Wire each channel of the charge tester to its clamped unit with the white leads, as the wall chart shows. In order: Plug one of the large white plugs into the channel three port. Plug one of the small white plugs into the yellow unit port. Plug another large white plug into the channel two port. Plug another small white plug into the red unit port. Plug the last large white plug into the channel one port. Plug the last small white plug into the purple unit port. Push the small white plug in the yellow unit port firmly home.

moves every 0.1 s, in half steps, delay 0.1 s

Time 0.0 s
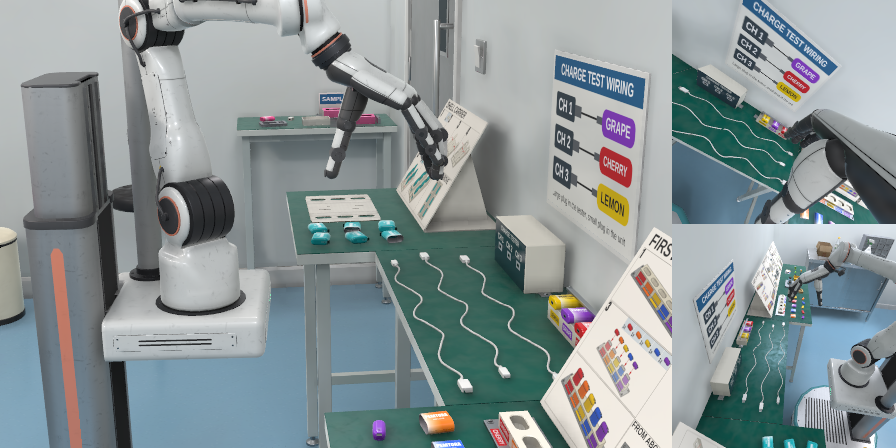C516 R520577602500600500600500503136t521485675i530648677m506649678r482650673l460647646e417521670

hold
B502496500
B506487500
B512475499
B517463499
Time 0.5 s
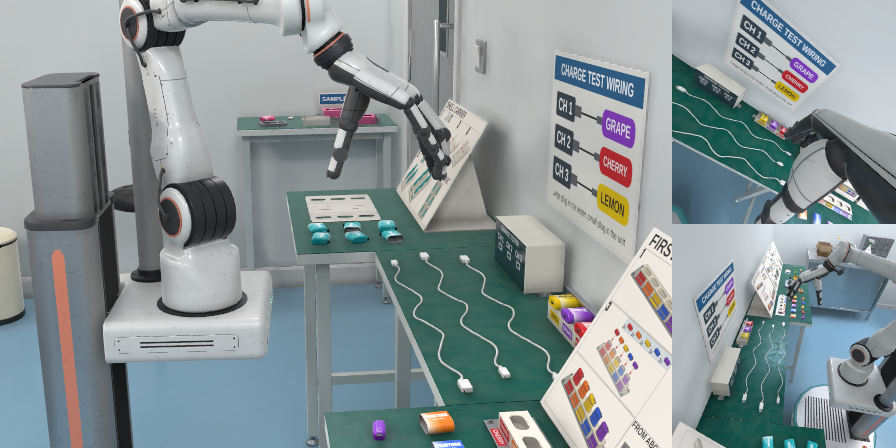C516 R521576599500600500600500503136t521484675i530648677m506649678r482650673l460647646e418521668

B521454499
B523448499
B524446498
B525446498
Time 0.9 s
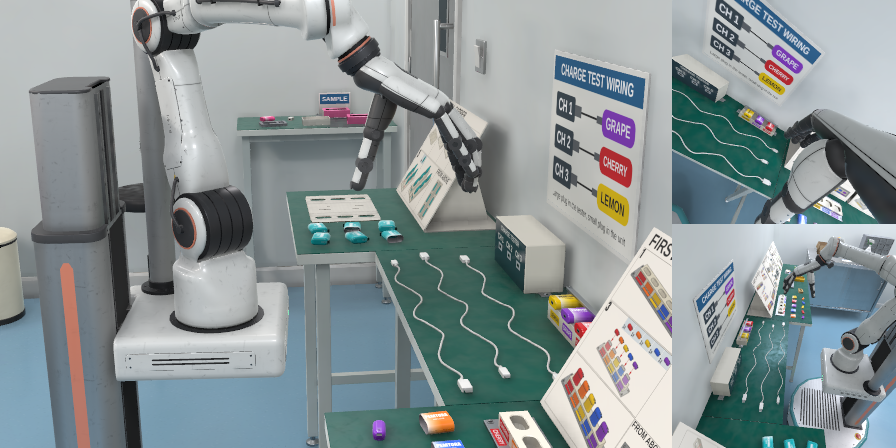C516 R531577578500600500600500503136t521484675i530648677m506649678r482650673l460647646e427521650

B523451499
B520456499
B515466499
B509479499
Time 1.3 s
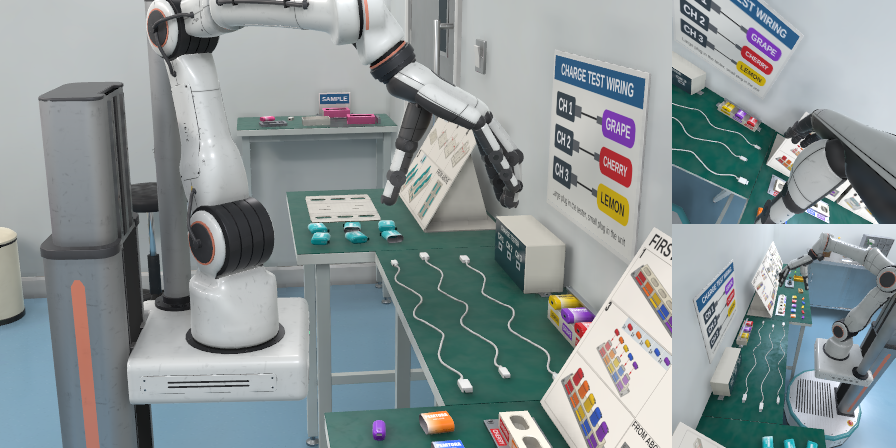C516 R541577556500600500600500502136t521484675i530648677m506649678r482650673l460647646e438521628

B504492500
hold
hold
hold
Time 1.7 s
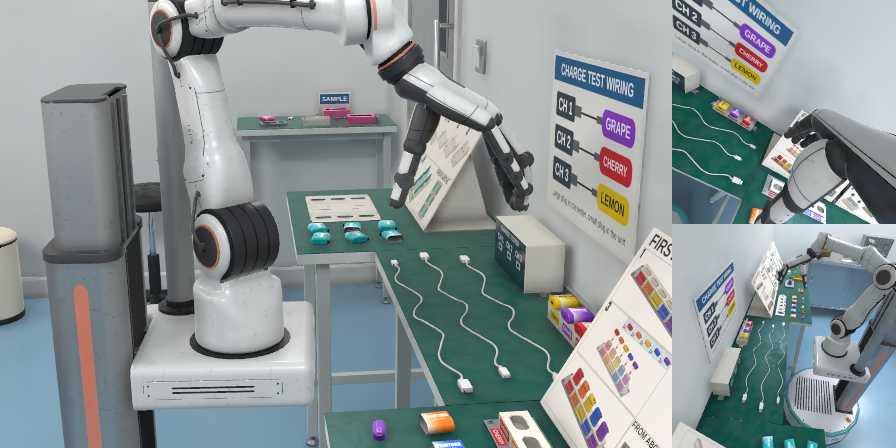C516 R543577553500600500600500502136t521484675i530648677m506649678r482650673l460647646e441521623

hold
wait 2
Ri499500500m500491500r500498500
Ri496500500m500463493r500472500l501489505
Ri493500500m501429466r501427480l505450508
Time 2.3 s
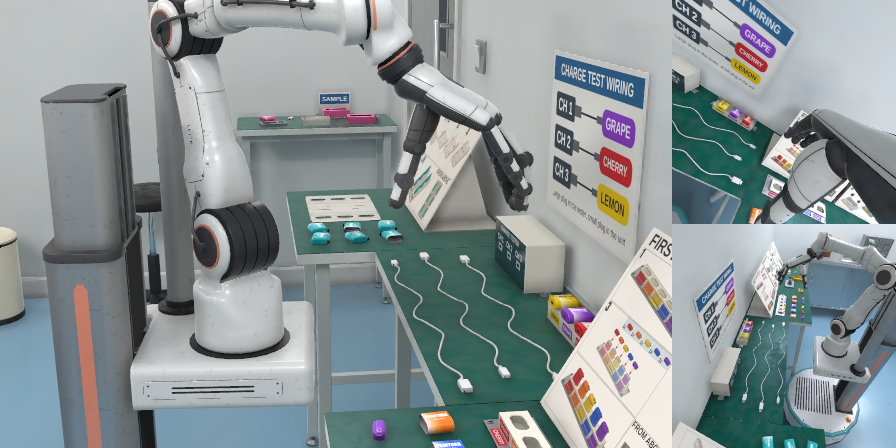C516 R543577553500600500600500502136t521485675i530648677m506647678r482649673l460647646e441521623

Ri493500499m503430436r503415438l510416480
Rm503460446r503448428l509428438
Rr502485454l509470435
Rm500497490l500498465
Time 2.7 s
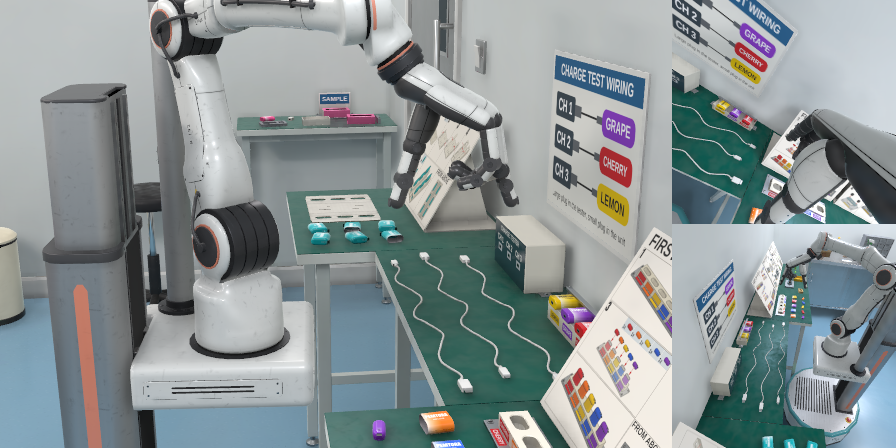C516 R543577553500600500600500502098t521484675i522644678m508564618r485557613l471558622e440521623

Rm500499493r500500497l500500494
R499500502t500502501i500499500r500501495l500500497
R501504509t500508501i500493500r500501495
R502504512t500511501i500492499
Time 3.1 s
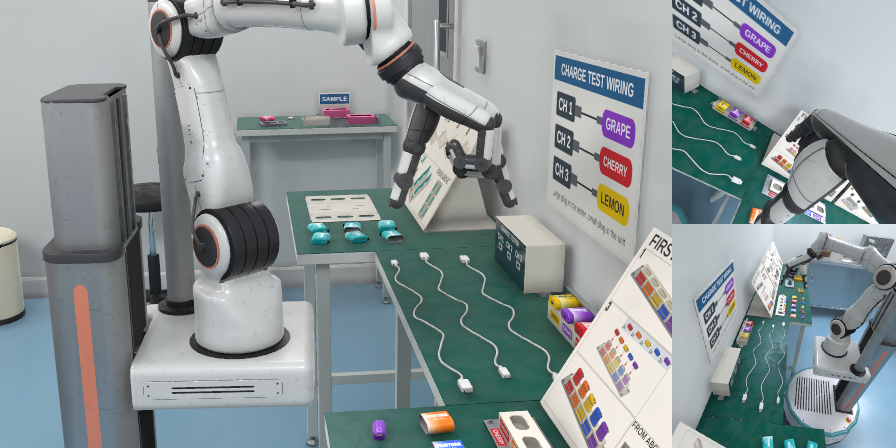C516 R543577553500600500600500502096t521485675i521641678m508562606r486556597l470555587e440521623

Rt500513501i500492499
Ri500491500
Ri500488500
Rt500503498i500488500
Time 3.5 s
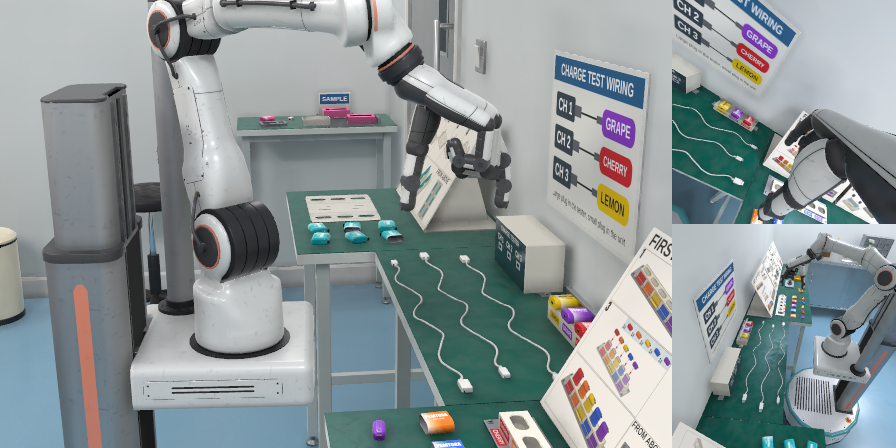C516 R543577555500600500600500502074t522500678i521630678m508562606r486557594l470556585e439522623

Rt500509500i500489500
Rt500511500i500488492
Rt500511500i500488487
Rt500510500i502489481
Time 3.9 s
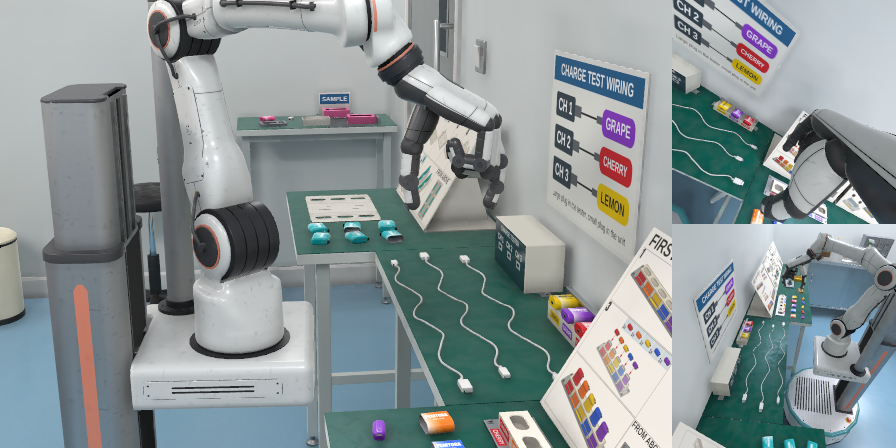C516 R543577555500600500600500502057t522508677i522612676m508562606r486557594l470556585e439522623

Rt500509498i502490487
Rt500509492i502490493
Rt500511484i501491498
Rt501511481
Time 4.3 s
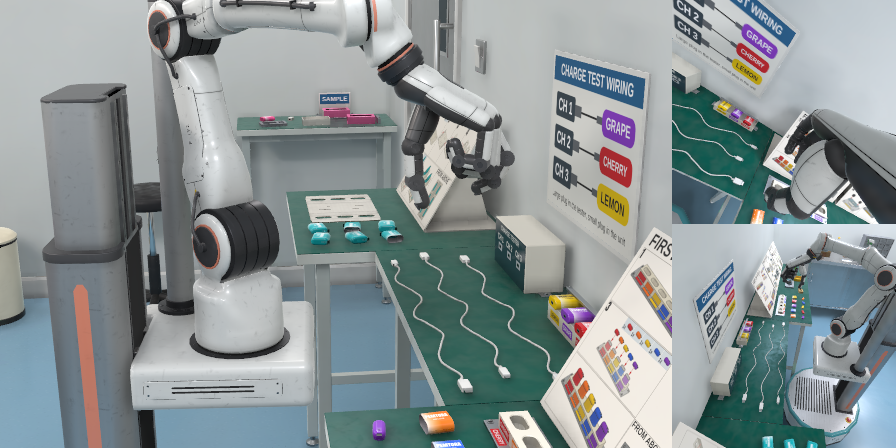C516 R543577555500600500600500502036t522521674i524597657m509561606r486557594l470556585e439522623

Rt501511487i500495500
Rt501510494i500497500
Rt501508498
Rt501505499
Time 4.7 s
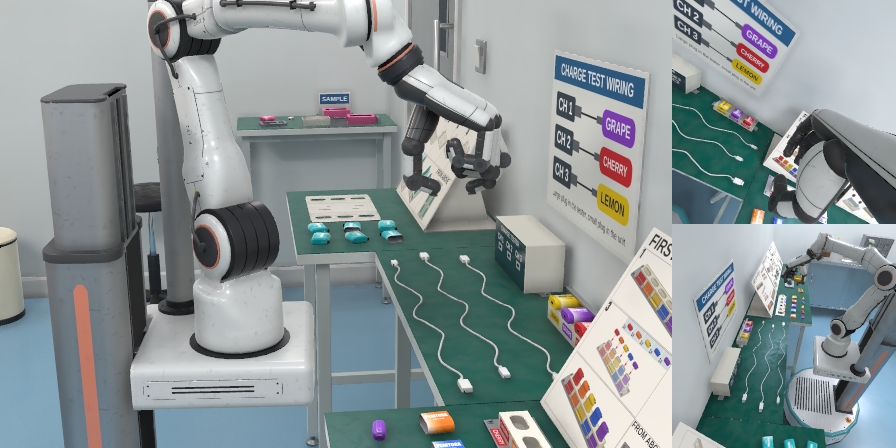C516 R543577555500600500600500502018t523537655i524591657m509561606r486557594l470556585e439522623

Rt501503500
Rt500503500
R502500501t500499500
R514504508t500503498i501494498m500501497r500501497l501500498
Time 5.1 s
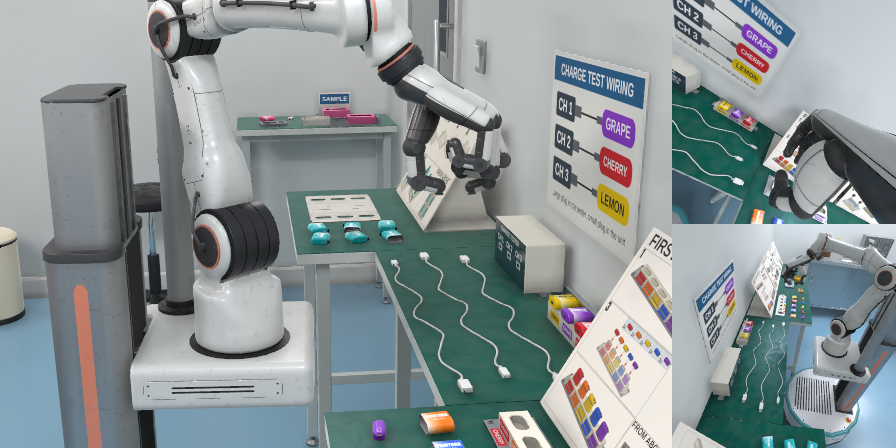C516 R543577555500600500600500502012t524542655i525590657m509561606r486557594l470556585e439522623

R532510517500502500500t501500500i500499500m500501500r500501500l501500500
R551516529500506500500t501504499i501496499m500500498r500500498l500500499
R564520539500508500500t500500501i500502501m500500502r500500501l500500501
R574526552501508498500
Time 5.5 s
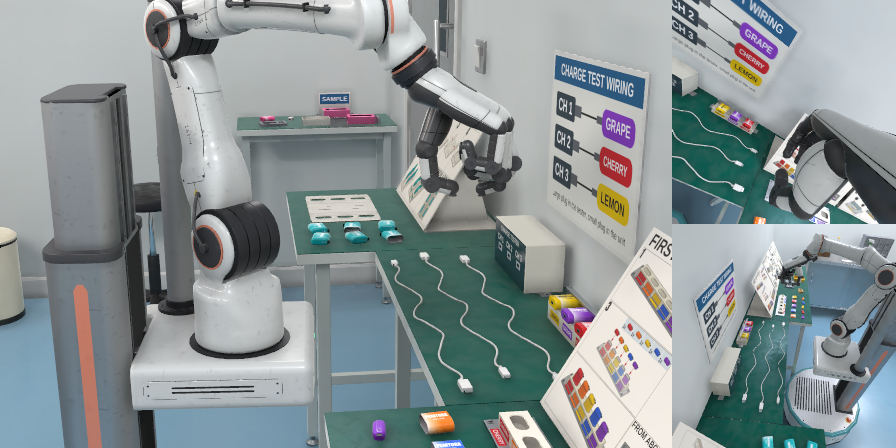C516 R550579559499600500600501500010t525544654i525588656m509562604r486557593l470556584e439521620

R576530563501508498500
R565536574499508497500
R553538582500508496500
R542540588500508496500
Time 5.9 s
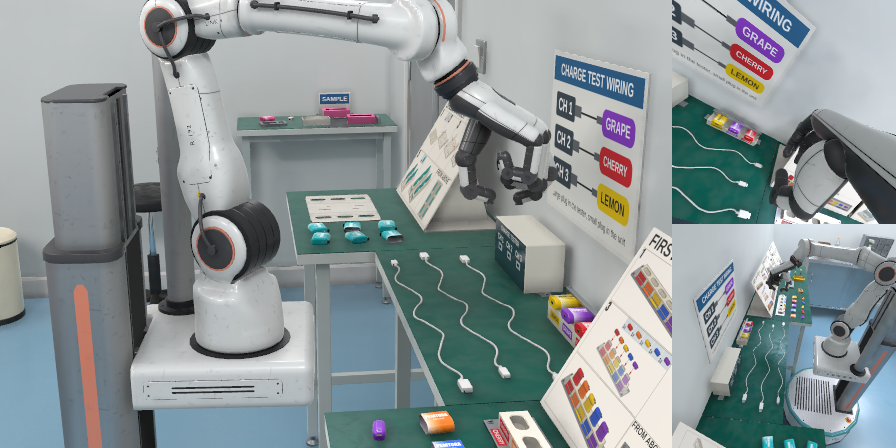C516 R565586572498600500600502494010t524544655i525590657m509562605r486557593l470556584e439520612

R532544593500508496500
R522544595500506496500
R514544594502504496500
R508546598501504498500
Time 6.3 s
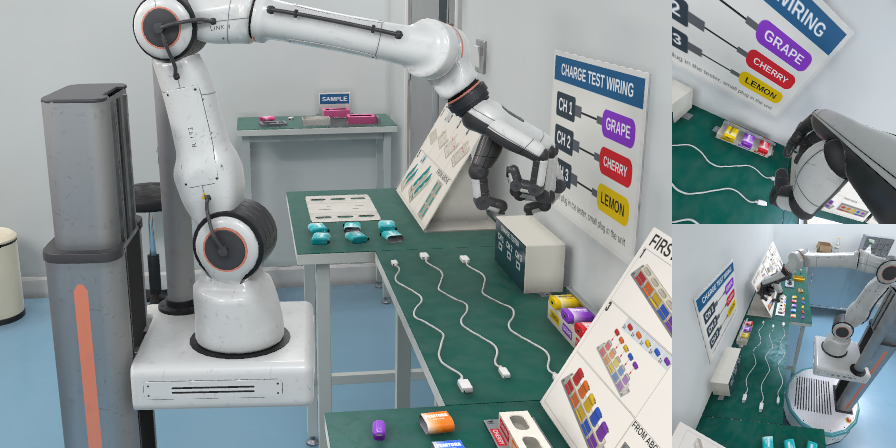C516 R572595592499600499599501488011t524544655i525590657m509562605r486557593l470556584e437520606

R502546596
R498544596503500499500
R495542597505500498500
R491542598505498498500
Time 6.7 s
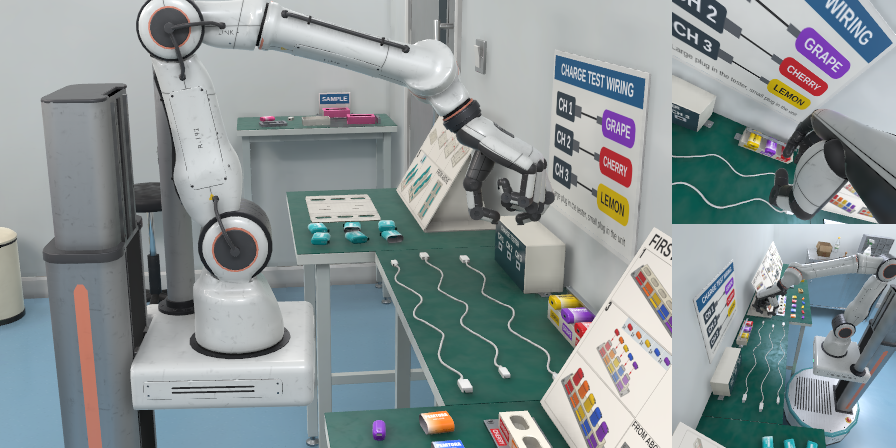C516 R572605613499600499599501486011t524544655i525590657m509562605r486557593l470556584e439519600

R487540596504496500500
R485540595506494500500
R482540596506494500500
R481538596506492500500
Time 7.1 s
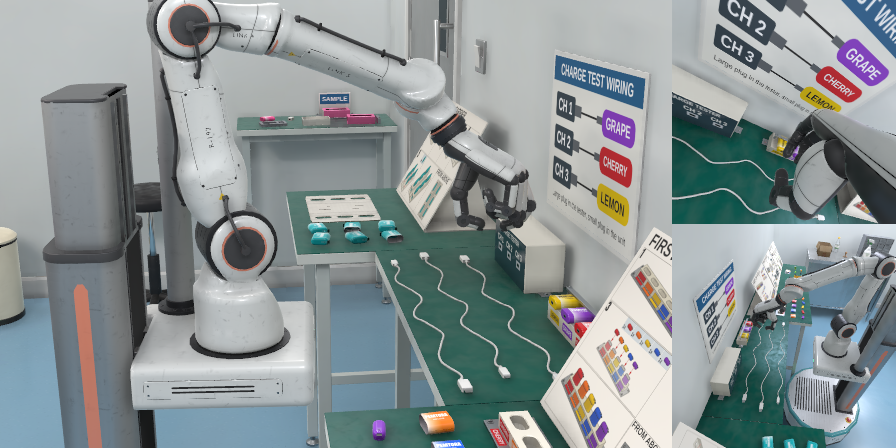C516 R570614635500600501599500488011t524544655i525590657m509562605r486557593l470556584e444518597

R479536595506490500500
R477536594506490500500
R477538594506490500500
R476538596507490499500
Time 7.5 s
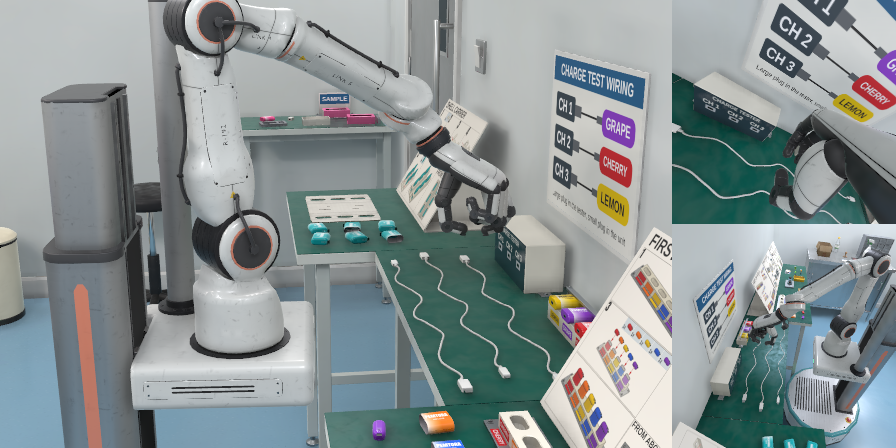C516 R565623656500600504600501494011t524544655i525590657m509562605r486557593l470556584e452517598

R476536596507492499500
R476534596507492499500
R476534596504490500500
R477534594504490500500
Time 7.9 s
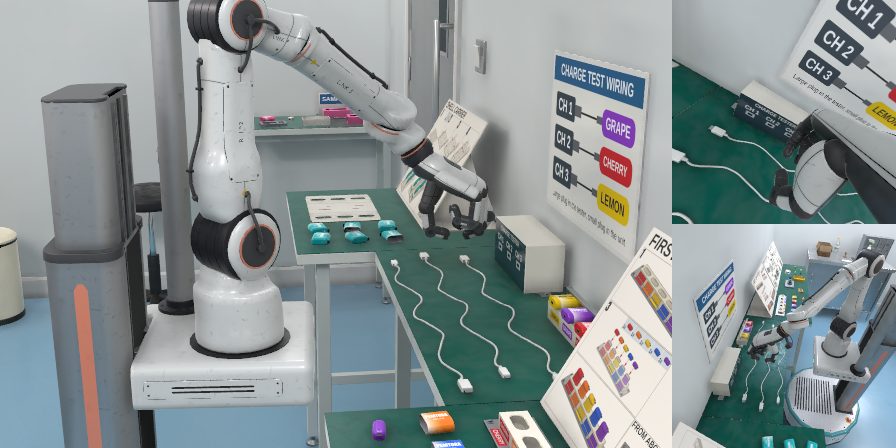C516 R559631677501600507600499500011t524544655i525590657m509562605r486557593l470556584e461517604

R479534595505492498500
R478536597505492498500
R480534591505492498500
R484532578505492498500
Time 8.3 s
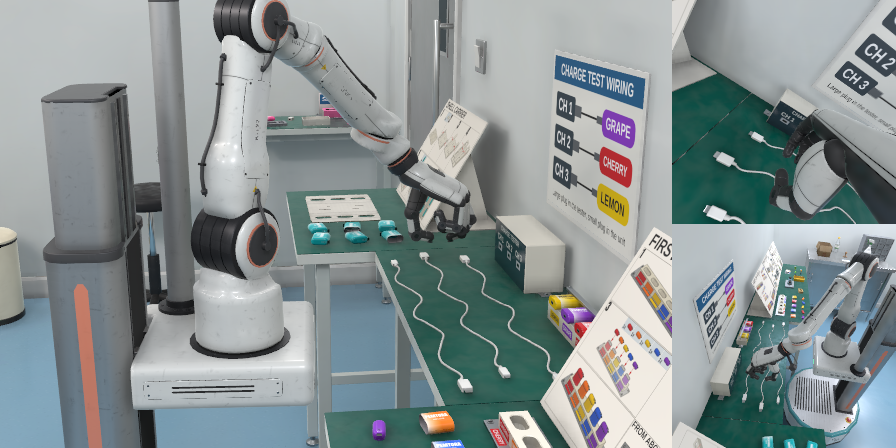C516 R554639698501600508600498507011t524544655i525590657m509562605r486557593l470556584e469519616

R487532558505494498500
R493530534
R498526516
R500516504
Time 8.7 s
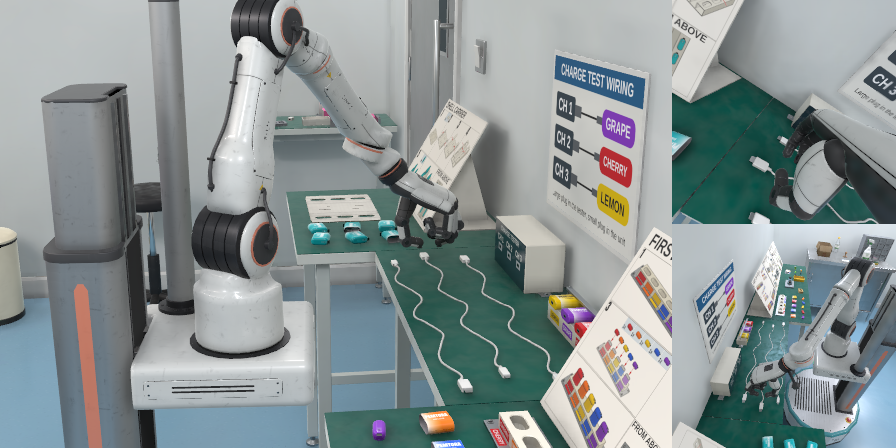C516 R550646712502599510599497511011t524544655i525590657m509562605r486557593l470556584e474521626

R500508500
hold
hold
hold
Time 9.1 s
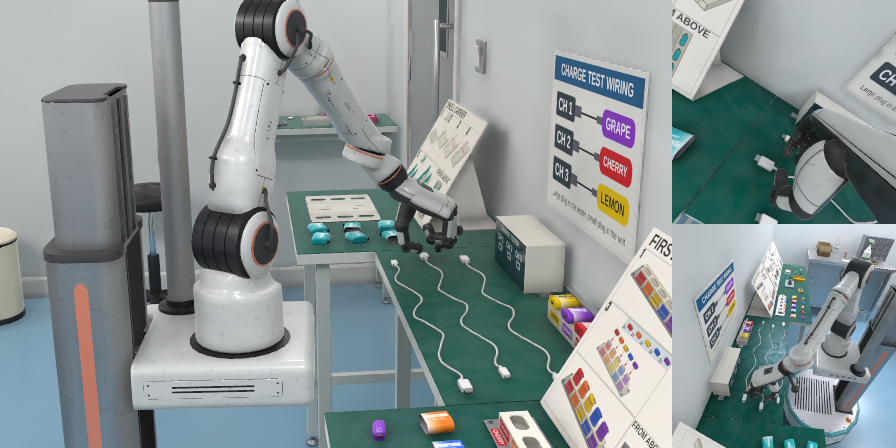C516 R550649713502599511599497511011t524544655i525590657m509562605r486557593l470556584e475522628

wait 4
R499498497
hold
R499498497
hold
hold
R500506504500498500500
R500516511
R500526515
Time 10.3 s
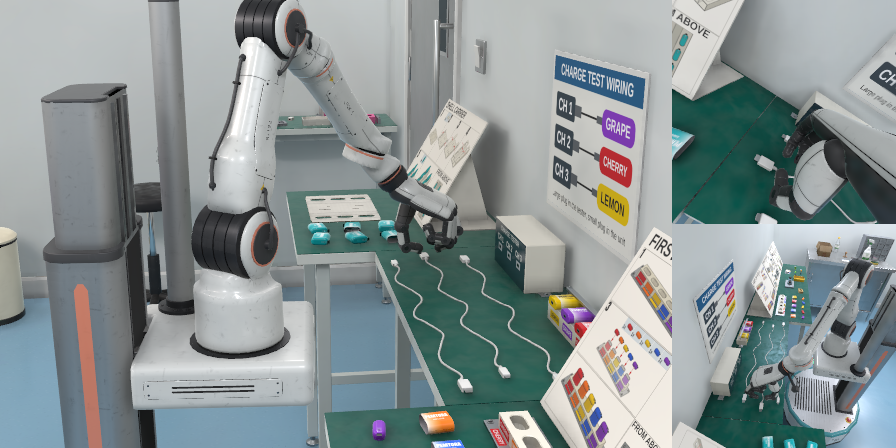C516 R550649713502599511599497511011t524544655i525590657m509562605r486557593l470556584e475522629

R500528517
R499524513
R500518506t500503500i500497500
R499518502t501504501i500495500
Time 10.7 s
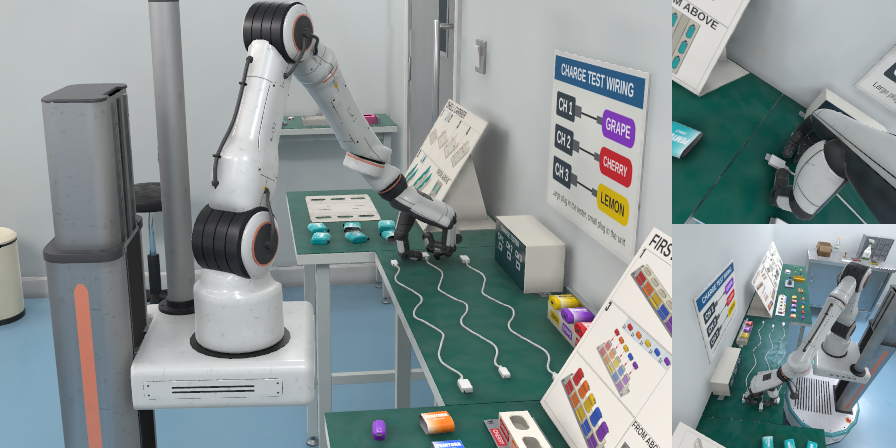C516 R550655717502599511599497512010t524544654i525589656m509562605r486557593l470556584e477524634

R500520500
Ri500496501
Ri500496501
Ri500496501
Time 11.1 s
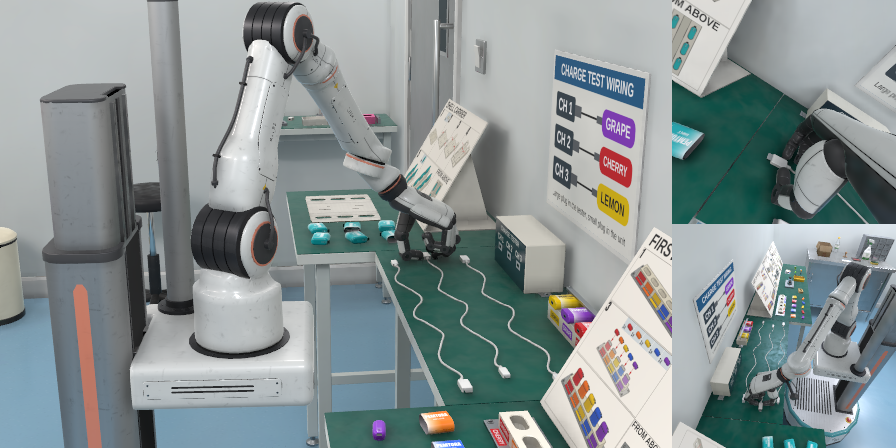C516 R550655718502599511599497512005t523547653i525585656m509562605r486557593l470556584e478525634

Rt501502502i500496501
Rt502499501i500500501
R500520496498500499500t502501500i501498499m500500498r500500498l501500498
Rt502504499i501496498m500499495r500500496l501500496
R497518497r500500496
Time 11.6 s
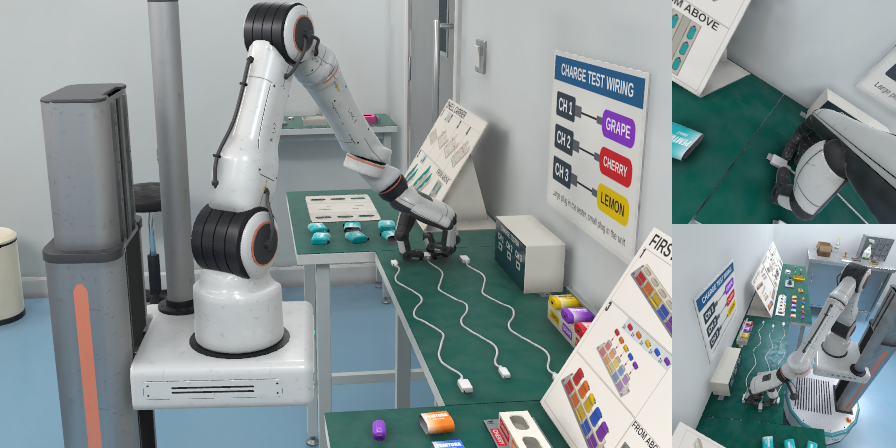C516 R551655718502599511599497512004t523547652i526582655m509562604r486557592l470556583e478525634

Rt502505501i500496499m500500495r500500496l501501496
Ri500496499m500500495r500500496l501501496
R500514496m500500496r500501496
R500508496m500500496r500501496l500501497
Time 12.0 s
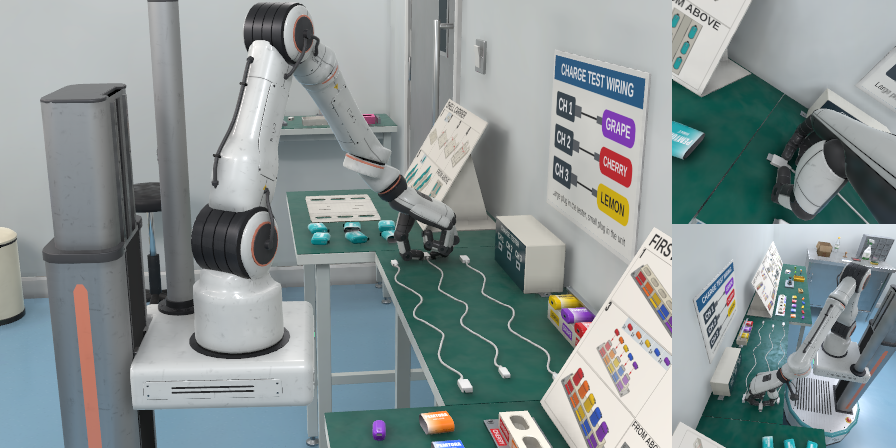C516 R550655718502599511599497512002t523548652i526582655m509561597r486557587l470557578e478525634

R500500496m500500496r500501496l500501497
R500498496t502504500i501495499m500500496r499501496l500501497
Rt501505499i501494498m500501497l500501497
Rm500502498r499502498
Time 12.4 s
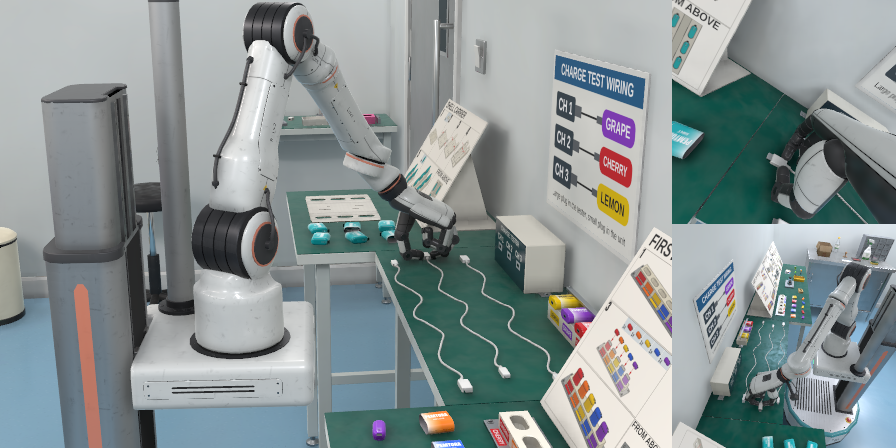C516 R550655717502599510599497512002t524548653i526582656m509561592r486558582l470558574e477525634

Rt501506499i501494498m500502498r500502498l500501499
Rm500502498
Rr500502499
hold
R501494498
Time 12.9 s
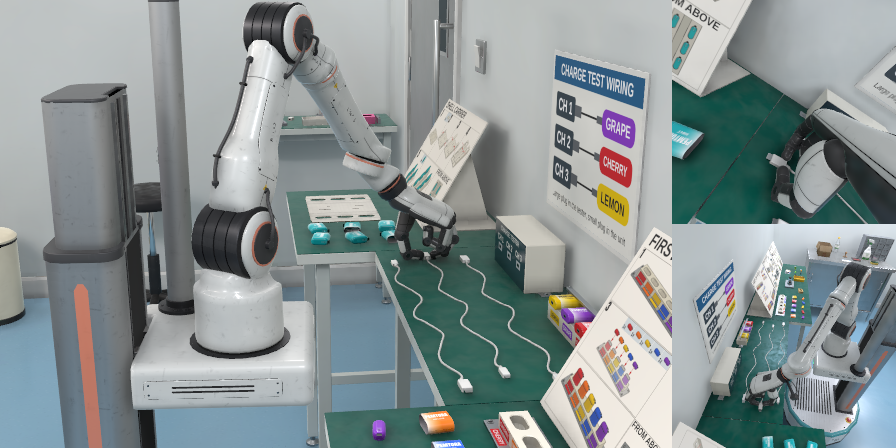C516 R550655717502599511599497512003t524549654i526582656m509564589r486561580l469559572e477525634

R501486498
R501476498
R500468496
R501454492500506500500
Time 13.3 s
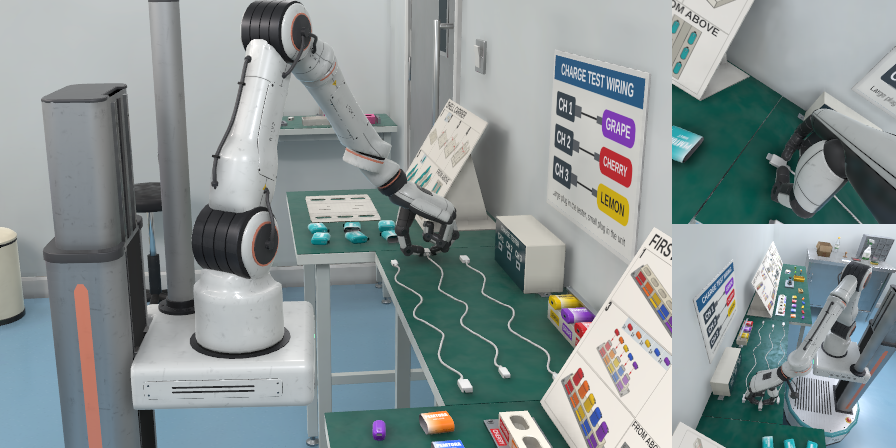C516 R550651717502599511599497512003t524549654i526582656m509564589r486561580l469559572e476524633

R504442484500512500500
R508452475500522500500
R512464466500532500500
R513476462499536502500
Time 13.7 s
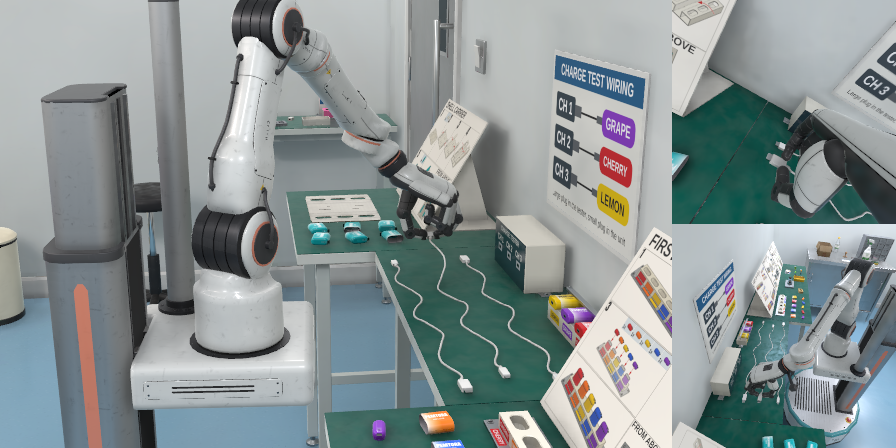C516 R552641713504599511600496499003t524549654i526582656m509564589r486561580l469559572e473522627

R514478460499536502500
R516482461497536501500
R515486463498536499500
R513492462498536499500
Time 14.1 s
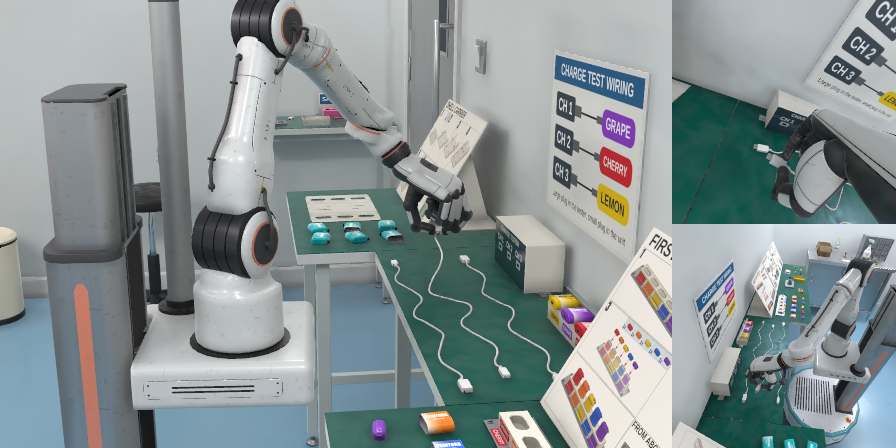C516 R556637705506599510596497472003t524549654i526582656m509564589r486561580l469559572e473521626

R514496460499536502500
R516498461499536502500
R515500463498536499500
R513502462498538499500
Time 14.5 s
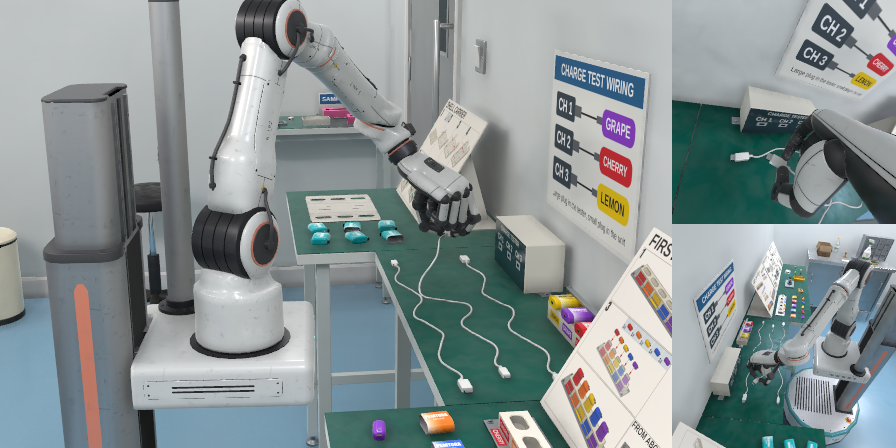C516 R559636697508599508585498447003t524549654i526582656m509564589r486561580l469559572e475522628

R515500463500536500500
R516500461499536502500
R513500462497536501500
R513502462498536499500
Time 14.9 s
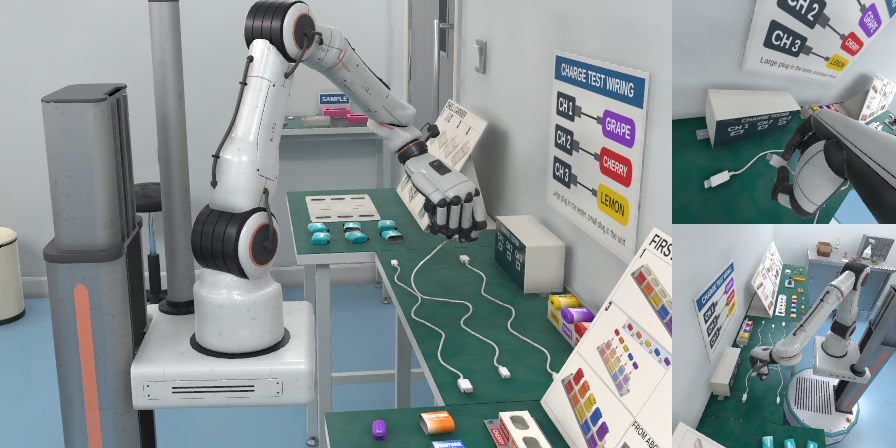C516 R563636689509599506567498426003t524549654i526582656m509564589r486561580l469559572e478524631

R515502463500536500500
R515502463499534502500t500506497
R515504463499536502500
R515508463500536500500
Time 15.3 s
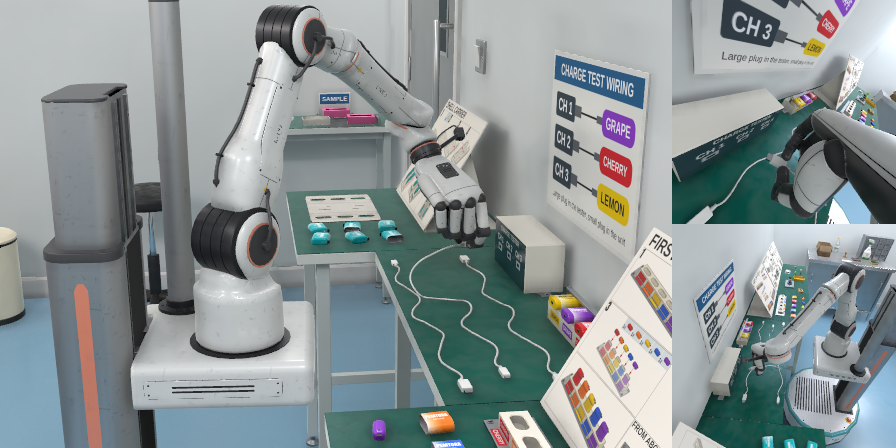C516 R566636681510599503545498411003t524549654i526582656m509564589r486561580l469559572e483526634

R515508463498534499500
R514508460498536499500
R516508466500534500500
R525516471500528500500
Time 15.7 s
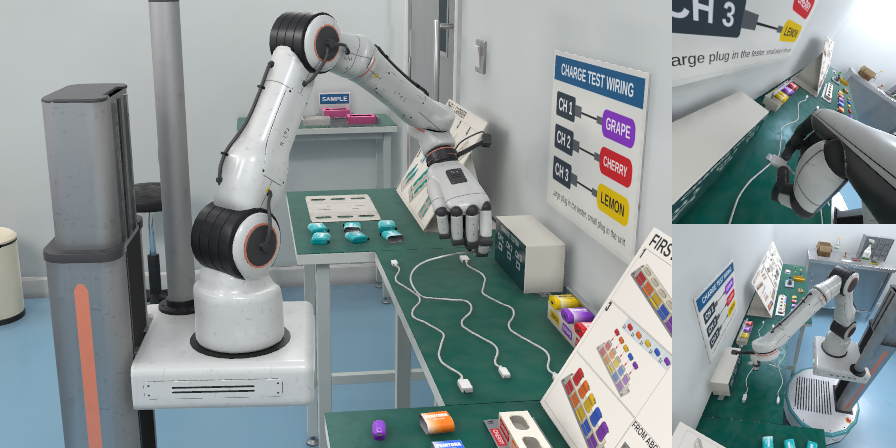C516 R570638673511599500519498402003t523549654i526582656m509564589r486561580l469559572e488529636

R531524482500518500500
R531524493500508500500
R527516498
R518508499
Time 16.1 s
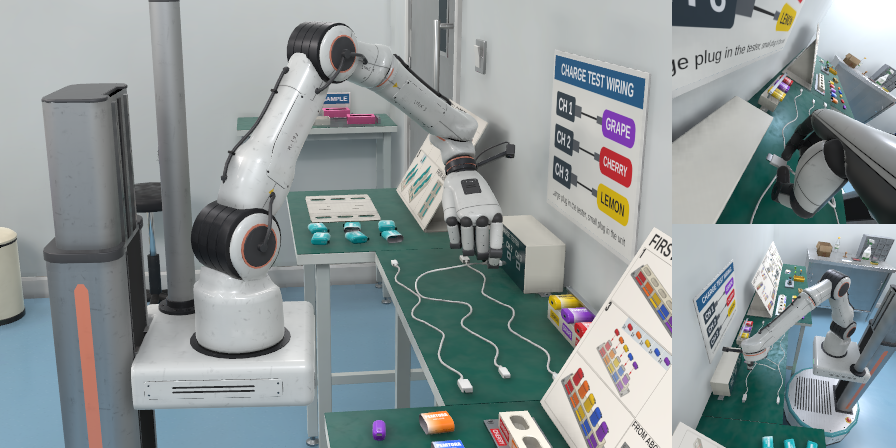C516 R576643671510599499507498400003t523549654i526582656m509564589r486561580l469559572e495533639

R509504499
hold
R501498498
R501498498
hold
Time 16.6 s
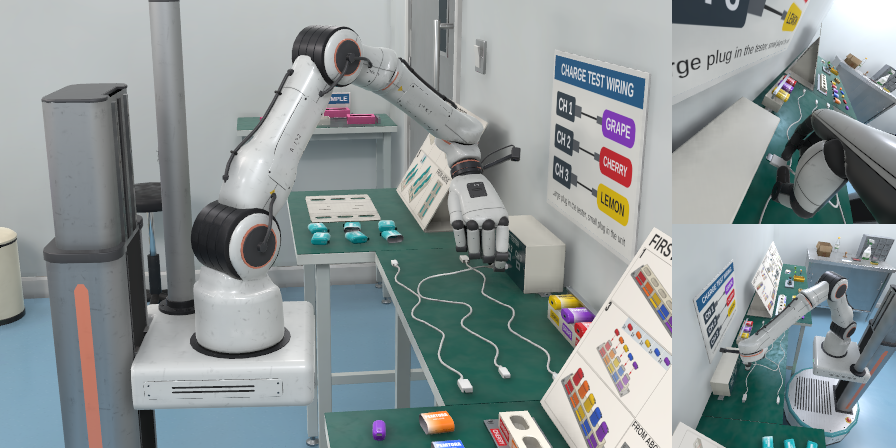C516 R579644671511599499508498400003t523549654i526582656m509564589r486561580l469559572e497535640

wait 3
R503496497503502499500
R507496499503504499500
R507498499
R507498499
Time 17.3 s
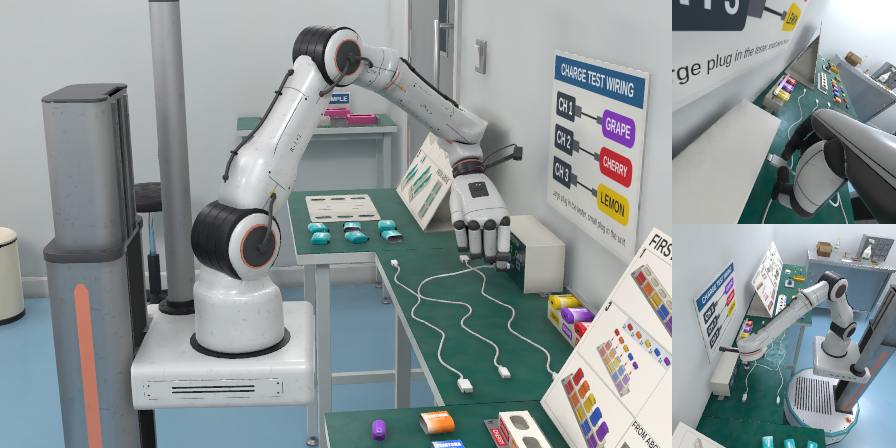C516 R580644671511599500506499400003t523549654i526582656m509564589r486561580l469559572e498535640

R505498498
R505498498
R505498498
R504498500
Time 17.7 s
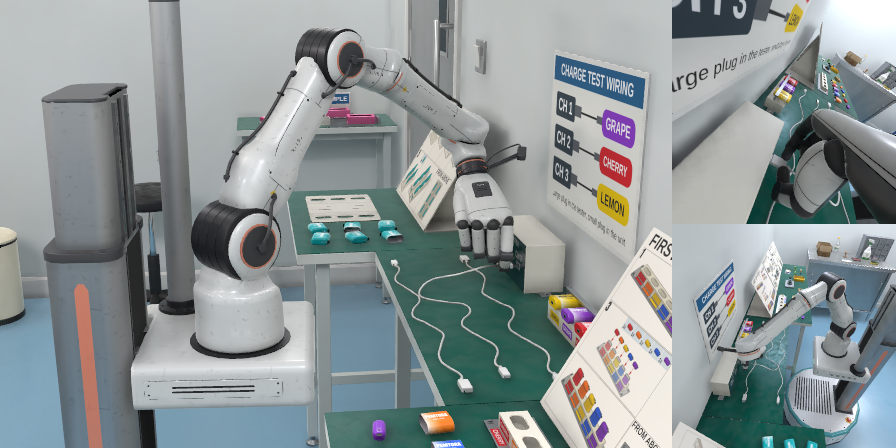C516 R581644671511599500506499400003t523549654i526582656m509564589r486561580l469559572e499536640

R503498499
hold
hold
hold
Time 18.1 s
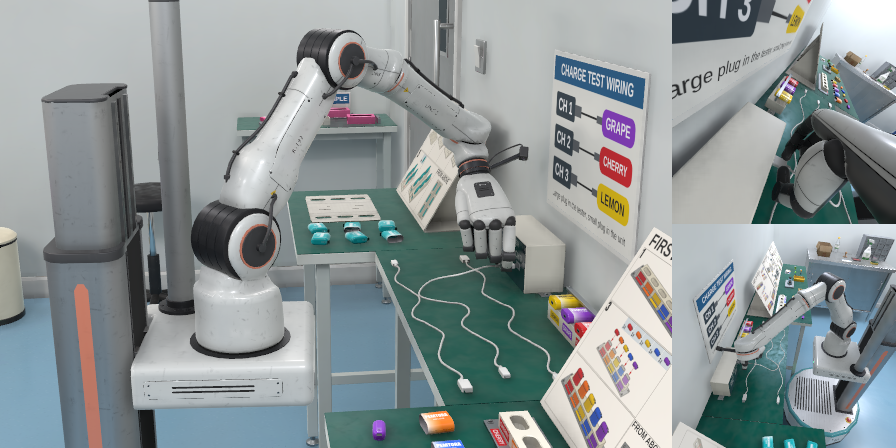C516 R582644671511599500506499400003t523549654i526582656m509564589r486561580l469559572e500536640

hold
R500498500500502500500t501511495i502488494m500499502r500499501l501499501
R502498501t503519491i504481490
R506498500500504500500t503522489i504479487m500500501
R510496502501506498500t503523489i503477487r499501499l500501500
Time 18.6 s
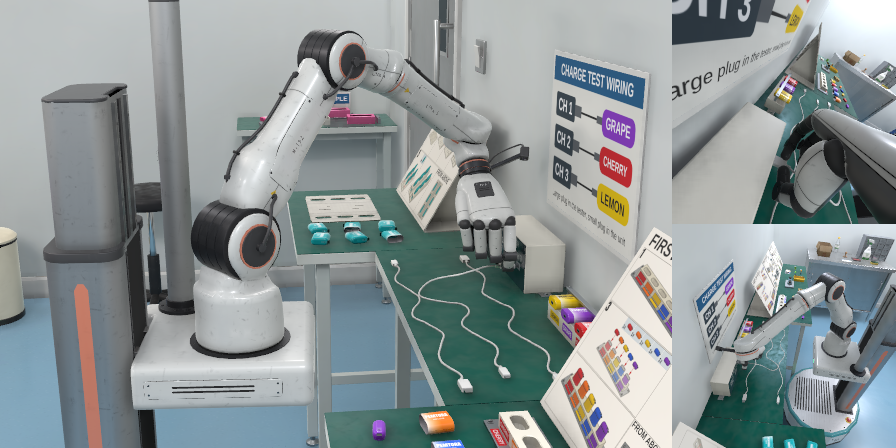C516 R582644671511599499504499400001t523550653i529582657m509563591r486560581l469559573e500537641

R513496505m500500499l500501499
R514498503502502501500i503476486m500500499
R512500503t507521489i505477486
R512498503
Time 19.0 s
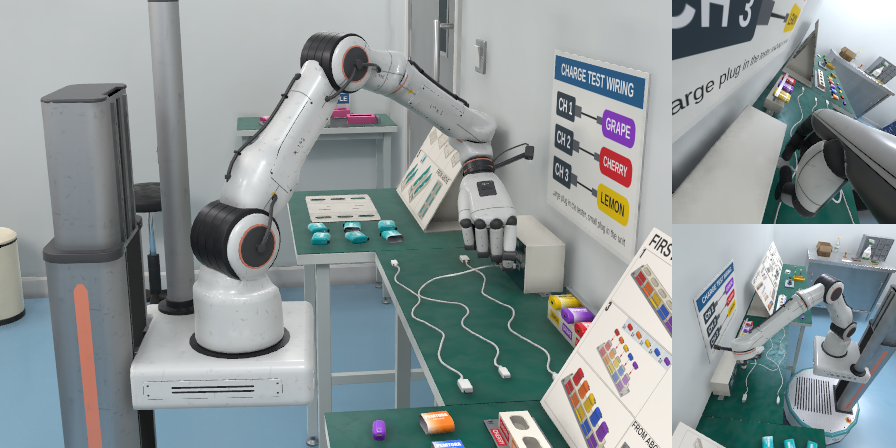C516 R583644671511599500500500400000t519552653i526582657m509564590r485561580l469560572e501538641

R512498503
hold
hold
R512500503
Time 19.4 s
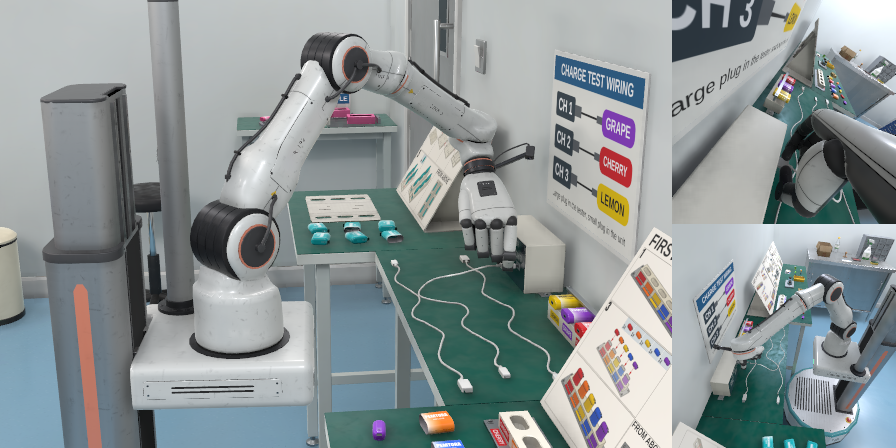C516 R584644671511599500500500400000t519552653i526582657m509564589r485561580l469560572e502538641

R514500503
R516500504
hold
hold
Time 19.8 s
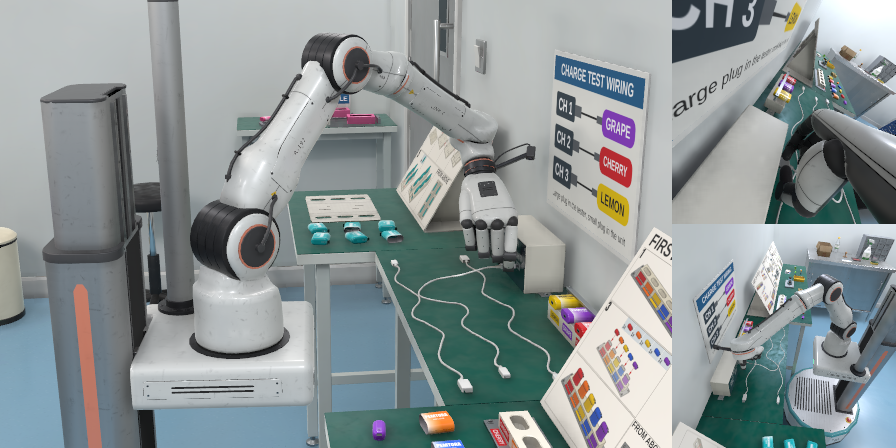C516 R584644672511599500500500400000t519552653i525582657m509564589r485561580l469560572e502538642

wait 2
R508498501t504510496i502487494
R503498497t501500500i500499500
Rt500499500i500501500
R501498498498498499500t500498500i500501500
R493500497499498497500t500498500i500501499
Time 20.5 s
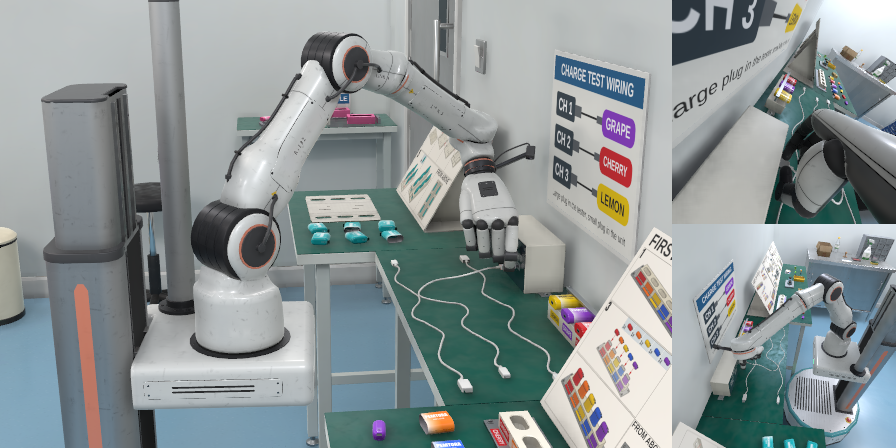C516 R584644671512599500501500400001t519551653i525584658m509564589r485561580l469560572e502538641

R482498497499498493500t500497500i500503500
R474498496500498489500t502495500i499505499m500499506r500499502l501497503
R472498495499498487500t504497501m500498510r500497509l500498504
R476498495500498489500i500501499m500498510r500499507l501498508
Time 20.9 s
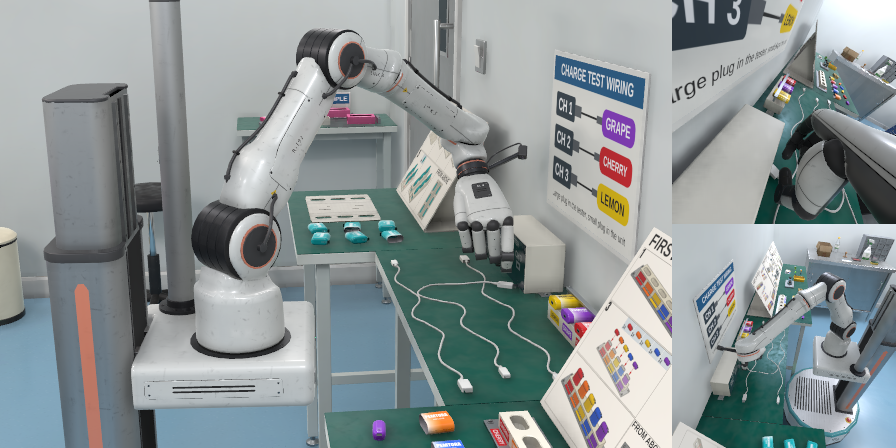C516 R582644671517599500502500400006t520547653i525587657m509563591r485560580l469559573e498535640

R484498498500500494500t502500501m500500508r500499504l501499505
Rt501500501m500500503r500500503
R499498497501500498500t501500501m500500503r500500503l501500502
R499498497m500500503r500500503l501500502
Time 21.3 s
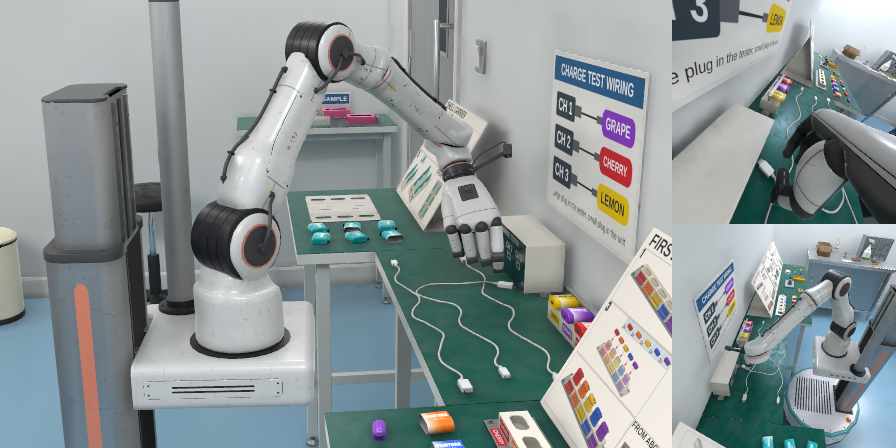C516 R579644671522597500503500400008t523546654i525588657m509562602r485558588l469556580e495533639

Rr500500503l500500502
Rl500500502
Rr500499502
Rl501499502
Rr500499501
R498500499499502502500t501498500i500501500
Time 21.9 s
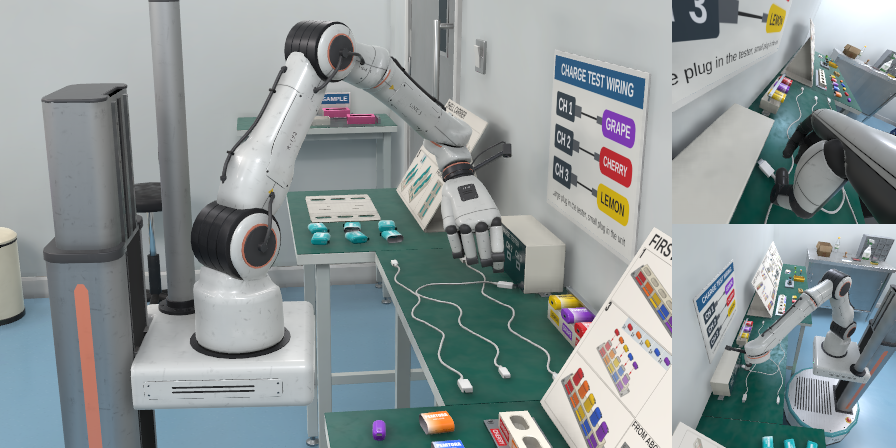C516 R579644671523597501503500400008t524546655i525588657m509561605r486558593l469556584e494533639

R502506501499508502500
R506512502498514504500
R507518505498522506500
R509524506497526507500
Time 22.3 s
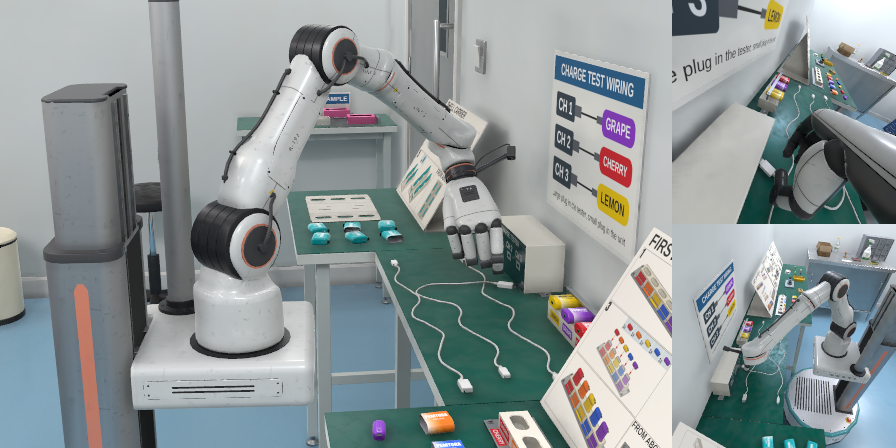C516 R579646671521598498497499400010t525544655i525589657m509562605r486557594l470555585e497535641

R511528505499526508500
R512530503500524506500
R509524499501514503500
R505518498500504500500t500504500i500497500
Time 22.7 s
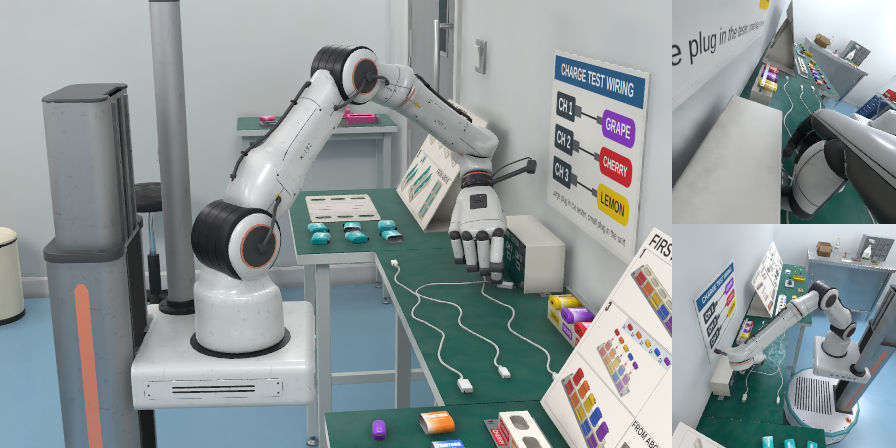C516 R581652672515599493478496403010t525544655i525589657m509562605r486557594l470555585e506545647

R501510498t499506500i500495500
R498506499i500495500
R497504497502500501500t500503500i501495500
R497504497t500497500i500499499
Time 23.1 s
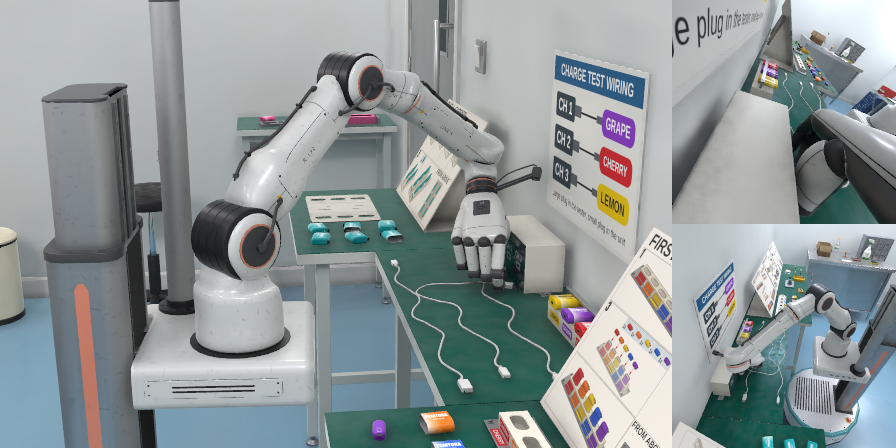C516 R582654672515599492476496403004t524548654i525585657m509562605r486557594l470555585e508547648

Rt500499499i500498498m500500499r500500499l500501499
Rt500502499i500496498m500500496r500500496l501501497
Rt501504499i501494498m500499495l501501496
Ri501495498m500500495r500500496l501501496
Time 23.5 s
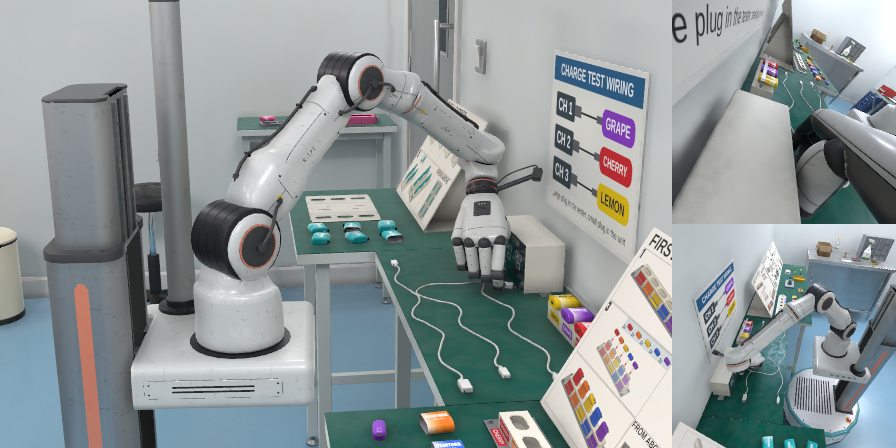C516 R582655672514599493475497403003t525548653i525584656m509562604r486557592l470556583e508547648

Rt501506499i501495498m500500495r500500496l501501496
Rt500506499i501495498m500500496r500501496l501501497
Rt500505499m500500496r500501496l500501497
Ri501494498m500500496r500501496l500501497
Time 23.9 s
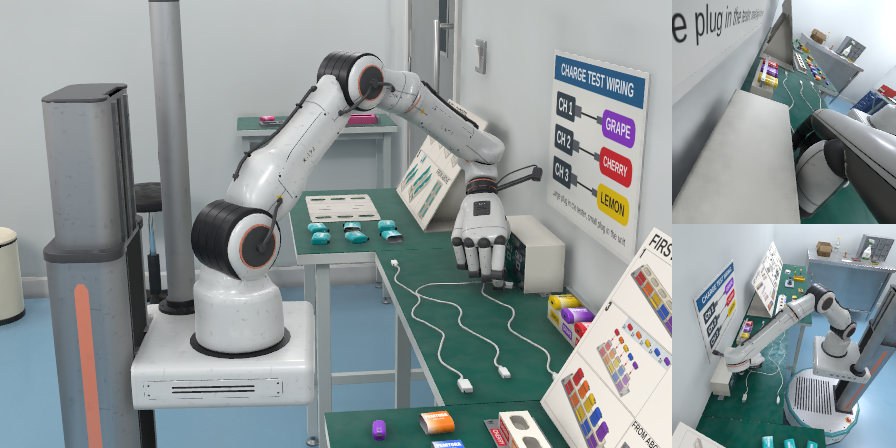C516 R582655672514599493475497403002t525549653i526583656m509561597r486557587l470557578e508547648

Rm500500496r500501496l500501497
R493496497m500501496r500501496l500501497
R489490495
R486482497i501496498m500502498r499502498l500501498
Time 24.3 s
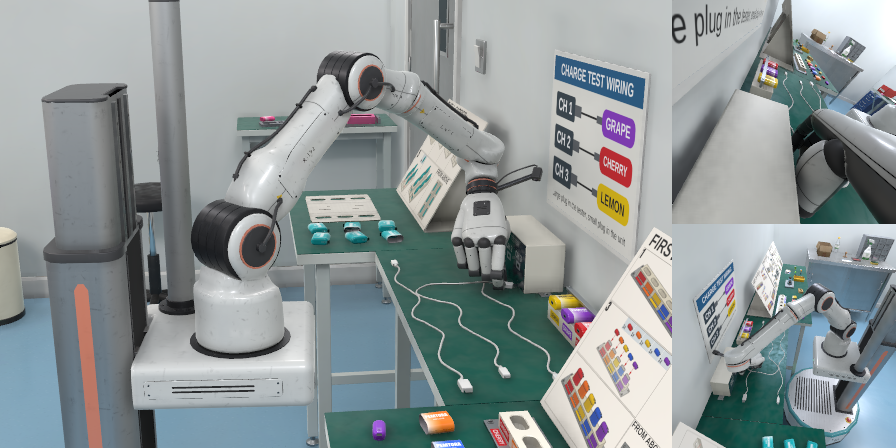C516 R582655672514599493475497403002t525549654i526582656m509562591r486559582l469559574e508546647

R486472498t501503499i500498499
R484456498498496499500t501502499m500501501r500501500l501500501
R484442496500492500500m500500502r500500502l501499502
R481442494500482500500m500499503
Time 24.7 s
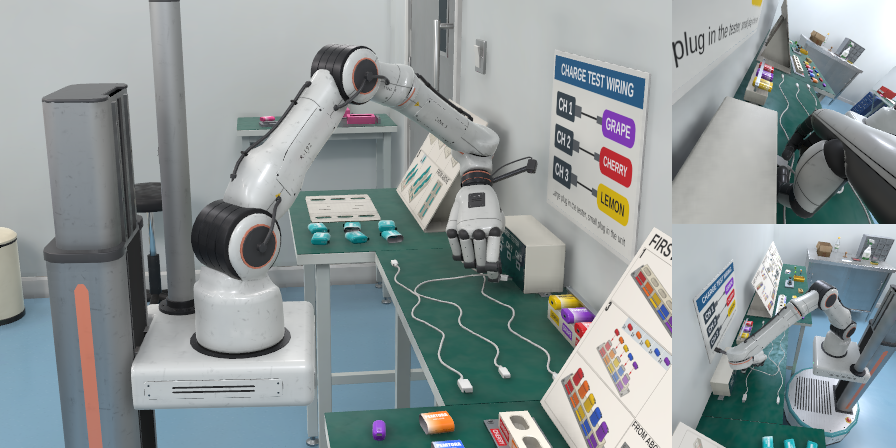C516 R579649672515599493477496403003t525548654i526583656m509564590r486560580l469560573e504543646

R478452491500472500500t500504499m500499501
R475472492498468499500i501496499m500500499r500501499l500500499
R477490493498470499500t501505498i501496498m500501498r500501498
R493508495497476501500t501506498i501495498m500501498
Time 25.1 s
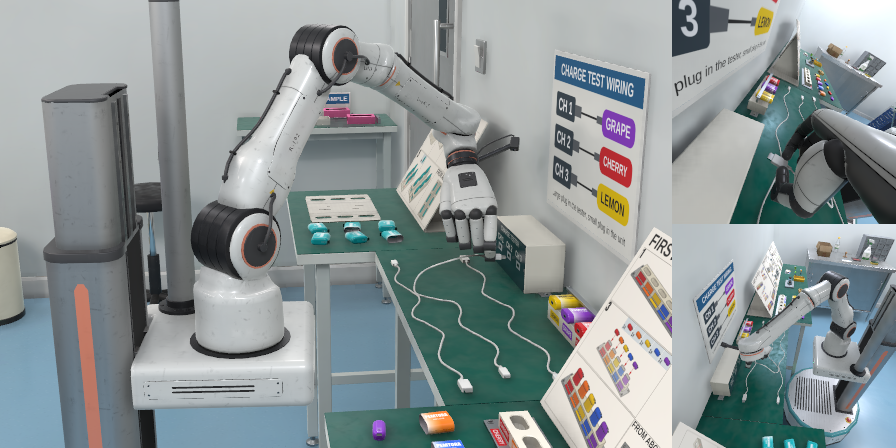C516 R575639671516599496496497400003t524548654i526583656m509563592r486560582l469559574e495533640

R512520498499484502500t501506497l500500499
R522522500500492500500m500500499
R522516500t501505498r499501499
R515508500
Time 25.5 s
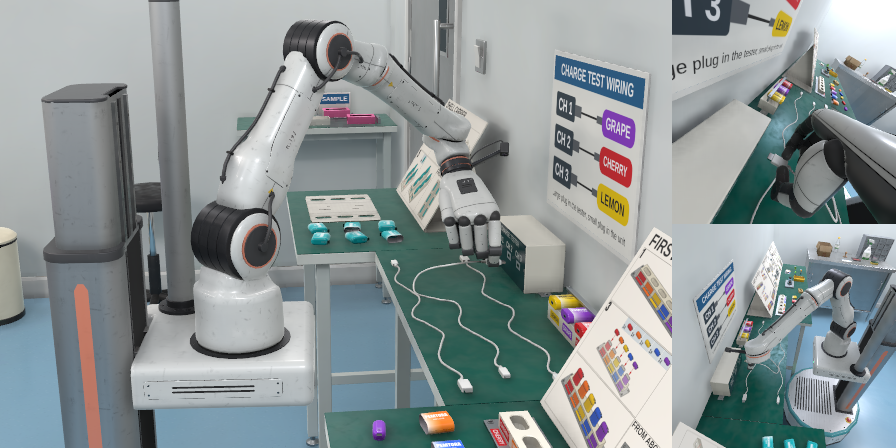C516 R576643670515599498509496400003t525549654i526582656m509564590r486561580l468559573e494533639

R510504497t501502499i500498499
R505500498m500500501r500500501l501500501
R503500499m500499502r500499502l502500502
Rm500499503r500499502l501499502
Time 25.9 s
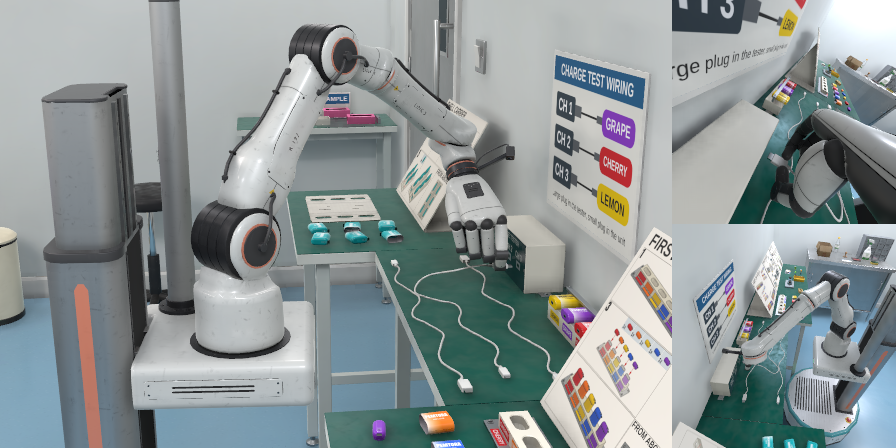C516 R579644671516599498509496400003t525548654i525583656m509564590r485561580l468559573e496534640

Rr500499502l501499502
hold
hold
hold
R501498498503494497500
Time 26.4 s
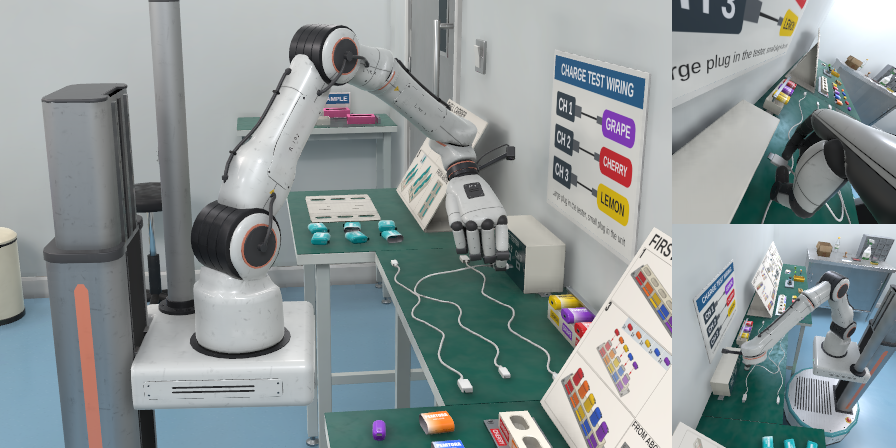C516 R579644671516599498509496400003t525548654i525583657m509563592r485560583l469558575e496534640

R503498499506492496500
R502498496509492495500t500503499m500500501
R503500497509492495500t500502499
R503500499505494498500t500503499
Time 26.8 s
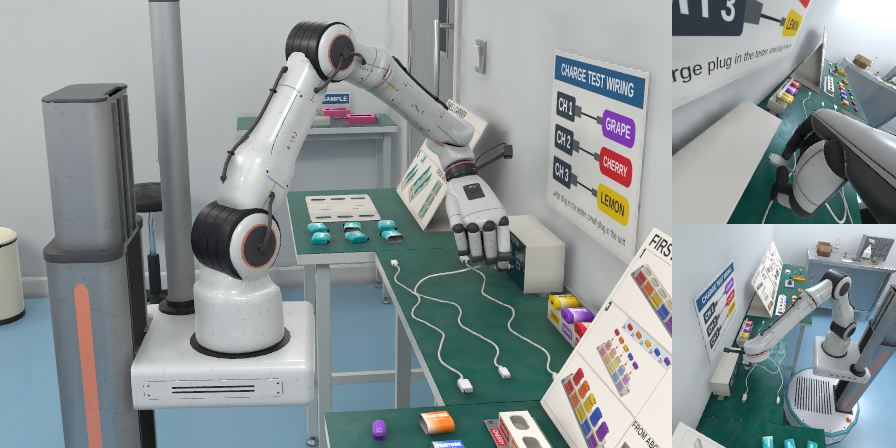C516 R580644671518598502513500401003t525548654i525583657m509563593r485560583l469558575e494532638

R504498500i500497499m500500499r500500499l501500499
R507496499t500502499i500498499
R507498499m499500500l501500500
R504498500m500500501r500500501
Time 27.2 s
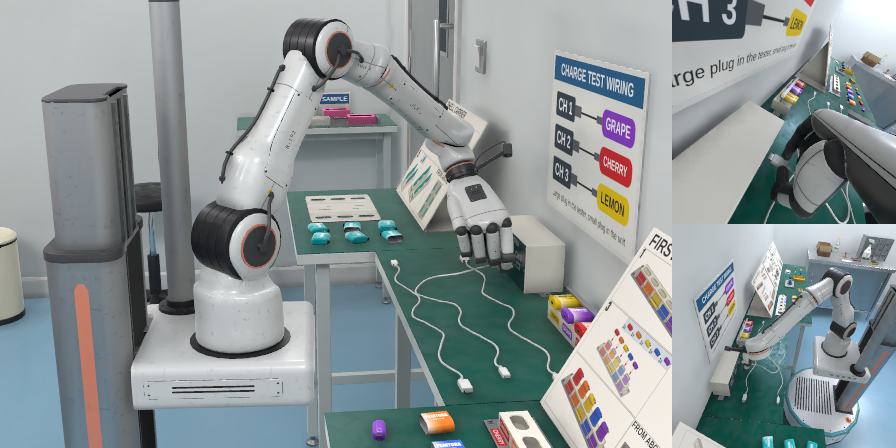C516 R582645671519598505516502401003t525548654i525583657m509563592r486560582l469558575e494532637

R503498499t500503499i500497499
hold
R501498498
hold
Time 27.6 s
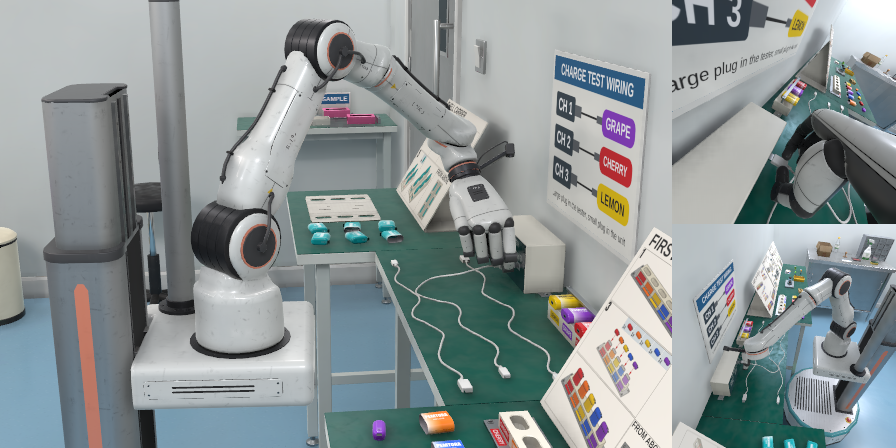C516 R582645671519598505516502401003t524548654i525583657m509563593r486560583l470558575e495532637

hold
hold
R501498498t502506498i501495498m500500501l500500501
R503498499500502500500t502509497i502491496m499500500l500501500
R506498500500504500500t502512496i502489495m500501498r500501498l500501499
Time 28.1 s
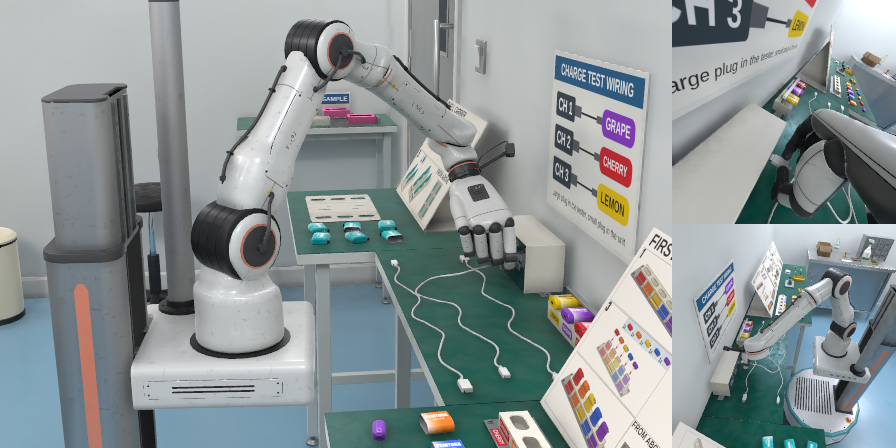C516 R583644671519598505516502401002t525549654i526583657m509563594r486560583l469558576e495532637

R510498502500506500500t502513495i503487494m500501497r500501497l500501498
R514498502t503515493i503485492m500501497r500501497l500501498
R516498502500502500500t504516492i503483491
R516498502t505518491i503481489l501500499
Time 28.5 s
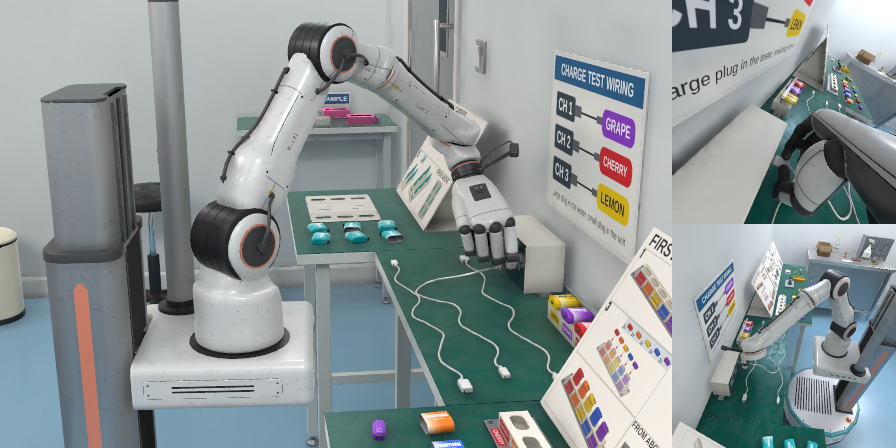C516 R584644672519598504512502401000t523551654i527582657m509564590r486561581l469559573e496533638

Rt505520490i504478487m500500499r500500499
hold
Rt505520490
hold
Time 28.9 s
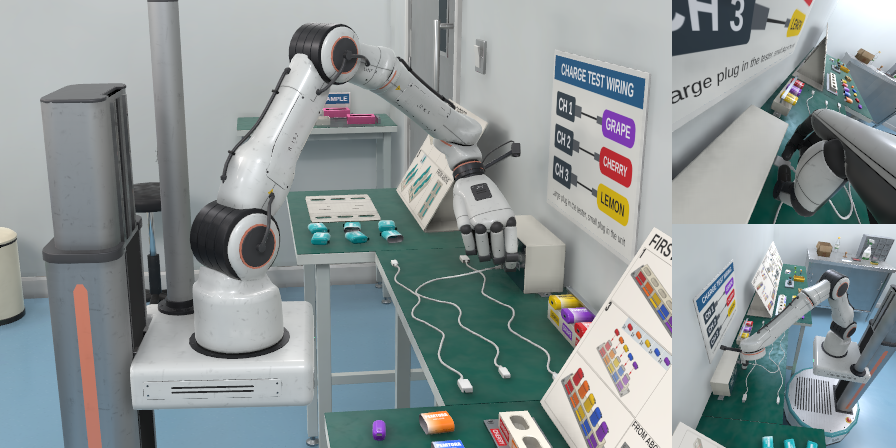C516 R584644672519598504511502401000t522552653i526582657m509564589r486561580l469559573e497534639

hold
R503500499
R494500498
R489500495
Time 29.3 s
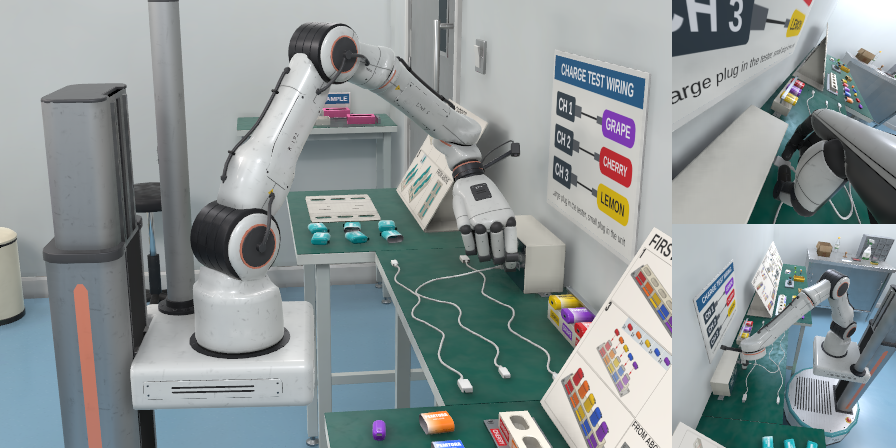C516 R584644672520598504511502401000t522552654i526582656m509564589r486561580l469559572e496534638

R487500495
R491498496t503520488i503484491r499501499
Rt501516490i502489494m500501499r499501498l500501499
Rt501512492i501493496m500501498r499501497l500501498
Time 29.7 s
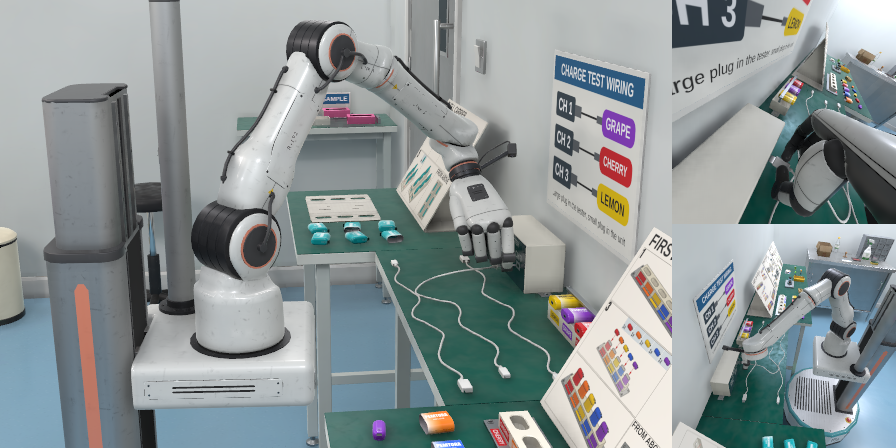C516 R582644671519598504512502401000t524550656i526579655m509564589r486561580l469559572e495533638

Rt501510493i501495497r500501499l500501499
Ri501495498m500499500l501500500
Rr500500501
R496500498t501508495i501495499m500500501l501499501
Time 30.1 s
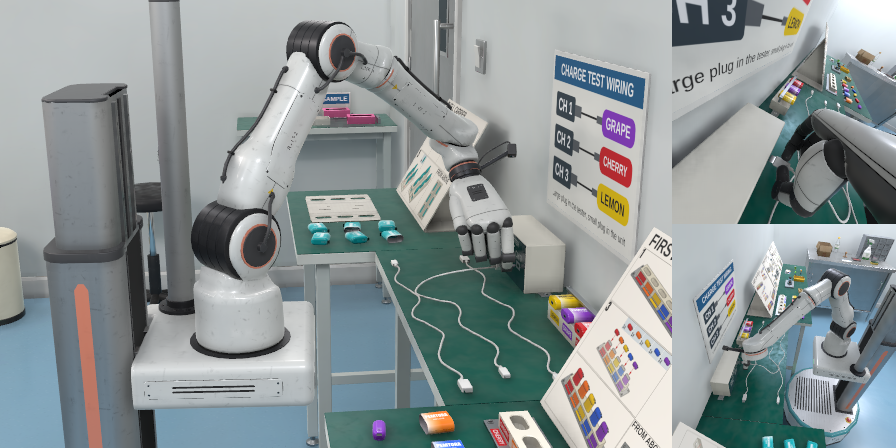C516 R582645671519598504512502401000t524550655i526579655m509564588r486562578l468560571e495533638

R492504499500502500500t500507496i500497499
R488510497499504502500t500505497i500498500
R487518499495512507500t500504497i500499500
R489524500494520510500
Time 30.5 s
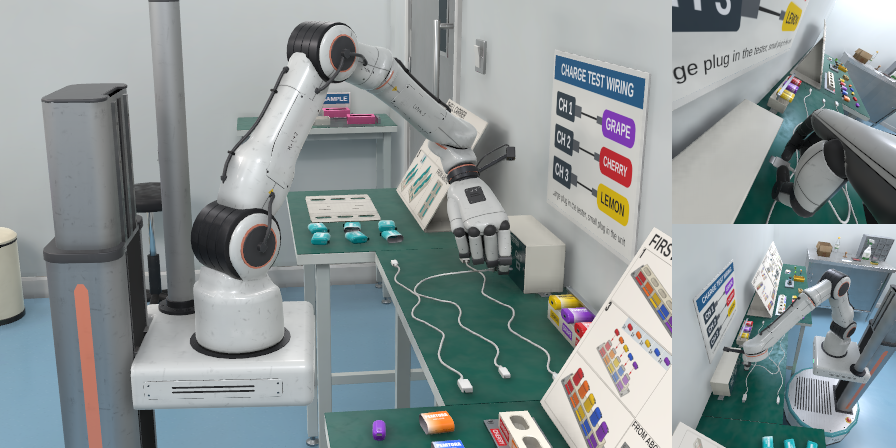C516 R580646671518598502509501400001t524550654i526580656m509564588r486561579l469559572e496533638

R493524501494520510500
R496518500496516509500t500505497
R496514498498508506500i501497499
R499514497t500504498
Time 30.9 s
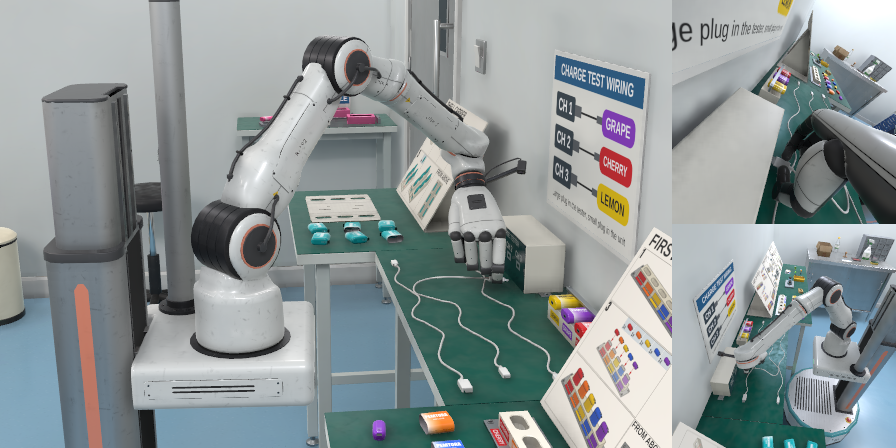C516 R579651671511599496496496400001t523550654i526581656m509564588r486561579l469559572e502539644

R499512497t500501500i500499500
R499508497t500499500i499500500
Rt500498500i499501500
Rt501497501i500502500
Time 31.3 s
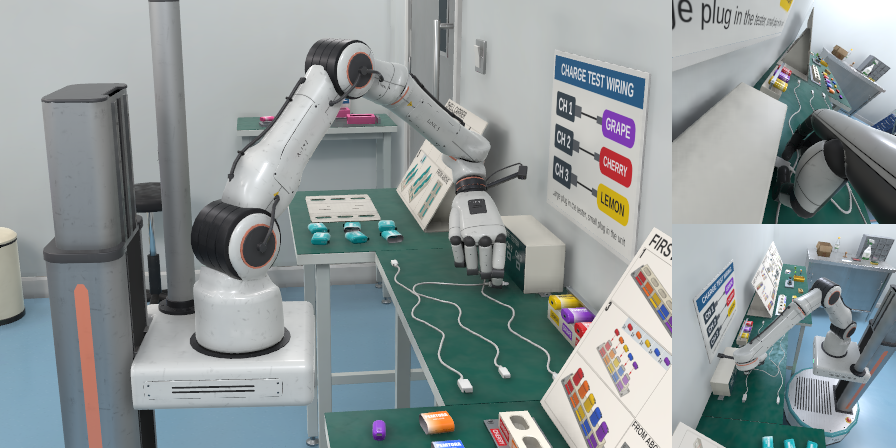C516 R579653671511599496496496400002t523549653i526582656m509564588r486561579l469559572e503541645

Ri500503500
Rt500495500i499506499m500499503r500499502l500499502
R498496499t500495500i499506500m500498509
R496490498t500498500i499503500m500497510r500497508l501497507
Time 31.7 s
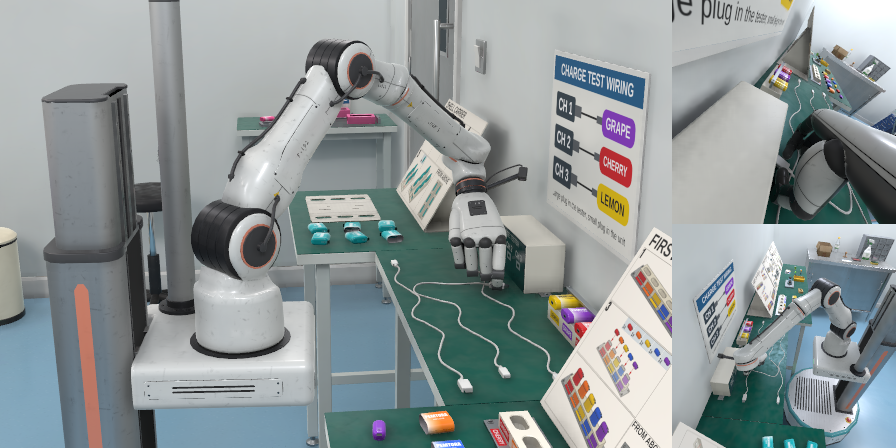C516 R579654671511599496496496400009t523545654i525587656m509564591r486561580l468559573e503541645

R494482500m500499510r500498505l501499504
R489476500t501501500m500500507r500498509l501498507
R483474500m500500503r500499507l501499506
R481478499m500500503r500499506l501499505
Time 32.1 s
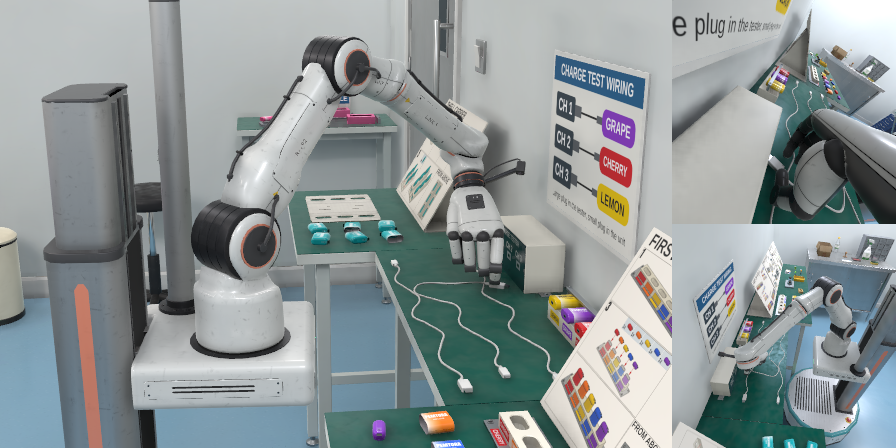C516 R577650671511599496496496400010t524544654i525589656m509561603r486558590l469556581e502540644

R484482498
R487486499l501500501
hold
R496498498
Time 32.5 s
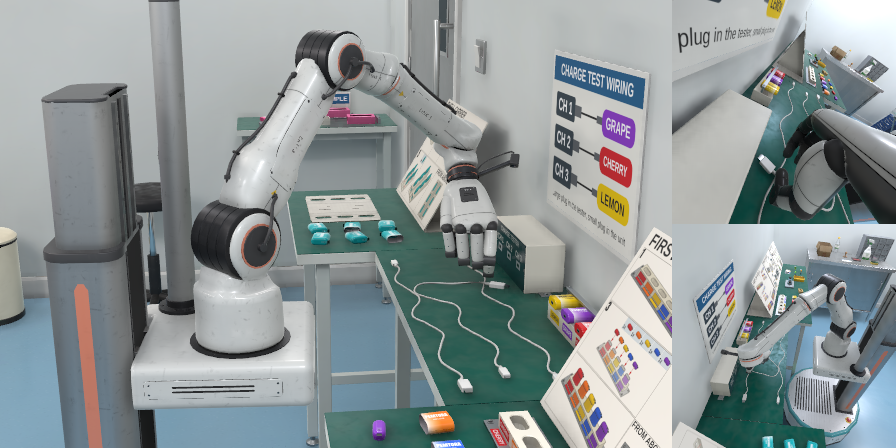C516 R574647671511599496496496400010t524544654i525589656m509561605r486557594l470555584e499537642

hold
hold
hold
R502502501500508500500
R504506502500518500500
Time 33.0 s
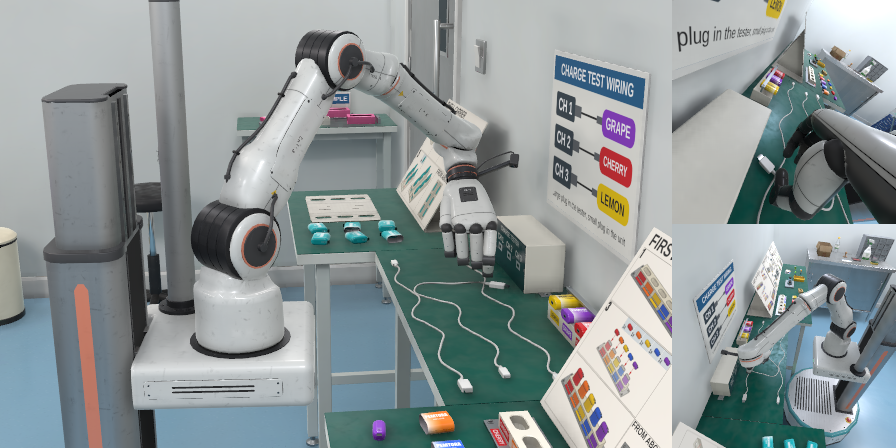C516 R574647671511599496496496400010t524544654i525589656m509561605r486557594l470555584e499537643

R506510502502524501500
R507512503502528501500
R510518502500528500500
R513522501500526500500
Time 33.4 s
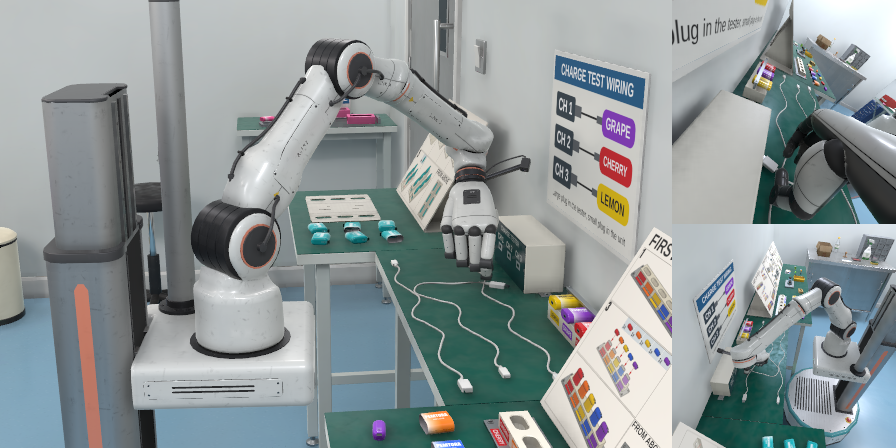C516 R576649672509599494479496402010t524544654i525589656m509561605r486557594l470555584e504542645

R509520499500516500500
R503516497502506501500t500502500i500498500
R502510496t500505500i501495500
R499506497
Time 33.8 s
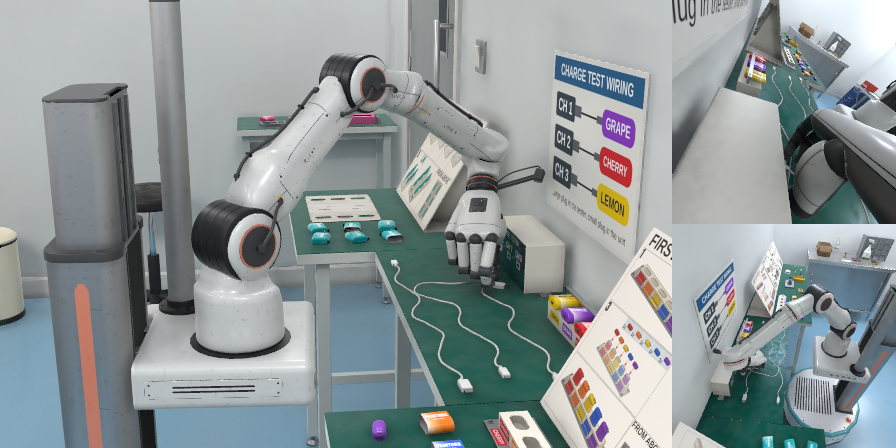C516 R578654672508599493466496406009t524544654i525589656m509561605r486557594l470555584e509547648

Rt500503501i500495500
Ri500495501
Rt500498500i500499500
Rt500501499i500498498m500501498r500500498l500500499
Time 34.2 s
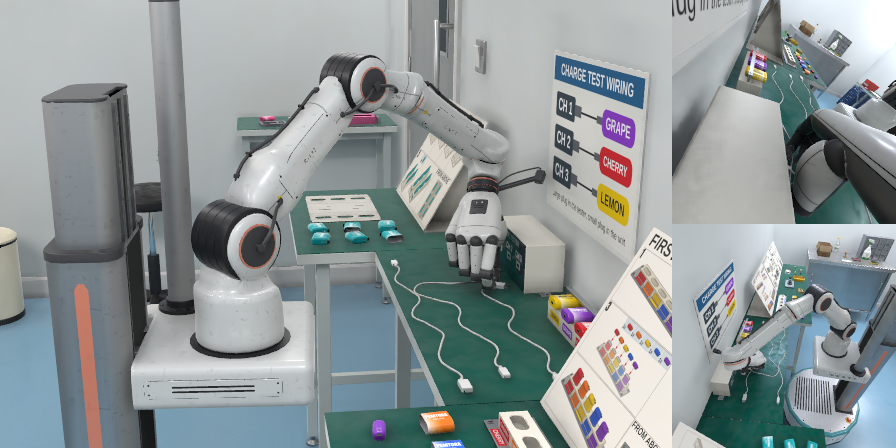C516 R578654672508599493466497406003t525548654i525584657m509561605r486557594l470555584e509547647

Rt500504498i501496497m500500495r500500496l501500496
Rr500500496
Rt500506498i501494498m500500495r500500496l501501496
Rm500500496r500500496l501501496
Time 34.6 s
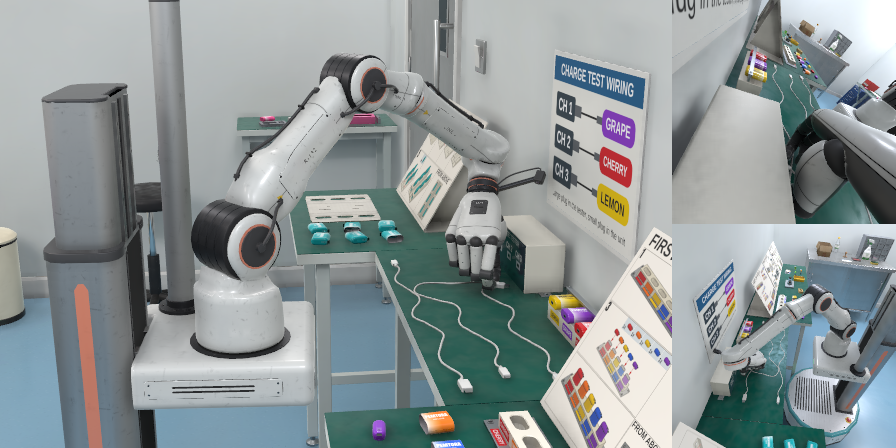C516 R578655672508599493466497406002t525548653i526583655m509562600r486557590l470555581e509548647

Rm500500496r500501496
Rm500500496r500501496l500501497
R499500497m500500496r500501496l500501497
R499494497m500500496r500501496l500501497
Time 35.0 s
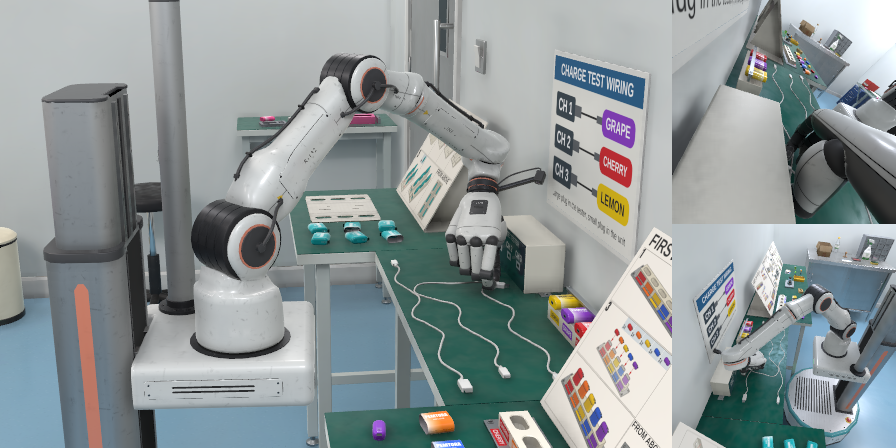C516 R578655672508599494466497406002t525549653i526582656m509562595r486557585l470557577e509548647

R499488497m500501496r499501497l500501497
R497478497
R497470497t501506498i501494498m500502498r499502498l500501499
R496456498500496500500
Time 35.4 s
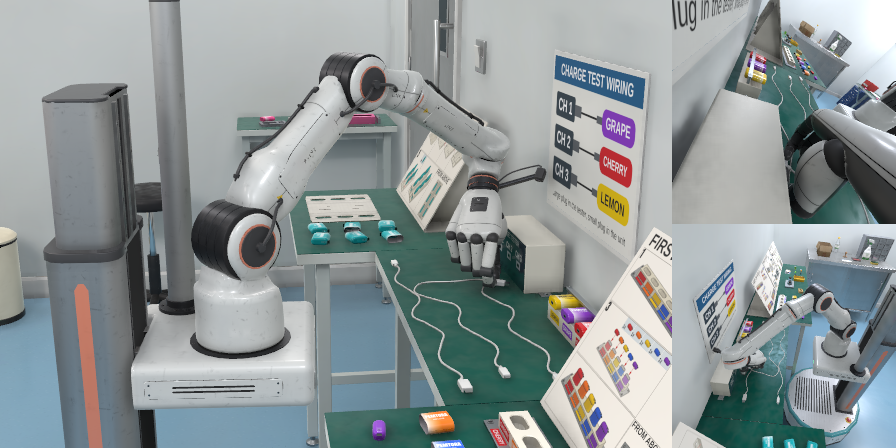C516 R578653672508599493466497406002t524549653i526582656m509563590r486558581l469558573e509547647

R494444498498492499500
R489444495498482499500r500502499
R485452494500474500500
R481468492500470500500
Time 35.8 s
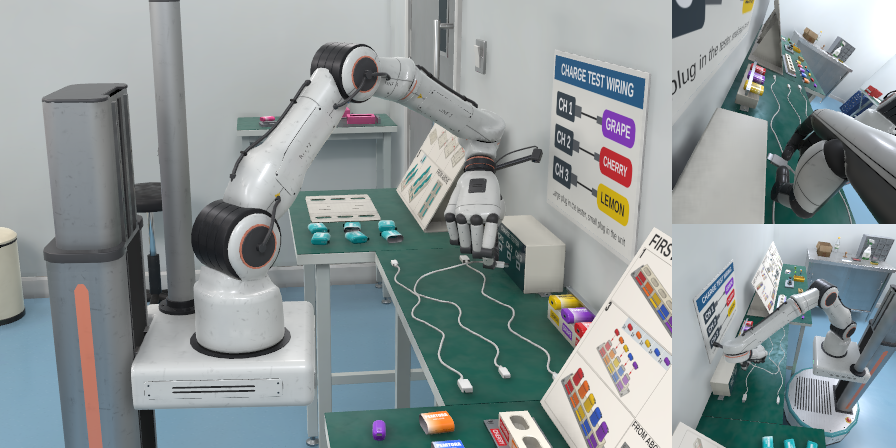C516 R577642672509599494473496404003t524549654i526582656m509564589r486560580l469559572e504541644

R481486492500468500500
R483498493498468499500
R487504495498470499500
R502514496500478500500
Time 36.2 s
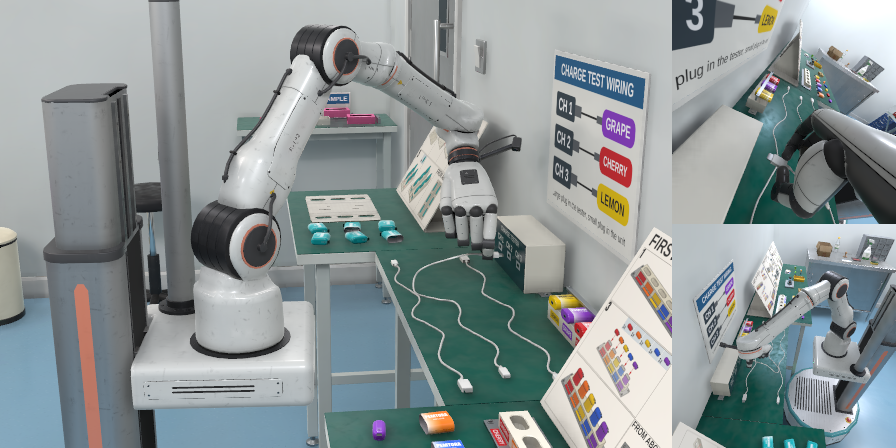C516 R574638671510599496497497400003t524549654i526582656m509564589r486561580l469559572e496534640

R518522499500486500500
R524522499500494500500
R522514500
R516506498
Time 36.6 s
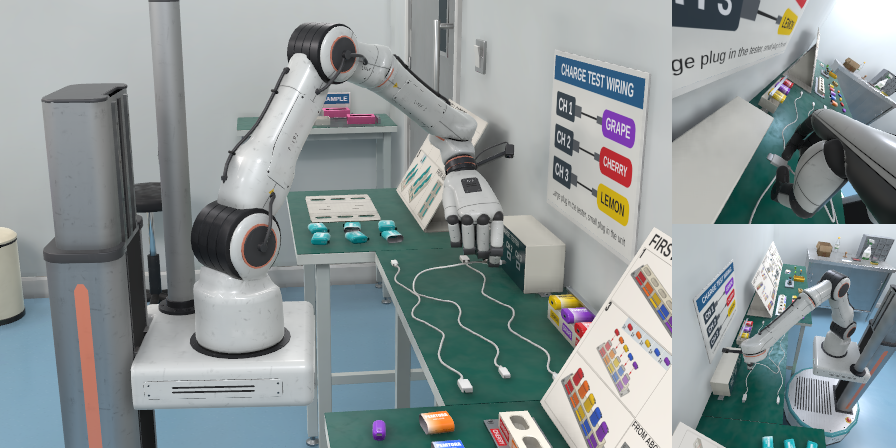C516 R576643671510599497509496400003t524549654i526582656m509564589r486561580l469559572e496534640

R509502499
R504500500
hold
hold
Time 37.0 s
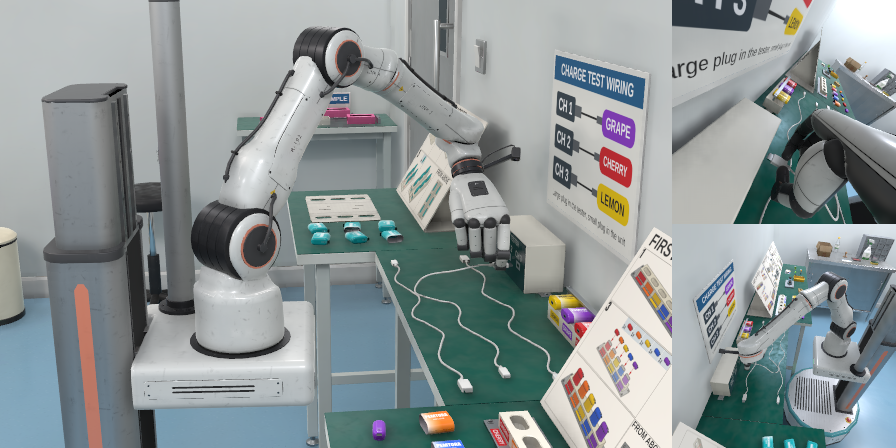C516 R579644671510599497509496400003t524549654i526582656m509564589r486561580l469559572e498535641

hold
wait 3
R503500497504500495500
R508502497509500495500
R508500497506500496500
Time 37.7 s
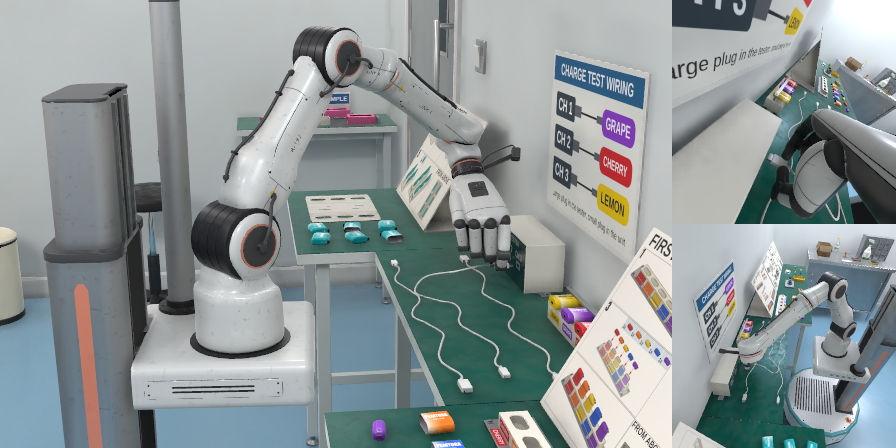C516 R580644671512599498509497400003t524549654i526582656m509564589r486561580l469559572e498535640

R505498498
R505498498
R507498499
R505496498
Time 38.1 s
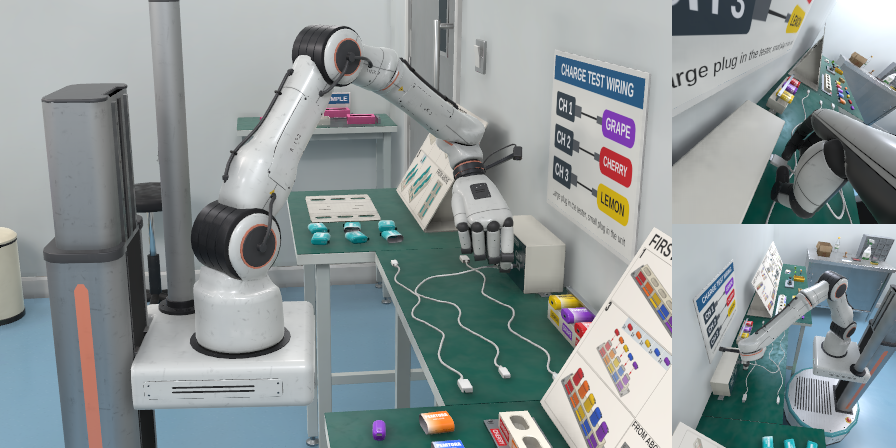C516 R582645671513599501509500400003t524549654i526582656m509564589r486561580l469559572e498535640

R503496499
R503498499
hold
hold
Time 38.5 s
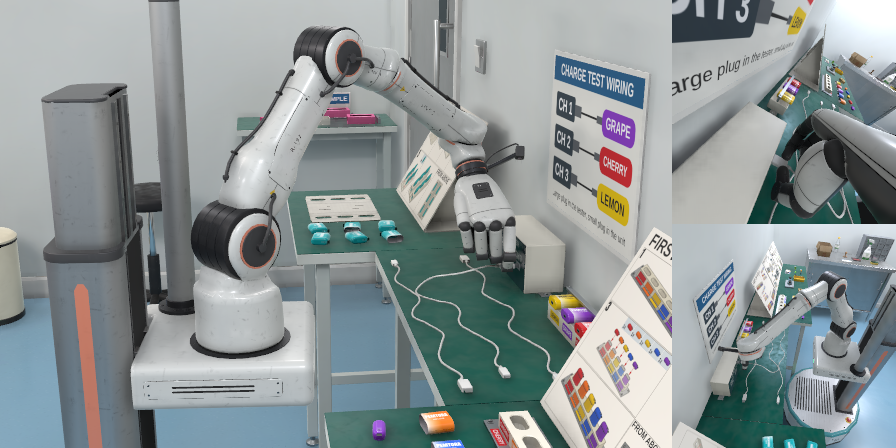C516 R582645671513599501509500400003t524549654i526582656m509564589r486561580l469559572e498535640

hold
hold
R503498499t502512496i502489495m500499502r500499501l501500501
R502498501500502500500t504520491i504482490
R506498500500504500500t504522489i504479488m500500501
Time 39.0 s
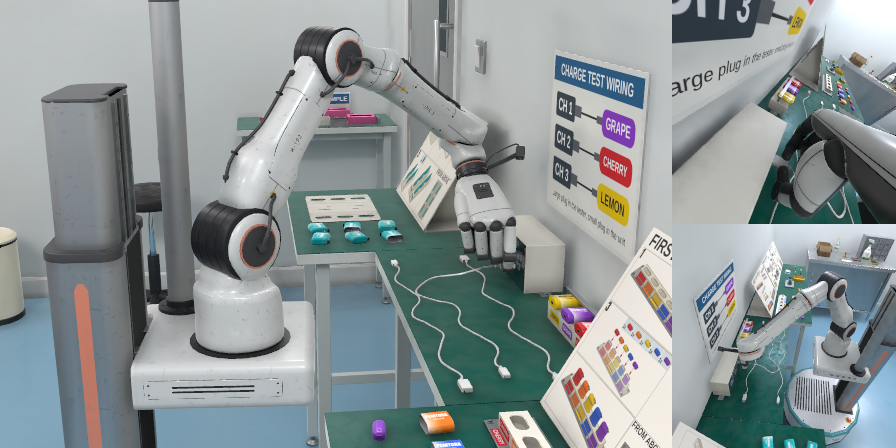C516 R583645671513599501509500400002t524550654i526582656m509563590r486560580l469559573e498535640

R510498502500504500500t504522489i503478487m500501499r500501499
R516496504500504500500l500500499
R517498505
R516498502
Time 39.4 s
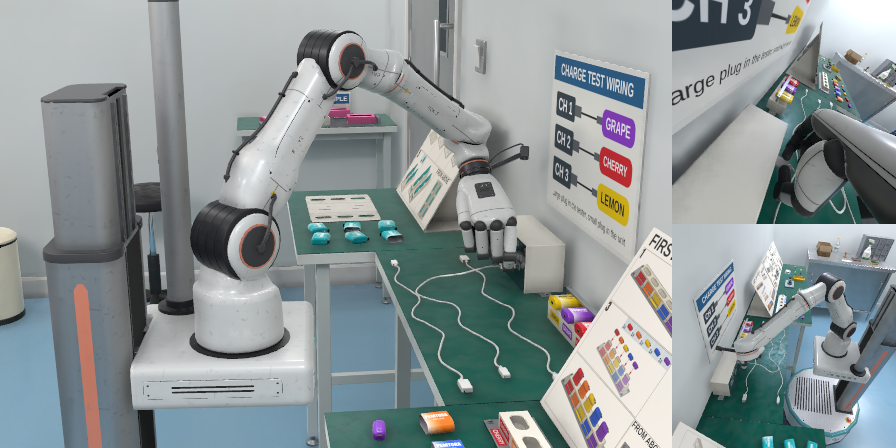C516 R583645671513599500504500400000t521551653i526582656m509564590r486561580l469559573e500537641

hold
hold
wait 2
R514500502
R516500502
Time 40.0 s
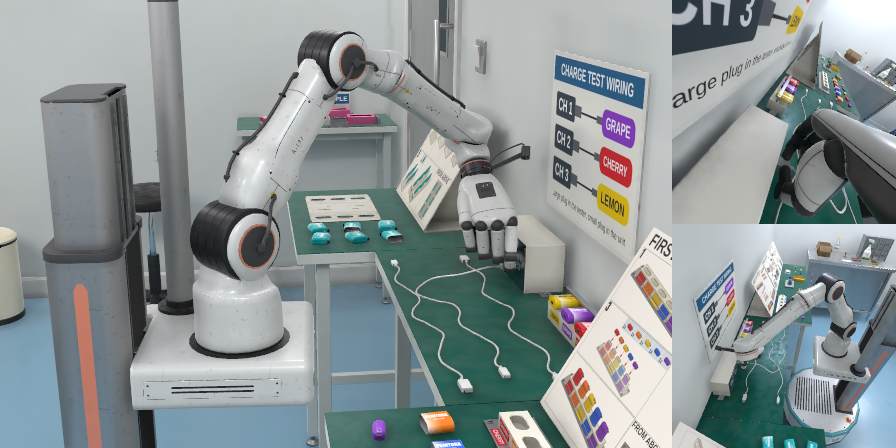C516 R584645671513599500504500400000t521552653i526582656m509564590r486561580l469559572e500537641

R516500502
hold
R514500502
R514500503500498500500
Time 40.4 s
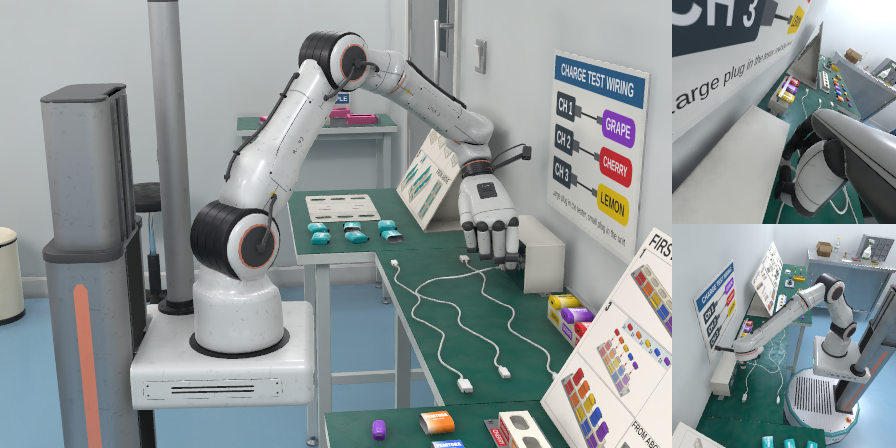C516 R585645672513599501504500400000t520552653i525582657m509564590r486561580l469559572e501537641

hold
hold
R508498501t505516493i503482491
R506498500t502505498i501493497
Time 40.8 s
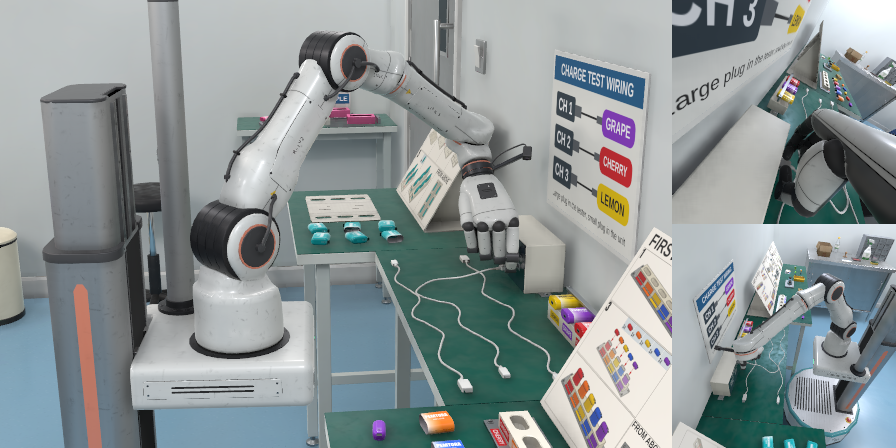C516 R585645672514599501504500400000t520552653i525582657m509564590r486561580l469559572e501537641

R506500500t500499500i500501500
R504500500
Rt500498500i500501499
Rt500497500i500502499
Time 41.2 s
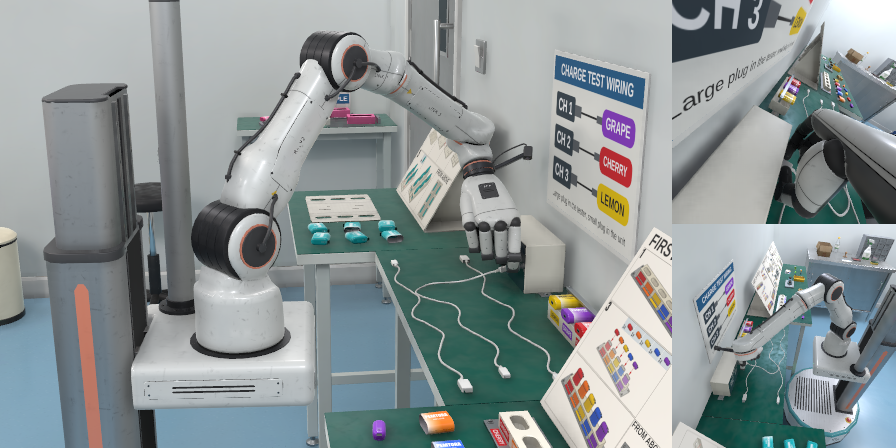C516 R586645672514599501505500400002t520551653i525584657m509564590r486561580l469559572e501537641

Rt500496500i499504500
Rt501497500m500499503r500499502l500499502
Rt503498501i500502500m500499508l501498505
Rt503499501m500499508r500497508l500499504
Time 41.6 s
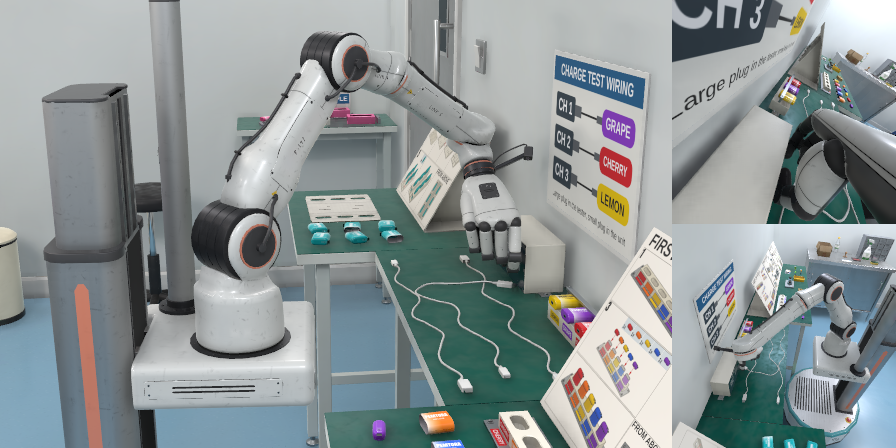C516 R586645672513599501505500400007t521547653i525588657m509563592r486560581l469558574e501537641

Rt503499501m500500509r500498505l501498507
Rm499499507
R498498499r500500503l501499505
Rm500500503
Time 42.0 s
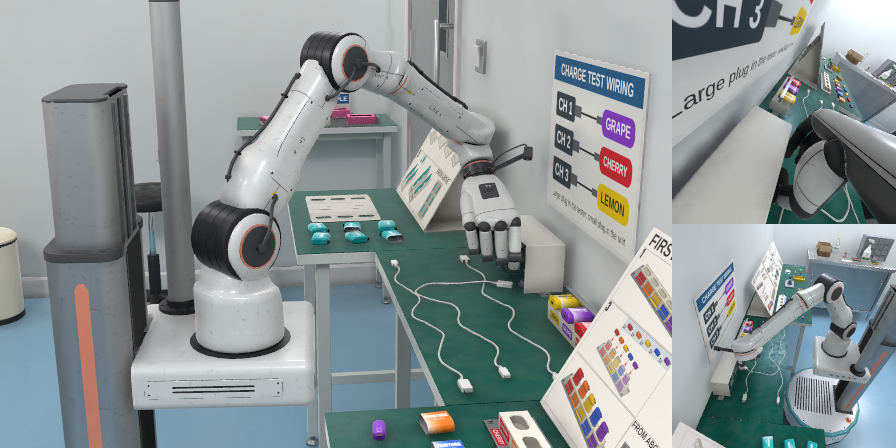C516 R585645672513599501505500400008t524545654i525589657m509562603r486558587l469556581e501537641

Rm500500502r500500503l500500503
R496498498r500500503
Rr500500503l501500501
Rr500500503
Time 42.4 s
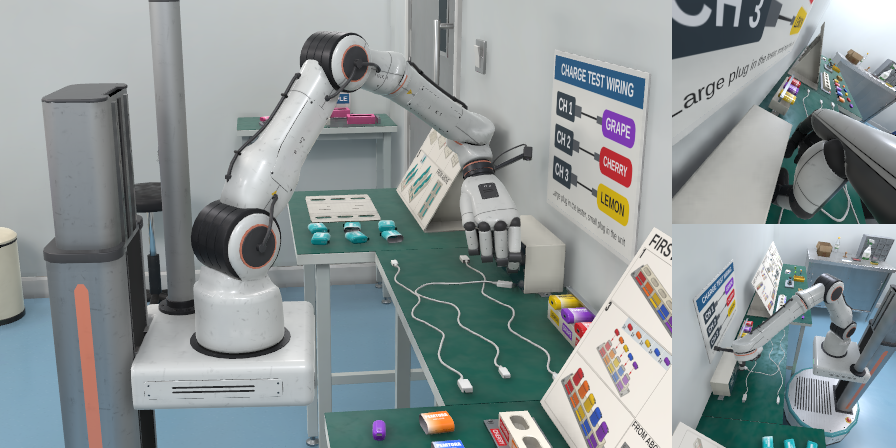C516 R585645672513599501505500400008t524545654i525589657m509562605r486558591l469556584e501537641

Rr500499502
hold
R494498500500502500500t500499500i499500499
R486500498498504499500
R475502498499508497500
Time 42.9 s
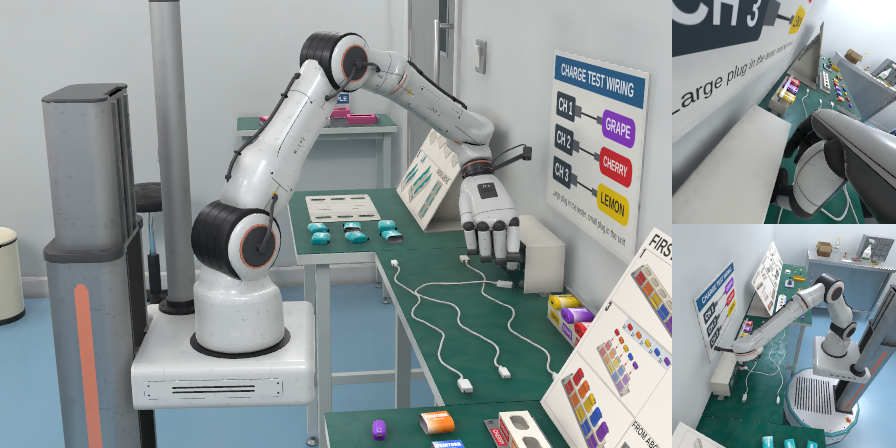C516 R584645672513599500504500400009t524545654i525589656m509562605r486557594l470556585e501537641

R466504499497512497500
R464504498496512498500
R470504499496508498500
R479502498498506499500
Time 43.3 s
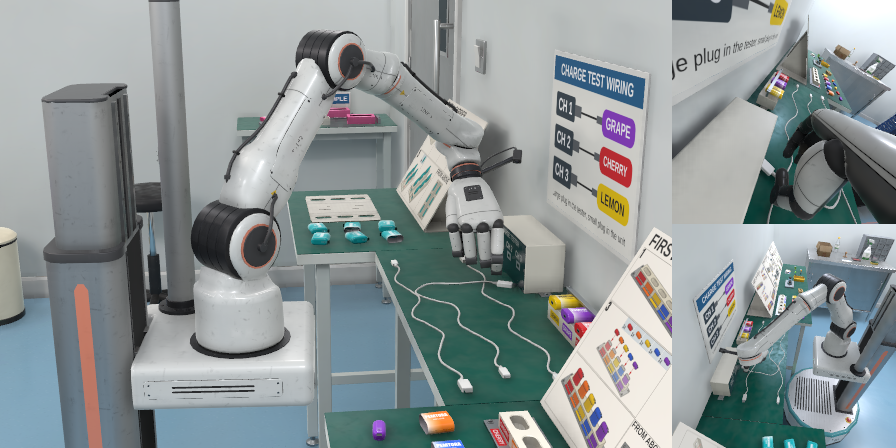C516 R578646672515599497496497400009t524545654i525589656m509562605r486557594l470556585e499537642

R487500499498504499500
R494498500
hold
hold
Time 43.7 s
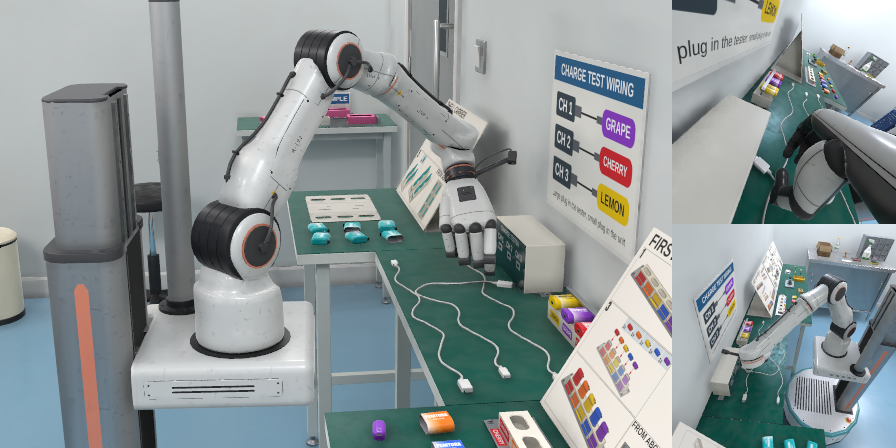C516 R576646672516599495494496400009t524545654i525589656m509562605r486557594l470556585e498537643

R499500497
hold
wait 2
R504498502500508500500
R511502505500516500500
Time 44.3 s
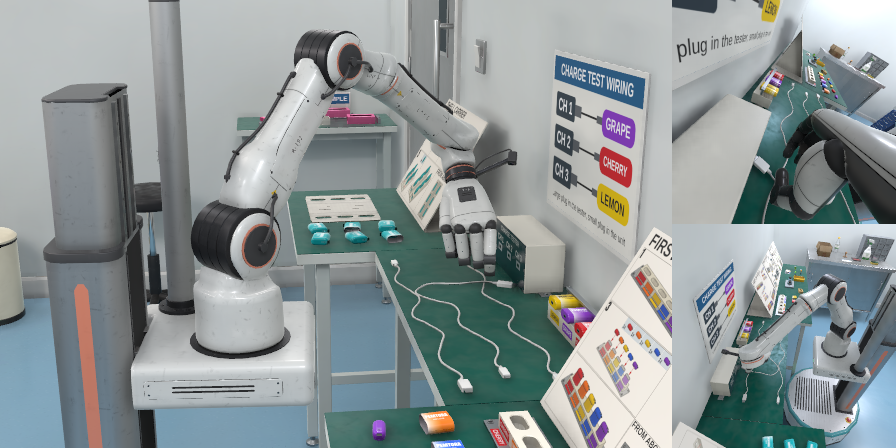C516 R576647672516599495494496400009t524545654i525589656m509562605r486557594l470556585e498537643

R519508506499522502500
R521514506501526503500
R520522504501518503500
R515528500500508500500
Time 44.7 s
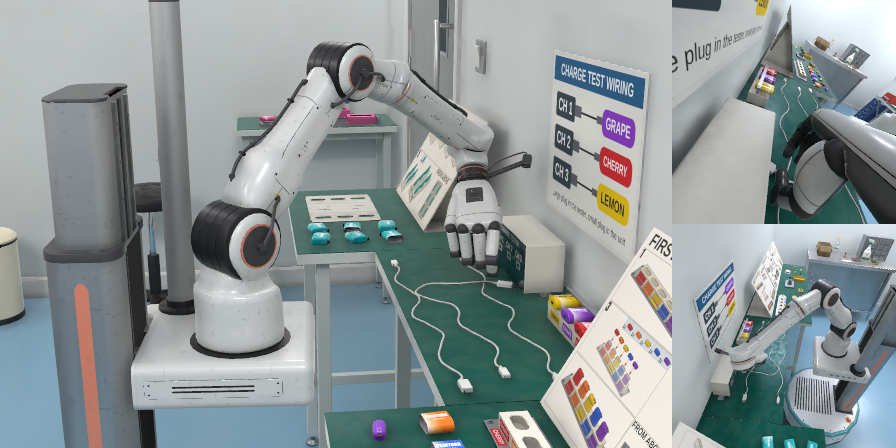C516 R579648673514599493479496402009t524545654i525589656m509562605r486557594l470556585e505543647

R508524497
R503516497t500503500i500498500
R502510496t500505500i500496500
R501506498i500496500
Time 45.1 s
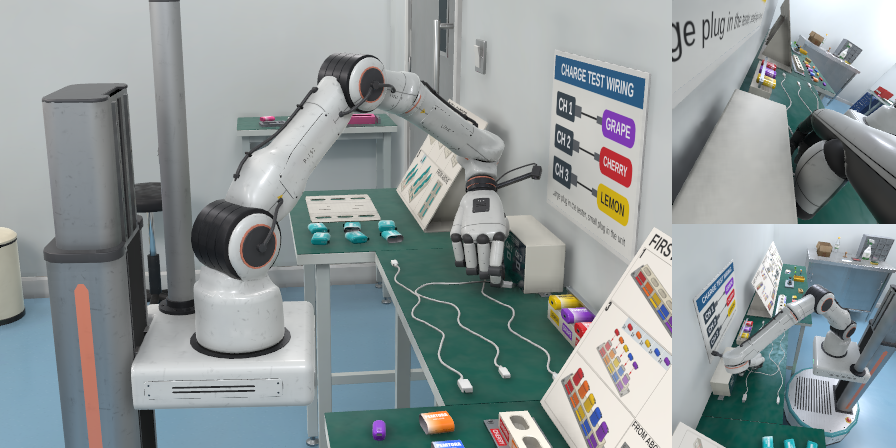C516 R582654673513599492475495403009t524545654i525589656m509562605r486557594l470556585e508548649

Ri501495500
Rt501502501i501495500
Rt501497501i500499500
Rt501500499i500498498m500500499r500500498l500500499
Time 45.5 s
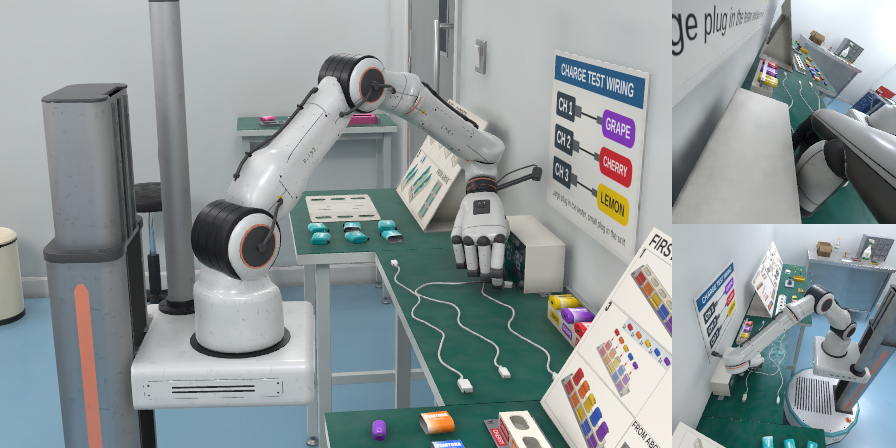C516 R582654673514599492475496403003t524549654i526585657m509562605r486557594l470556585e508548649

Rt501503498i501496497m500500496r500500496l500500496
Rt501505498i501495497m500500495r500500496l501500496
Rm500500495r500500496l501501496
Rt501505499i501495499m500500496r500500496l501501496
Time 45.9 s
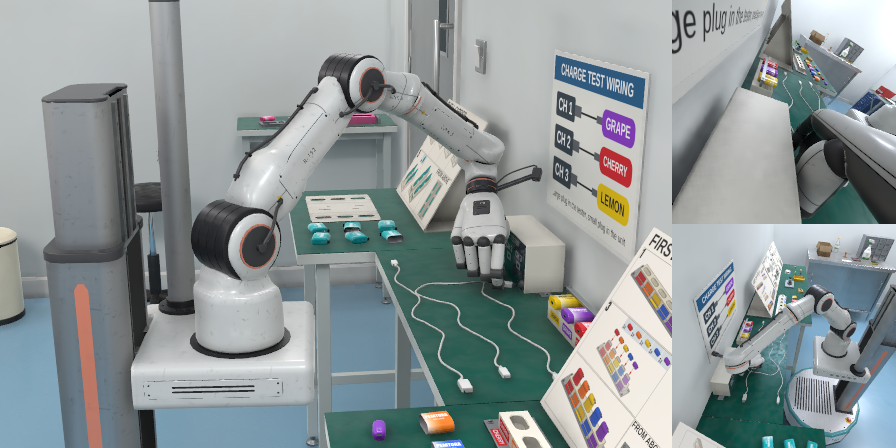C516 R582655673513599492475496403002t524549653i526583655m509562601r486557590l470556581e508548648

Rm500500496r499500496
Rt501505499m500500496r499501496l500501497
Rt500506499i500494498m500500496r500501496l500501497
R494496498m500500496r500501496l500501497
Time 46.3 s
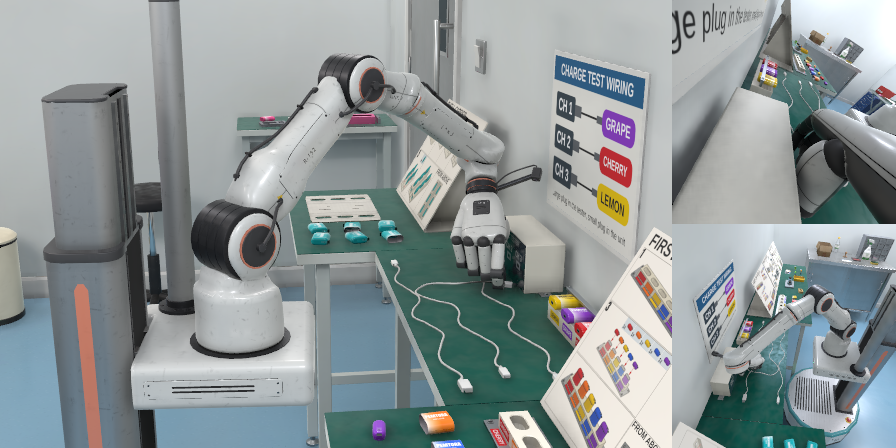C516 R582655673514599492475496403002t524549653i526583656m509562596r486557585l470557577e508548648

R488488497t501506498m500501496r500501497l500501497
R486478498
R486468497m500502498r499502498l500501498
R484452496500496500500
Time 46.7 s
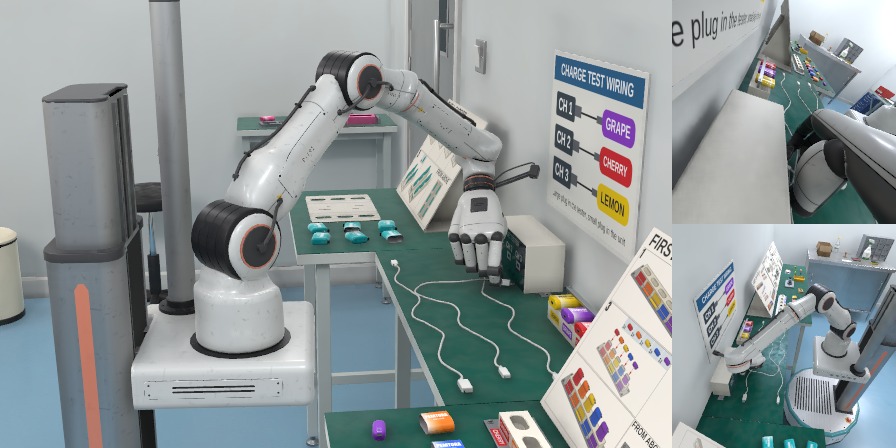C516 R580653673514599492475496403002t524549654i525583656m509563591r486558581l469559573e507546648

R485438494500490500500
R481440492501478498500m500500499r500502499
R476454490503468497500
R474474489503464497500
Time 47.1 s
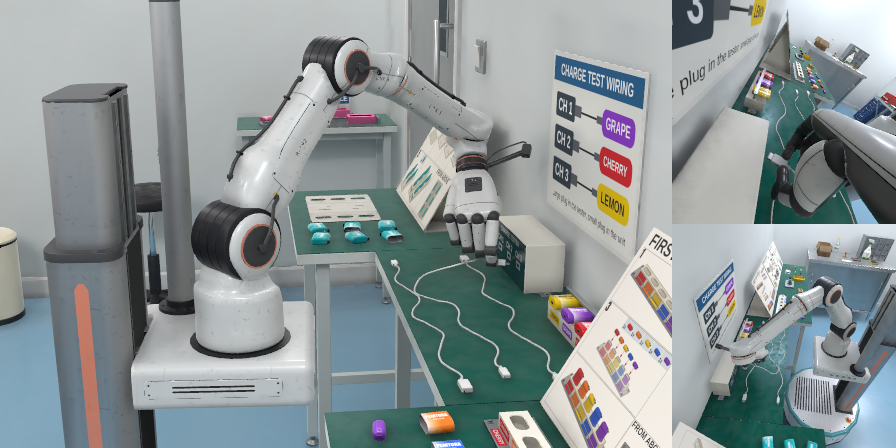C516 R577641672515599494484497401003t524549654i525583656m509564589r486560580l469559572e500538643

R479492489501466498500
R492512493501474498500
R508522497501482498500
R520522497500490500500
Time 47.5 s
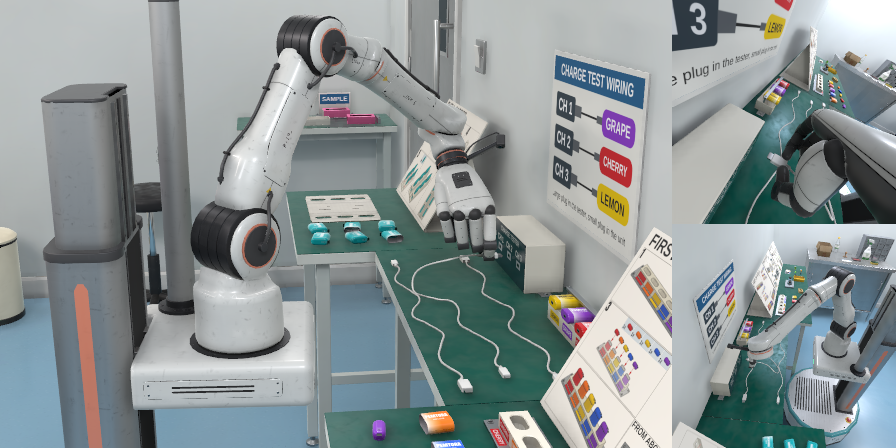C516 R574639671517599500509499400002t524549654i525583656m509564589r486561579l469559572e491530636

R524516499500496500500
R517510500
R511506500
R505500498
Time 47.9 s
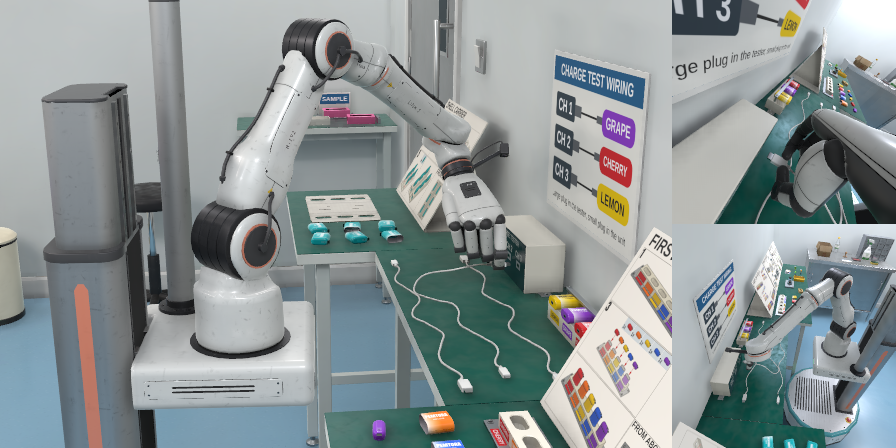C516 R578644671517599501514499401002t524549654i525583656m509564589r486561579l469559572e494532638

hold
R501498498
hold
hold
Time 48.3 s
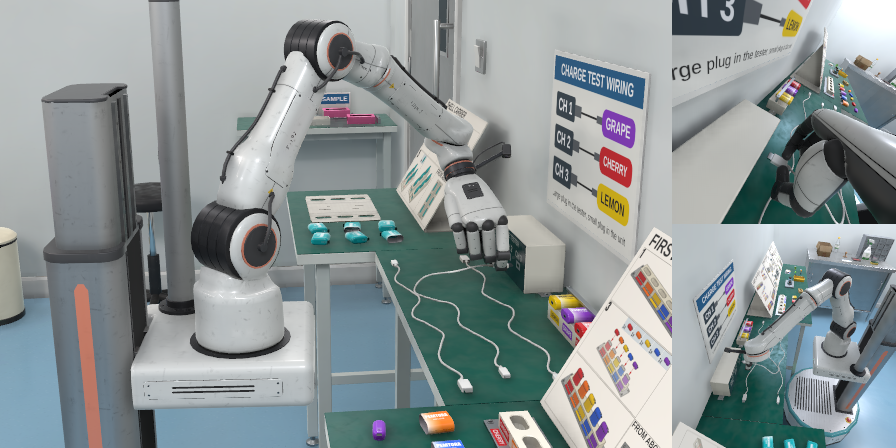C516 R579644671517599501514499401002t524549654i525583656m509564589r486561579l469559572e494532638

hold
hold
R502502496503498497500
R506504496507496494500
R508502497506498496500
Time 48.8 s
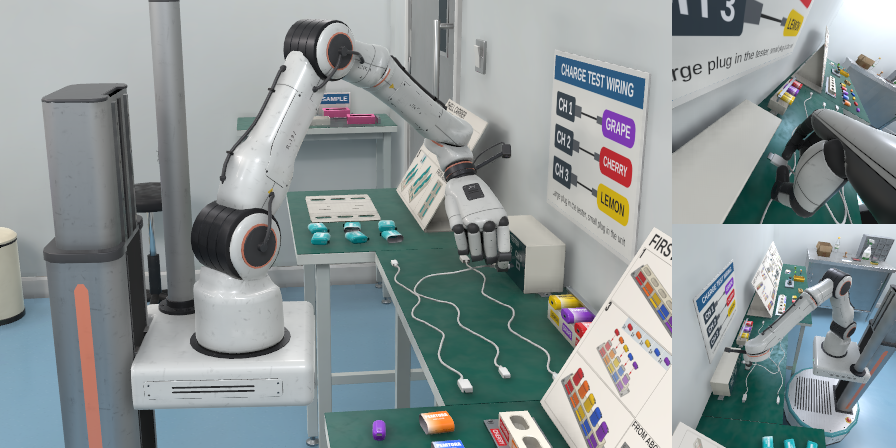C516 R580645671518598503515500401002t524549654i525583656m509564589r486561579l469559572e494532638

R507498499
R506496500
R504496500
R505498498
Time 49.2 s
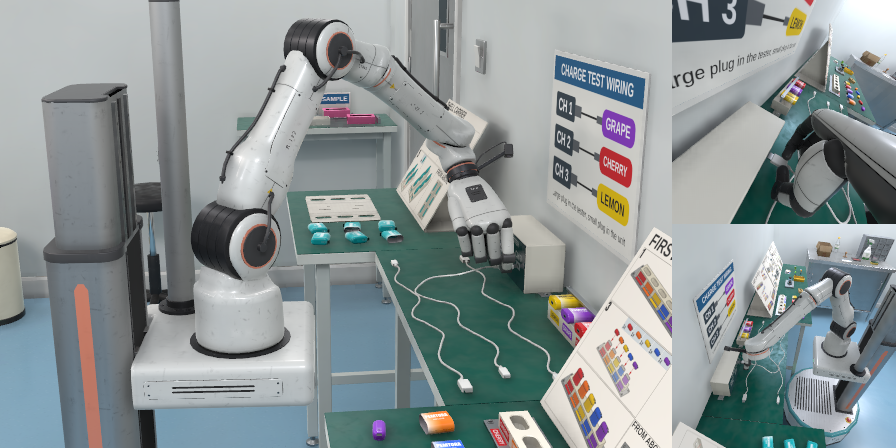C516 R582645671519598505515502401002t524549654i525583656m509564589r486561579l469559572e494532637

R505498498
hold
hold
hold
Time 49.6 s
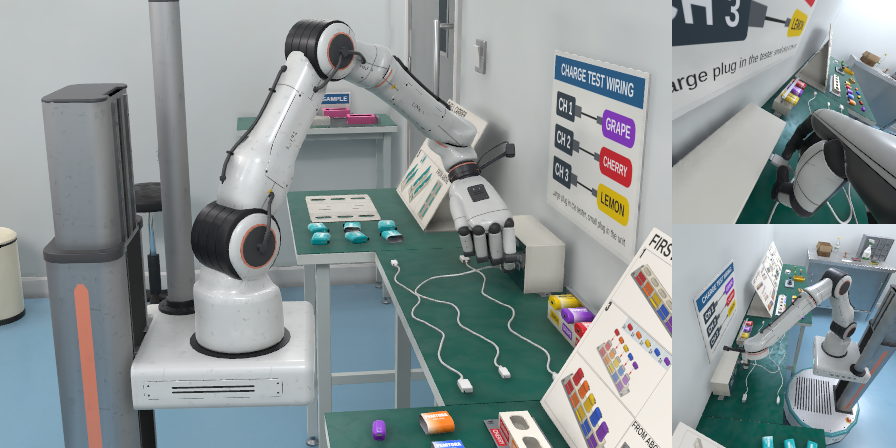C516 R583645671519598505515502401002t524550654i525583656m509564589r486561579l469559572e495532637

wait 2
R503498499500502500500t502512495i502489495m500500502r500500502l501500502
R504500500500506500500t503519490i504482490
R506500500498512499500t503522488i504480488m500500501r500500501
R510500502496516500500t504523488i503479488r499500499l500500499
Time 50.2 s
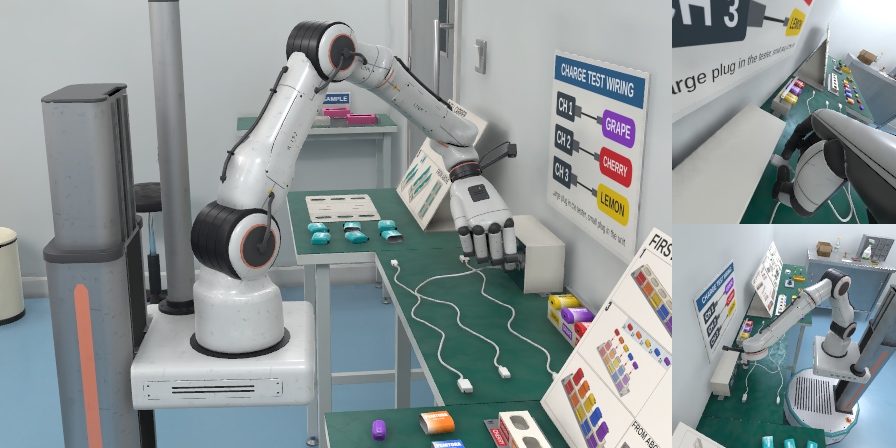C516 R583645671520598504512502401001t524551653i528582656m509564591r486561581l469559573e495533638

R516498504496518500500t504522489m500500499
R517498505498518499500i501478488r500501498
R516496502498512499500t507521490m500500499r500501499
R514496502498506499500
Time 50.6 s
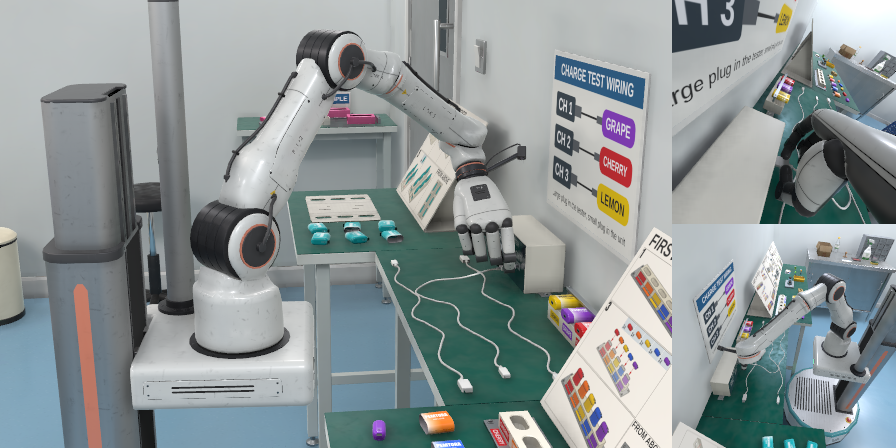C516 R584645671520598499498499400000t519553653i527583657m509564590r486561580l469559572e500537642

hold
hold
hold
R515500500
R517500500
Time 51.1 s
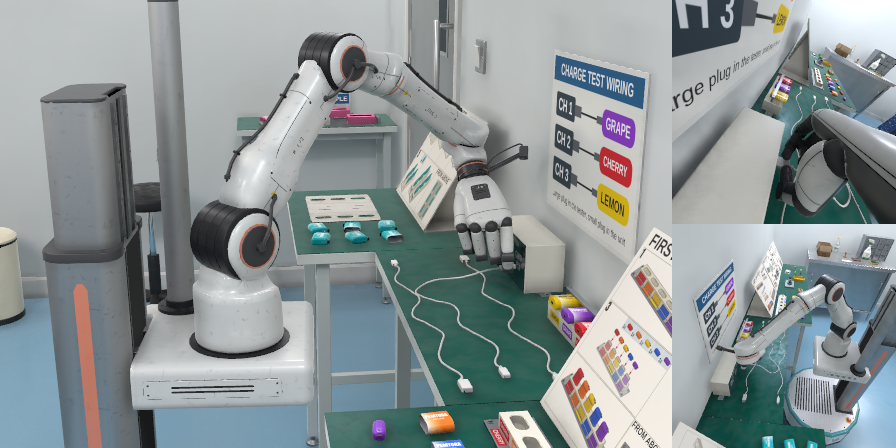C516 R584645672520598498496499400000t519553653i526583657m509564589r486561580l469559572e500538642

hold
R515498500
hold
R515496500
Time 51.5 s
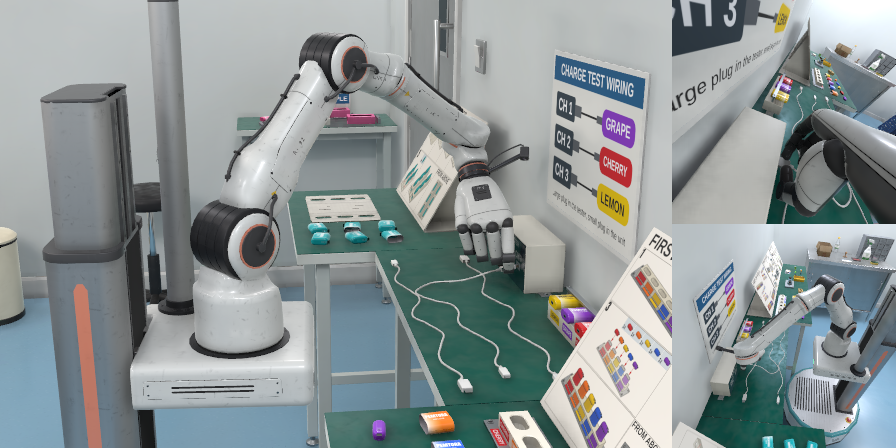C516 R585645672520598498496499400000t519553653i526583657m509564589r486561580l469559572e501538643

R515496500
hold
hold
R517496500500502500500
R520496499500504500500
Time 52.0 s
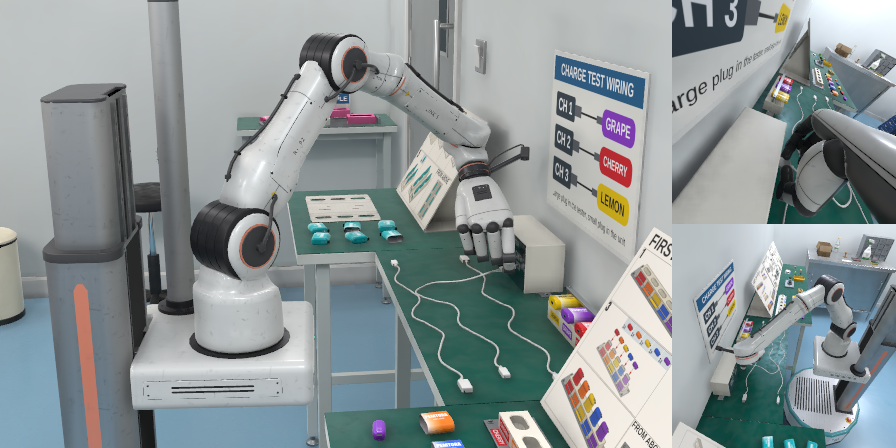C516 R585645672520598498496499400000t518553653i526583657m509564589r486561580l469559572e501538643

R520496499
R518496499
hold
hold
hold
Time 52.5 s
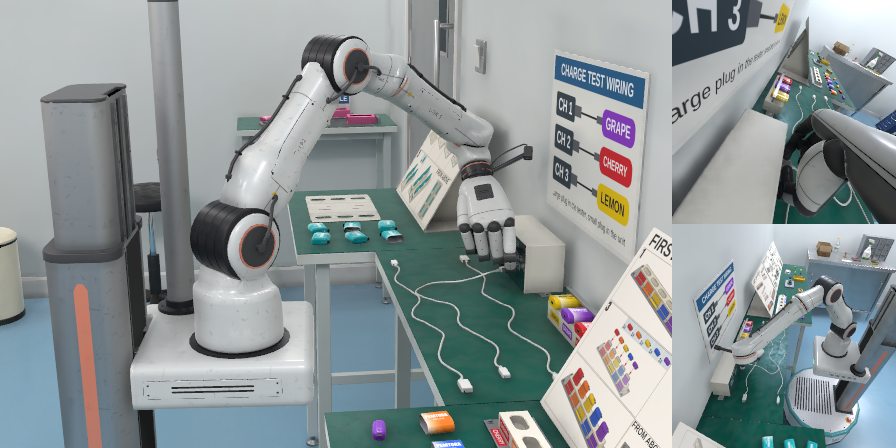C516 R586645672520598498494499400000t517553653i526583658m509564589r486561580l469559572e502539643

R507496499500496500500
R499496497500490500500
R497496497498490499500
R497496497498494499500
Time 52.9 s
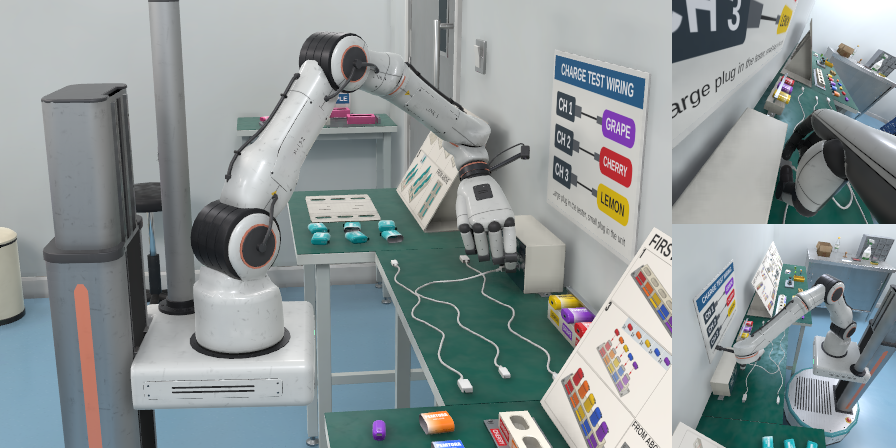C516 R585645672520598499499499400000t520553653i526583658m509564589r486561580l469559572e501538642

Rt507520489i504478485
R499498497500498500500
hold
Ri504479488
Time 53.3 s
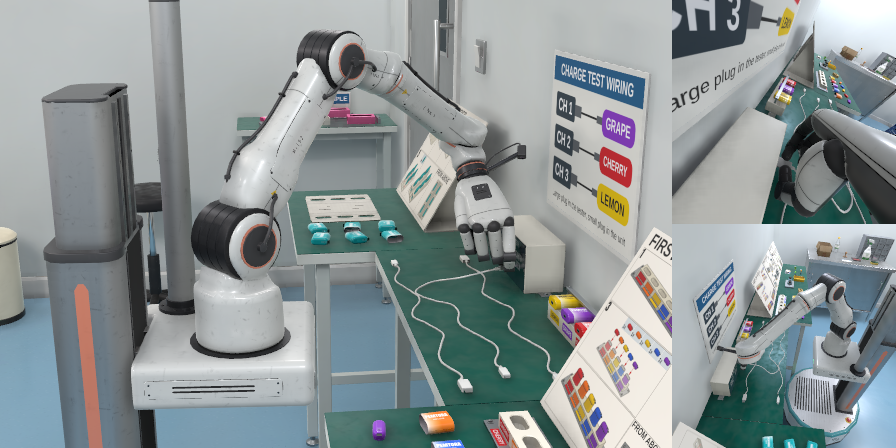C516 R585645672520598499501499400000t520552654i526581656m509564589r486561580l469559572e499537642

hold
Rt505519489i503481489
R496496498500502500500t504515492i501486492m500500499
R489496500500504500500t502512493i498489494
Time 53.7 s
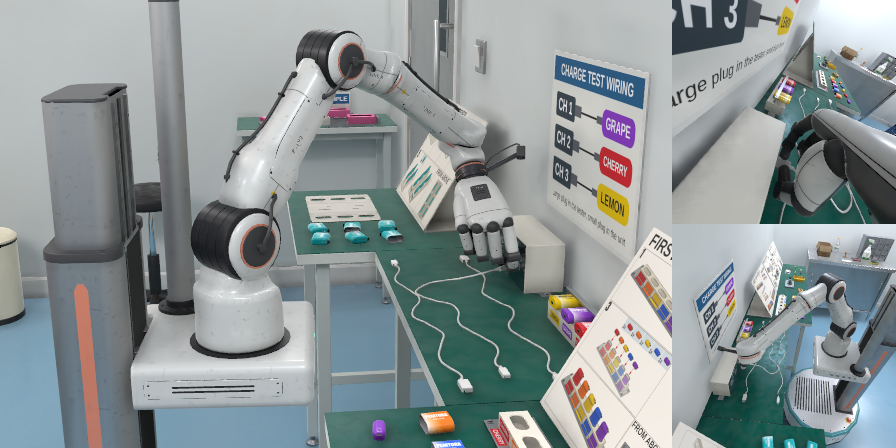C516 R584645671520598499501499400000t522552654i532580656m509564589r486561580l469559572e499537641

R483496500500506500500t502511494i496492497
R481498499500506500500t502507496i499496499r500501499
R484498498499504502500t503504497i500500501l500501499
R488498497499504502500t503503497l501500500
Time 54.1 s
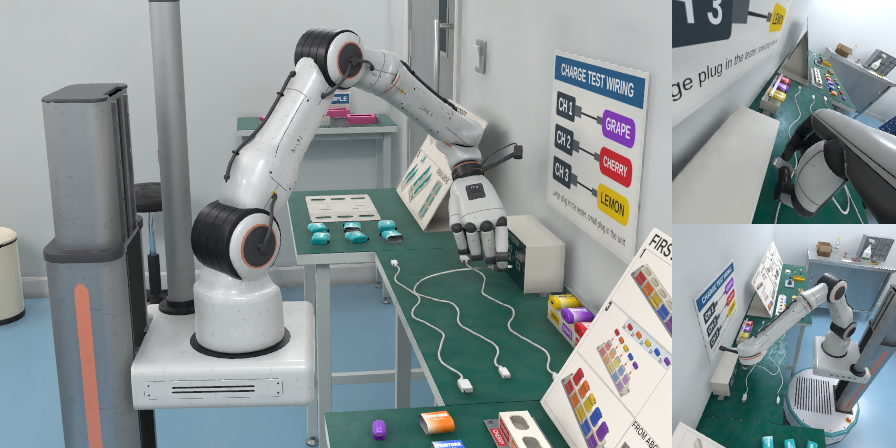C516 R581645671520598498497499400000t521551655i526580656m509564588r486562579l469559572e498536642

Rm500500501r500499501
Rt501503498i500498499m500500502l501499502
Rt501503499m500500503r500499502
Rl501499502
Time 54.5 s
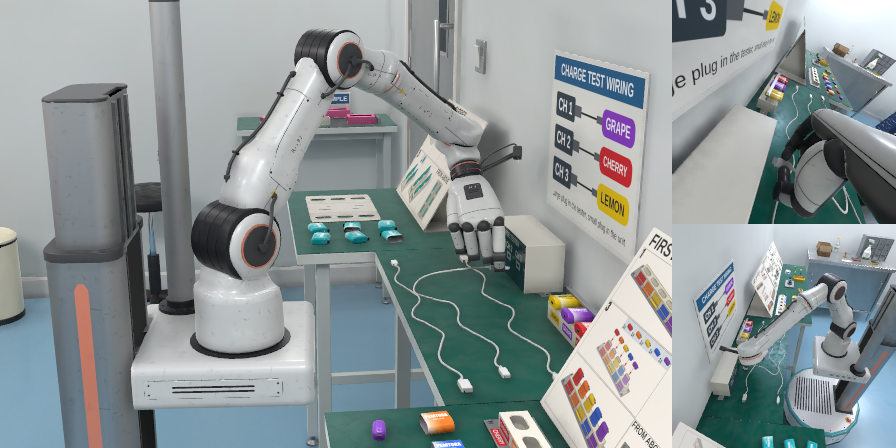C516 R580645671520598497495498400001t522550654i526582657m509564590r486561580l469559573e498536642

Rm500499502r500499501
R498498499r500499501
hold
hold
R496502498502502501500
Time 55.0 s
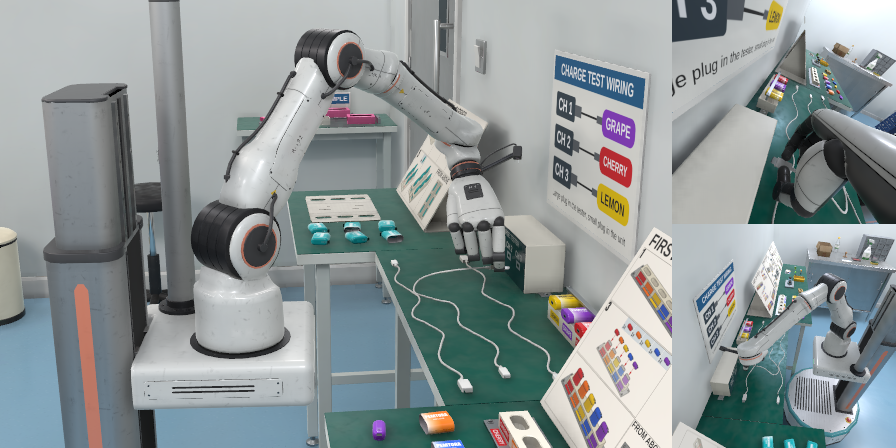C516 R580645671519598497495498400001t522550654i526581656m509563592r486560582l469558574e498536642

R494506500501506503500
R494508500500510504500
R491512501500512506500t501503499m500500502r499500501l501500501
R489516500501514507500m500500501
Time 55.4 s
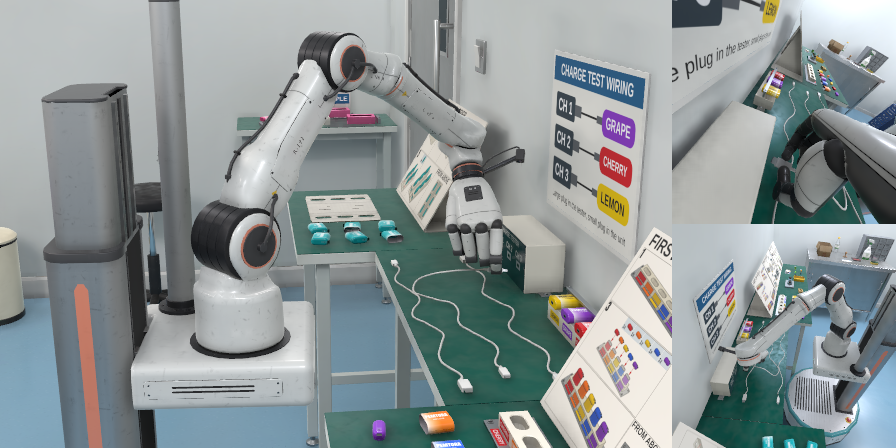C516 R579646672517599497490498401001t522550654i526581656m509563592r486560582l469558574e500538643

R489516500503516508500t501504498r500501500
R490514498501514507500t501503498r500500499
R492510499502510505500t501504498m500501499l500500499
R494510500t501505498i501497499m500501498r500501498l500501498
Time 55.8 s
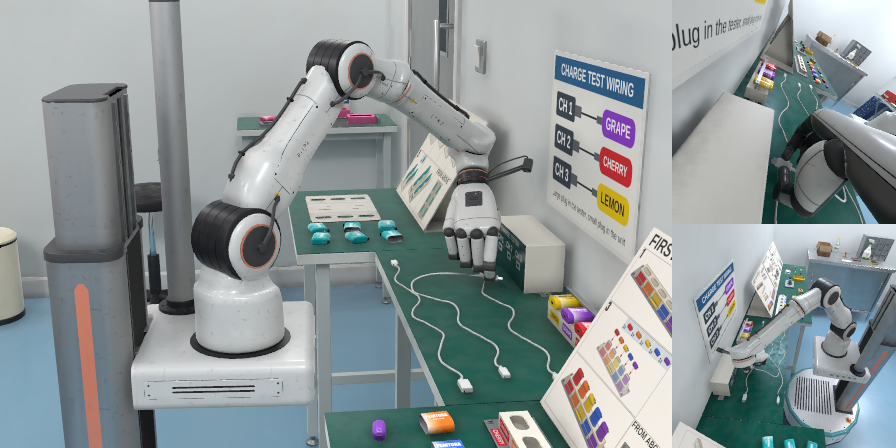C516 R577650672511599496479498402001t522550654i526581656m509563593r486560583l470558575e503541645

R498510499501502503500t501503499i500498499l500501499
R499510497m500499500l501500500
R499508497500500500500t501502499i500499499m500500501r500499501
R499506497t500501499i501500500l500500501
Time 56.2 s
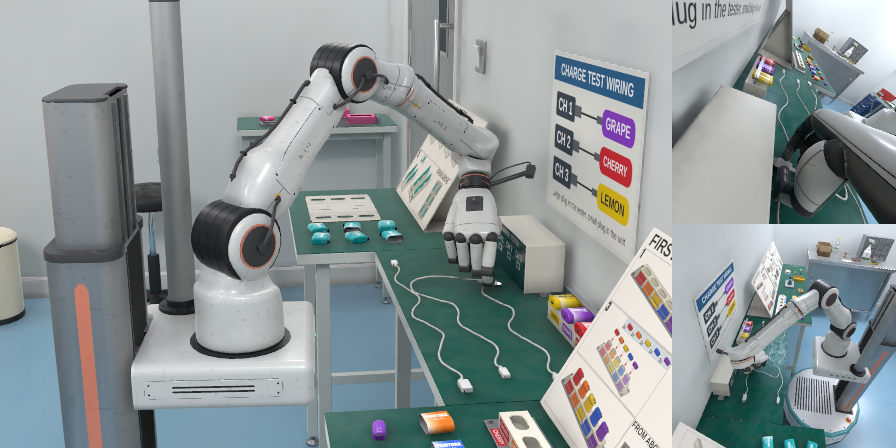C516 R576653672510599496478498403001t522550654i526581656m509563592r486561581l469558574e505543645

R498504499t500499500m500501500r500500499l499500500
Ri500501500r500501499l500500499
Rt500498500i499502500
Rt500497500i499503500
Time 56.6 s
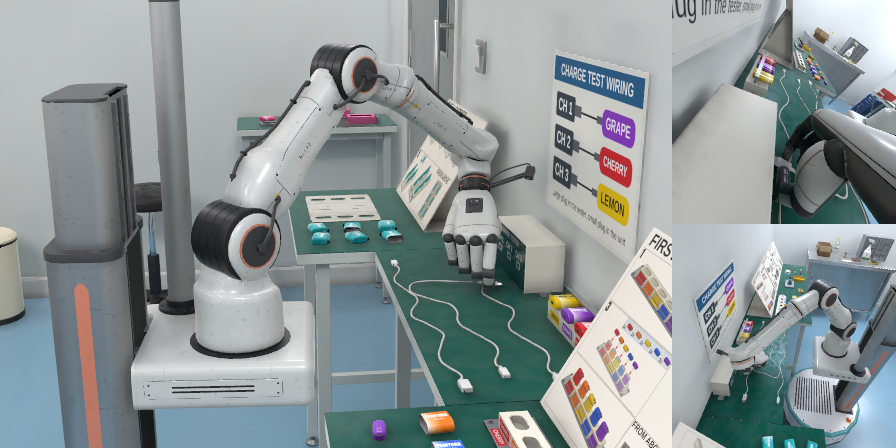C516 R577653672510599496478498403003t523549654i526583656m509564592r486560581l469558574e505543646

Rt500495500i499506500m500499502r500499502l501500502
Rt501495500i499506500m500498507r500497505l501498505
Rt501498500i499503500m500498509r500497505l500499504
Rm500500508r500497505l501497505
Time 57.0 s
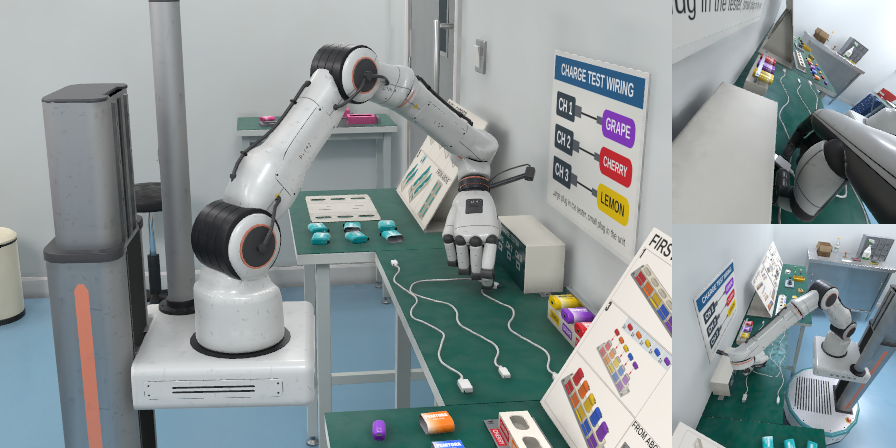C516 R576654672510599496478498403011t523544654i525589656m509562597r486558585l469557577e505543646

Rt501501501i500499500m500499504r500498504l501498504
Rm500500503r500500503l501498504
Rm500500503r500500503l501500503
Rr500500503
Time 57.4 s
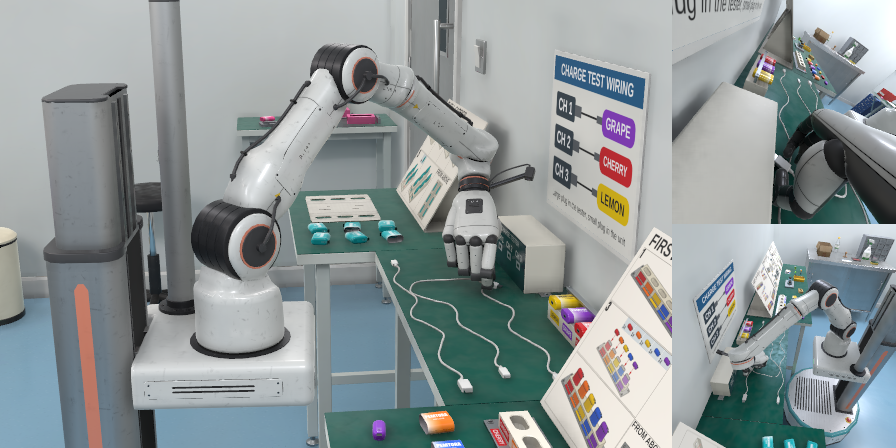C516 R576654672510599496478498403009t524544655i525589657m509561603r486556590l470554582e505543646

Rl500501502
Rr499501502
R498498499498508499500
R498500499498516499500r500501501
R497502501496518498500
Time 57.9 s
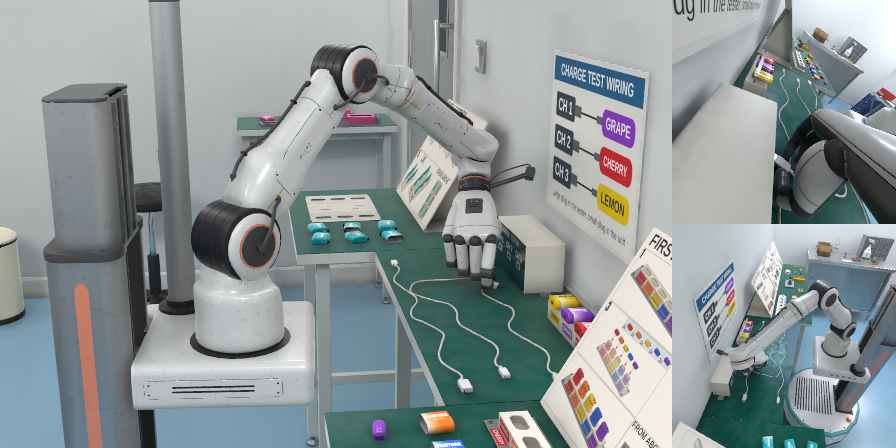C516 R576654672510599495476498403009t524544655i525589657m509561605r486557594l470555585e506544646

R497502501497516497500t500503500i500497500
R498504499499510497500t500505500i500495500
R499502497500504500500i501495500
Rt500503500i501495500
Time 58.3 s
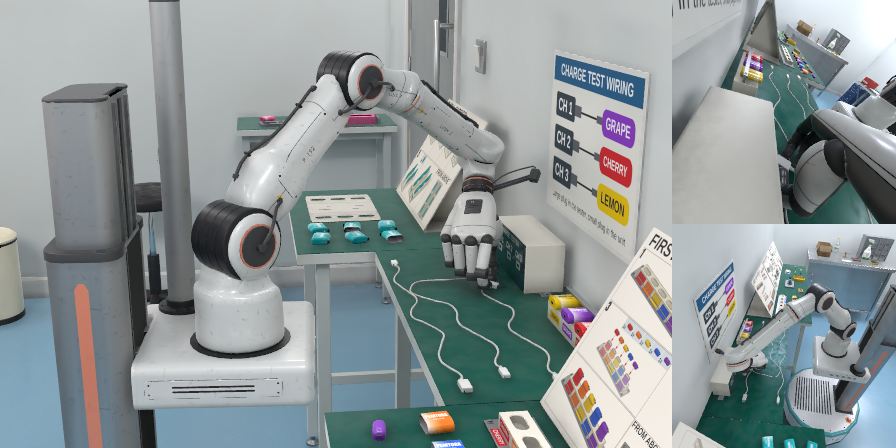C516 R576654672511599492465496407006t524547655i525587657m509561605r486557594l470555585e508546648

Rt500498500i500499500
Rt500500499i500498498m500500499r500500498l500500499
Rt501503498i501496497m500500496r500500496l501500496
Rt501505498i501494497m500499495r500500496l501501496
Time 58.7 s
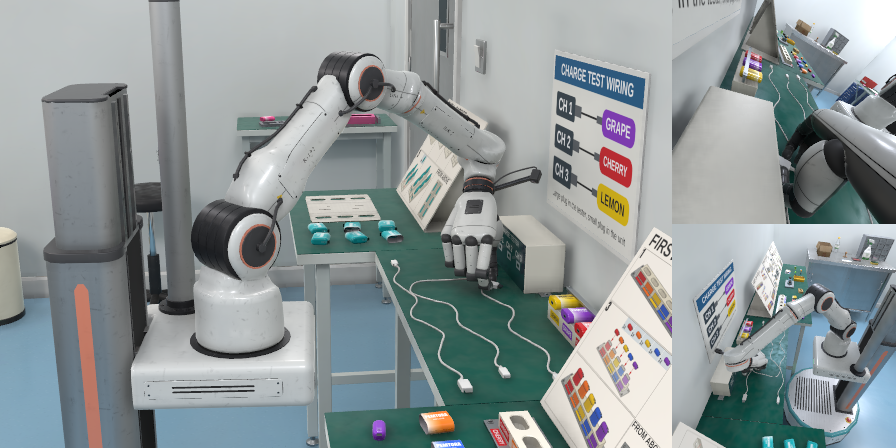C516 R576654672510599492464496407004t524548654i525584657m509561605r486557593l470555584e508547648

Ri501495498m500500495r500500496l501501496
Rt501506498i501495498m500500495r500500496l501501496
Rm500500496r500500496
Rm500500496r500501496l500501497
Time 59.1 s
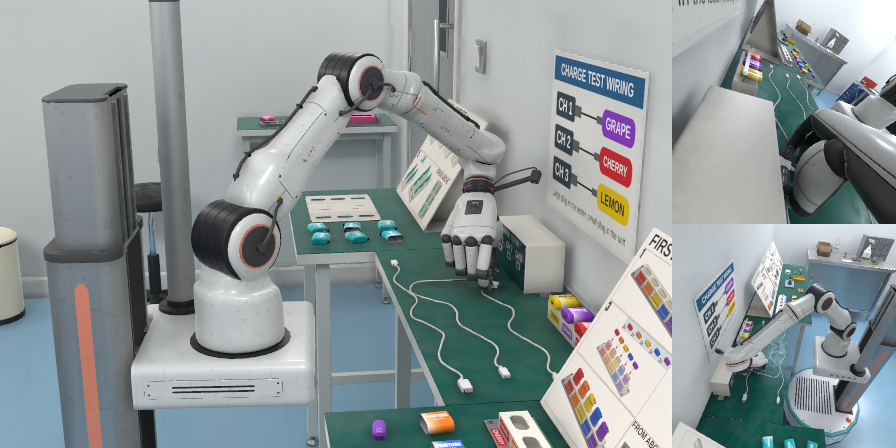C516 R576655672510599492464496407002t524549653i526583656m509561598r486557588l470556579e508547648

Rm500500496r500501496l500501497
Rm500500496r499501496l500501497
R498496499501498498500m500501496r499501497l500501497
R499492497501496498500
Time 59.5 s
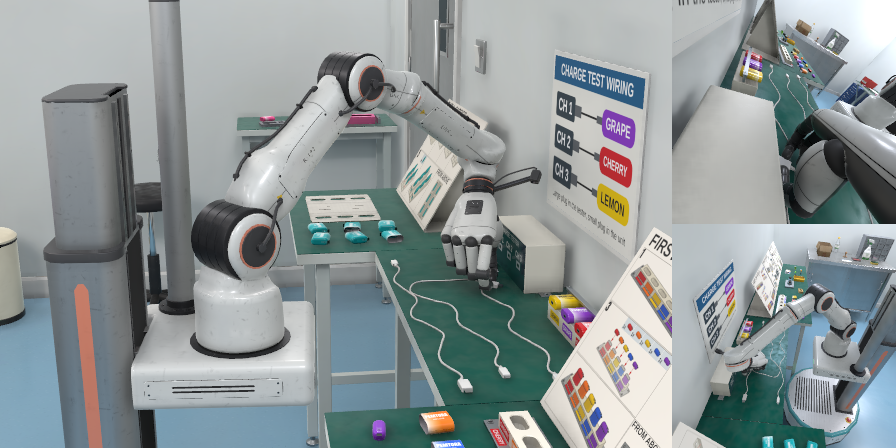C516 R576655672510599492464496407002t525549653i526583656m509561593r486558583l470558575e508547648

R499484497503490499500m500502498r500502498l500501498
R499478497503486497500
R502476496504480495500
R502478494504474495500i500494498m500501499r499502499
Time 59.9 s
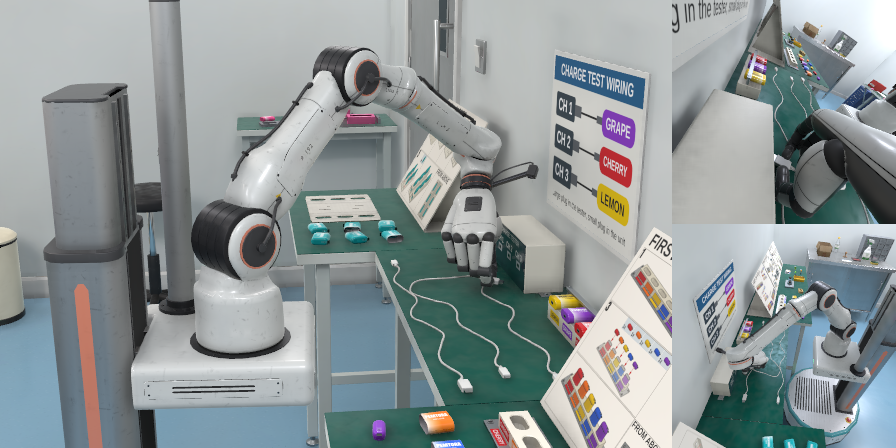C516 R577652672512599494471498404003t525549653i526583656m509563590r486560580l469559572e505543646

R502480494504472495500
R504480495504472495500
R504480495504470495500
R504482495504472495500
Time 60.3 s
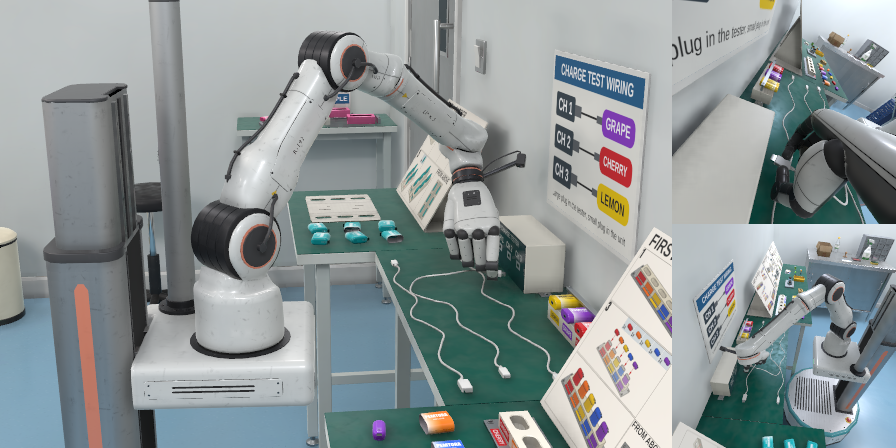C516 R578648672516599501491502400003t525549653i526582656m509564589r485561579l469559572e499537641

R506486496503478497500
R509488495503484499500
R509492495503490499500
R506494496503494499500
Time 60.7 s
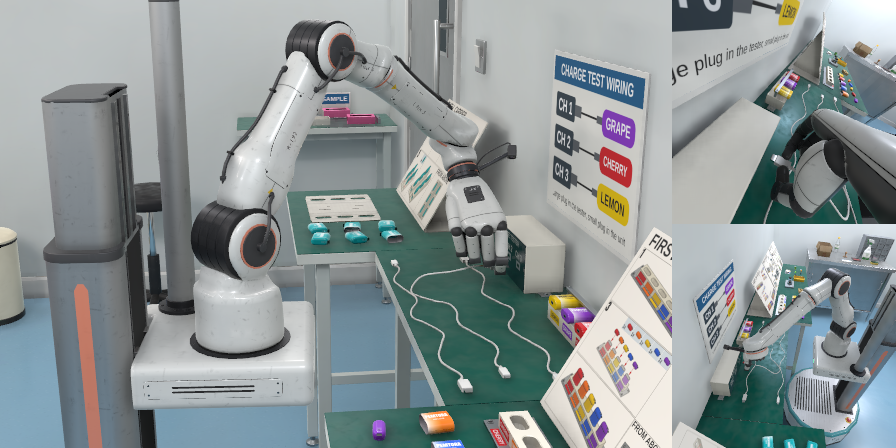C516 R580645672517598507509505401003t525549653i526582656m509564589r485561579l469559572e495532637

R505496498501496498500
hold
hold
hold
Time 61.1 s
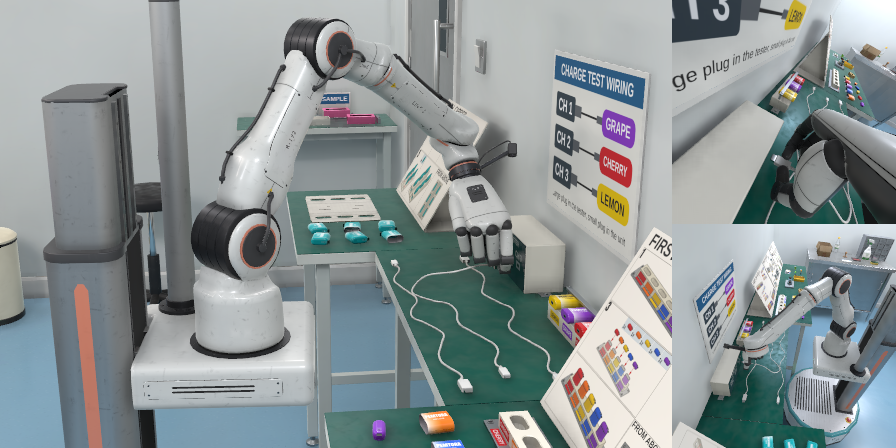C516 R581645671517598508512506401003t525549653i526582656m509564589r485561579l469559572e494531636

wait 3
R501498498495500496500
R503498499491498494500
R504500500488498493500
R504500500489498491500
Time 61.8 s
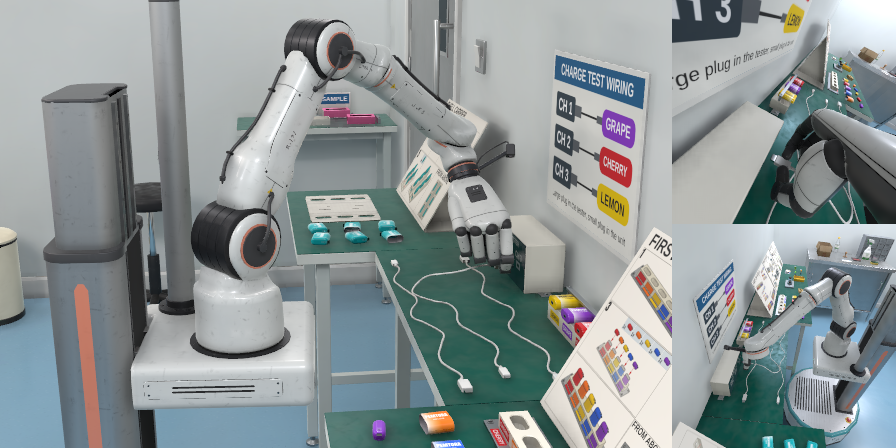C516 R582645671519598505513502401003t525549653i526582656m509564589r485561579l469559572e495532637

R504500502
R504498500
R508498497
R508500497
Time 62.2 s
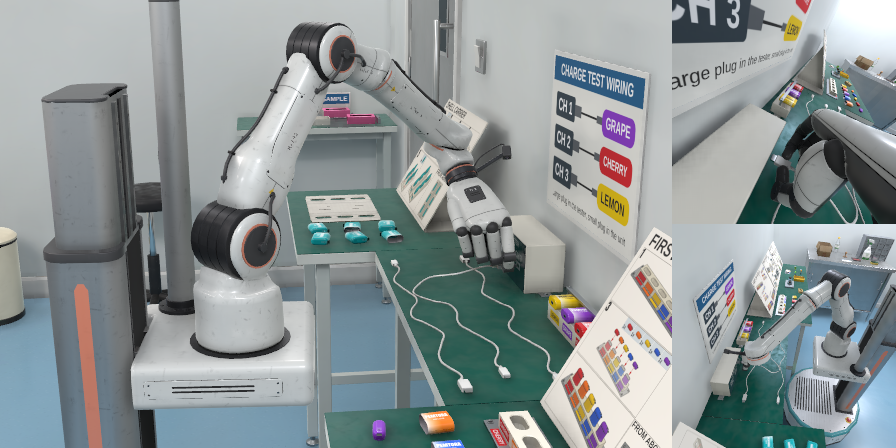C516 R583645671523597500514497401003t525549653i526582656m509564589r485561579l469559572e495533639

R507500499
hold
hold
hold
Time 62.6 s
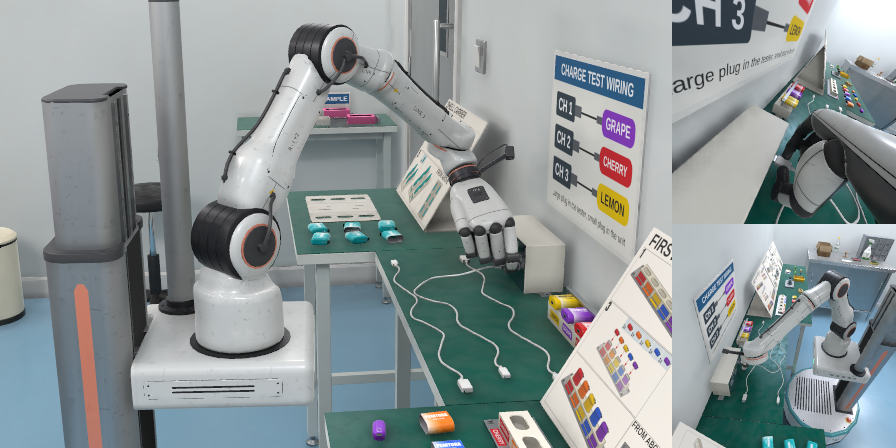C516 R584645671523597500514497401003t524549653i526583656m509564589r485561579l469559572e496534640

hold
R502498501500502500500t502511496i502489494m500499502r500499501l501500502
R502498501500504500500t503519492i503482490r500499502l501499502
R506498502500506500500t504522490i504479488r500500501l500500501
R510498502500508500500m500500499r500501499
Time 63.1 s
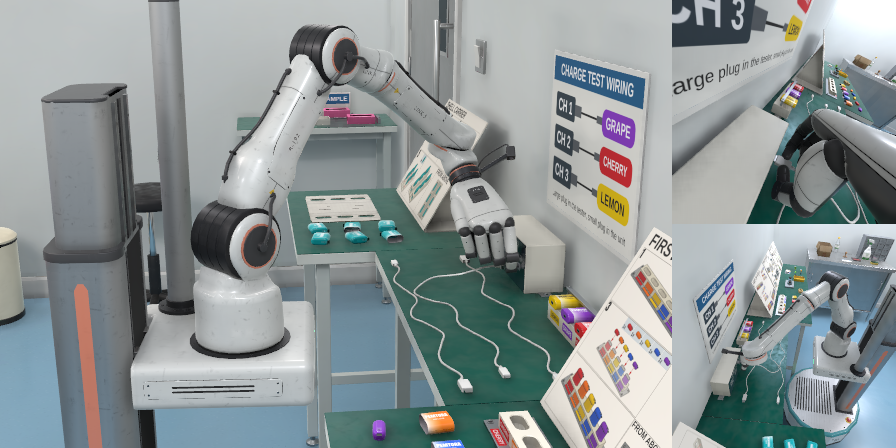C516 R585645671523597499512497401001t524551653i526582656m509563590r486560581l469559574e496534640

R514498502500508500500l500501499
R516498502i502478487
R514498503r500500499
R512498503500500500500
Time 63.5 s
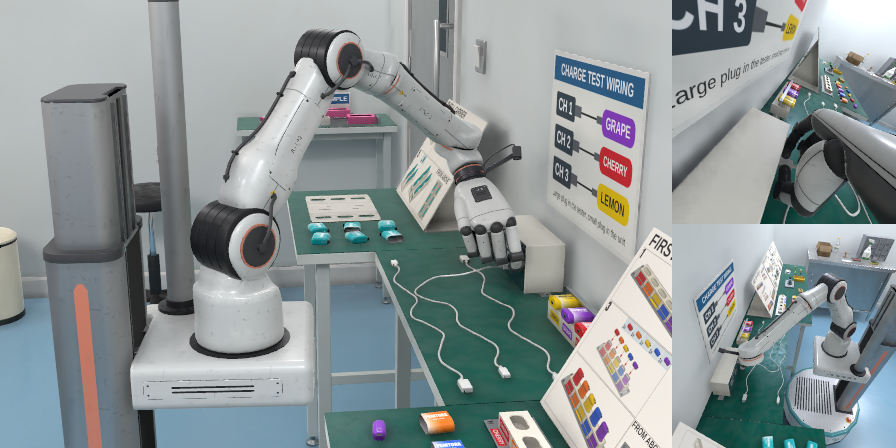C516 R586645672523597498507497400000t522552653i529582656m509563589r486561580l468560573e499536642

hold
R506498502
hold
hold
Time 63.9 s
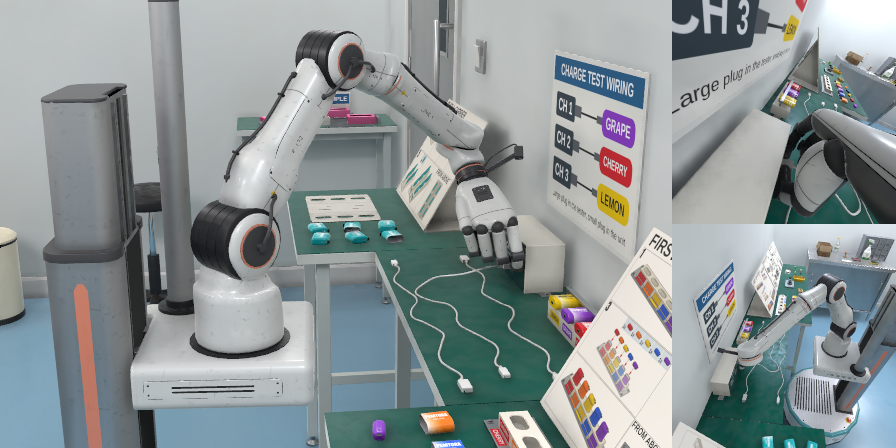C516 R587645672523597498506496400000t522552653i528583656m509563589r486561580l468560572e499537642

R503498499t503510496i500488494
R501498498t500499500i500499500
Ri500501500
R498498499t500499500i501501500
R490498498t500499500i500501500
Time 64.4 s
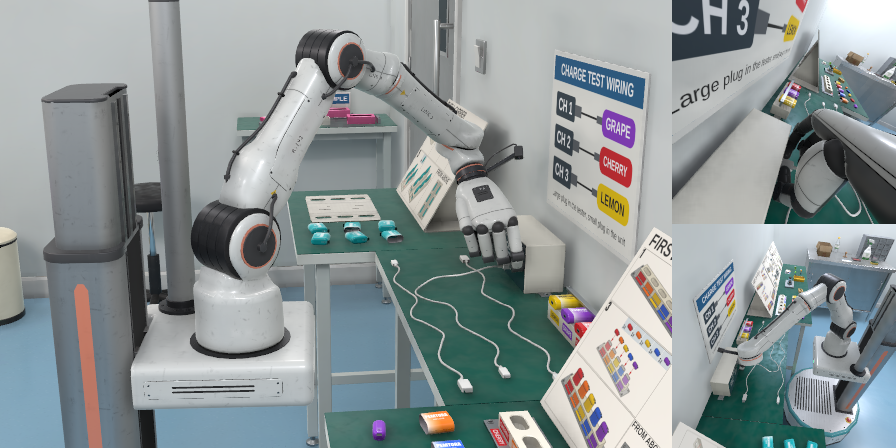C516 R587645672524597498506496400003t522550653i528584657m509563589r486561580l468560572e499537642

R482498497t500498500i500502500
R472498495t500498499i500502499
R467498495t502503501i497500500m499498516r500496514l502496512
R473498498501500503500t503505501i497500500
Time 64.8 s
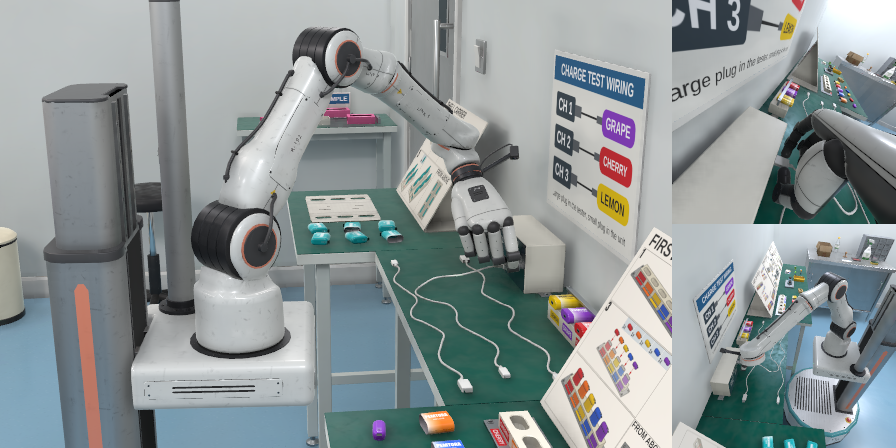C516 R584645671523597498507496400006t522548653i528586656m509563589r486561580l468560572e497535641

R482498497i498501500m500500512
Rt501503501
Rt500502501
Rt500503500
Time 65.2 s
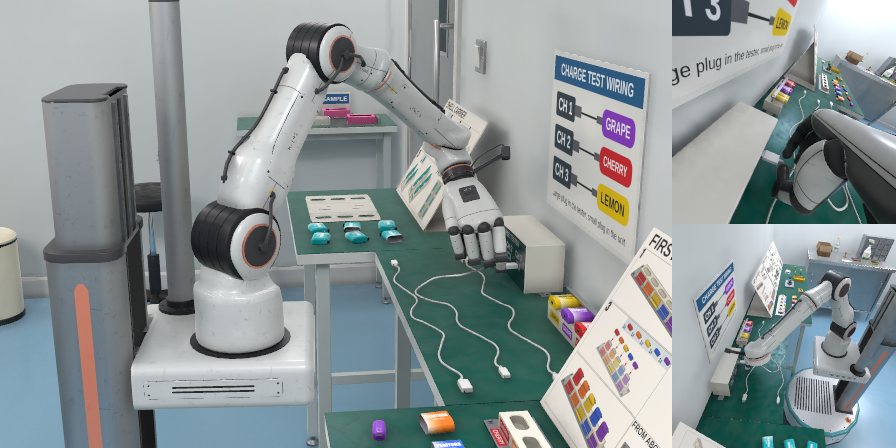C516 R580645671523597499507497400001t525553654i525588656m509562605r486557594l470556584e495534640

R501498498t500503500
R503496499t500503500
R506494500t500503500
R508492501t500503500
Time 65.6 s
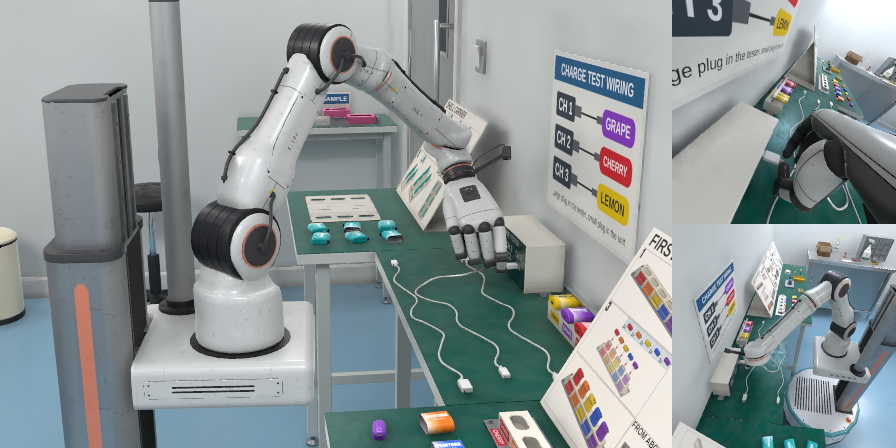C516 R580645671522597498507497400000t525556655i525588656m509562605r486557594l470556584e495534640

R511492500t501503499
R513492501t502504499
R513494501
R512494498t505504500
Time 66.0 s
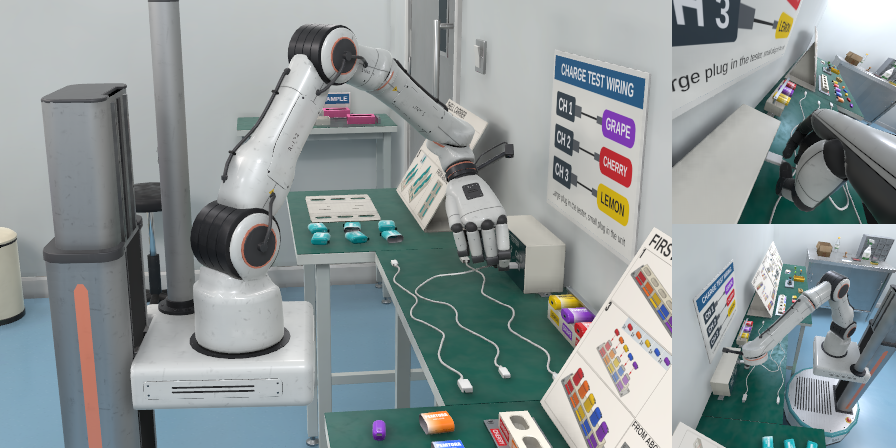C516 R581644672522598498507497400000t520558655i525588656m509562605r486557594l470556584e496534640

R512496498t505504500
Rt505505500
Rt507508495i501491497m500500498r500500498l500500499
Rt508510494i502489496m500500496r500500496l500500497
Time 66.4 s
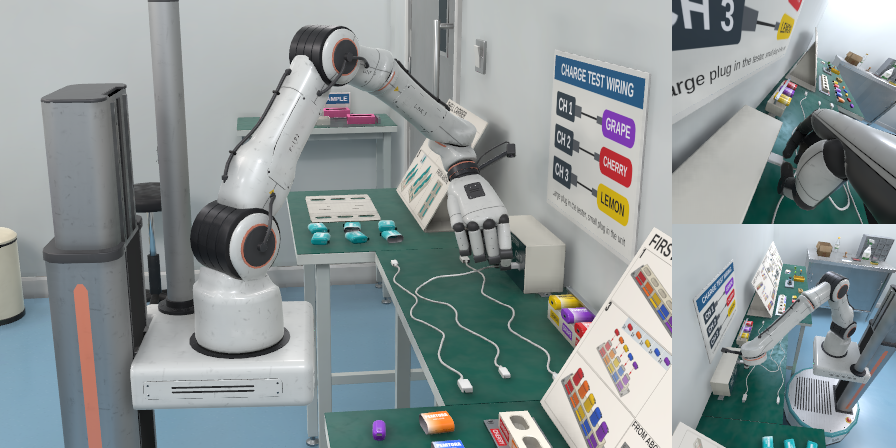C516 R582644672522598498507497400000t518560656i525588656m509562606r486557594l470556584e497535641

Rt507507496i501493498m500500495r500500496l501500496
Rm500500496r500501497l501501497
Rm500500497r500501497l500501498
Rt506508496i501493497r500501498
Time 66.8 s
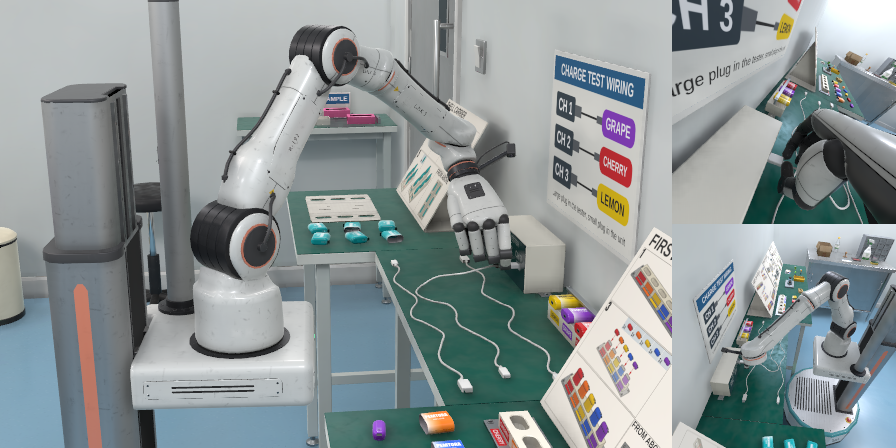C516 R582644672522598498506497400000t519561655i525585656m509562600r486557589l470556581e497535641

R511496500
R513496501t507509495m500500499r500501499l501500499
R514496502t507510495i501491496
R514498502
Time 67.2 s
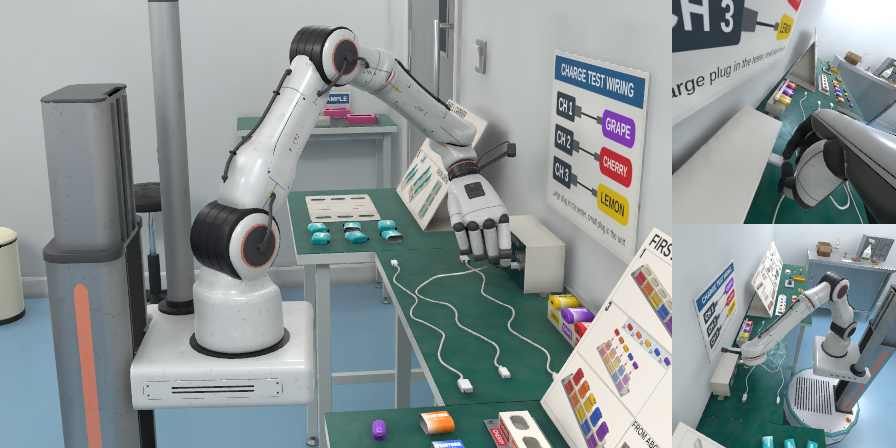C516 R582644672522598498506497400000t518561655i525585656m509562598r486558587l470557579e497535641

hold
Rt508511494i502490496m500501498r500500499l500500499
Rt508512493i502489495r500500498
hold
R515496500
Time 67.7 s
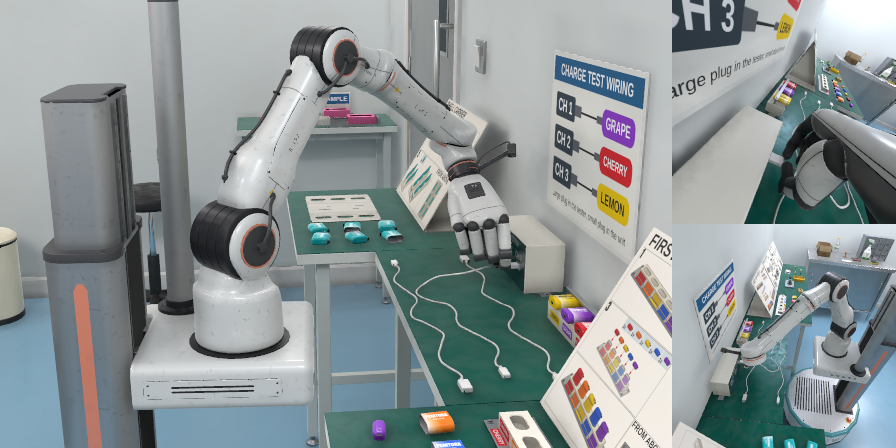C516 R582644672522597498506497400000t518561655i525585656m509563596r486558586l470557578e497535641

Rt508514492i502487494m500500499r499501499l500501499
R513496499
R507496499t507507495i502491496m500499502r500500501l501500501
R501496498t506494499i501497499m500498505r500498504l500499502
R496498498t504486500i500502500m500498506r500497505l501497505
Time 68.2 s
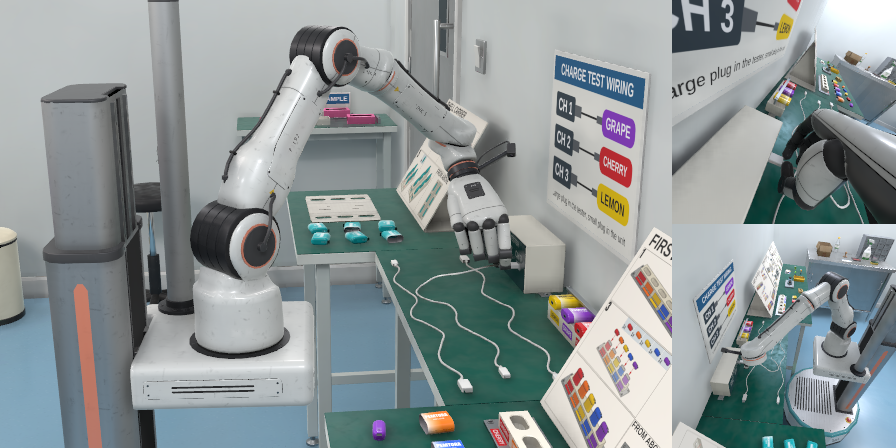C516 R582644672522597498506497400000t519560654i525585656m509562597r486558586l470557578e497535641

R496496498t504486501i499503501m500499505r500498505
R496492498t505488502i499504501r500500503l501499504
R494486498t502496500i499501500m499501503r500500502
R491478496r500501502l500501502
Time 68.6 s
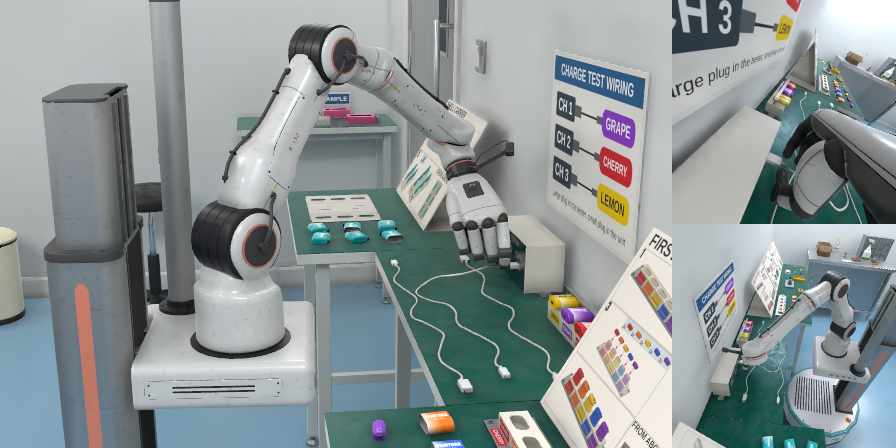C516 R582643672522597498507497400008t525544655i525588657m509560603r486556592l470555583e496534640

R488470493500502500500t499501500m500501502r500501502
R486470477500510500500t500501500i500499500
R482474458499520502500t500501500
R485488442499526502500
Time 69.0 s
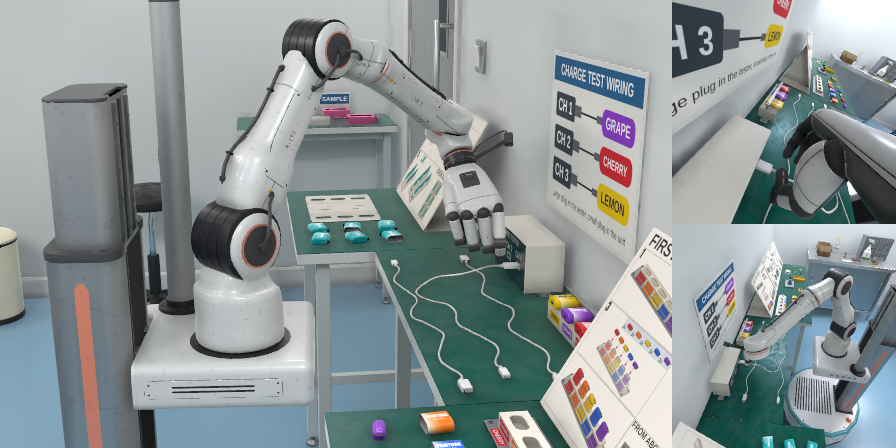C516 R579637669522597497501497400008t524545655i525588657m509561605r486557594l470555585e494532638

R487498430499532502500
R487504426500536504500
R488504424500536504500
R488504424498536504500
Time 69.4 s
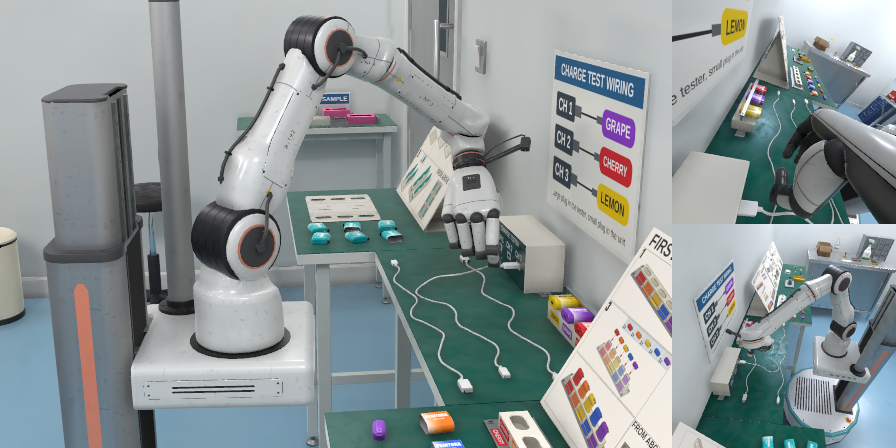C516 R576637653519598493477497403008t525546655i525588657m509561605r486557594l470555585e495530633

R485504425499536502500
R487504426501534503500
R488504424500534504500
R488504424500536504500
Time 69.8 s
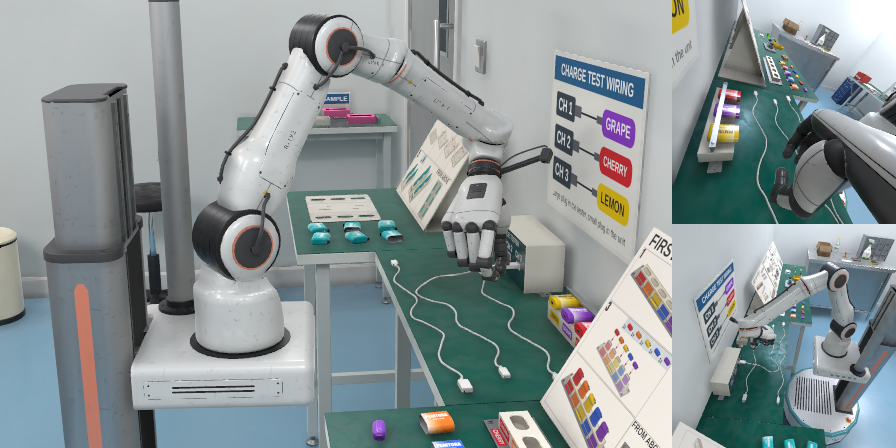C516 R574638637515598489453498412008t525546655i525588657m509561605r486557594l470555585e497529628

R487504426501536503500
R487504426501534503500
R487504426501534503500
R487504426501534503500
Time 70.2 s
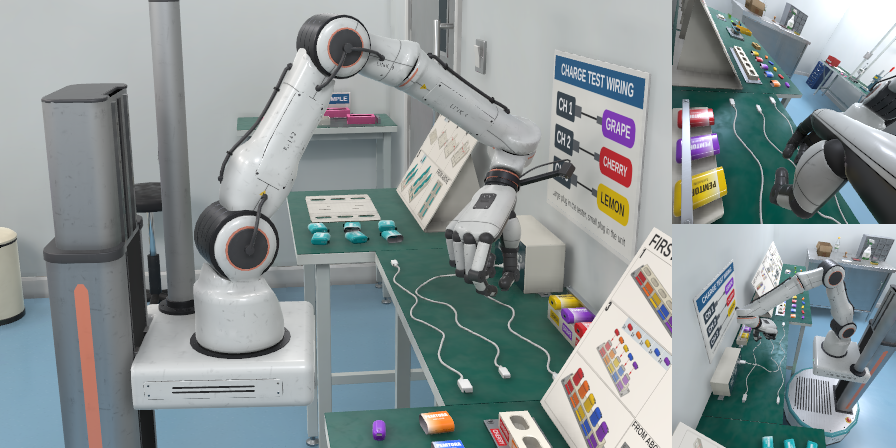C516 R571639620510599487431497428008t525546655i525588657m509561605r486557594l470555585e500529621

R487502426501534503500
R486504423501536503500
R488504424501536503500
R489504426501534503500
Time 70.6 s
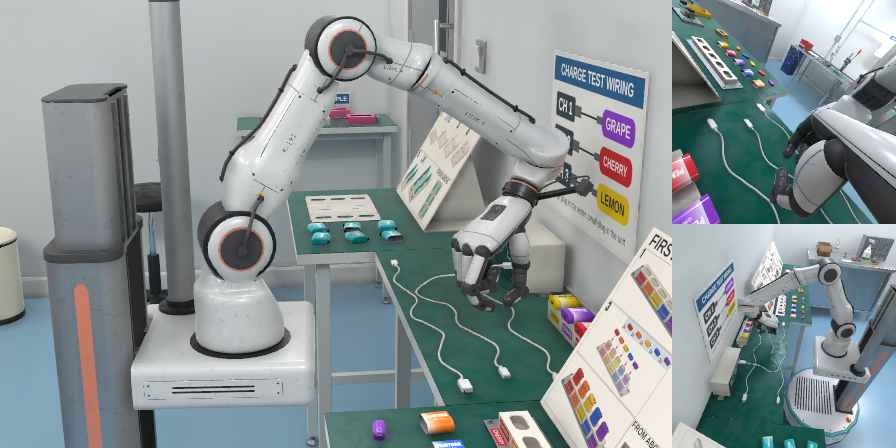C516 R569640604504599487414497449008t525546655i525588657m509561605r486557594l470555585e503529614

R488504424501534503500
R488504424502534501500
R488504428502532501500
R489508437500528500500
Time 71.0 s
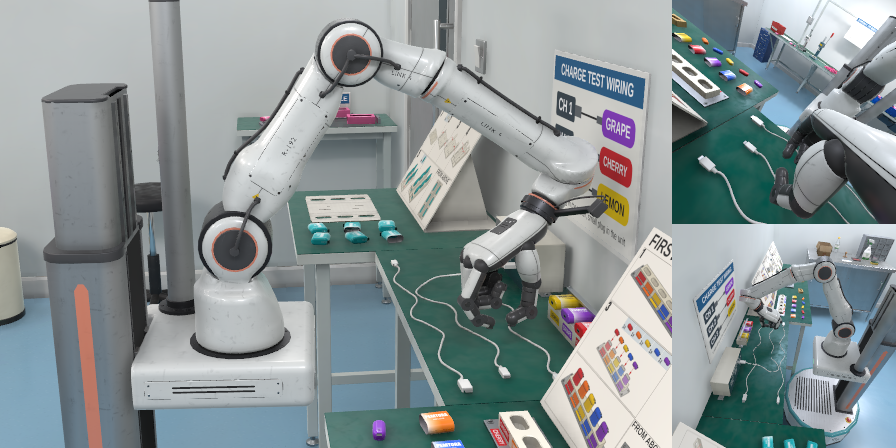C516 R567642588500599488404497473008t525546655i525588657m509561605r486557594l470555585e506530606

R490514451500522500500
R493518469500514500500
R496520483500508500500
R497516492
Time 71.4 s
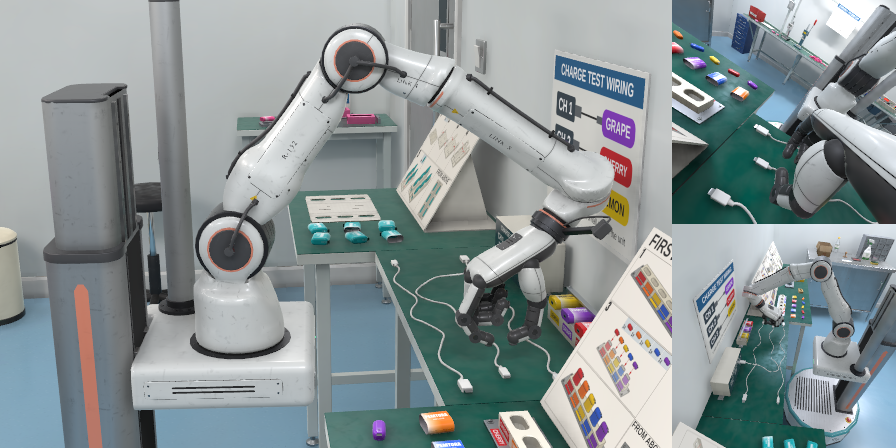C516 R565645578498599489401496488008t525546655i525588657m509561605r486557594l470555585e509532600

R499508497
R498502499
hold
R498498499
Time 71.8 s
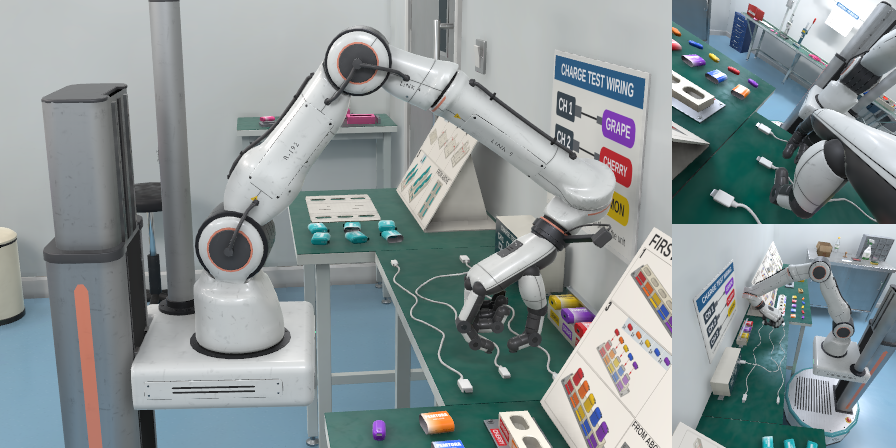C516 R565647578497599489401496489008t525546655i525588657m509561605r486557594l470555585e510533599

hold
hold
R499506493500502500500
R499514487
R499520482
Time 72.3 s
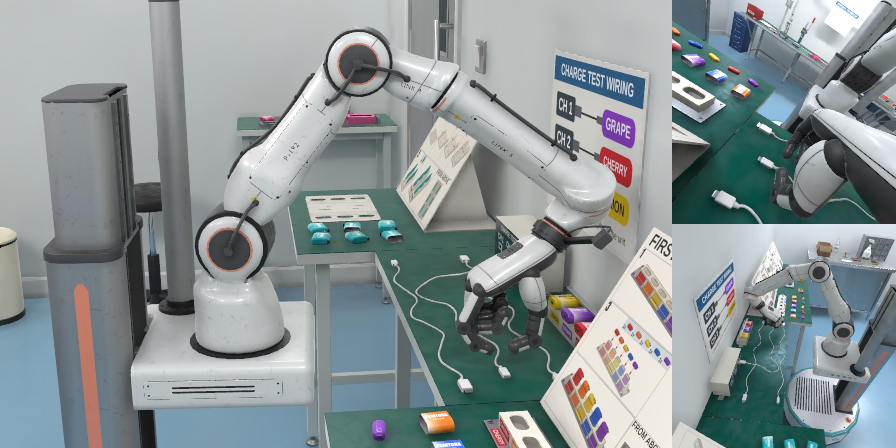C516 R565648577497599489401496490008t525546655i525588657m509561605r486557594l470555585e510533599

R499524482
R499522487
R499516491t500502500i501497500
R500510496t500505500i501495500
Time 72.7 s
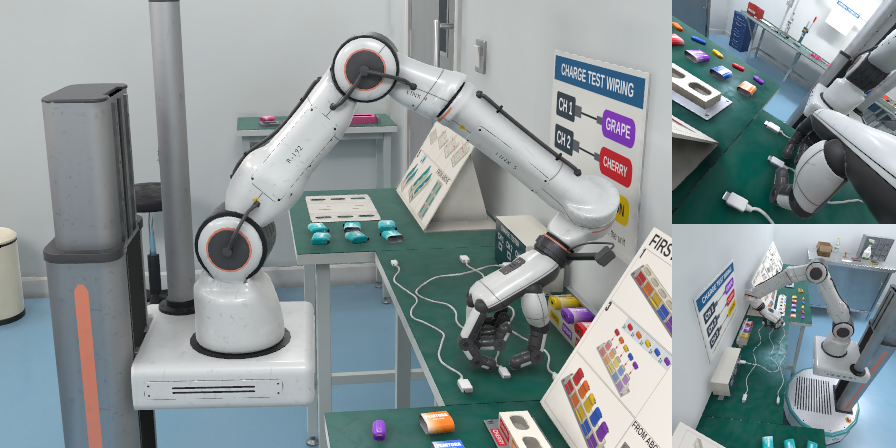C516 R566653573497599489401496490007t525546655i525587657m509561605r486557594l470555585e513535598

R498506499i501495500
Rt500503500i500495500
Rt500502500i500495500
Rt500502500i500498500
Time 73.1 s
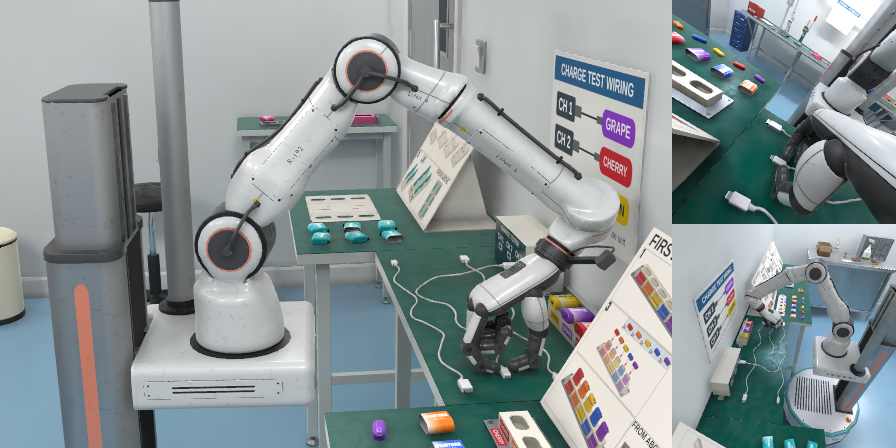C516 R566654573497599489401496490000t525550655i526581657m509561605r486557594l470555585e514536597

Rt500500499i500499499
R498502499t500502498i501496497m500500497r500500497l501500497
Rt500505498i501494497m500499495r500500496l501501496
Rr500500496
Rt501506498i501495498m500500495r500500496l501501496
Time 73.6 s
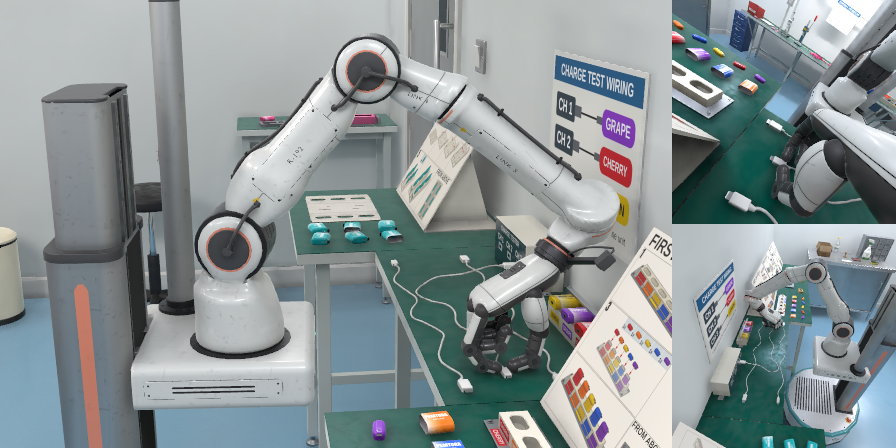C516 R566655573497599489401496490000t524551654i526579656m509561601r486557590l470556581e514536597

Ri501494498m500500495r500500496
Rm500500496r500501496l500501497
Rm500500496r500501496l500501497
R497492501m500500496r500501496l500501497
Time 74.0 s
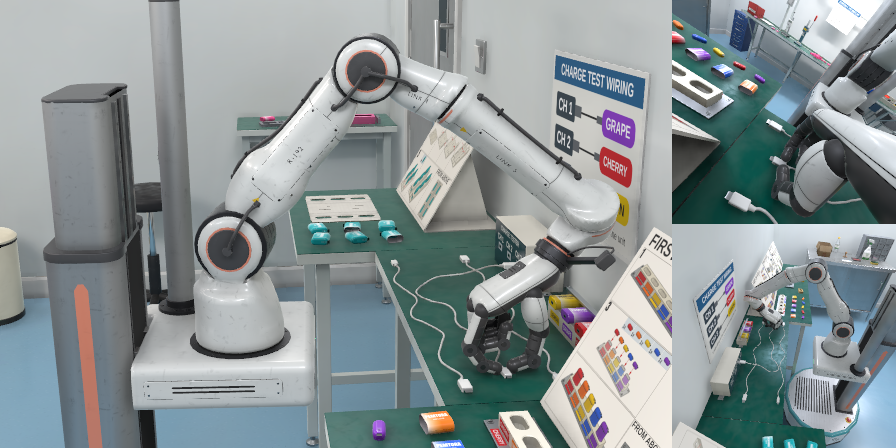C516 R566655573497599489401496490000t524551654i526579656m509561595r486558585l470557577e514536597

R497484501
R498476499m500501497r499501497l500501497
R500468500
R500452506500494500500m500502498r499502498l500501498
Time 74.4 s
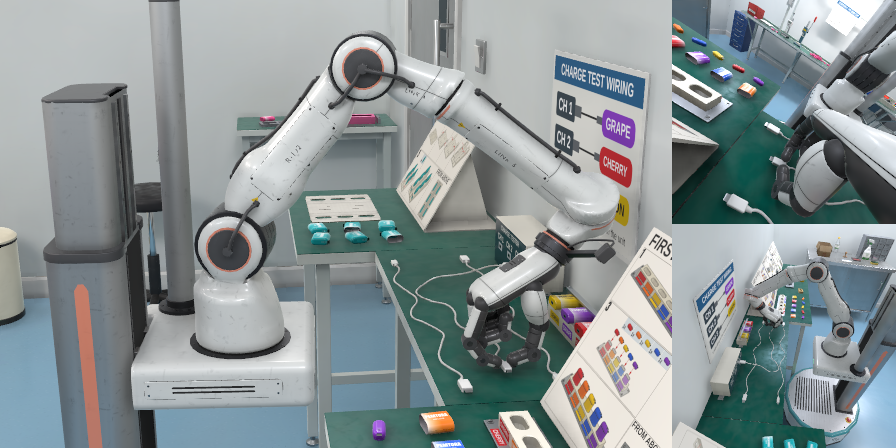C516 R565651573497599490401496490000t524551654i526579657m509562591r486559581l469559574e512535597

R501444513498486499500
R505452524498476499500
R508466533500468500500m500501499r500502499
R508474538499464502500
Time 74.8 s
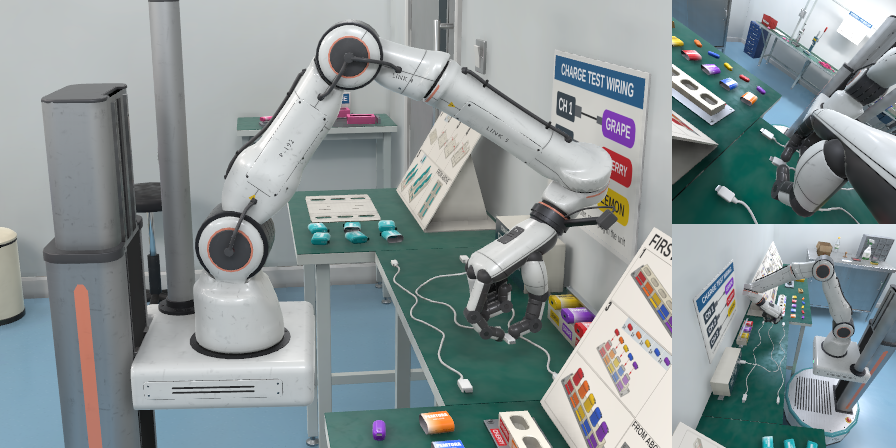C516 R567641577500599489403497476000t525551654i526579657m509563590r485560580l469559572e507531600

R508478538500464500500
R508484538500464500500
R509486536500464500500
R509492536500462500500
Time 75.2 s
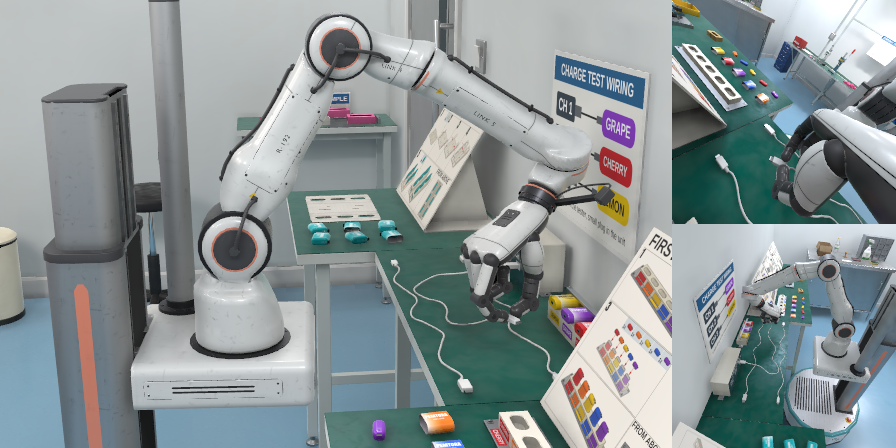C516 R569636586502599490413497450000t525551654i526579657m509564589r486561579l469559572e502528606

R509496536501462498500
R509498536501464498500
R509498536500464500500
R509498536500464500500
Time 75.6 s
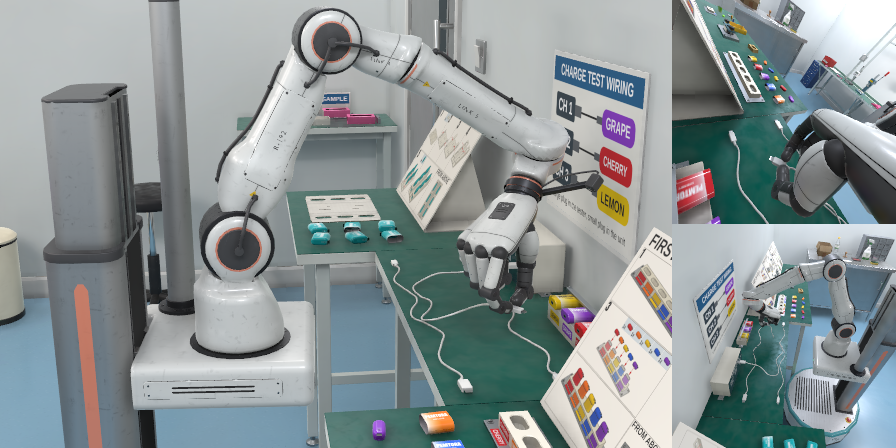C516 R571636594506599491431497428000t525551654i526579657m509564589r486561579l469559572e497526610

R509498536501464498500
R510498534501464498500
R510498534501464498500
R511500537501462498500
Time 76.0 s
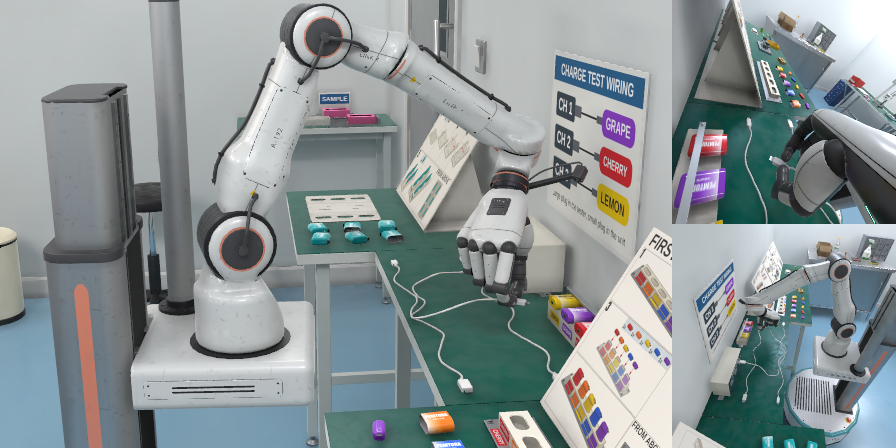C516 R574636602508599493453497412000t525551654i526579657m509564589r486561579l469559572e493524612

R511502537501462498500
R510504534502462501500
R510508534502464501500
R510508534501464498500
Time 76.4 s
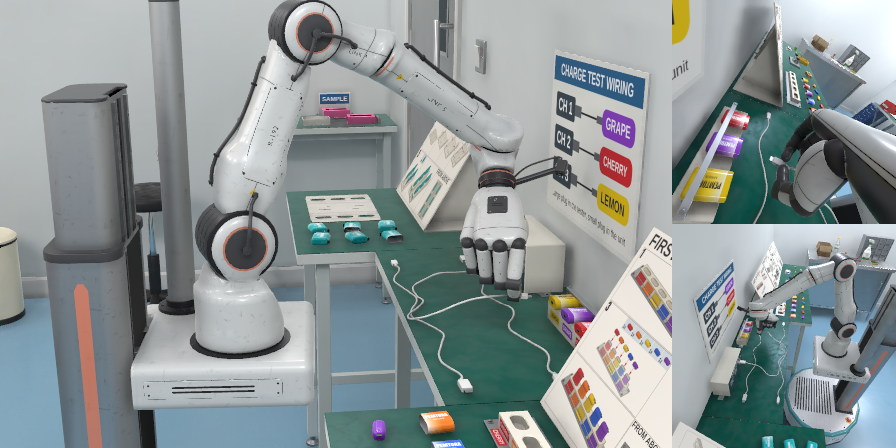C516 R577637610509599496481497402000t525551654i526579657m509564589r486561579l469559572e489523614

R512508533501466498500
R519516527503472499500
R529524520503480499500
R530522510
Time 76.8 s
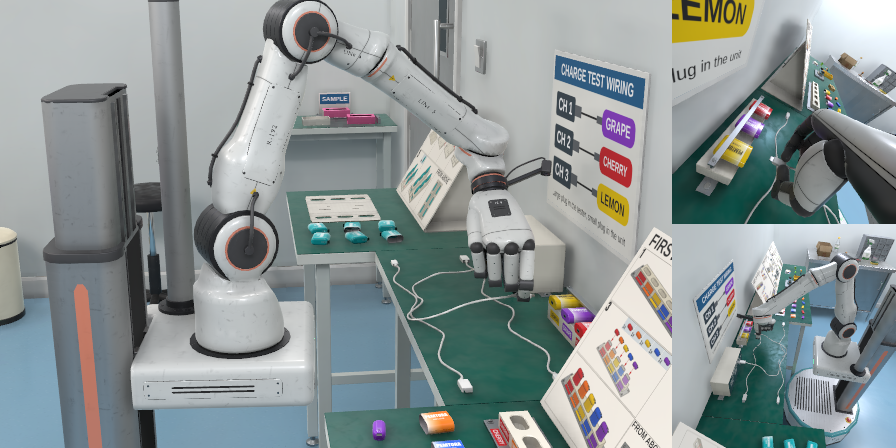C516 R580641617510599498504498400000t525551654i526579657m509564589r486561579l469559572e487522615

R527514502501498498500
R518510499
R509506499
R504500500
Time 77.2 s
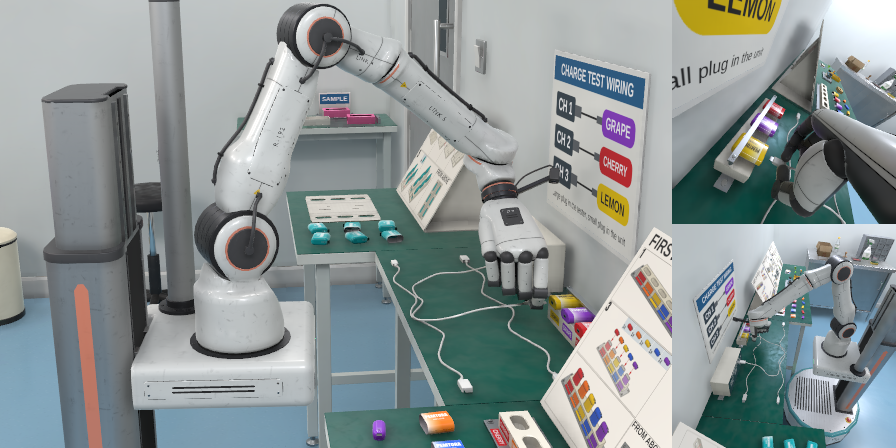C516 R586644618510599499506498400000t525551654i526579657m509564589r486561579l469559572e492525617

R503498499
hold
hold
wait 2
R499498497500498500500
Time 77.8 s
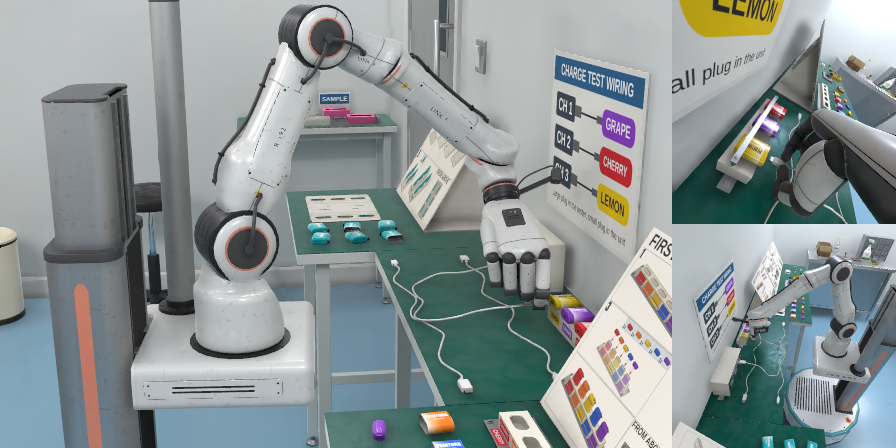C516 R586644619511599499506498400000t525551654i526579657m509564589r486561579l469559572e493525618

hold
hold
hold
R503500499501502498500
R506500500501504498500
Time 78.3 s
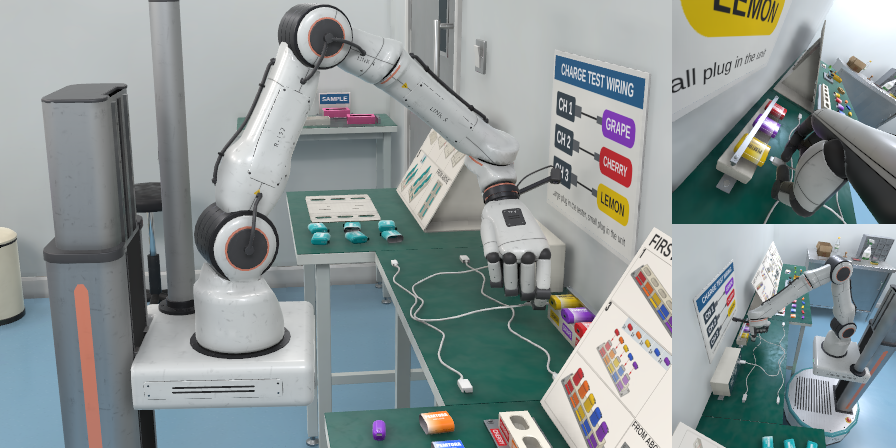C516 R587644618511599499507498400000t525551654i526579657m509564589r486561579l469559572e493525617

R506498500
R504498500
R505498498
hold
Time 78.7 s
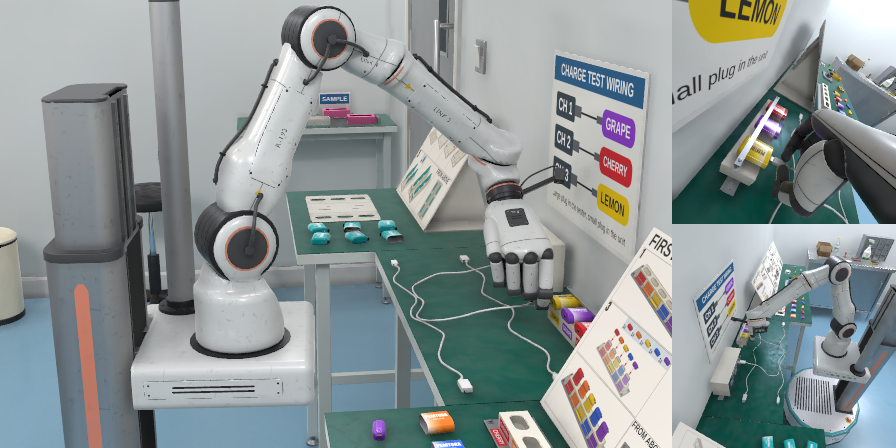C516 R588644619511599499505498400000t524551654i526579657m509564589r486561579l469559572e494525618

R503498499
hold
hold
Rt502507498i501493497
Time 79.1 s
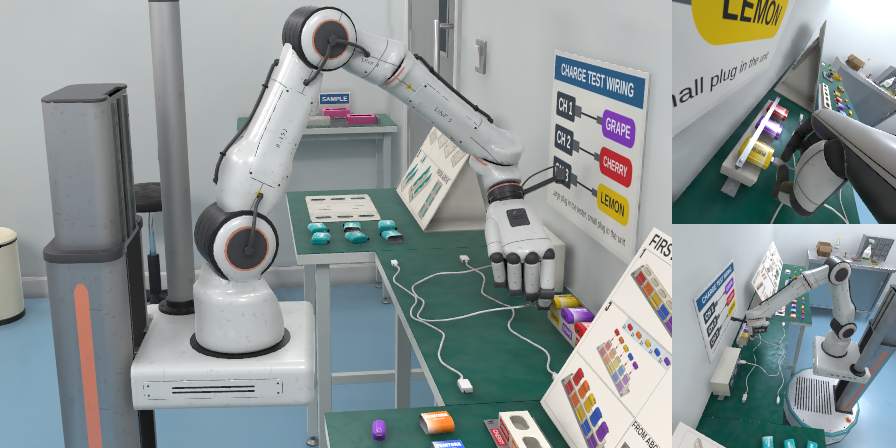C516 R589644619511599499505498400000t524551654i526579657m509564589r486561579l469559572e494526618

hold
hold
hold
Rt503512494i502488493m500499502r500499501l501499501
R502498501500502500500t504520490i504481489r500499502
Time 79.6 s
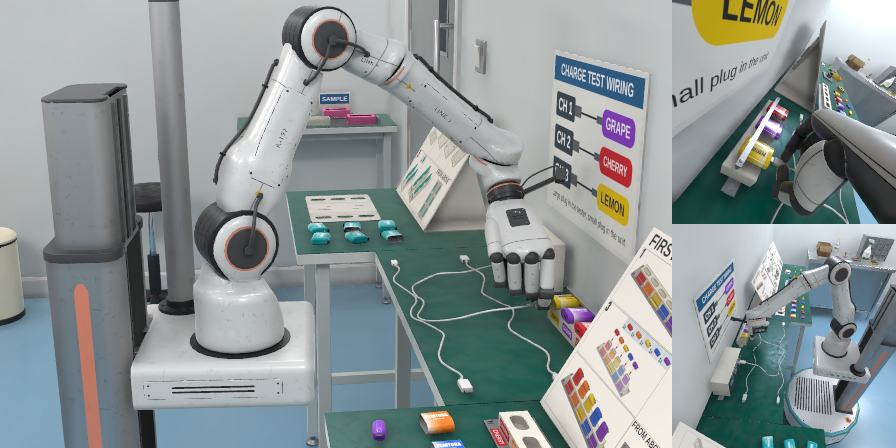C516 R589644619511599499505498400000t524551654i526579657m509564589r486561579l469559572e494526618

R507496503500504500500t505523488i505478486m500500501r500500501
R512496503500506500500t505524488r500501499
R516496502i505477485m500501499l500501499
R518496503501502498500
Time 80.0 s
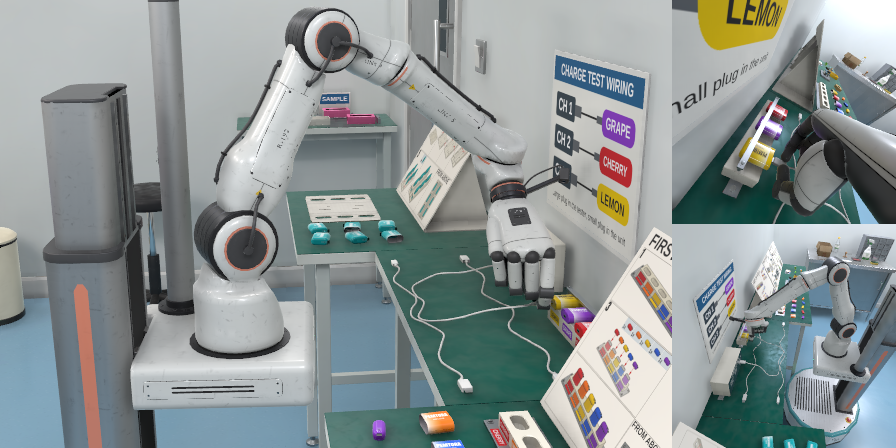C516 R589644619511599498502498400000t523552655i526580657m509564590r486561580l469559573e496526619

Rt506523487
R510498502
R508498501
hold
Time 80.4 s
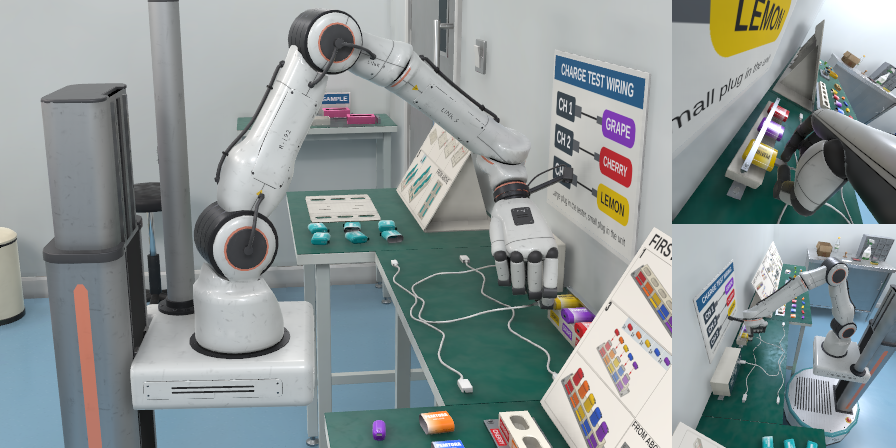C516 R591644619511599499501498400000t523552655i526580658m509564589r486561580l469560572e497527619

R508496501
hold
hold
R504498500t505518491i503482489
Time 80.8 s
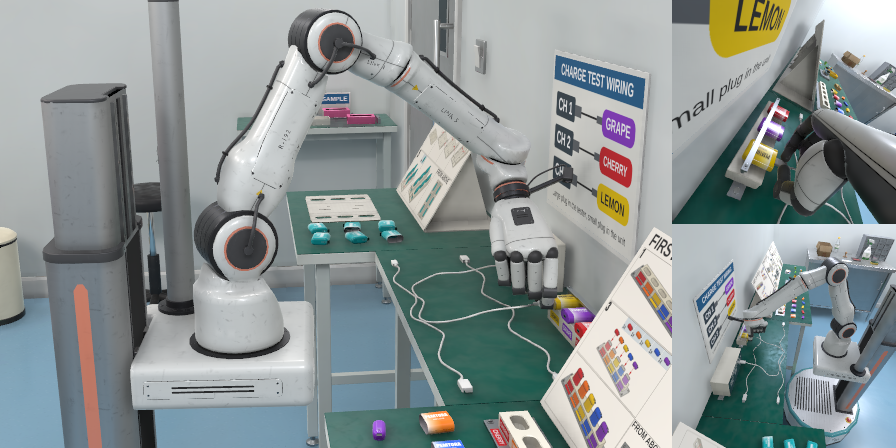C516 R591644619511599499501498400000t523552655i526580658m509564589r486561580l469560572e497527619

R500498500t502506497i501493497
R498498499t499499500i496501500
R496500500t500498500i494503500
R492498499t500498500i498503500
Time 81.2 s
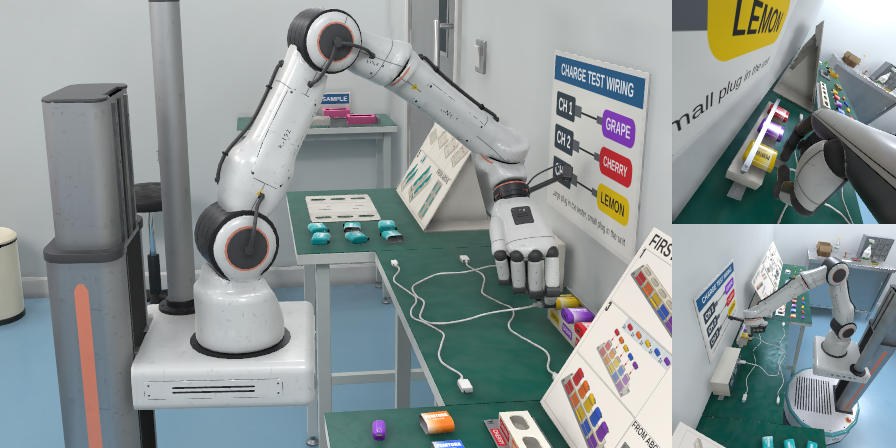C516 R591644619512599499501499400000t523552655i527579657m509564589r486561580l469560572e496527619

R494488500t500497500i499503500
R491476501t501494500i499506500m500499504r500499502l500499502
R487468506t501496500i499506500m500498509r500500505l500500504
R481468525m500498511r500498505l501498505
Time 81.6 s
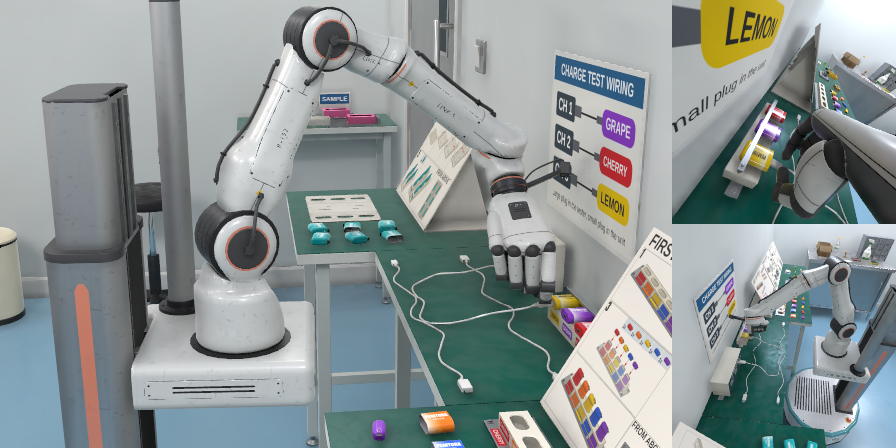C516 R589641620512599499501499400006t523547655i525585657m509563592r486560581l468559574e495526618

R478474549t501506500i500496499m499499511r500497512l502497510
R478486575499498502500t501507500i501494499
R477496594i501494500
R476504602500498500500t500503500i500495500
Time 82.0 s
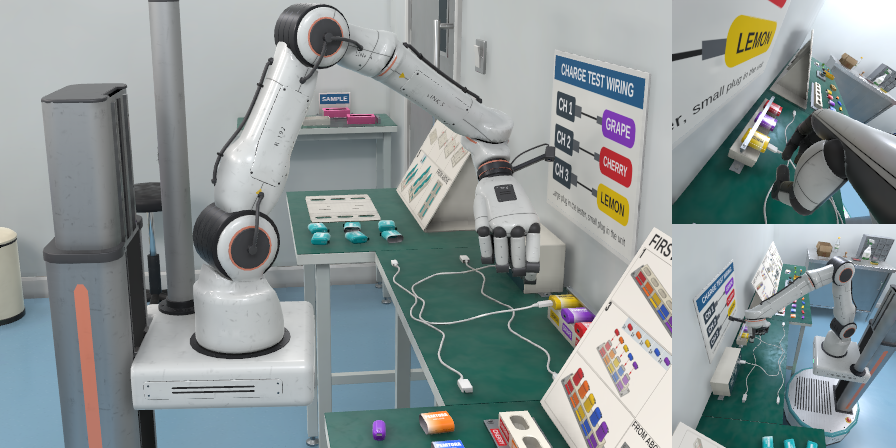C516 R584636632511599498502498400000t524552655i526583657m509561605r486557594l470556584e491525620

R476506602t500498500i499500500
R476504602502496501500t501502498i501496497m500500499r500500498l500500499
R477504601501496503500t500501500i500498500m500500501r499500500l500499500
R477504601t500502499i500497499m500501500r500500499
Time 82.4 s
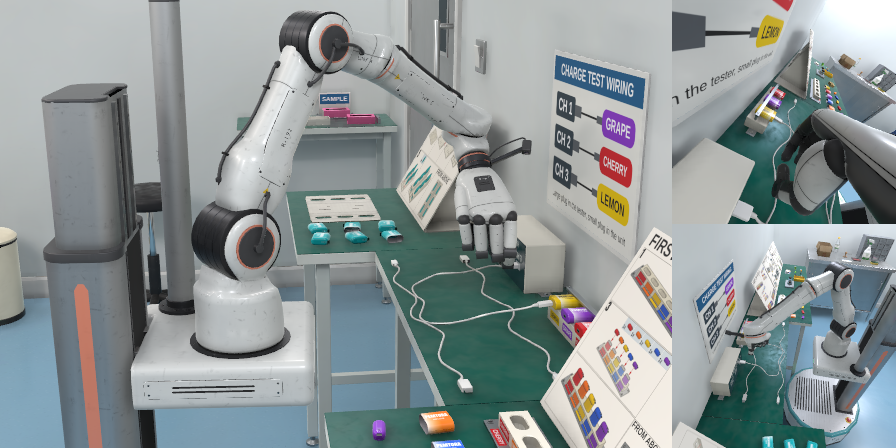C516 R579637655512599497504497400000t525553654i526580656m509561604r486557593l470556584e493528630

R476504602502498501500t501506497i501493497m500500496r500500496l500501497
R477504601502496501500t500500501i501500500m499501501r500500501l501500500
R477504601t500501500i501499500m499500501r500500501l501500500
R476504602502496501500t499498502i500503502m499501503r500500502l500500502
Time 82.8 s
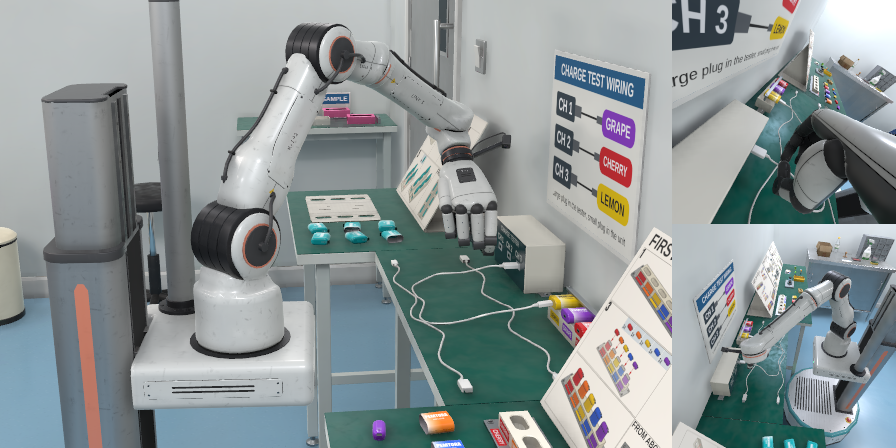C516 R573638677511599497505496400000t525556653i527578655m508561604r486557593l470555583e495534641

R476504602r500500501l500500501
R476504602m500500501
R478506597502498501500
R481510583502496501500
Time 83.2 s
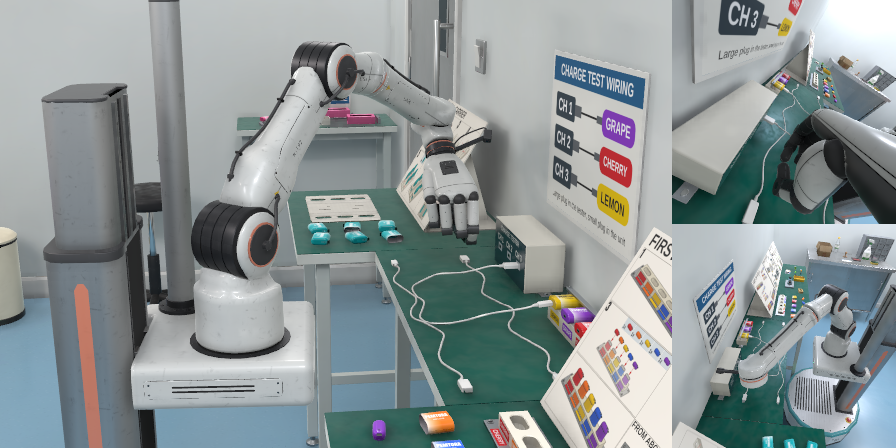C516 R568639700511599496507495400000t524555654i527579657m508562605r486557594l470555585e496543653

R485514563i499500500m501500500
R491518539
R495522522
R499518508
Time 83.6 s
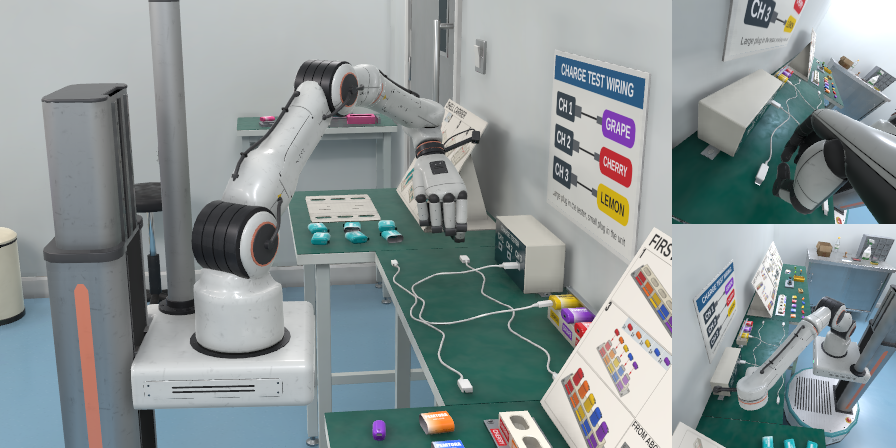C516 R565643712511599496508495400000t524555655i526580657m509562605r486557594l470555585e497552662

R499510502
hold
hold
hold
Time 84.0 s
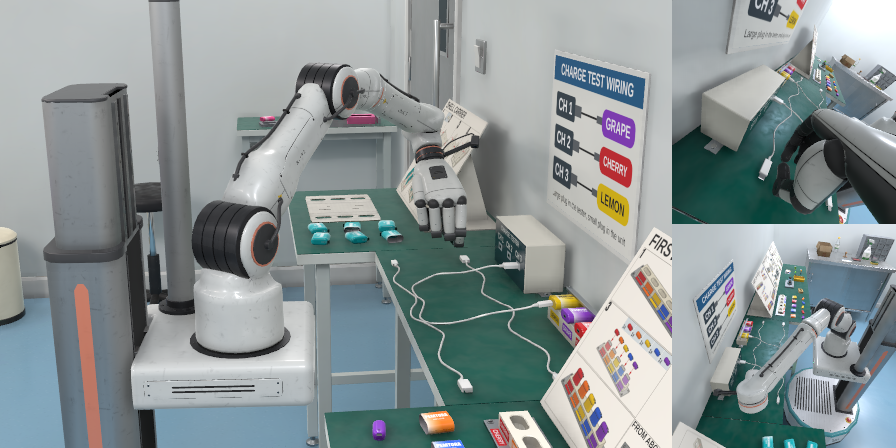C516 R565645713511599497508496400000t524555655i526580657m509562605r486557594l470555585e497553663

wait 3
R507502499
R518506499
R532510500
R539514501
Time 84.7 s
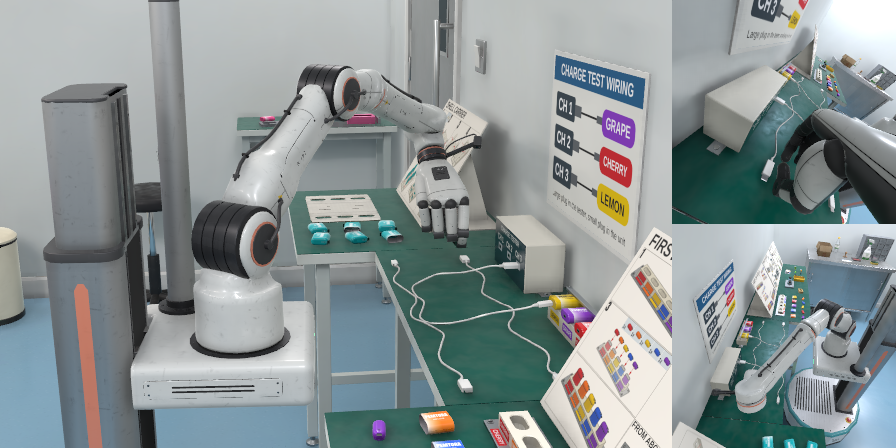C516 R567646713511599497508496400000t524555655i526580657m509562605r486557594l470555585e498554664

R538522502
R530528501501498498500
R520524499
R507516499
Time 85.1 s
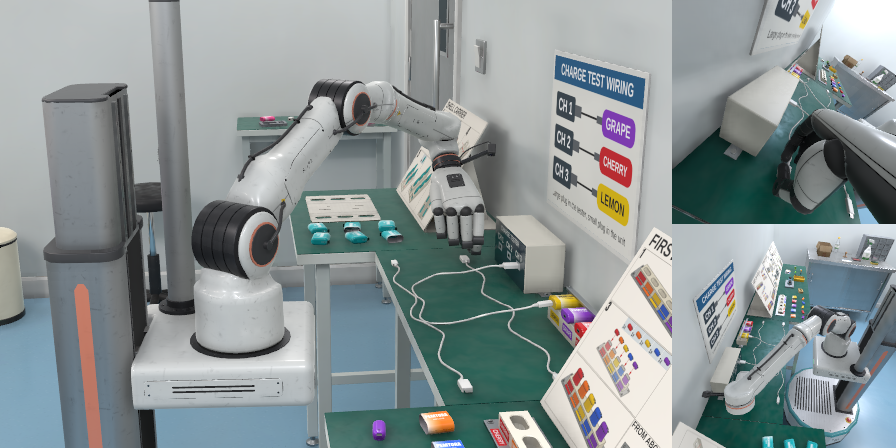C516 R575651714510599496508496400000t524555655i526580657m509562605r486557594l470555585e503562666

R501508498
R498506499
R494502500502502501500
R486500497502504501500
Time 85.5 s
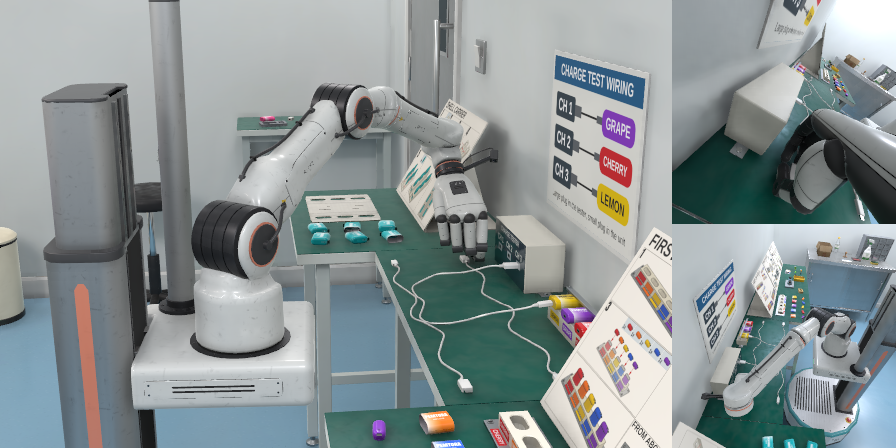C516 R576654714511599497509496400000t524555655i526580657m509562605r486557594l470555585e503563667

R478498495500508500500
R471498497500512500500
R467498495500512500500
R471496492500512500500
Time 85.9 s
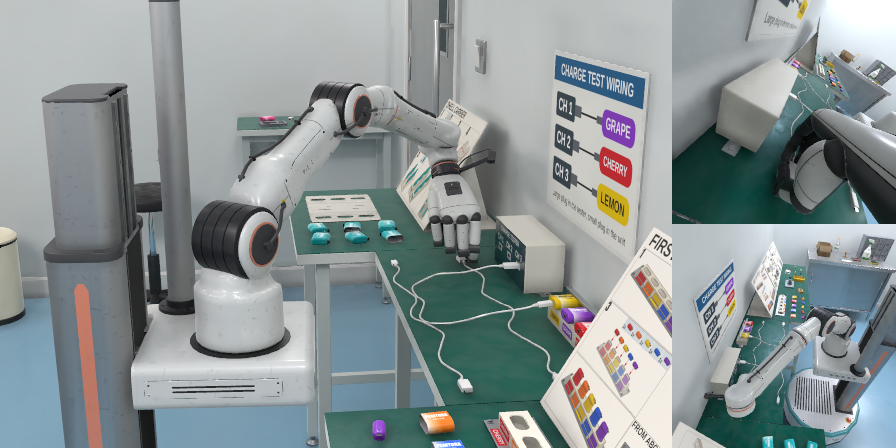C516 R572654713511599497503496400000t524555655i526580657m509562605r486557594l470555585e503562667

R476496495500510500500
R483498495500506500500
R491490496
R499478497499496502500t500497500i499502500
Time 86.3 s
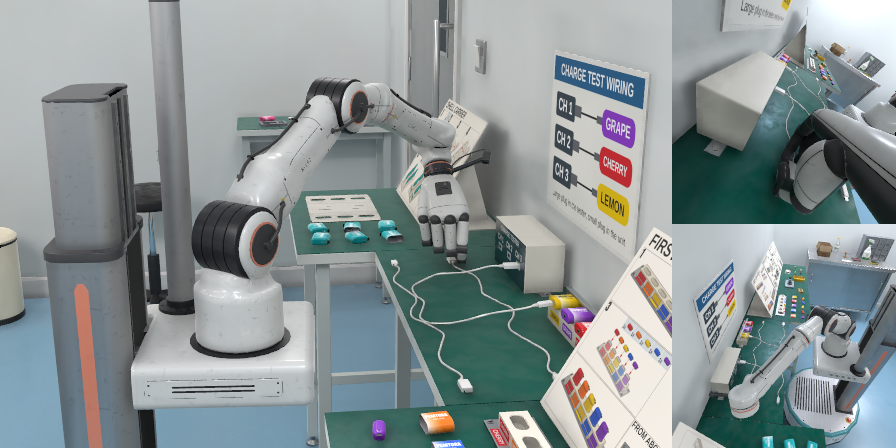C516 R567654712511599496496497400000t524555655i526580657m509562605r486557594l470555585e501560666

R500476496499486502500t500491500i499508500
R498482495500478500500t500490500i499509500
R496490494500470500500
R496492494500466500500
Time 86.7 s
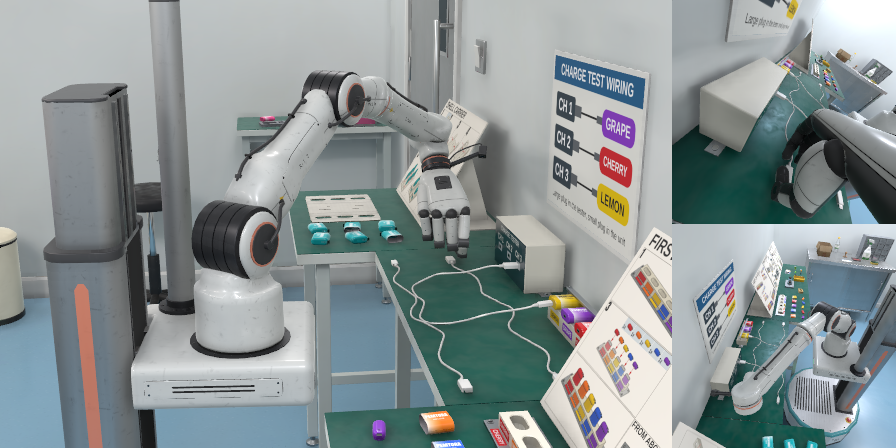C516 R567650712511599497505496400006t524547655i525587657m509562605r486557594l470555585e499556664

R494494493501466498500
R494494493501464498500
R495496491500464500500
R497494492500464500500
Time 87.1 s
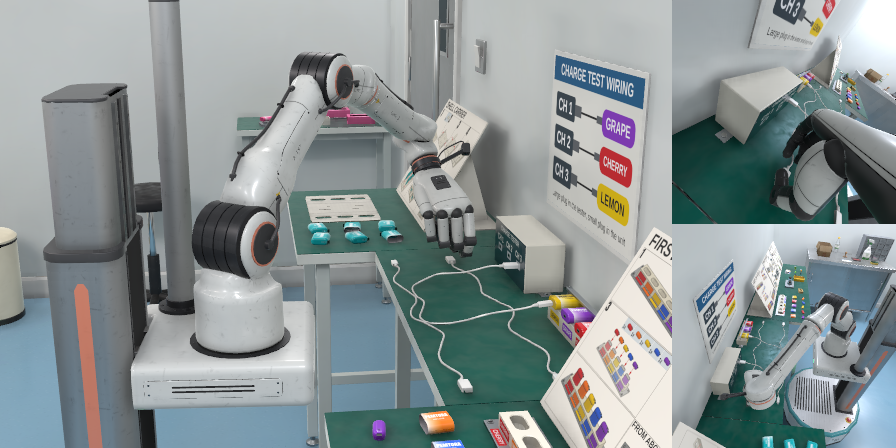C516 R566650711511599500532497405010t524544655i525589657m509562605r486557594l470555585e494547659

R496494494501464498500
R496494494499466497500
R496496494498466499500
R497494492500466500500
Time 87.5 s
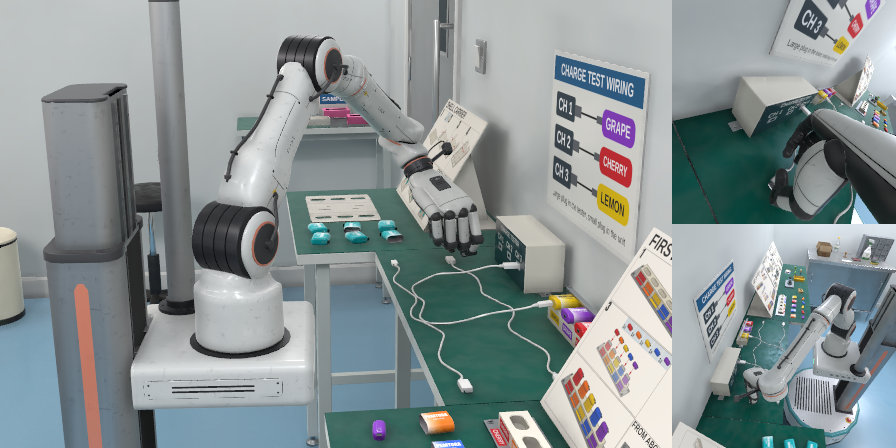C516 R566649710511599503556496417010t524544655i525589657m509562605r486557594l470555585e489539653

R497494492500464500500
R497494492501466498500
R497496492501464498500
R497496492500464500500
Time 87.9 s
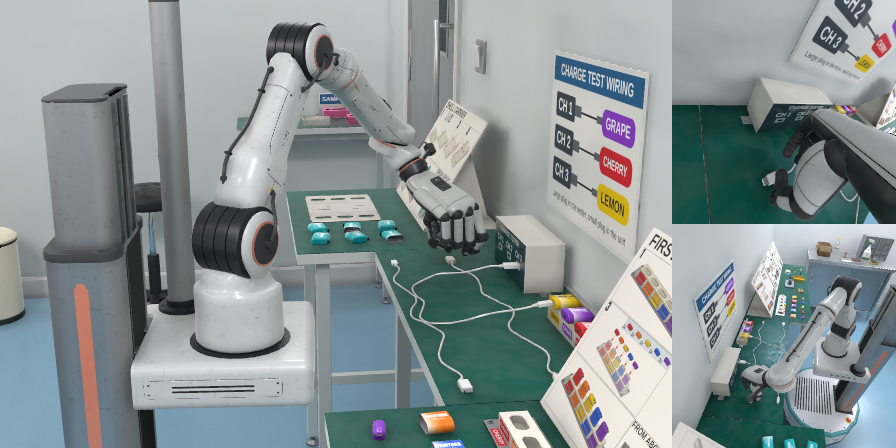C516 R565649709509599505576496436010t524544655i525589657m509562605r486557594l470555585e485533647

R496496494500466500500
R496494494503466499500
R496494494503466499500
R497494492500464500500
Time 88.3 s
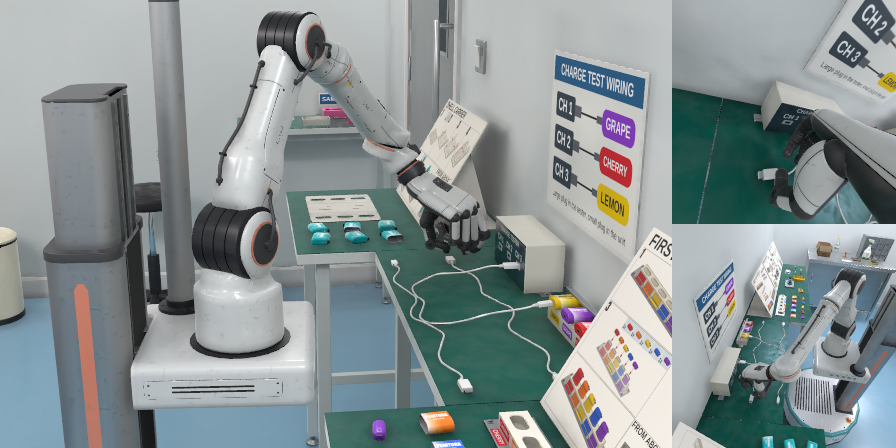C516 R564648708508599508591496459010t524544655i525589657m509562605r486557594l470555585e482528639

R499496493500466500500
R499496493500466500500
R499496493500466500500
R500494494503466499500
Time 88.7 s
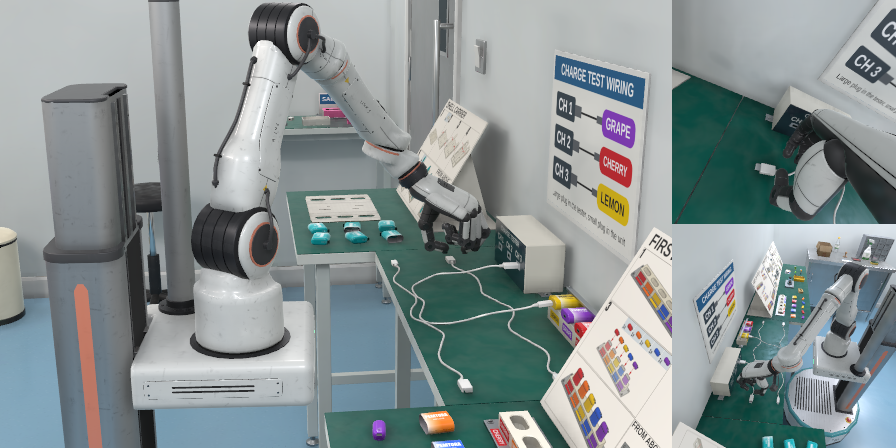C516 R564648707505599509599497485010t524544655i525589657m509562605r486557594l470555585e479525632

R504494495503466499500
R507494494502466501500
R507496494500472500500
R506496496501480498500
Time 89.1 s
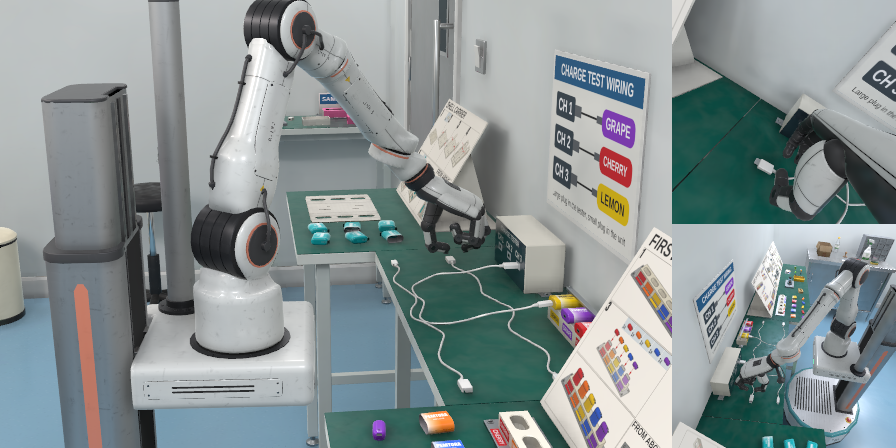C516 R564647707502599510599497511010t524544655i525589657m509562605r486557594l470555585e479522627

R502498496503490499500
R499498497
hold
hold
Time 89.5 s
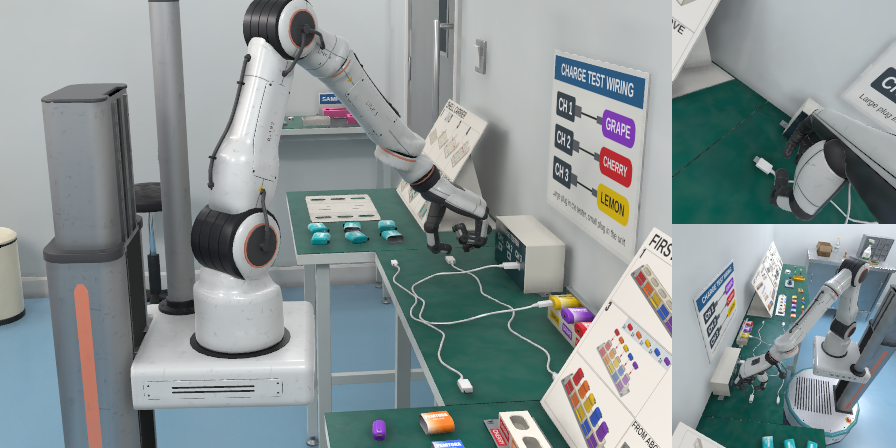C516 R565647706502599511598496521010t524544655i525589657m509562605r486557594l470555585e479522625

hold
hold
R501498498
R501500498
R499500497499500502500
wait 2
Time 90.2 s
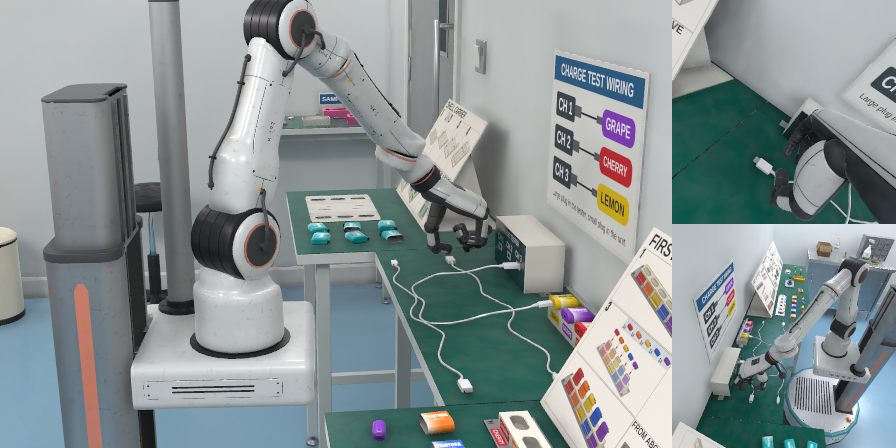C516 R565647706501599511598497521010t524544655i525589657m509562605r486557594l470555585e479522625

hold
R501498498500498500500
hold
R501498498501498498500
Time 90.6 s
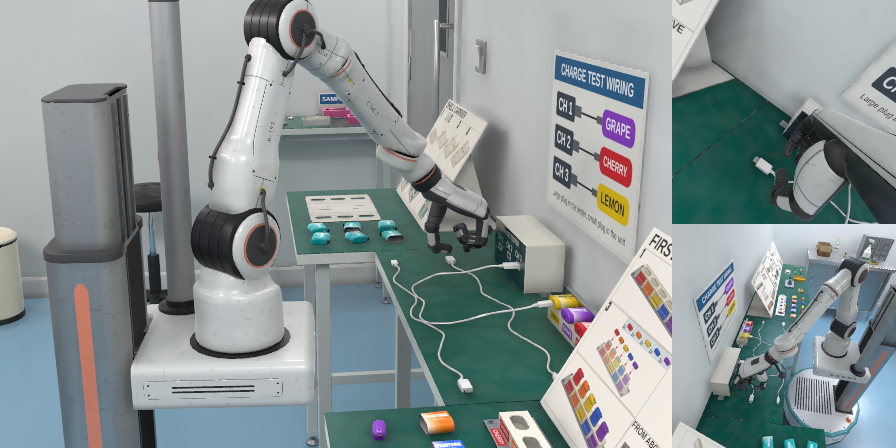C516 R565647706501599511598497521010t524544655i525589657m509562605r486557594l470555585e479522625

hold
hold
hold
hold
R492506503499506502500
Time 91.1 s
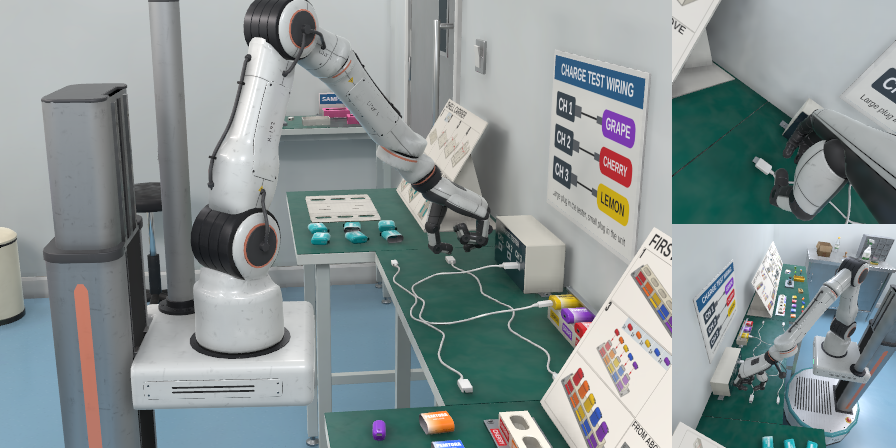C516 R565647706501599511597496522010t524544655i525589657m509562605r486557594l470555585e479522625

R488514508499512502500
R486522514500516500500
R487526516501516498500
R491524511500510500500
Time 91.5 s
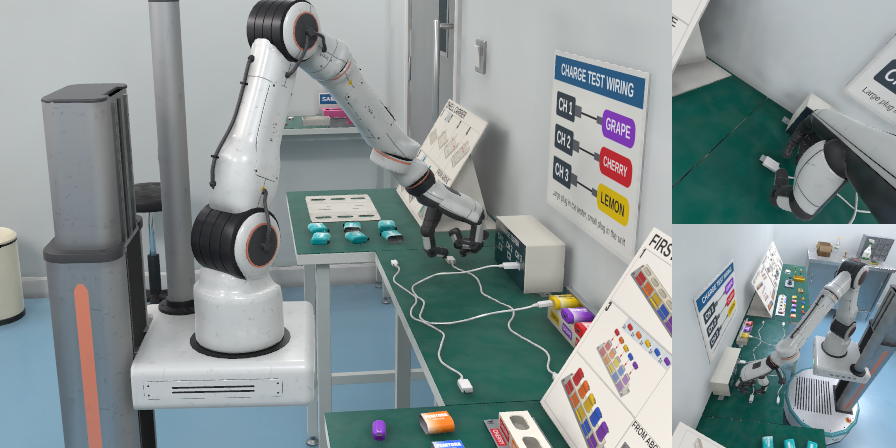C516 R563651709502599511599497513010t524544655i525589657m509562605r486557594l470555585e480523628

R495516507500504500500t500505500i500497500
R499510502t500507500i500495500
R500506500i500495500
Ri501494500
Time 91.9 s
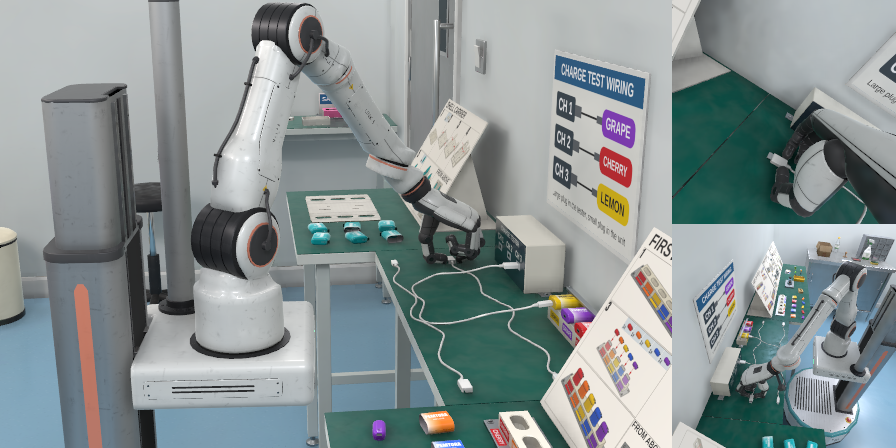C516 R562655710502599511599497510003t524549654i525586657m509562605r486557594l470555585e481525632

Rt500498500i500498499
Rt501501499i501497498m500500498r500500497l500501498
Rt501504498i501495497m500500495r500500496l501500496
Rt501504498r500500496l501501496
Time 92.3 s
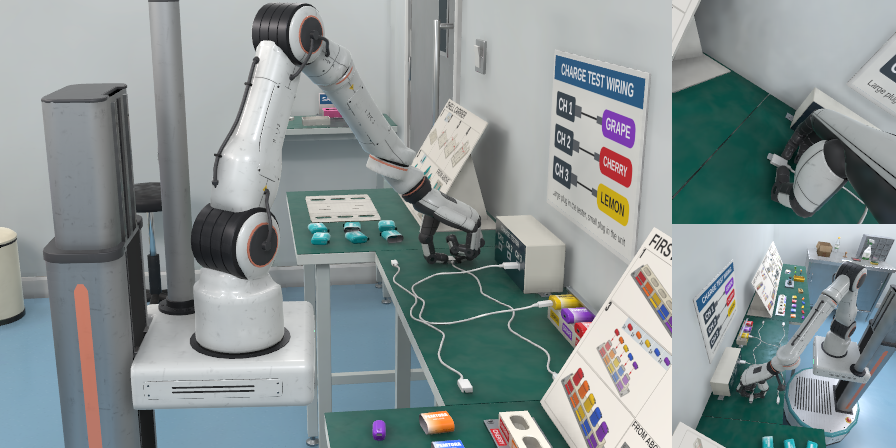C516 R563655710502599511599497510002t524549654i526584656m509562604r486557592l470556583e481525632

Rt501506498i501494498m500500495r500500496l501501496
Rm500500496r500500496l501501496
Rm500500496r500501496
Rm500500496r500501496l500501497
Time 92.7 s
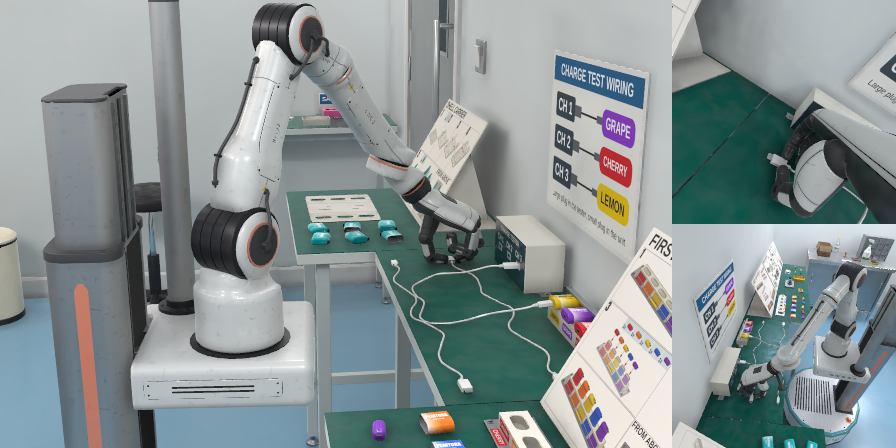C516 R562655710502599511599497510001t524550654i526583656m509562597r486557587l470557578e481525632

Rm500500496r500501496l500501497
Rm500500496r499501496l500501497
R498494499m500501496r499501497l500501497
R498486499
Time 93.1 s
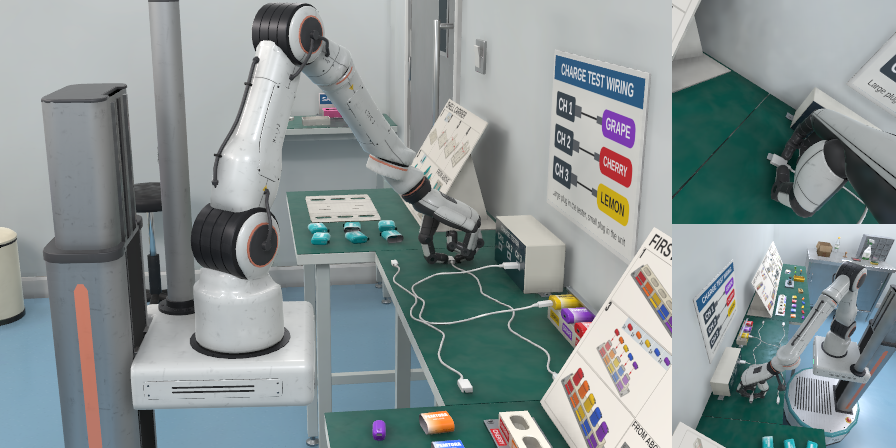C516 R562655710502599511599497510001t525550654i526583656m509562592r486558582l470558574e481525632

R499474497t501506498i501494497m500502498r500502498l500501499
R499466497500502500500
R500454496500506500500
R501446492500512500500
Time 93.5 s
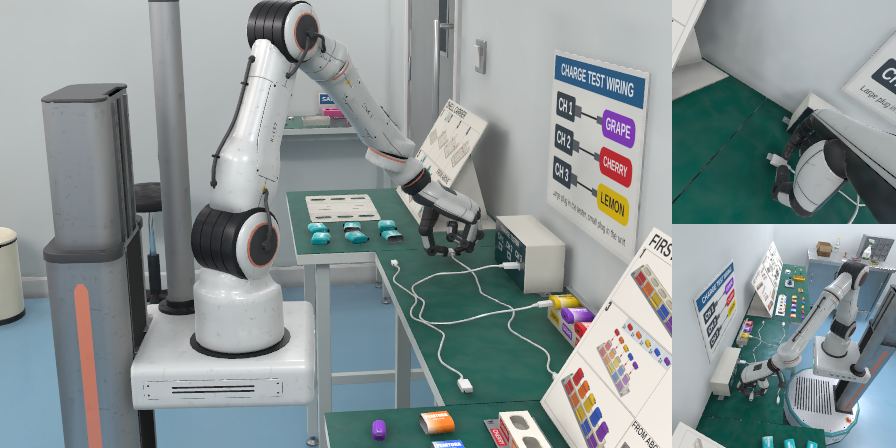C516 R562649710502599511600497508002t525550654i526583656m509564589r486560580l469559572e479524630

R502450486500522500500
R502466484499532502500
R503476482499536502500
R504482480500536500500
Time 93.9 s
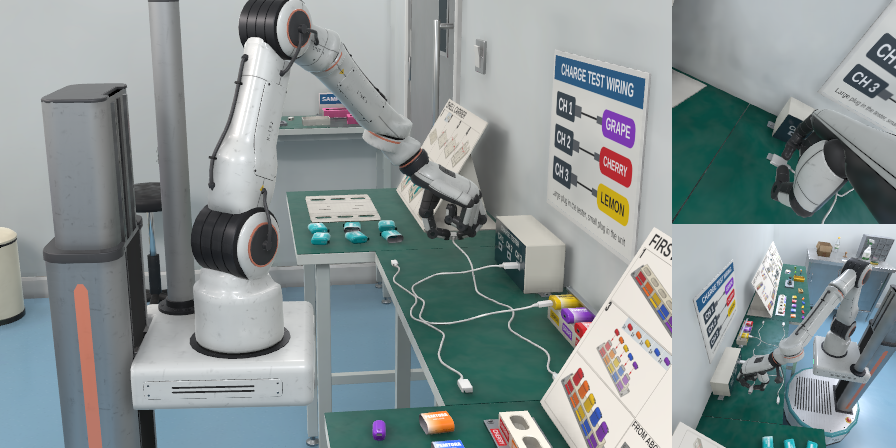C516 R563640707504599510599497490002t525550654i526583656m509564589r486560580l469560572e476522627

R504484480498536499500
R506488481497536501500
R506492481499536502500
R505494478500536500500
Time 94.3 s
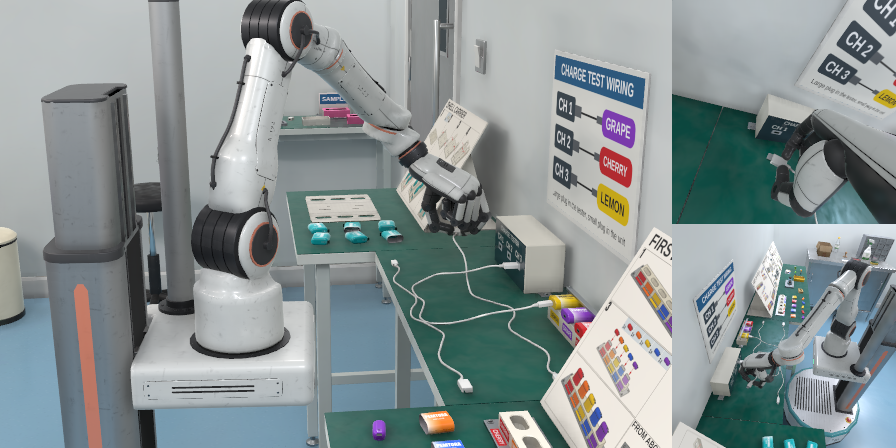C516 R565637703507599509593497463002t525550654i526583656m509564589r486560580l469560572e477523630

R504498480498536499500
R504500480498536499500
R506500481499536502500
R506500481499536502500
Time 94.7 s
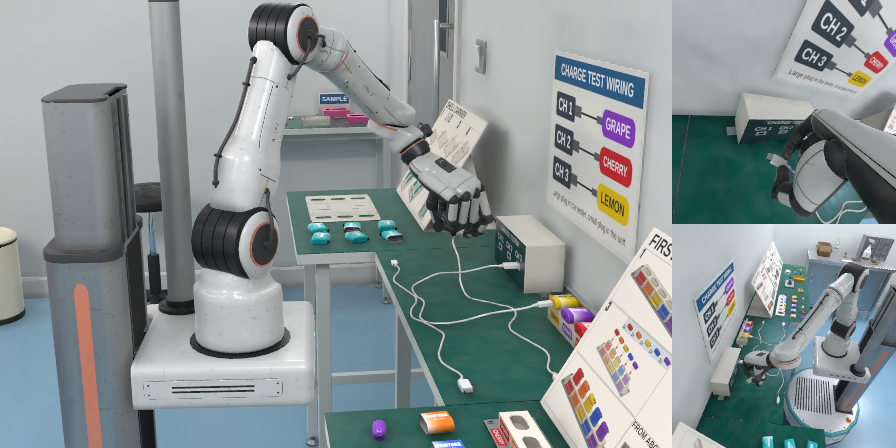C516 R566636699509599507579497439002t525550654i526583656m509564589r486560580l469560572e479525634

R506500481498536499500
R504500480498536499500
R504500480500536500500
R506502479499536502500
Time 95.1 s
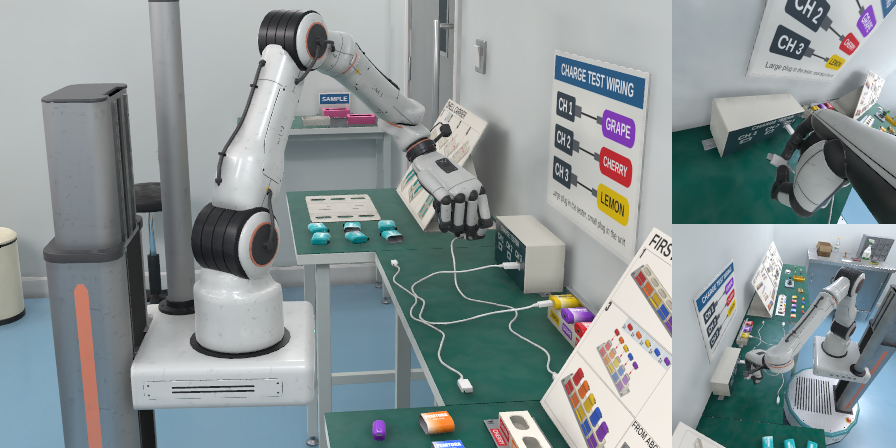C516 R567636695511599504560497420002t525550654i526583656m509564589r486560580l469560572e483528638

R506502481499534502500
R506504481500534500500
R506506481500536500500
R504508480500536500500
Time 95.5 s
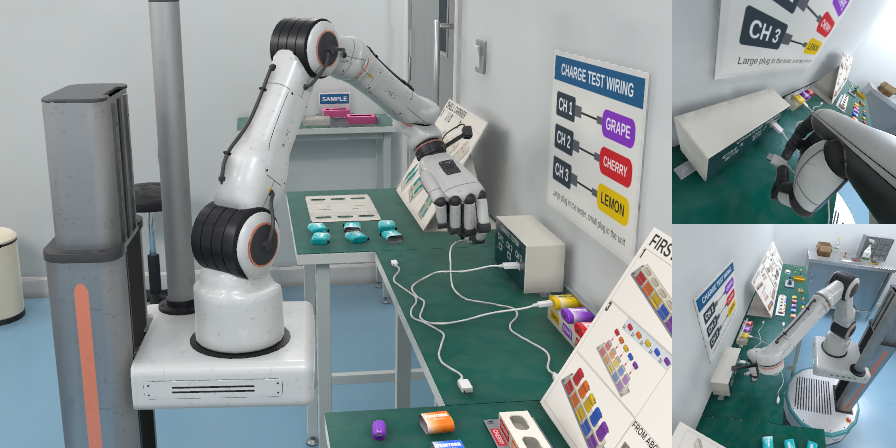C516 R569637691511599501536497407002t525550654i526583656m509564589r486560580l469560572e488532642

R504508480500536500500
R508508481500534500500
R519516486499526502500
R527524492499518502500
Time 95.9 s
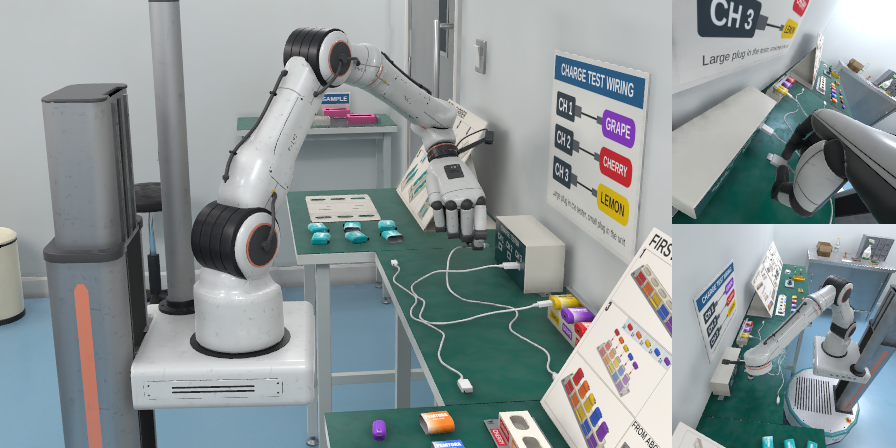C516 R570639687511599499511497401002t525550654i526583656m509564589r486560580l469560572e493536646

R528522494500510500500
R524516499
R517508500
R512504498
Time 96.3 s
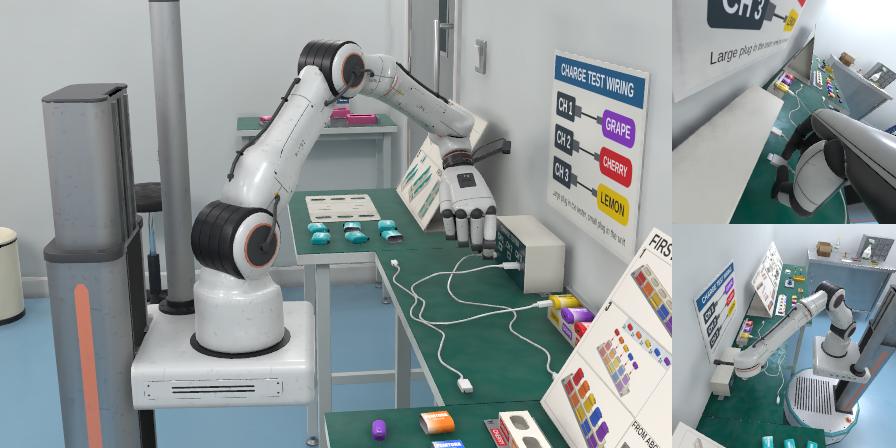C516 R576644687511599497504497400002t525550654i526583656m509564589r486560580l469560572e499541649

hold
R501500498
hold
hold
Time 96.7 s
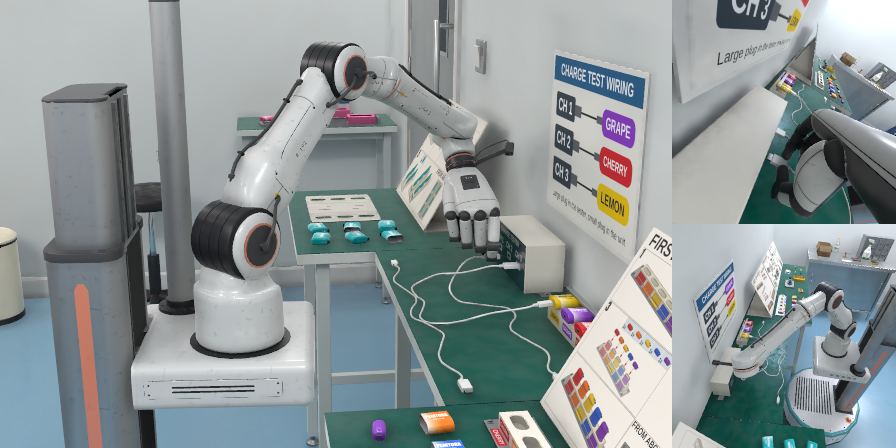C516 R578645687511599498505497400002t525550654i526583656m509564589r486560580l469560572e500542650

hold
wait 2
R503496499504500502500
R509496499506500502500
R509496499
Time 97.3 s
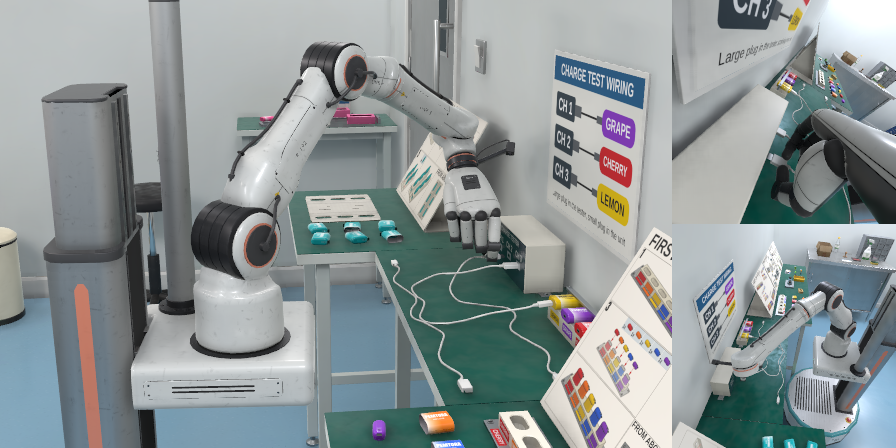C516 R578644687510599499505499400002t525550654i526583656m509564589r486560580l469560572e500542649

R506498500
R504498500
R505498498
R505498498
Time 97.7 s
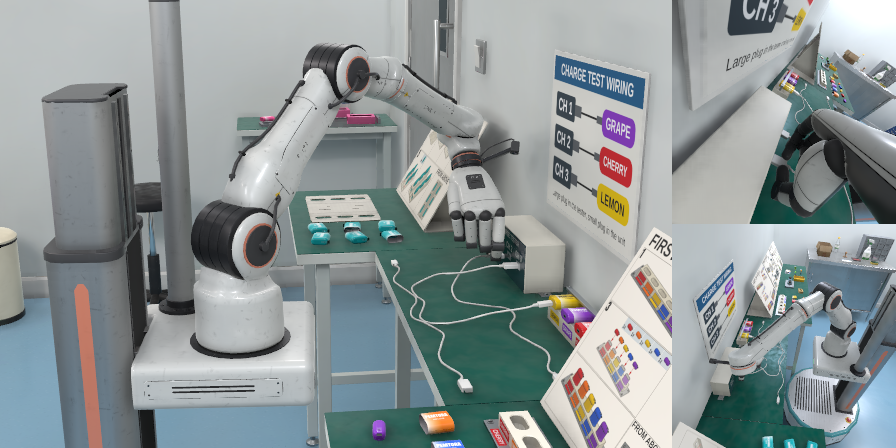C516 R580644687510600500505499400002t525550654i526583656m509564589r486560580l469560572e502543649

hold
R503498499
hold
hold
hold
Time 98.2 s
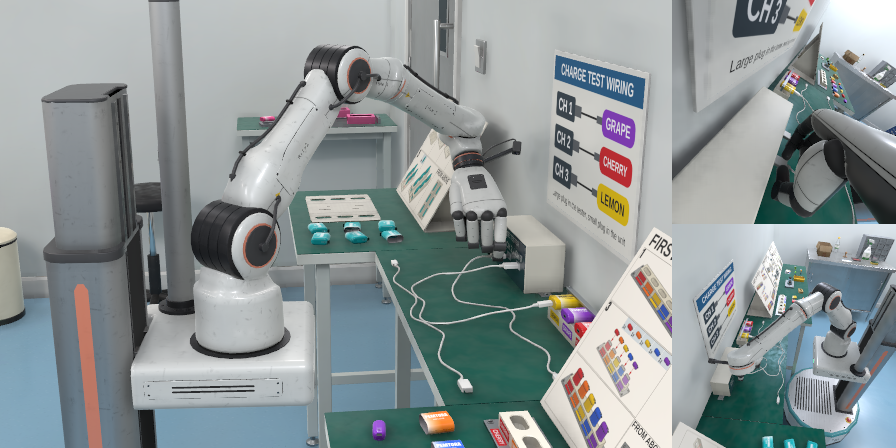C516 R581644687510600500505499400002t524550654i526583656m509564589r486560580l469560572e502544650

hold
R501498498500502500500t503512495i502489495m500499502r500501501l501499501
R503498499500504500500t503520490i503482490
R506498500500506500500t504523488i504479488m500500501
R510498502500508500500m500501499r499501499
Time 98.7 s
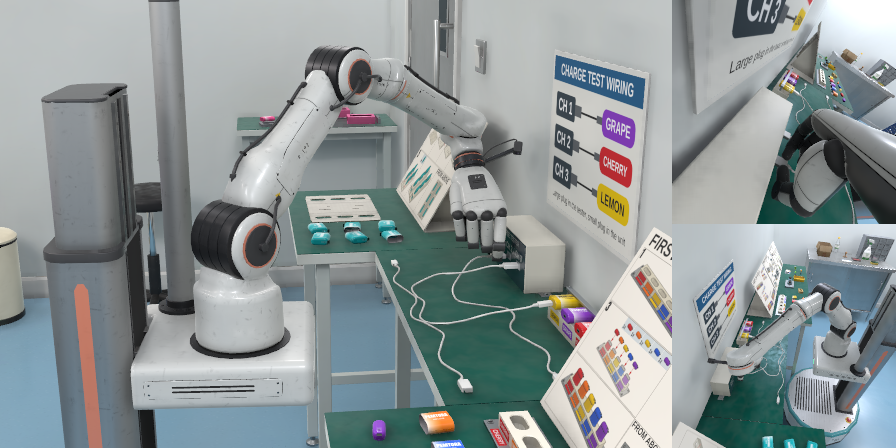C516 R581644688510600500503499400001t524550654i525583656m509563591r486561581l469559573e503544650

R513498501500508500500i505478487l500501499
R515496500m500500499
R515496500501502498500r500500499
hold
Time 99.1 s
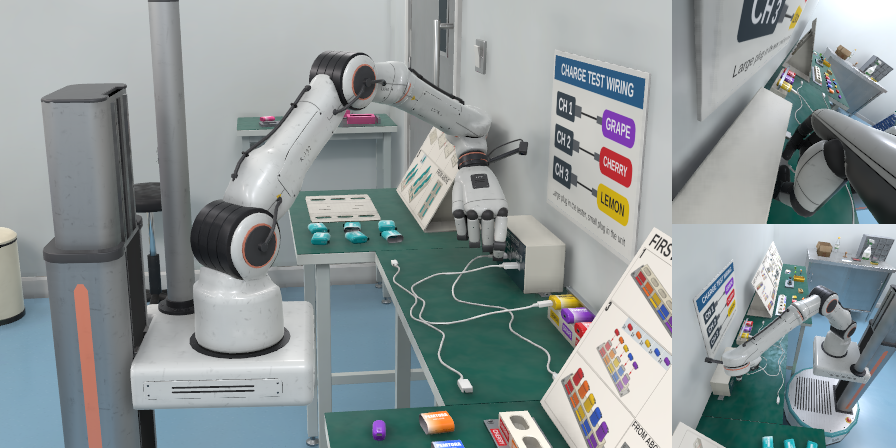C516 R582644688509600499498499400001t523551654i525583657m509564590r485561580l469560573e504547651

R512498498
hold
hold
hold
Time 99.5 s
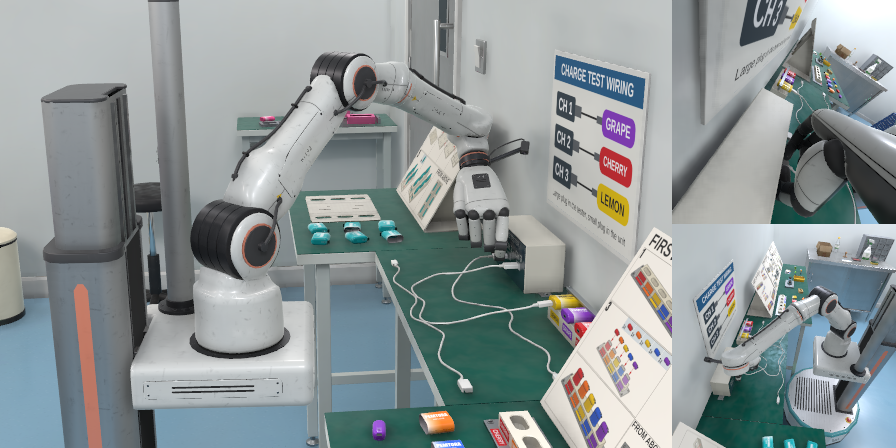C516 R583644688510599499497499400001t522551654i525583657m509564589r486561580l469560572e505547651

hold
hold
hold
hold
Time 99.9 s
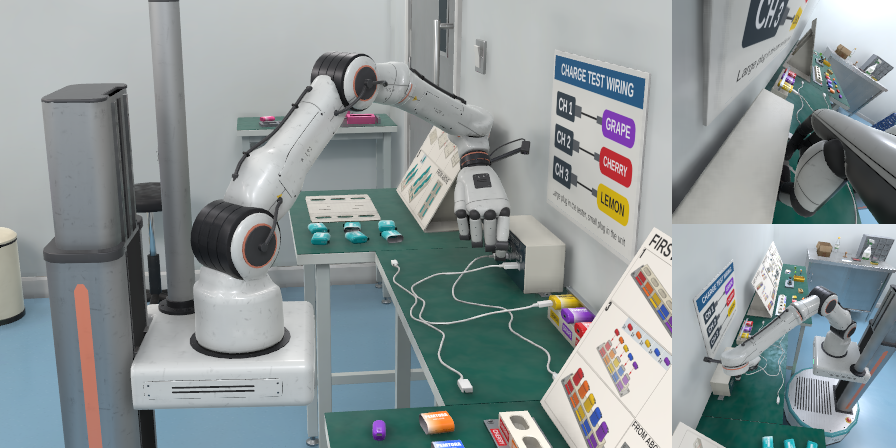C516 R583644688510599499497499400001t523551654i525583657m509564589r486561580l469560572e505547651

hold
hold
R506498496501496498500
R509498495501494498500
R509496495501494498500
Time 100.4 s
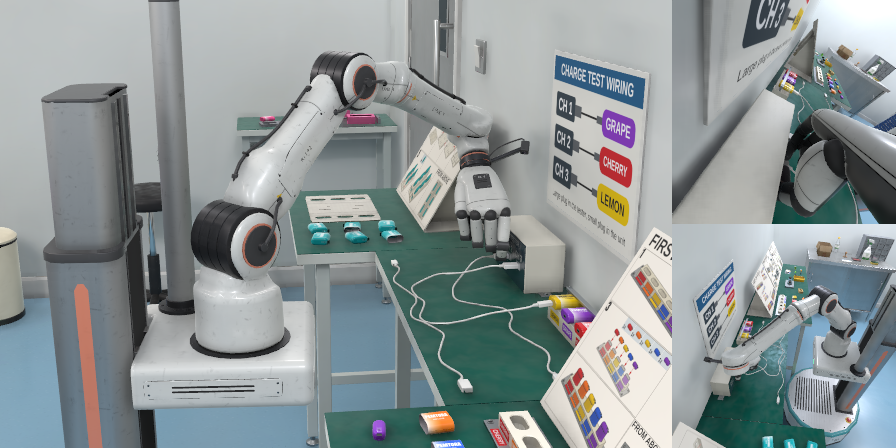C516 R584644688511599500499500400001t523551654i525583657m509564589r486561580l469560572e505547651

R510496497
hold
Rt508522488
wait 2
R505498498t504512495i502488494
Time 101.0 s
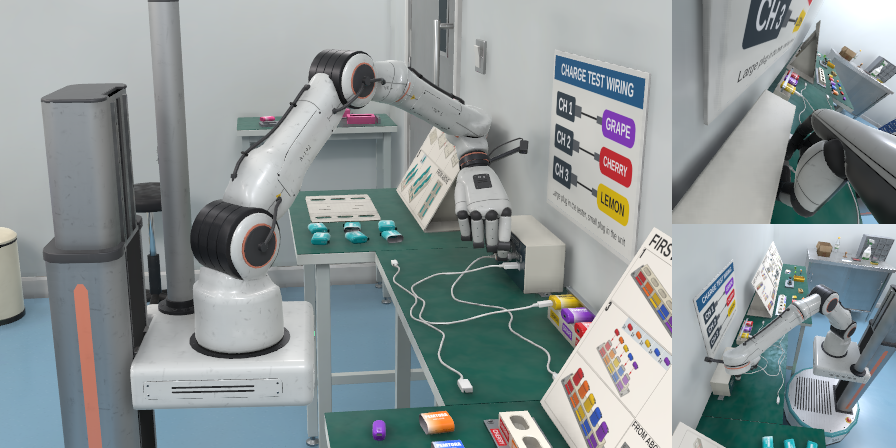C516 R584644688511599500501500400001t522551654i525583657m509564589r486561580l469560572e504546651

R501498498t499500500i500499500
R498498499t500499500i500501500
R496496498t500498500i500502500
R494494498t501498500i500502500
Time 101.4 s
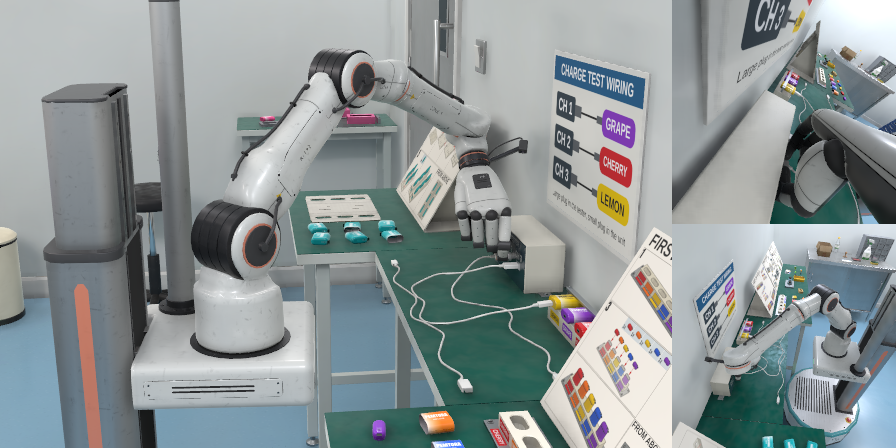C516 R584644688512599500501500400003t522550654i525585657m509564589r486561580l469560572e504546650

R494488498t500497500i499503500
R493476497t500498500m500499503r500499502l500499502
R489468491498500499500t501498500i500501499m500499508r500496505l501497504
R487466473m500499508r500497509l501497508
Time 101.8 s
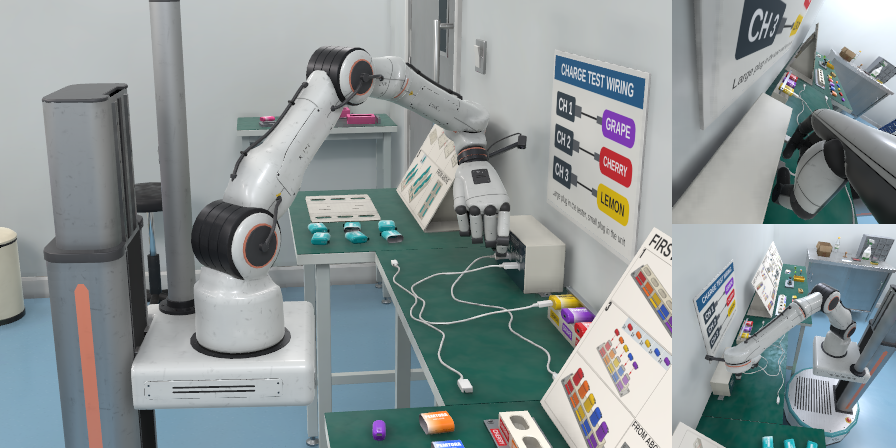C516 R583641688511599500501500400007t522547654i525588657m509563592r486560581l469559574e503544650

R487470452498498499500t502503501i501496500m500499512r500498512l501497510
R490482425498498499500t501505501i500495500
R492496408496500498500i501495500r500500504
R495502401496500498500t500503500i500495500
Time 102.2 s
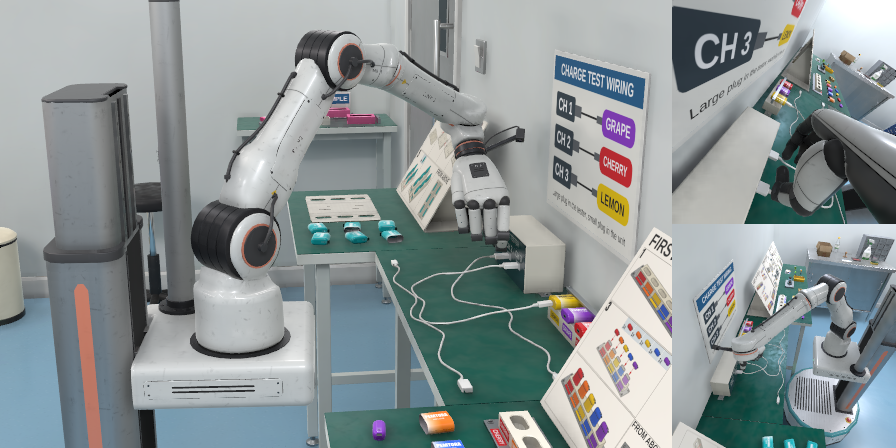C516 R581636675512599499502499400001t524550655i525584657m509561605r486557594l469555584e499537643

R495502401496498498500t500503500
R493500400494498498500t500499500i500499500
R494500398t501503498i501496498m500500499r500500499l501501499
R496502399494500498500t500501500i500499500m499500500r500500501l501501500
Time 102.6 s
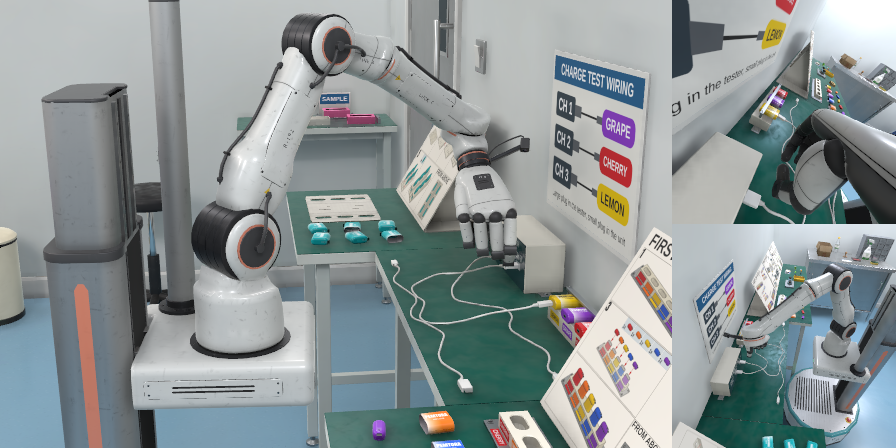C516 R580637654514599497504497400000t524552655i526580657m509562605r486557594l469555584e494529632

R496502399494500498500t500502499i500497499r500500499
R494502398494500498500t501505498i501495498m500500496r500501496l500500497
R495502401494500498500t500501500i500501500m500500501r500500501l500500501
R495502401494500498500r500500502l500500501
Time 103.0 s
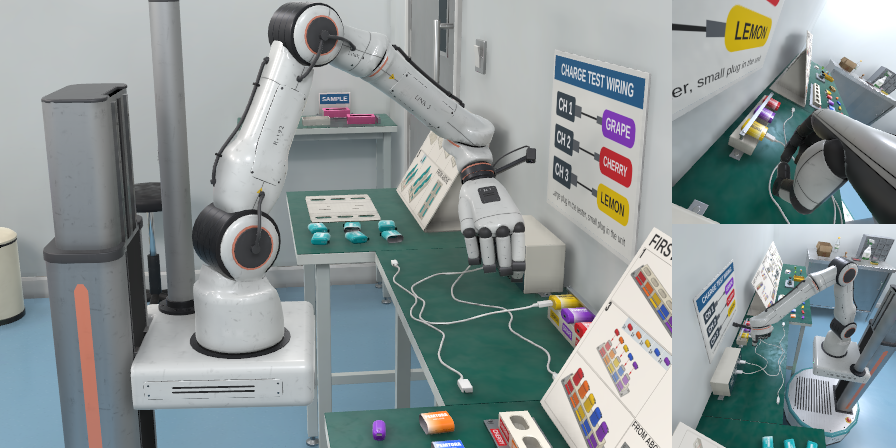C516 R580638632515599495505495400000t525556653i527576655m509561602r486558591l470556583e489524622

R496502399494498498500
R495502401494498498500
R495500401494500498500
R496500399494500498500
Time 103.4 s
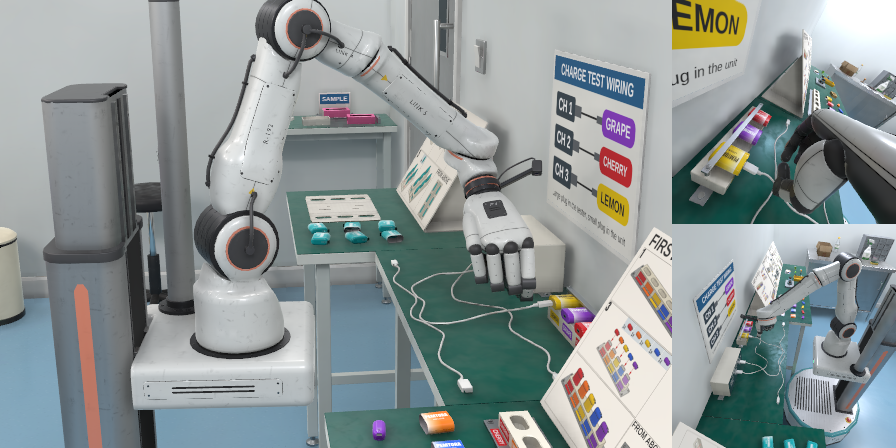C516 R580639611516598493506492400000t525555654i526579656m509561605r486557594l470556584e484521614

R496502399494500498500
R496502399494500498500
R495502401495500496500
R496502399493500495500
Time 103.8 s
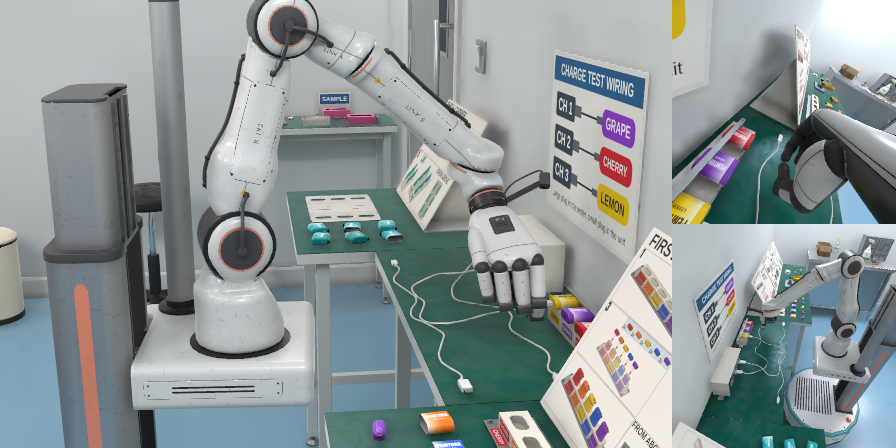C516 R580639589518598492507490401000t525555654i526579656m509561606r486557594l470556584e480520608

R495502401
R496506419494500498500
R496512436
R499520461494500498500
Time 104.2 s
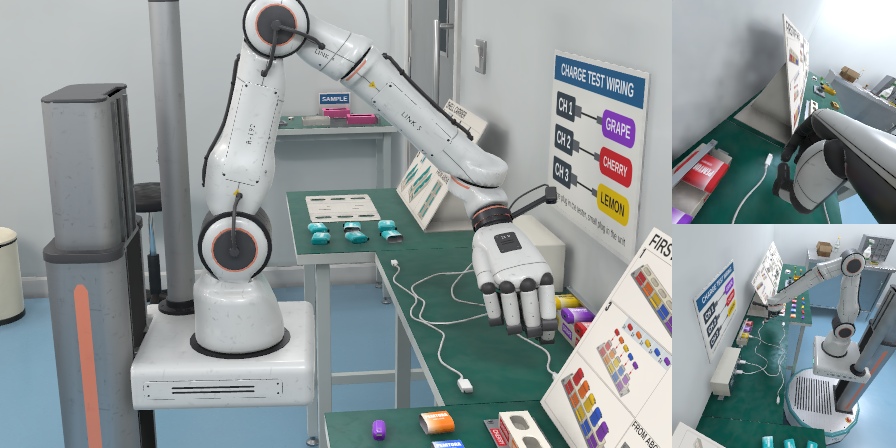C516 R579641570519598490507488401000t525555654i526579656m509561606r486557594l470556584e478519604

R500522478
R500518489
R500508496
hold
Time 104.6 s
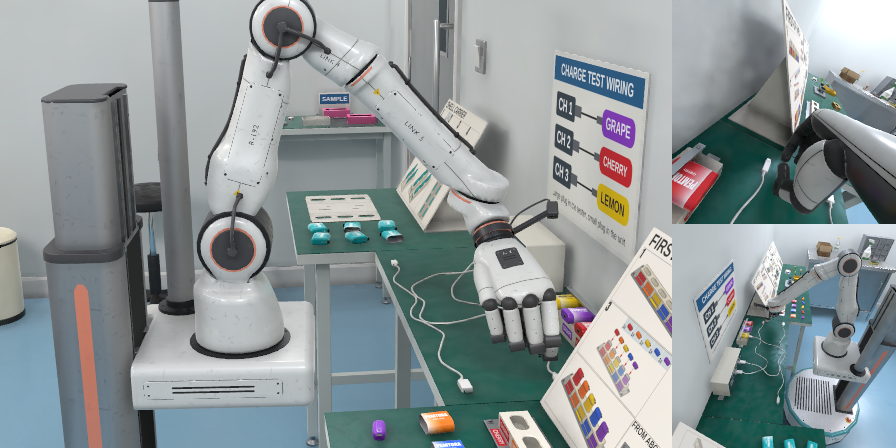C516 R579645565520597488507487401000t525555654i526579656m509561606r486557594l470556584e481520603

hold
hold
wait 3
R508502501
R521506502
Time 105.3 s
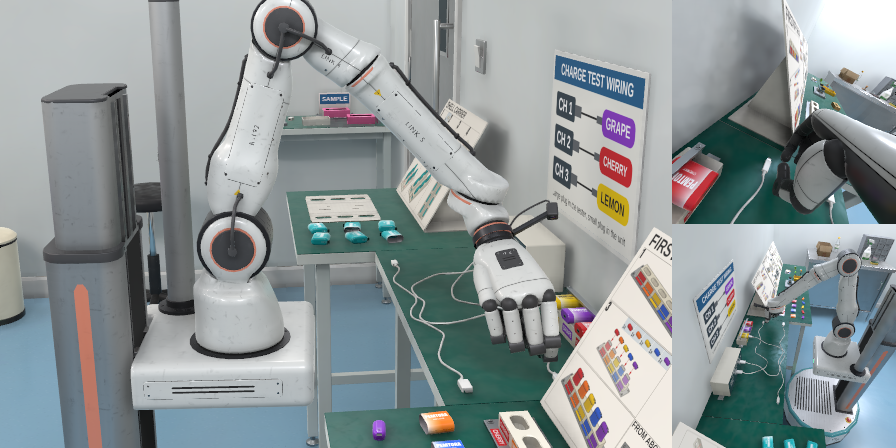C516 R579645565520597488507486401000t525555654i526579656m509561606r486557594l470556584e482520603

R532512502
R537516504
R539522505
R533526505
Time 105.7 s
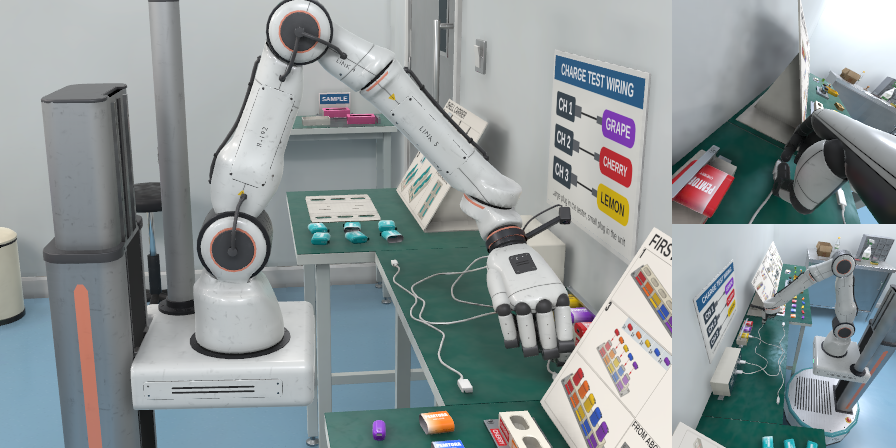C516 R586648566520597488507486401000t525555654i526579656m509561606r486557594l470556584e489522604

R519524501
R506516500
R500510500
R498506499
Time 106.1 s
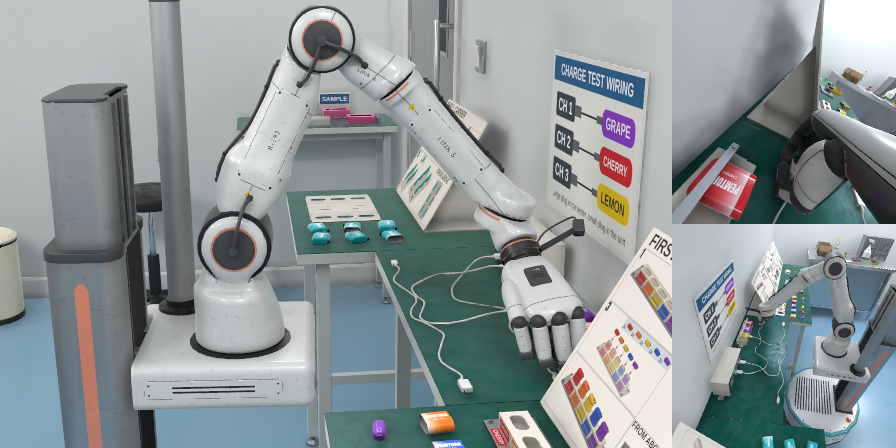C516 R591653567520597488507486401000t525555654i526579656m509561606r486557594l470556584e496525604

R492502499500498500500
R486500498500496500500
R475500498500496500500
R468498498500494500500t500499501
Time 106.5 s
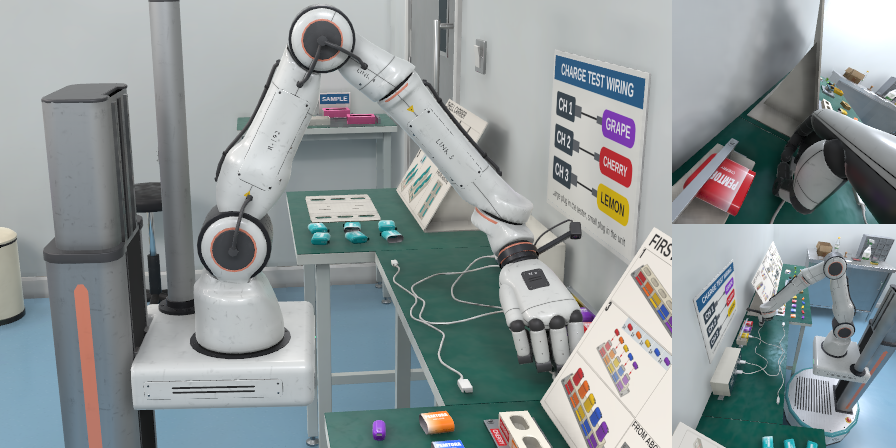C516 R589654567520597488509486401000t525555654i526579656m509561606r486557594l470556584e495525604

R467498497500494500500
R465500497500494500500t499499501
R465500497500494500500
R466500499500494500500t499499501
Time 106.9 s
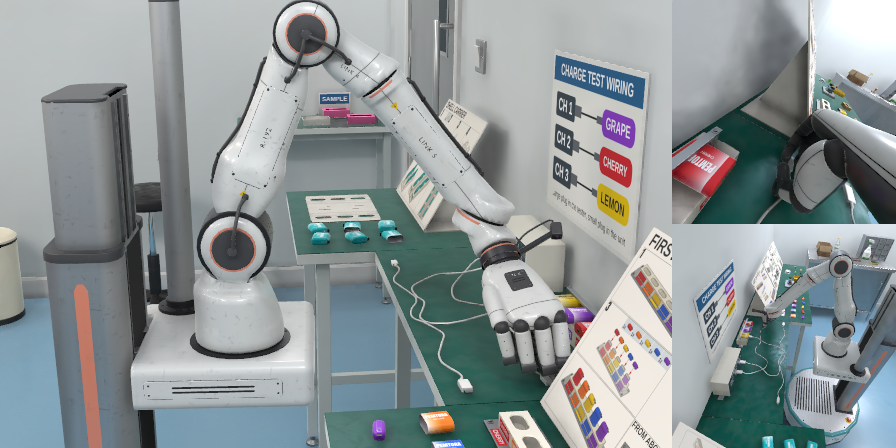C516 R583654566521597489513486402000t525555654i526579656m509561606r486557594l470556584e489522603

R466500499500494500500
R467500497500494500500
R465500497500494500500
R467500497500494500500
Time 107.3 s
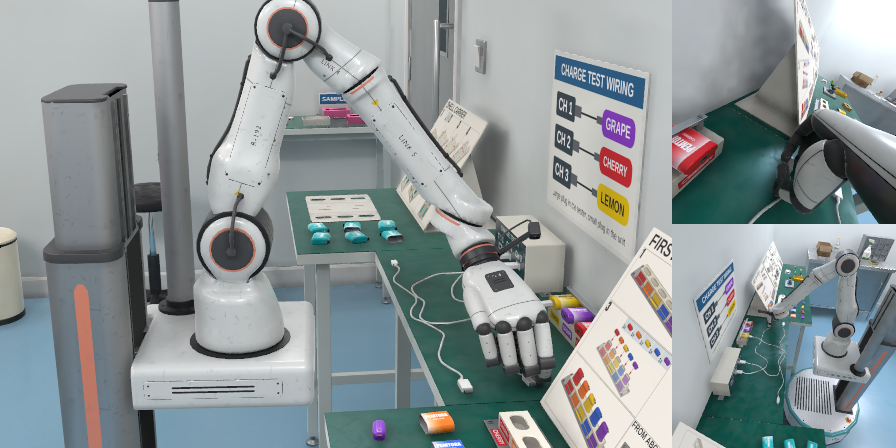C516 R576654566521597490518486403000t525555655i526579656m509561606r486557594l470556584e482520603

R473502498500496500500t499498500
R481500499
R492490499
R500480500500506500500t499495501i499503500
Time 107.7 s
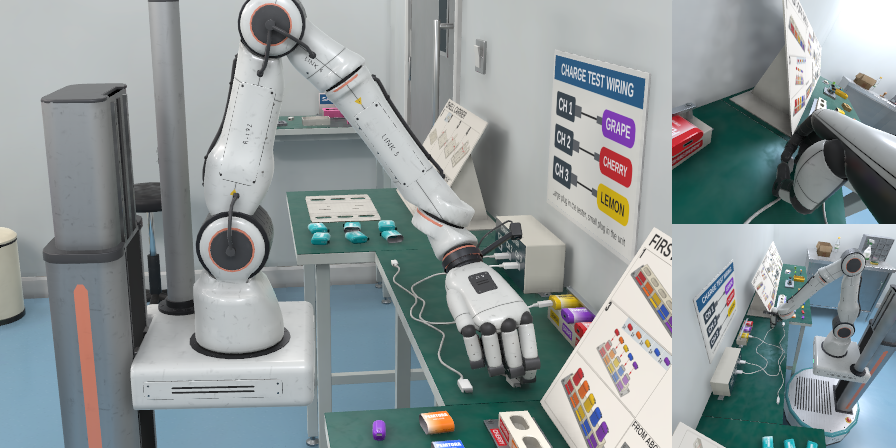C516 R570654565522597491521486403000t524554654i526579656m509561606r486557594l470556584e477519603

R504478502502516501500t500492500i499508500
R501484503501524503500t501494500i499507500
R498492504501530503500
R500496504503534503500
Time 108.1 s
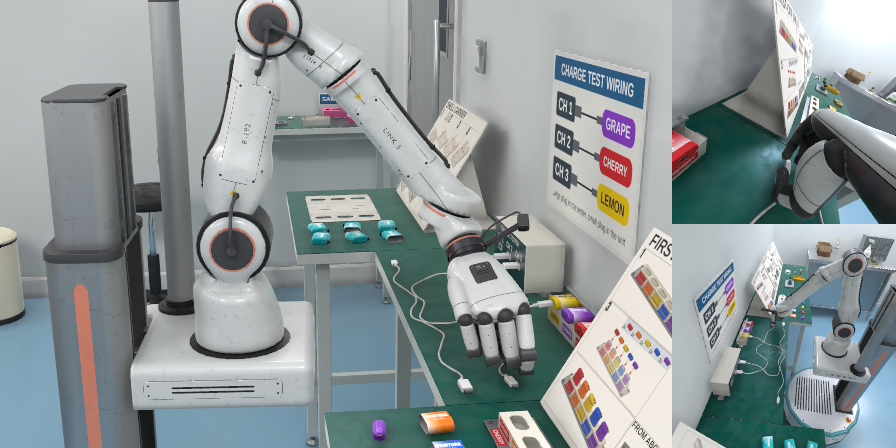C516 R570650565520597489510487401006t524547655i525586656m509561606r486557594l470556584e477519603

R498498504503536503500
R498498504503538503500
R498498504502538501500
R499498502502536501500
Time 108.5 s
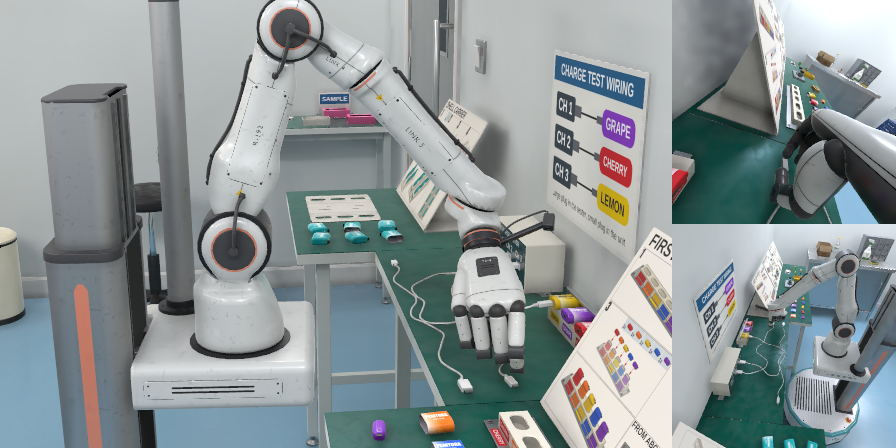C516 R569649566515598486483488402007t525546655i525587656m509561606r486557594l470556584e485521604

R499498502504536502500
R499498502504538502500
R499498502504538502500
R499498502504536502500
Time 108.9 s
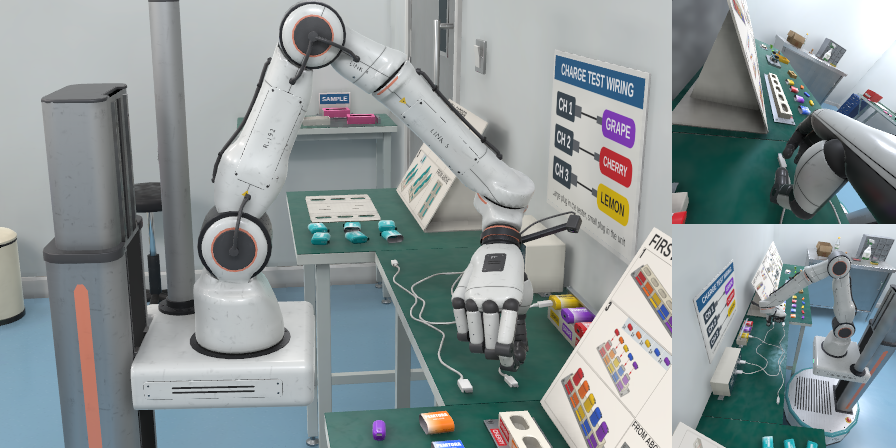C516 R569649567511598484456490411007t525546655i525587656m509561606r486557594l470556584e493524605

R499498502504536502500
R497498501502536501500
R497498501502538501500
R499498502504536500500
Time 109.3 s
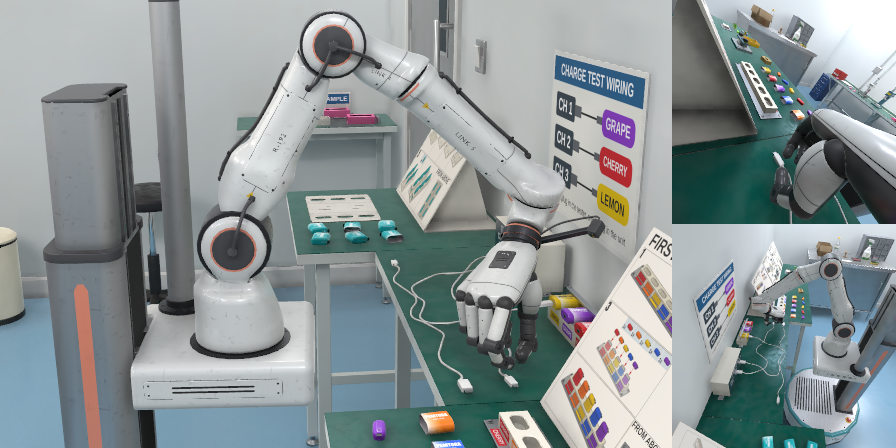C516 R569649567505598483433491426007t525546655i525587656m509561606r486557594l470556584e501527604

R499496502504536500500
R497496501503536499500
R497498501503536499500
R497498501503536499500
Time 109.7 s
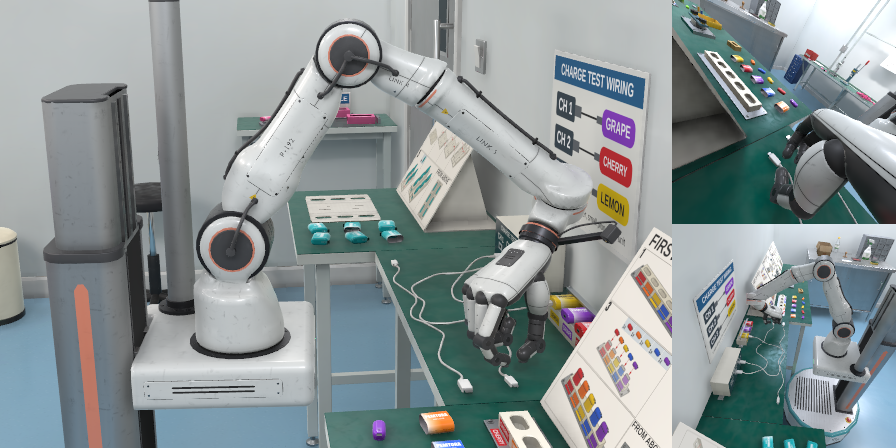C516 R568648568501599484415493448007t525546655i525587656m509561606r486557594l470556584e507531602

R497496501503538499500
R499496502503534499500
R498498499503520499500
R498500499
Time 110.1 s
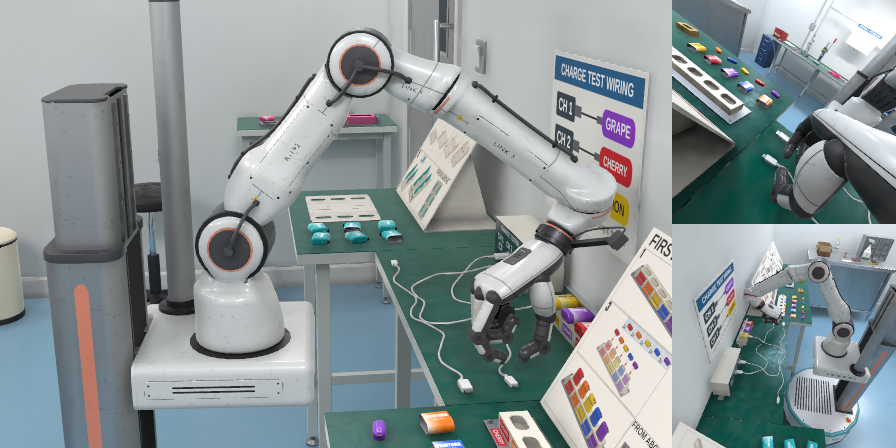C516 R568648569498599486404494473007t525546655i525587656m509561606r486557594l470556584e511534599

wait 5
R497498501
hold
hold
hold
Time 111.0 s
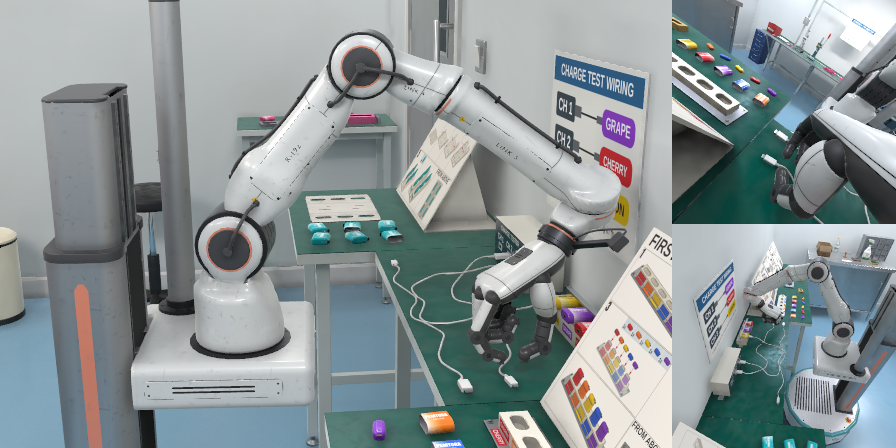C516 R568648569497599487403494476007t525546655i525587656m509561606r486557594l470556584e512534598

R497498501501516498500
R497496501501532498500
R500496500503536499500
R501496503503536497500
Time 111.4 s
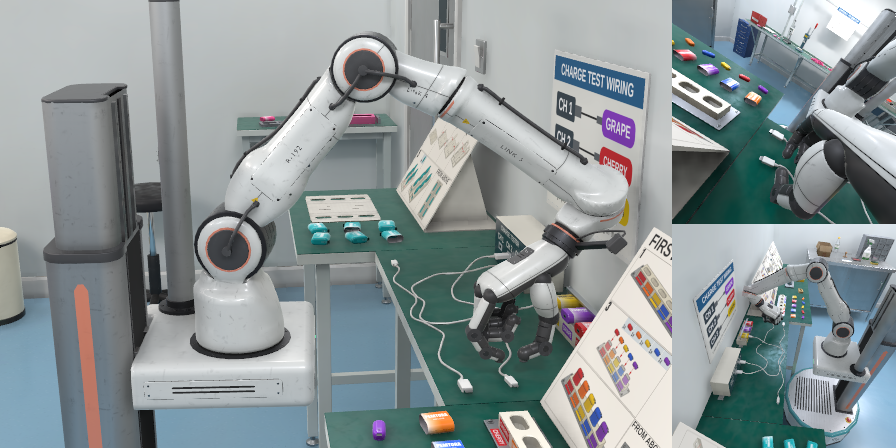C516 R568647569496599487401495491007t525546655i525587656m509561606r486557594l470556584e513535597

R502498501503530497500
R502498501501520498500
R500498500501512498500
R500498500501506498500
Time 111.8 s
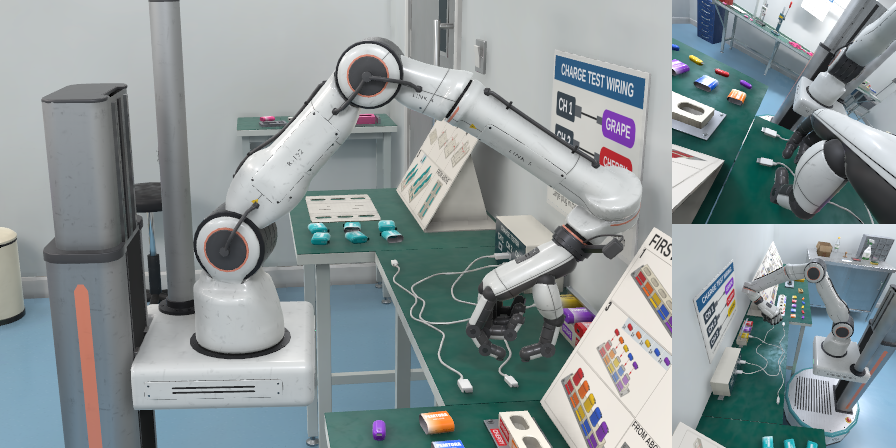C516 R568647570495599489401496511007t525546655i525587656m509561606r486557594l470556584e515537594

hold
hold
R497500501500500500500
hold
R498498499
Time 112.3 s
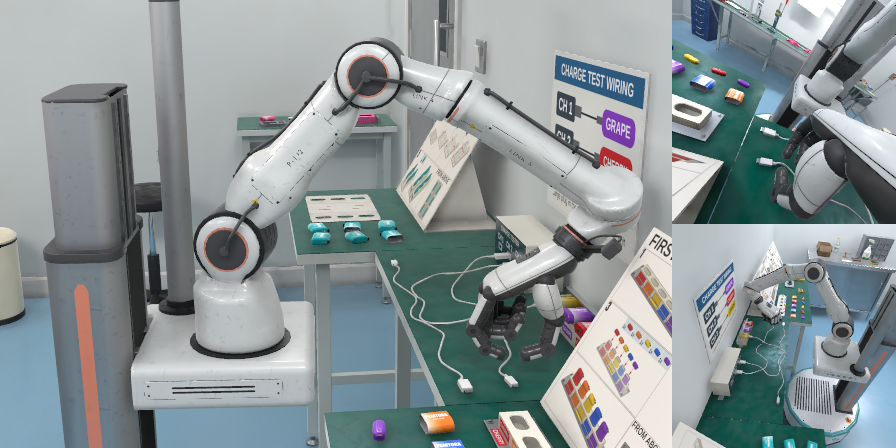C516 R569647570495599490401497513007t525546655i525587656m509561606r486557594l470556584e515537593

hold
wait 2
R496502498500492500500
R494506493500482500500
R491510490500474500500
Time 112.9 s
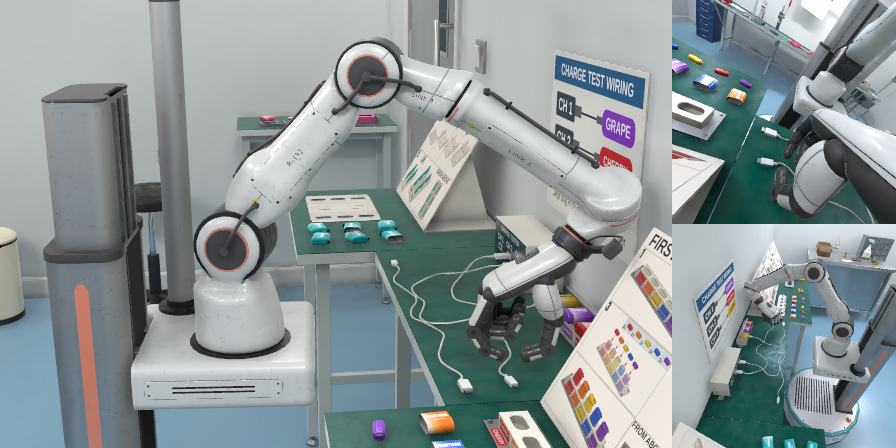C516 R568648569496599490400496508007t525546655i525587656m509561606r486557594l470556584e515537593

R489512489500470500500
R490516487500468500500
R490518487500472500500
R494520489499482502500
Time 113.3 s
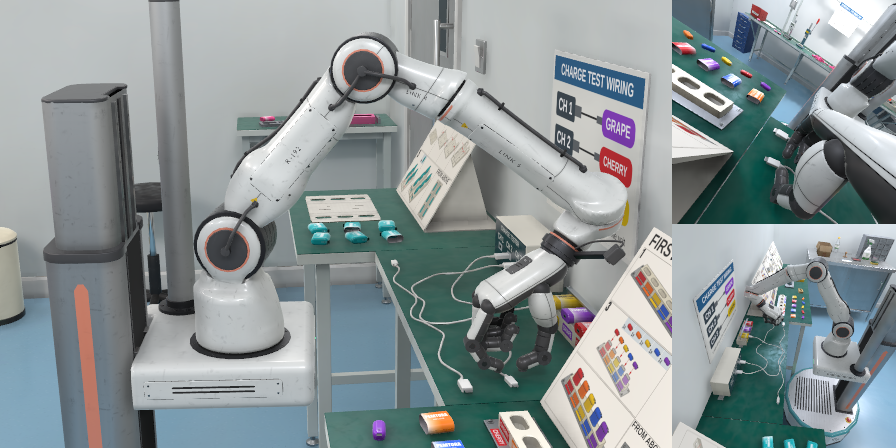C516 R567651567498599490401496486007t525546655i525587656m509561606r486557594l470556584e513535595

R497516492500492500500t500505500i500497500
R499512497t500507500i501495500
R498506499
Ri500495500
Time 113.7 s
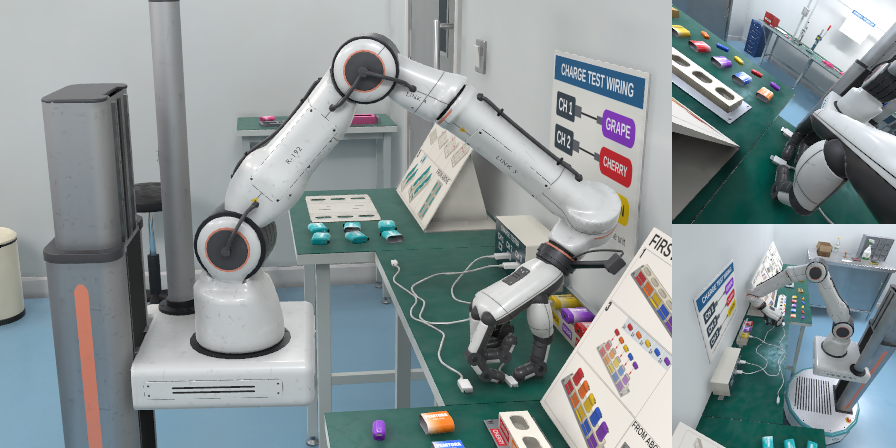C516 R567654565499599489402496480000t525551654i526584657m509561605r486557594l470556584e513536596

Rt500497500i499500500
Rt500500499i500498499m500501499r500500499l500500499
Rt501503498i501496498m500500496r500500496l501500496
Rt500505498i501495498m500500495r500500496
Rm500500495r500500496l501501496
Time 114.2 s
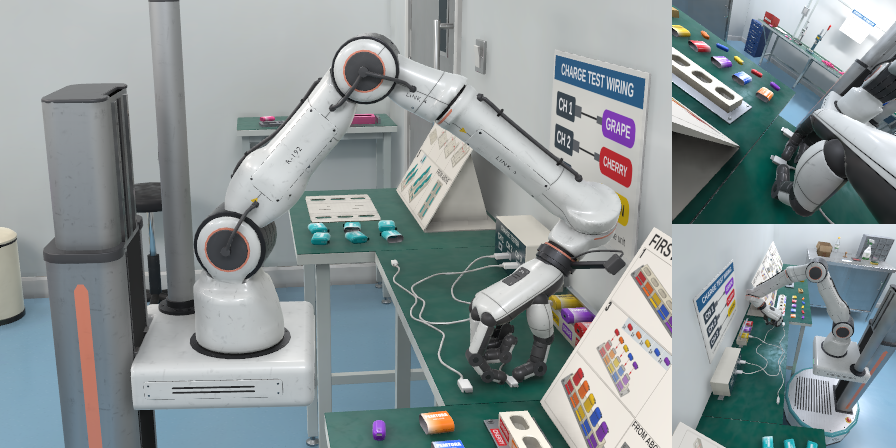C516 R566655565499599489402497480000t525551654i526582656m509562604r486557592l470556583e513536596

Rt500505498i500495498m500500495r500500496l501501496
Ri501495498m500500496r500500496
Rm500500496r500501496l500501497
Rt501506498m500500496r500501496l500501497
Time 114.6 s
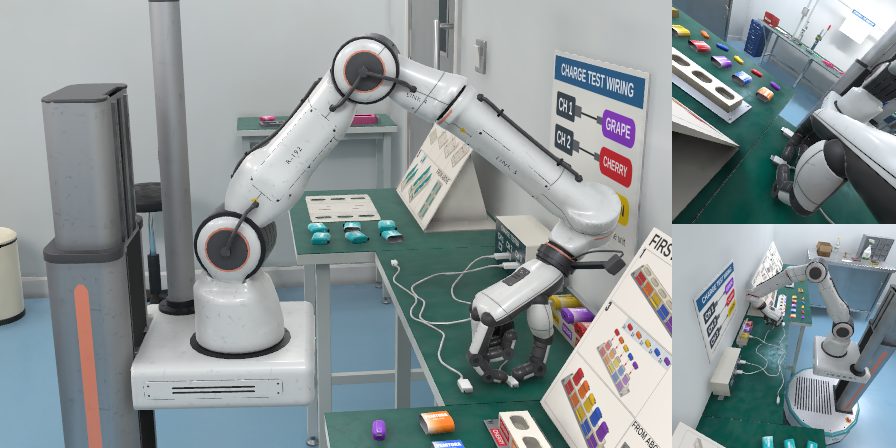C516 R567655565499599489402496480000t525552653i526581656m509562597r486557587l470557578e513536596

Rm500500496r500501496l500501497
R497492501m500500496r499501496l500501497
R497484501
R498474499i500494498m500502498r499502498l500501498
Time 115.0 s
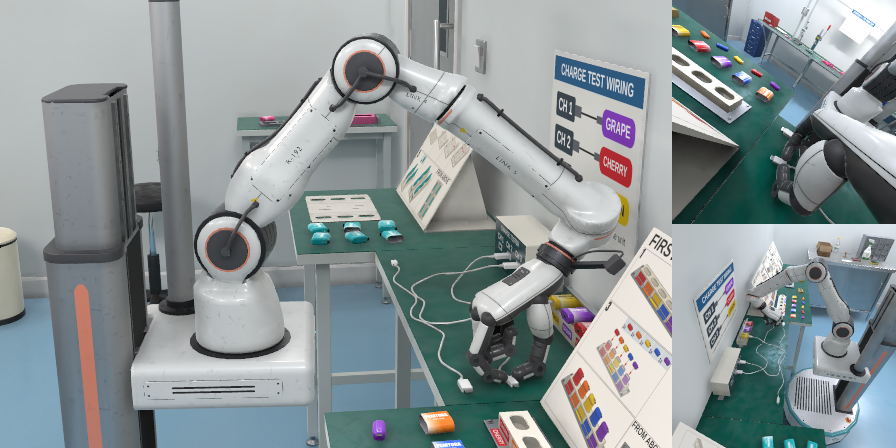C516 R566654565498599490402496480000t525552654i526581656m509562592r486558582l470558574e513536596

R498468499500498500500
R501454503500492500500
R503444508498486499500i501493497m500501499r500502499
R507450514498476499500
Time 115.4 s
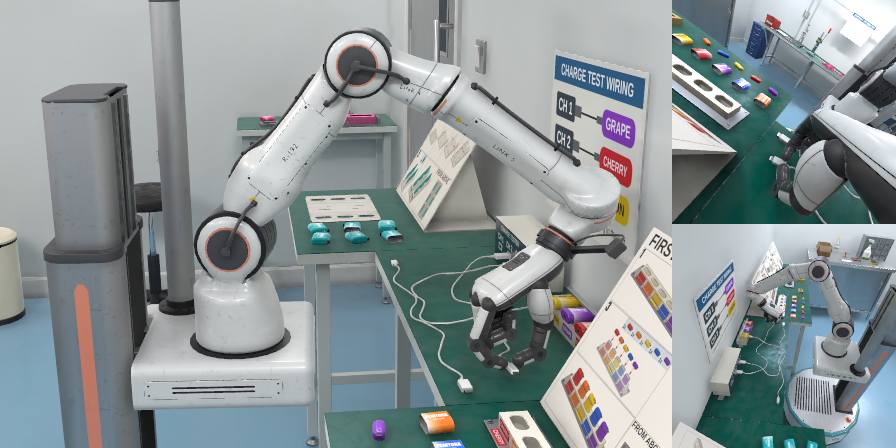C516 R567647566499599490403497477000t525552654i526581657m509564590r486560580l469559572e510533596

R510466517499468502500
R512476518499464502500
R510480517500462500500
R511484520500462500500
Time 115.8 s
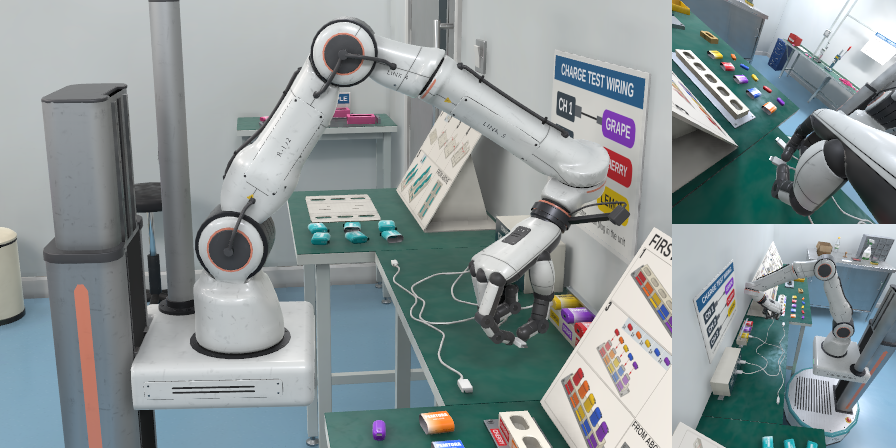C516 R569639569501599489410496456000t525552654i526580657m509564589r486561579l469559572e504529600

R512488518498464499500
R512494518499464497500
R512496518501462498500
R512498518500462500500
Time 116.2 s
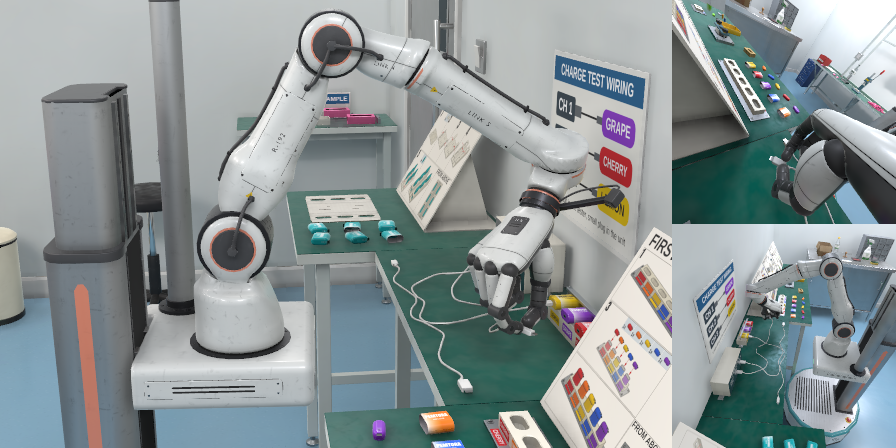C516 R572636573505599490426497432000t525552654i526580657m509564589r486561579l469559572e499526604

R512498518500462500500
R512498518501462498500
R513498516501464498500
R512500518501464498500
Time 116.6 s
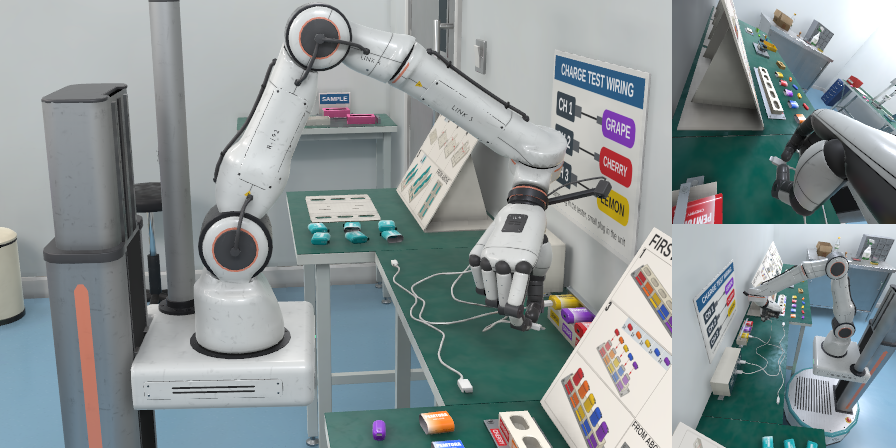C516 R576636577507599492450497414000t525552654i526580657m509564589r486561579l469559572e493524606

R512502518501462498500
R510502517501462498500
R513504516500462500500
R515506517500462500500
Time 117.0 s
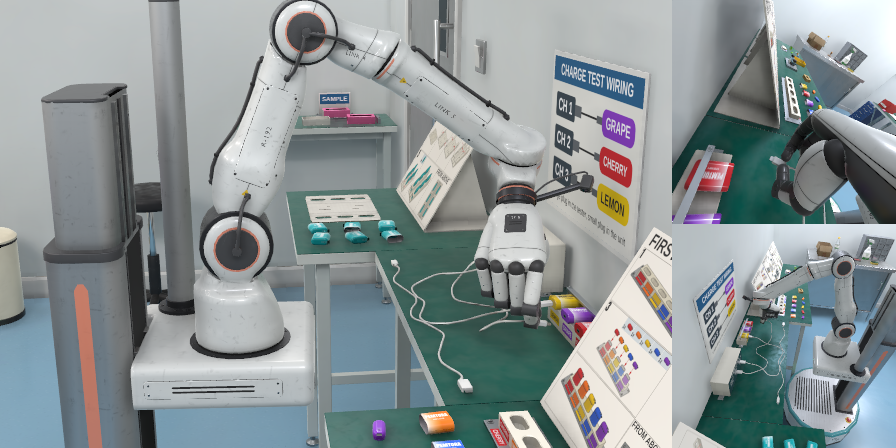C516 R579637582509599495476497403000t525552654i526580657m509564589r486561579l469559572e488522607

R515508517501464498500
R520516515501472498500
R529522509501482498500
R530522506501490498500
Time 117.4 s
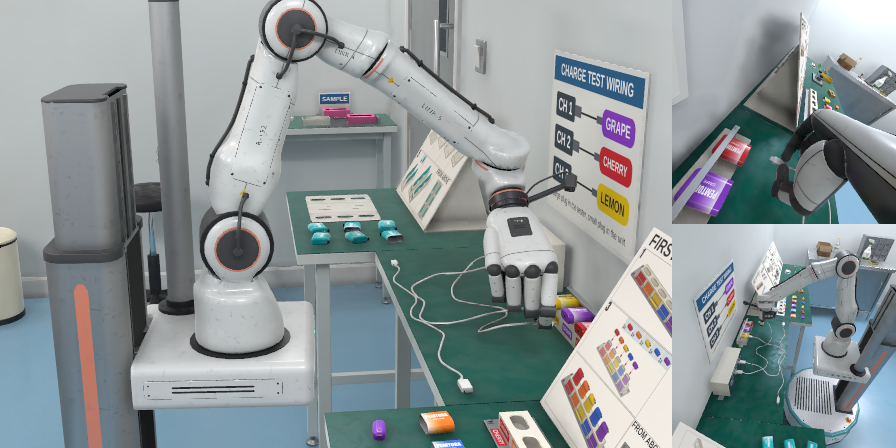C516 R583640585510600498502497400000t525552654i526580657m509564589r486561579l469559572e485521607

R527516502
R520510499
R511506500
R504502500
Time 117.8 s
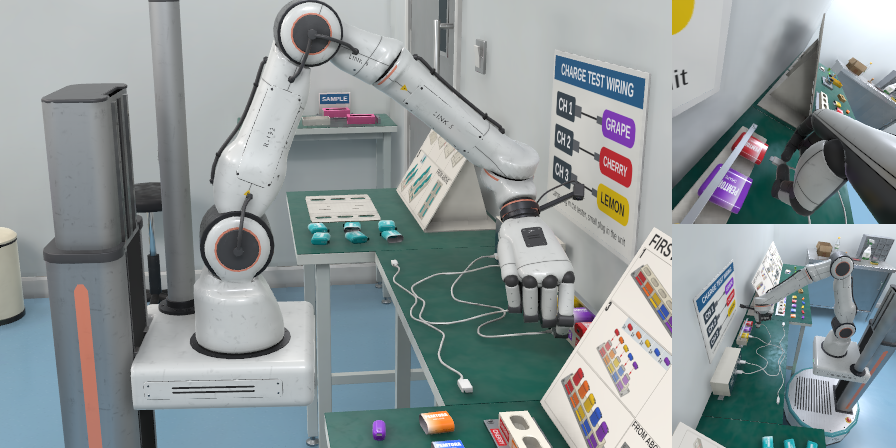C516 R589644587510599498506498400000t525552654i526580657m509564589r486561579l469559572e491523608

hold
hold
hold
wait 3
R501498498507498499500
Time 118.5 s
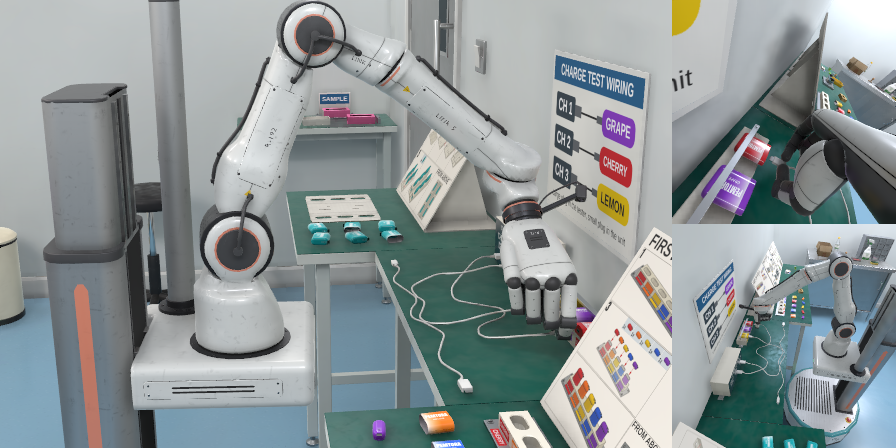C516 R589644587510599498506498400000t525552654i526580657m509564589r486561579l469559572e491523608

R503498497514498497500
R503496497517500496500
R503494497515500495500
R503496499508498497500
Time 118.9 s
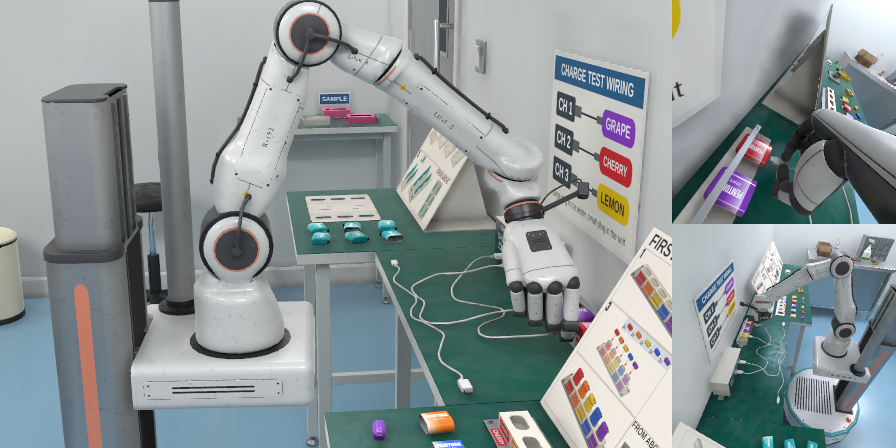C516 R590644587512599507507506400000t525552654i526580657m509564589r486561579l469559572e490522606

R503498499t500506499i502493496
R504498500501500498500
hold
R502498501
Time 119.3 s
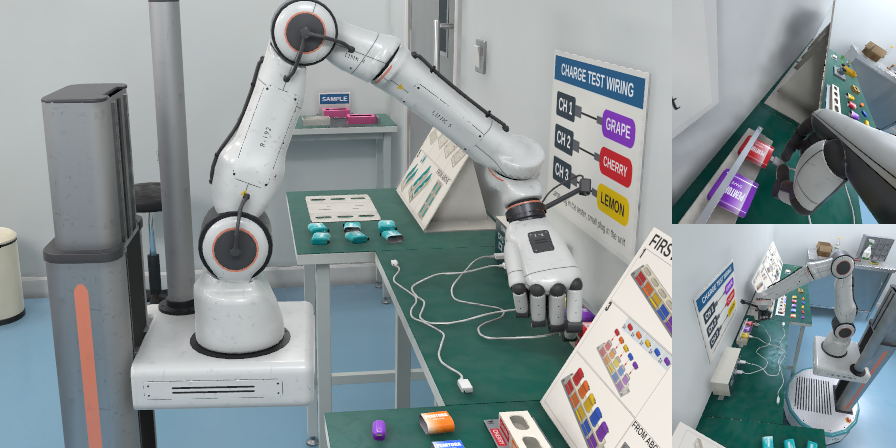C516 R592644587513599510508509401000t524552655i527580657m509564589r486561579l469559572e489522605

R502498501
hold
hold
hold
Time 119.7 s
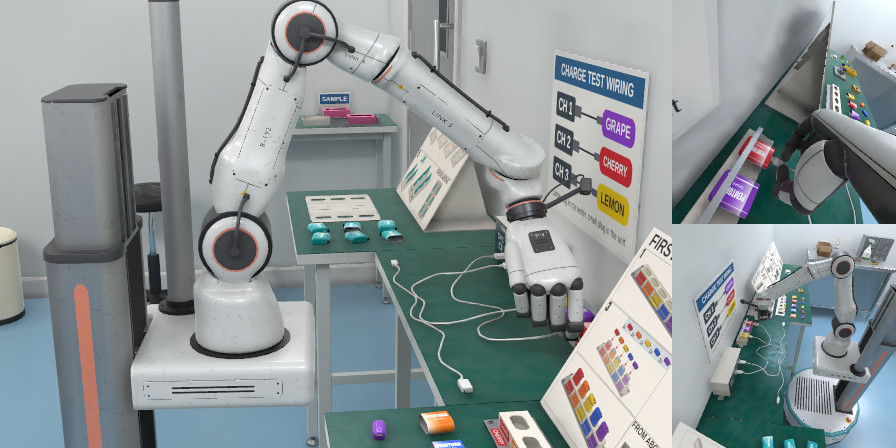C516 R592644587514598510508510401000t524552655i527580656m509564589r486561579l469559572e489522605

Rt502512494i501489494m500499502r500499502l501499502
R502498501500502500500t504520489i503482489
R506496500t504523486i504479487r500500501
R510496502500502500500t505525486i505478487m500500499r499501499l500501500
R514496502500502500500l500501499
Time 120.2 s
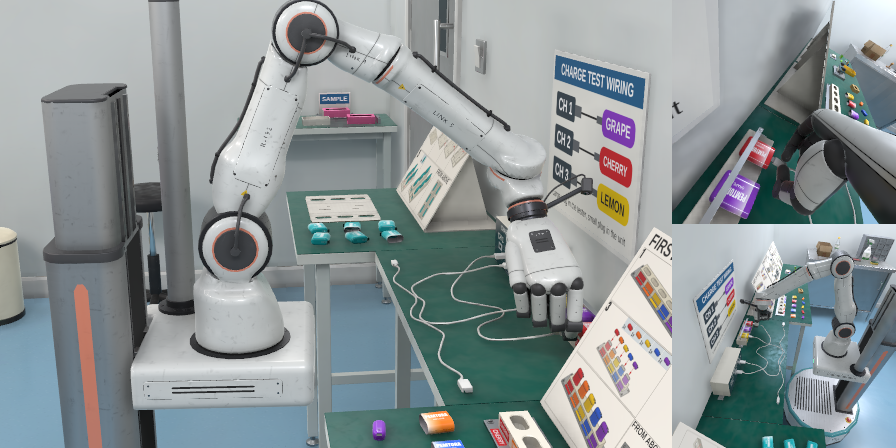C516 R592644587514599510507509401000t523552656i526580656m509563590r486560581l469558573e489522605

R518496503500502500500r500501498
R516496502
R512496503
hold
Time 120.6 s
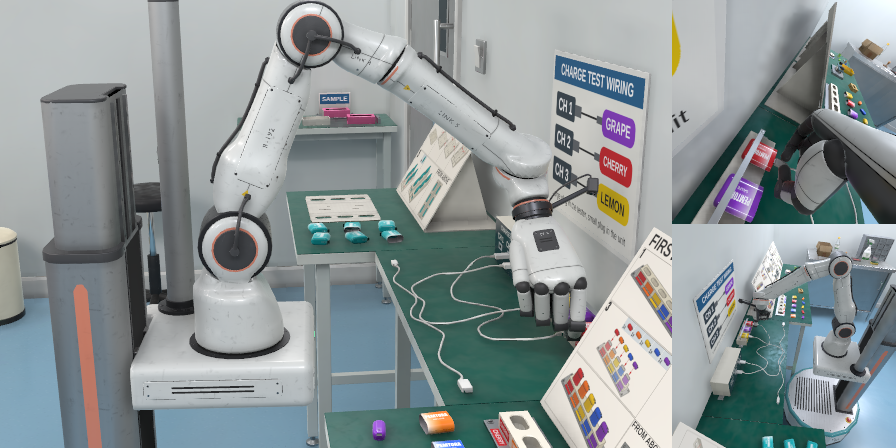C516 R594644587513599510505510401000t521553655i526580657m509563589r486561580l469559572e491523606

hold
hold
R506498502
hold
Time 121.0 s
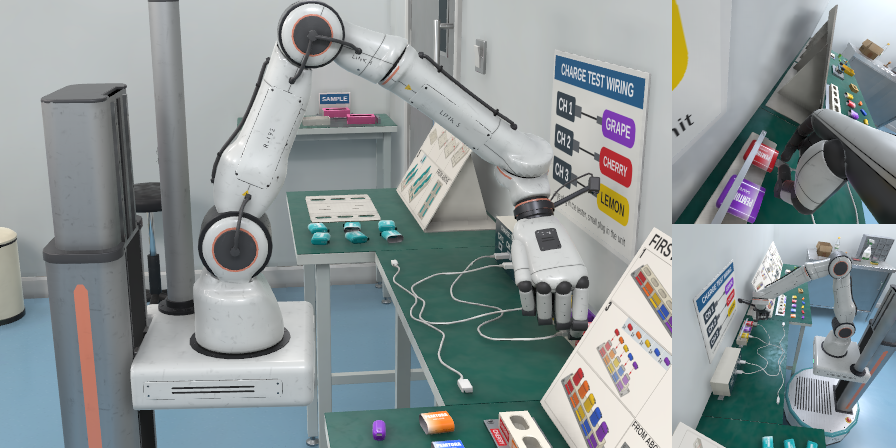C516 R594643587514599510505509401000t522553655i526580657m509563589r486561579l469559572e491523606

hold
R504498502t504512494i503488494
R502498501t500501500i500499500
Rt500499500i500501500
R500500500t500498500i499502500
R491500501t500497500i499503500
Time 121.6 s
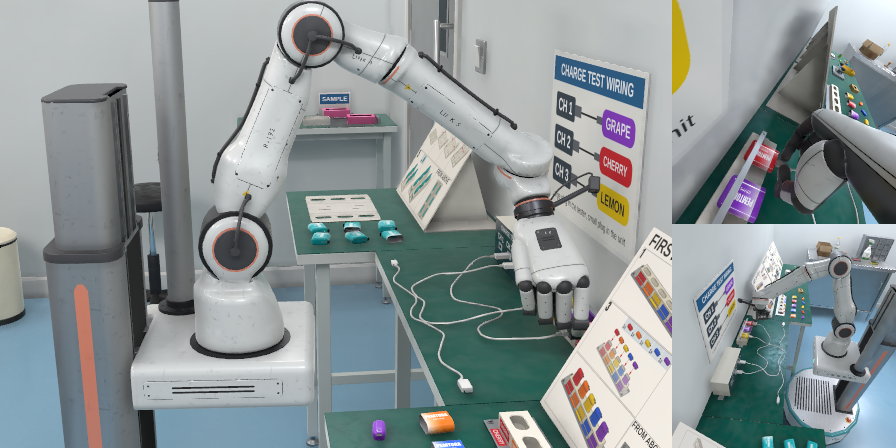C516 R595643587514599510505509401000t522553656i526581658m509563589r486561579l469559572e491523606

R483500500t500496500i499503500
R477498497498500499500t501495499i500504499m500499506r500497504l501497503
R474498496496502500500t502497499m500498510r500496505l500498504
R477498497m500498510r500497509l501498508
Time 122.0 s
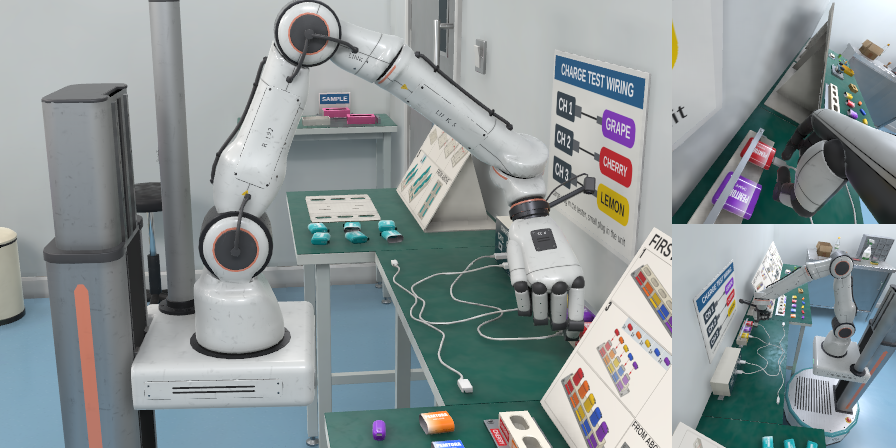C516 R592643587514599510505509401004t522549655i525585657m509563591r486560581l469558573e489522606

R487498499498500499500m500500508r500499507l501499506
R494498500t501500500m500500503r500500506l501500503
Ri500499500m500500503r500500503l500500502
Rm500500503r500500503l500500502
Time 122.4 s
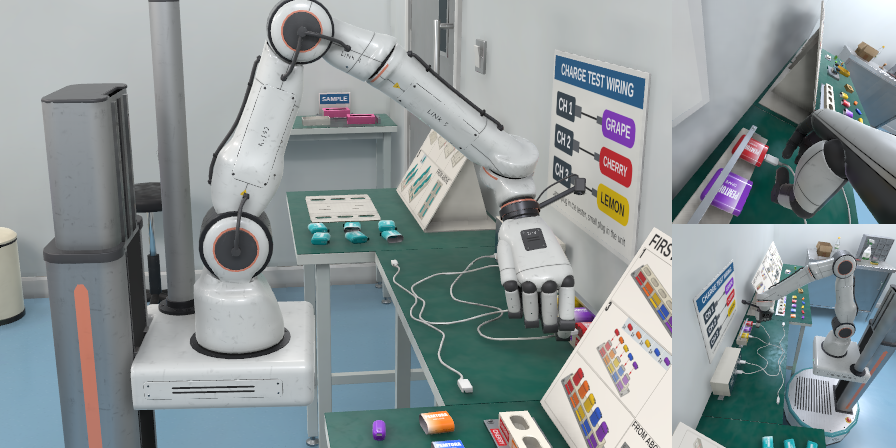C516 R589643587514599508505507400006t524547655i525587657m509561602r486557590l469556581e487521606

Rl500500502
Rr500500502l501500502
hold
Rl501499501
hold
R498500499
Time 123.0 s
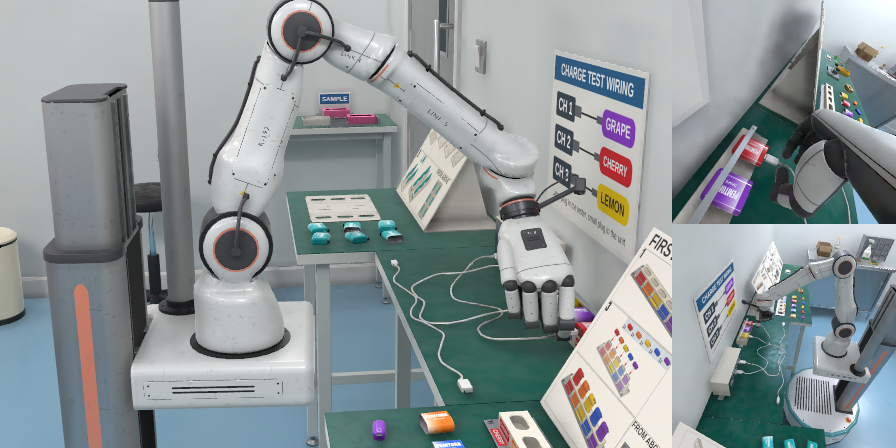C516 R589643587514599508505507400005t524547655i525586657m509561605r486557594l470556584e487522606

R498504499
R499508497t500503500i500497500
R499510497t500505500i500495500
R497510497i500495500
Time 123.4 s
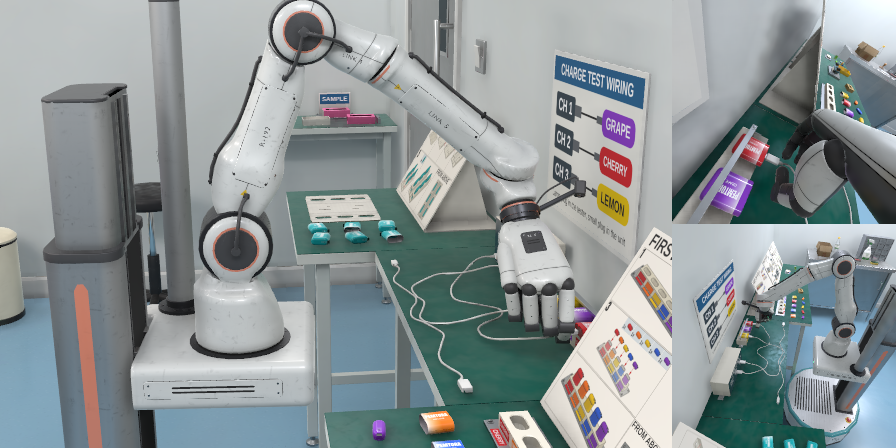C516 R589645587514599508505507400003t524549655i525585657m509561605r486557594l470555584e488522606

Rt500503500i501494500
R498500499t500503500i501494500
Rt500503500i501494500
Rt500504500i500494499
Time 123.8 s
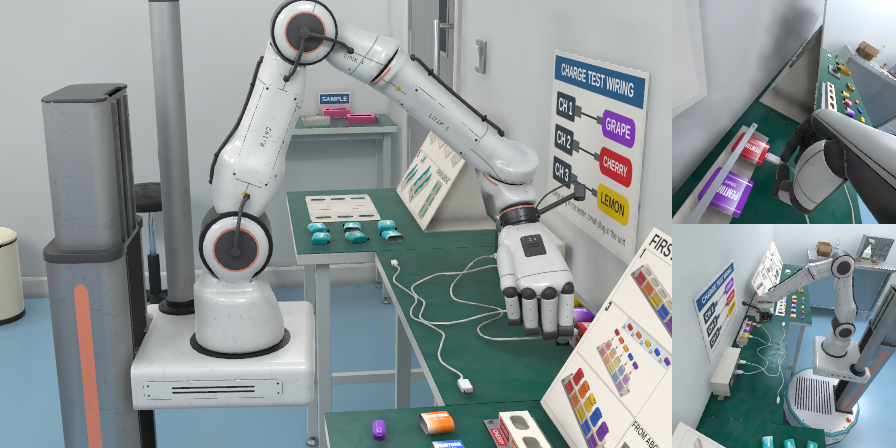C516 R589646586514599508505507400000t524553655i526578658m509561605r486557594l470555584e488522606

Rt500499500i500494499
Rt501504498i501494497r500500499
R499494502t502514493i503486491m500501497r500500496l500501497
R501490503t503523488i504480486m500499495l501500496
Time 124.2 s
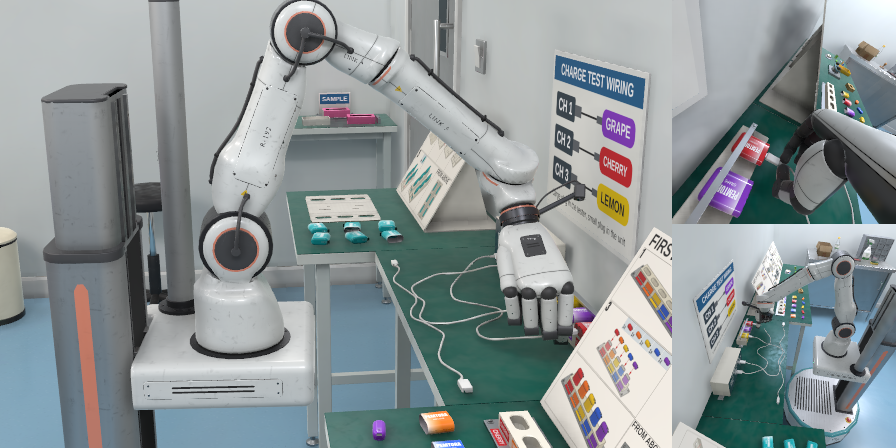C516 R589646586514599508505507400000t524553655i526575658m509561605r486557593l470555584e488522606

R501490503t503524487i505478485m500500495r500500496l501501496
R503492503m500500495r500500496l501501496
R507492503i505478485m500500495r500500496
R512492503t504522487i505478485m500500496r500501496l500501497
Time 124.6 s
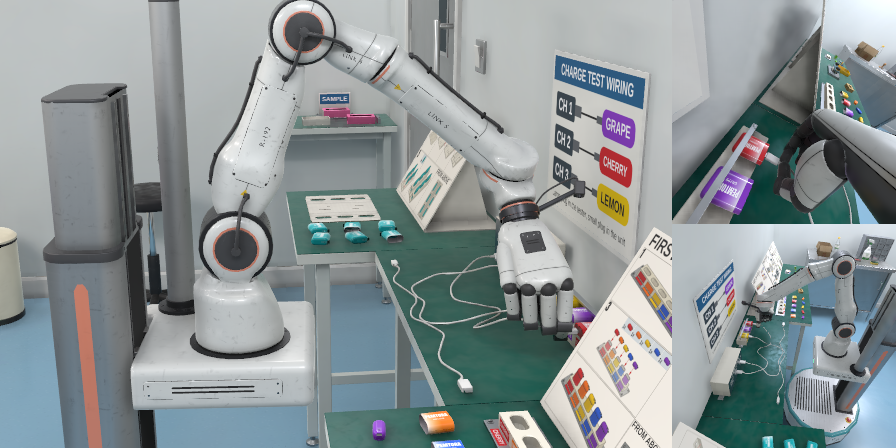C516 R589645587514599508504507400000t524557654i527574657m509562598r486557588l470557578e488522606

R516492502m500500496r500501496l500501497
R516494502t504520488i504480487m500500496r499501496l500501497
R516494502t504521488m500501496r499501497l500501497
R516494502i505479486r499501497
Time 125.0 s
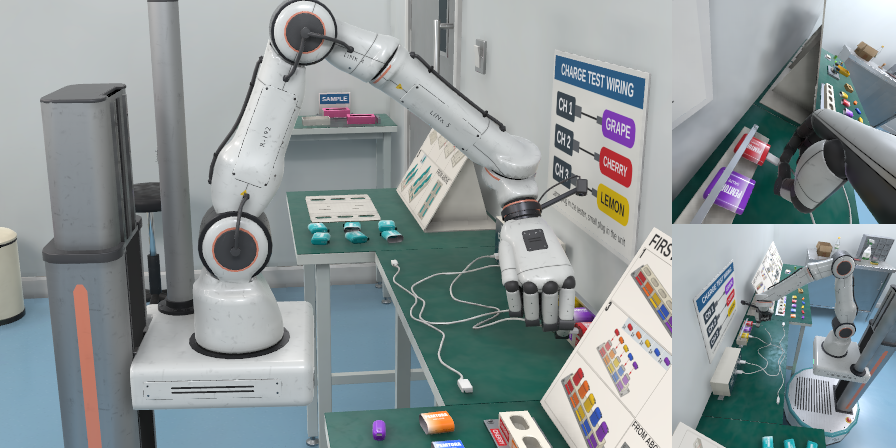C516 R589644587514599508504507400000t523556655i527574657m510562592r486558583l470558574e489522606

Rt505522487i505478485m500502498r500502498
R516496502
hold
Rt505523486i505477484r499502499l500501499
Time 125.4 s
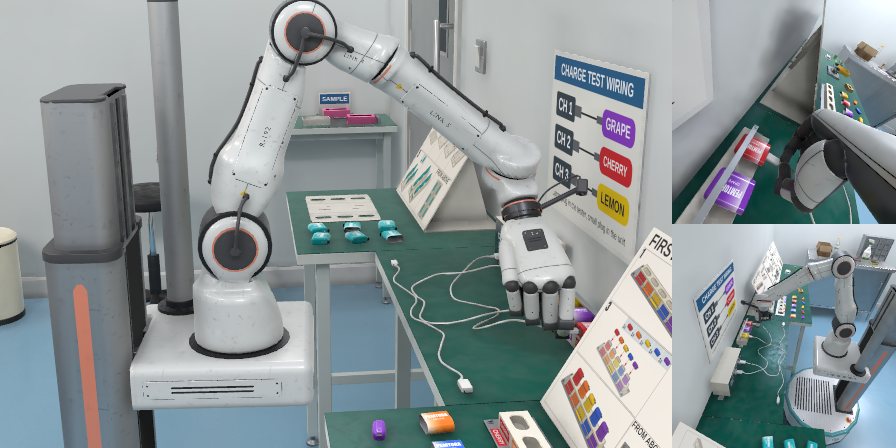C516 R590644587514599508504507400000t523557655i526574657m510564590r486560580l469559573e489522606

hold
hold
R517496500
R517496496
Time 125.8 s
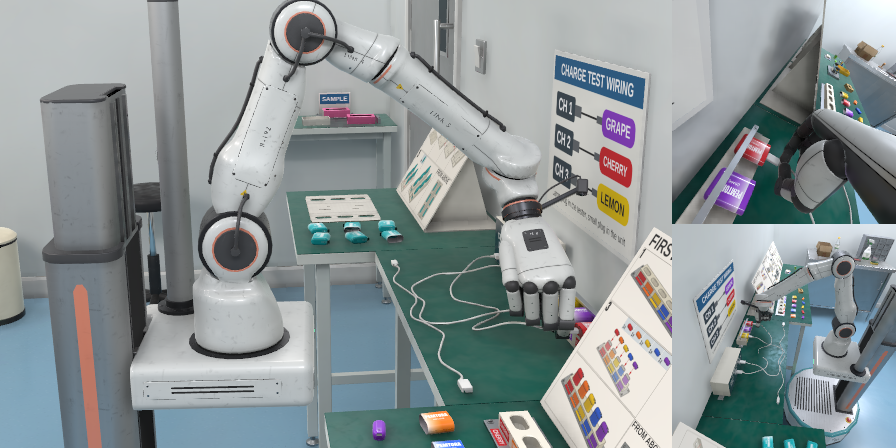C516 R590644587514599508504507400000t522557655i527574657m510564590r485561580l469560572e489522606

hold
hold
R517494500
hold
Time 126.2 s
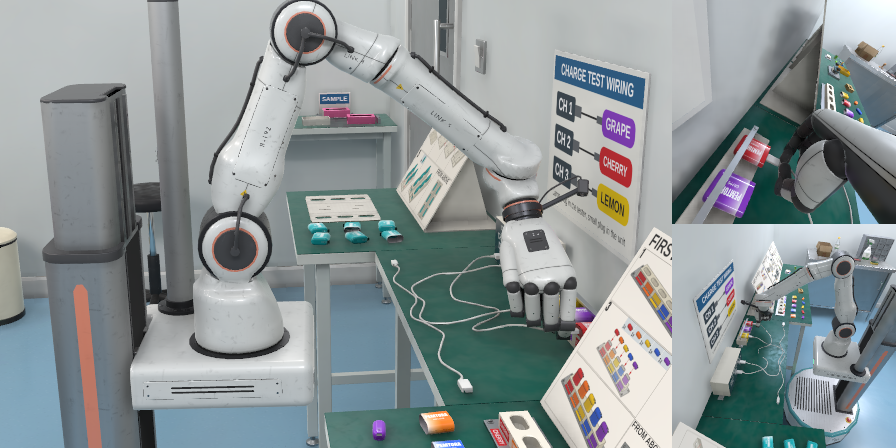C516 R590644587514599508504507400000t522556655i527574657m510564590r485561580l469560572e489522606

hold
R508496501t505521487i504480486r500500501l501499501
R502498501t504509494i502493493m499499506r500498506l502497504
R498500499t503495498i499508498m500496509r500496512l501498506
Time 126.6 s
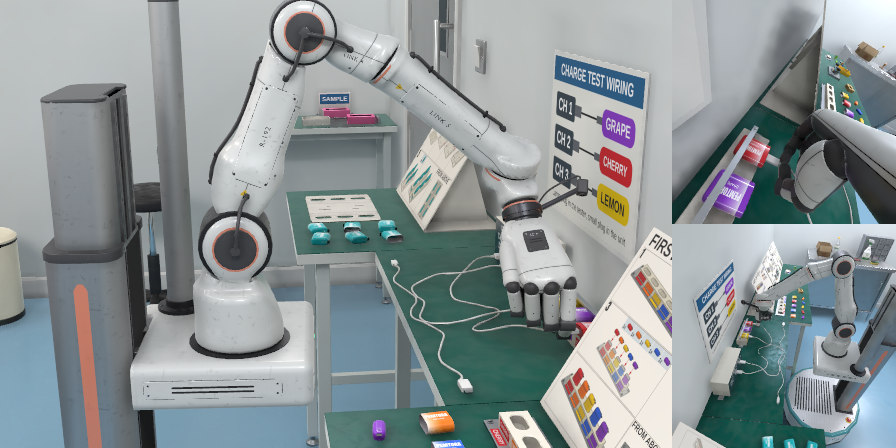C516 R590644587514599508505507400000t522556655i527574657m510564590r485561581l469559573e488522606

R496498498t502489500i498513500m499499513r500498507l501498506
R496492498t502488502i497513501l500499504
R494486500t500492501i499507501r500500503
R492476499t500498500m500500502l500500502
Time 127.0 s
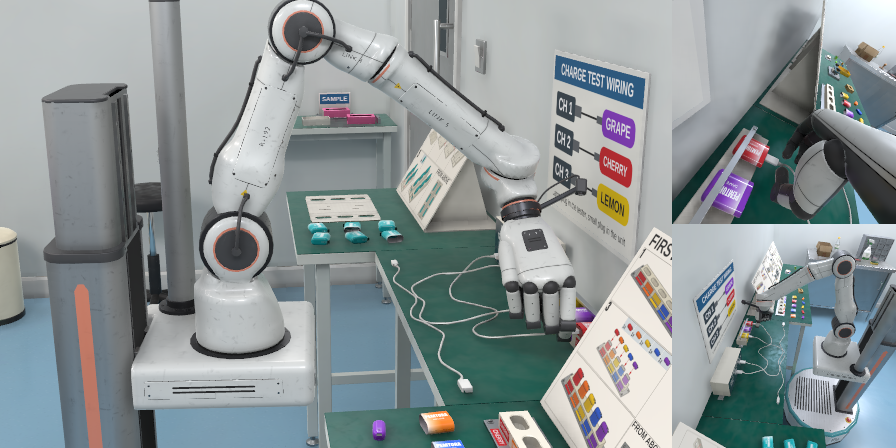C516 R589643587514599508505507400008t525546655i525588656m509562604r486558589l469556580e488522606

R486470497500504500500i500499500r500500503l500500502
R476468495499512502500t500501500r500500502l501500502
R471474492499520502500t500499500i500501500l501500502
R468488489497528501500t500499500l501500502
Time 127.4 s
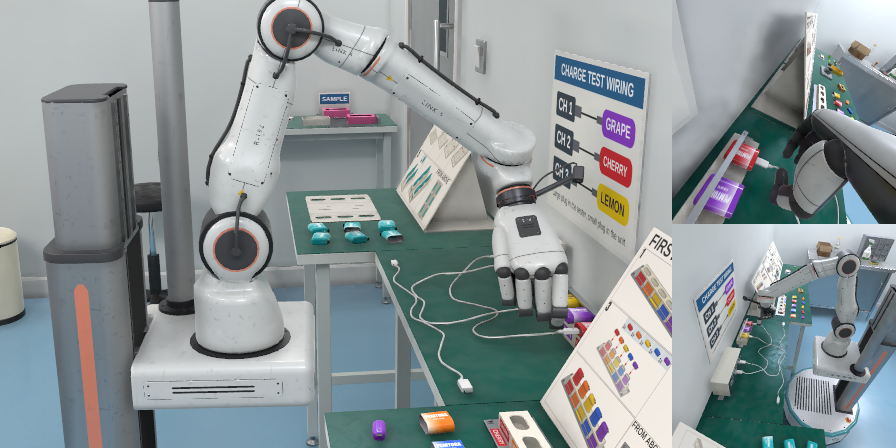C516 R586637586514599506499507400008t524545655i525588656m509562605r486557593l469556583e483520605

R466500484497534501500l500499502
R466506484498538504500
R466506484498538504500
R465506486497538503500
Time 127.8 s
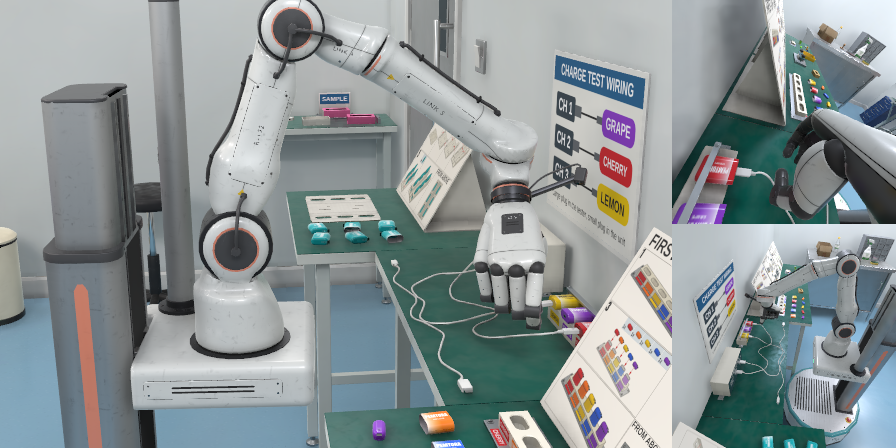C516 R579637582515599501473505404010t524544655i525589656m509562605r486557594l469555585e484520605

R465506486498538504500
R466506484498538504500
R466506484498538504500
R466506484498536504500
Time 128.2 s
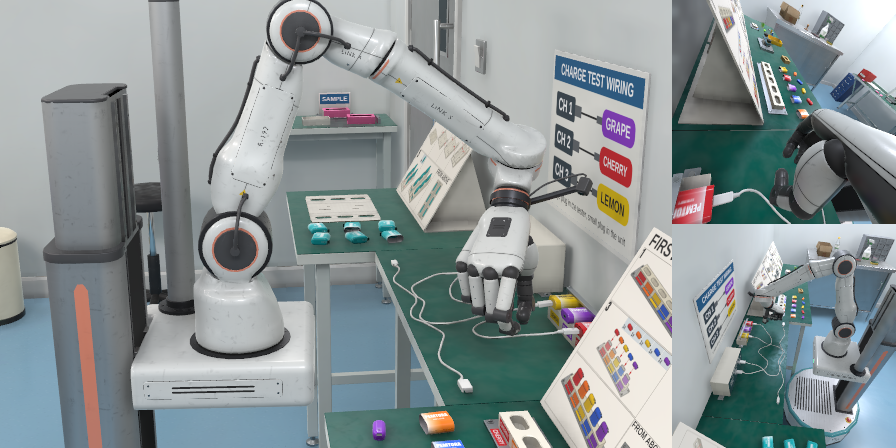C516 R571638578513599496447503415010t524544655i525589656m509562605r486557594l469555585e487521605

R466506484498538504500
R466506484498538504500
R466506484500538504500
R466504484500538504500
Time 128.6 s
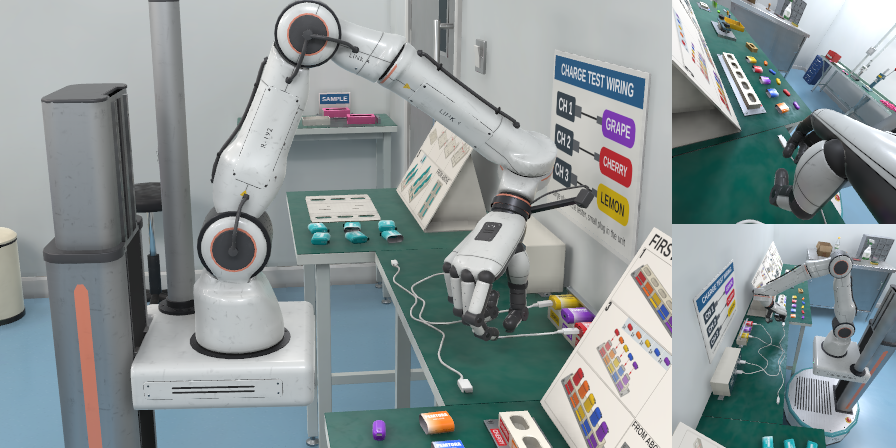C516 R564640575509599491425501434010t524544655i525589656m509562605r486557594l469555585e490523604

R466504482500538504500
R468506483498536504500
R466506484498536504500
R466504484500538504500
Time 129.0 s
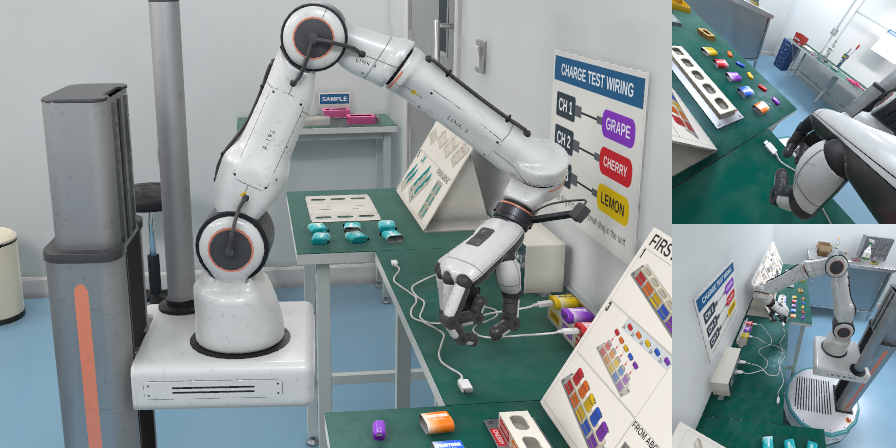C516 R556641571504599489409499458010t524544655i525589656m509562605r486557594l469555585e493524601

R466504484501536503500
R471508486501530503500
R477512488501524503500
R486520492501516503500
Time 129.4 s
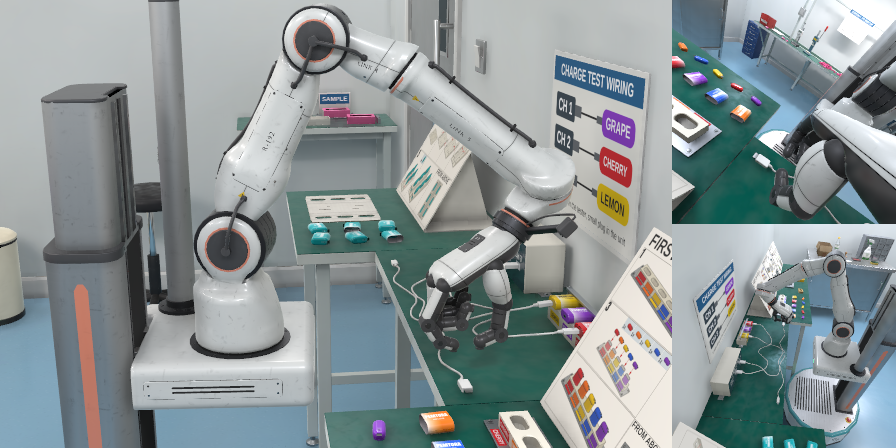C516 R549642568499599489402497482010t524544655i525589656m509562605r486557594l469555585e495525598

R491524496499510502500
R494520498
R496510498
hold
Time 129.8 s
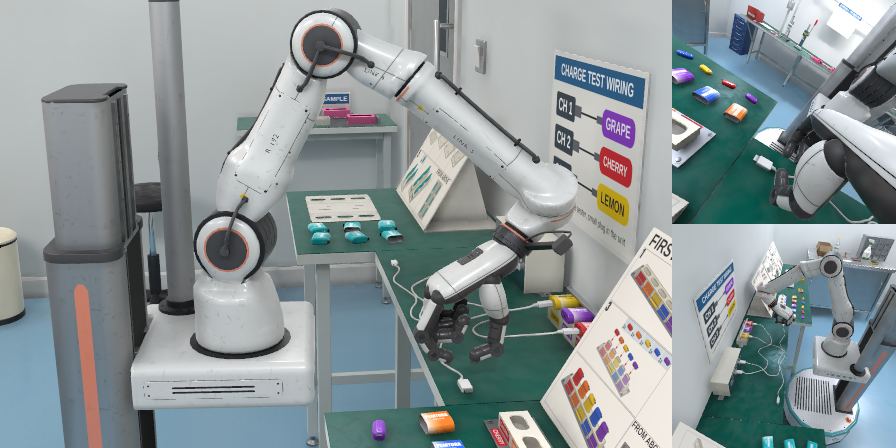C516 R548647567497599489401496489010t524544655i525589656m509562605r486557594l469555585e498526597

hold
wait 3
R500506494
R501516487500502500500
R500524483
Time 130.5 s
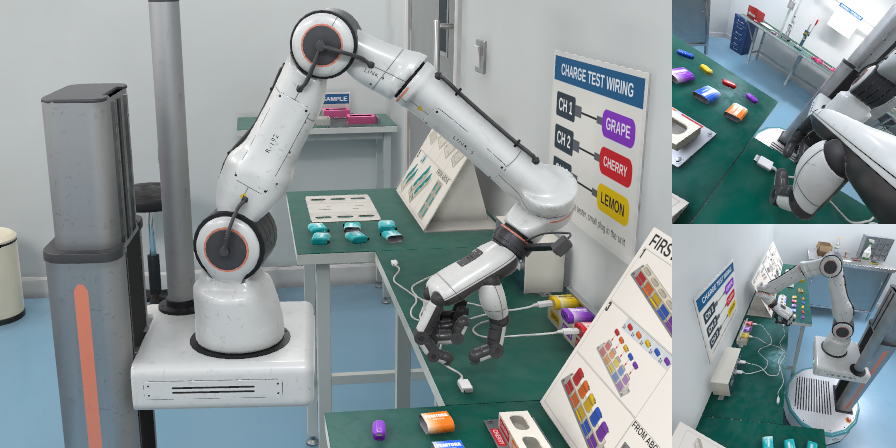C516 R548648566498599489401496488010t524544655i525589656m509562605r486557594l469555585e498526596

R501526481
R502522486
R499516491t500503500i500498500
R499510497501500498500t500506500i500495500
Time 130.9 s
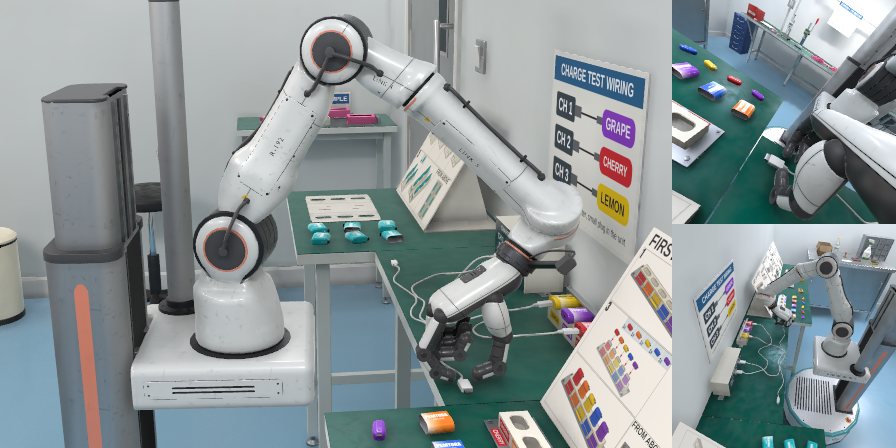C516 R548653563497599489401496489010t524544655i525589656m509562605r486557594l469555585e502529594

R498506499t500505500
R497504501i500495500
Ri500495500
Rt500498500i500499499
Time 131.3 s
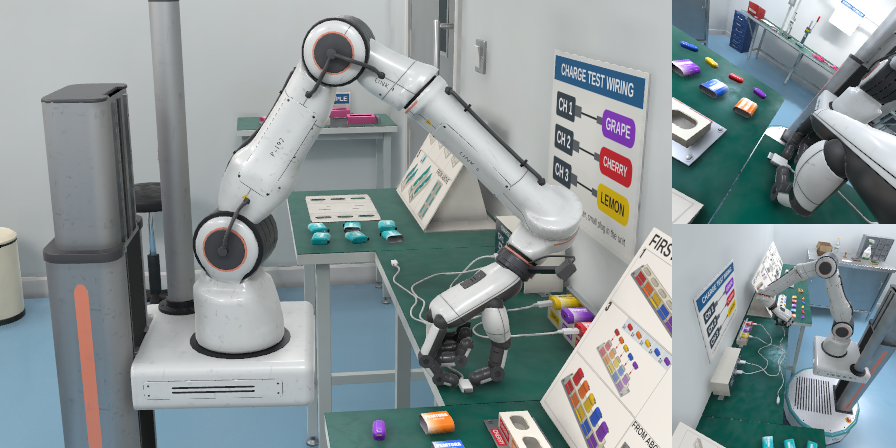C516 R549654562498599489401497489003t525549654i525585657m509561605r486557594l469555585e503529594

Rt500501499i500497498m500500497r500500497l501501497
Rt501504498i501495497m500500495r500500496l501501496
Rr500500496l502501496
Rt501506499i501495499m500500495r500500496l501501496
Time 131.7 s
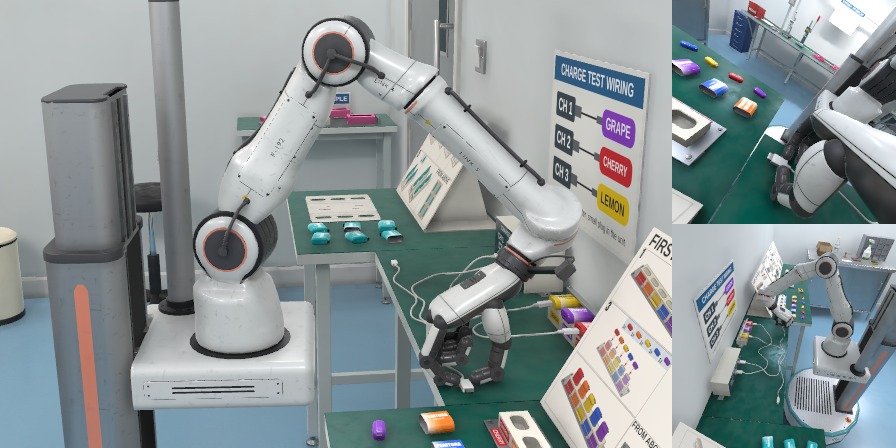C516 R549655562498599489401497489002t525549653i526583655m509562601r486557591l470556581e503529594

Ri501495499m500500496r500500496
Rt500505499m500500496r500501496l500501497
Rm500500496r500501496l500501497
R498500499m500500496r500501496l500501497
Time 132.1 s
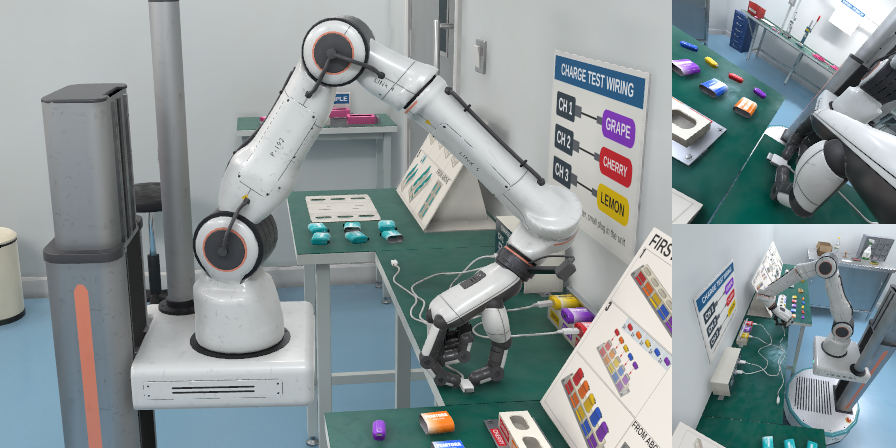C516 R549655562498599489401497489001t525549654i526583656m509562596r486558586l470557577e503529594

R498494499m500500496r500501496l500501497
R499486502t501506498i501494497m500501497r500501497l500501497
R503476503500496500500t501507498m500501497r500501497l500501498
R506468502500492500500
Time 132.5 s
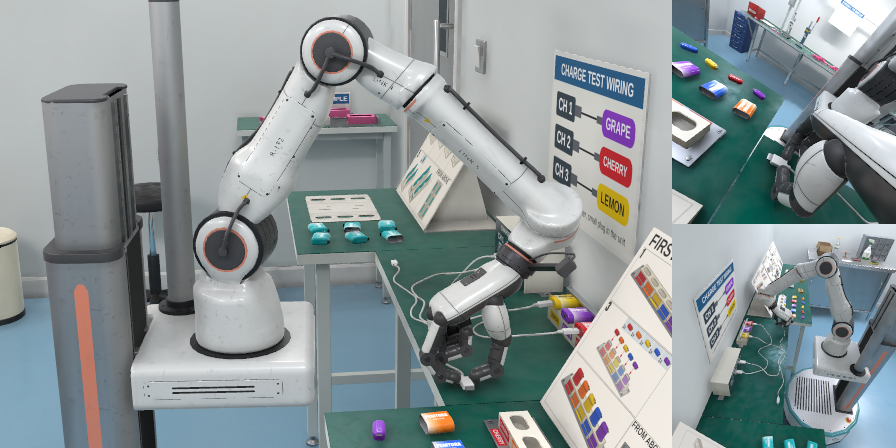C516 R549653563498599489401497489002t525549654i526582656m509562591r486559581l469559573e502528594

R513462505500484500500m500501499r499502499
R521458511500476500500
R528460522499470502500
R531466530497466501500
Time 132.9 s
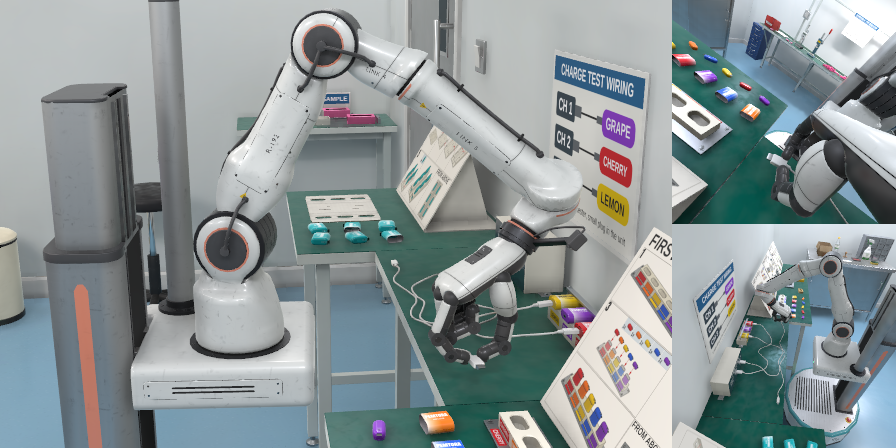C516 R553644565499599490403497475002t525550654i526583656m509563589r486560580l469559572e498526597

R533470535498464499500
R532474539500464500500
R531476541500462500500
R528478544501462498500
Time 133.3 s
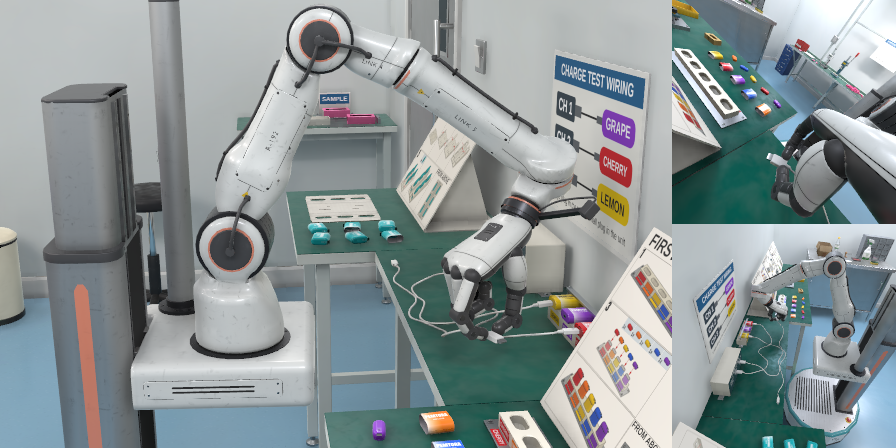C516 R560638573502599489414496449002t525550654i526583656m509564589r486560580l469559572e496525602

R520486551501462498500
R513492557500464500500
R509494562500464500500
R508496561501462498500
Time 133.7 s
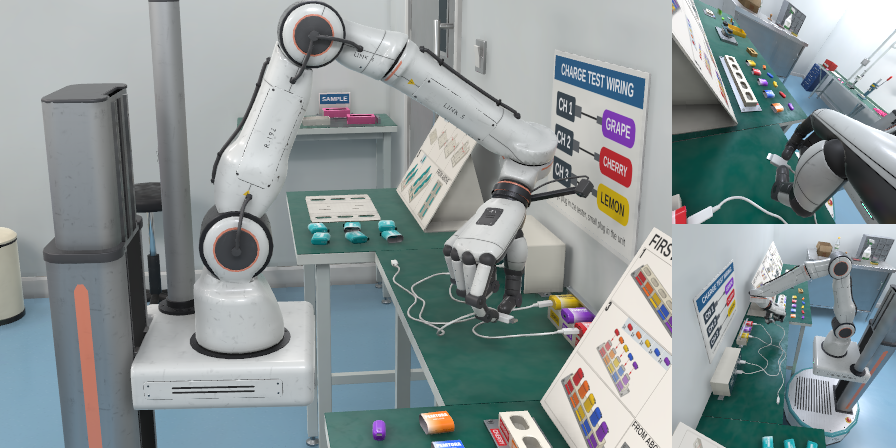C516 R565635584505599490432496427002t525550654i526583656m509564589r486560580l469559572e491523606

R508496561501462498500
R508496561501464498500
R506496565503464499500
R505496573502462501500
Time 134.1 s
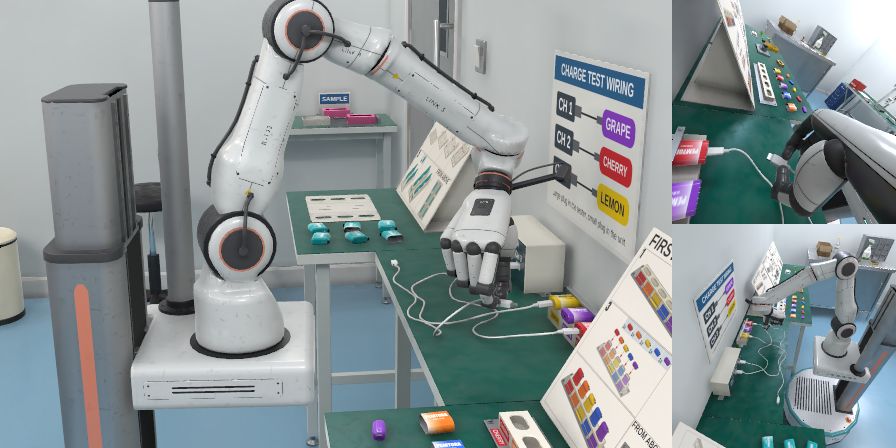C516 R566635598508599492456496410002t525550654i526583656m509564589r486560580l469559572e486521610

R503496588500464500500
R500498597501466498500
R498498605503466499500
R498498601503468499500
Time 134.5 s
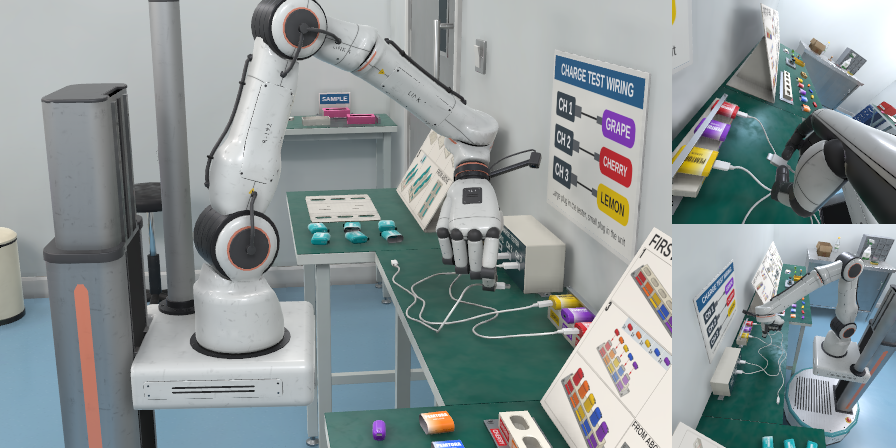C516 R567634619510599493482495402002t525550654i526583656m509564589r486561580l469559572e483521614

R497498602503470499500
R497500602504472502500
R498502601504482502500
R499502603504490500500
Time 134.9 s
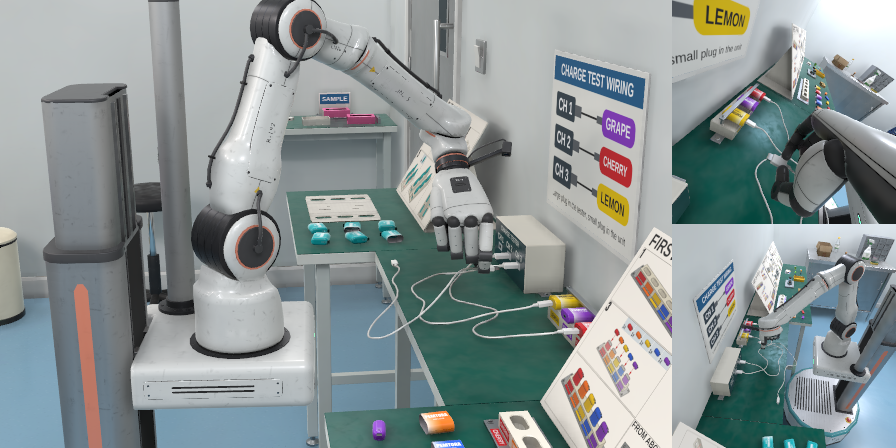C516 R566634642511599496504495400002t525550654i526583656m509564589r486561580l469559572e482522620

R500504606503494499500
R501506604
R499506603504498502500
R501506600504498502500
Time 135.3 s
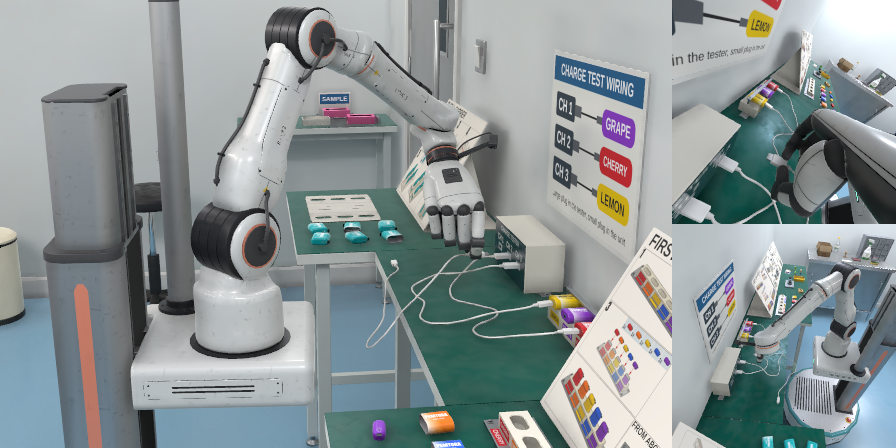C516 R566636665511599496507495400002t525550654i526583656m509564589r486561580l469559572e487527632

R503504600
R506506602504498500500
R513510600506498500500
R521514593506500500500
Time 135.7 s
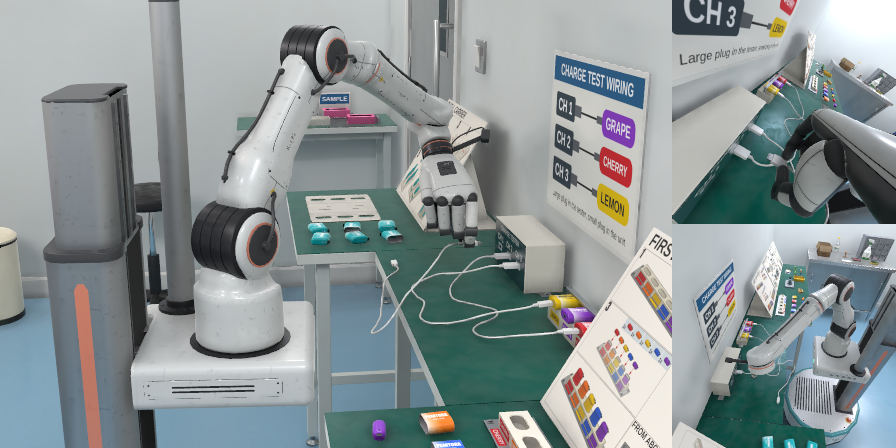C516 R566637688511599497509496400002t525550654i526583656m509564589r486561580l469559572e492535645

R530520570507502499500
R534526544
R533524520
R530516506504500500500
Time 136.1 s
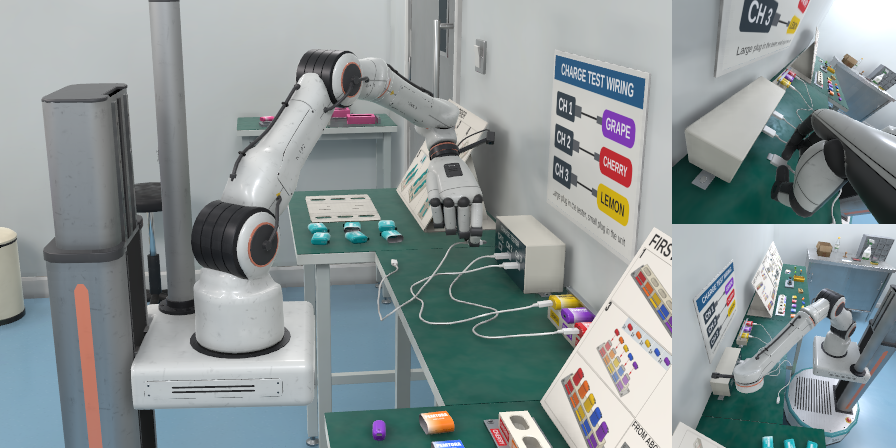C516 R572642702511599498508497400002t525550654i526583656m509564589r486561580l469559572e498546656

R522508500
R513504499
R505502498
R503500497
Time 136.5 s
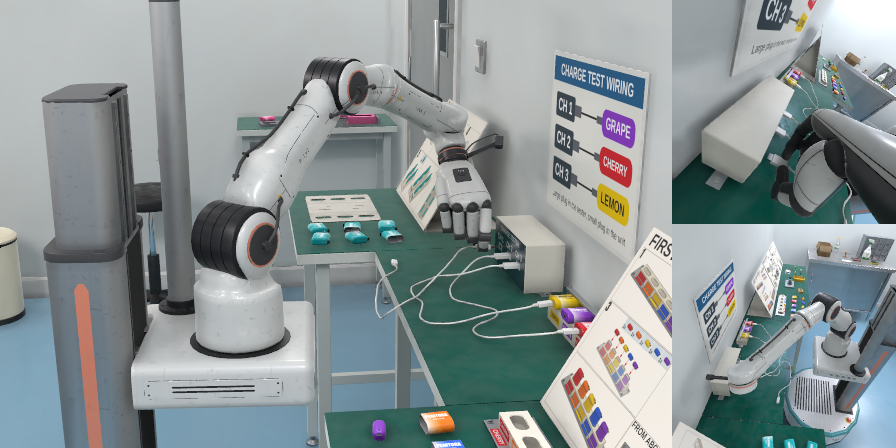C516 R576644703510599500508499400002t525550654i526583656m509564589r486561580l469559572e501550658

hold
hold
hold
hold
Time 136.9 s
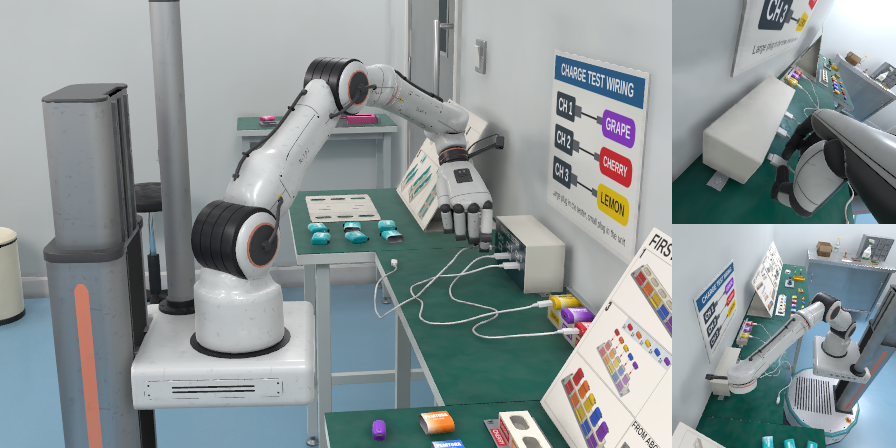C516 R576645703511599500508499400002t525550654i526583656m509564589r486561580l469559572e501550658

hold
hold
hold
R499496497
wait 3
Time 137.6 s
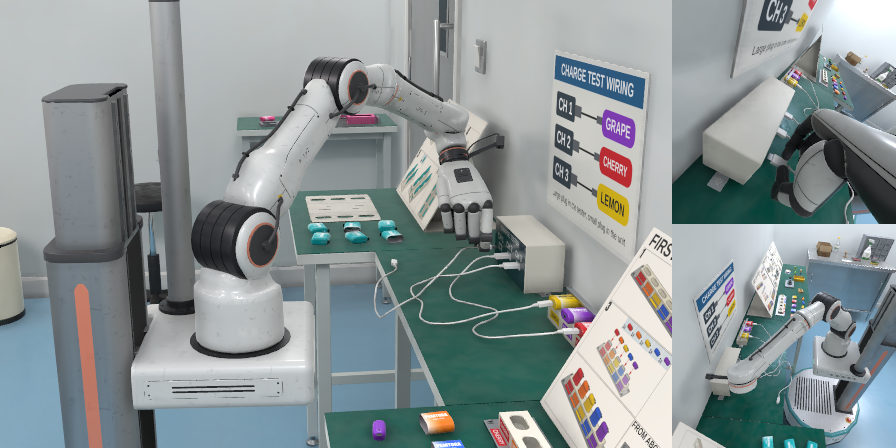C516 R576644703511599500508499400002t525550654i526583656m509564589r486561580l469559572e501550658

R503498497503500499500
R508498497
R508498497503500499500
R504498500
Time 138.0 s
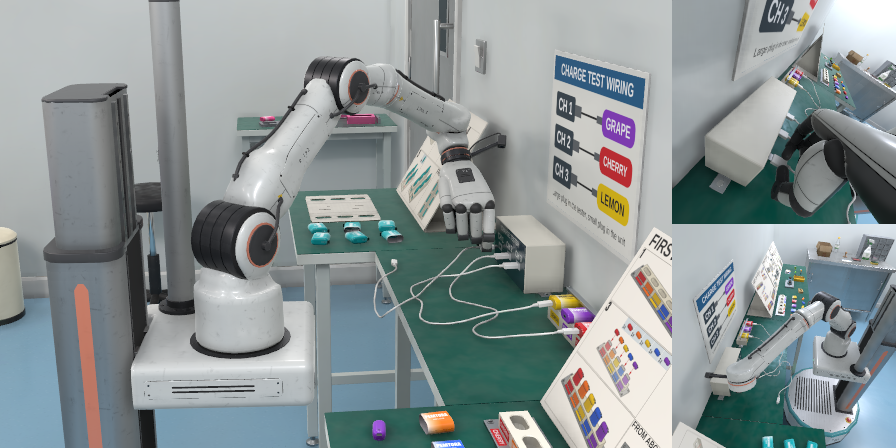C516 R578644703511599501508500400002t525550654i526583656m509564589r486561580l469559572e501550657

R506498500
R507498499
R505498498
hold
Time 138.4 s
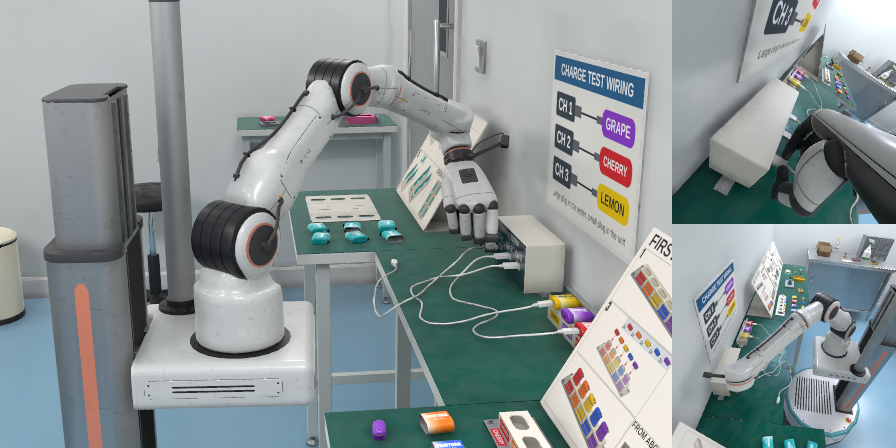C516 R579645703511599502508501400002t524550654i526583656m509564589r486561580l469559572e502551657

R501498498
hold
hold
Rt502507497i500494498r500501499
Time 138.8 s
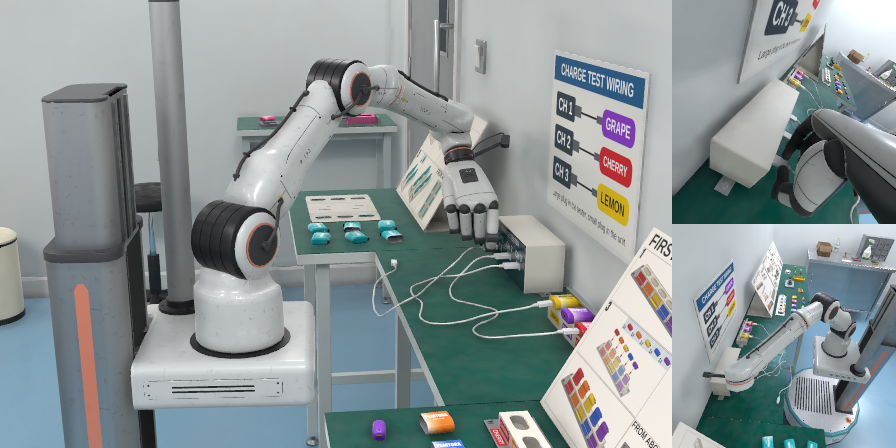C516 R579644703511599502508501400002t524550654i526583656m509564589r486561580l469559572e502551657

hold
hold
hold
hold
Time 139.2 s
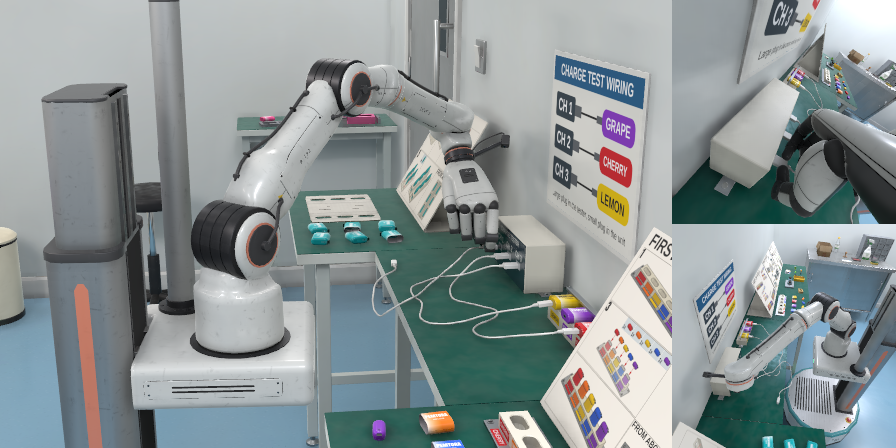C516 R579644703512599502508501400002t524550654i525583657m509564589r486561579l469559572e502551657

R500498500500502500500
R502498501500504500500t503512494i502489494m500500502r500499501l501499501
R506498500500506500500t504520490i504482490
R511498500500506500500t504523488i504479488m500500501r500500501
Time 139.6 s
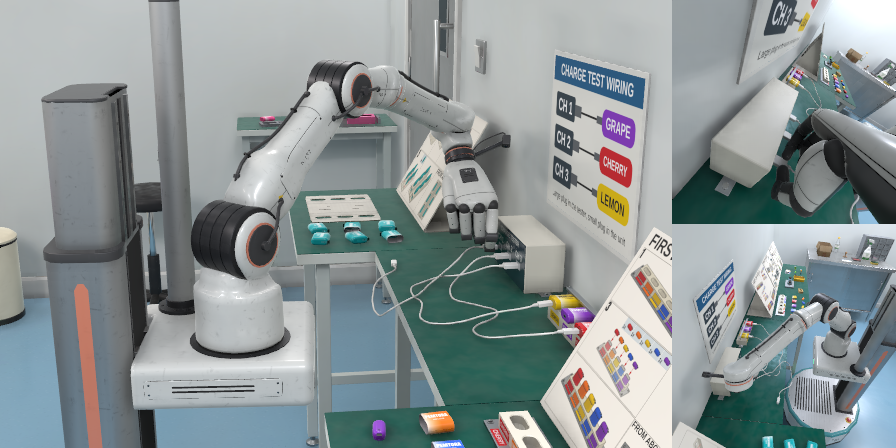C516 R580644704511599501506501400002t524550654i526583657m509563590r486560580l469559573e503551658

R513498499500504500500i504478488m500500499r500501499l500501500
R517496500500502500500i501477487
R514498502t506522488l500501499
Rt508522488i505476486m500501499
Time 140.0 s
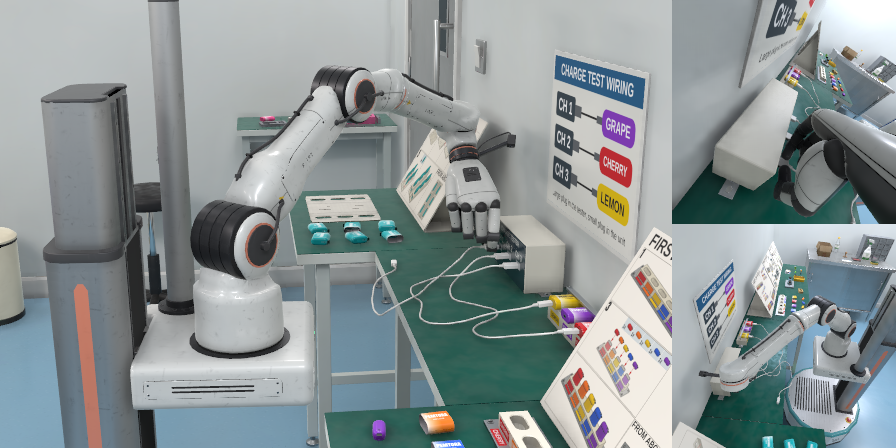C516 R581644704511599501502500400000t522552654i527583658m509563590r486561580l469559573e505554659

R512498498
hold
hold
R511498500501500498500
R514498502500500496500
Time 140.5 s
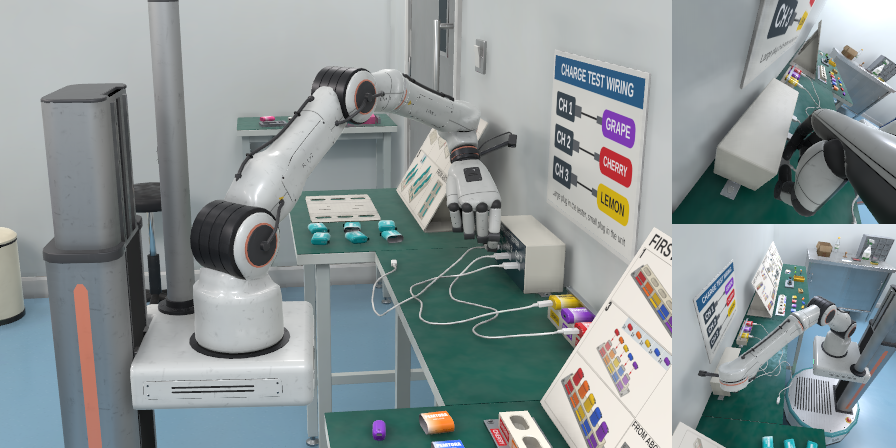C516 R581644704511599501502501400000t521553653i525583657m509564589r486561580l469560572e505554659

R517498500499498497500t506520490
R517500500
hold
hold
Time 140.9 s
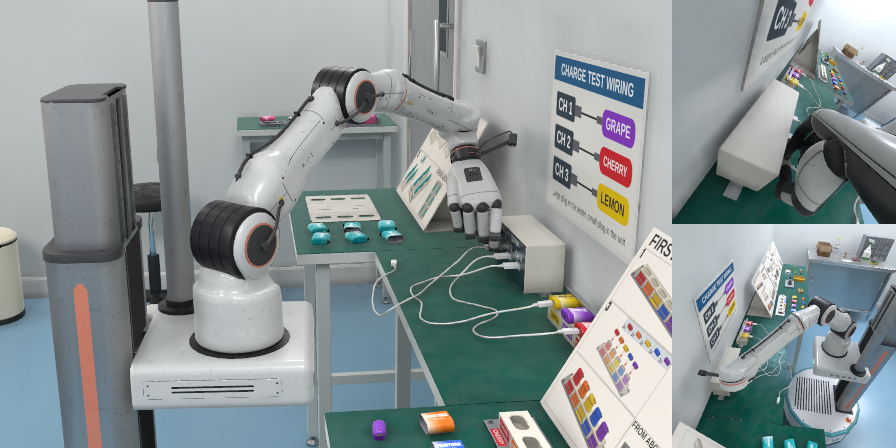C516 R582644704513599502502501400000t520553653i525584658m509564589r486561580l469560572e505555659

hold
R507500499t504510495i503487493
R503500497t501500500i500499500
R502500496t500499500i500501500
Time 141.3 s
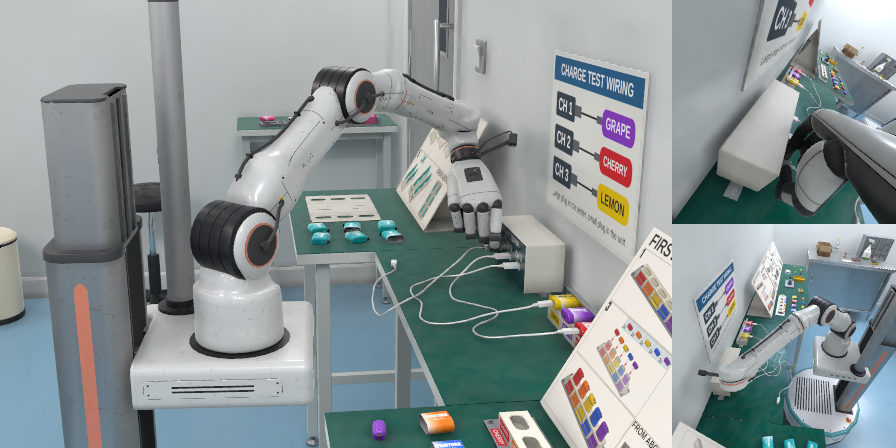C516 R582644704513599502502502400000t520553653i525584658m509564589r486561580l469560572e505554659

R502500496498498499500t500498500i500501500
R493500495499500497500t500498500i500501499
R483500495500500494500t500497500i499502499
R472500495500500489500t502494501i499504499m500498506r500499502l501497503
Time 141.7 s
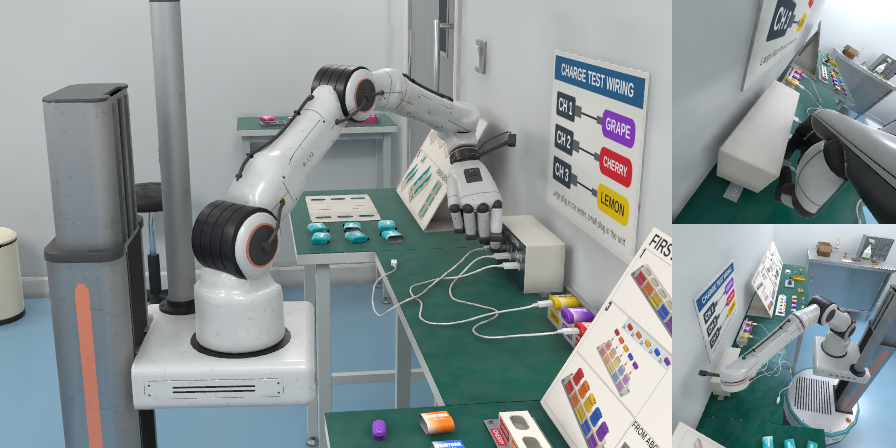C516 R582644704515599501502501400003t519550653i525586658m509564589r486561580l469560572e504553659

R467502495500500489500t505502502i501495499m500497516r500496514l501496512
R473502498499500491500t505505501i501494499l501497512
R484502498500500494500
Rt501504500i501495500
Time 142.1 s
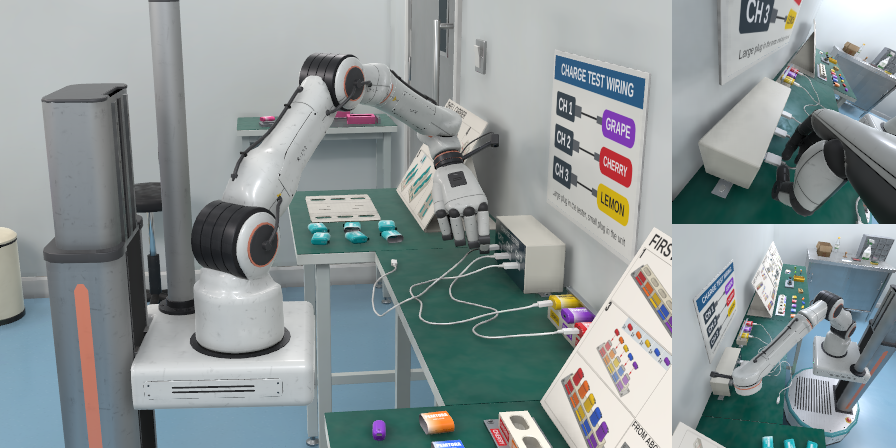C516 R577645703522597502503501400000t524552654i526583657m509561604r486557593l469556584e499548657

hold
Ri500495500
R501496498t500503498i500495498l501500499
R504494500t501513493i502487492m500500496r500501497l501500497
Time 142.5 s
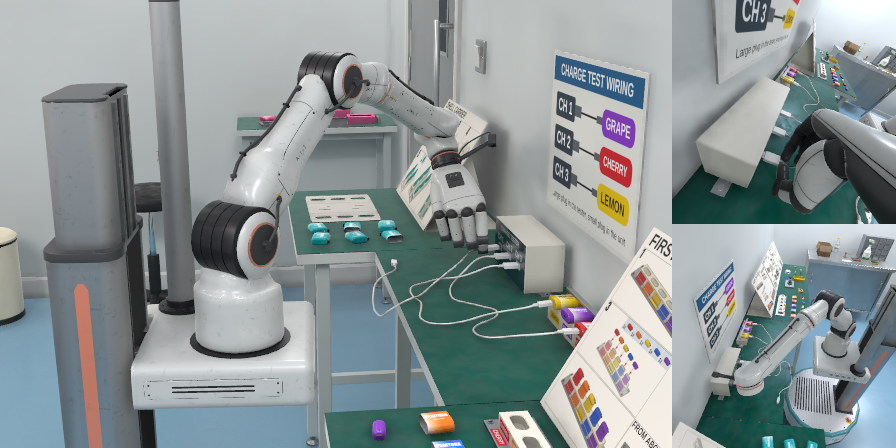C516 R577645703523597502503501400000t525553655i526579657m509561605r486557594l470556585e498547657

R506494500t503522488i504479487m500500495r500500496l501500496
R511492500t504524487i505478487m500500495r500500496l501500496
R517492500m500500495r500500496l501501496
R521492502t504524486m500500496r500500496l501501496
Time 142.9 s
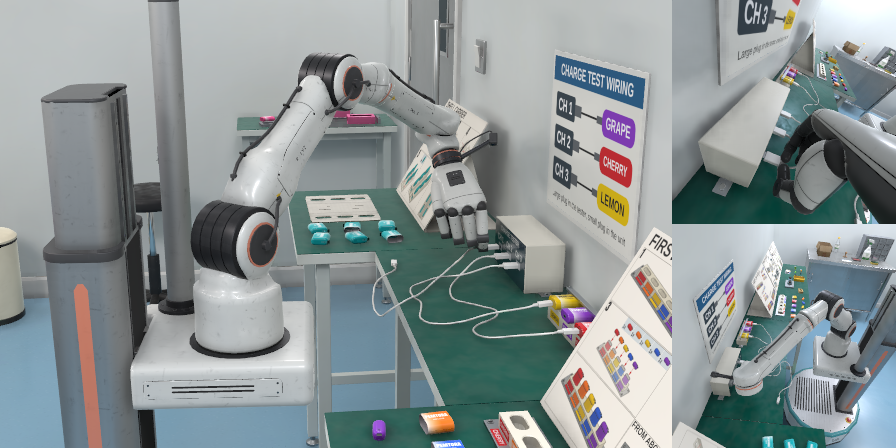C516 R577645704522598502503501400000t523554656i526577656m509561599r486557589l470556580e499548657

R523492501t505525485i505478486m500500496r500501496l500501497
R518494499m500500496r500501496l500501497
R520494499m500500496r499501496l500501497
Ri505477486m500501496r499501496l500501497
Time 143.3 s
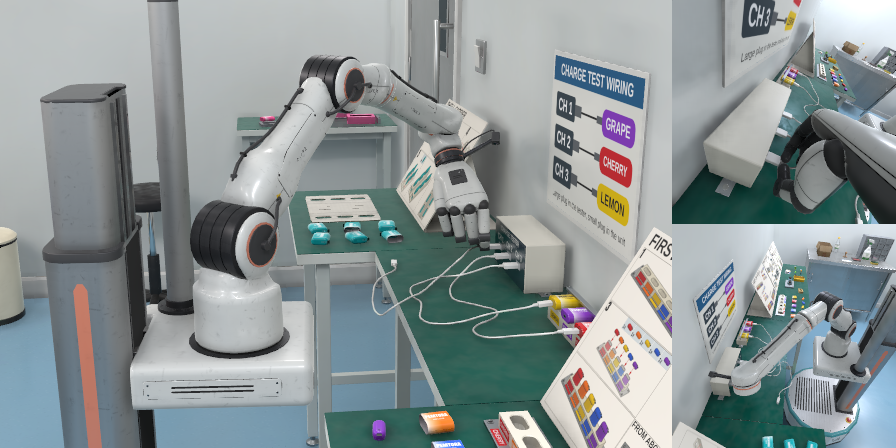C516 R578644704522598502502501400000t523554656i526577656m509562593r486558584l470558576e500549658

hold
Rm500502498r500502498l500501498
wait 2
R512496498t504522486i504480487m500500501r499501500l500500501
R503498499t503510493i502491494m500499506r500498503l501497503
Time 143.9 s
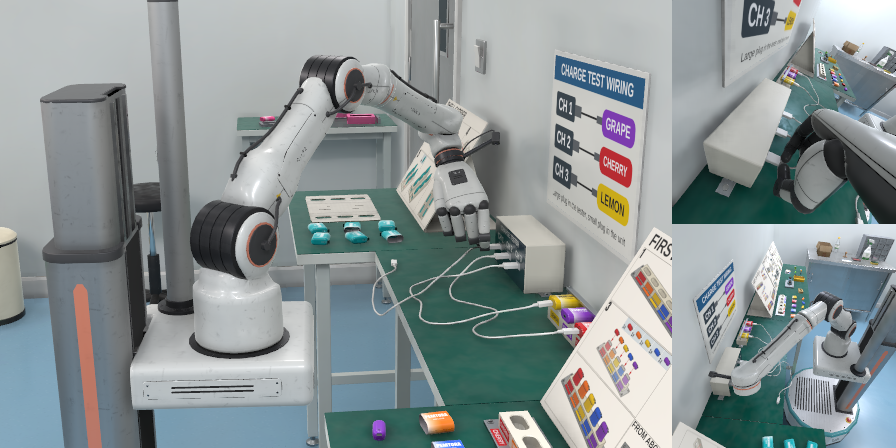C516 R578644704522598502502501400000t523555656i526577657m509564590r486560580l469559572e500549658

R496498498t501496499i499505499m500496509r500498507l501499506
R494498498t501491500i499510500m500499507r500498512l501498507
R494492498t501490500i498511501m499500504
R494486498t500494500i499507501m499500503r500500506
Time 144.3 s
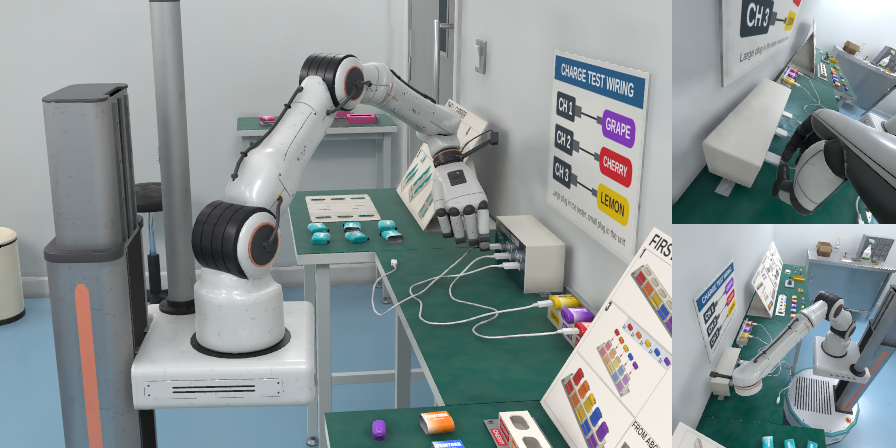C516 R578644704523597502503501400000t524551655i526582655m509561598r486557588l470557579e499548657

R492476499t500499499i500501500m500500503l500500502
R486468497500498500500i500499500m500500503l500500502
R477468497499490502500m500500503l500500503
R469470496497480501500m500500503
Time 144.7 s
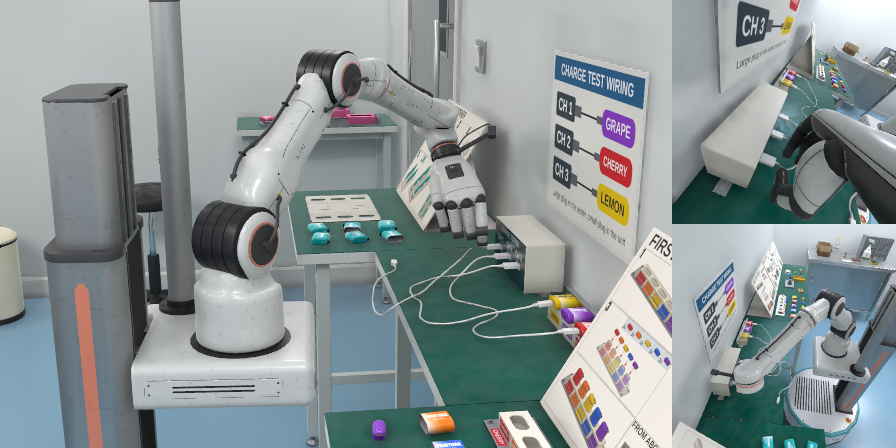C516 R576640704523597502503501400008t524545654i525588656m509561602r486557594l469556582e497546656

R463484496497472501500m500501503
R460496497498466504500l501499501
R463502496498464504500
R462502498497462501500
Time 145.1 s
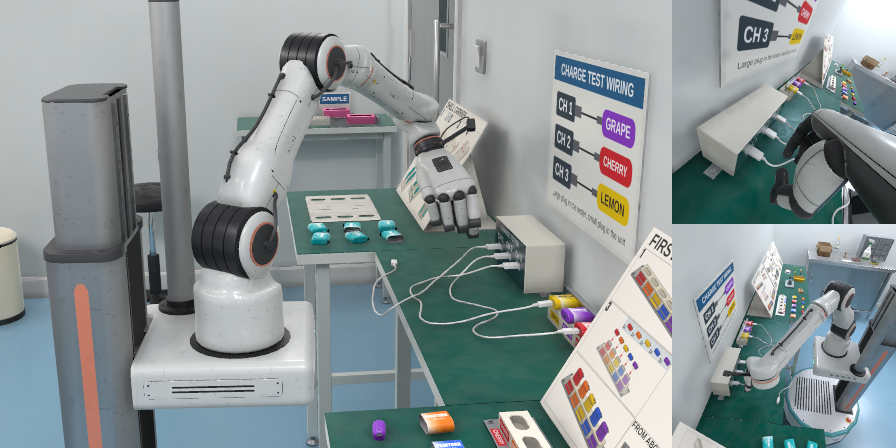C516 R569637704520598505523500403008t524546654i525588657m509562605r486557594l469556584e490538650

R460502497497464501500
R460502497497464503500
R463502496498464504500
R463504496498464504500
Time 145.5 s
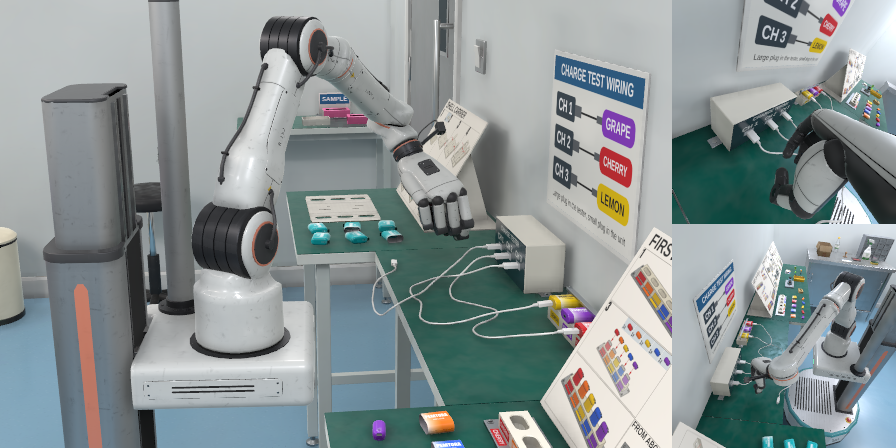C516 R560638703517598509550499413008t524546654i525588657m509562605r486557594l470555585e482530643

R460502497497464501500
R460502497497464501500
R463502496497464501500
R465504497497464501500
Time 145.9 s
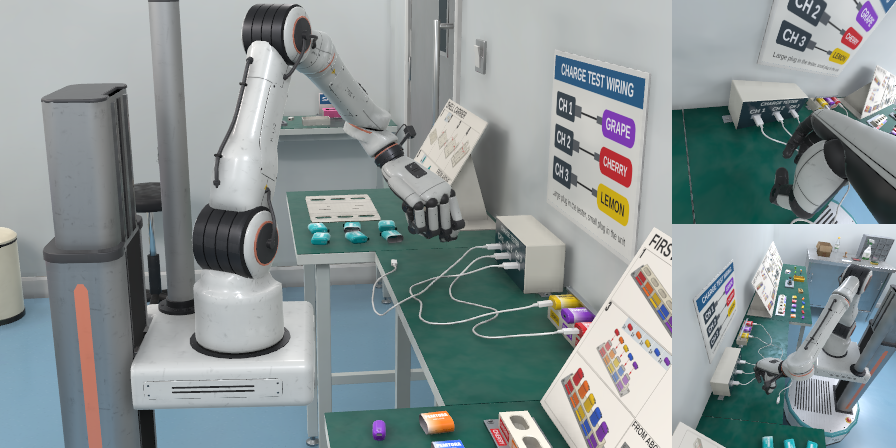C516 R552639703512599511572498431008t524546654i525588657m509562605r486557594l470555585e476525635

R463504496497464501500
R462502498497464501500
R462502498497464501500
R465504497497464501500
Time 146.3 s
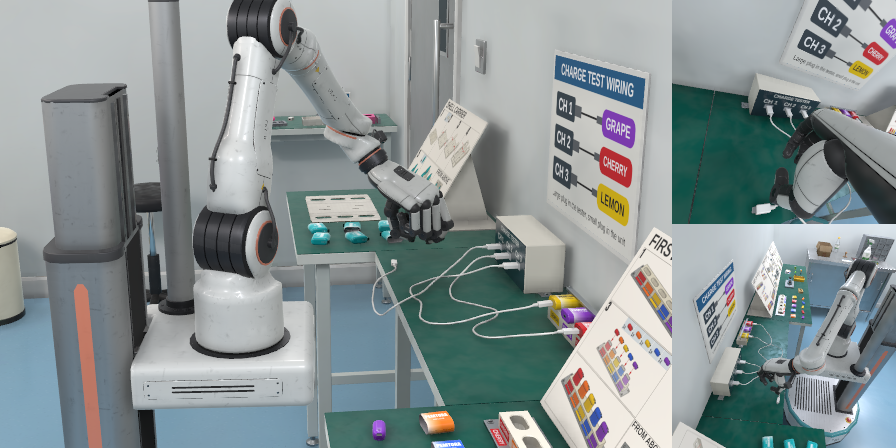C516 R543640703509599511589497454008t524546654i525588657m509562605r486557594l470555585e470521627

R465504497497464501500
R465504497497464501500
R468506498498468499500
R475510498498476499500
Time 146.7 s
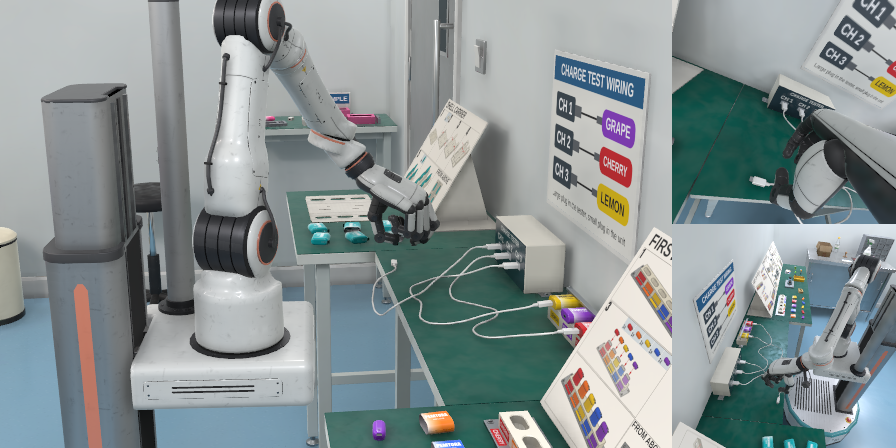C516 R535641702505599511598497481008t524546654i525588657m509562605r486557594l470555585e466519619

R484518498500484500500
R493524497500492500500
R496518498499496502500
R498510499
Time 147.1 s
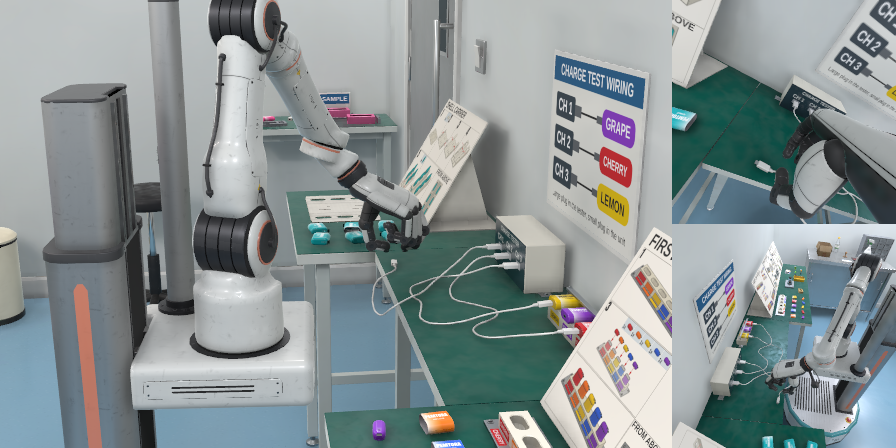C516 R531645702505599510600496494008t524546654i525588657m509562605r486557594l470555585e465518618

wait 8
R501500498
hold
hold
hold
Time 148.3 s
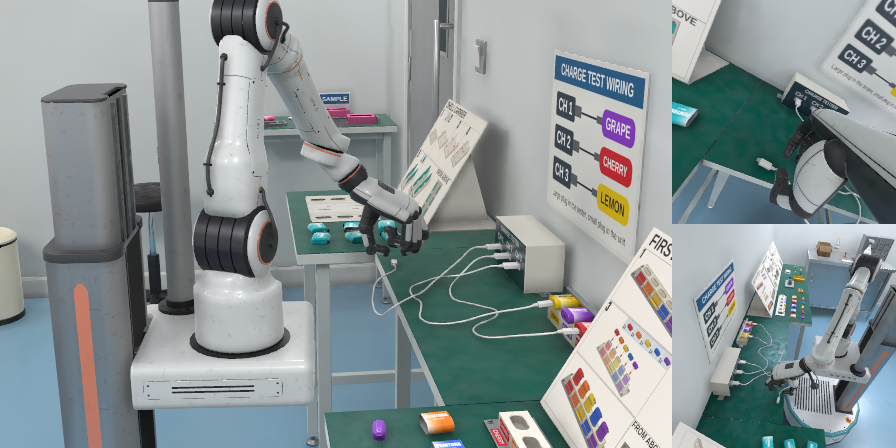C516 R531647702504599510600497495008t524546654i525588657m509562605r486557594l470555585e465519619

R500506504
R500514511
R500522515503500499500
R500526515
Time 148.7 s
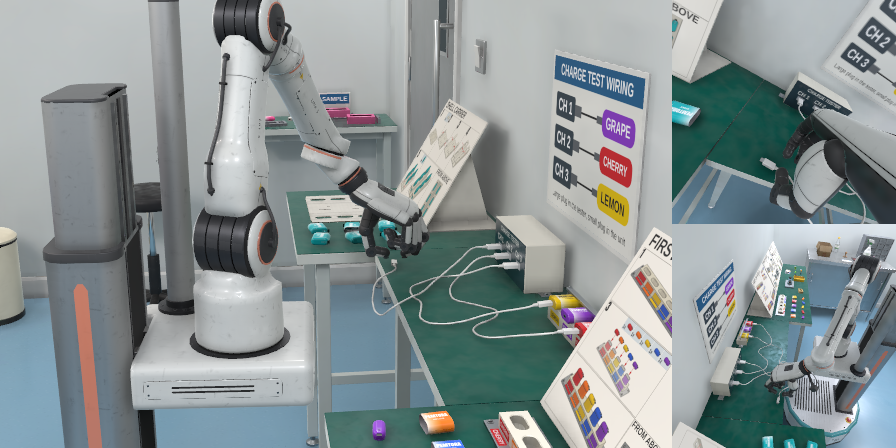C516 R531649704504599510600497495008t524546654i525588657m509562605r486557594l470555585e466519621

R499524513
R500518506t500502500i500497500
R501510503t500505500i501495500
R500506500i501495500
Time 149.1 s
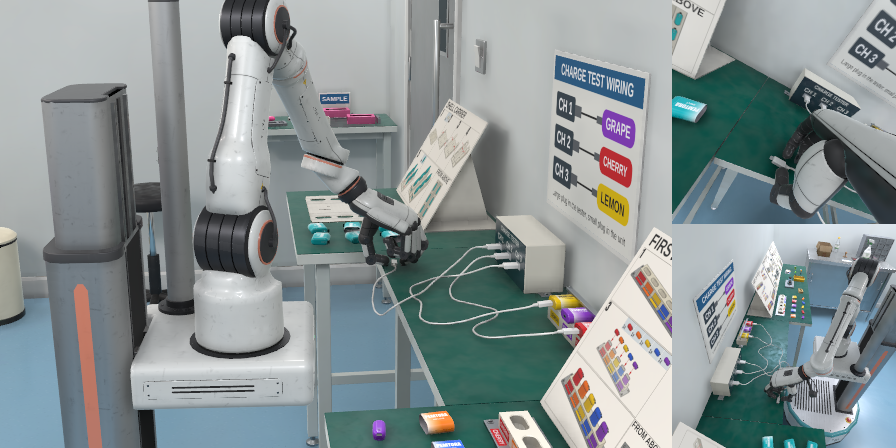C516 R531654706504599511600496495006t525547654i525587657m509562605r486557594l470555585e468521626

Ri501495500
Rt500502501i500495500
Rt500502501i500495500
R502502496t500499500i500499499
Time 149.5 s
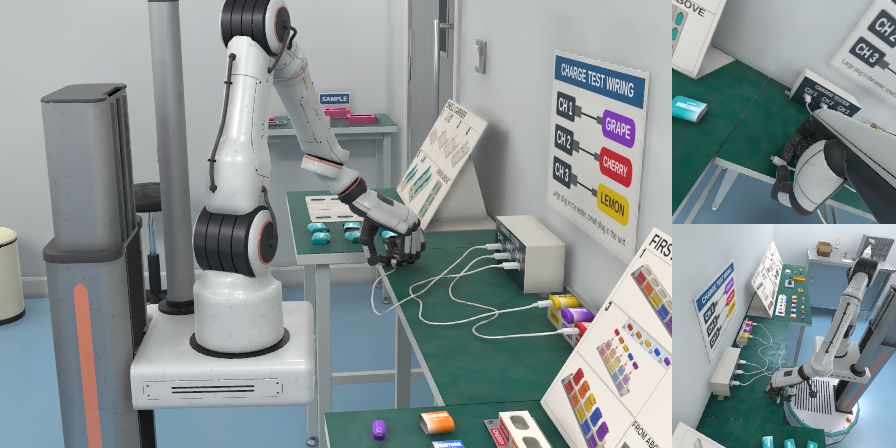C516 R531654707504599511600496495000t524550654i526581657m509562605r486557594l470555585e468521627

Rt501502499i501497498m500500498r500500498l500501498
Rt501504498i501495497m500499495r500500496l501500496
Rt501505498r500500496l501501496
Rt501507498i501494498m500500495r500500496l501501496
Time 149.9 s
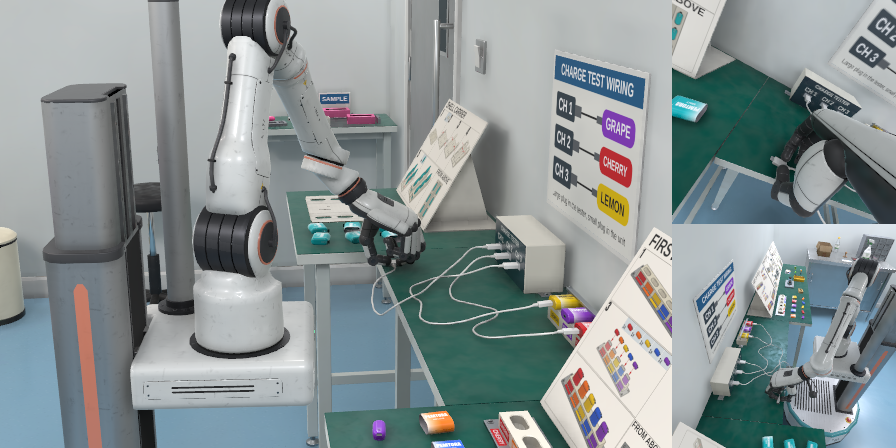C516 R531655707504599511600496495000t525550654i526579656m509561602r486557591l470556582e468521627

Rm500500495r500500496l501501496
Rt500506498m500500496r500500496
Rm500500496r500501496l500501497
R501500498m500500496r500501496l500501497
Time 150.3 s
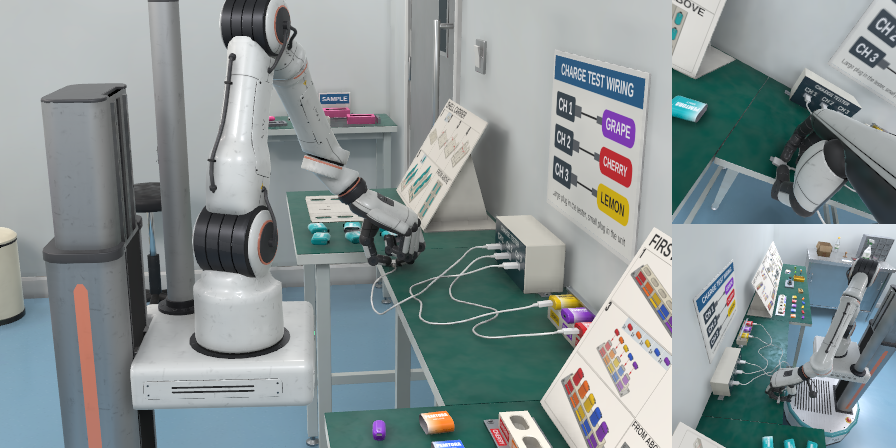C516 R531655707504599511600496495000t525551654i527579656m509561596r486557586l470557577e468521627

R502494496m500500496r499501496l500501497
R502486496500502500500t501507498m500501496r499501497l500501497
R505476498500504500500
R510468497500508500500i500494497m500502498r500502498l500501499
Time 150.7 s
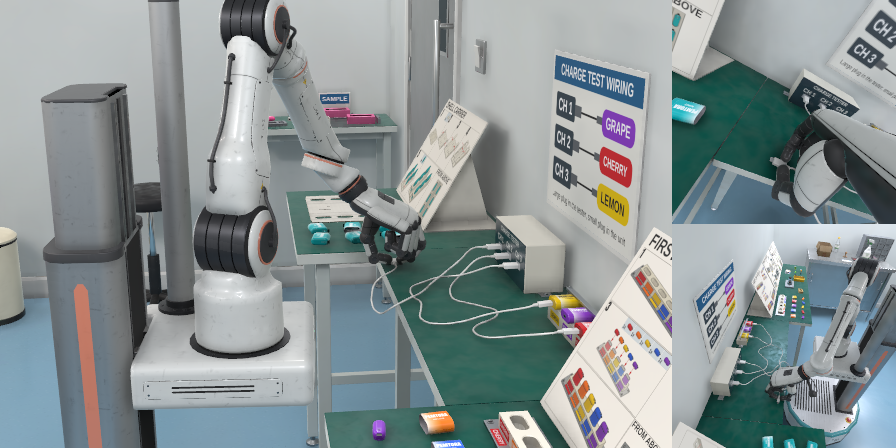C516 R532653706504599511600496494000t524551654i526579657m509562591r486558581l469559573e468520626

R518462492500516500500
R527456487500522500500
R534460481500530500500t501507497r499502499
R536470476499536502500
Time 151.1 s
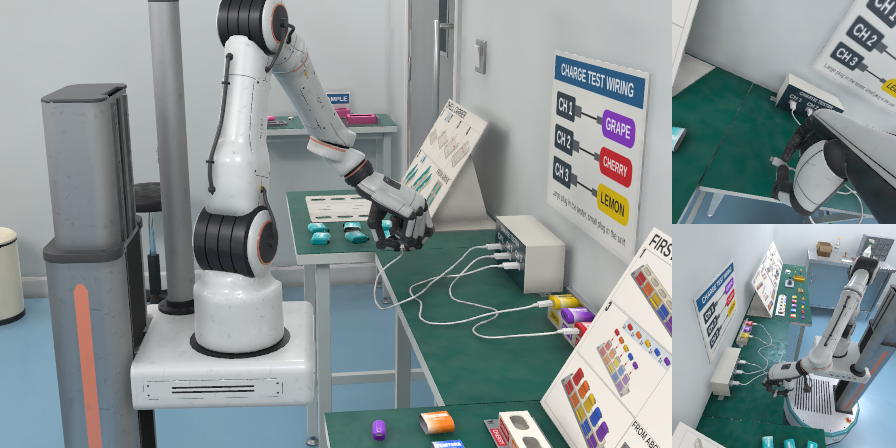C516 R537644705506599511598496481000t524551655i526579657m509564589r486560580l469559573e467520623

R537476472497538501500
R536478469498538499500
R534478469498538499500
R535480467498538499500
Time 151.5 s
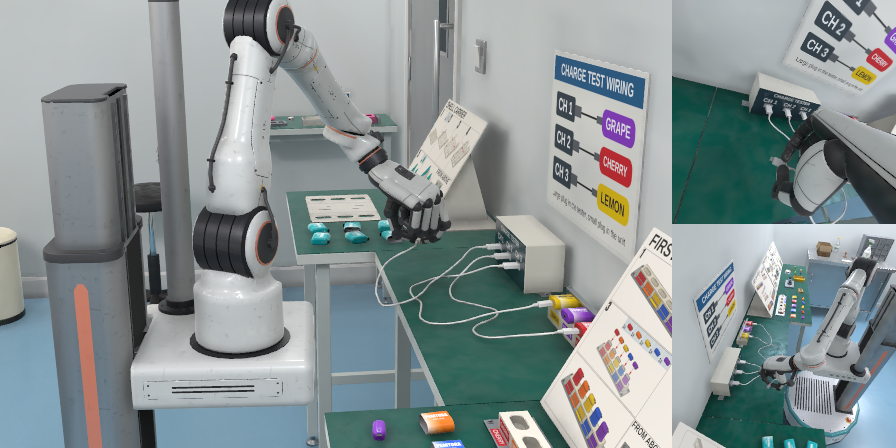C516 R545639699508599508588497453000t524551655i526579657m509564589r485561580l469559573e470521625

R531484461498538499500
R526490452500538500500
R524494447500536500500
R523496444498538499500
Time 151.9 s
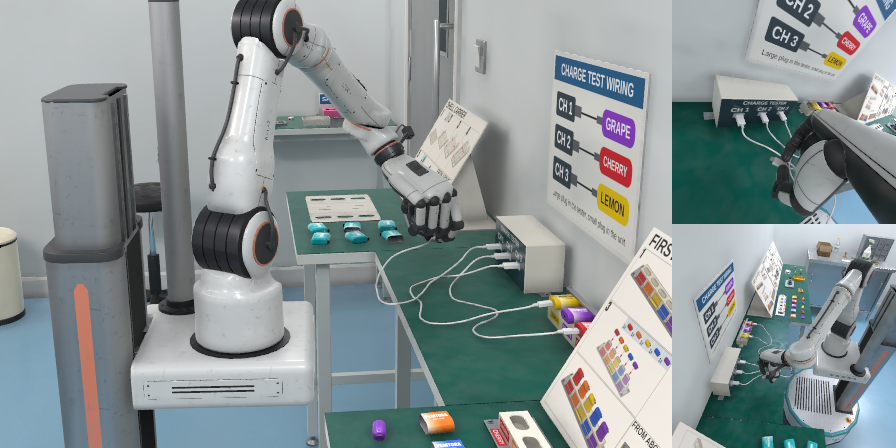C516 R552636690510599506571497430000t524551655i526579657m509564589r485561580l469559573e473522628

R521496444498538499500
R521496444498538499500
R521496442498538499500
R523498438498536499500
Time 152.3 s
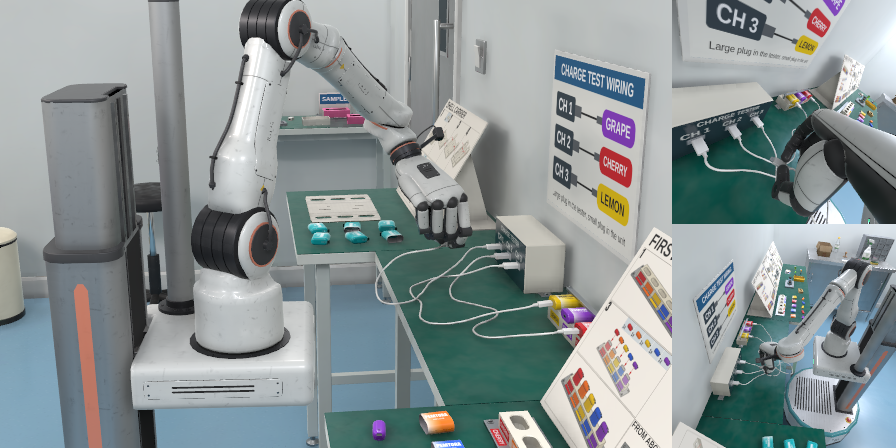C516 R557635678511599503548497412000t524551655i526579657m509564589r485561580l469559573e476522628

R522498420497532501500
R521498405499528502500
R519500395500524500500
R515502394498522499500
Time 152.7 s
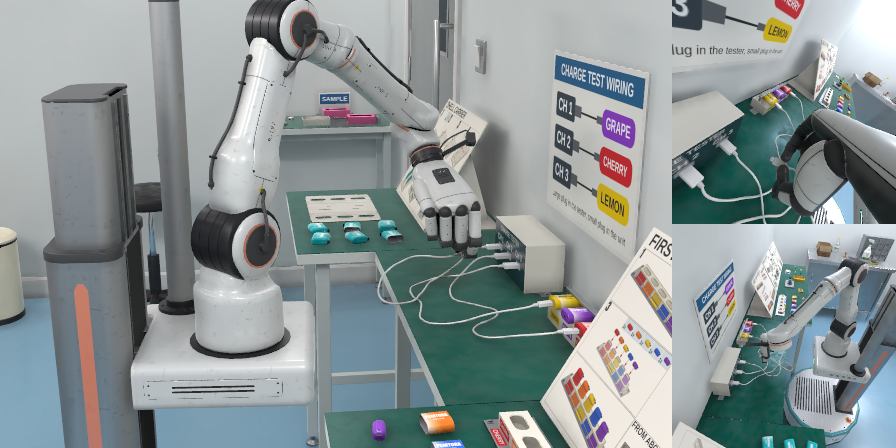C516 R562635660511599501527498404000t524551655i526579657m509564589r485561580l469559573e479522625

R514500396498520499500
R516500396498518499500
R521502394496514498500
R527506396496510498500
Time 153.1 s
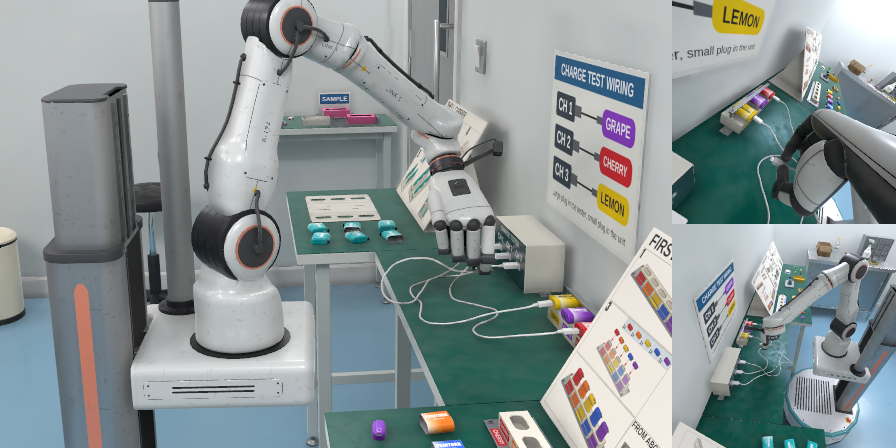C516 R566636637511599499512498401000t524551655i526579657m509564589r485561580l469559573e479520618

R534506400497506497500
R538506401
R541508400
R541512404499502497500
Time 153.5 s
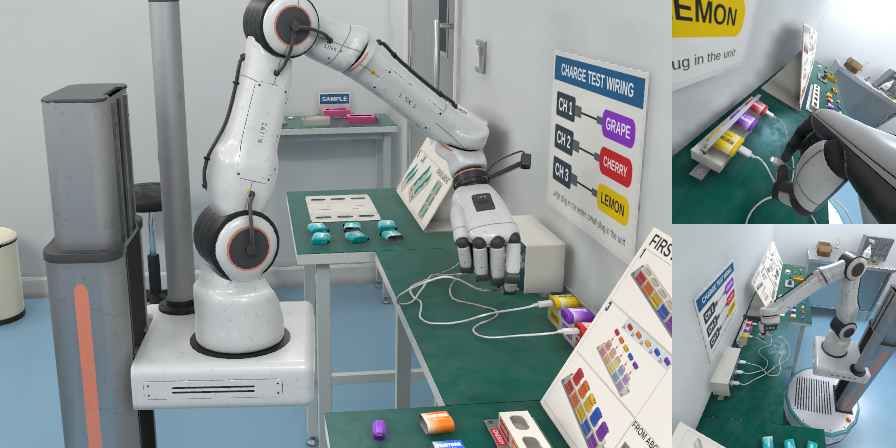C516 R575637615511599499509498400000t524551655i526579657m509564589r485561580l469559573e479520613

R542518429
R541522456497500497500
R536522480
R528518494
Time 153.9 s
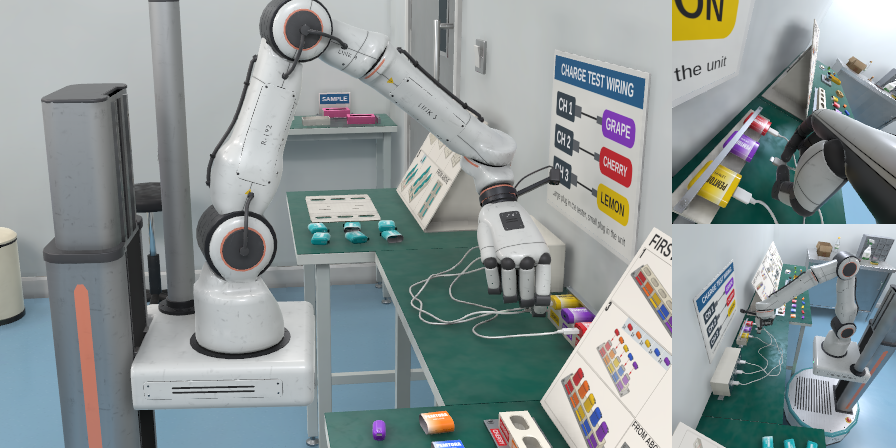C516 R584642602512599499508498400000t524551655i526579657m509564589r485561580l469559573e485521611

R519510501
R512504503
R506500500
R503500499
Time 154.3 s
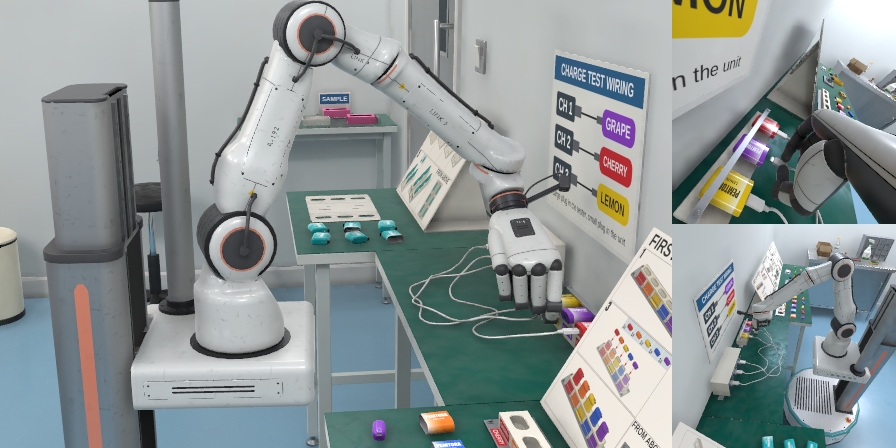C516 R588644602512599498508497400000t524551655i526579657m509564589r485561580l469559573e490523612

hold
hold
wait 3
R504500502501502498500
R508500501503502497500
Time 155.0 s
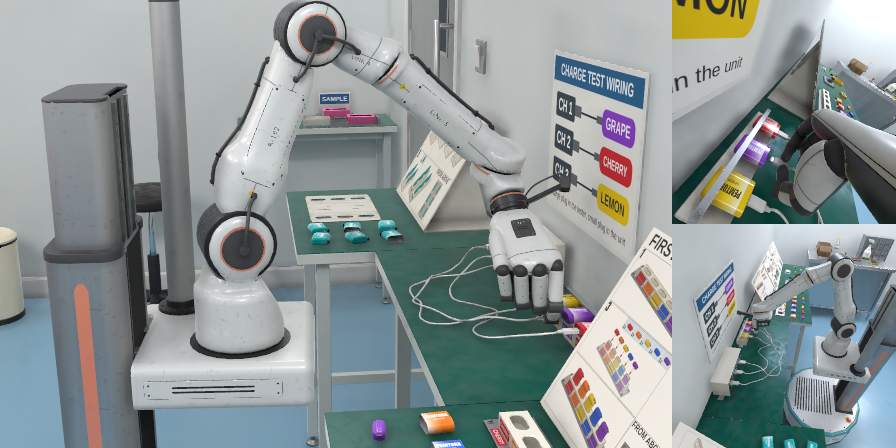C516 R588644602513599498508497400000t524551655i526579657m509564589r485561580l469559573e491523612

R508498501
R504498500
R503498499
R503498499
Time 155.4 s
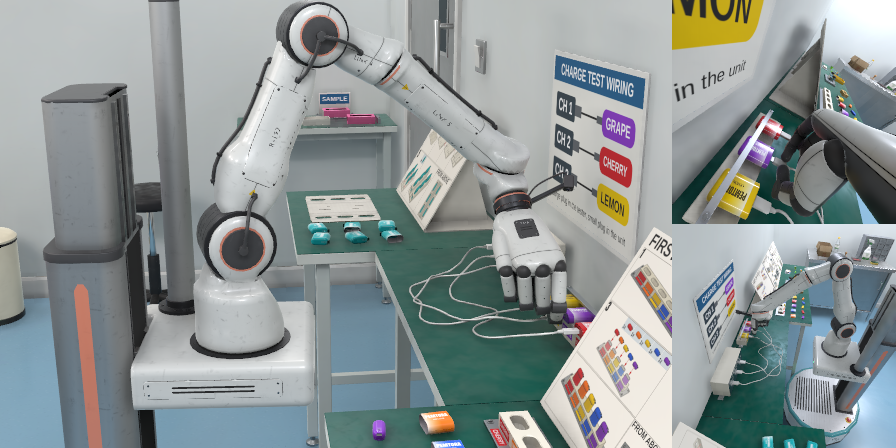C516 R590644603514599499507498400000t524551654i526579657m509564589r485561580l469559573e492524612

R503498499
hold
hold
hold
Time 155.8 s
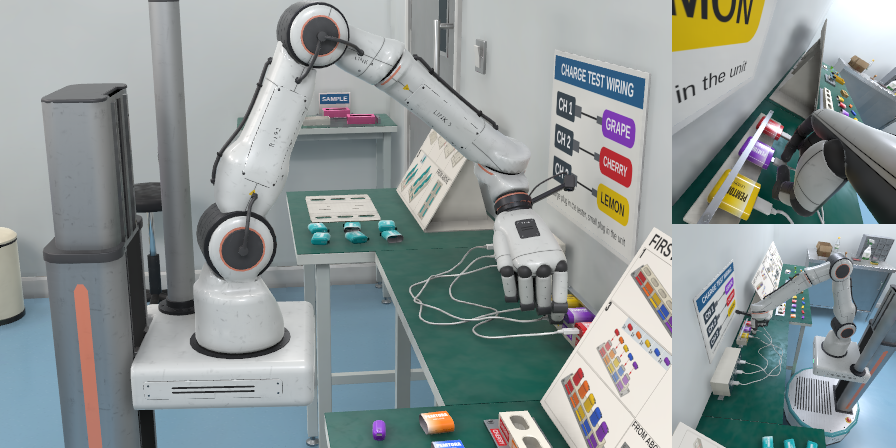C516 R590644603514599499507498400000t523551654i526579657m509564589r485561580l469559573e492524612

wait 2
R502498501500502500500t503513494i502489495m500500502r500500501l501499501
R504496502t504520489i504482489
R507496503500504500500t505523487i505479487m500500501
R512496503500504500500t505524487i505478486m500500499r500500499l500500499
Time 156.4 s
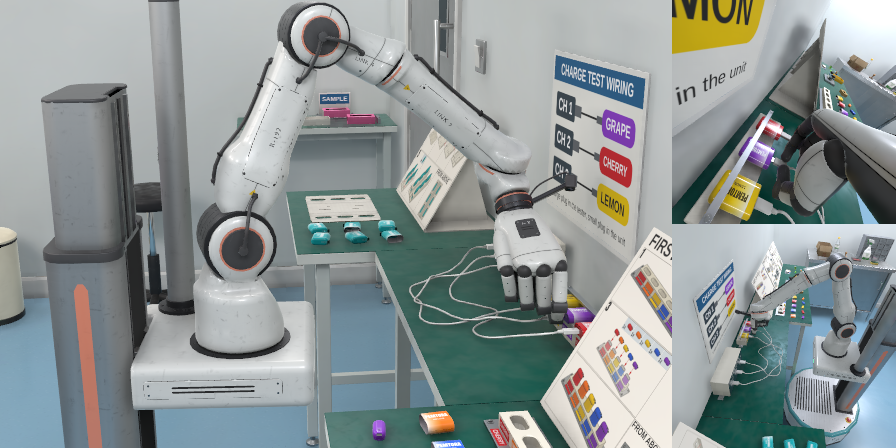C516 R591644603514599499506498400000t523552654i526579657m509564591r485561581l469559573e492524612

R516496504500504500500l500501499
R517496505i505477486
R517496505r500501499
R514496503
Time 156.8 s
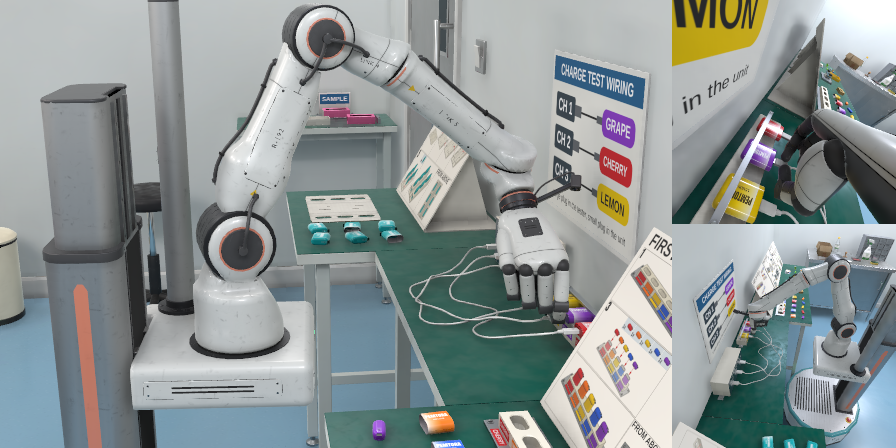C516 R592644603513599498502498400000t521553654i526580658m509564590r486561580l469559572e495525613

hold
hold
R507498503500500500500i506475484m500501499
hold
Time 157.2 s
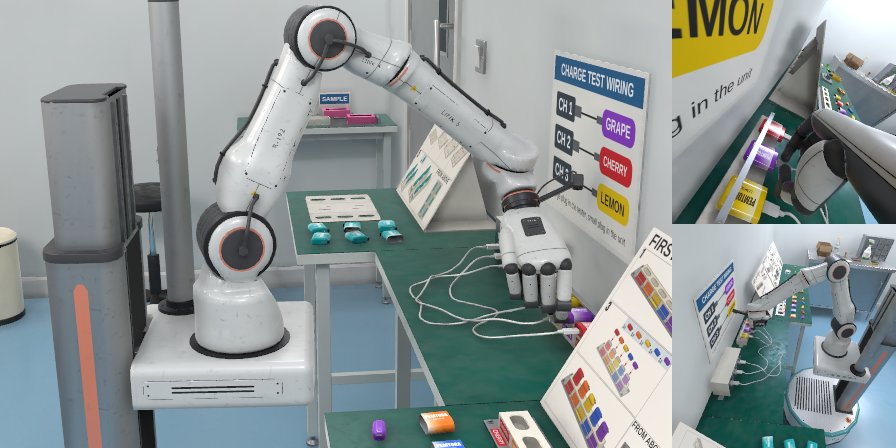C516 R593644603514599498503498400000t521553654i525580659m509564590r486561580l469560572e495525613

R506498502
hold
hold
hold
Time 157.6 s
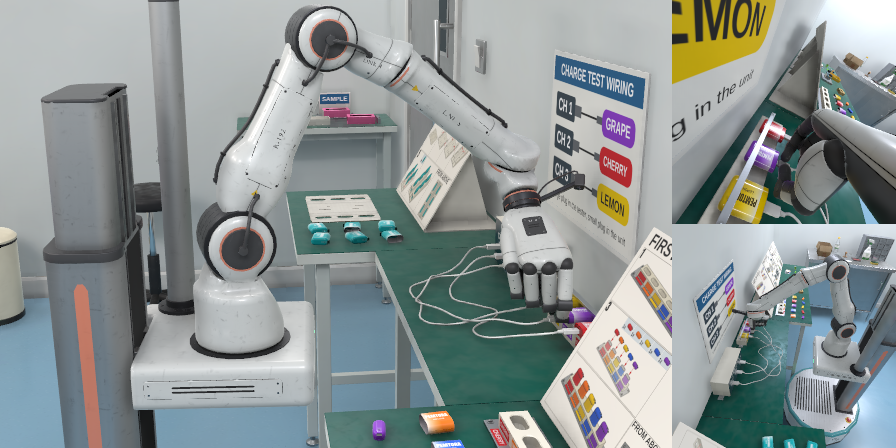C516 R593644603513599498502498400000t522553654i525580659m509565589r486561580l469560572e495525613

R502498501t504512494i503486492
Rt500501499i500499499
R500500500t500499500i500501500
Rt500498500i500502500
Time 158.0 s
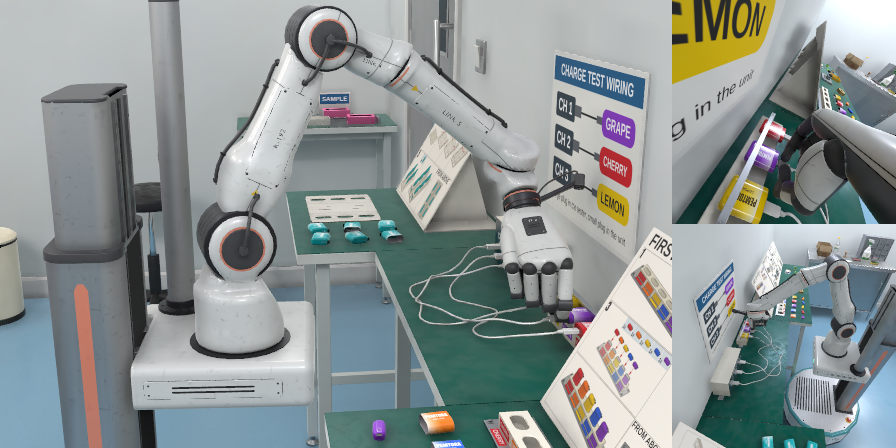C516 R593644603514599498502498400000t522553654i525581659m509565589r486561580l469560572e495525613

R492500499502500501500t500497500i500503500
R484498498503500499500t500497500i500503500
R474498496504500500500t501495500i499506499m500498505r500499502l500499502
R471498497504500500500t501497501i499504499m500499508r500500505l501497507
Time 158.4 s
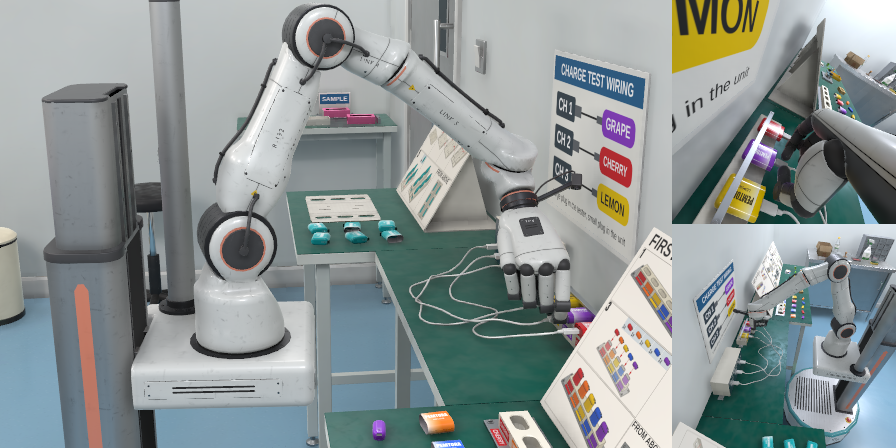C516 R591644603514599500503499400003t522550654i525584659m509564589r486561580l469560572e494525613

R476498497t502498501i500501499m500499508r500498506l501498505
R484498498502498501500i500499499m500500509r500495506l501498507
Rm500499507r500497506l501499506
Rm500499505r500498505l501499505
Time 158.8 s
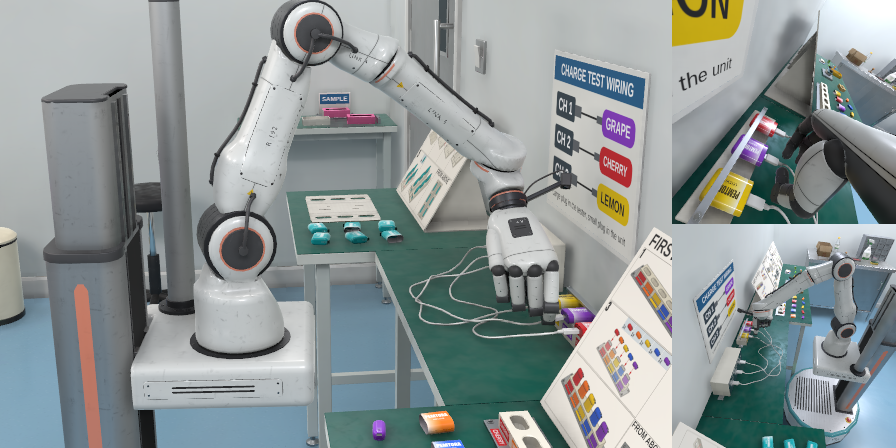C516 R587644603513599502503501400006t524547655i525587657m509562601r486557588l469556581e490523611

Rm499500503
Rr500500503
hold
Rm500500501r500501502
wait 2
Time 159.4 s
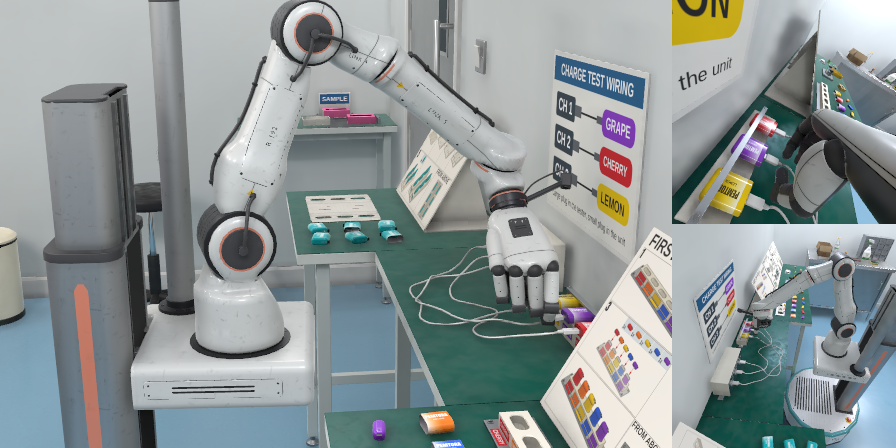C516 R587644603513599502503501400006t524547655i525587657m509562605r486557594l470556584e490523611

R499504497
R499510497t500503500i500497500
R499512497t500505500i501494500
R497510497
R497506497t500504500i501494500
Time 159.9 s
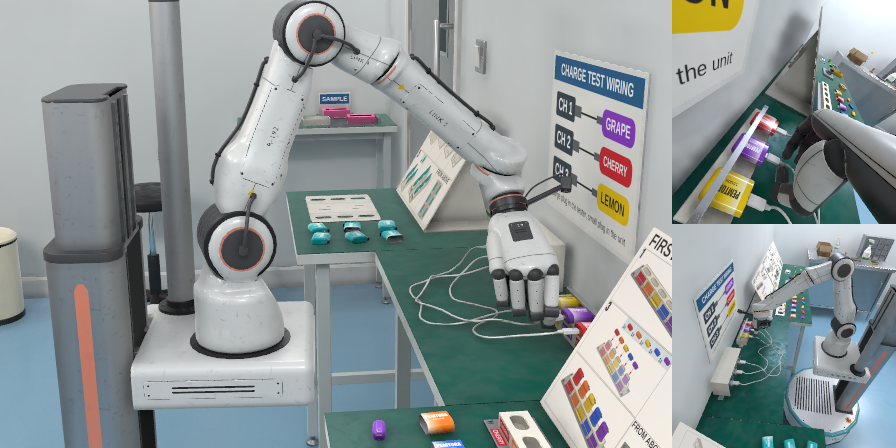C516 R587646603513599502503501400002t524550655i525584657m509562605r486557594l470556584e491523612

Ri500494500
Rt500503500i500494500
Rt500499500i501494499
Ri501493498
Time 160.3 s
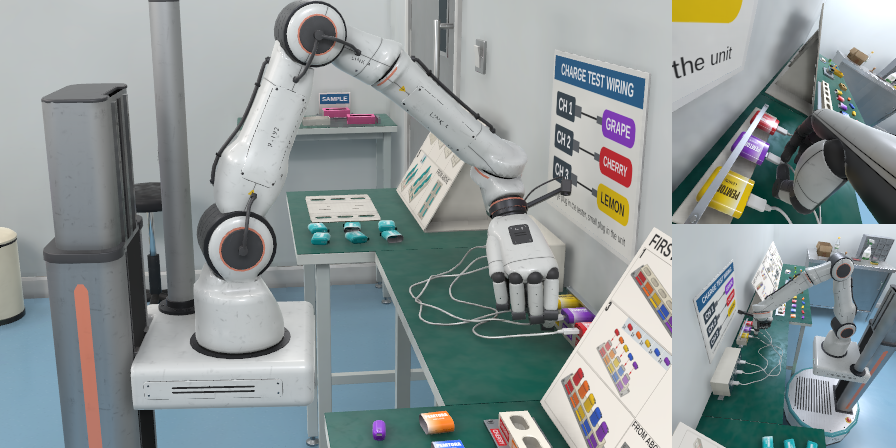C516 R587647602513599502503501400000t524553655i526578658m509561605r486557594l470556584e491523612

R500498500
R499494502t501505497i501495497
R500488504t502515493i503488492m500500497r500501496l500500498
R500486504t503523489i504481487m500500495r500500496l501500496
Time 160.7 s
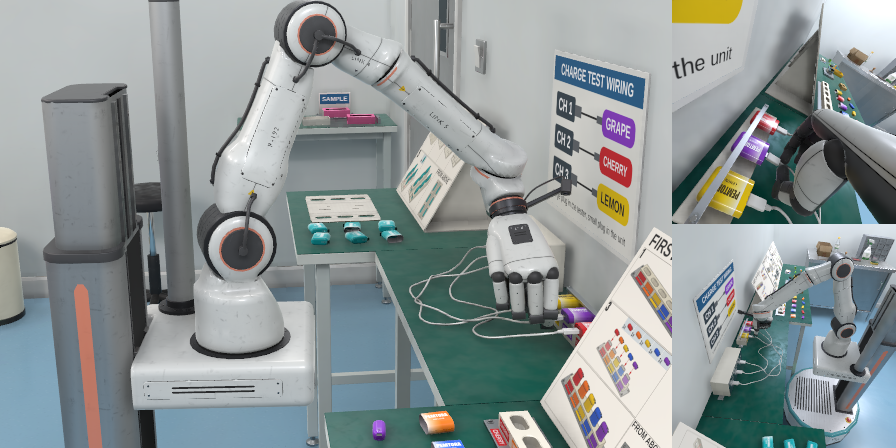C516 R587646602513599502503501400000t524551655i527574657m509561605r486557594l470556584e491523612

R503488503t503524487i503478485r500500496l501501496
R510492502t504521488m500500495r500500496l501501496
R513494501t505521488i504478485m500500496r500500496l501501497
R517494500501500498500m500500496r500501496l501501497
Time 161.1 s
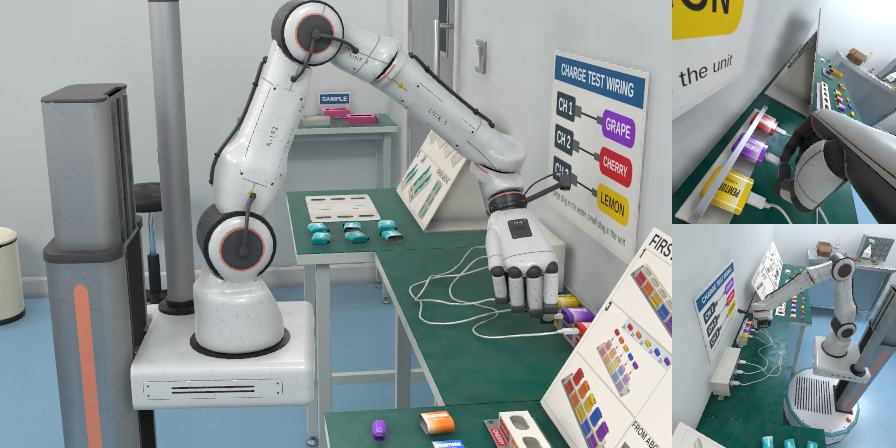C516 R587644603513599502503501400000t523556653i527574657m509562599r486557588l470556579e490523612

R521494502m500500496r500501496l500501497
R522494500m500500496r499501496l500501497
Rm500500496r499501496l500501497
Rm500501496l500501497
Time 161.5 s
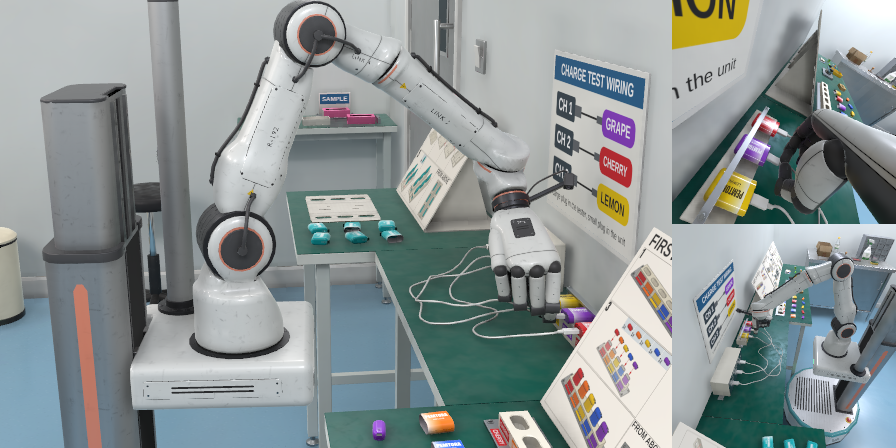C516 R588644603513599502502502400000t522556654i527574657m509562593r486558583l470558575e491523612

R516496502t506522488r500502498
Rm500502498l500501499
hold
Ri505477485r499502499
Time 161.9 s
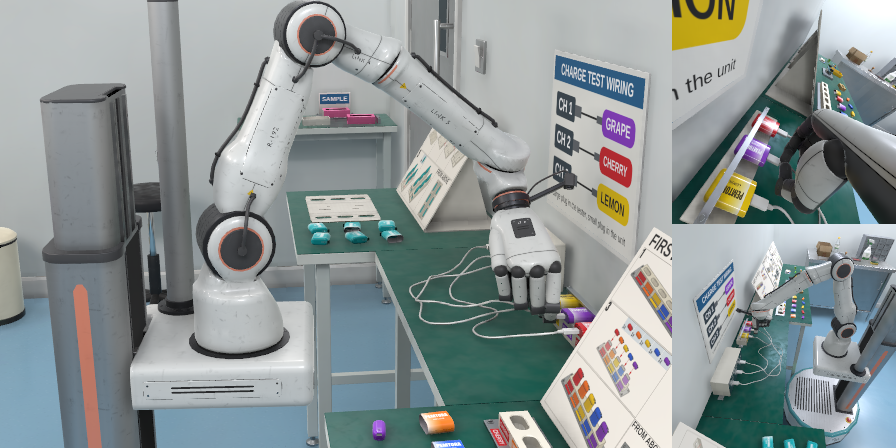C516 R588644603513599502502502400000t521557654i527574657m509563589r486560580l469559572e491523612

hold
hold
R515496500
R516496498
hold
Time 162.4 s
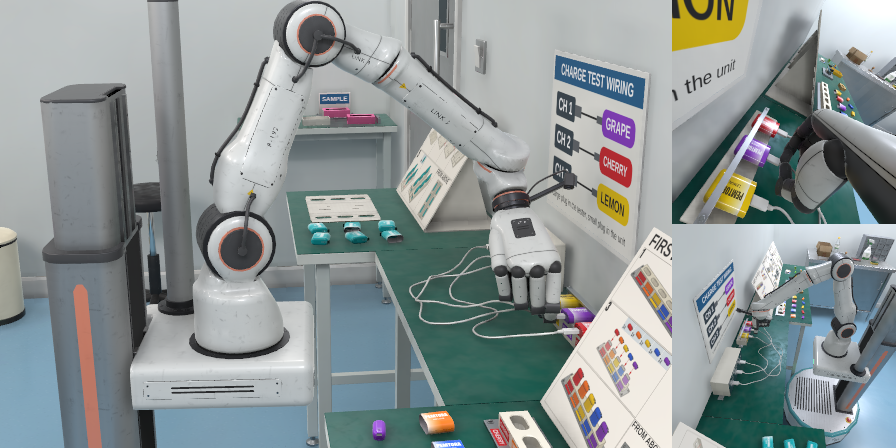C516 R588644603514599502502502400000t521557654i526574657m509564589r485561579l469560572e491523612

hold
hold
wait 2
R508498501t506519489i504480486m500500501r500499501l501499501
R502498501t505508495i502493493m500500503r500500504l502497504
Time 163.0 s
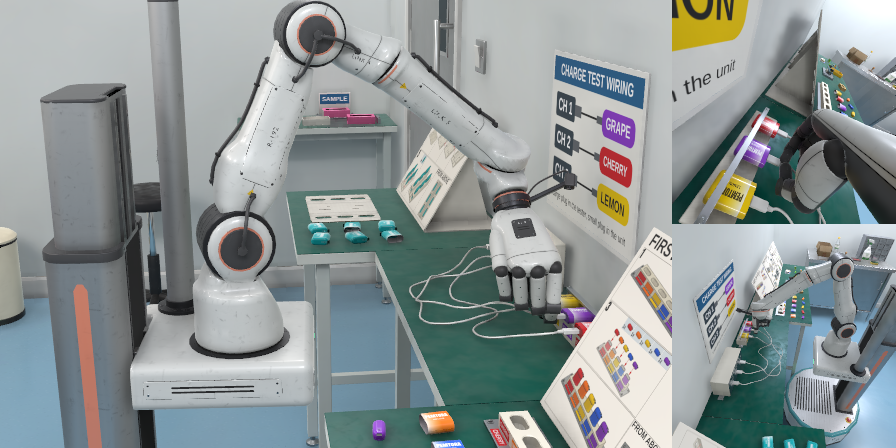C516 R588644603513599502503502400000t521557654i527574657m509564589r485561579l469560572e491523612

R500500500t503494499i499508498m500498509r501495508l501498506
R498500499t503489501i498513500m500498514r500498507l501498507
R496494498t503488503i498513501l500499504
R494490500t501496502i499504501m500500507r500500503l500499502
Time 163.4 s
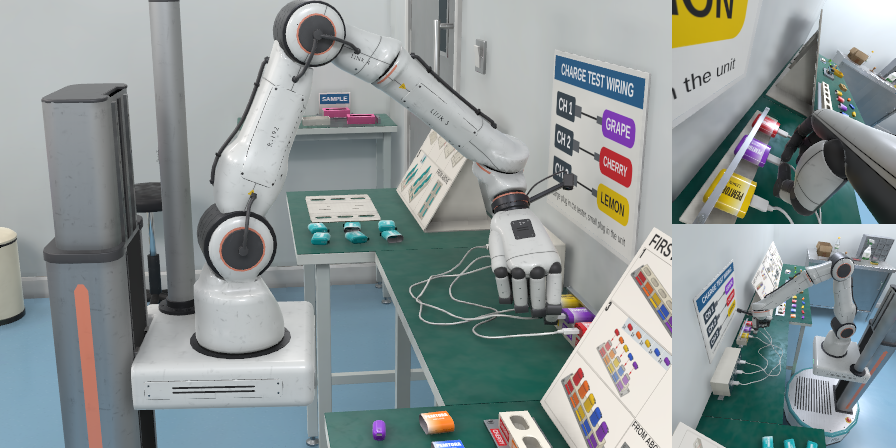C516 R588644603514599502503502400000t524552653i526582656m509562599r486557587l470557579e491523612

R492482499t500496500i499503500r500500503l500500502
R492474499t499492501i499507500r500500503l500500502
R486464503t499486501i499513500r500500503l501500502
R477456508t495485507i497516508l501500502
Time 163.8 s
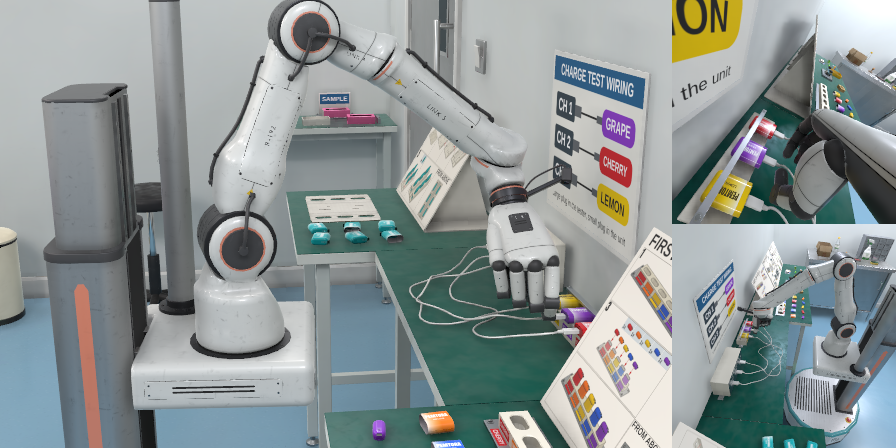C516 R587641603514599502503502400012t524543655i525590657m509562606r486558591l469556582e488522611

R467448517500498500500t495490508i497511510r500499502l501500502
R459446527498496499500i498506507
R456450534499496497500t499498503
R457452537
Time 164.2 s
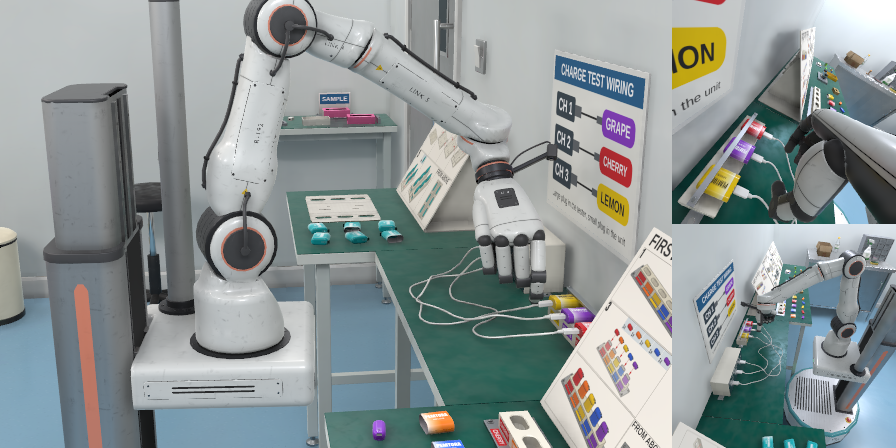C516 R581630607515599502505501400035t519528663i521607666m509562606r486557594l470556584e478519609

R455452536500496500500t500499501i500500501
R457450537500496500500t502499501
R460456534500498500500
R465464527500498500500
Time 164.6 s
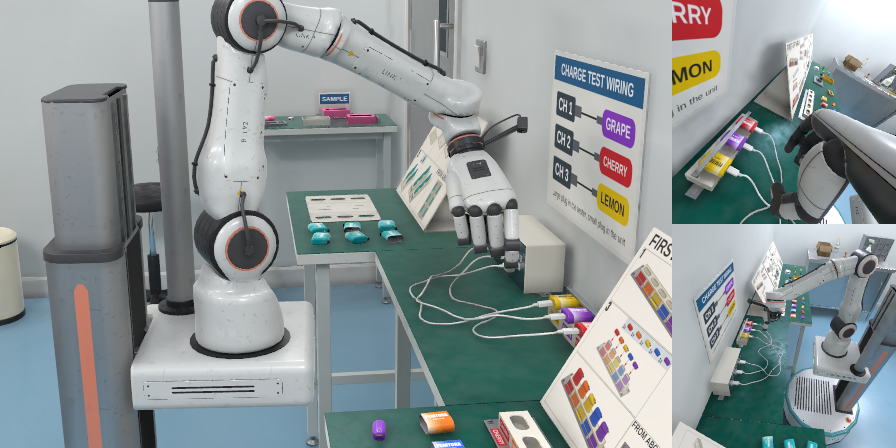C516 R571619615517599502507500400037t520527665i521607667m509562606r486557594l470556584e466517606

R472472521500498500500
R481480516500498500500
R489488511
R494492504
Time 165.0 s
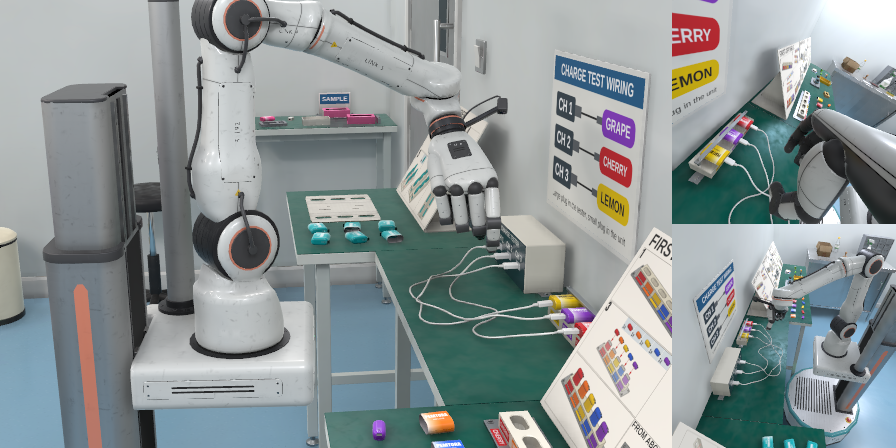C516 R565613620518598501509500400037t521526666i521607667m509562606r486557594l470556584e460517603

hold
R498498499
hold
hold
R505506498t502505490i502495490
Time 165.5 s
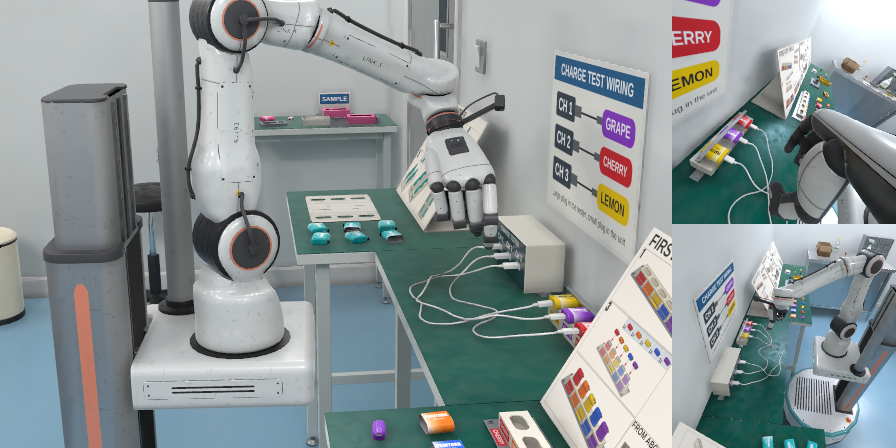C516 R564612620517598501509500400037t521526666i521607667m509562606r486557594l470556584e460517603

R512514496t503511489i503489489
R521522496t502511491i502489492
R528528496t501508497i501491498
R533534494i501490500
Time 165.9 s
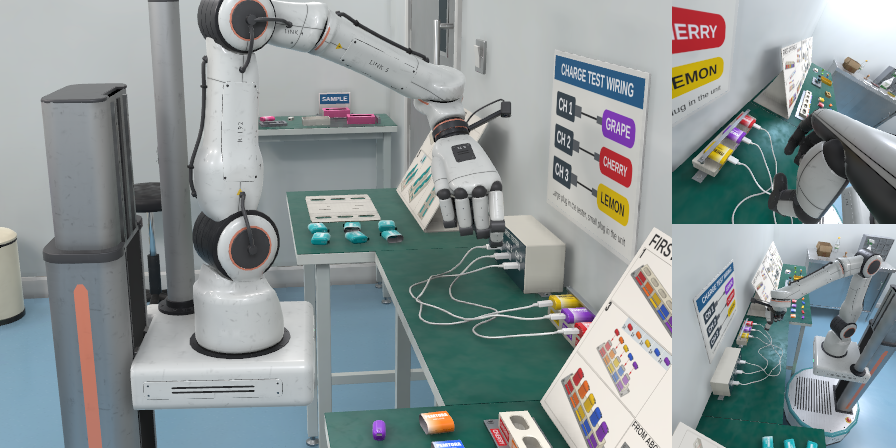C516 R568616620517599501509500400019t524538655i524595657m509562606r486557594l470556584e463517605

R535538493500498500500t501503500i501495500
R537538493t500503500i500495500
R536538495500500500500i500497500
R535538495t500503500i500498500
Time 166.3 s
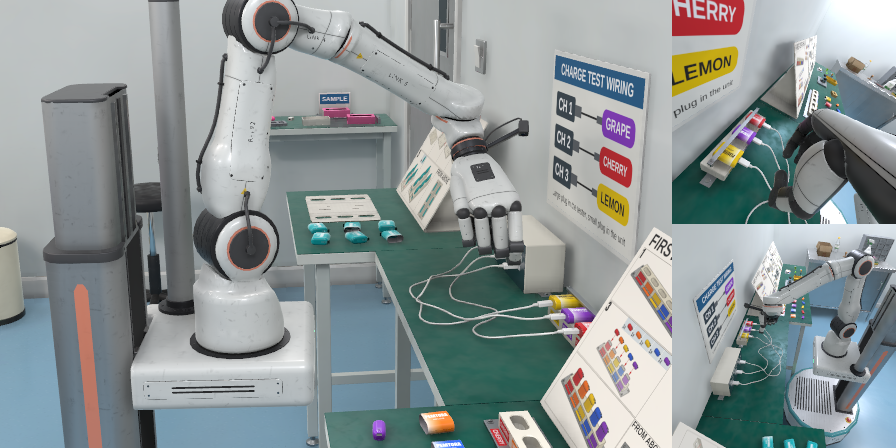C516 R576624619516599501509500400011t524542655i525587657m509562606r486557594l470556584e472518609

R535538495500500500500t500504500
R530540495t500501500
R523544496t500501499i500497498m500500499r500500499l500500499
R515540500t500501500i500499500m499500500r500501500l500499500
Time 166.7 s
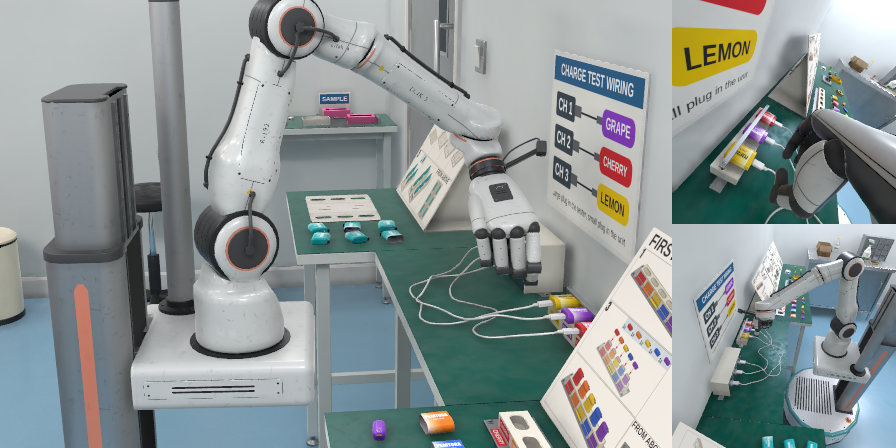C516 R583634619515599501509500400008t524545654i525586657m509562605r486557594l470556584e482520613

R509532499t500502499i500498499m499500500
R505522498t501505499i501496499m500500496r500501497l500500497
R503516499t500501500i500501500m500500501r500499500l501500500
R503510499t500500501m500500502r500499501
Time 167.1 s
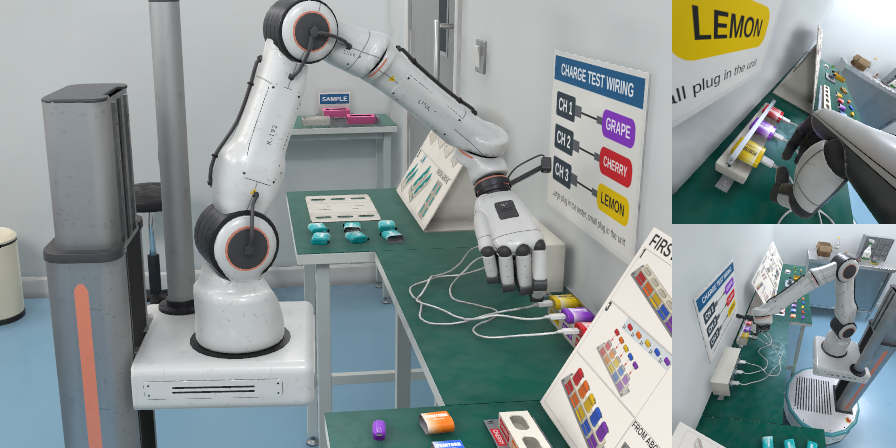C516 R585641619516599501509500400002t525548653i526583656m509562603r486558592l469555582e487522615

Rl500500502
R501500498
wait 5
R496498498
hold
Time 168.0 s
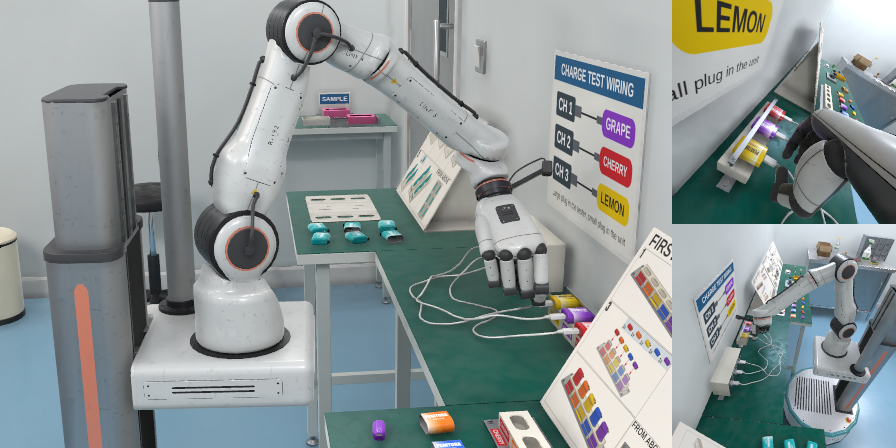C516 R586642619516599501509500400005t525548655i525586656m509561606r486557594l469555585e488523616

hold
hold
R498504499
R498508499
R498514499
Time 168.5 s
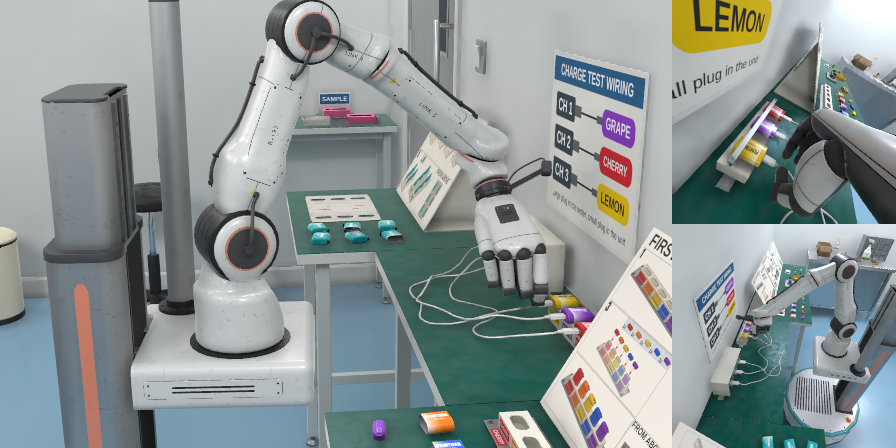C516 R586642619516599501509500400005t525548655i525586656m509561606r486557594l469555585e488523616

R500514500t500503500i500498500
R501512498t499506500i500496500
R501508498i500495500
Rt500503500i500495500
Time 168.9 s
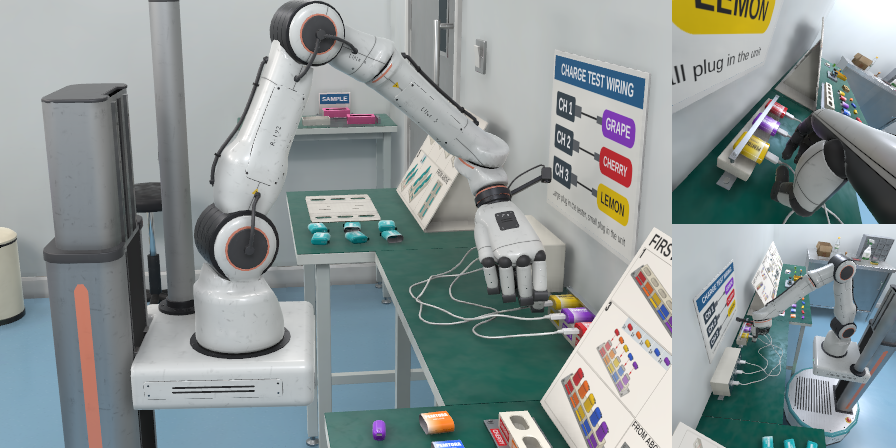C516 R586645619516599501509500400001t524551655i525584656m509561606r486557594l469555585e490524616

R498500499t500503500i500495500
Ri501495500
Rt500503500i500495500
Rt501499500i501494500
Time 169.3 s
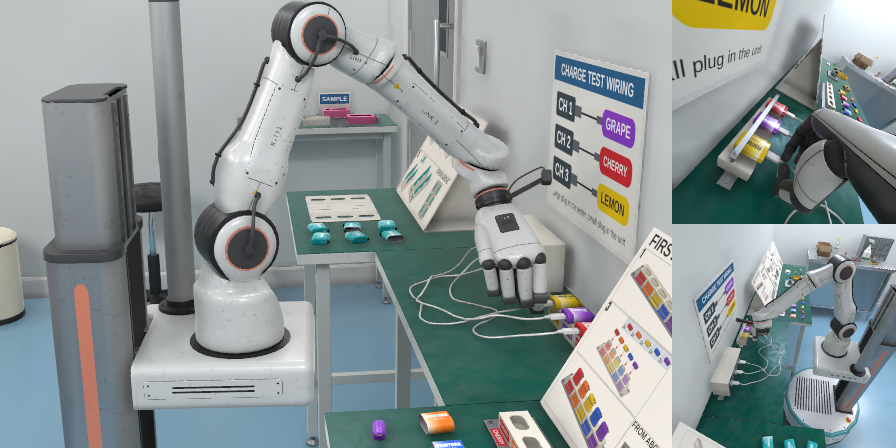C516 R586646619516599501509500400000t524555655i526579657m509561605r486557594l469555585e490524617

Ri501494499
R500494500t500499499i501494498
R502490501t501508496i501493495m500501498r500501498l501501499
R502490501t501515493i502488492m500500496r500500496l501501496
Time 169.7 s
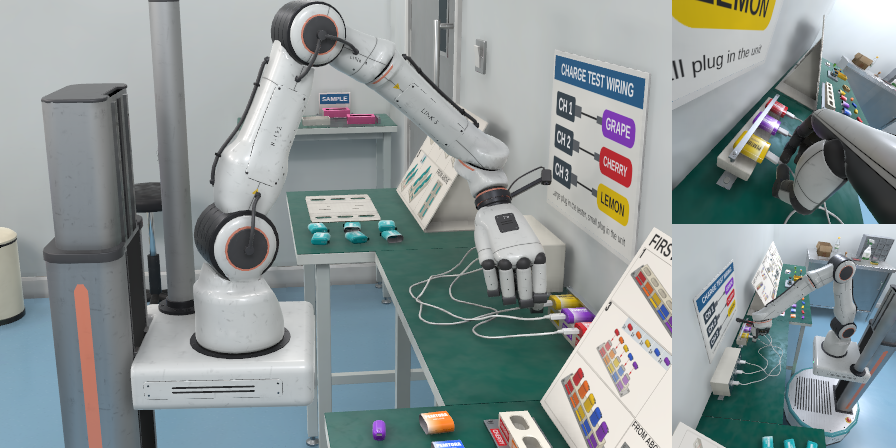C516 R586646619516599501509500400000t524553655i527575658m509561605r486557594l469555585e490524616

R502492501t503521489i504483488m500500495r500500496
R506492500t504522488i505480487m500500495r500500496l501501496
R511492500t505521489m500500495r500500496l501501497
R513494499t504518491i504482489m500500496r500500496l501501497
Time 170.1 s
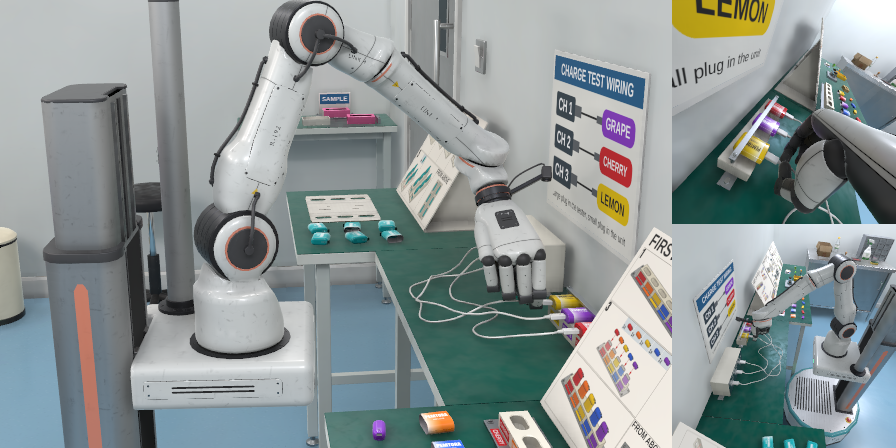C516 R586644619516599501509500400000t523557653i527574656m509562600r486557589l470556580e489523616

R518494499t504515492i503485490m500500496r500501496l500501497
Rt504513494i503487492m500500496l500501497
R517496500t504510495i502489494m500501498r499502498
Rt505507497i502492496m500501500l500499500
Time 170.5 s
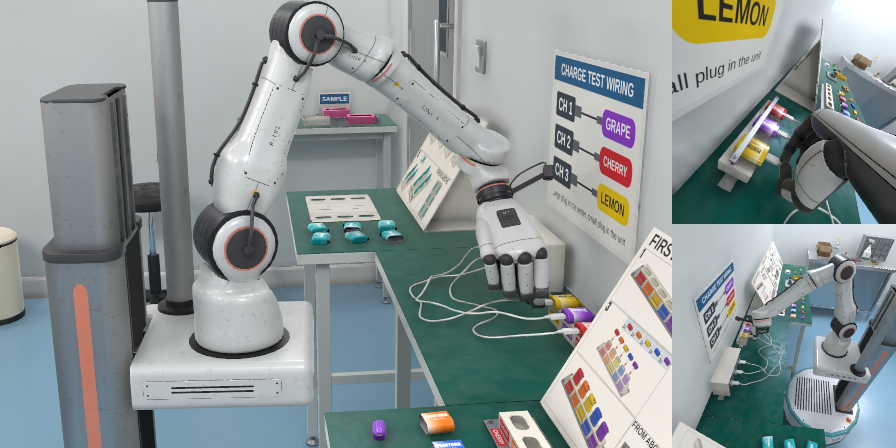C516 R586644619516599501509500400000t521557654i527574656m509562594r486558584l470558576e490524616

Rt504505498i501494497m500500503r499501501l500499502
Rt504504499i500496498m500499504r500500503l501499503
Rt504504498m500499504r500499504l501499503
Rm500500503r500499503l501499503
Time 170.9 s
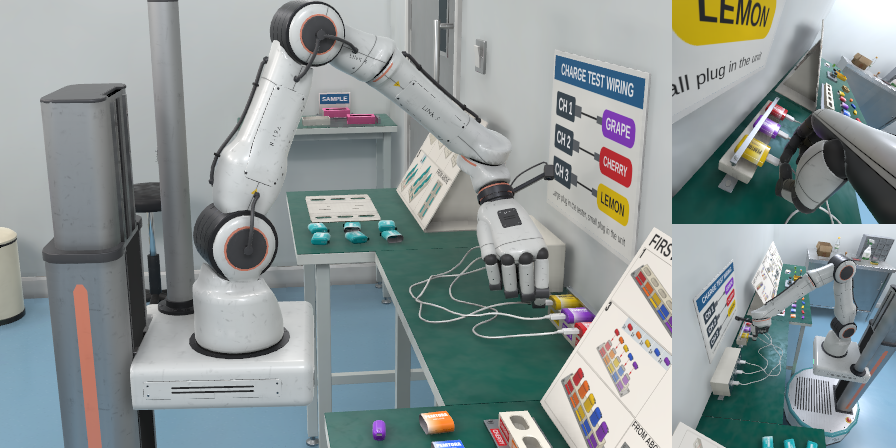C516 R587644619516599501509500400000t521556655i526575657m509562596r486559585l469557577e490524616

R513496501m500500503
Ri501495497r500500501
R506498500t504500499i501499498m499500503r500500502l500500502
R500498500t503494500i499507499m499500503r500500503l500500502
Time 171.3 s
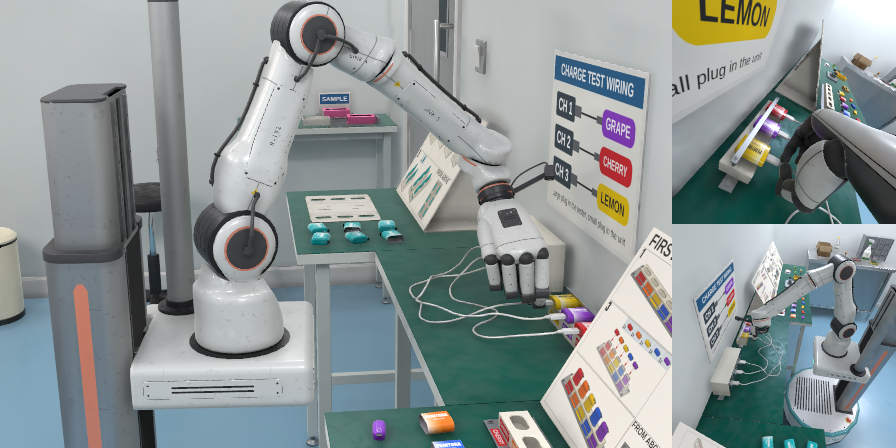C516 R587644619516599501509500400000t521556654i526575657m509561600r486558589l470556580e490524616

R498498499t503490500i499511499m500500503r500500503l500500503
R496500498i498511500m500500503r500500503
R494498498t500495500m500501503l501500502
R493492497t500499500i500501500r500499502
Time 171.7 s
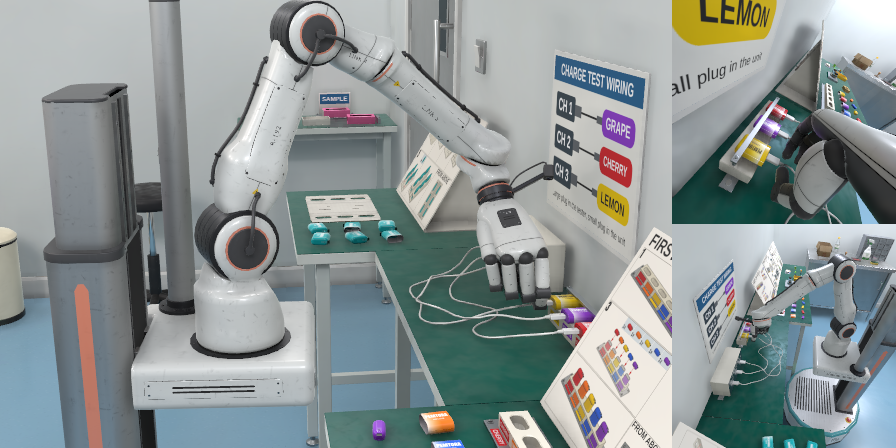C516 R587644619516599501509500400006t524547654i525587656m509561604r486558592l469556584e490523616

R492482499t500494500i499505500
R489474500t500489502i499510500
R486464503t498485504i497514504
R478456506t497486510i498511508
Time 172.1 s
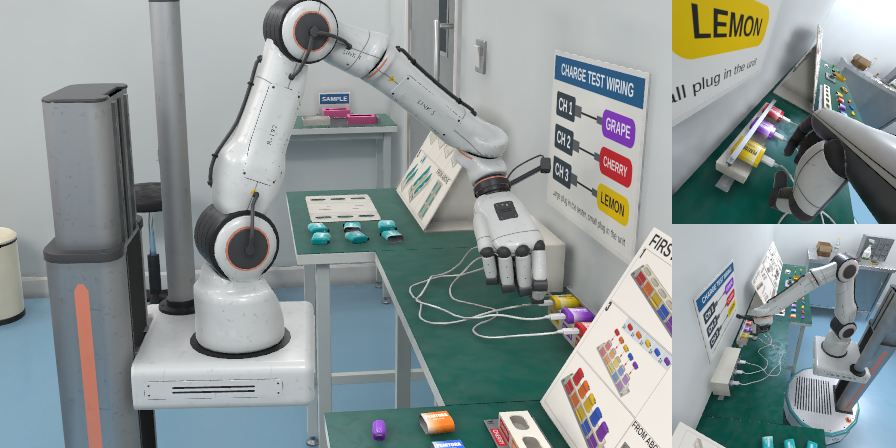C516 R585639619516599501509500400019t524538656i524596657m509562605r486557594l470556584e487522615

R468450520t496492508i498507509
R459448531t498496506i499505506
R455448536
R455450536t501500500
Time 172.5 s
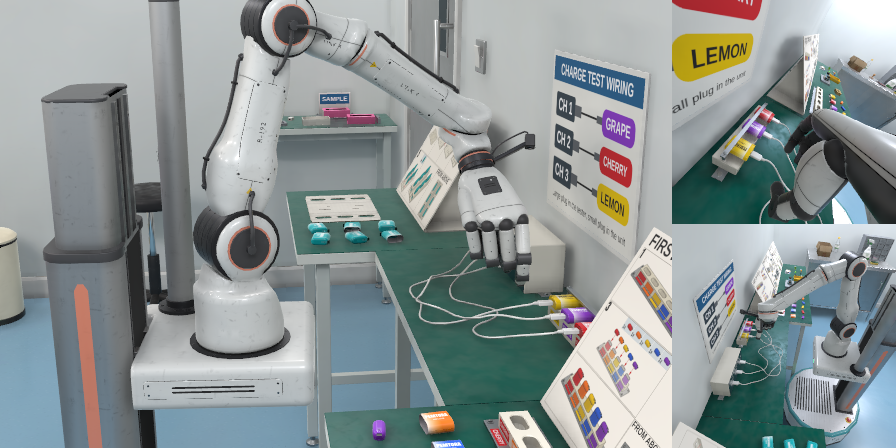C516 R578629624517599501509500400036t520527665i521607667m509562605r486557594l470556584e478520613

R455452536502500501500t500499500
R457452537t501499500
R460458534500500500500t500499500
R467466528
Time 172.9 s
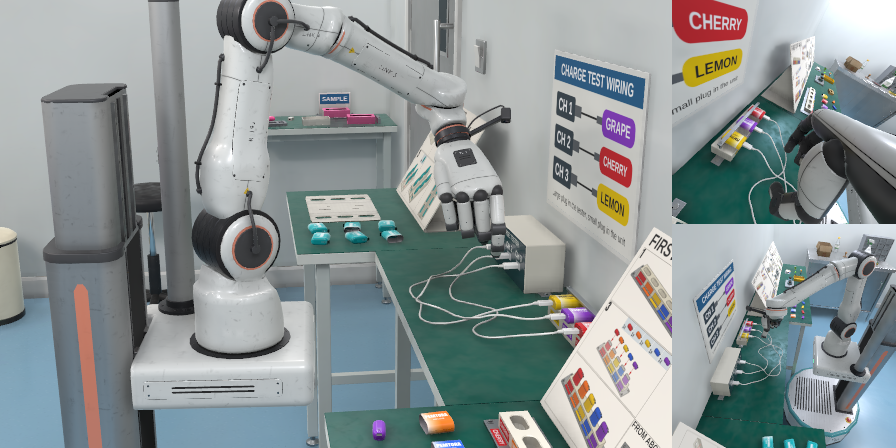C516 R568618632517598501509500400038t521526666i521607667m509562605r486557594l470556584e470518610

R475472520
R481478516502500501500
R487486510
R494492504
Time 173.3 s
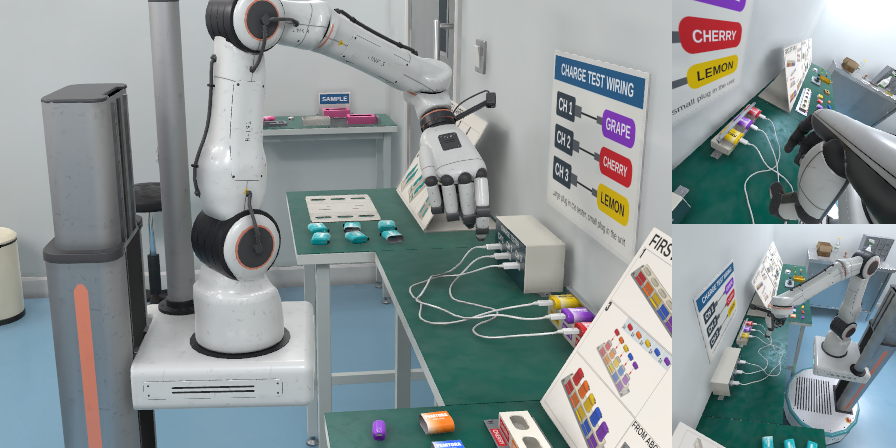C516 R563612636518598501509500400038t521526665i521607667m509562605r486557594l470556584e466517608

R497496501
hold
hold
R499500497
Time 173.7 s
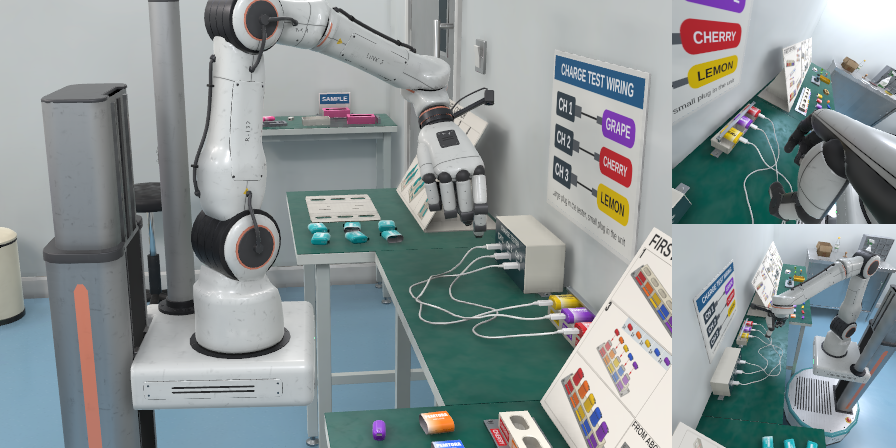C516 R562612637518598501509500400038t521526665i521607667m509562605r486557594l470556584e466517608

hold
hold
hold
hold
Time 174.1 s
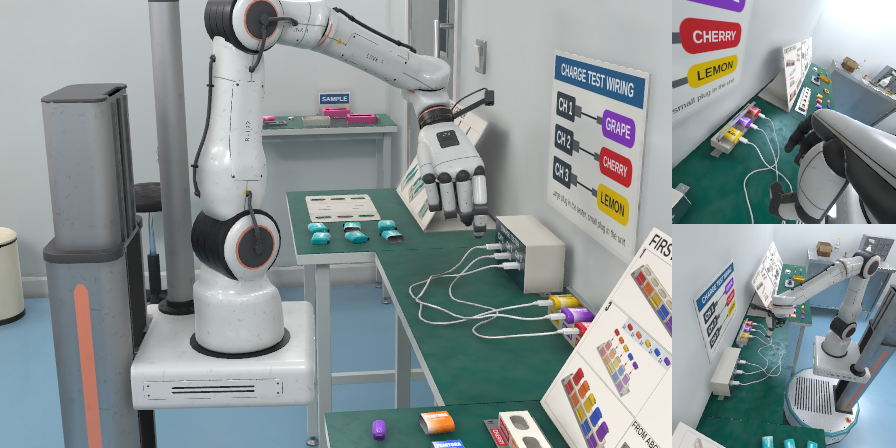C516 R562612637518598502509500400038t521526665i521607667m509562605r486557594l470556584e466517608

hold
hold
hold
hold
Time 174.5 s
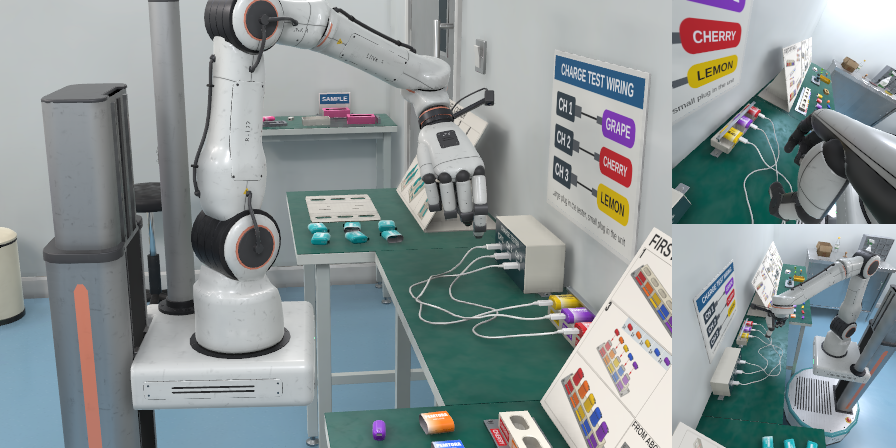C516 R562612637518598502509500400038t521526665i521607667m509562605r486557594l470556584e466517608

done
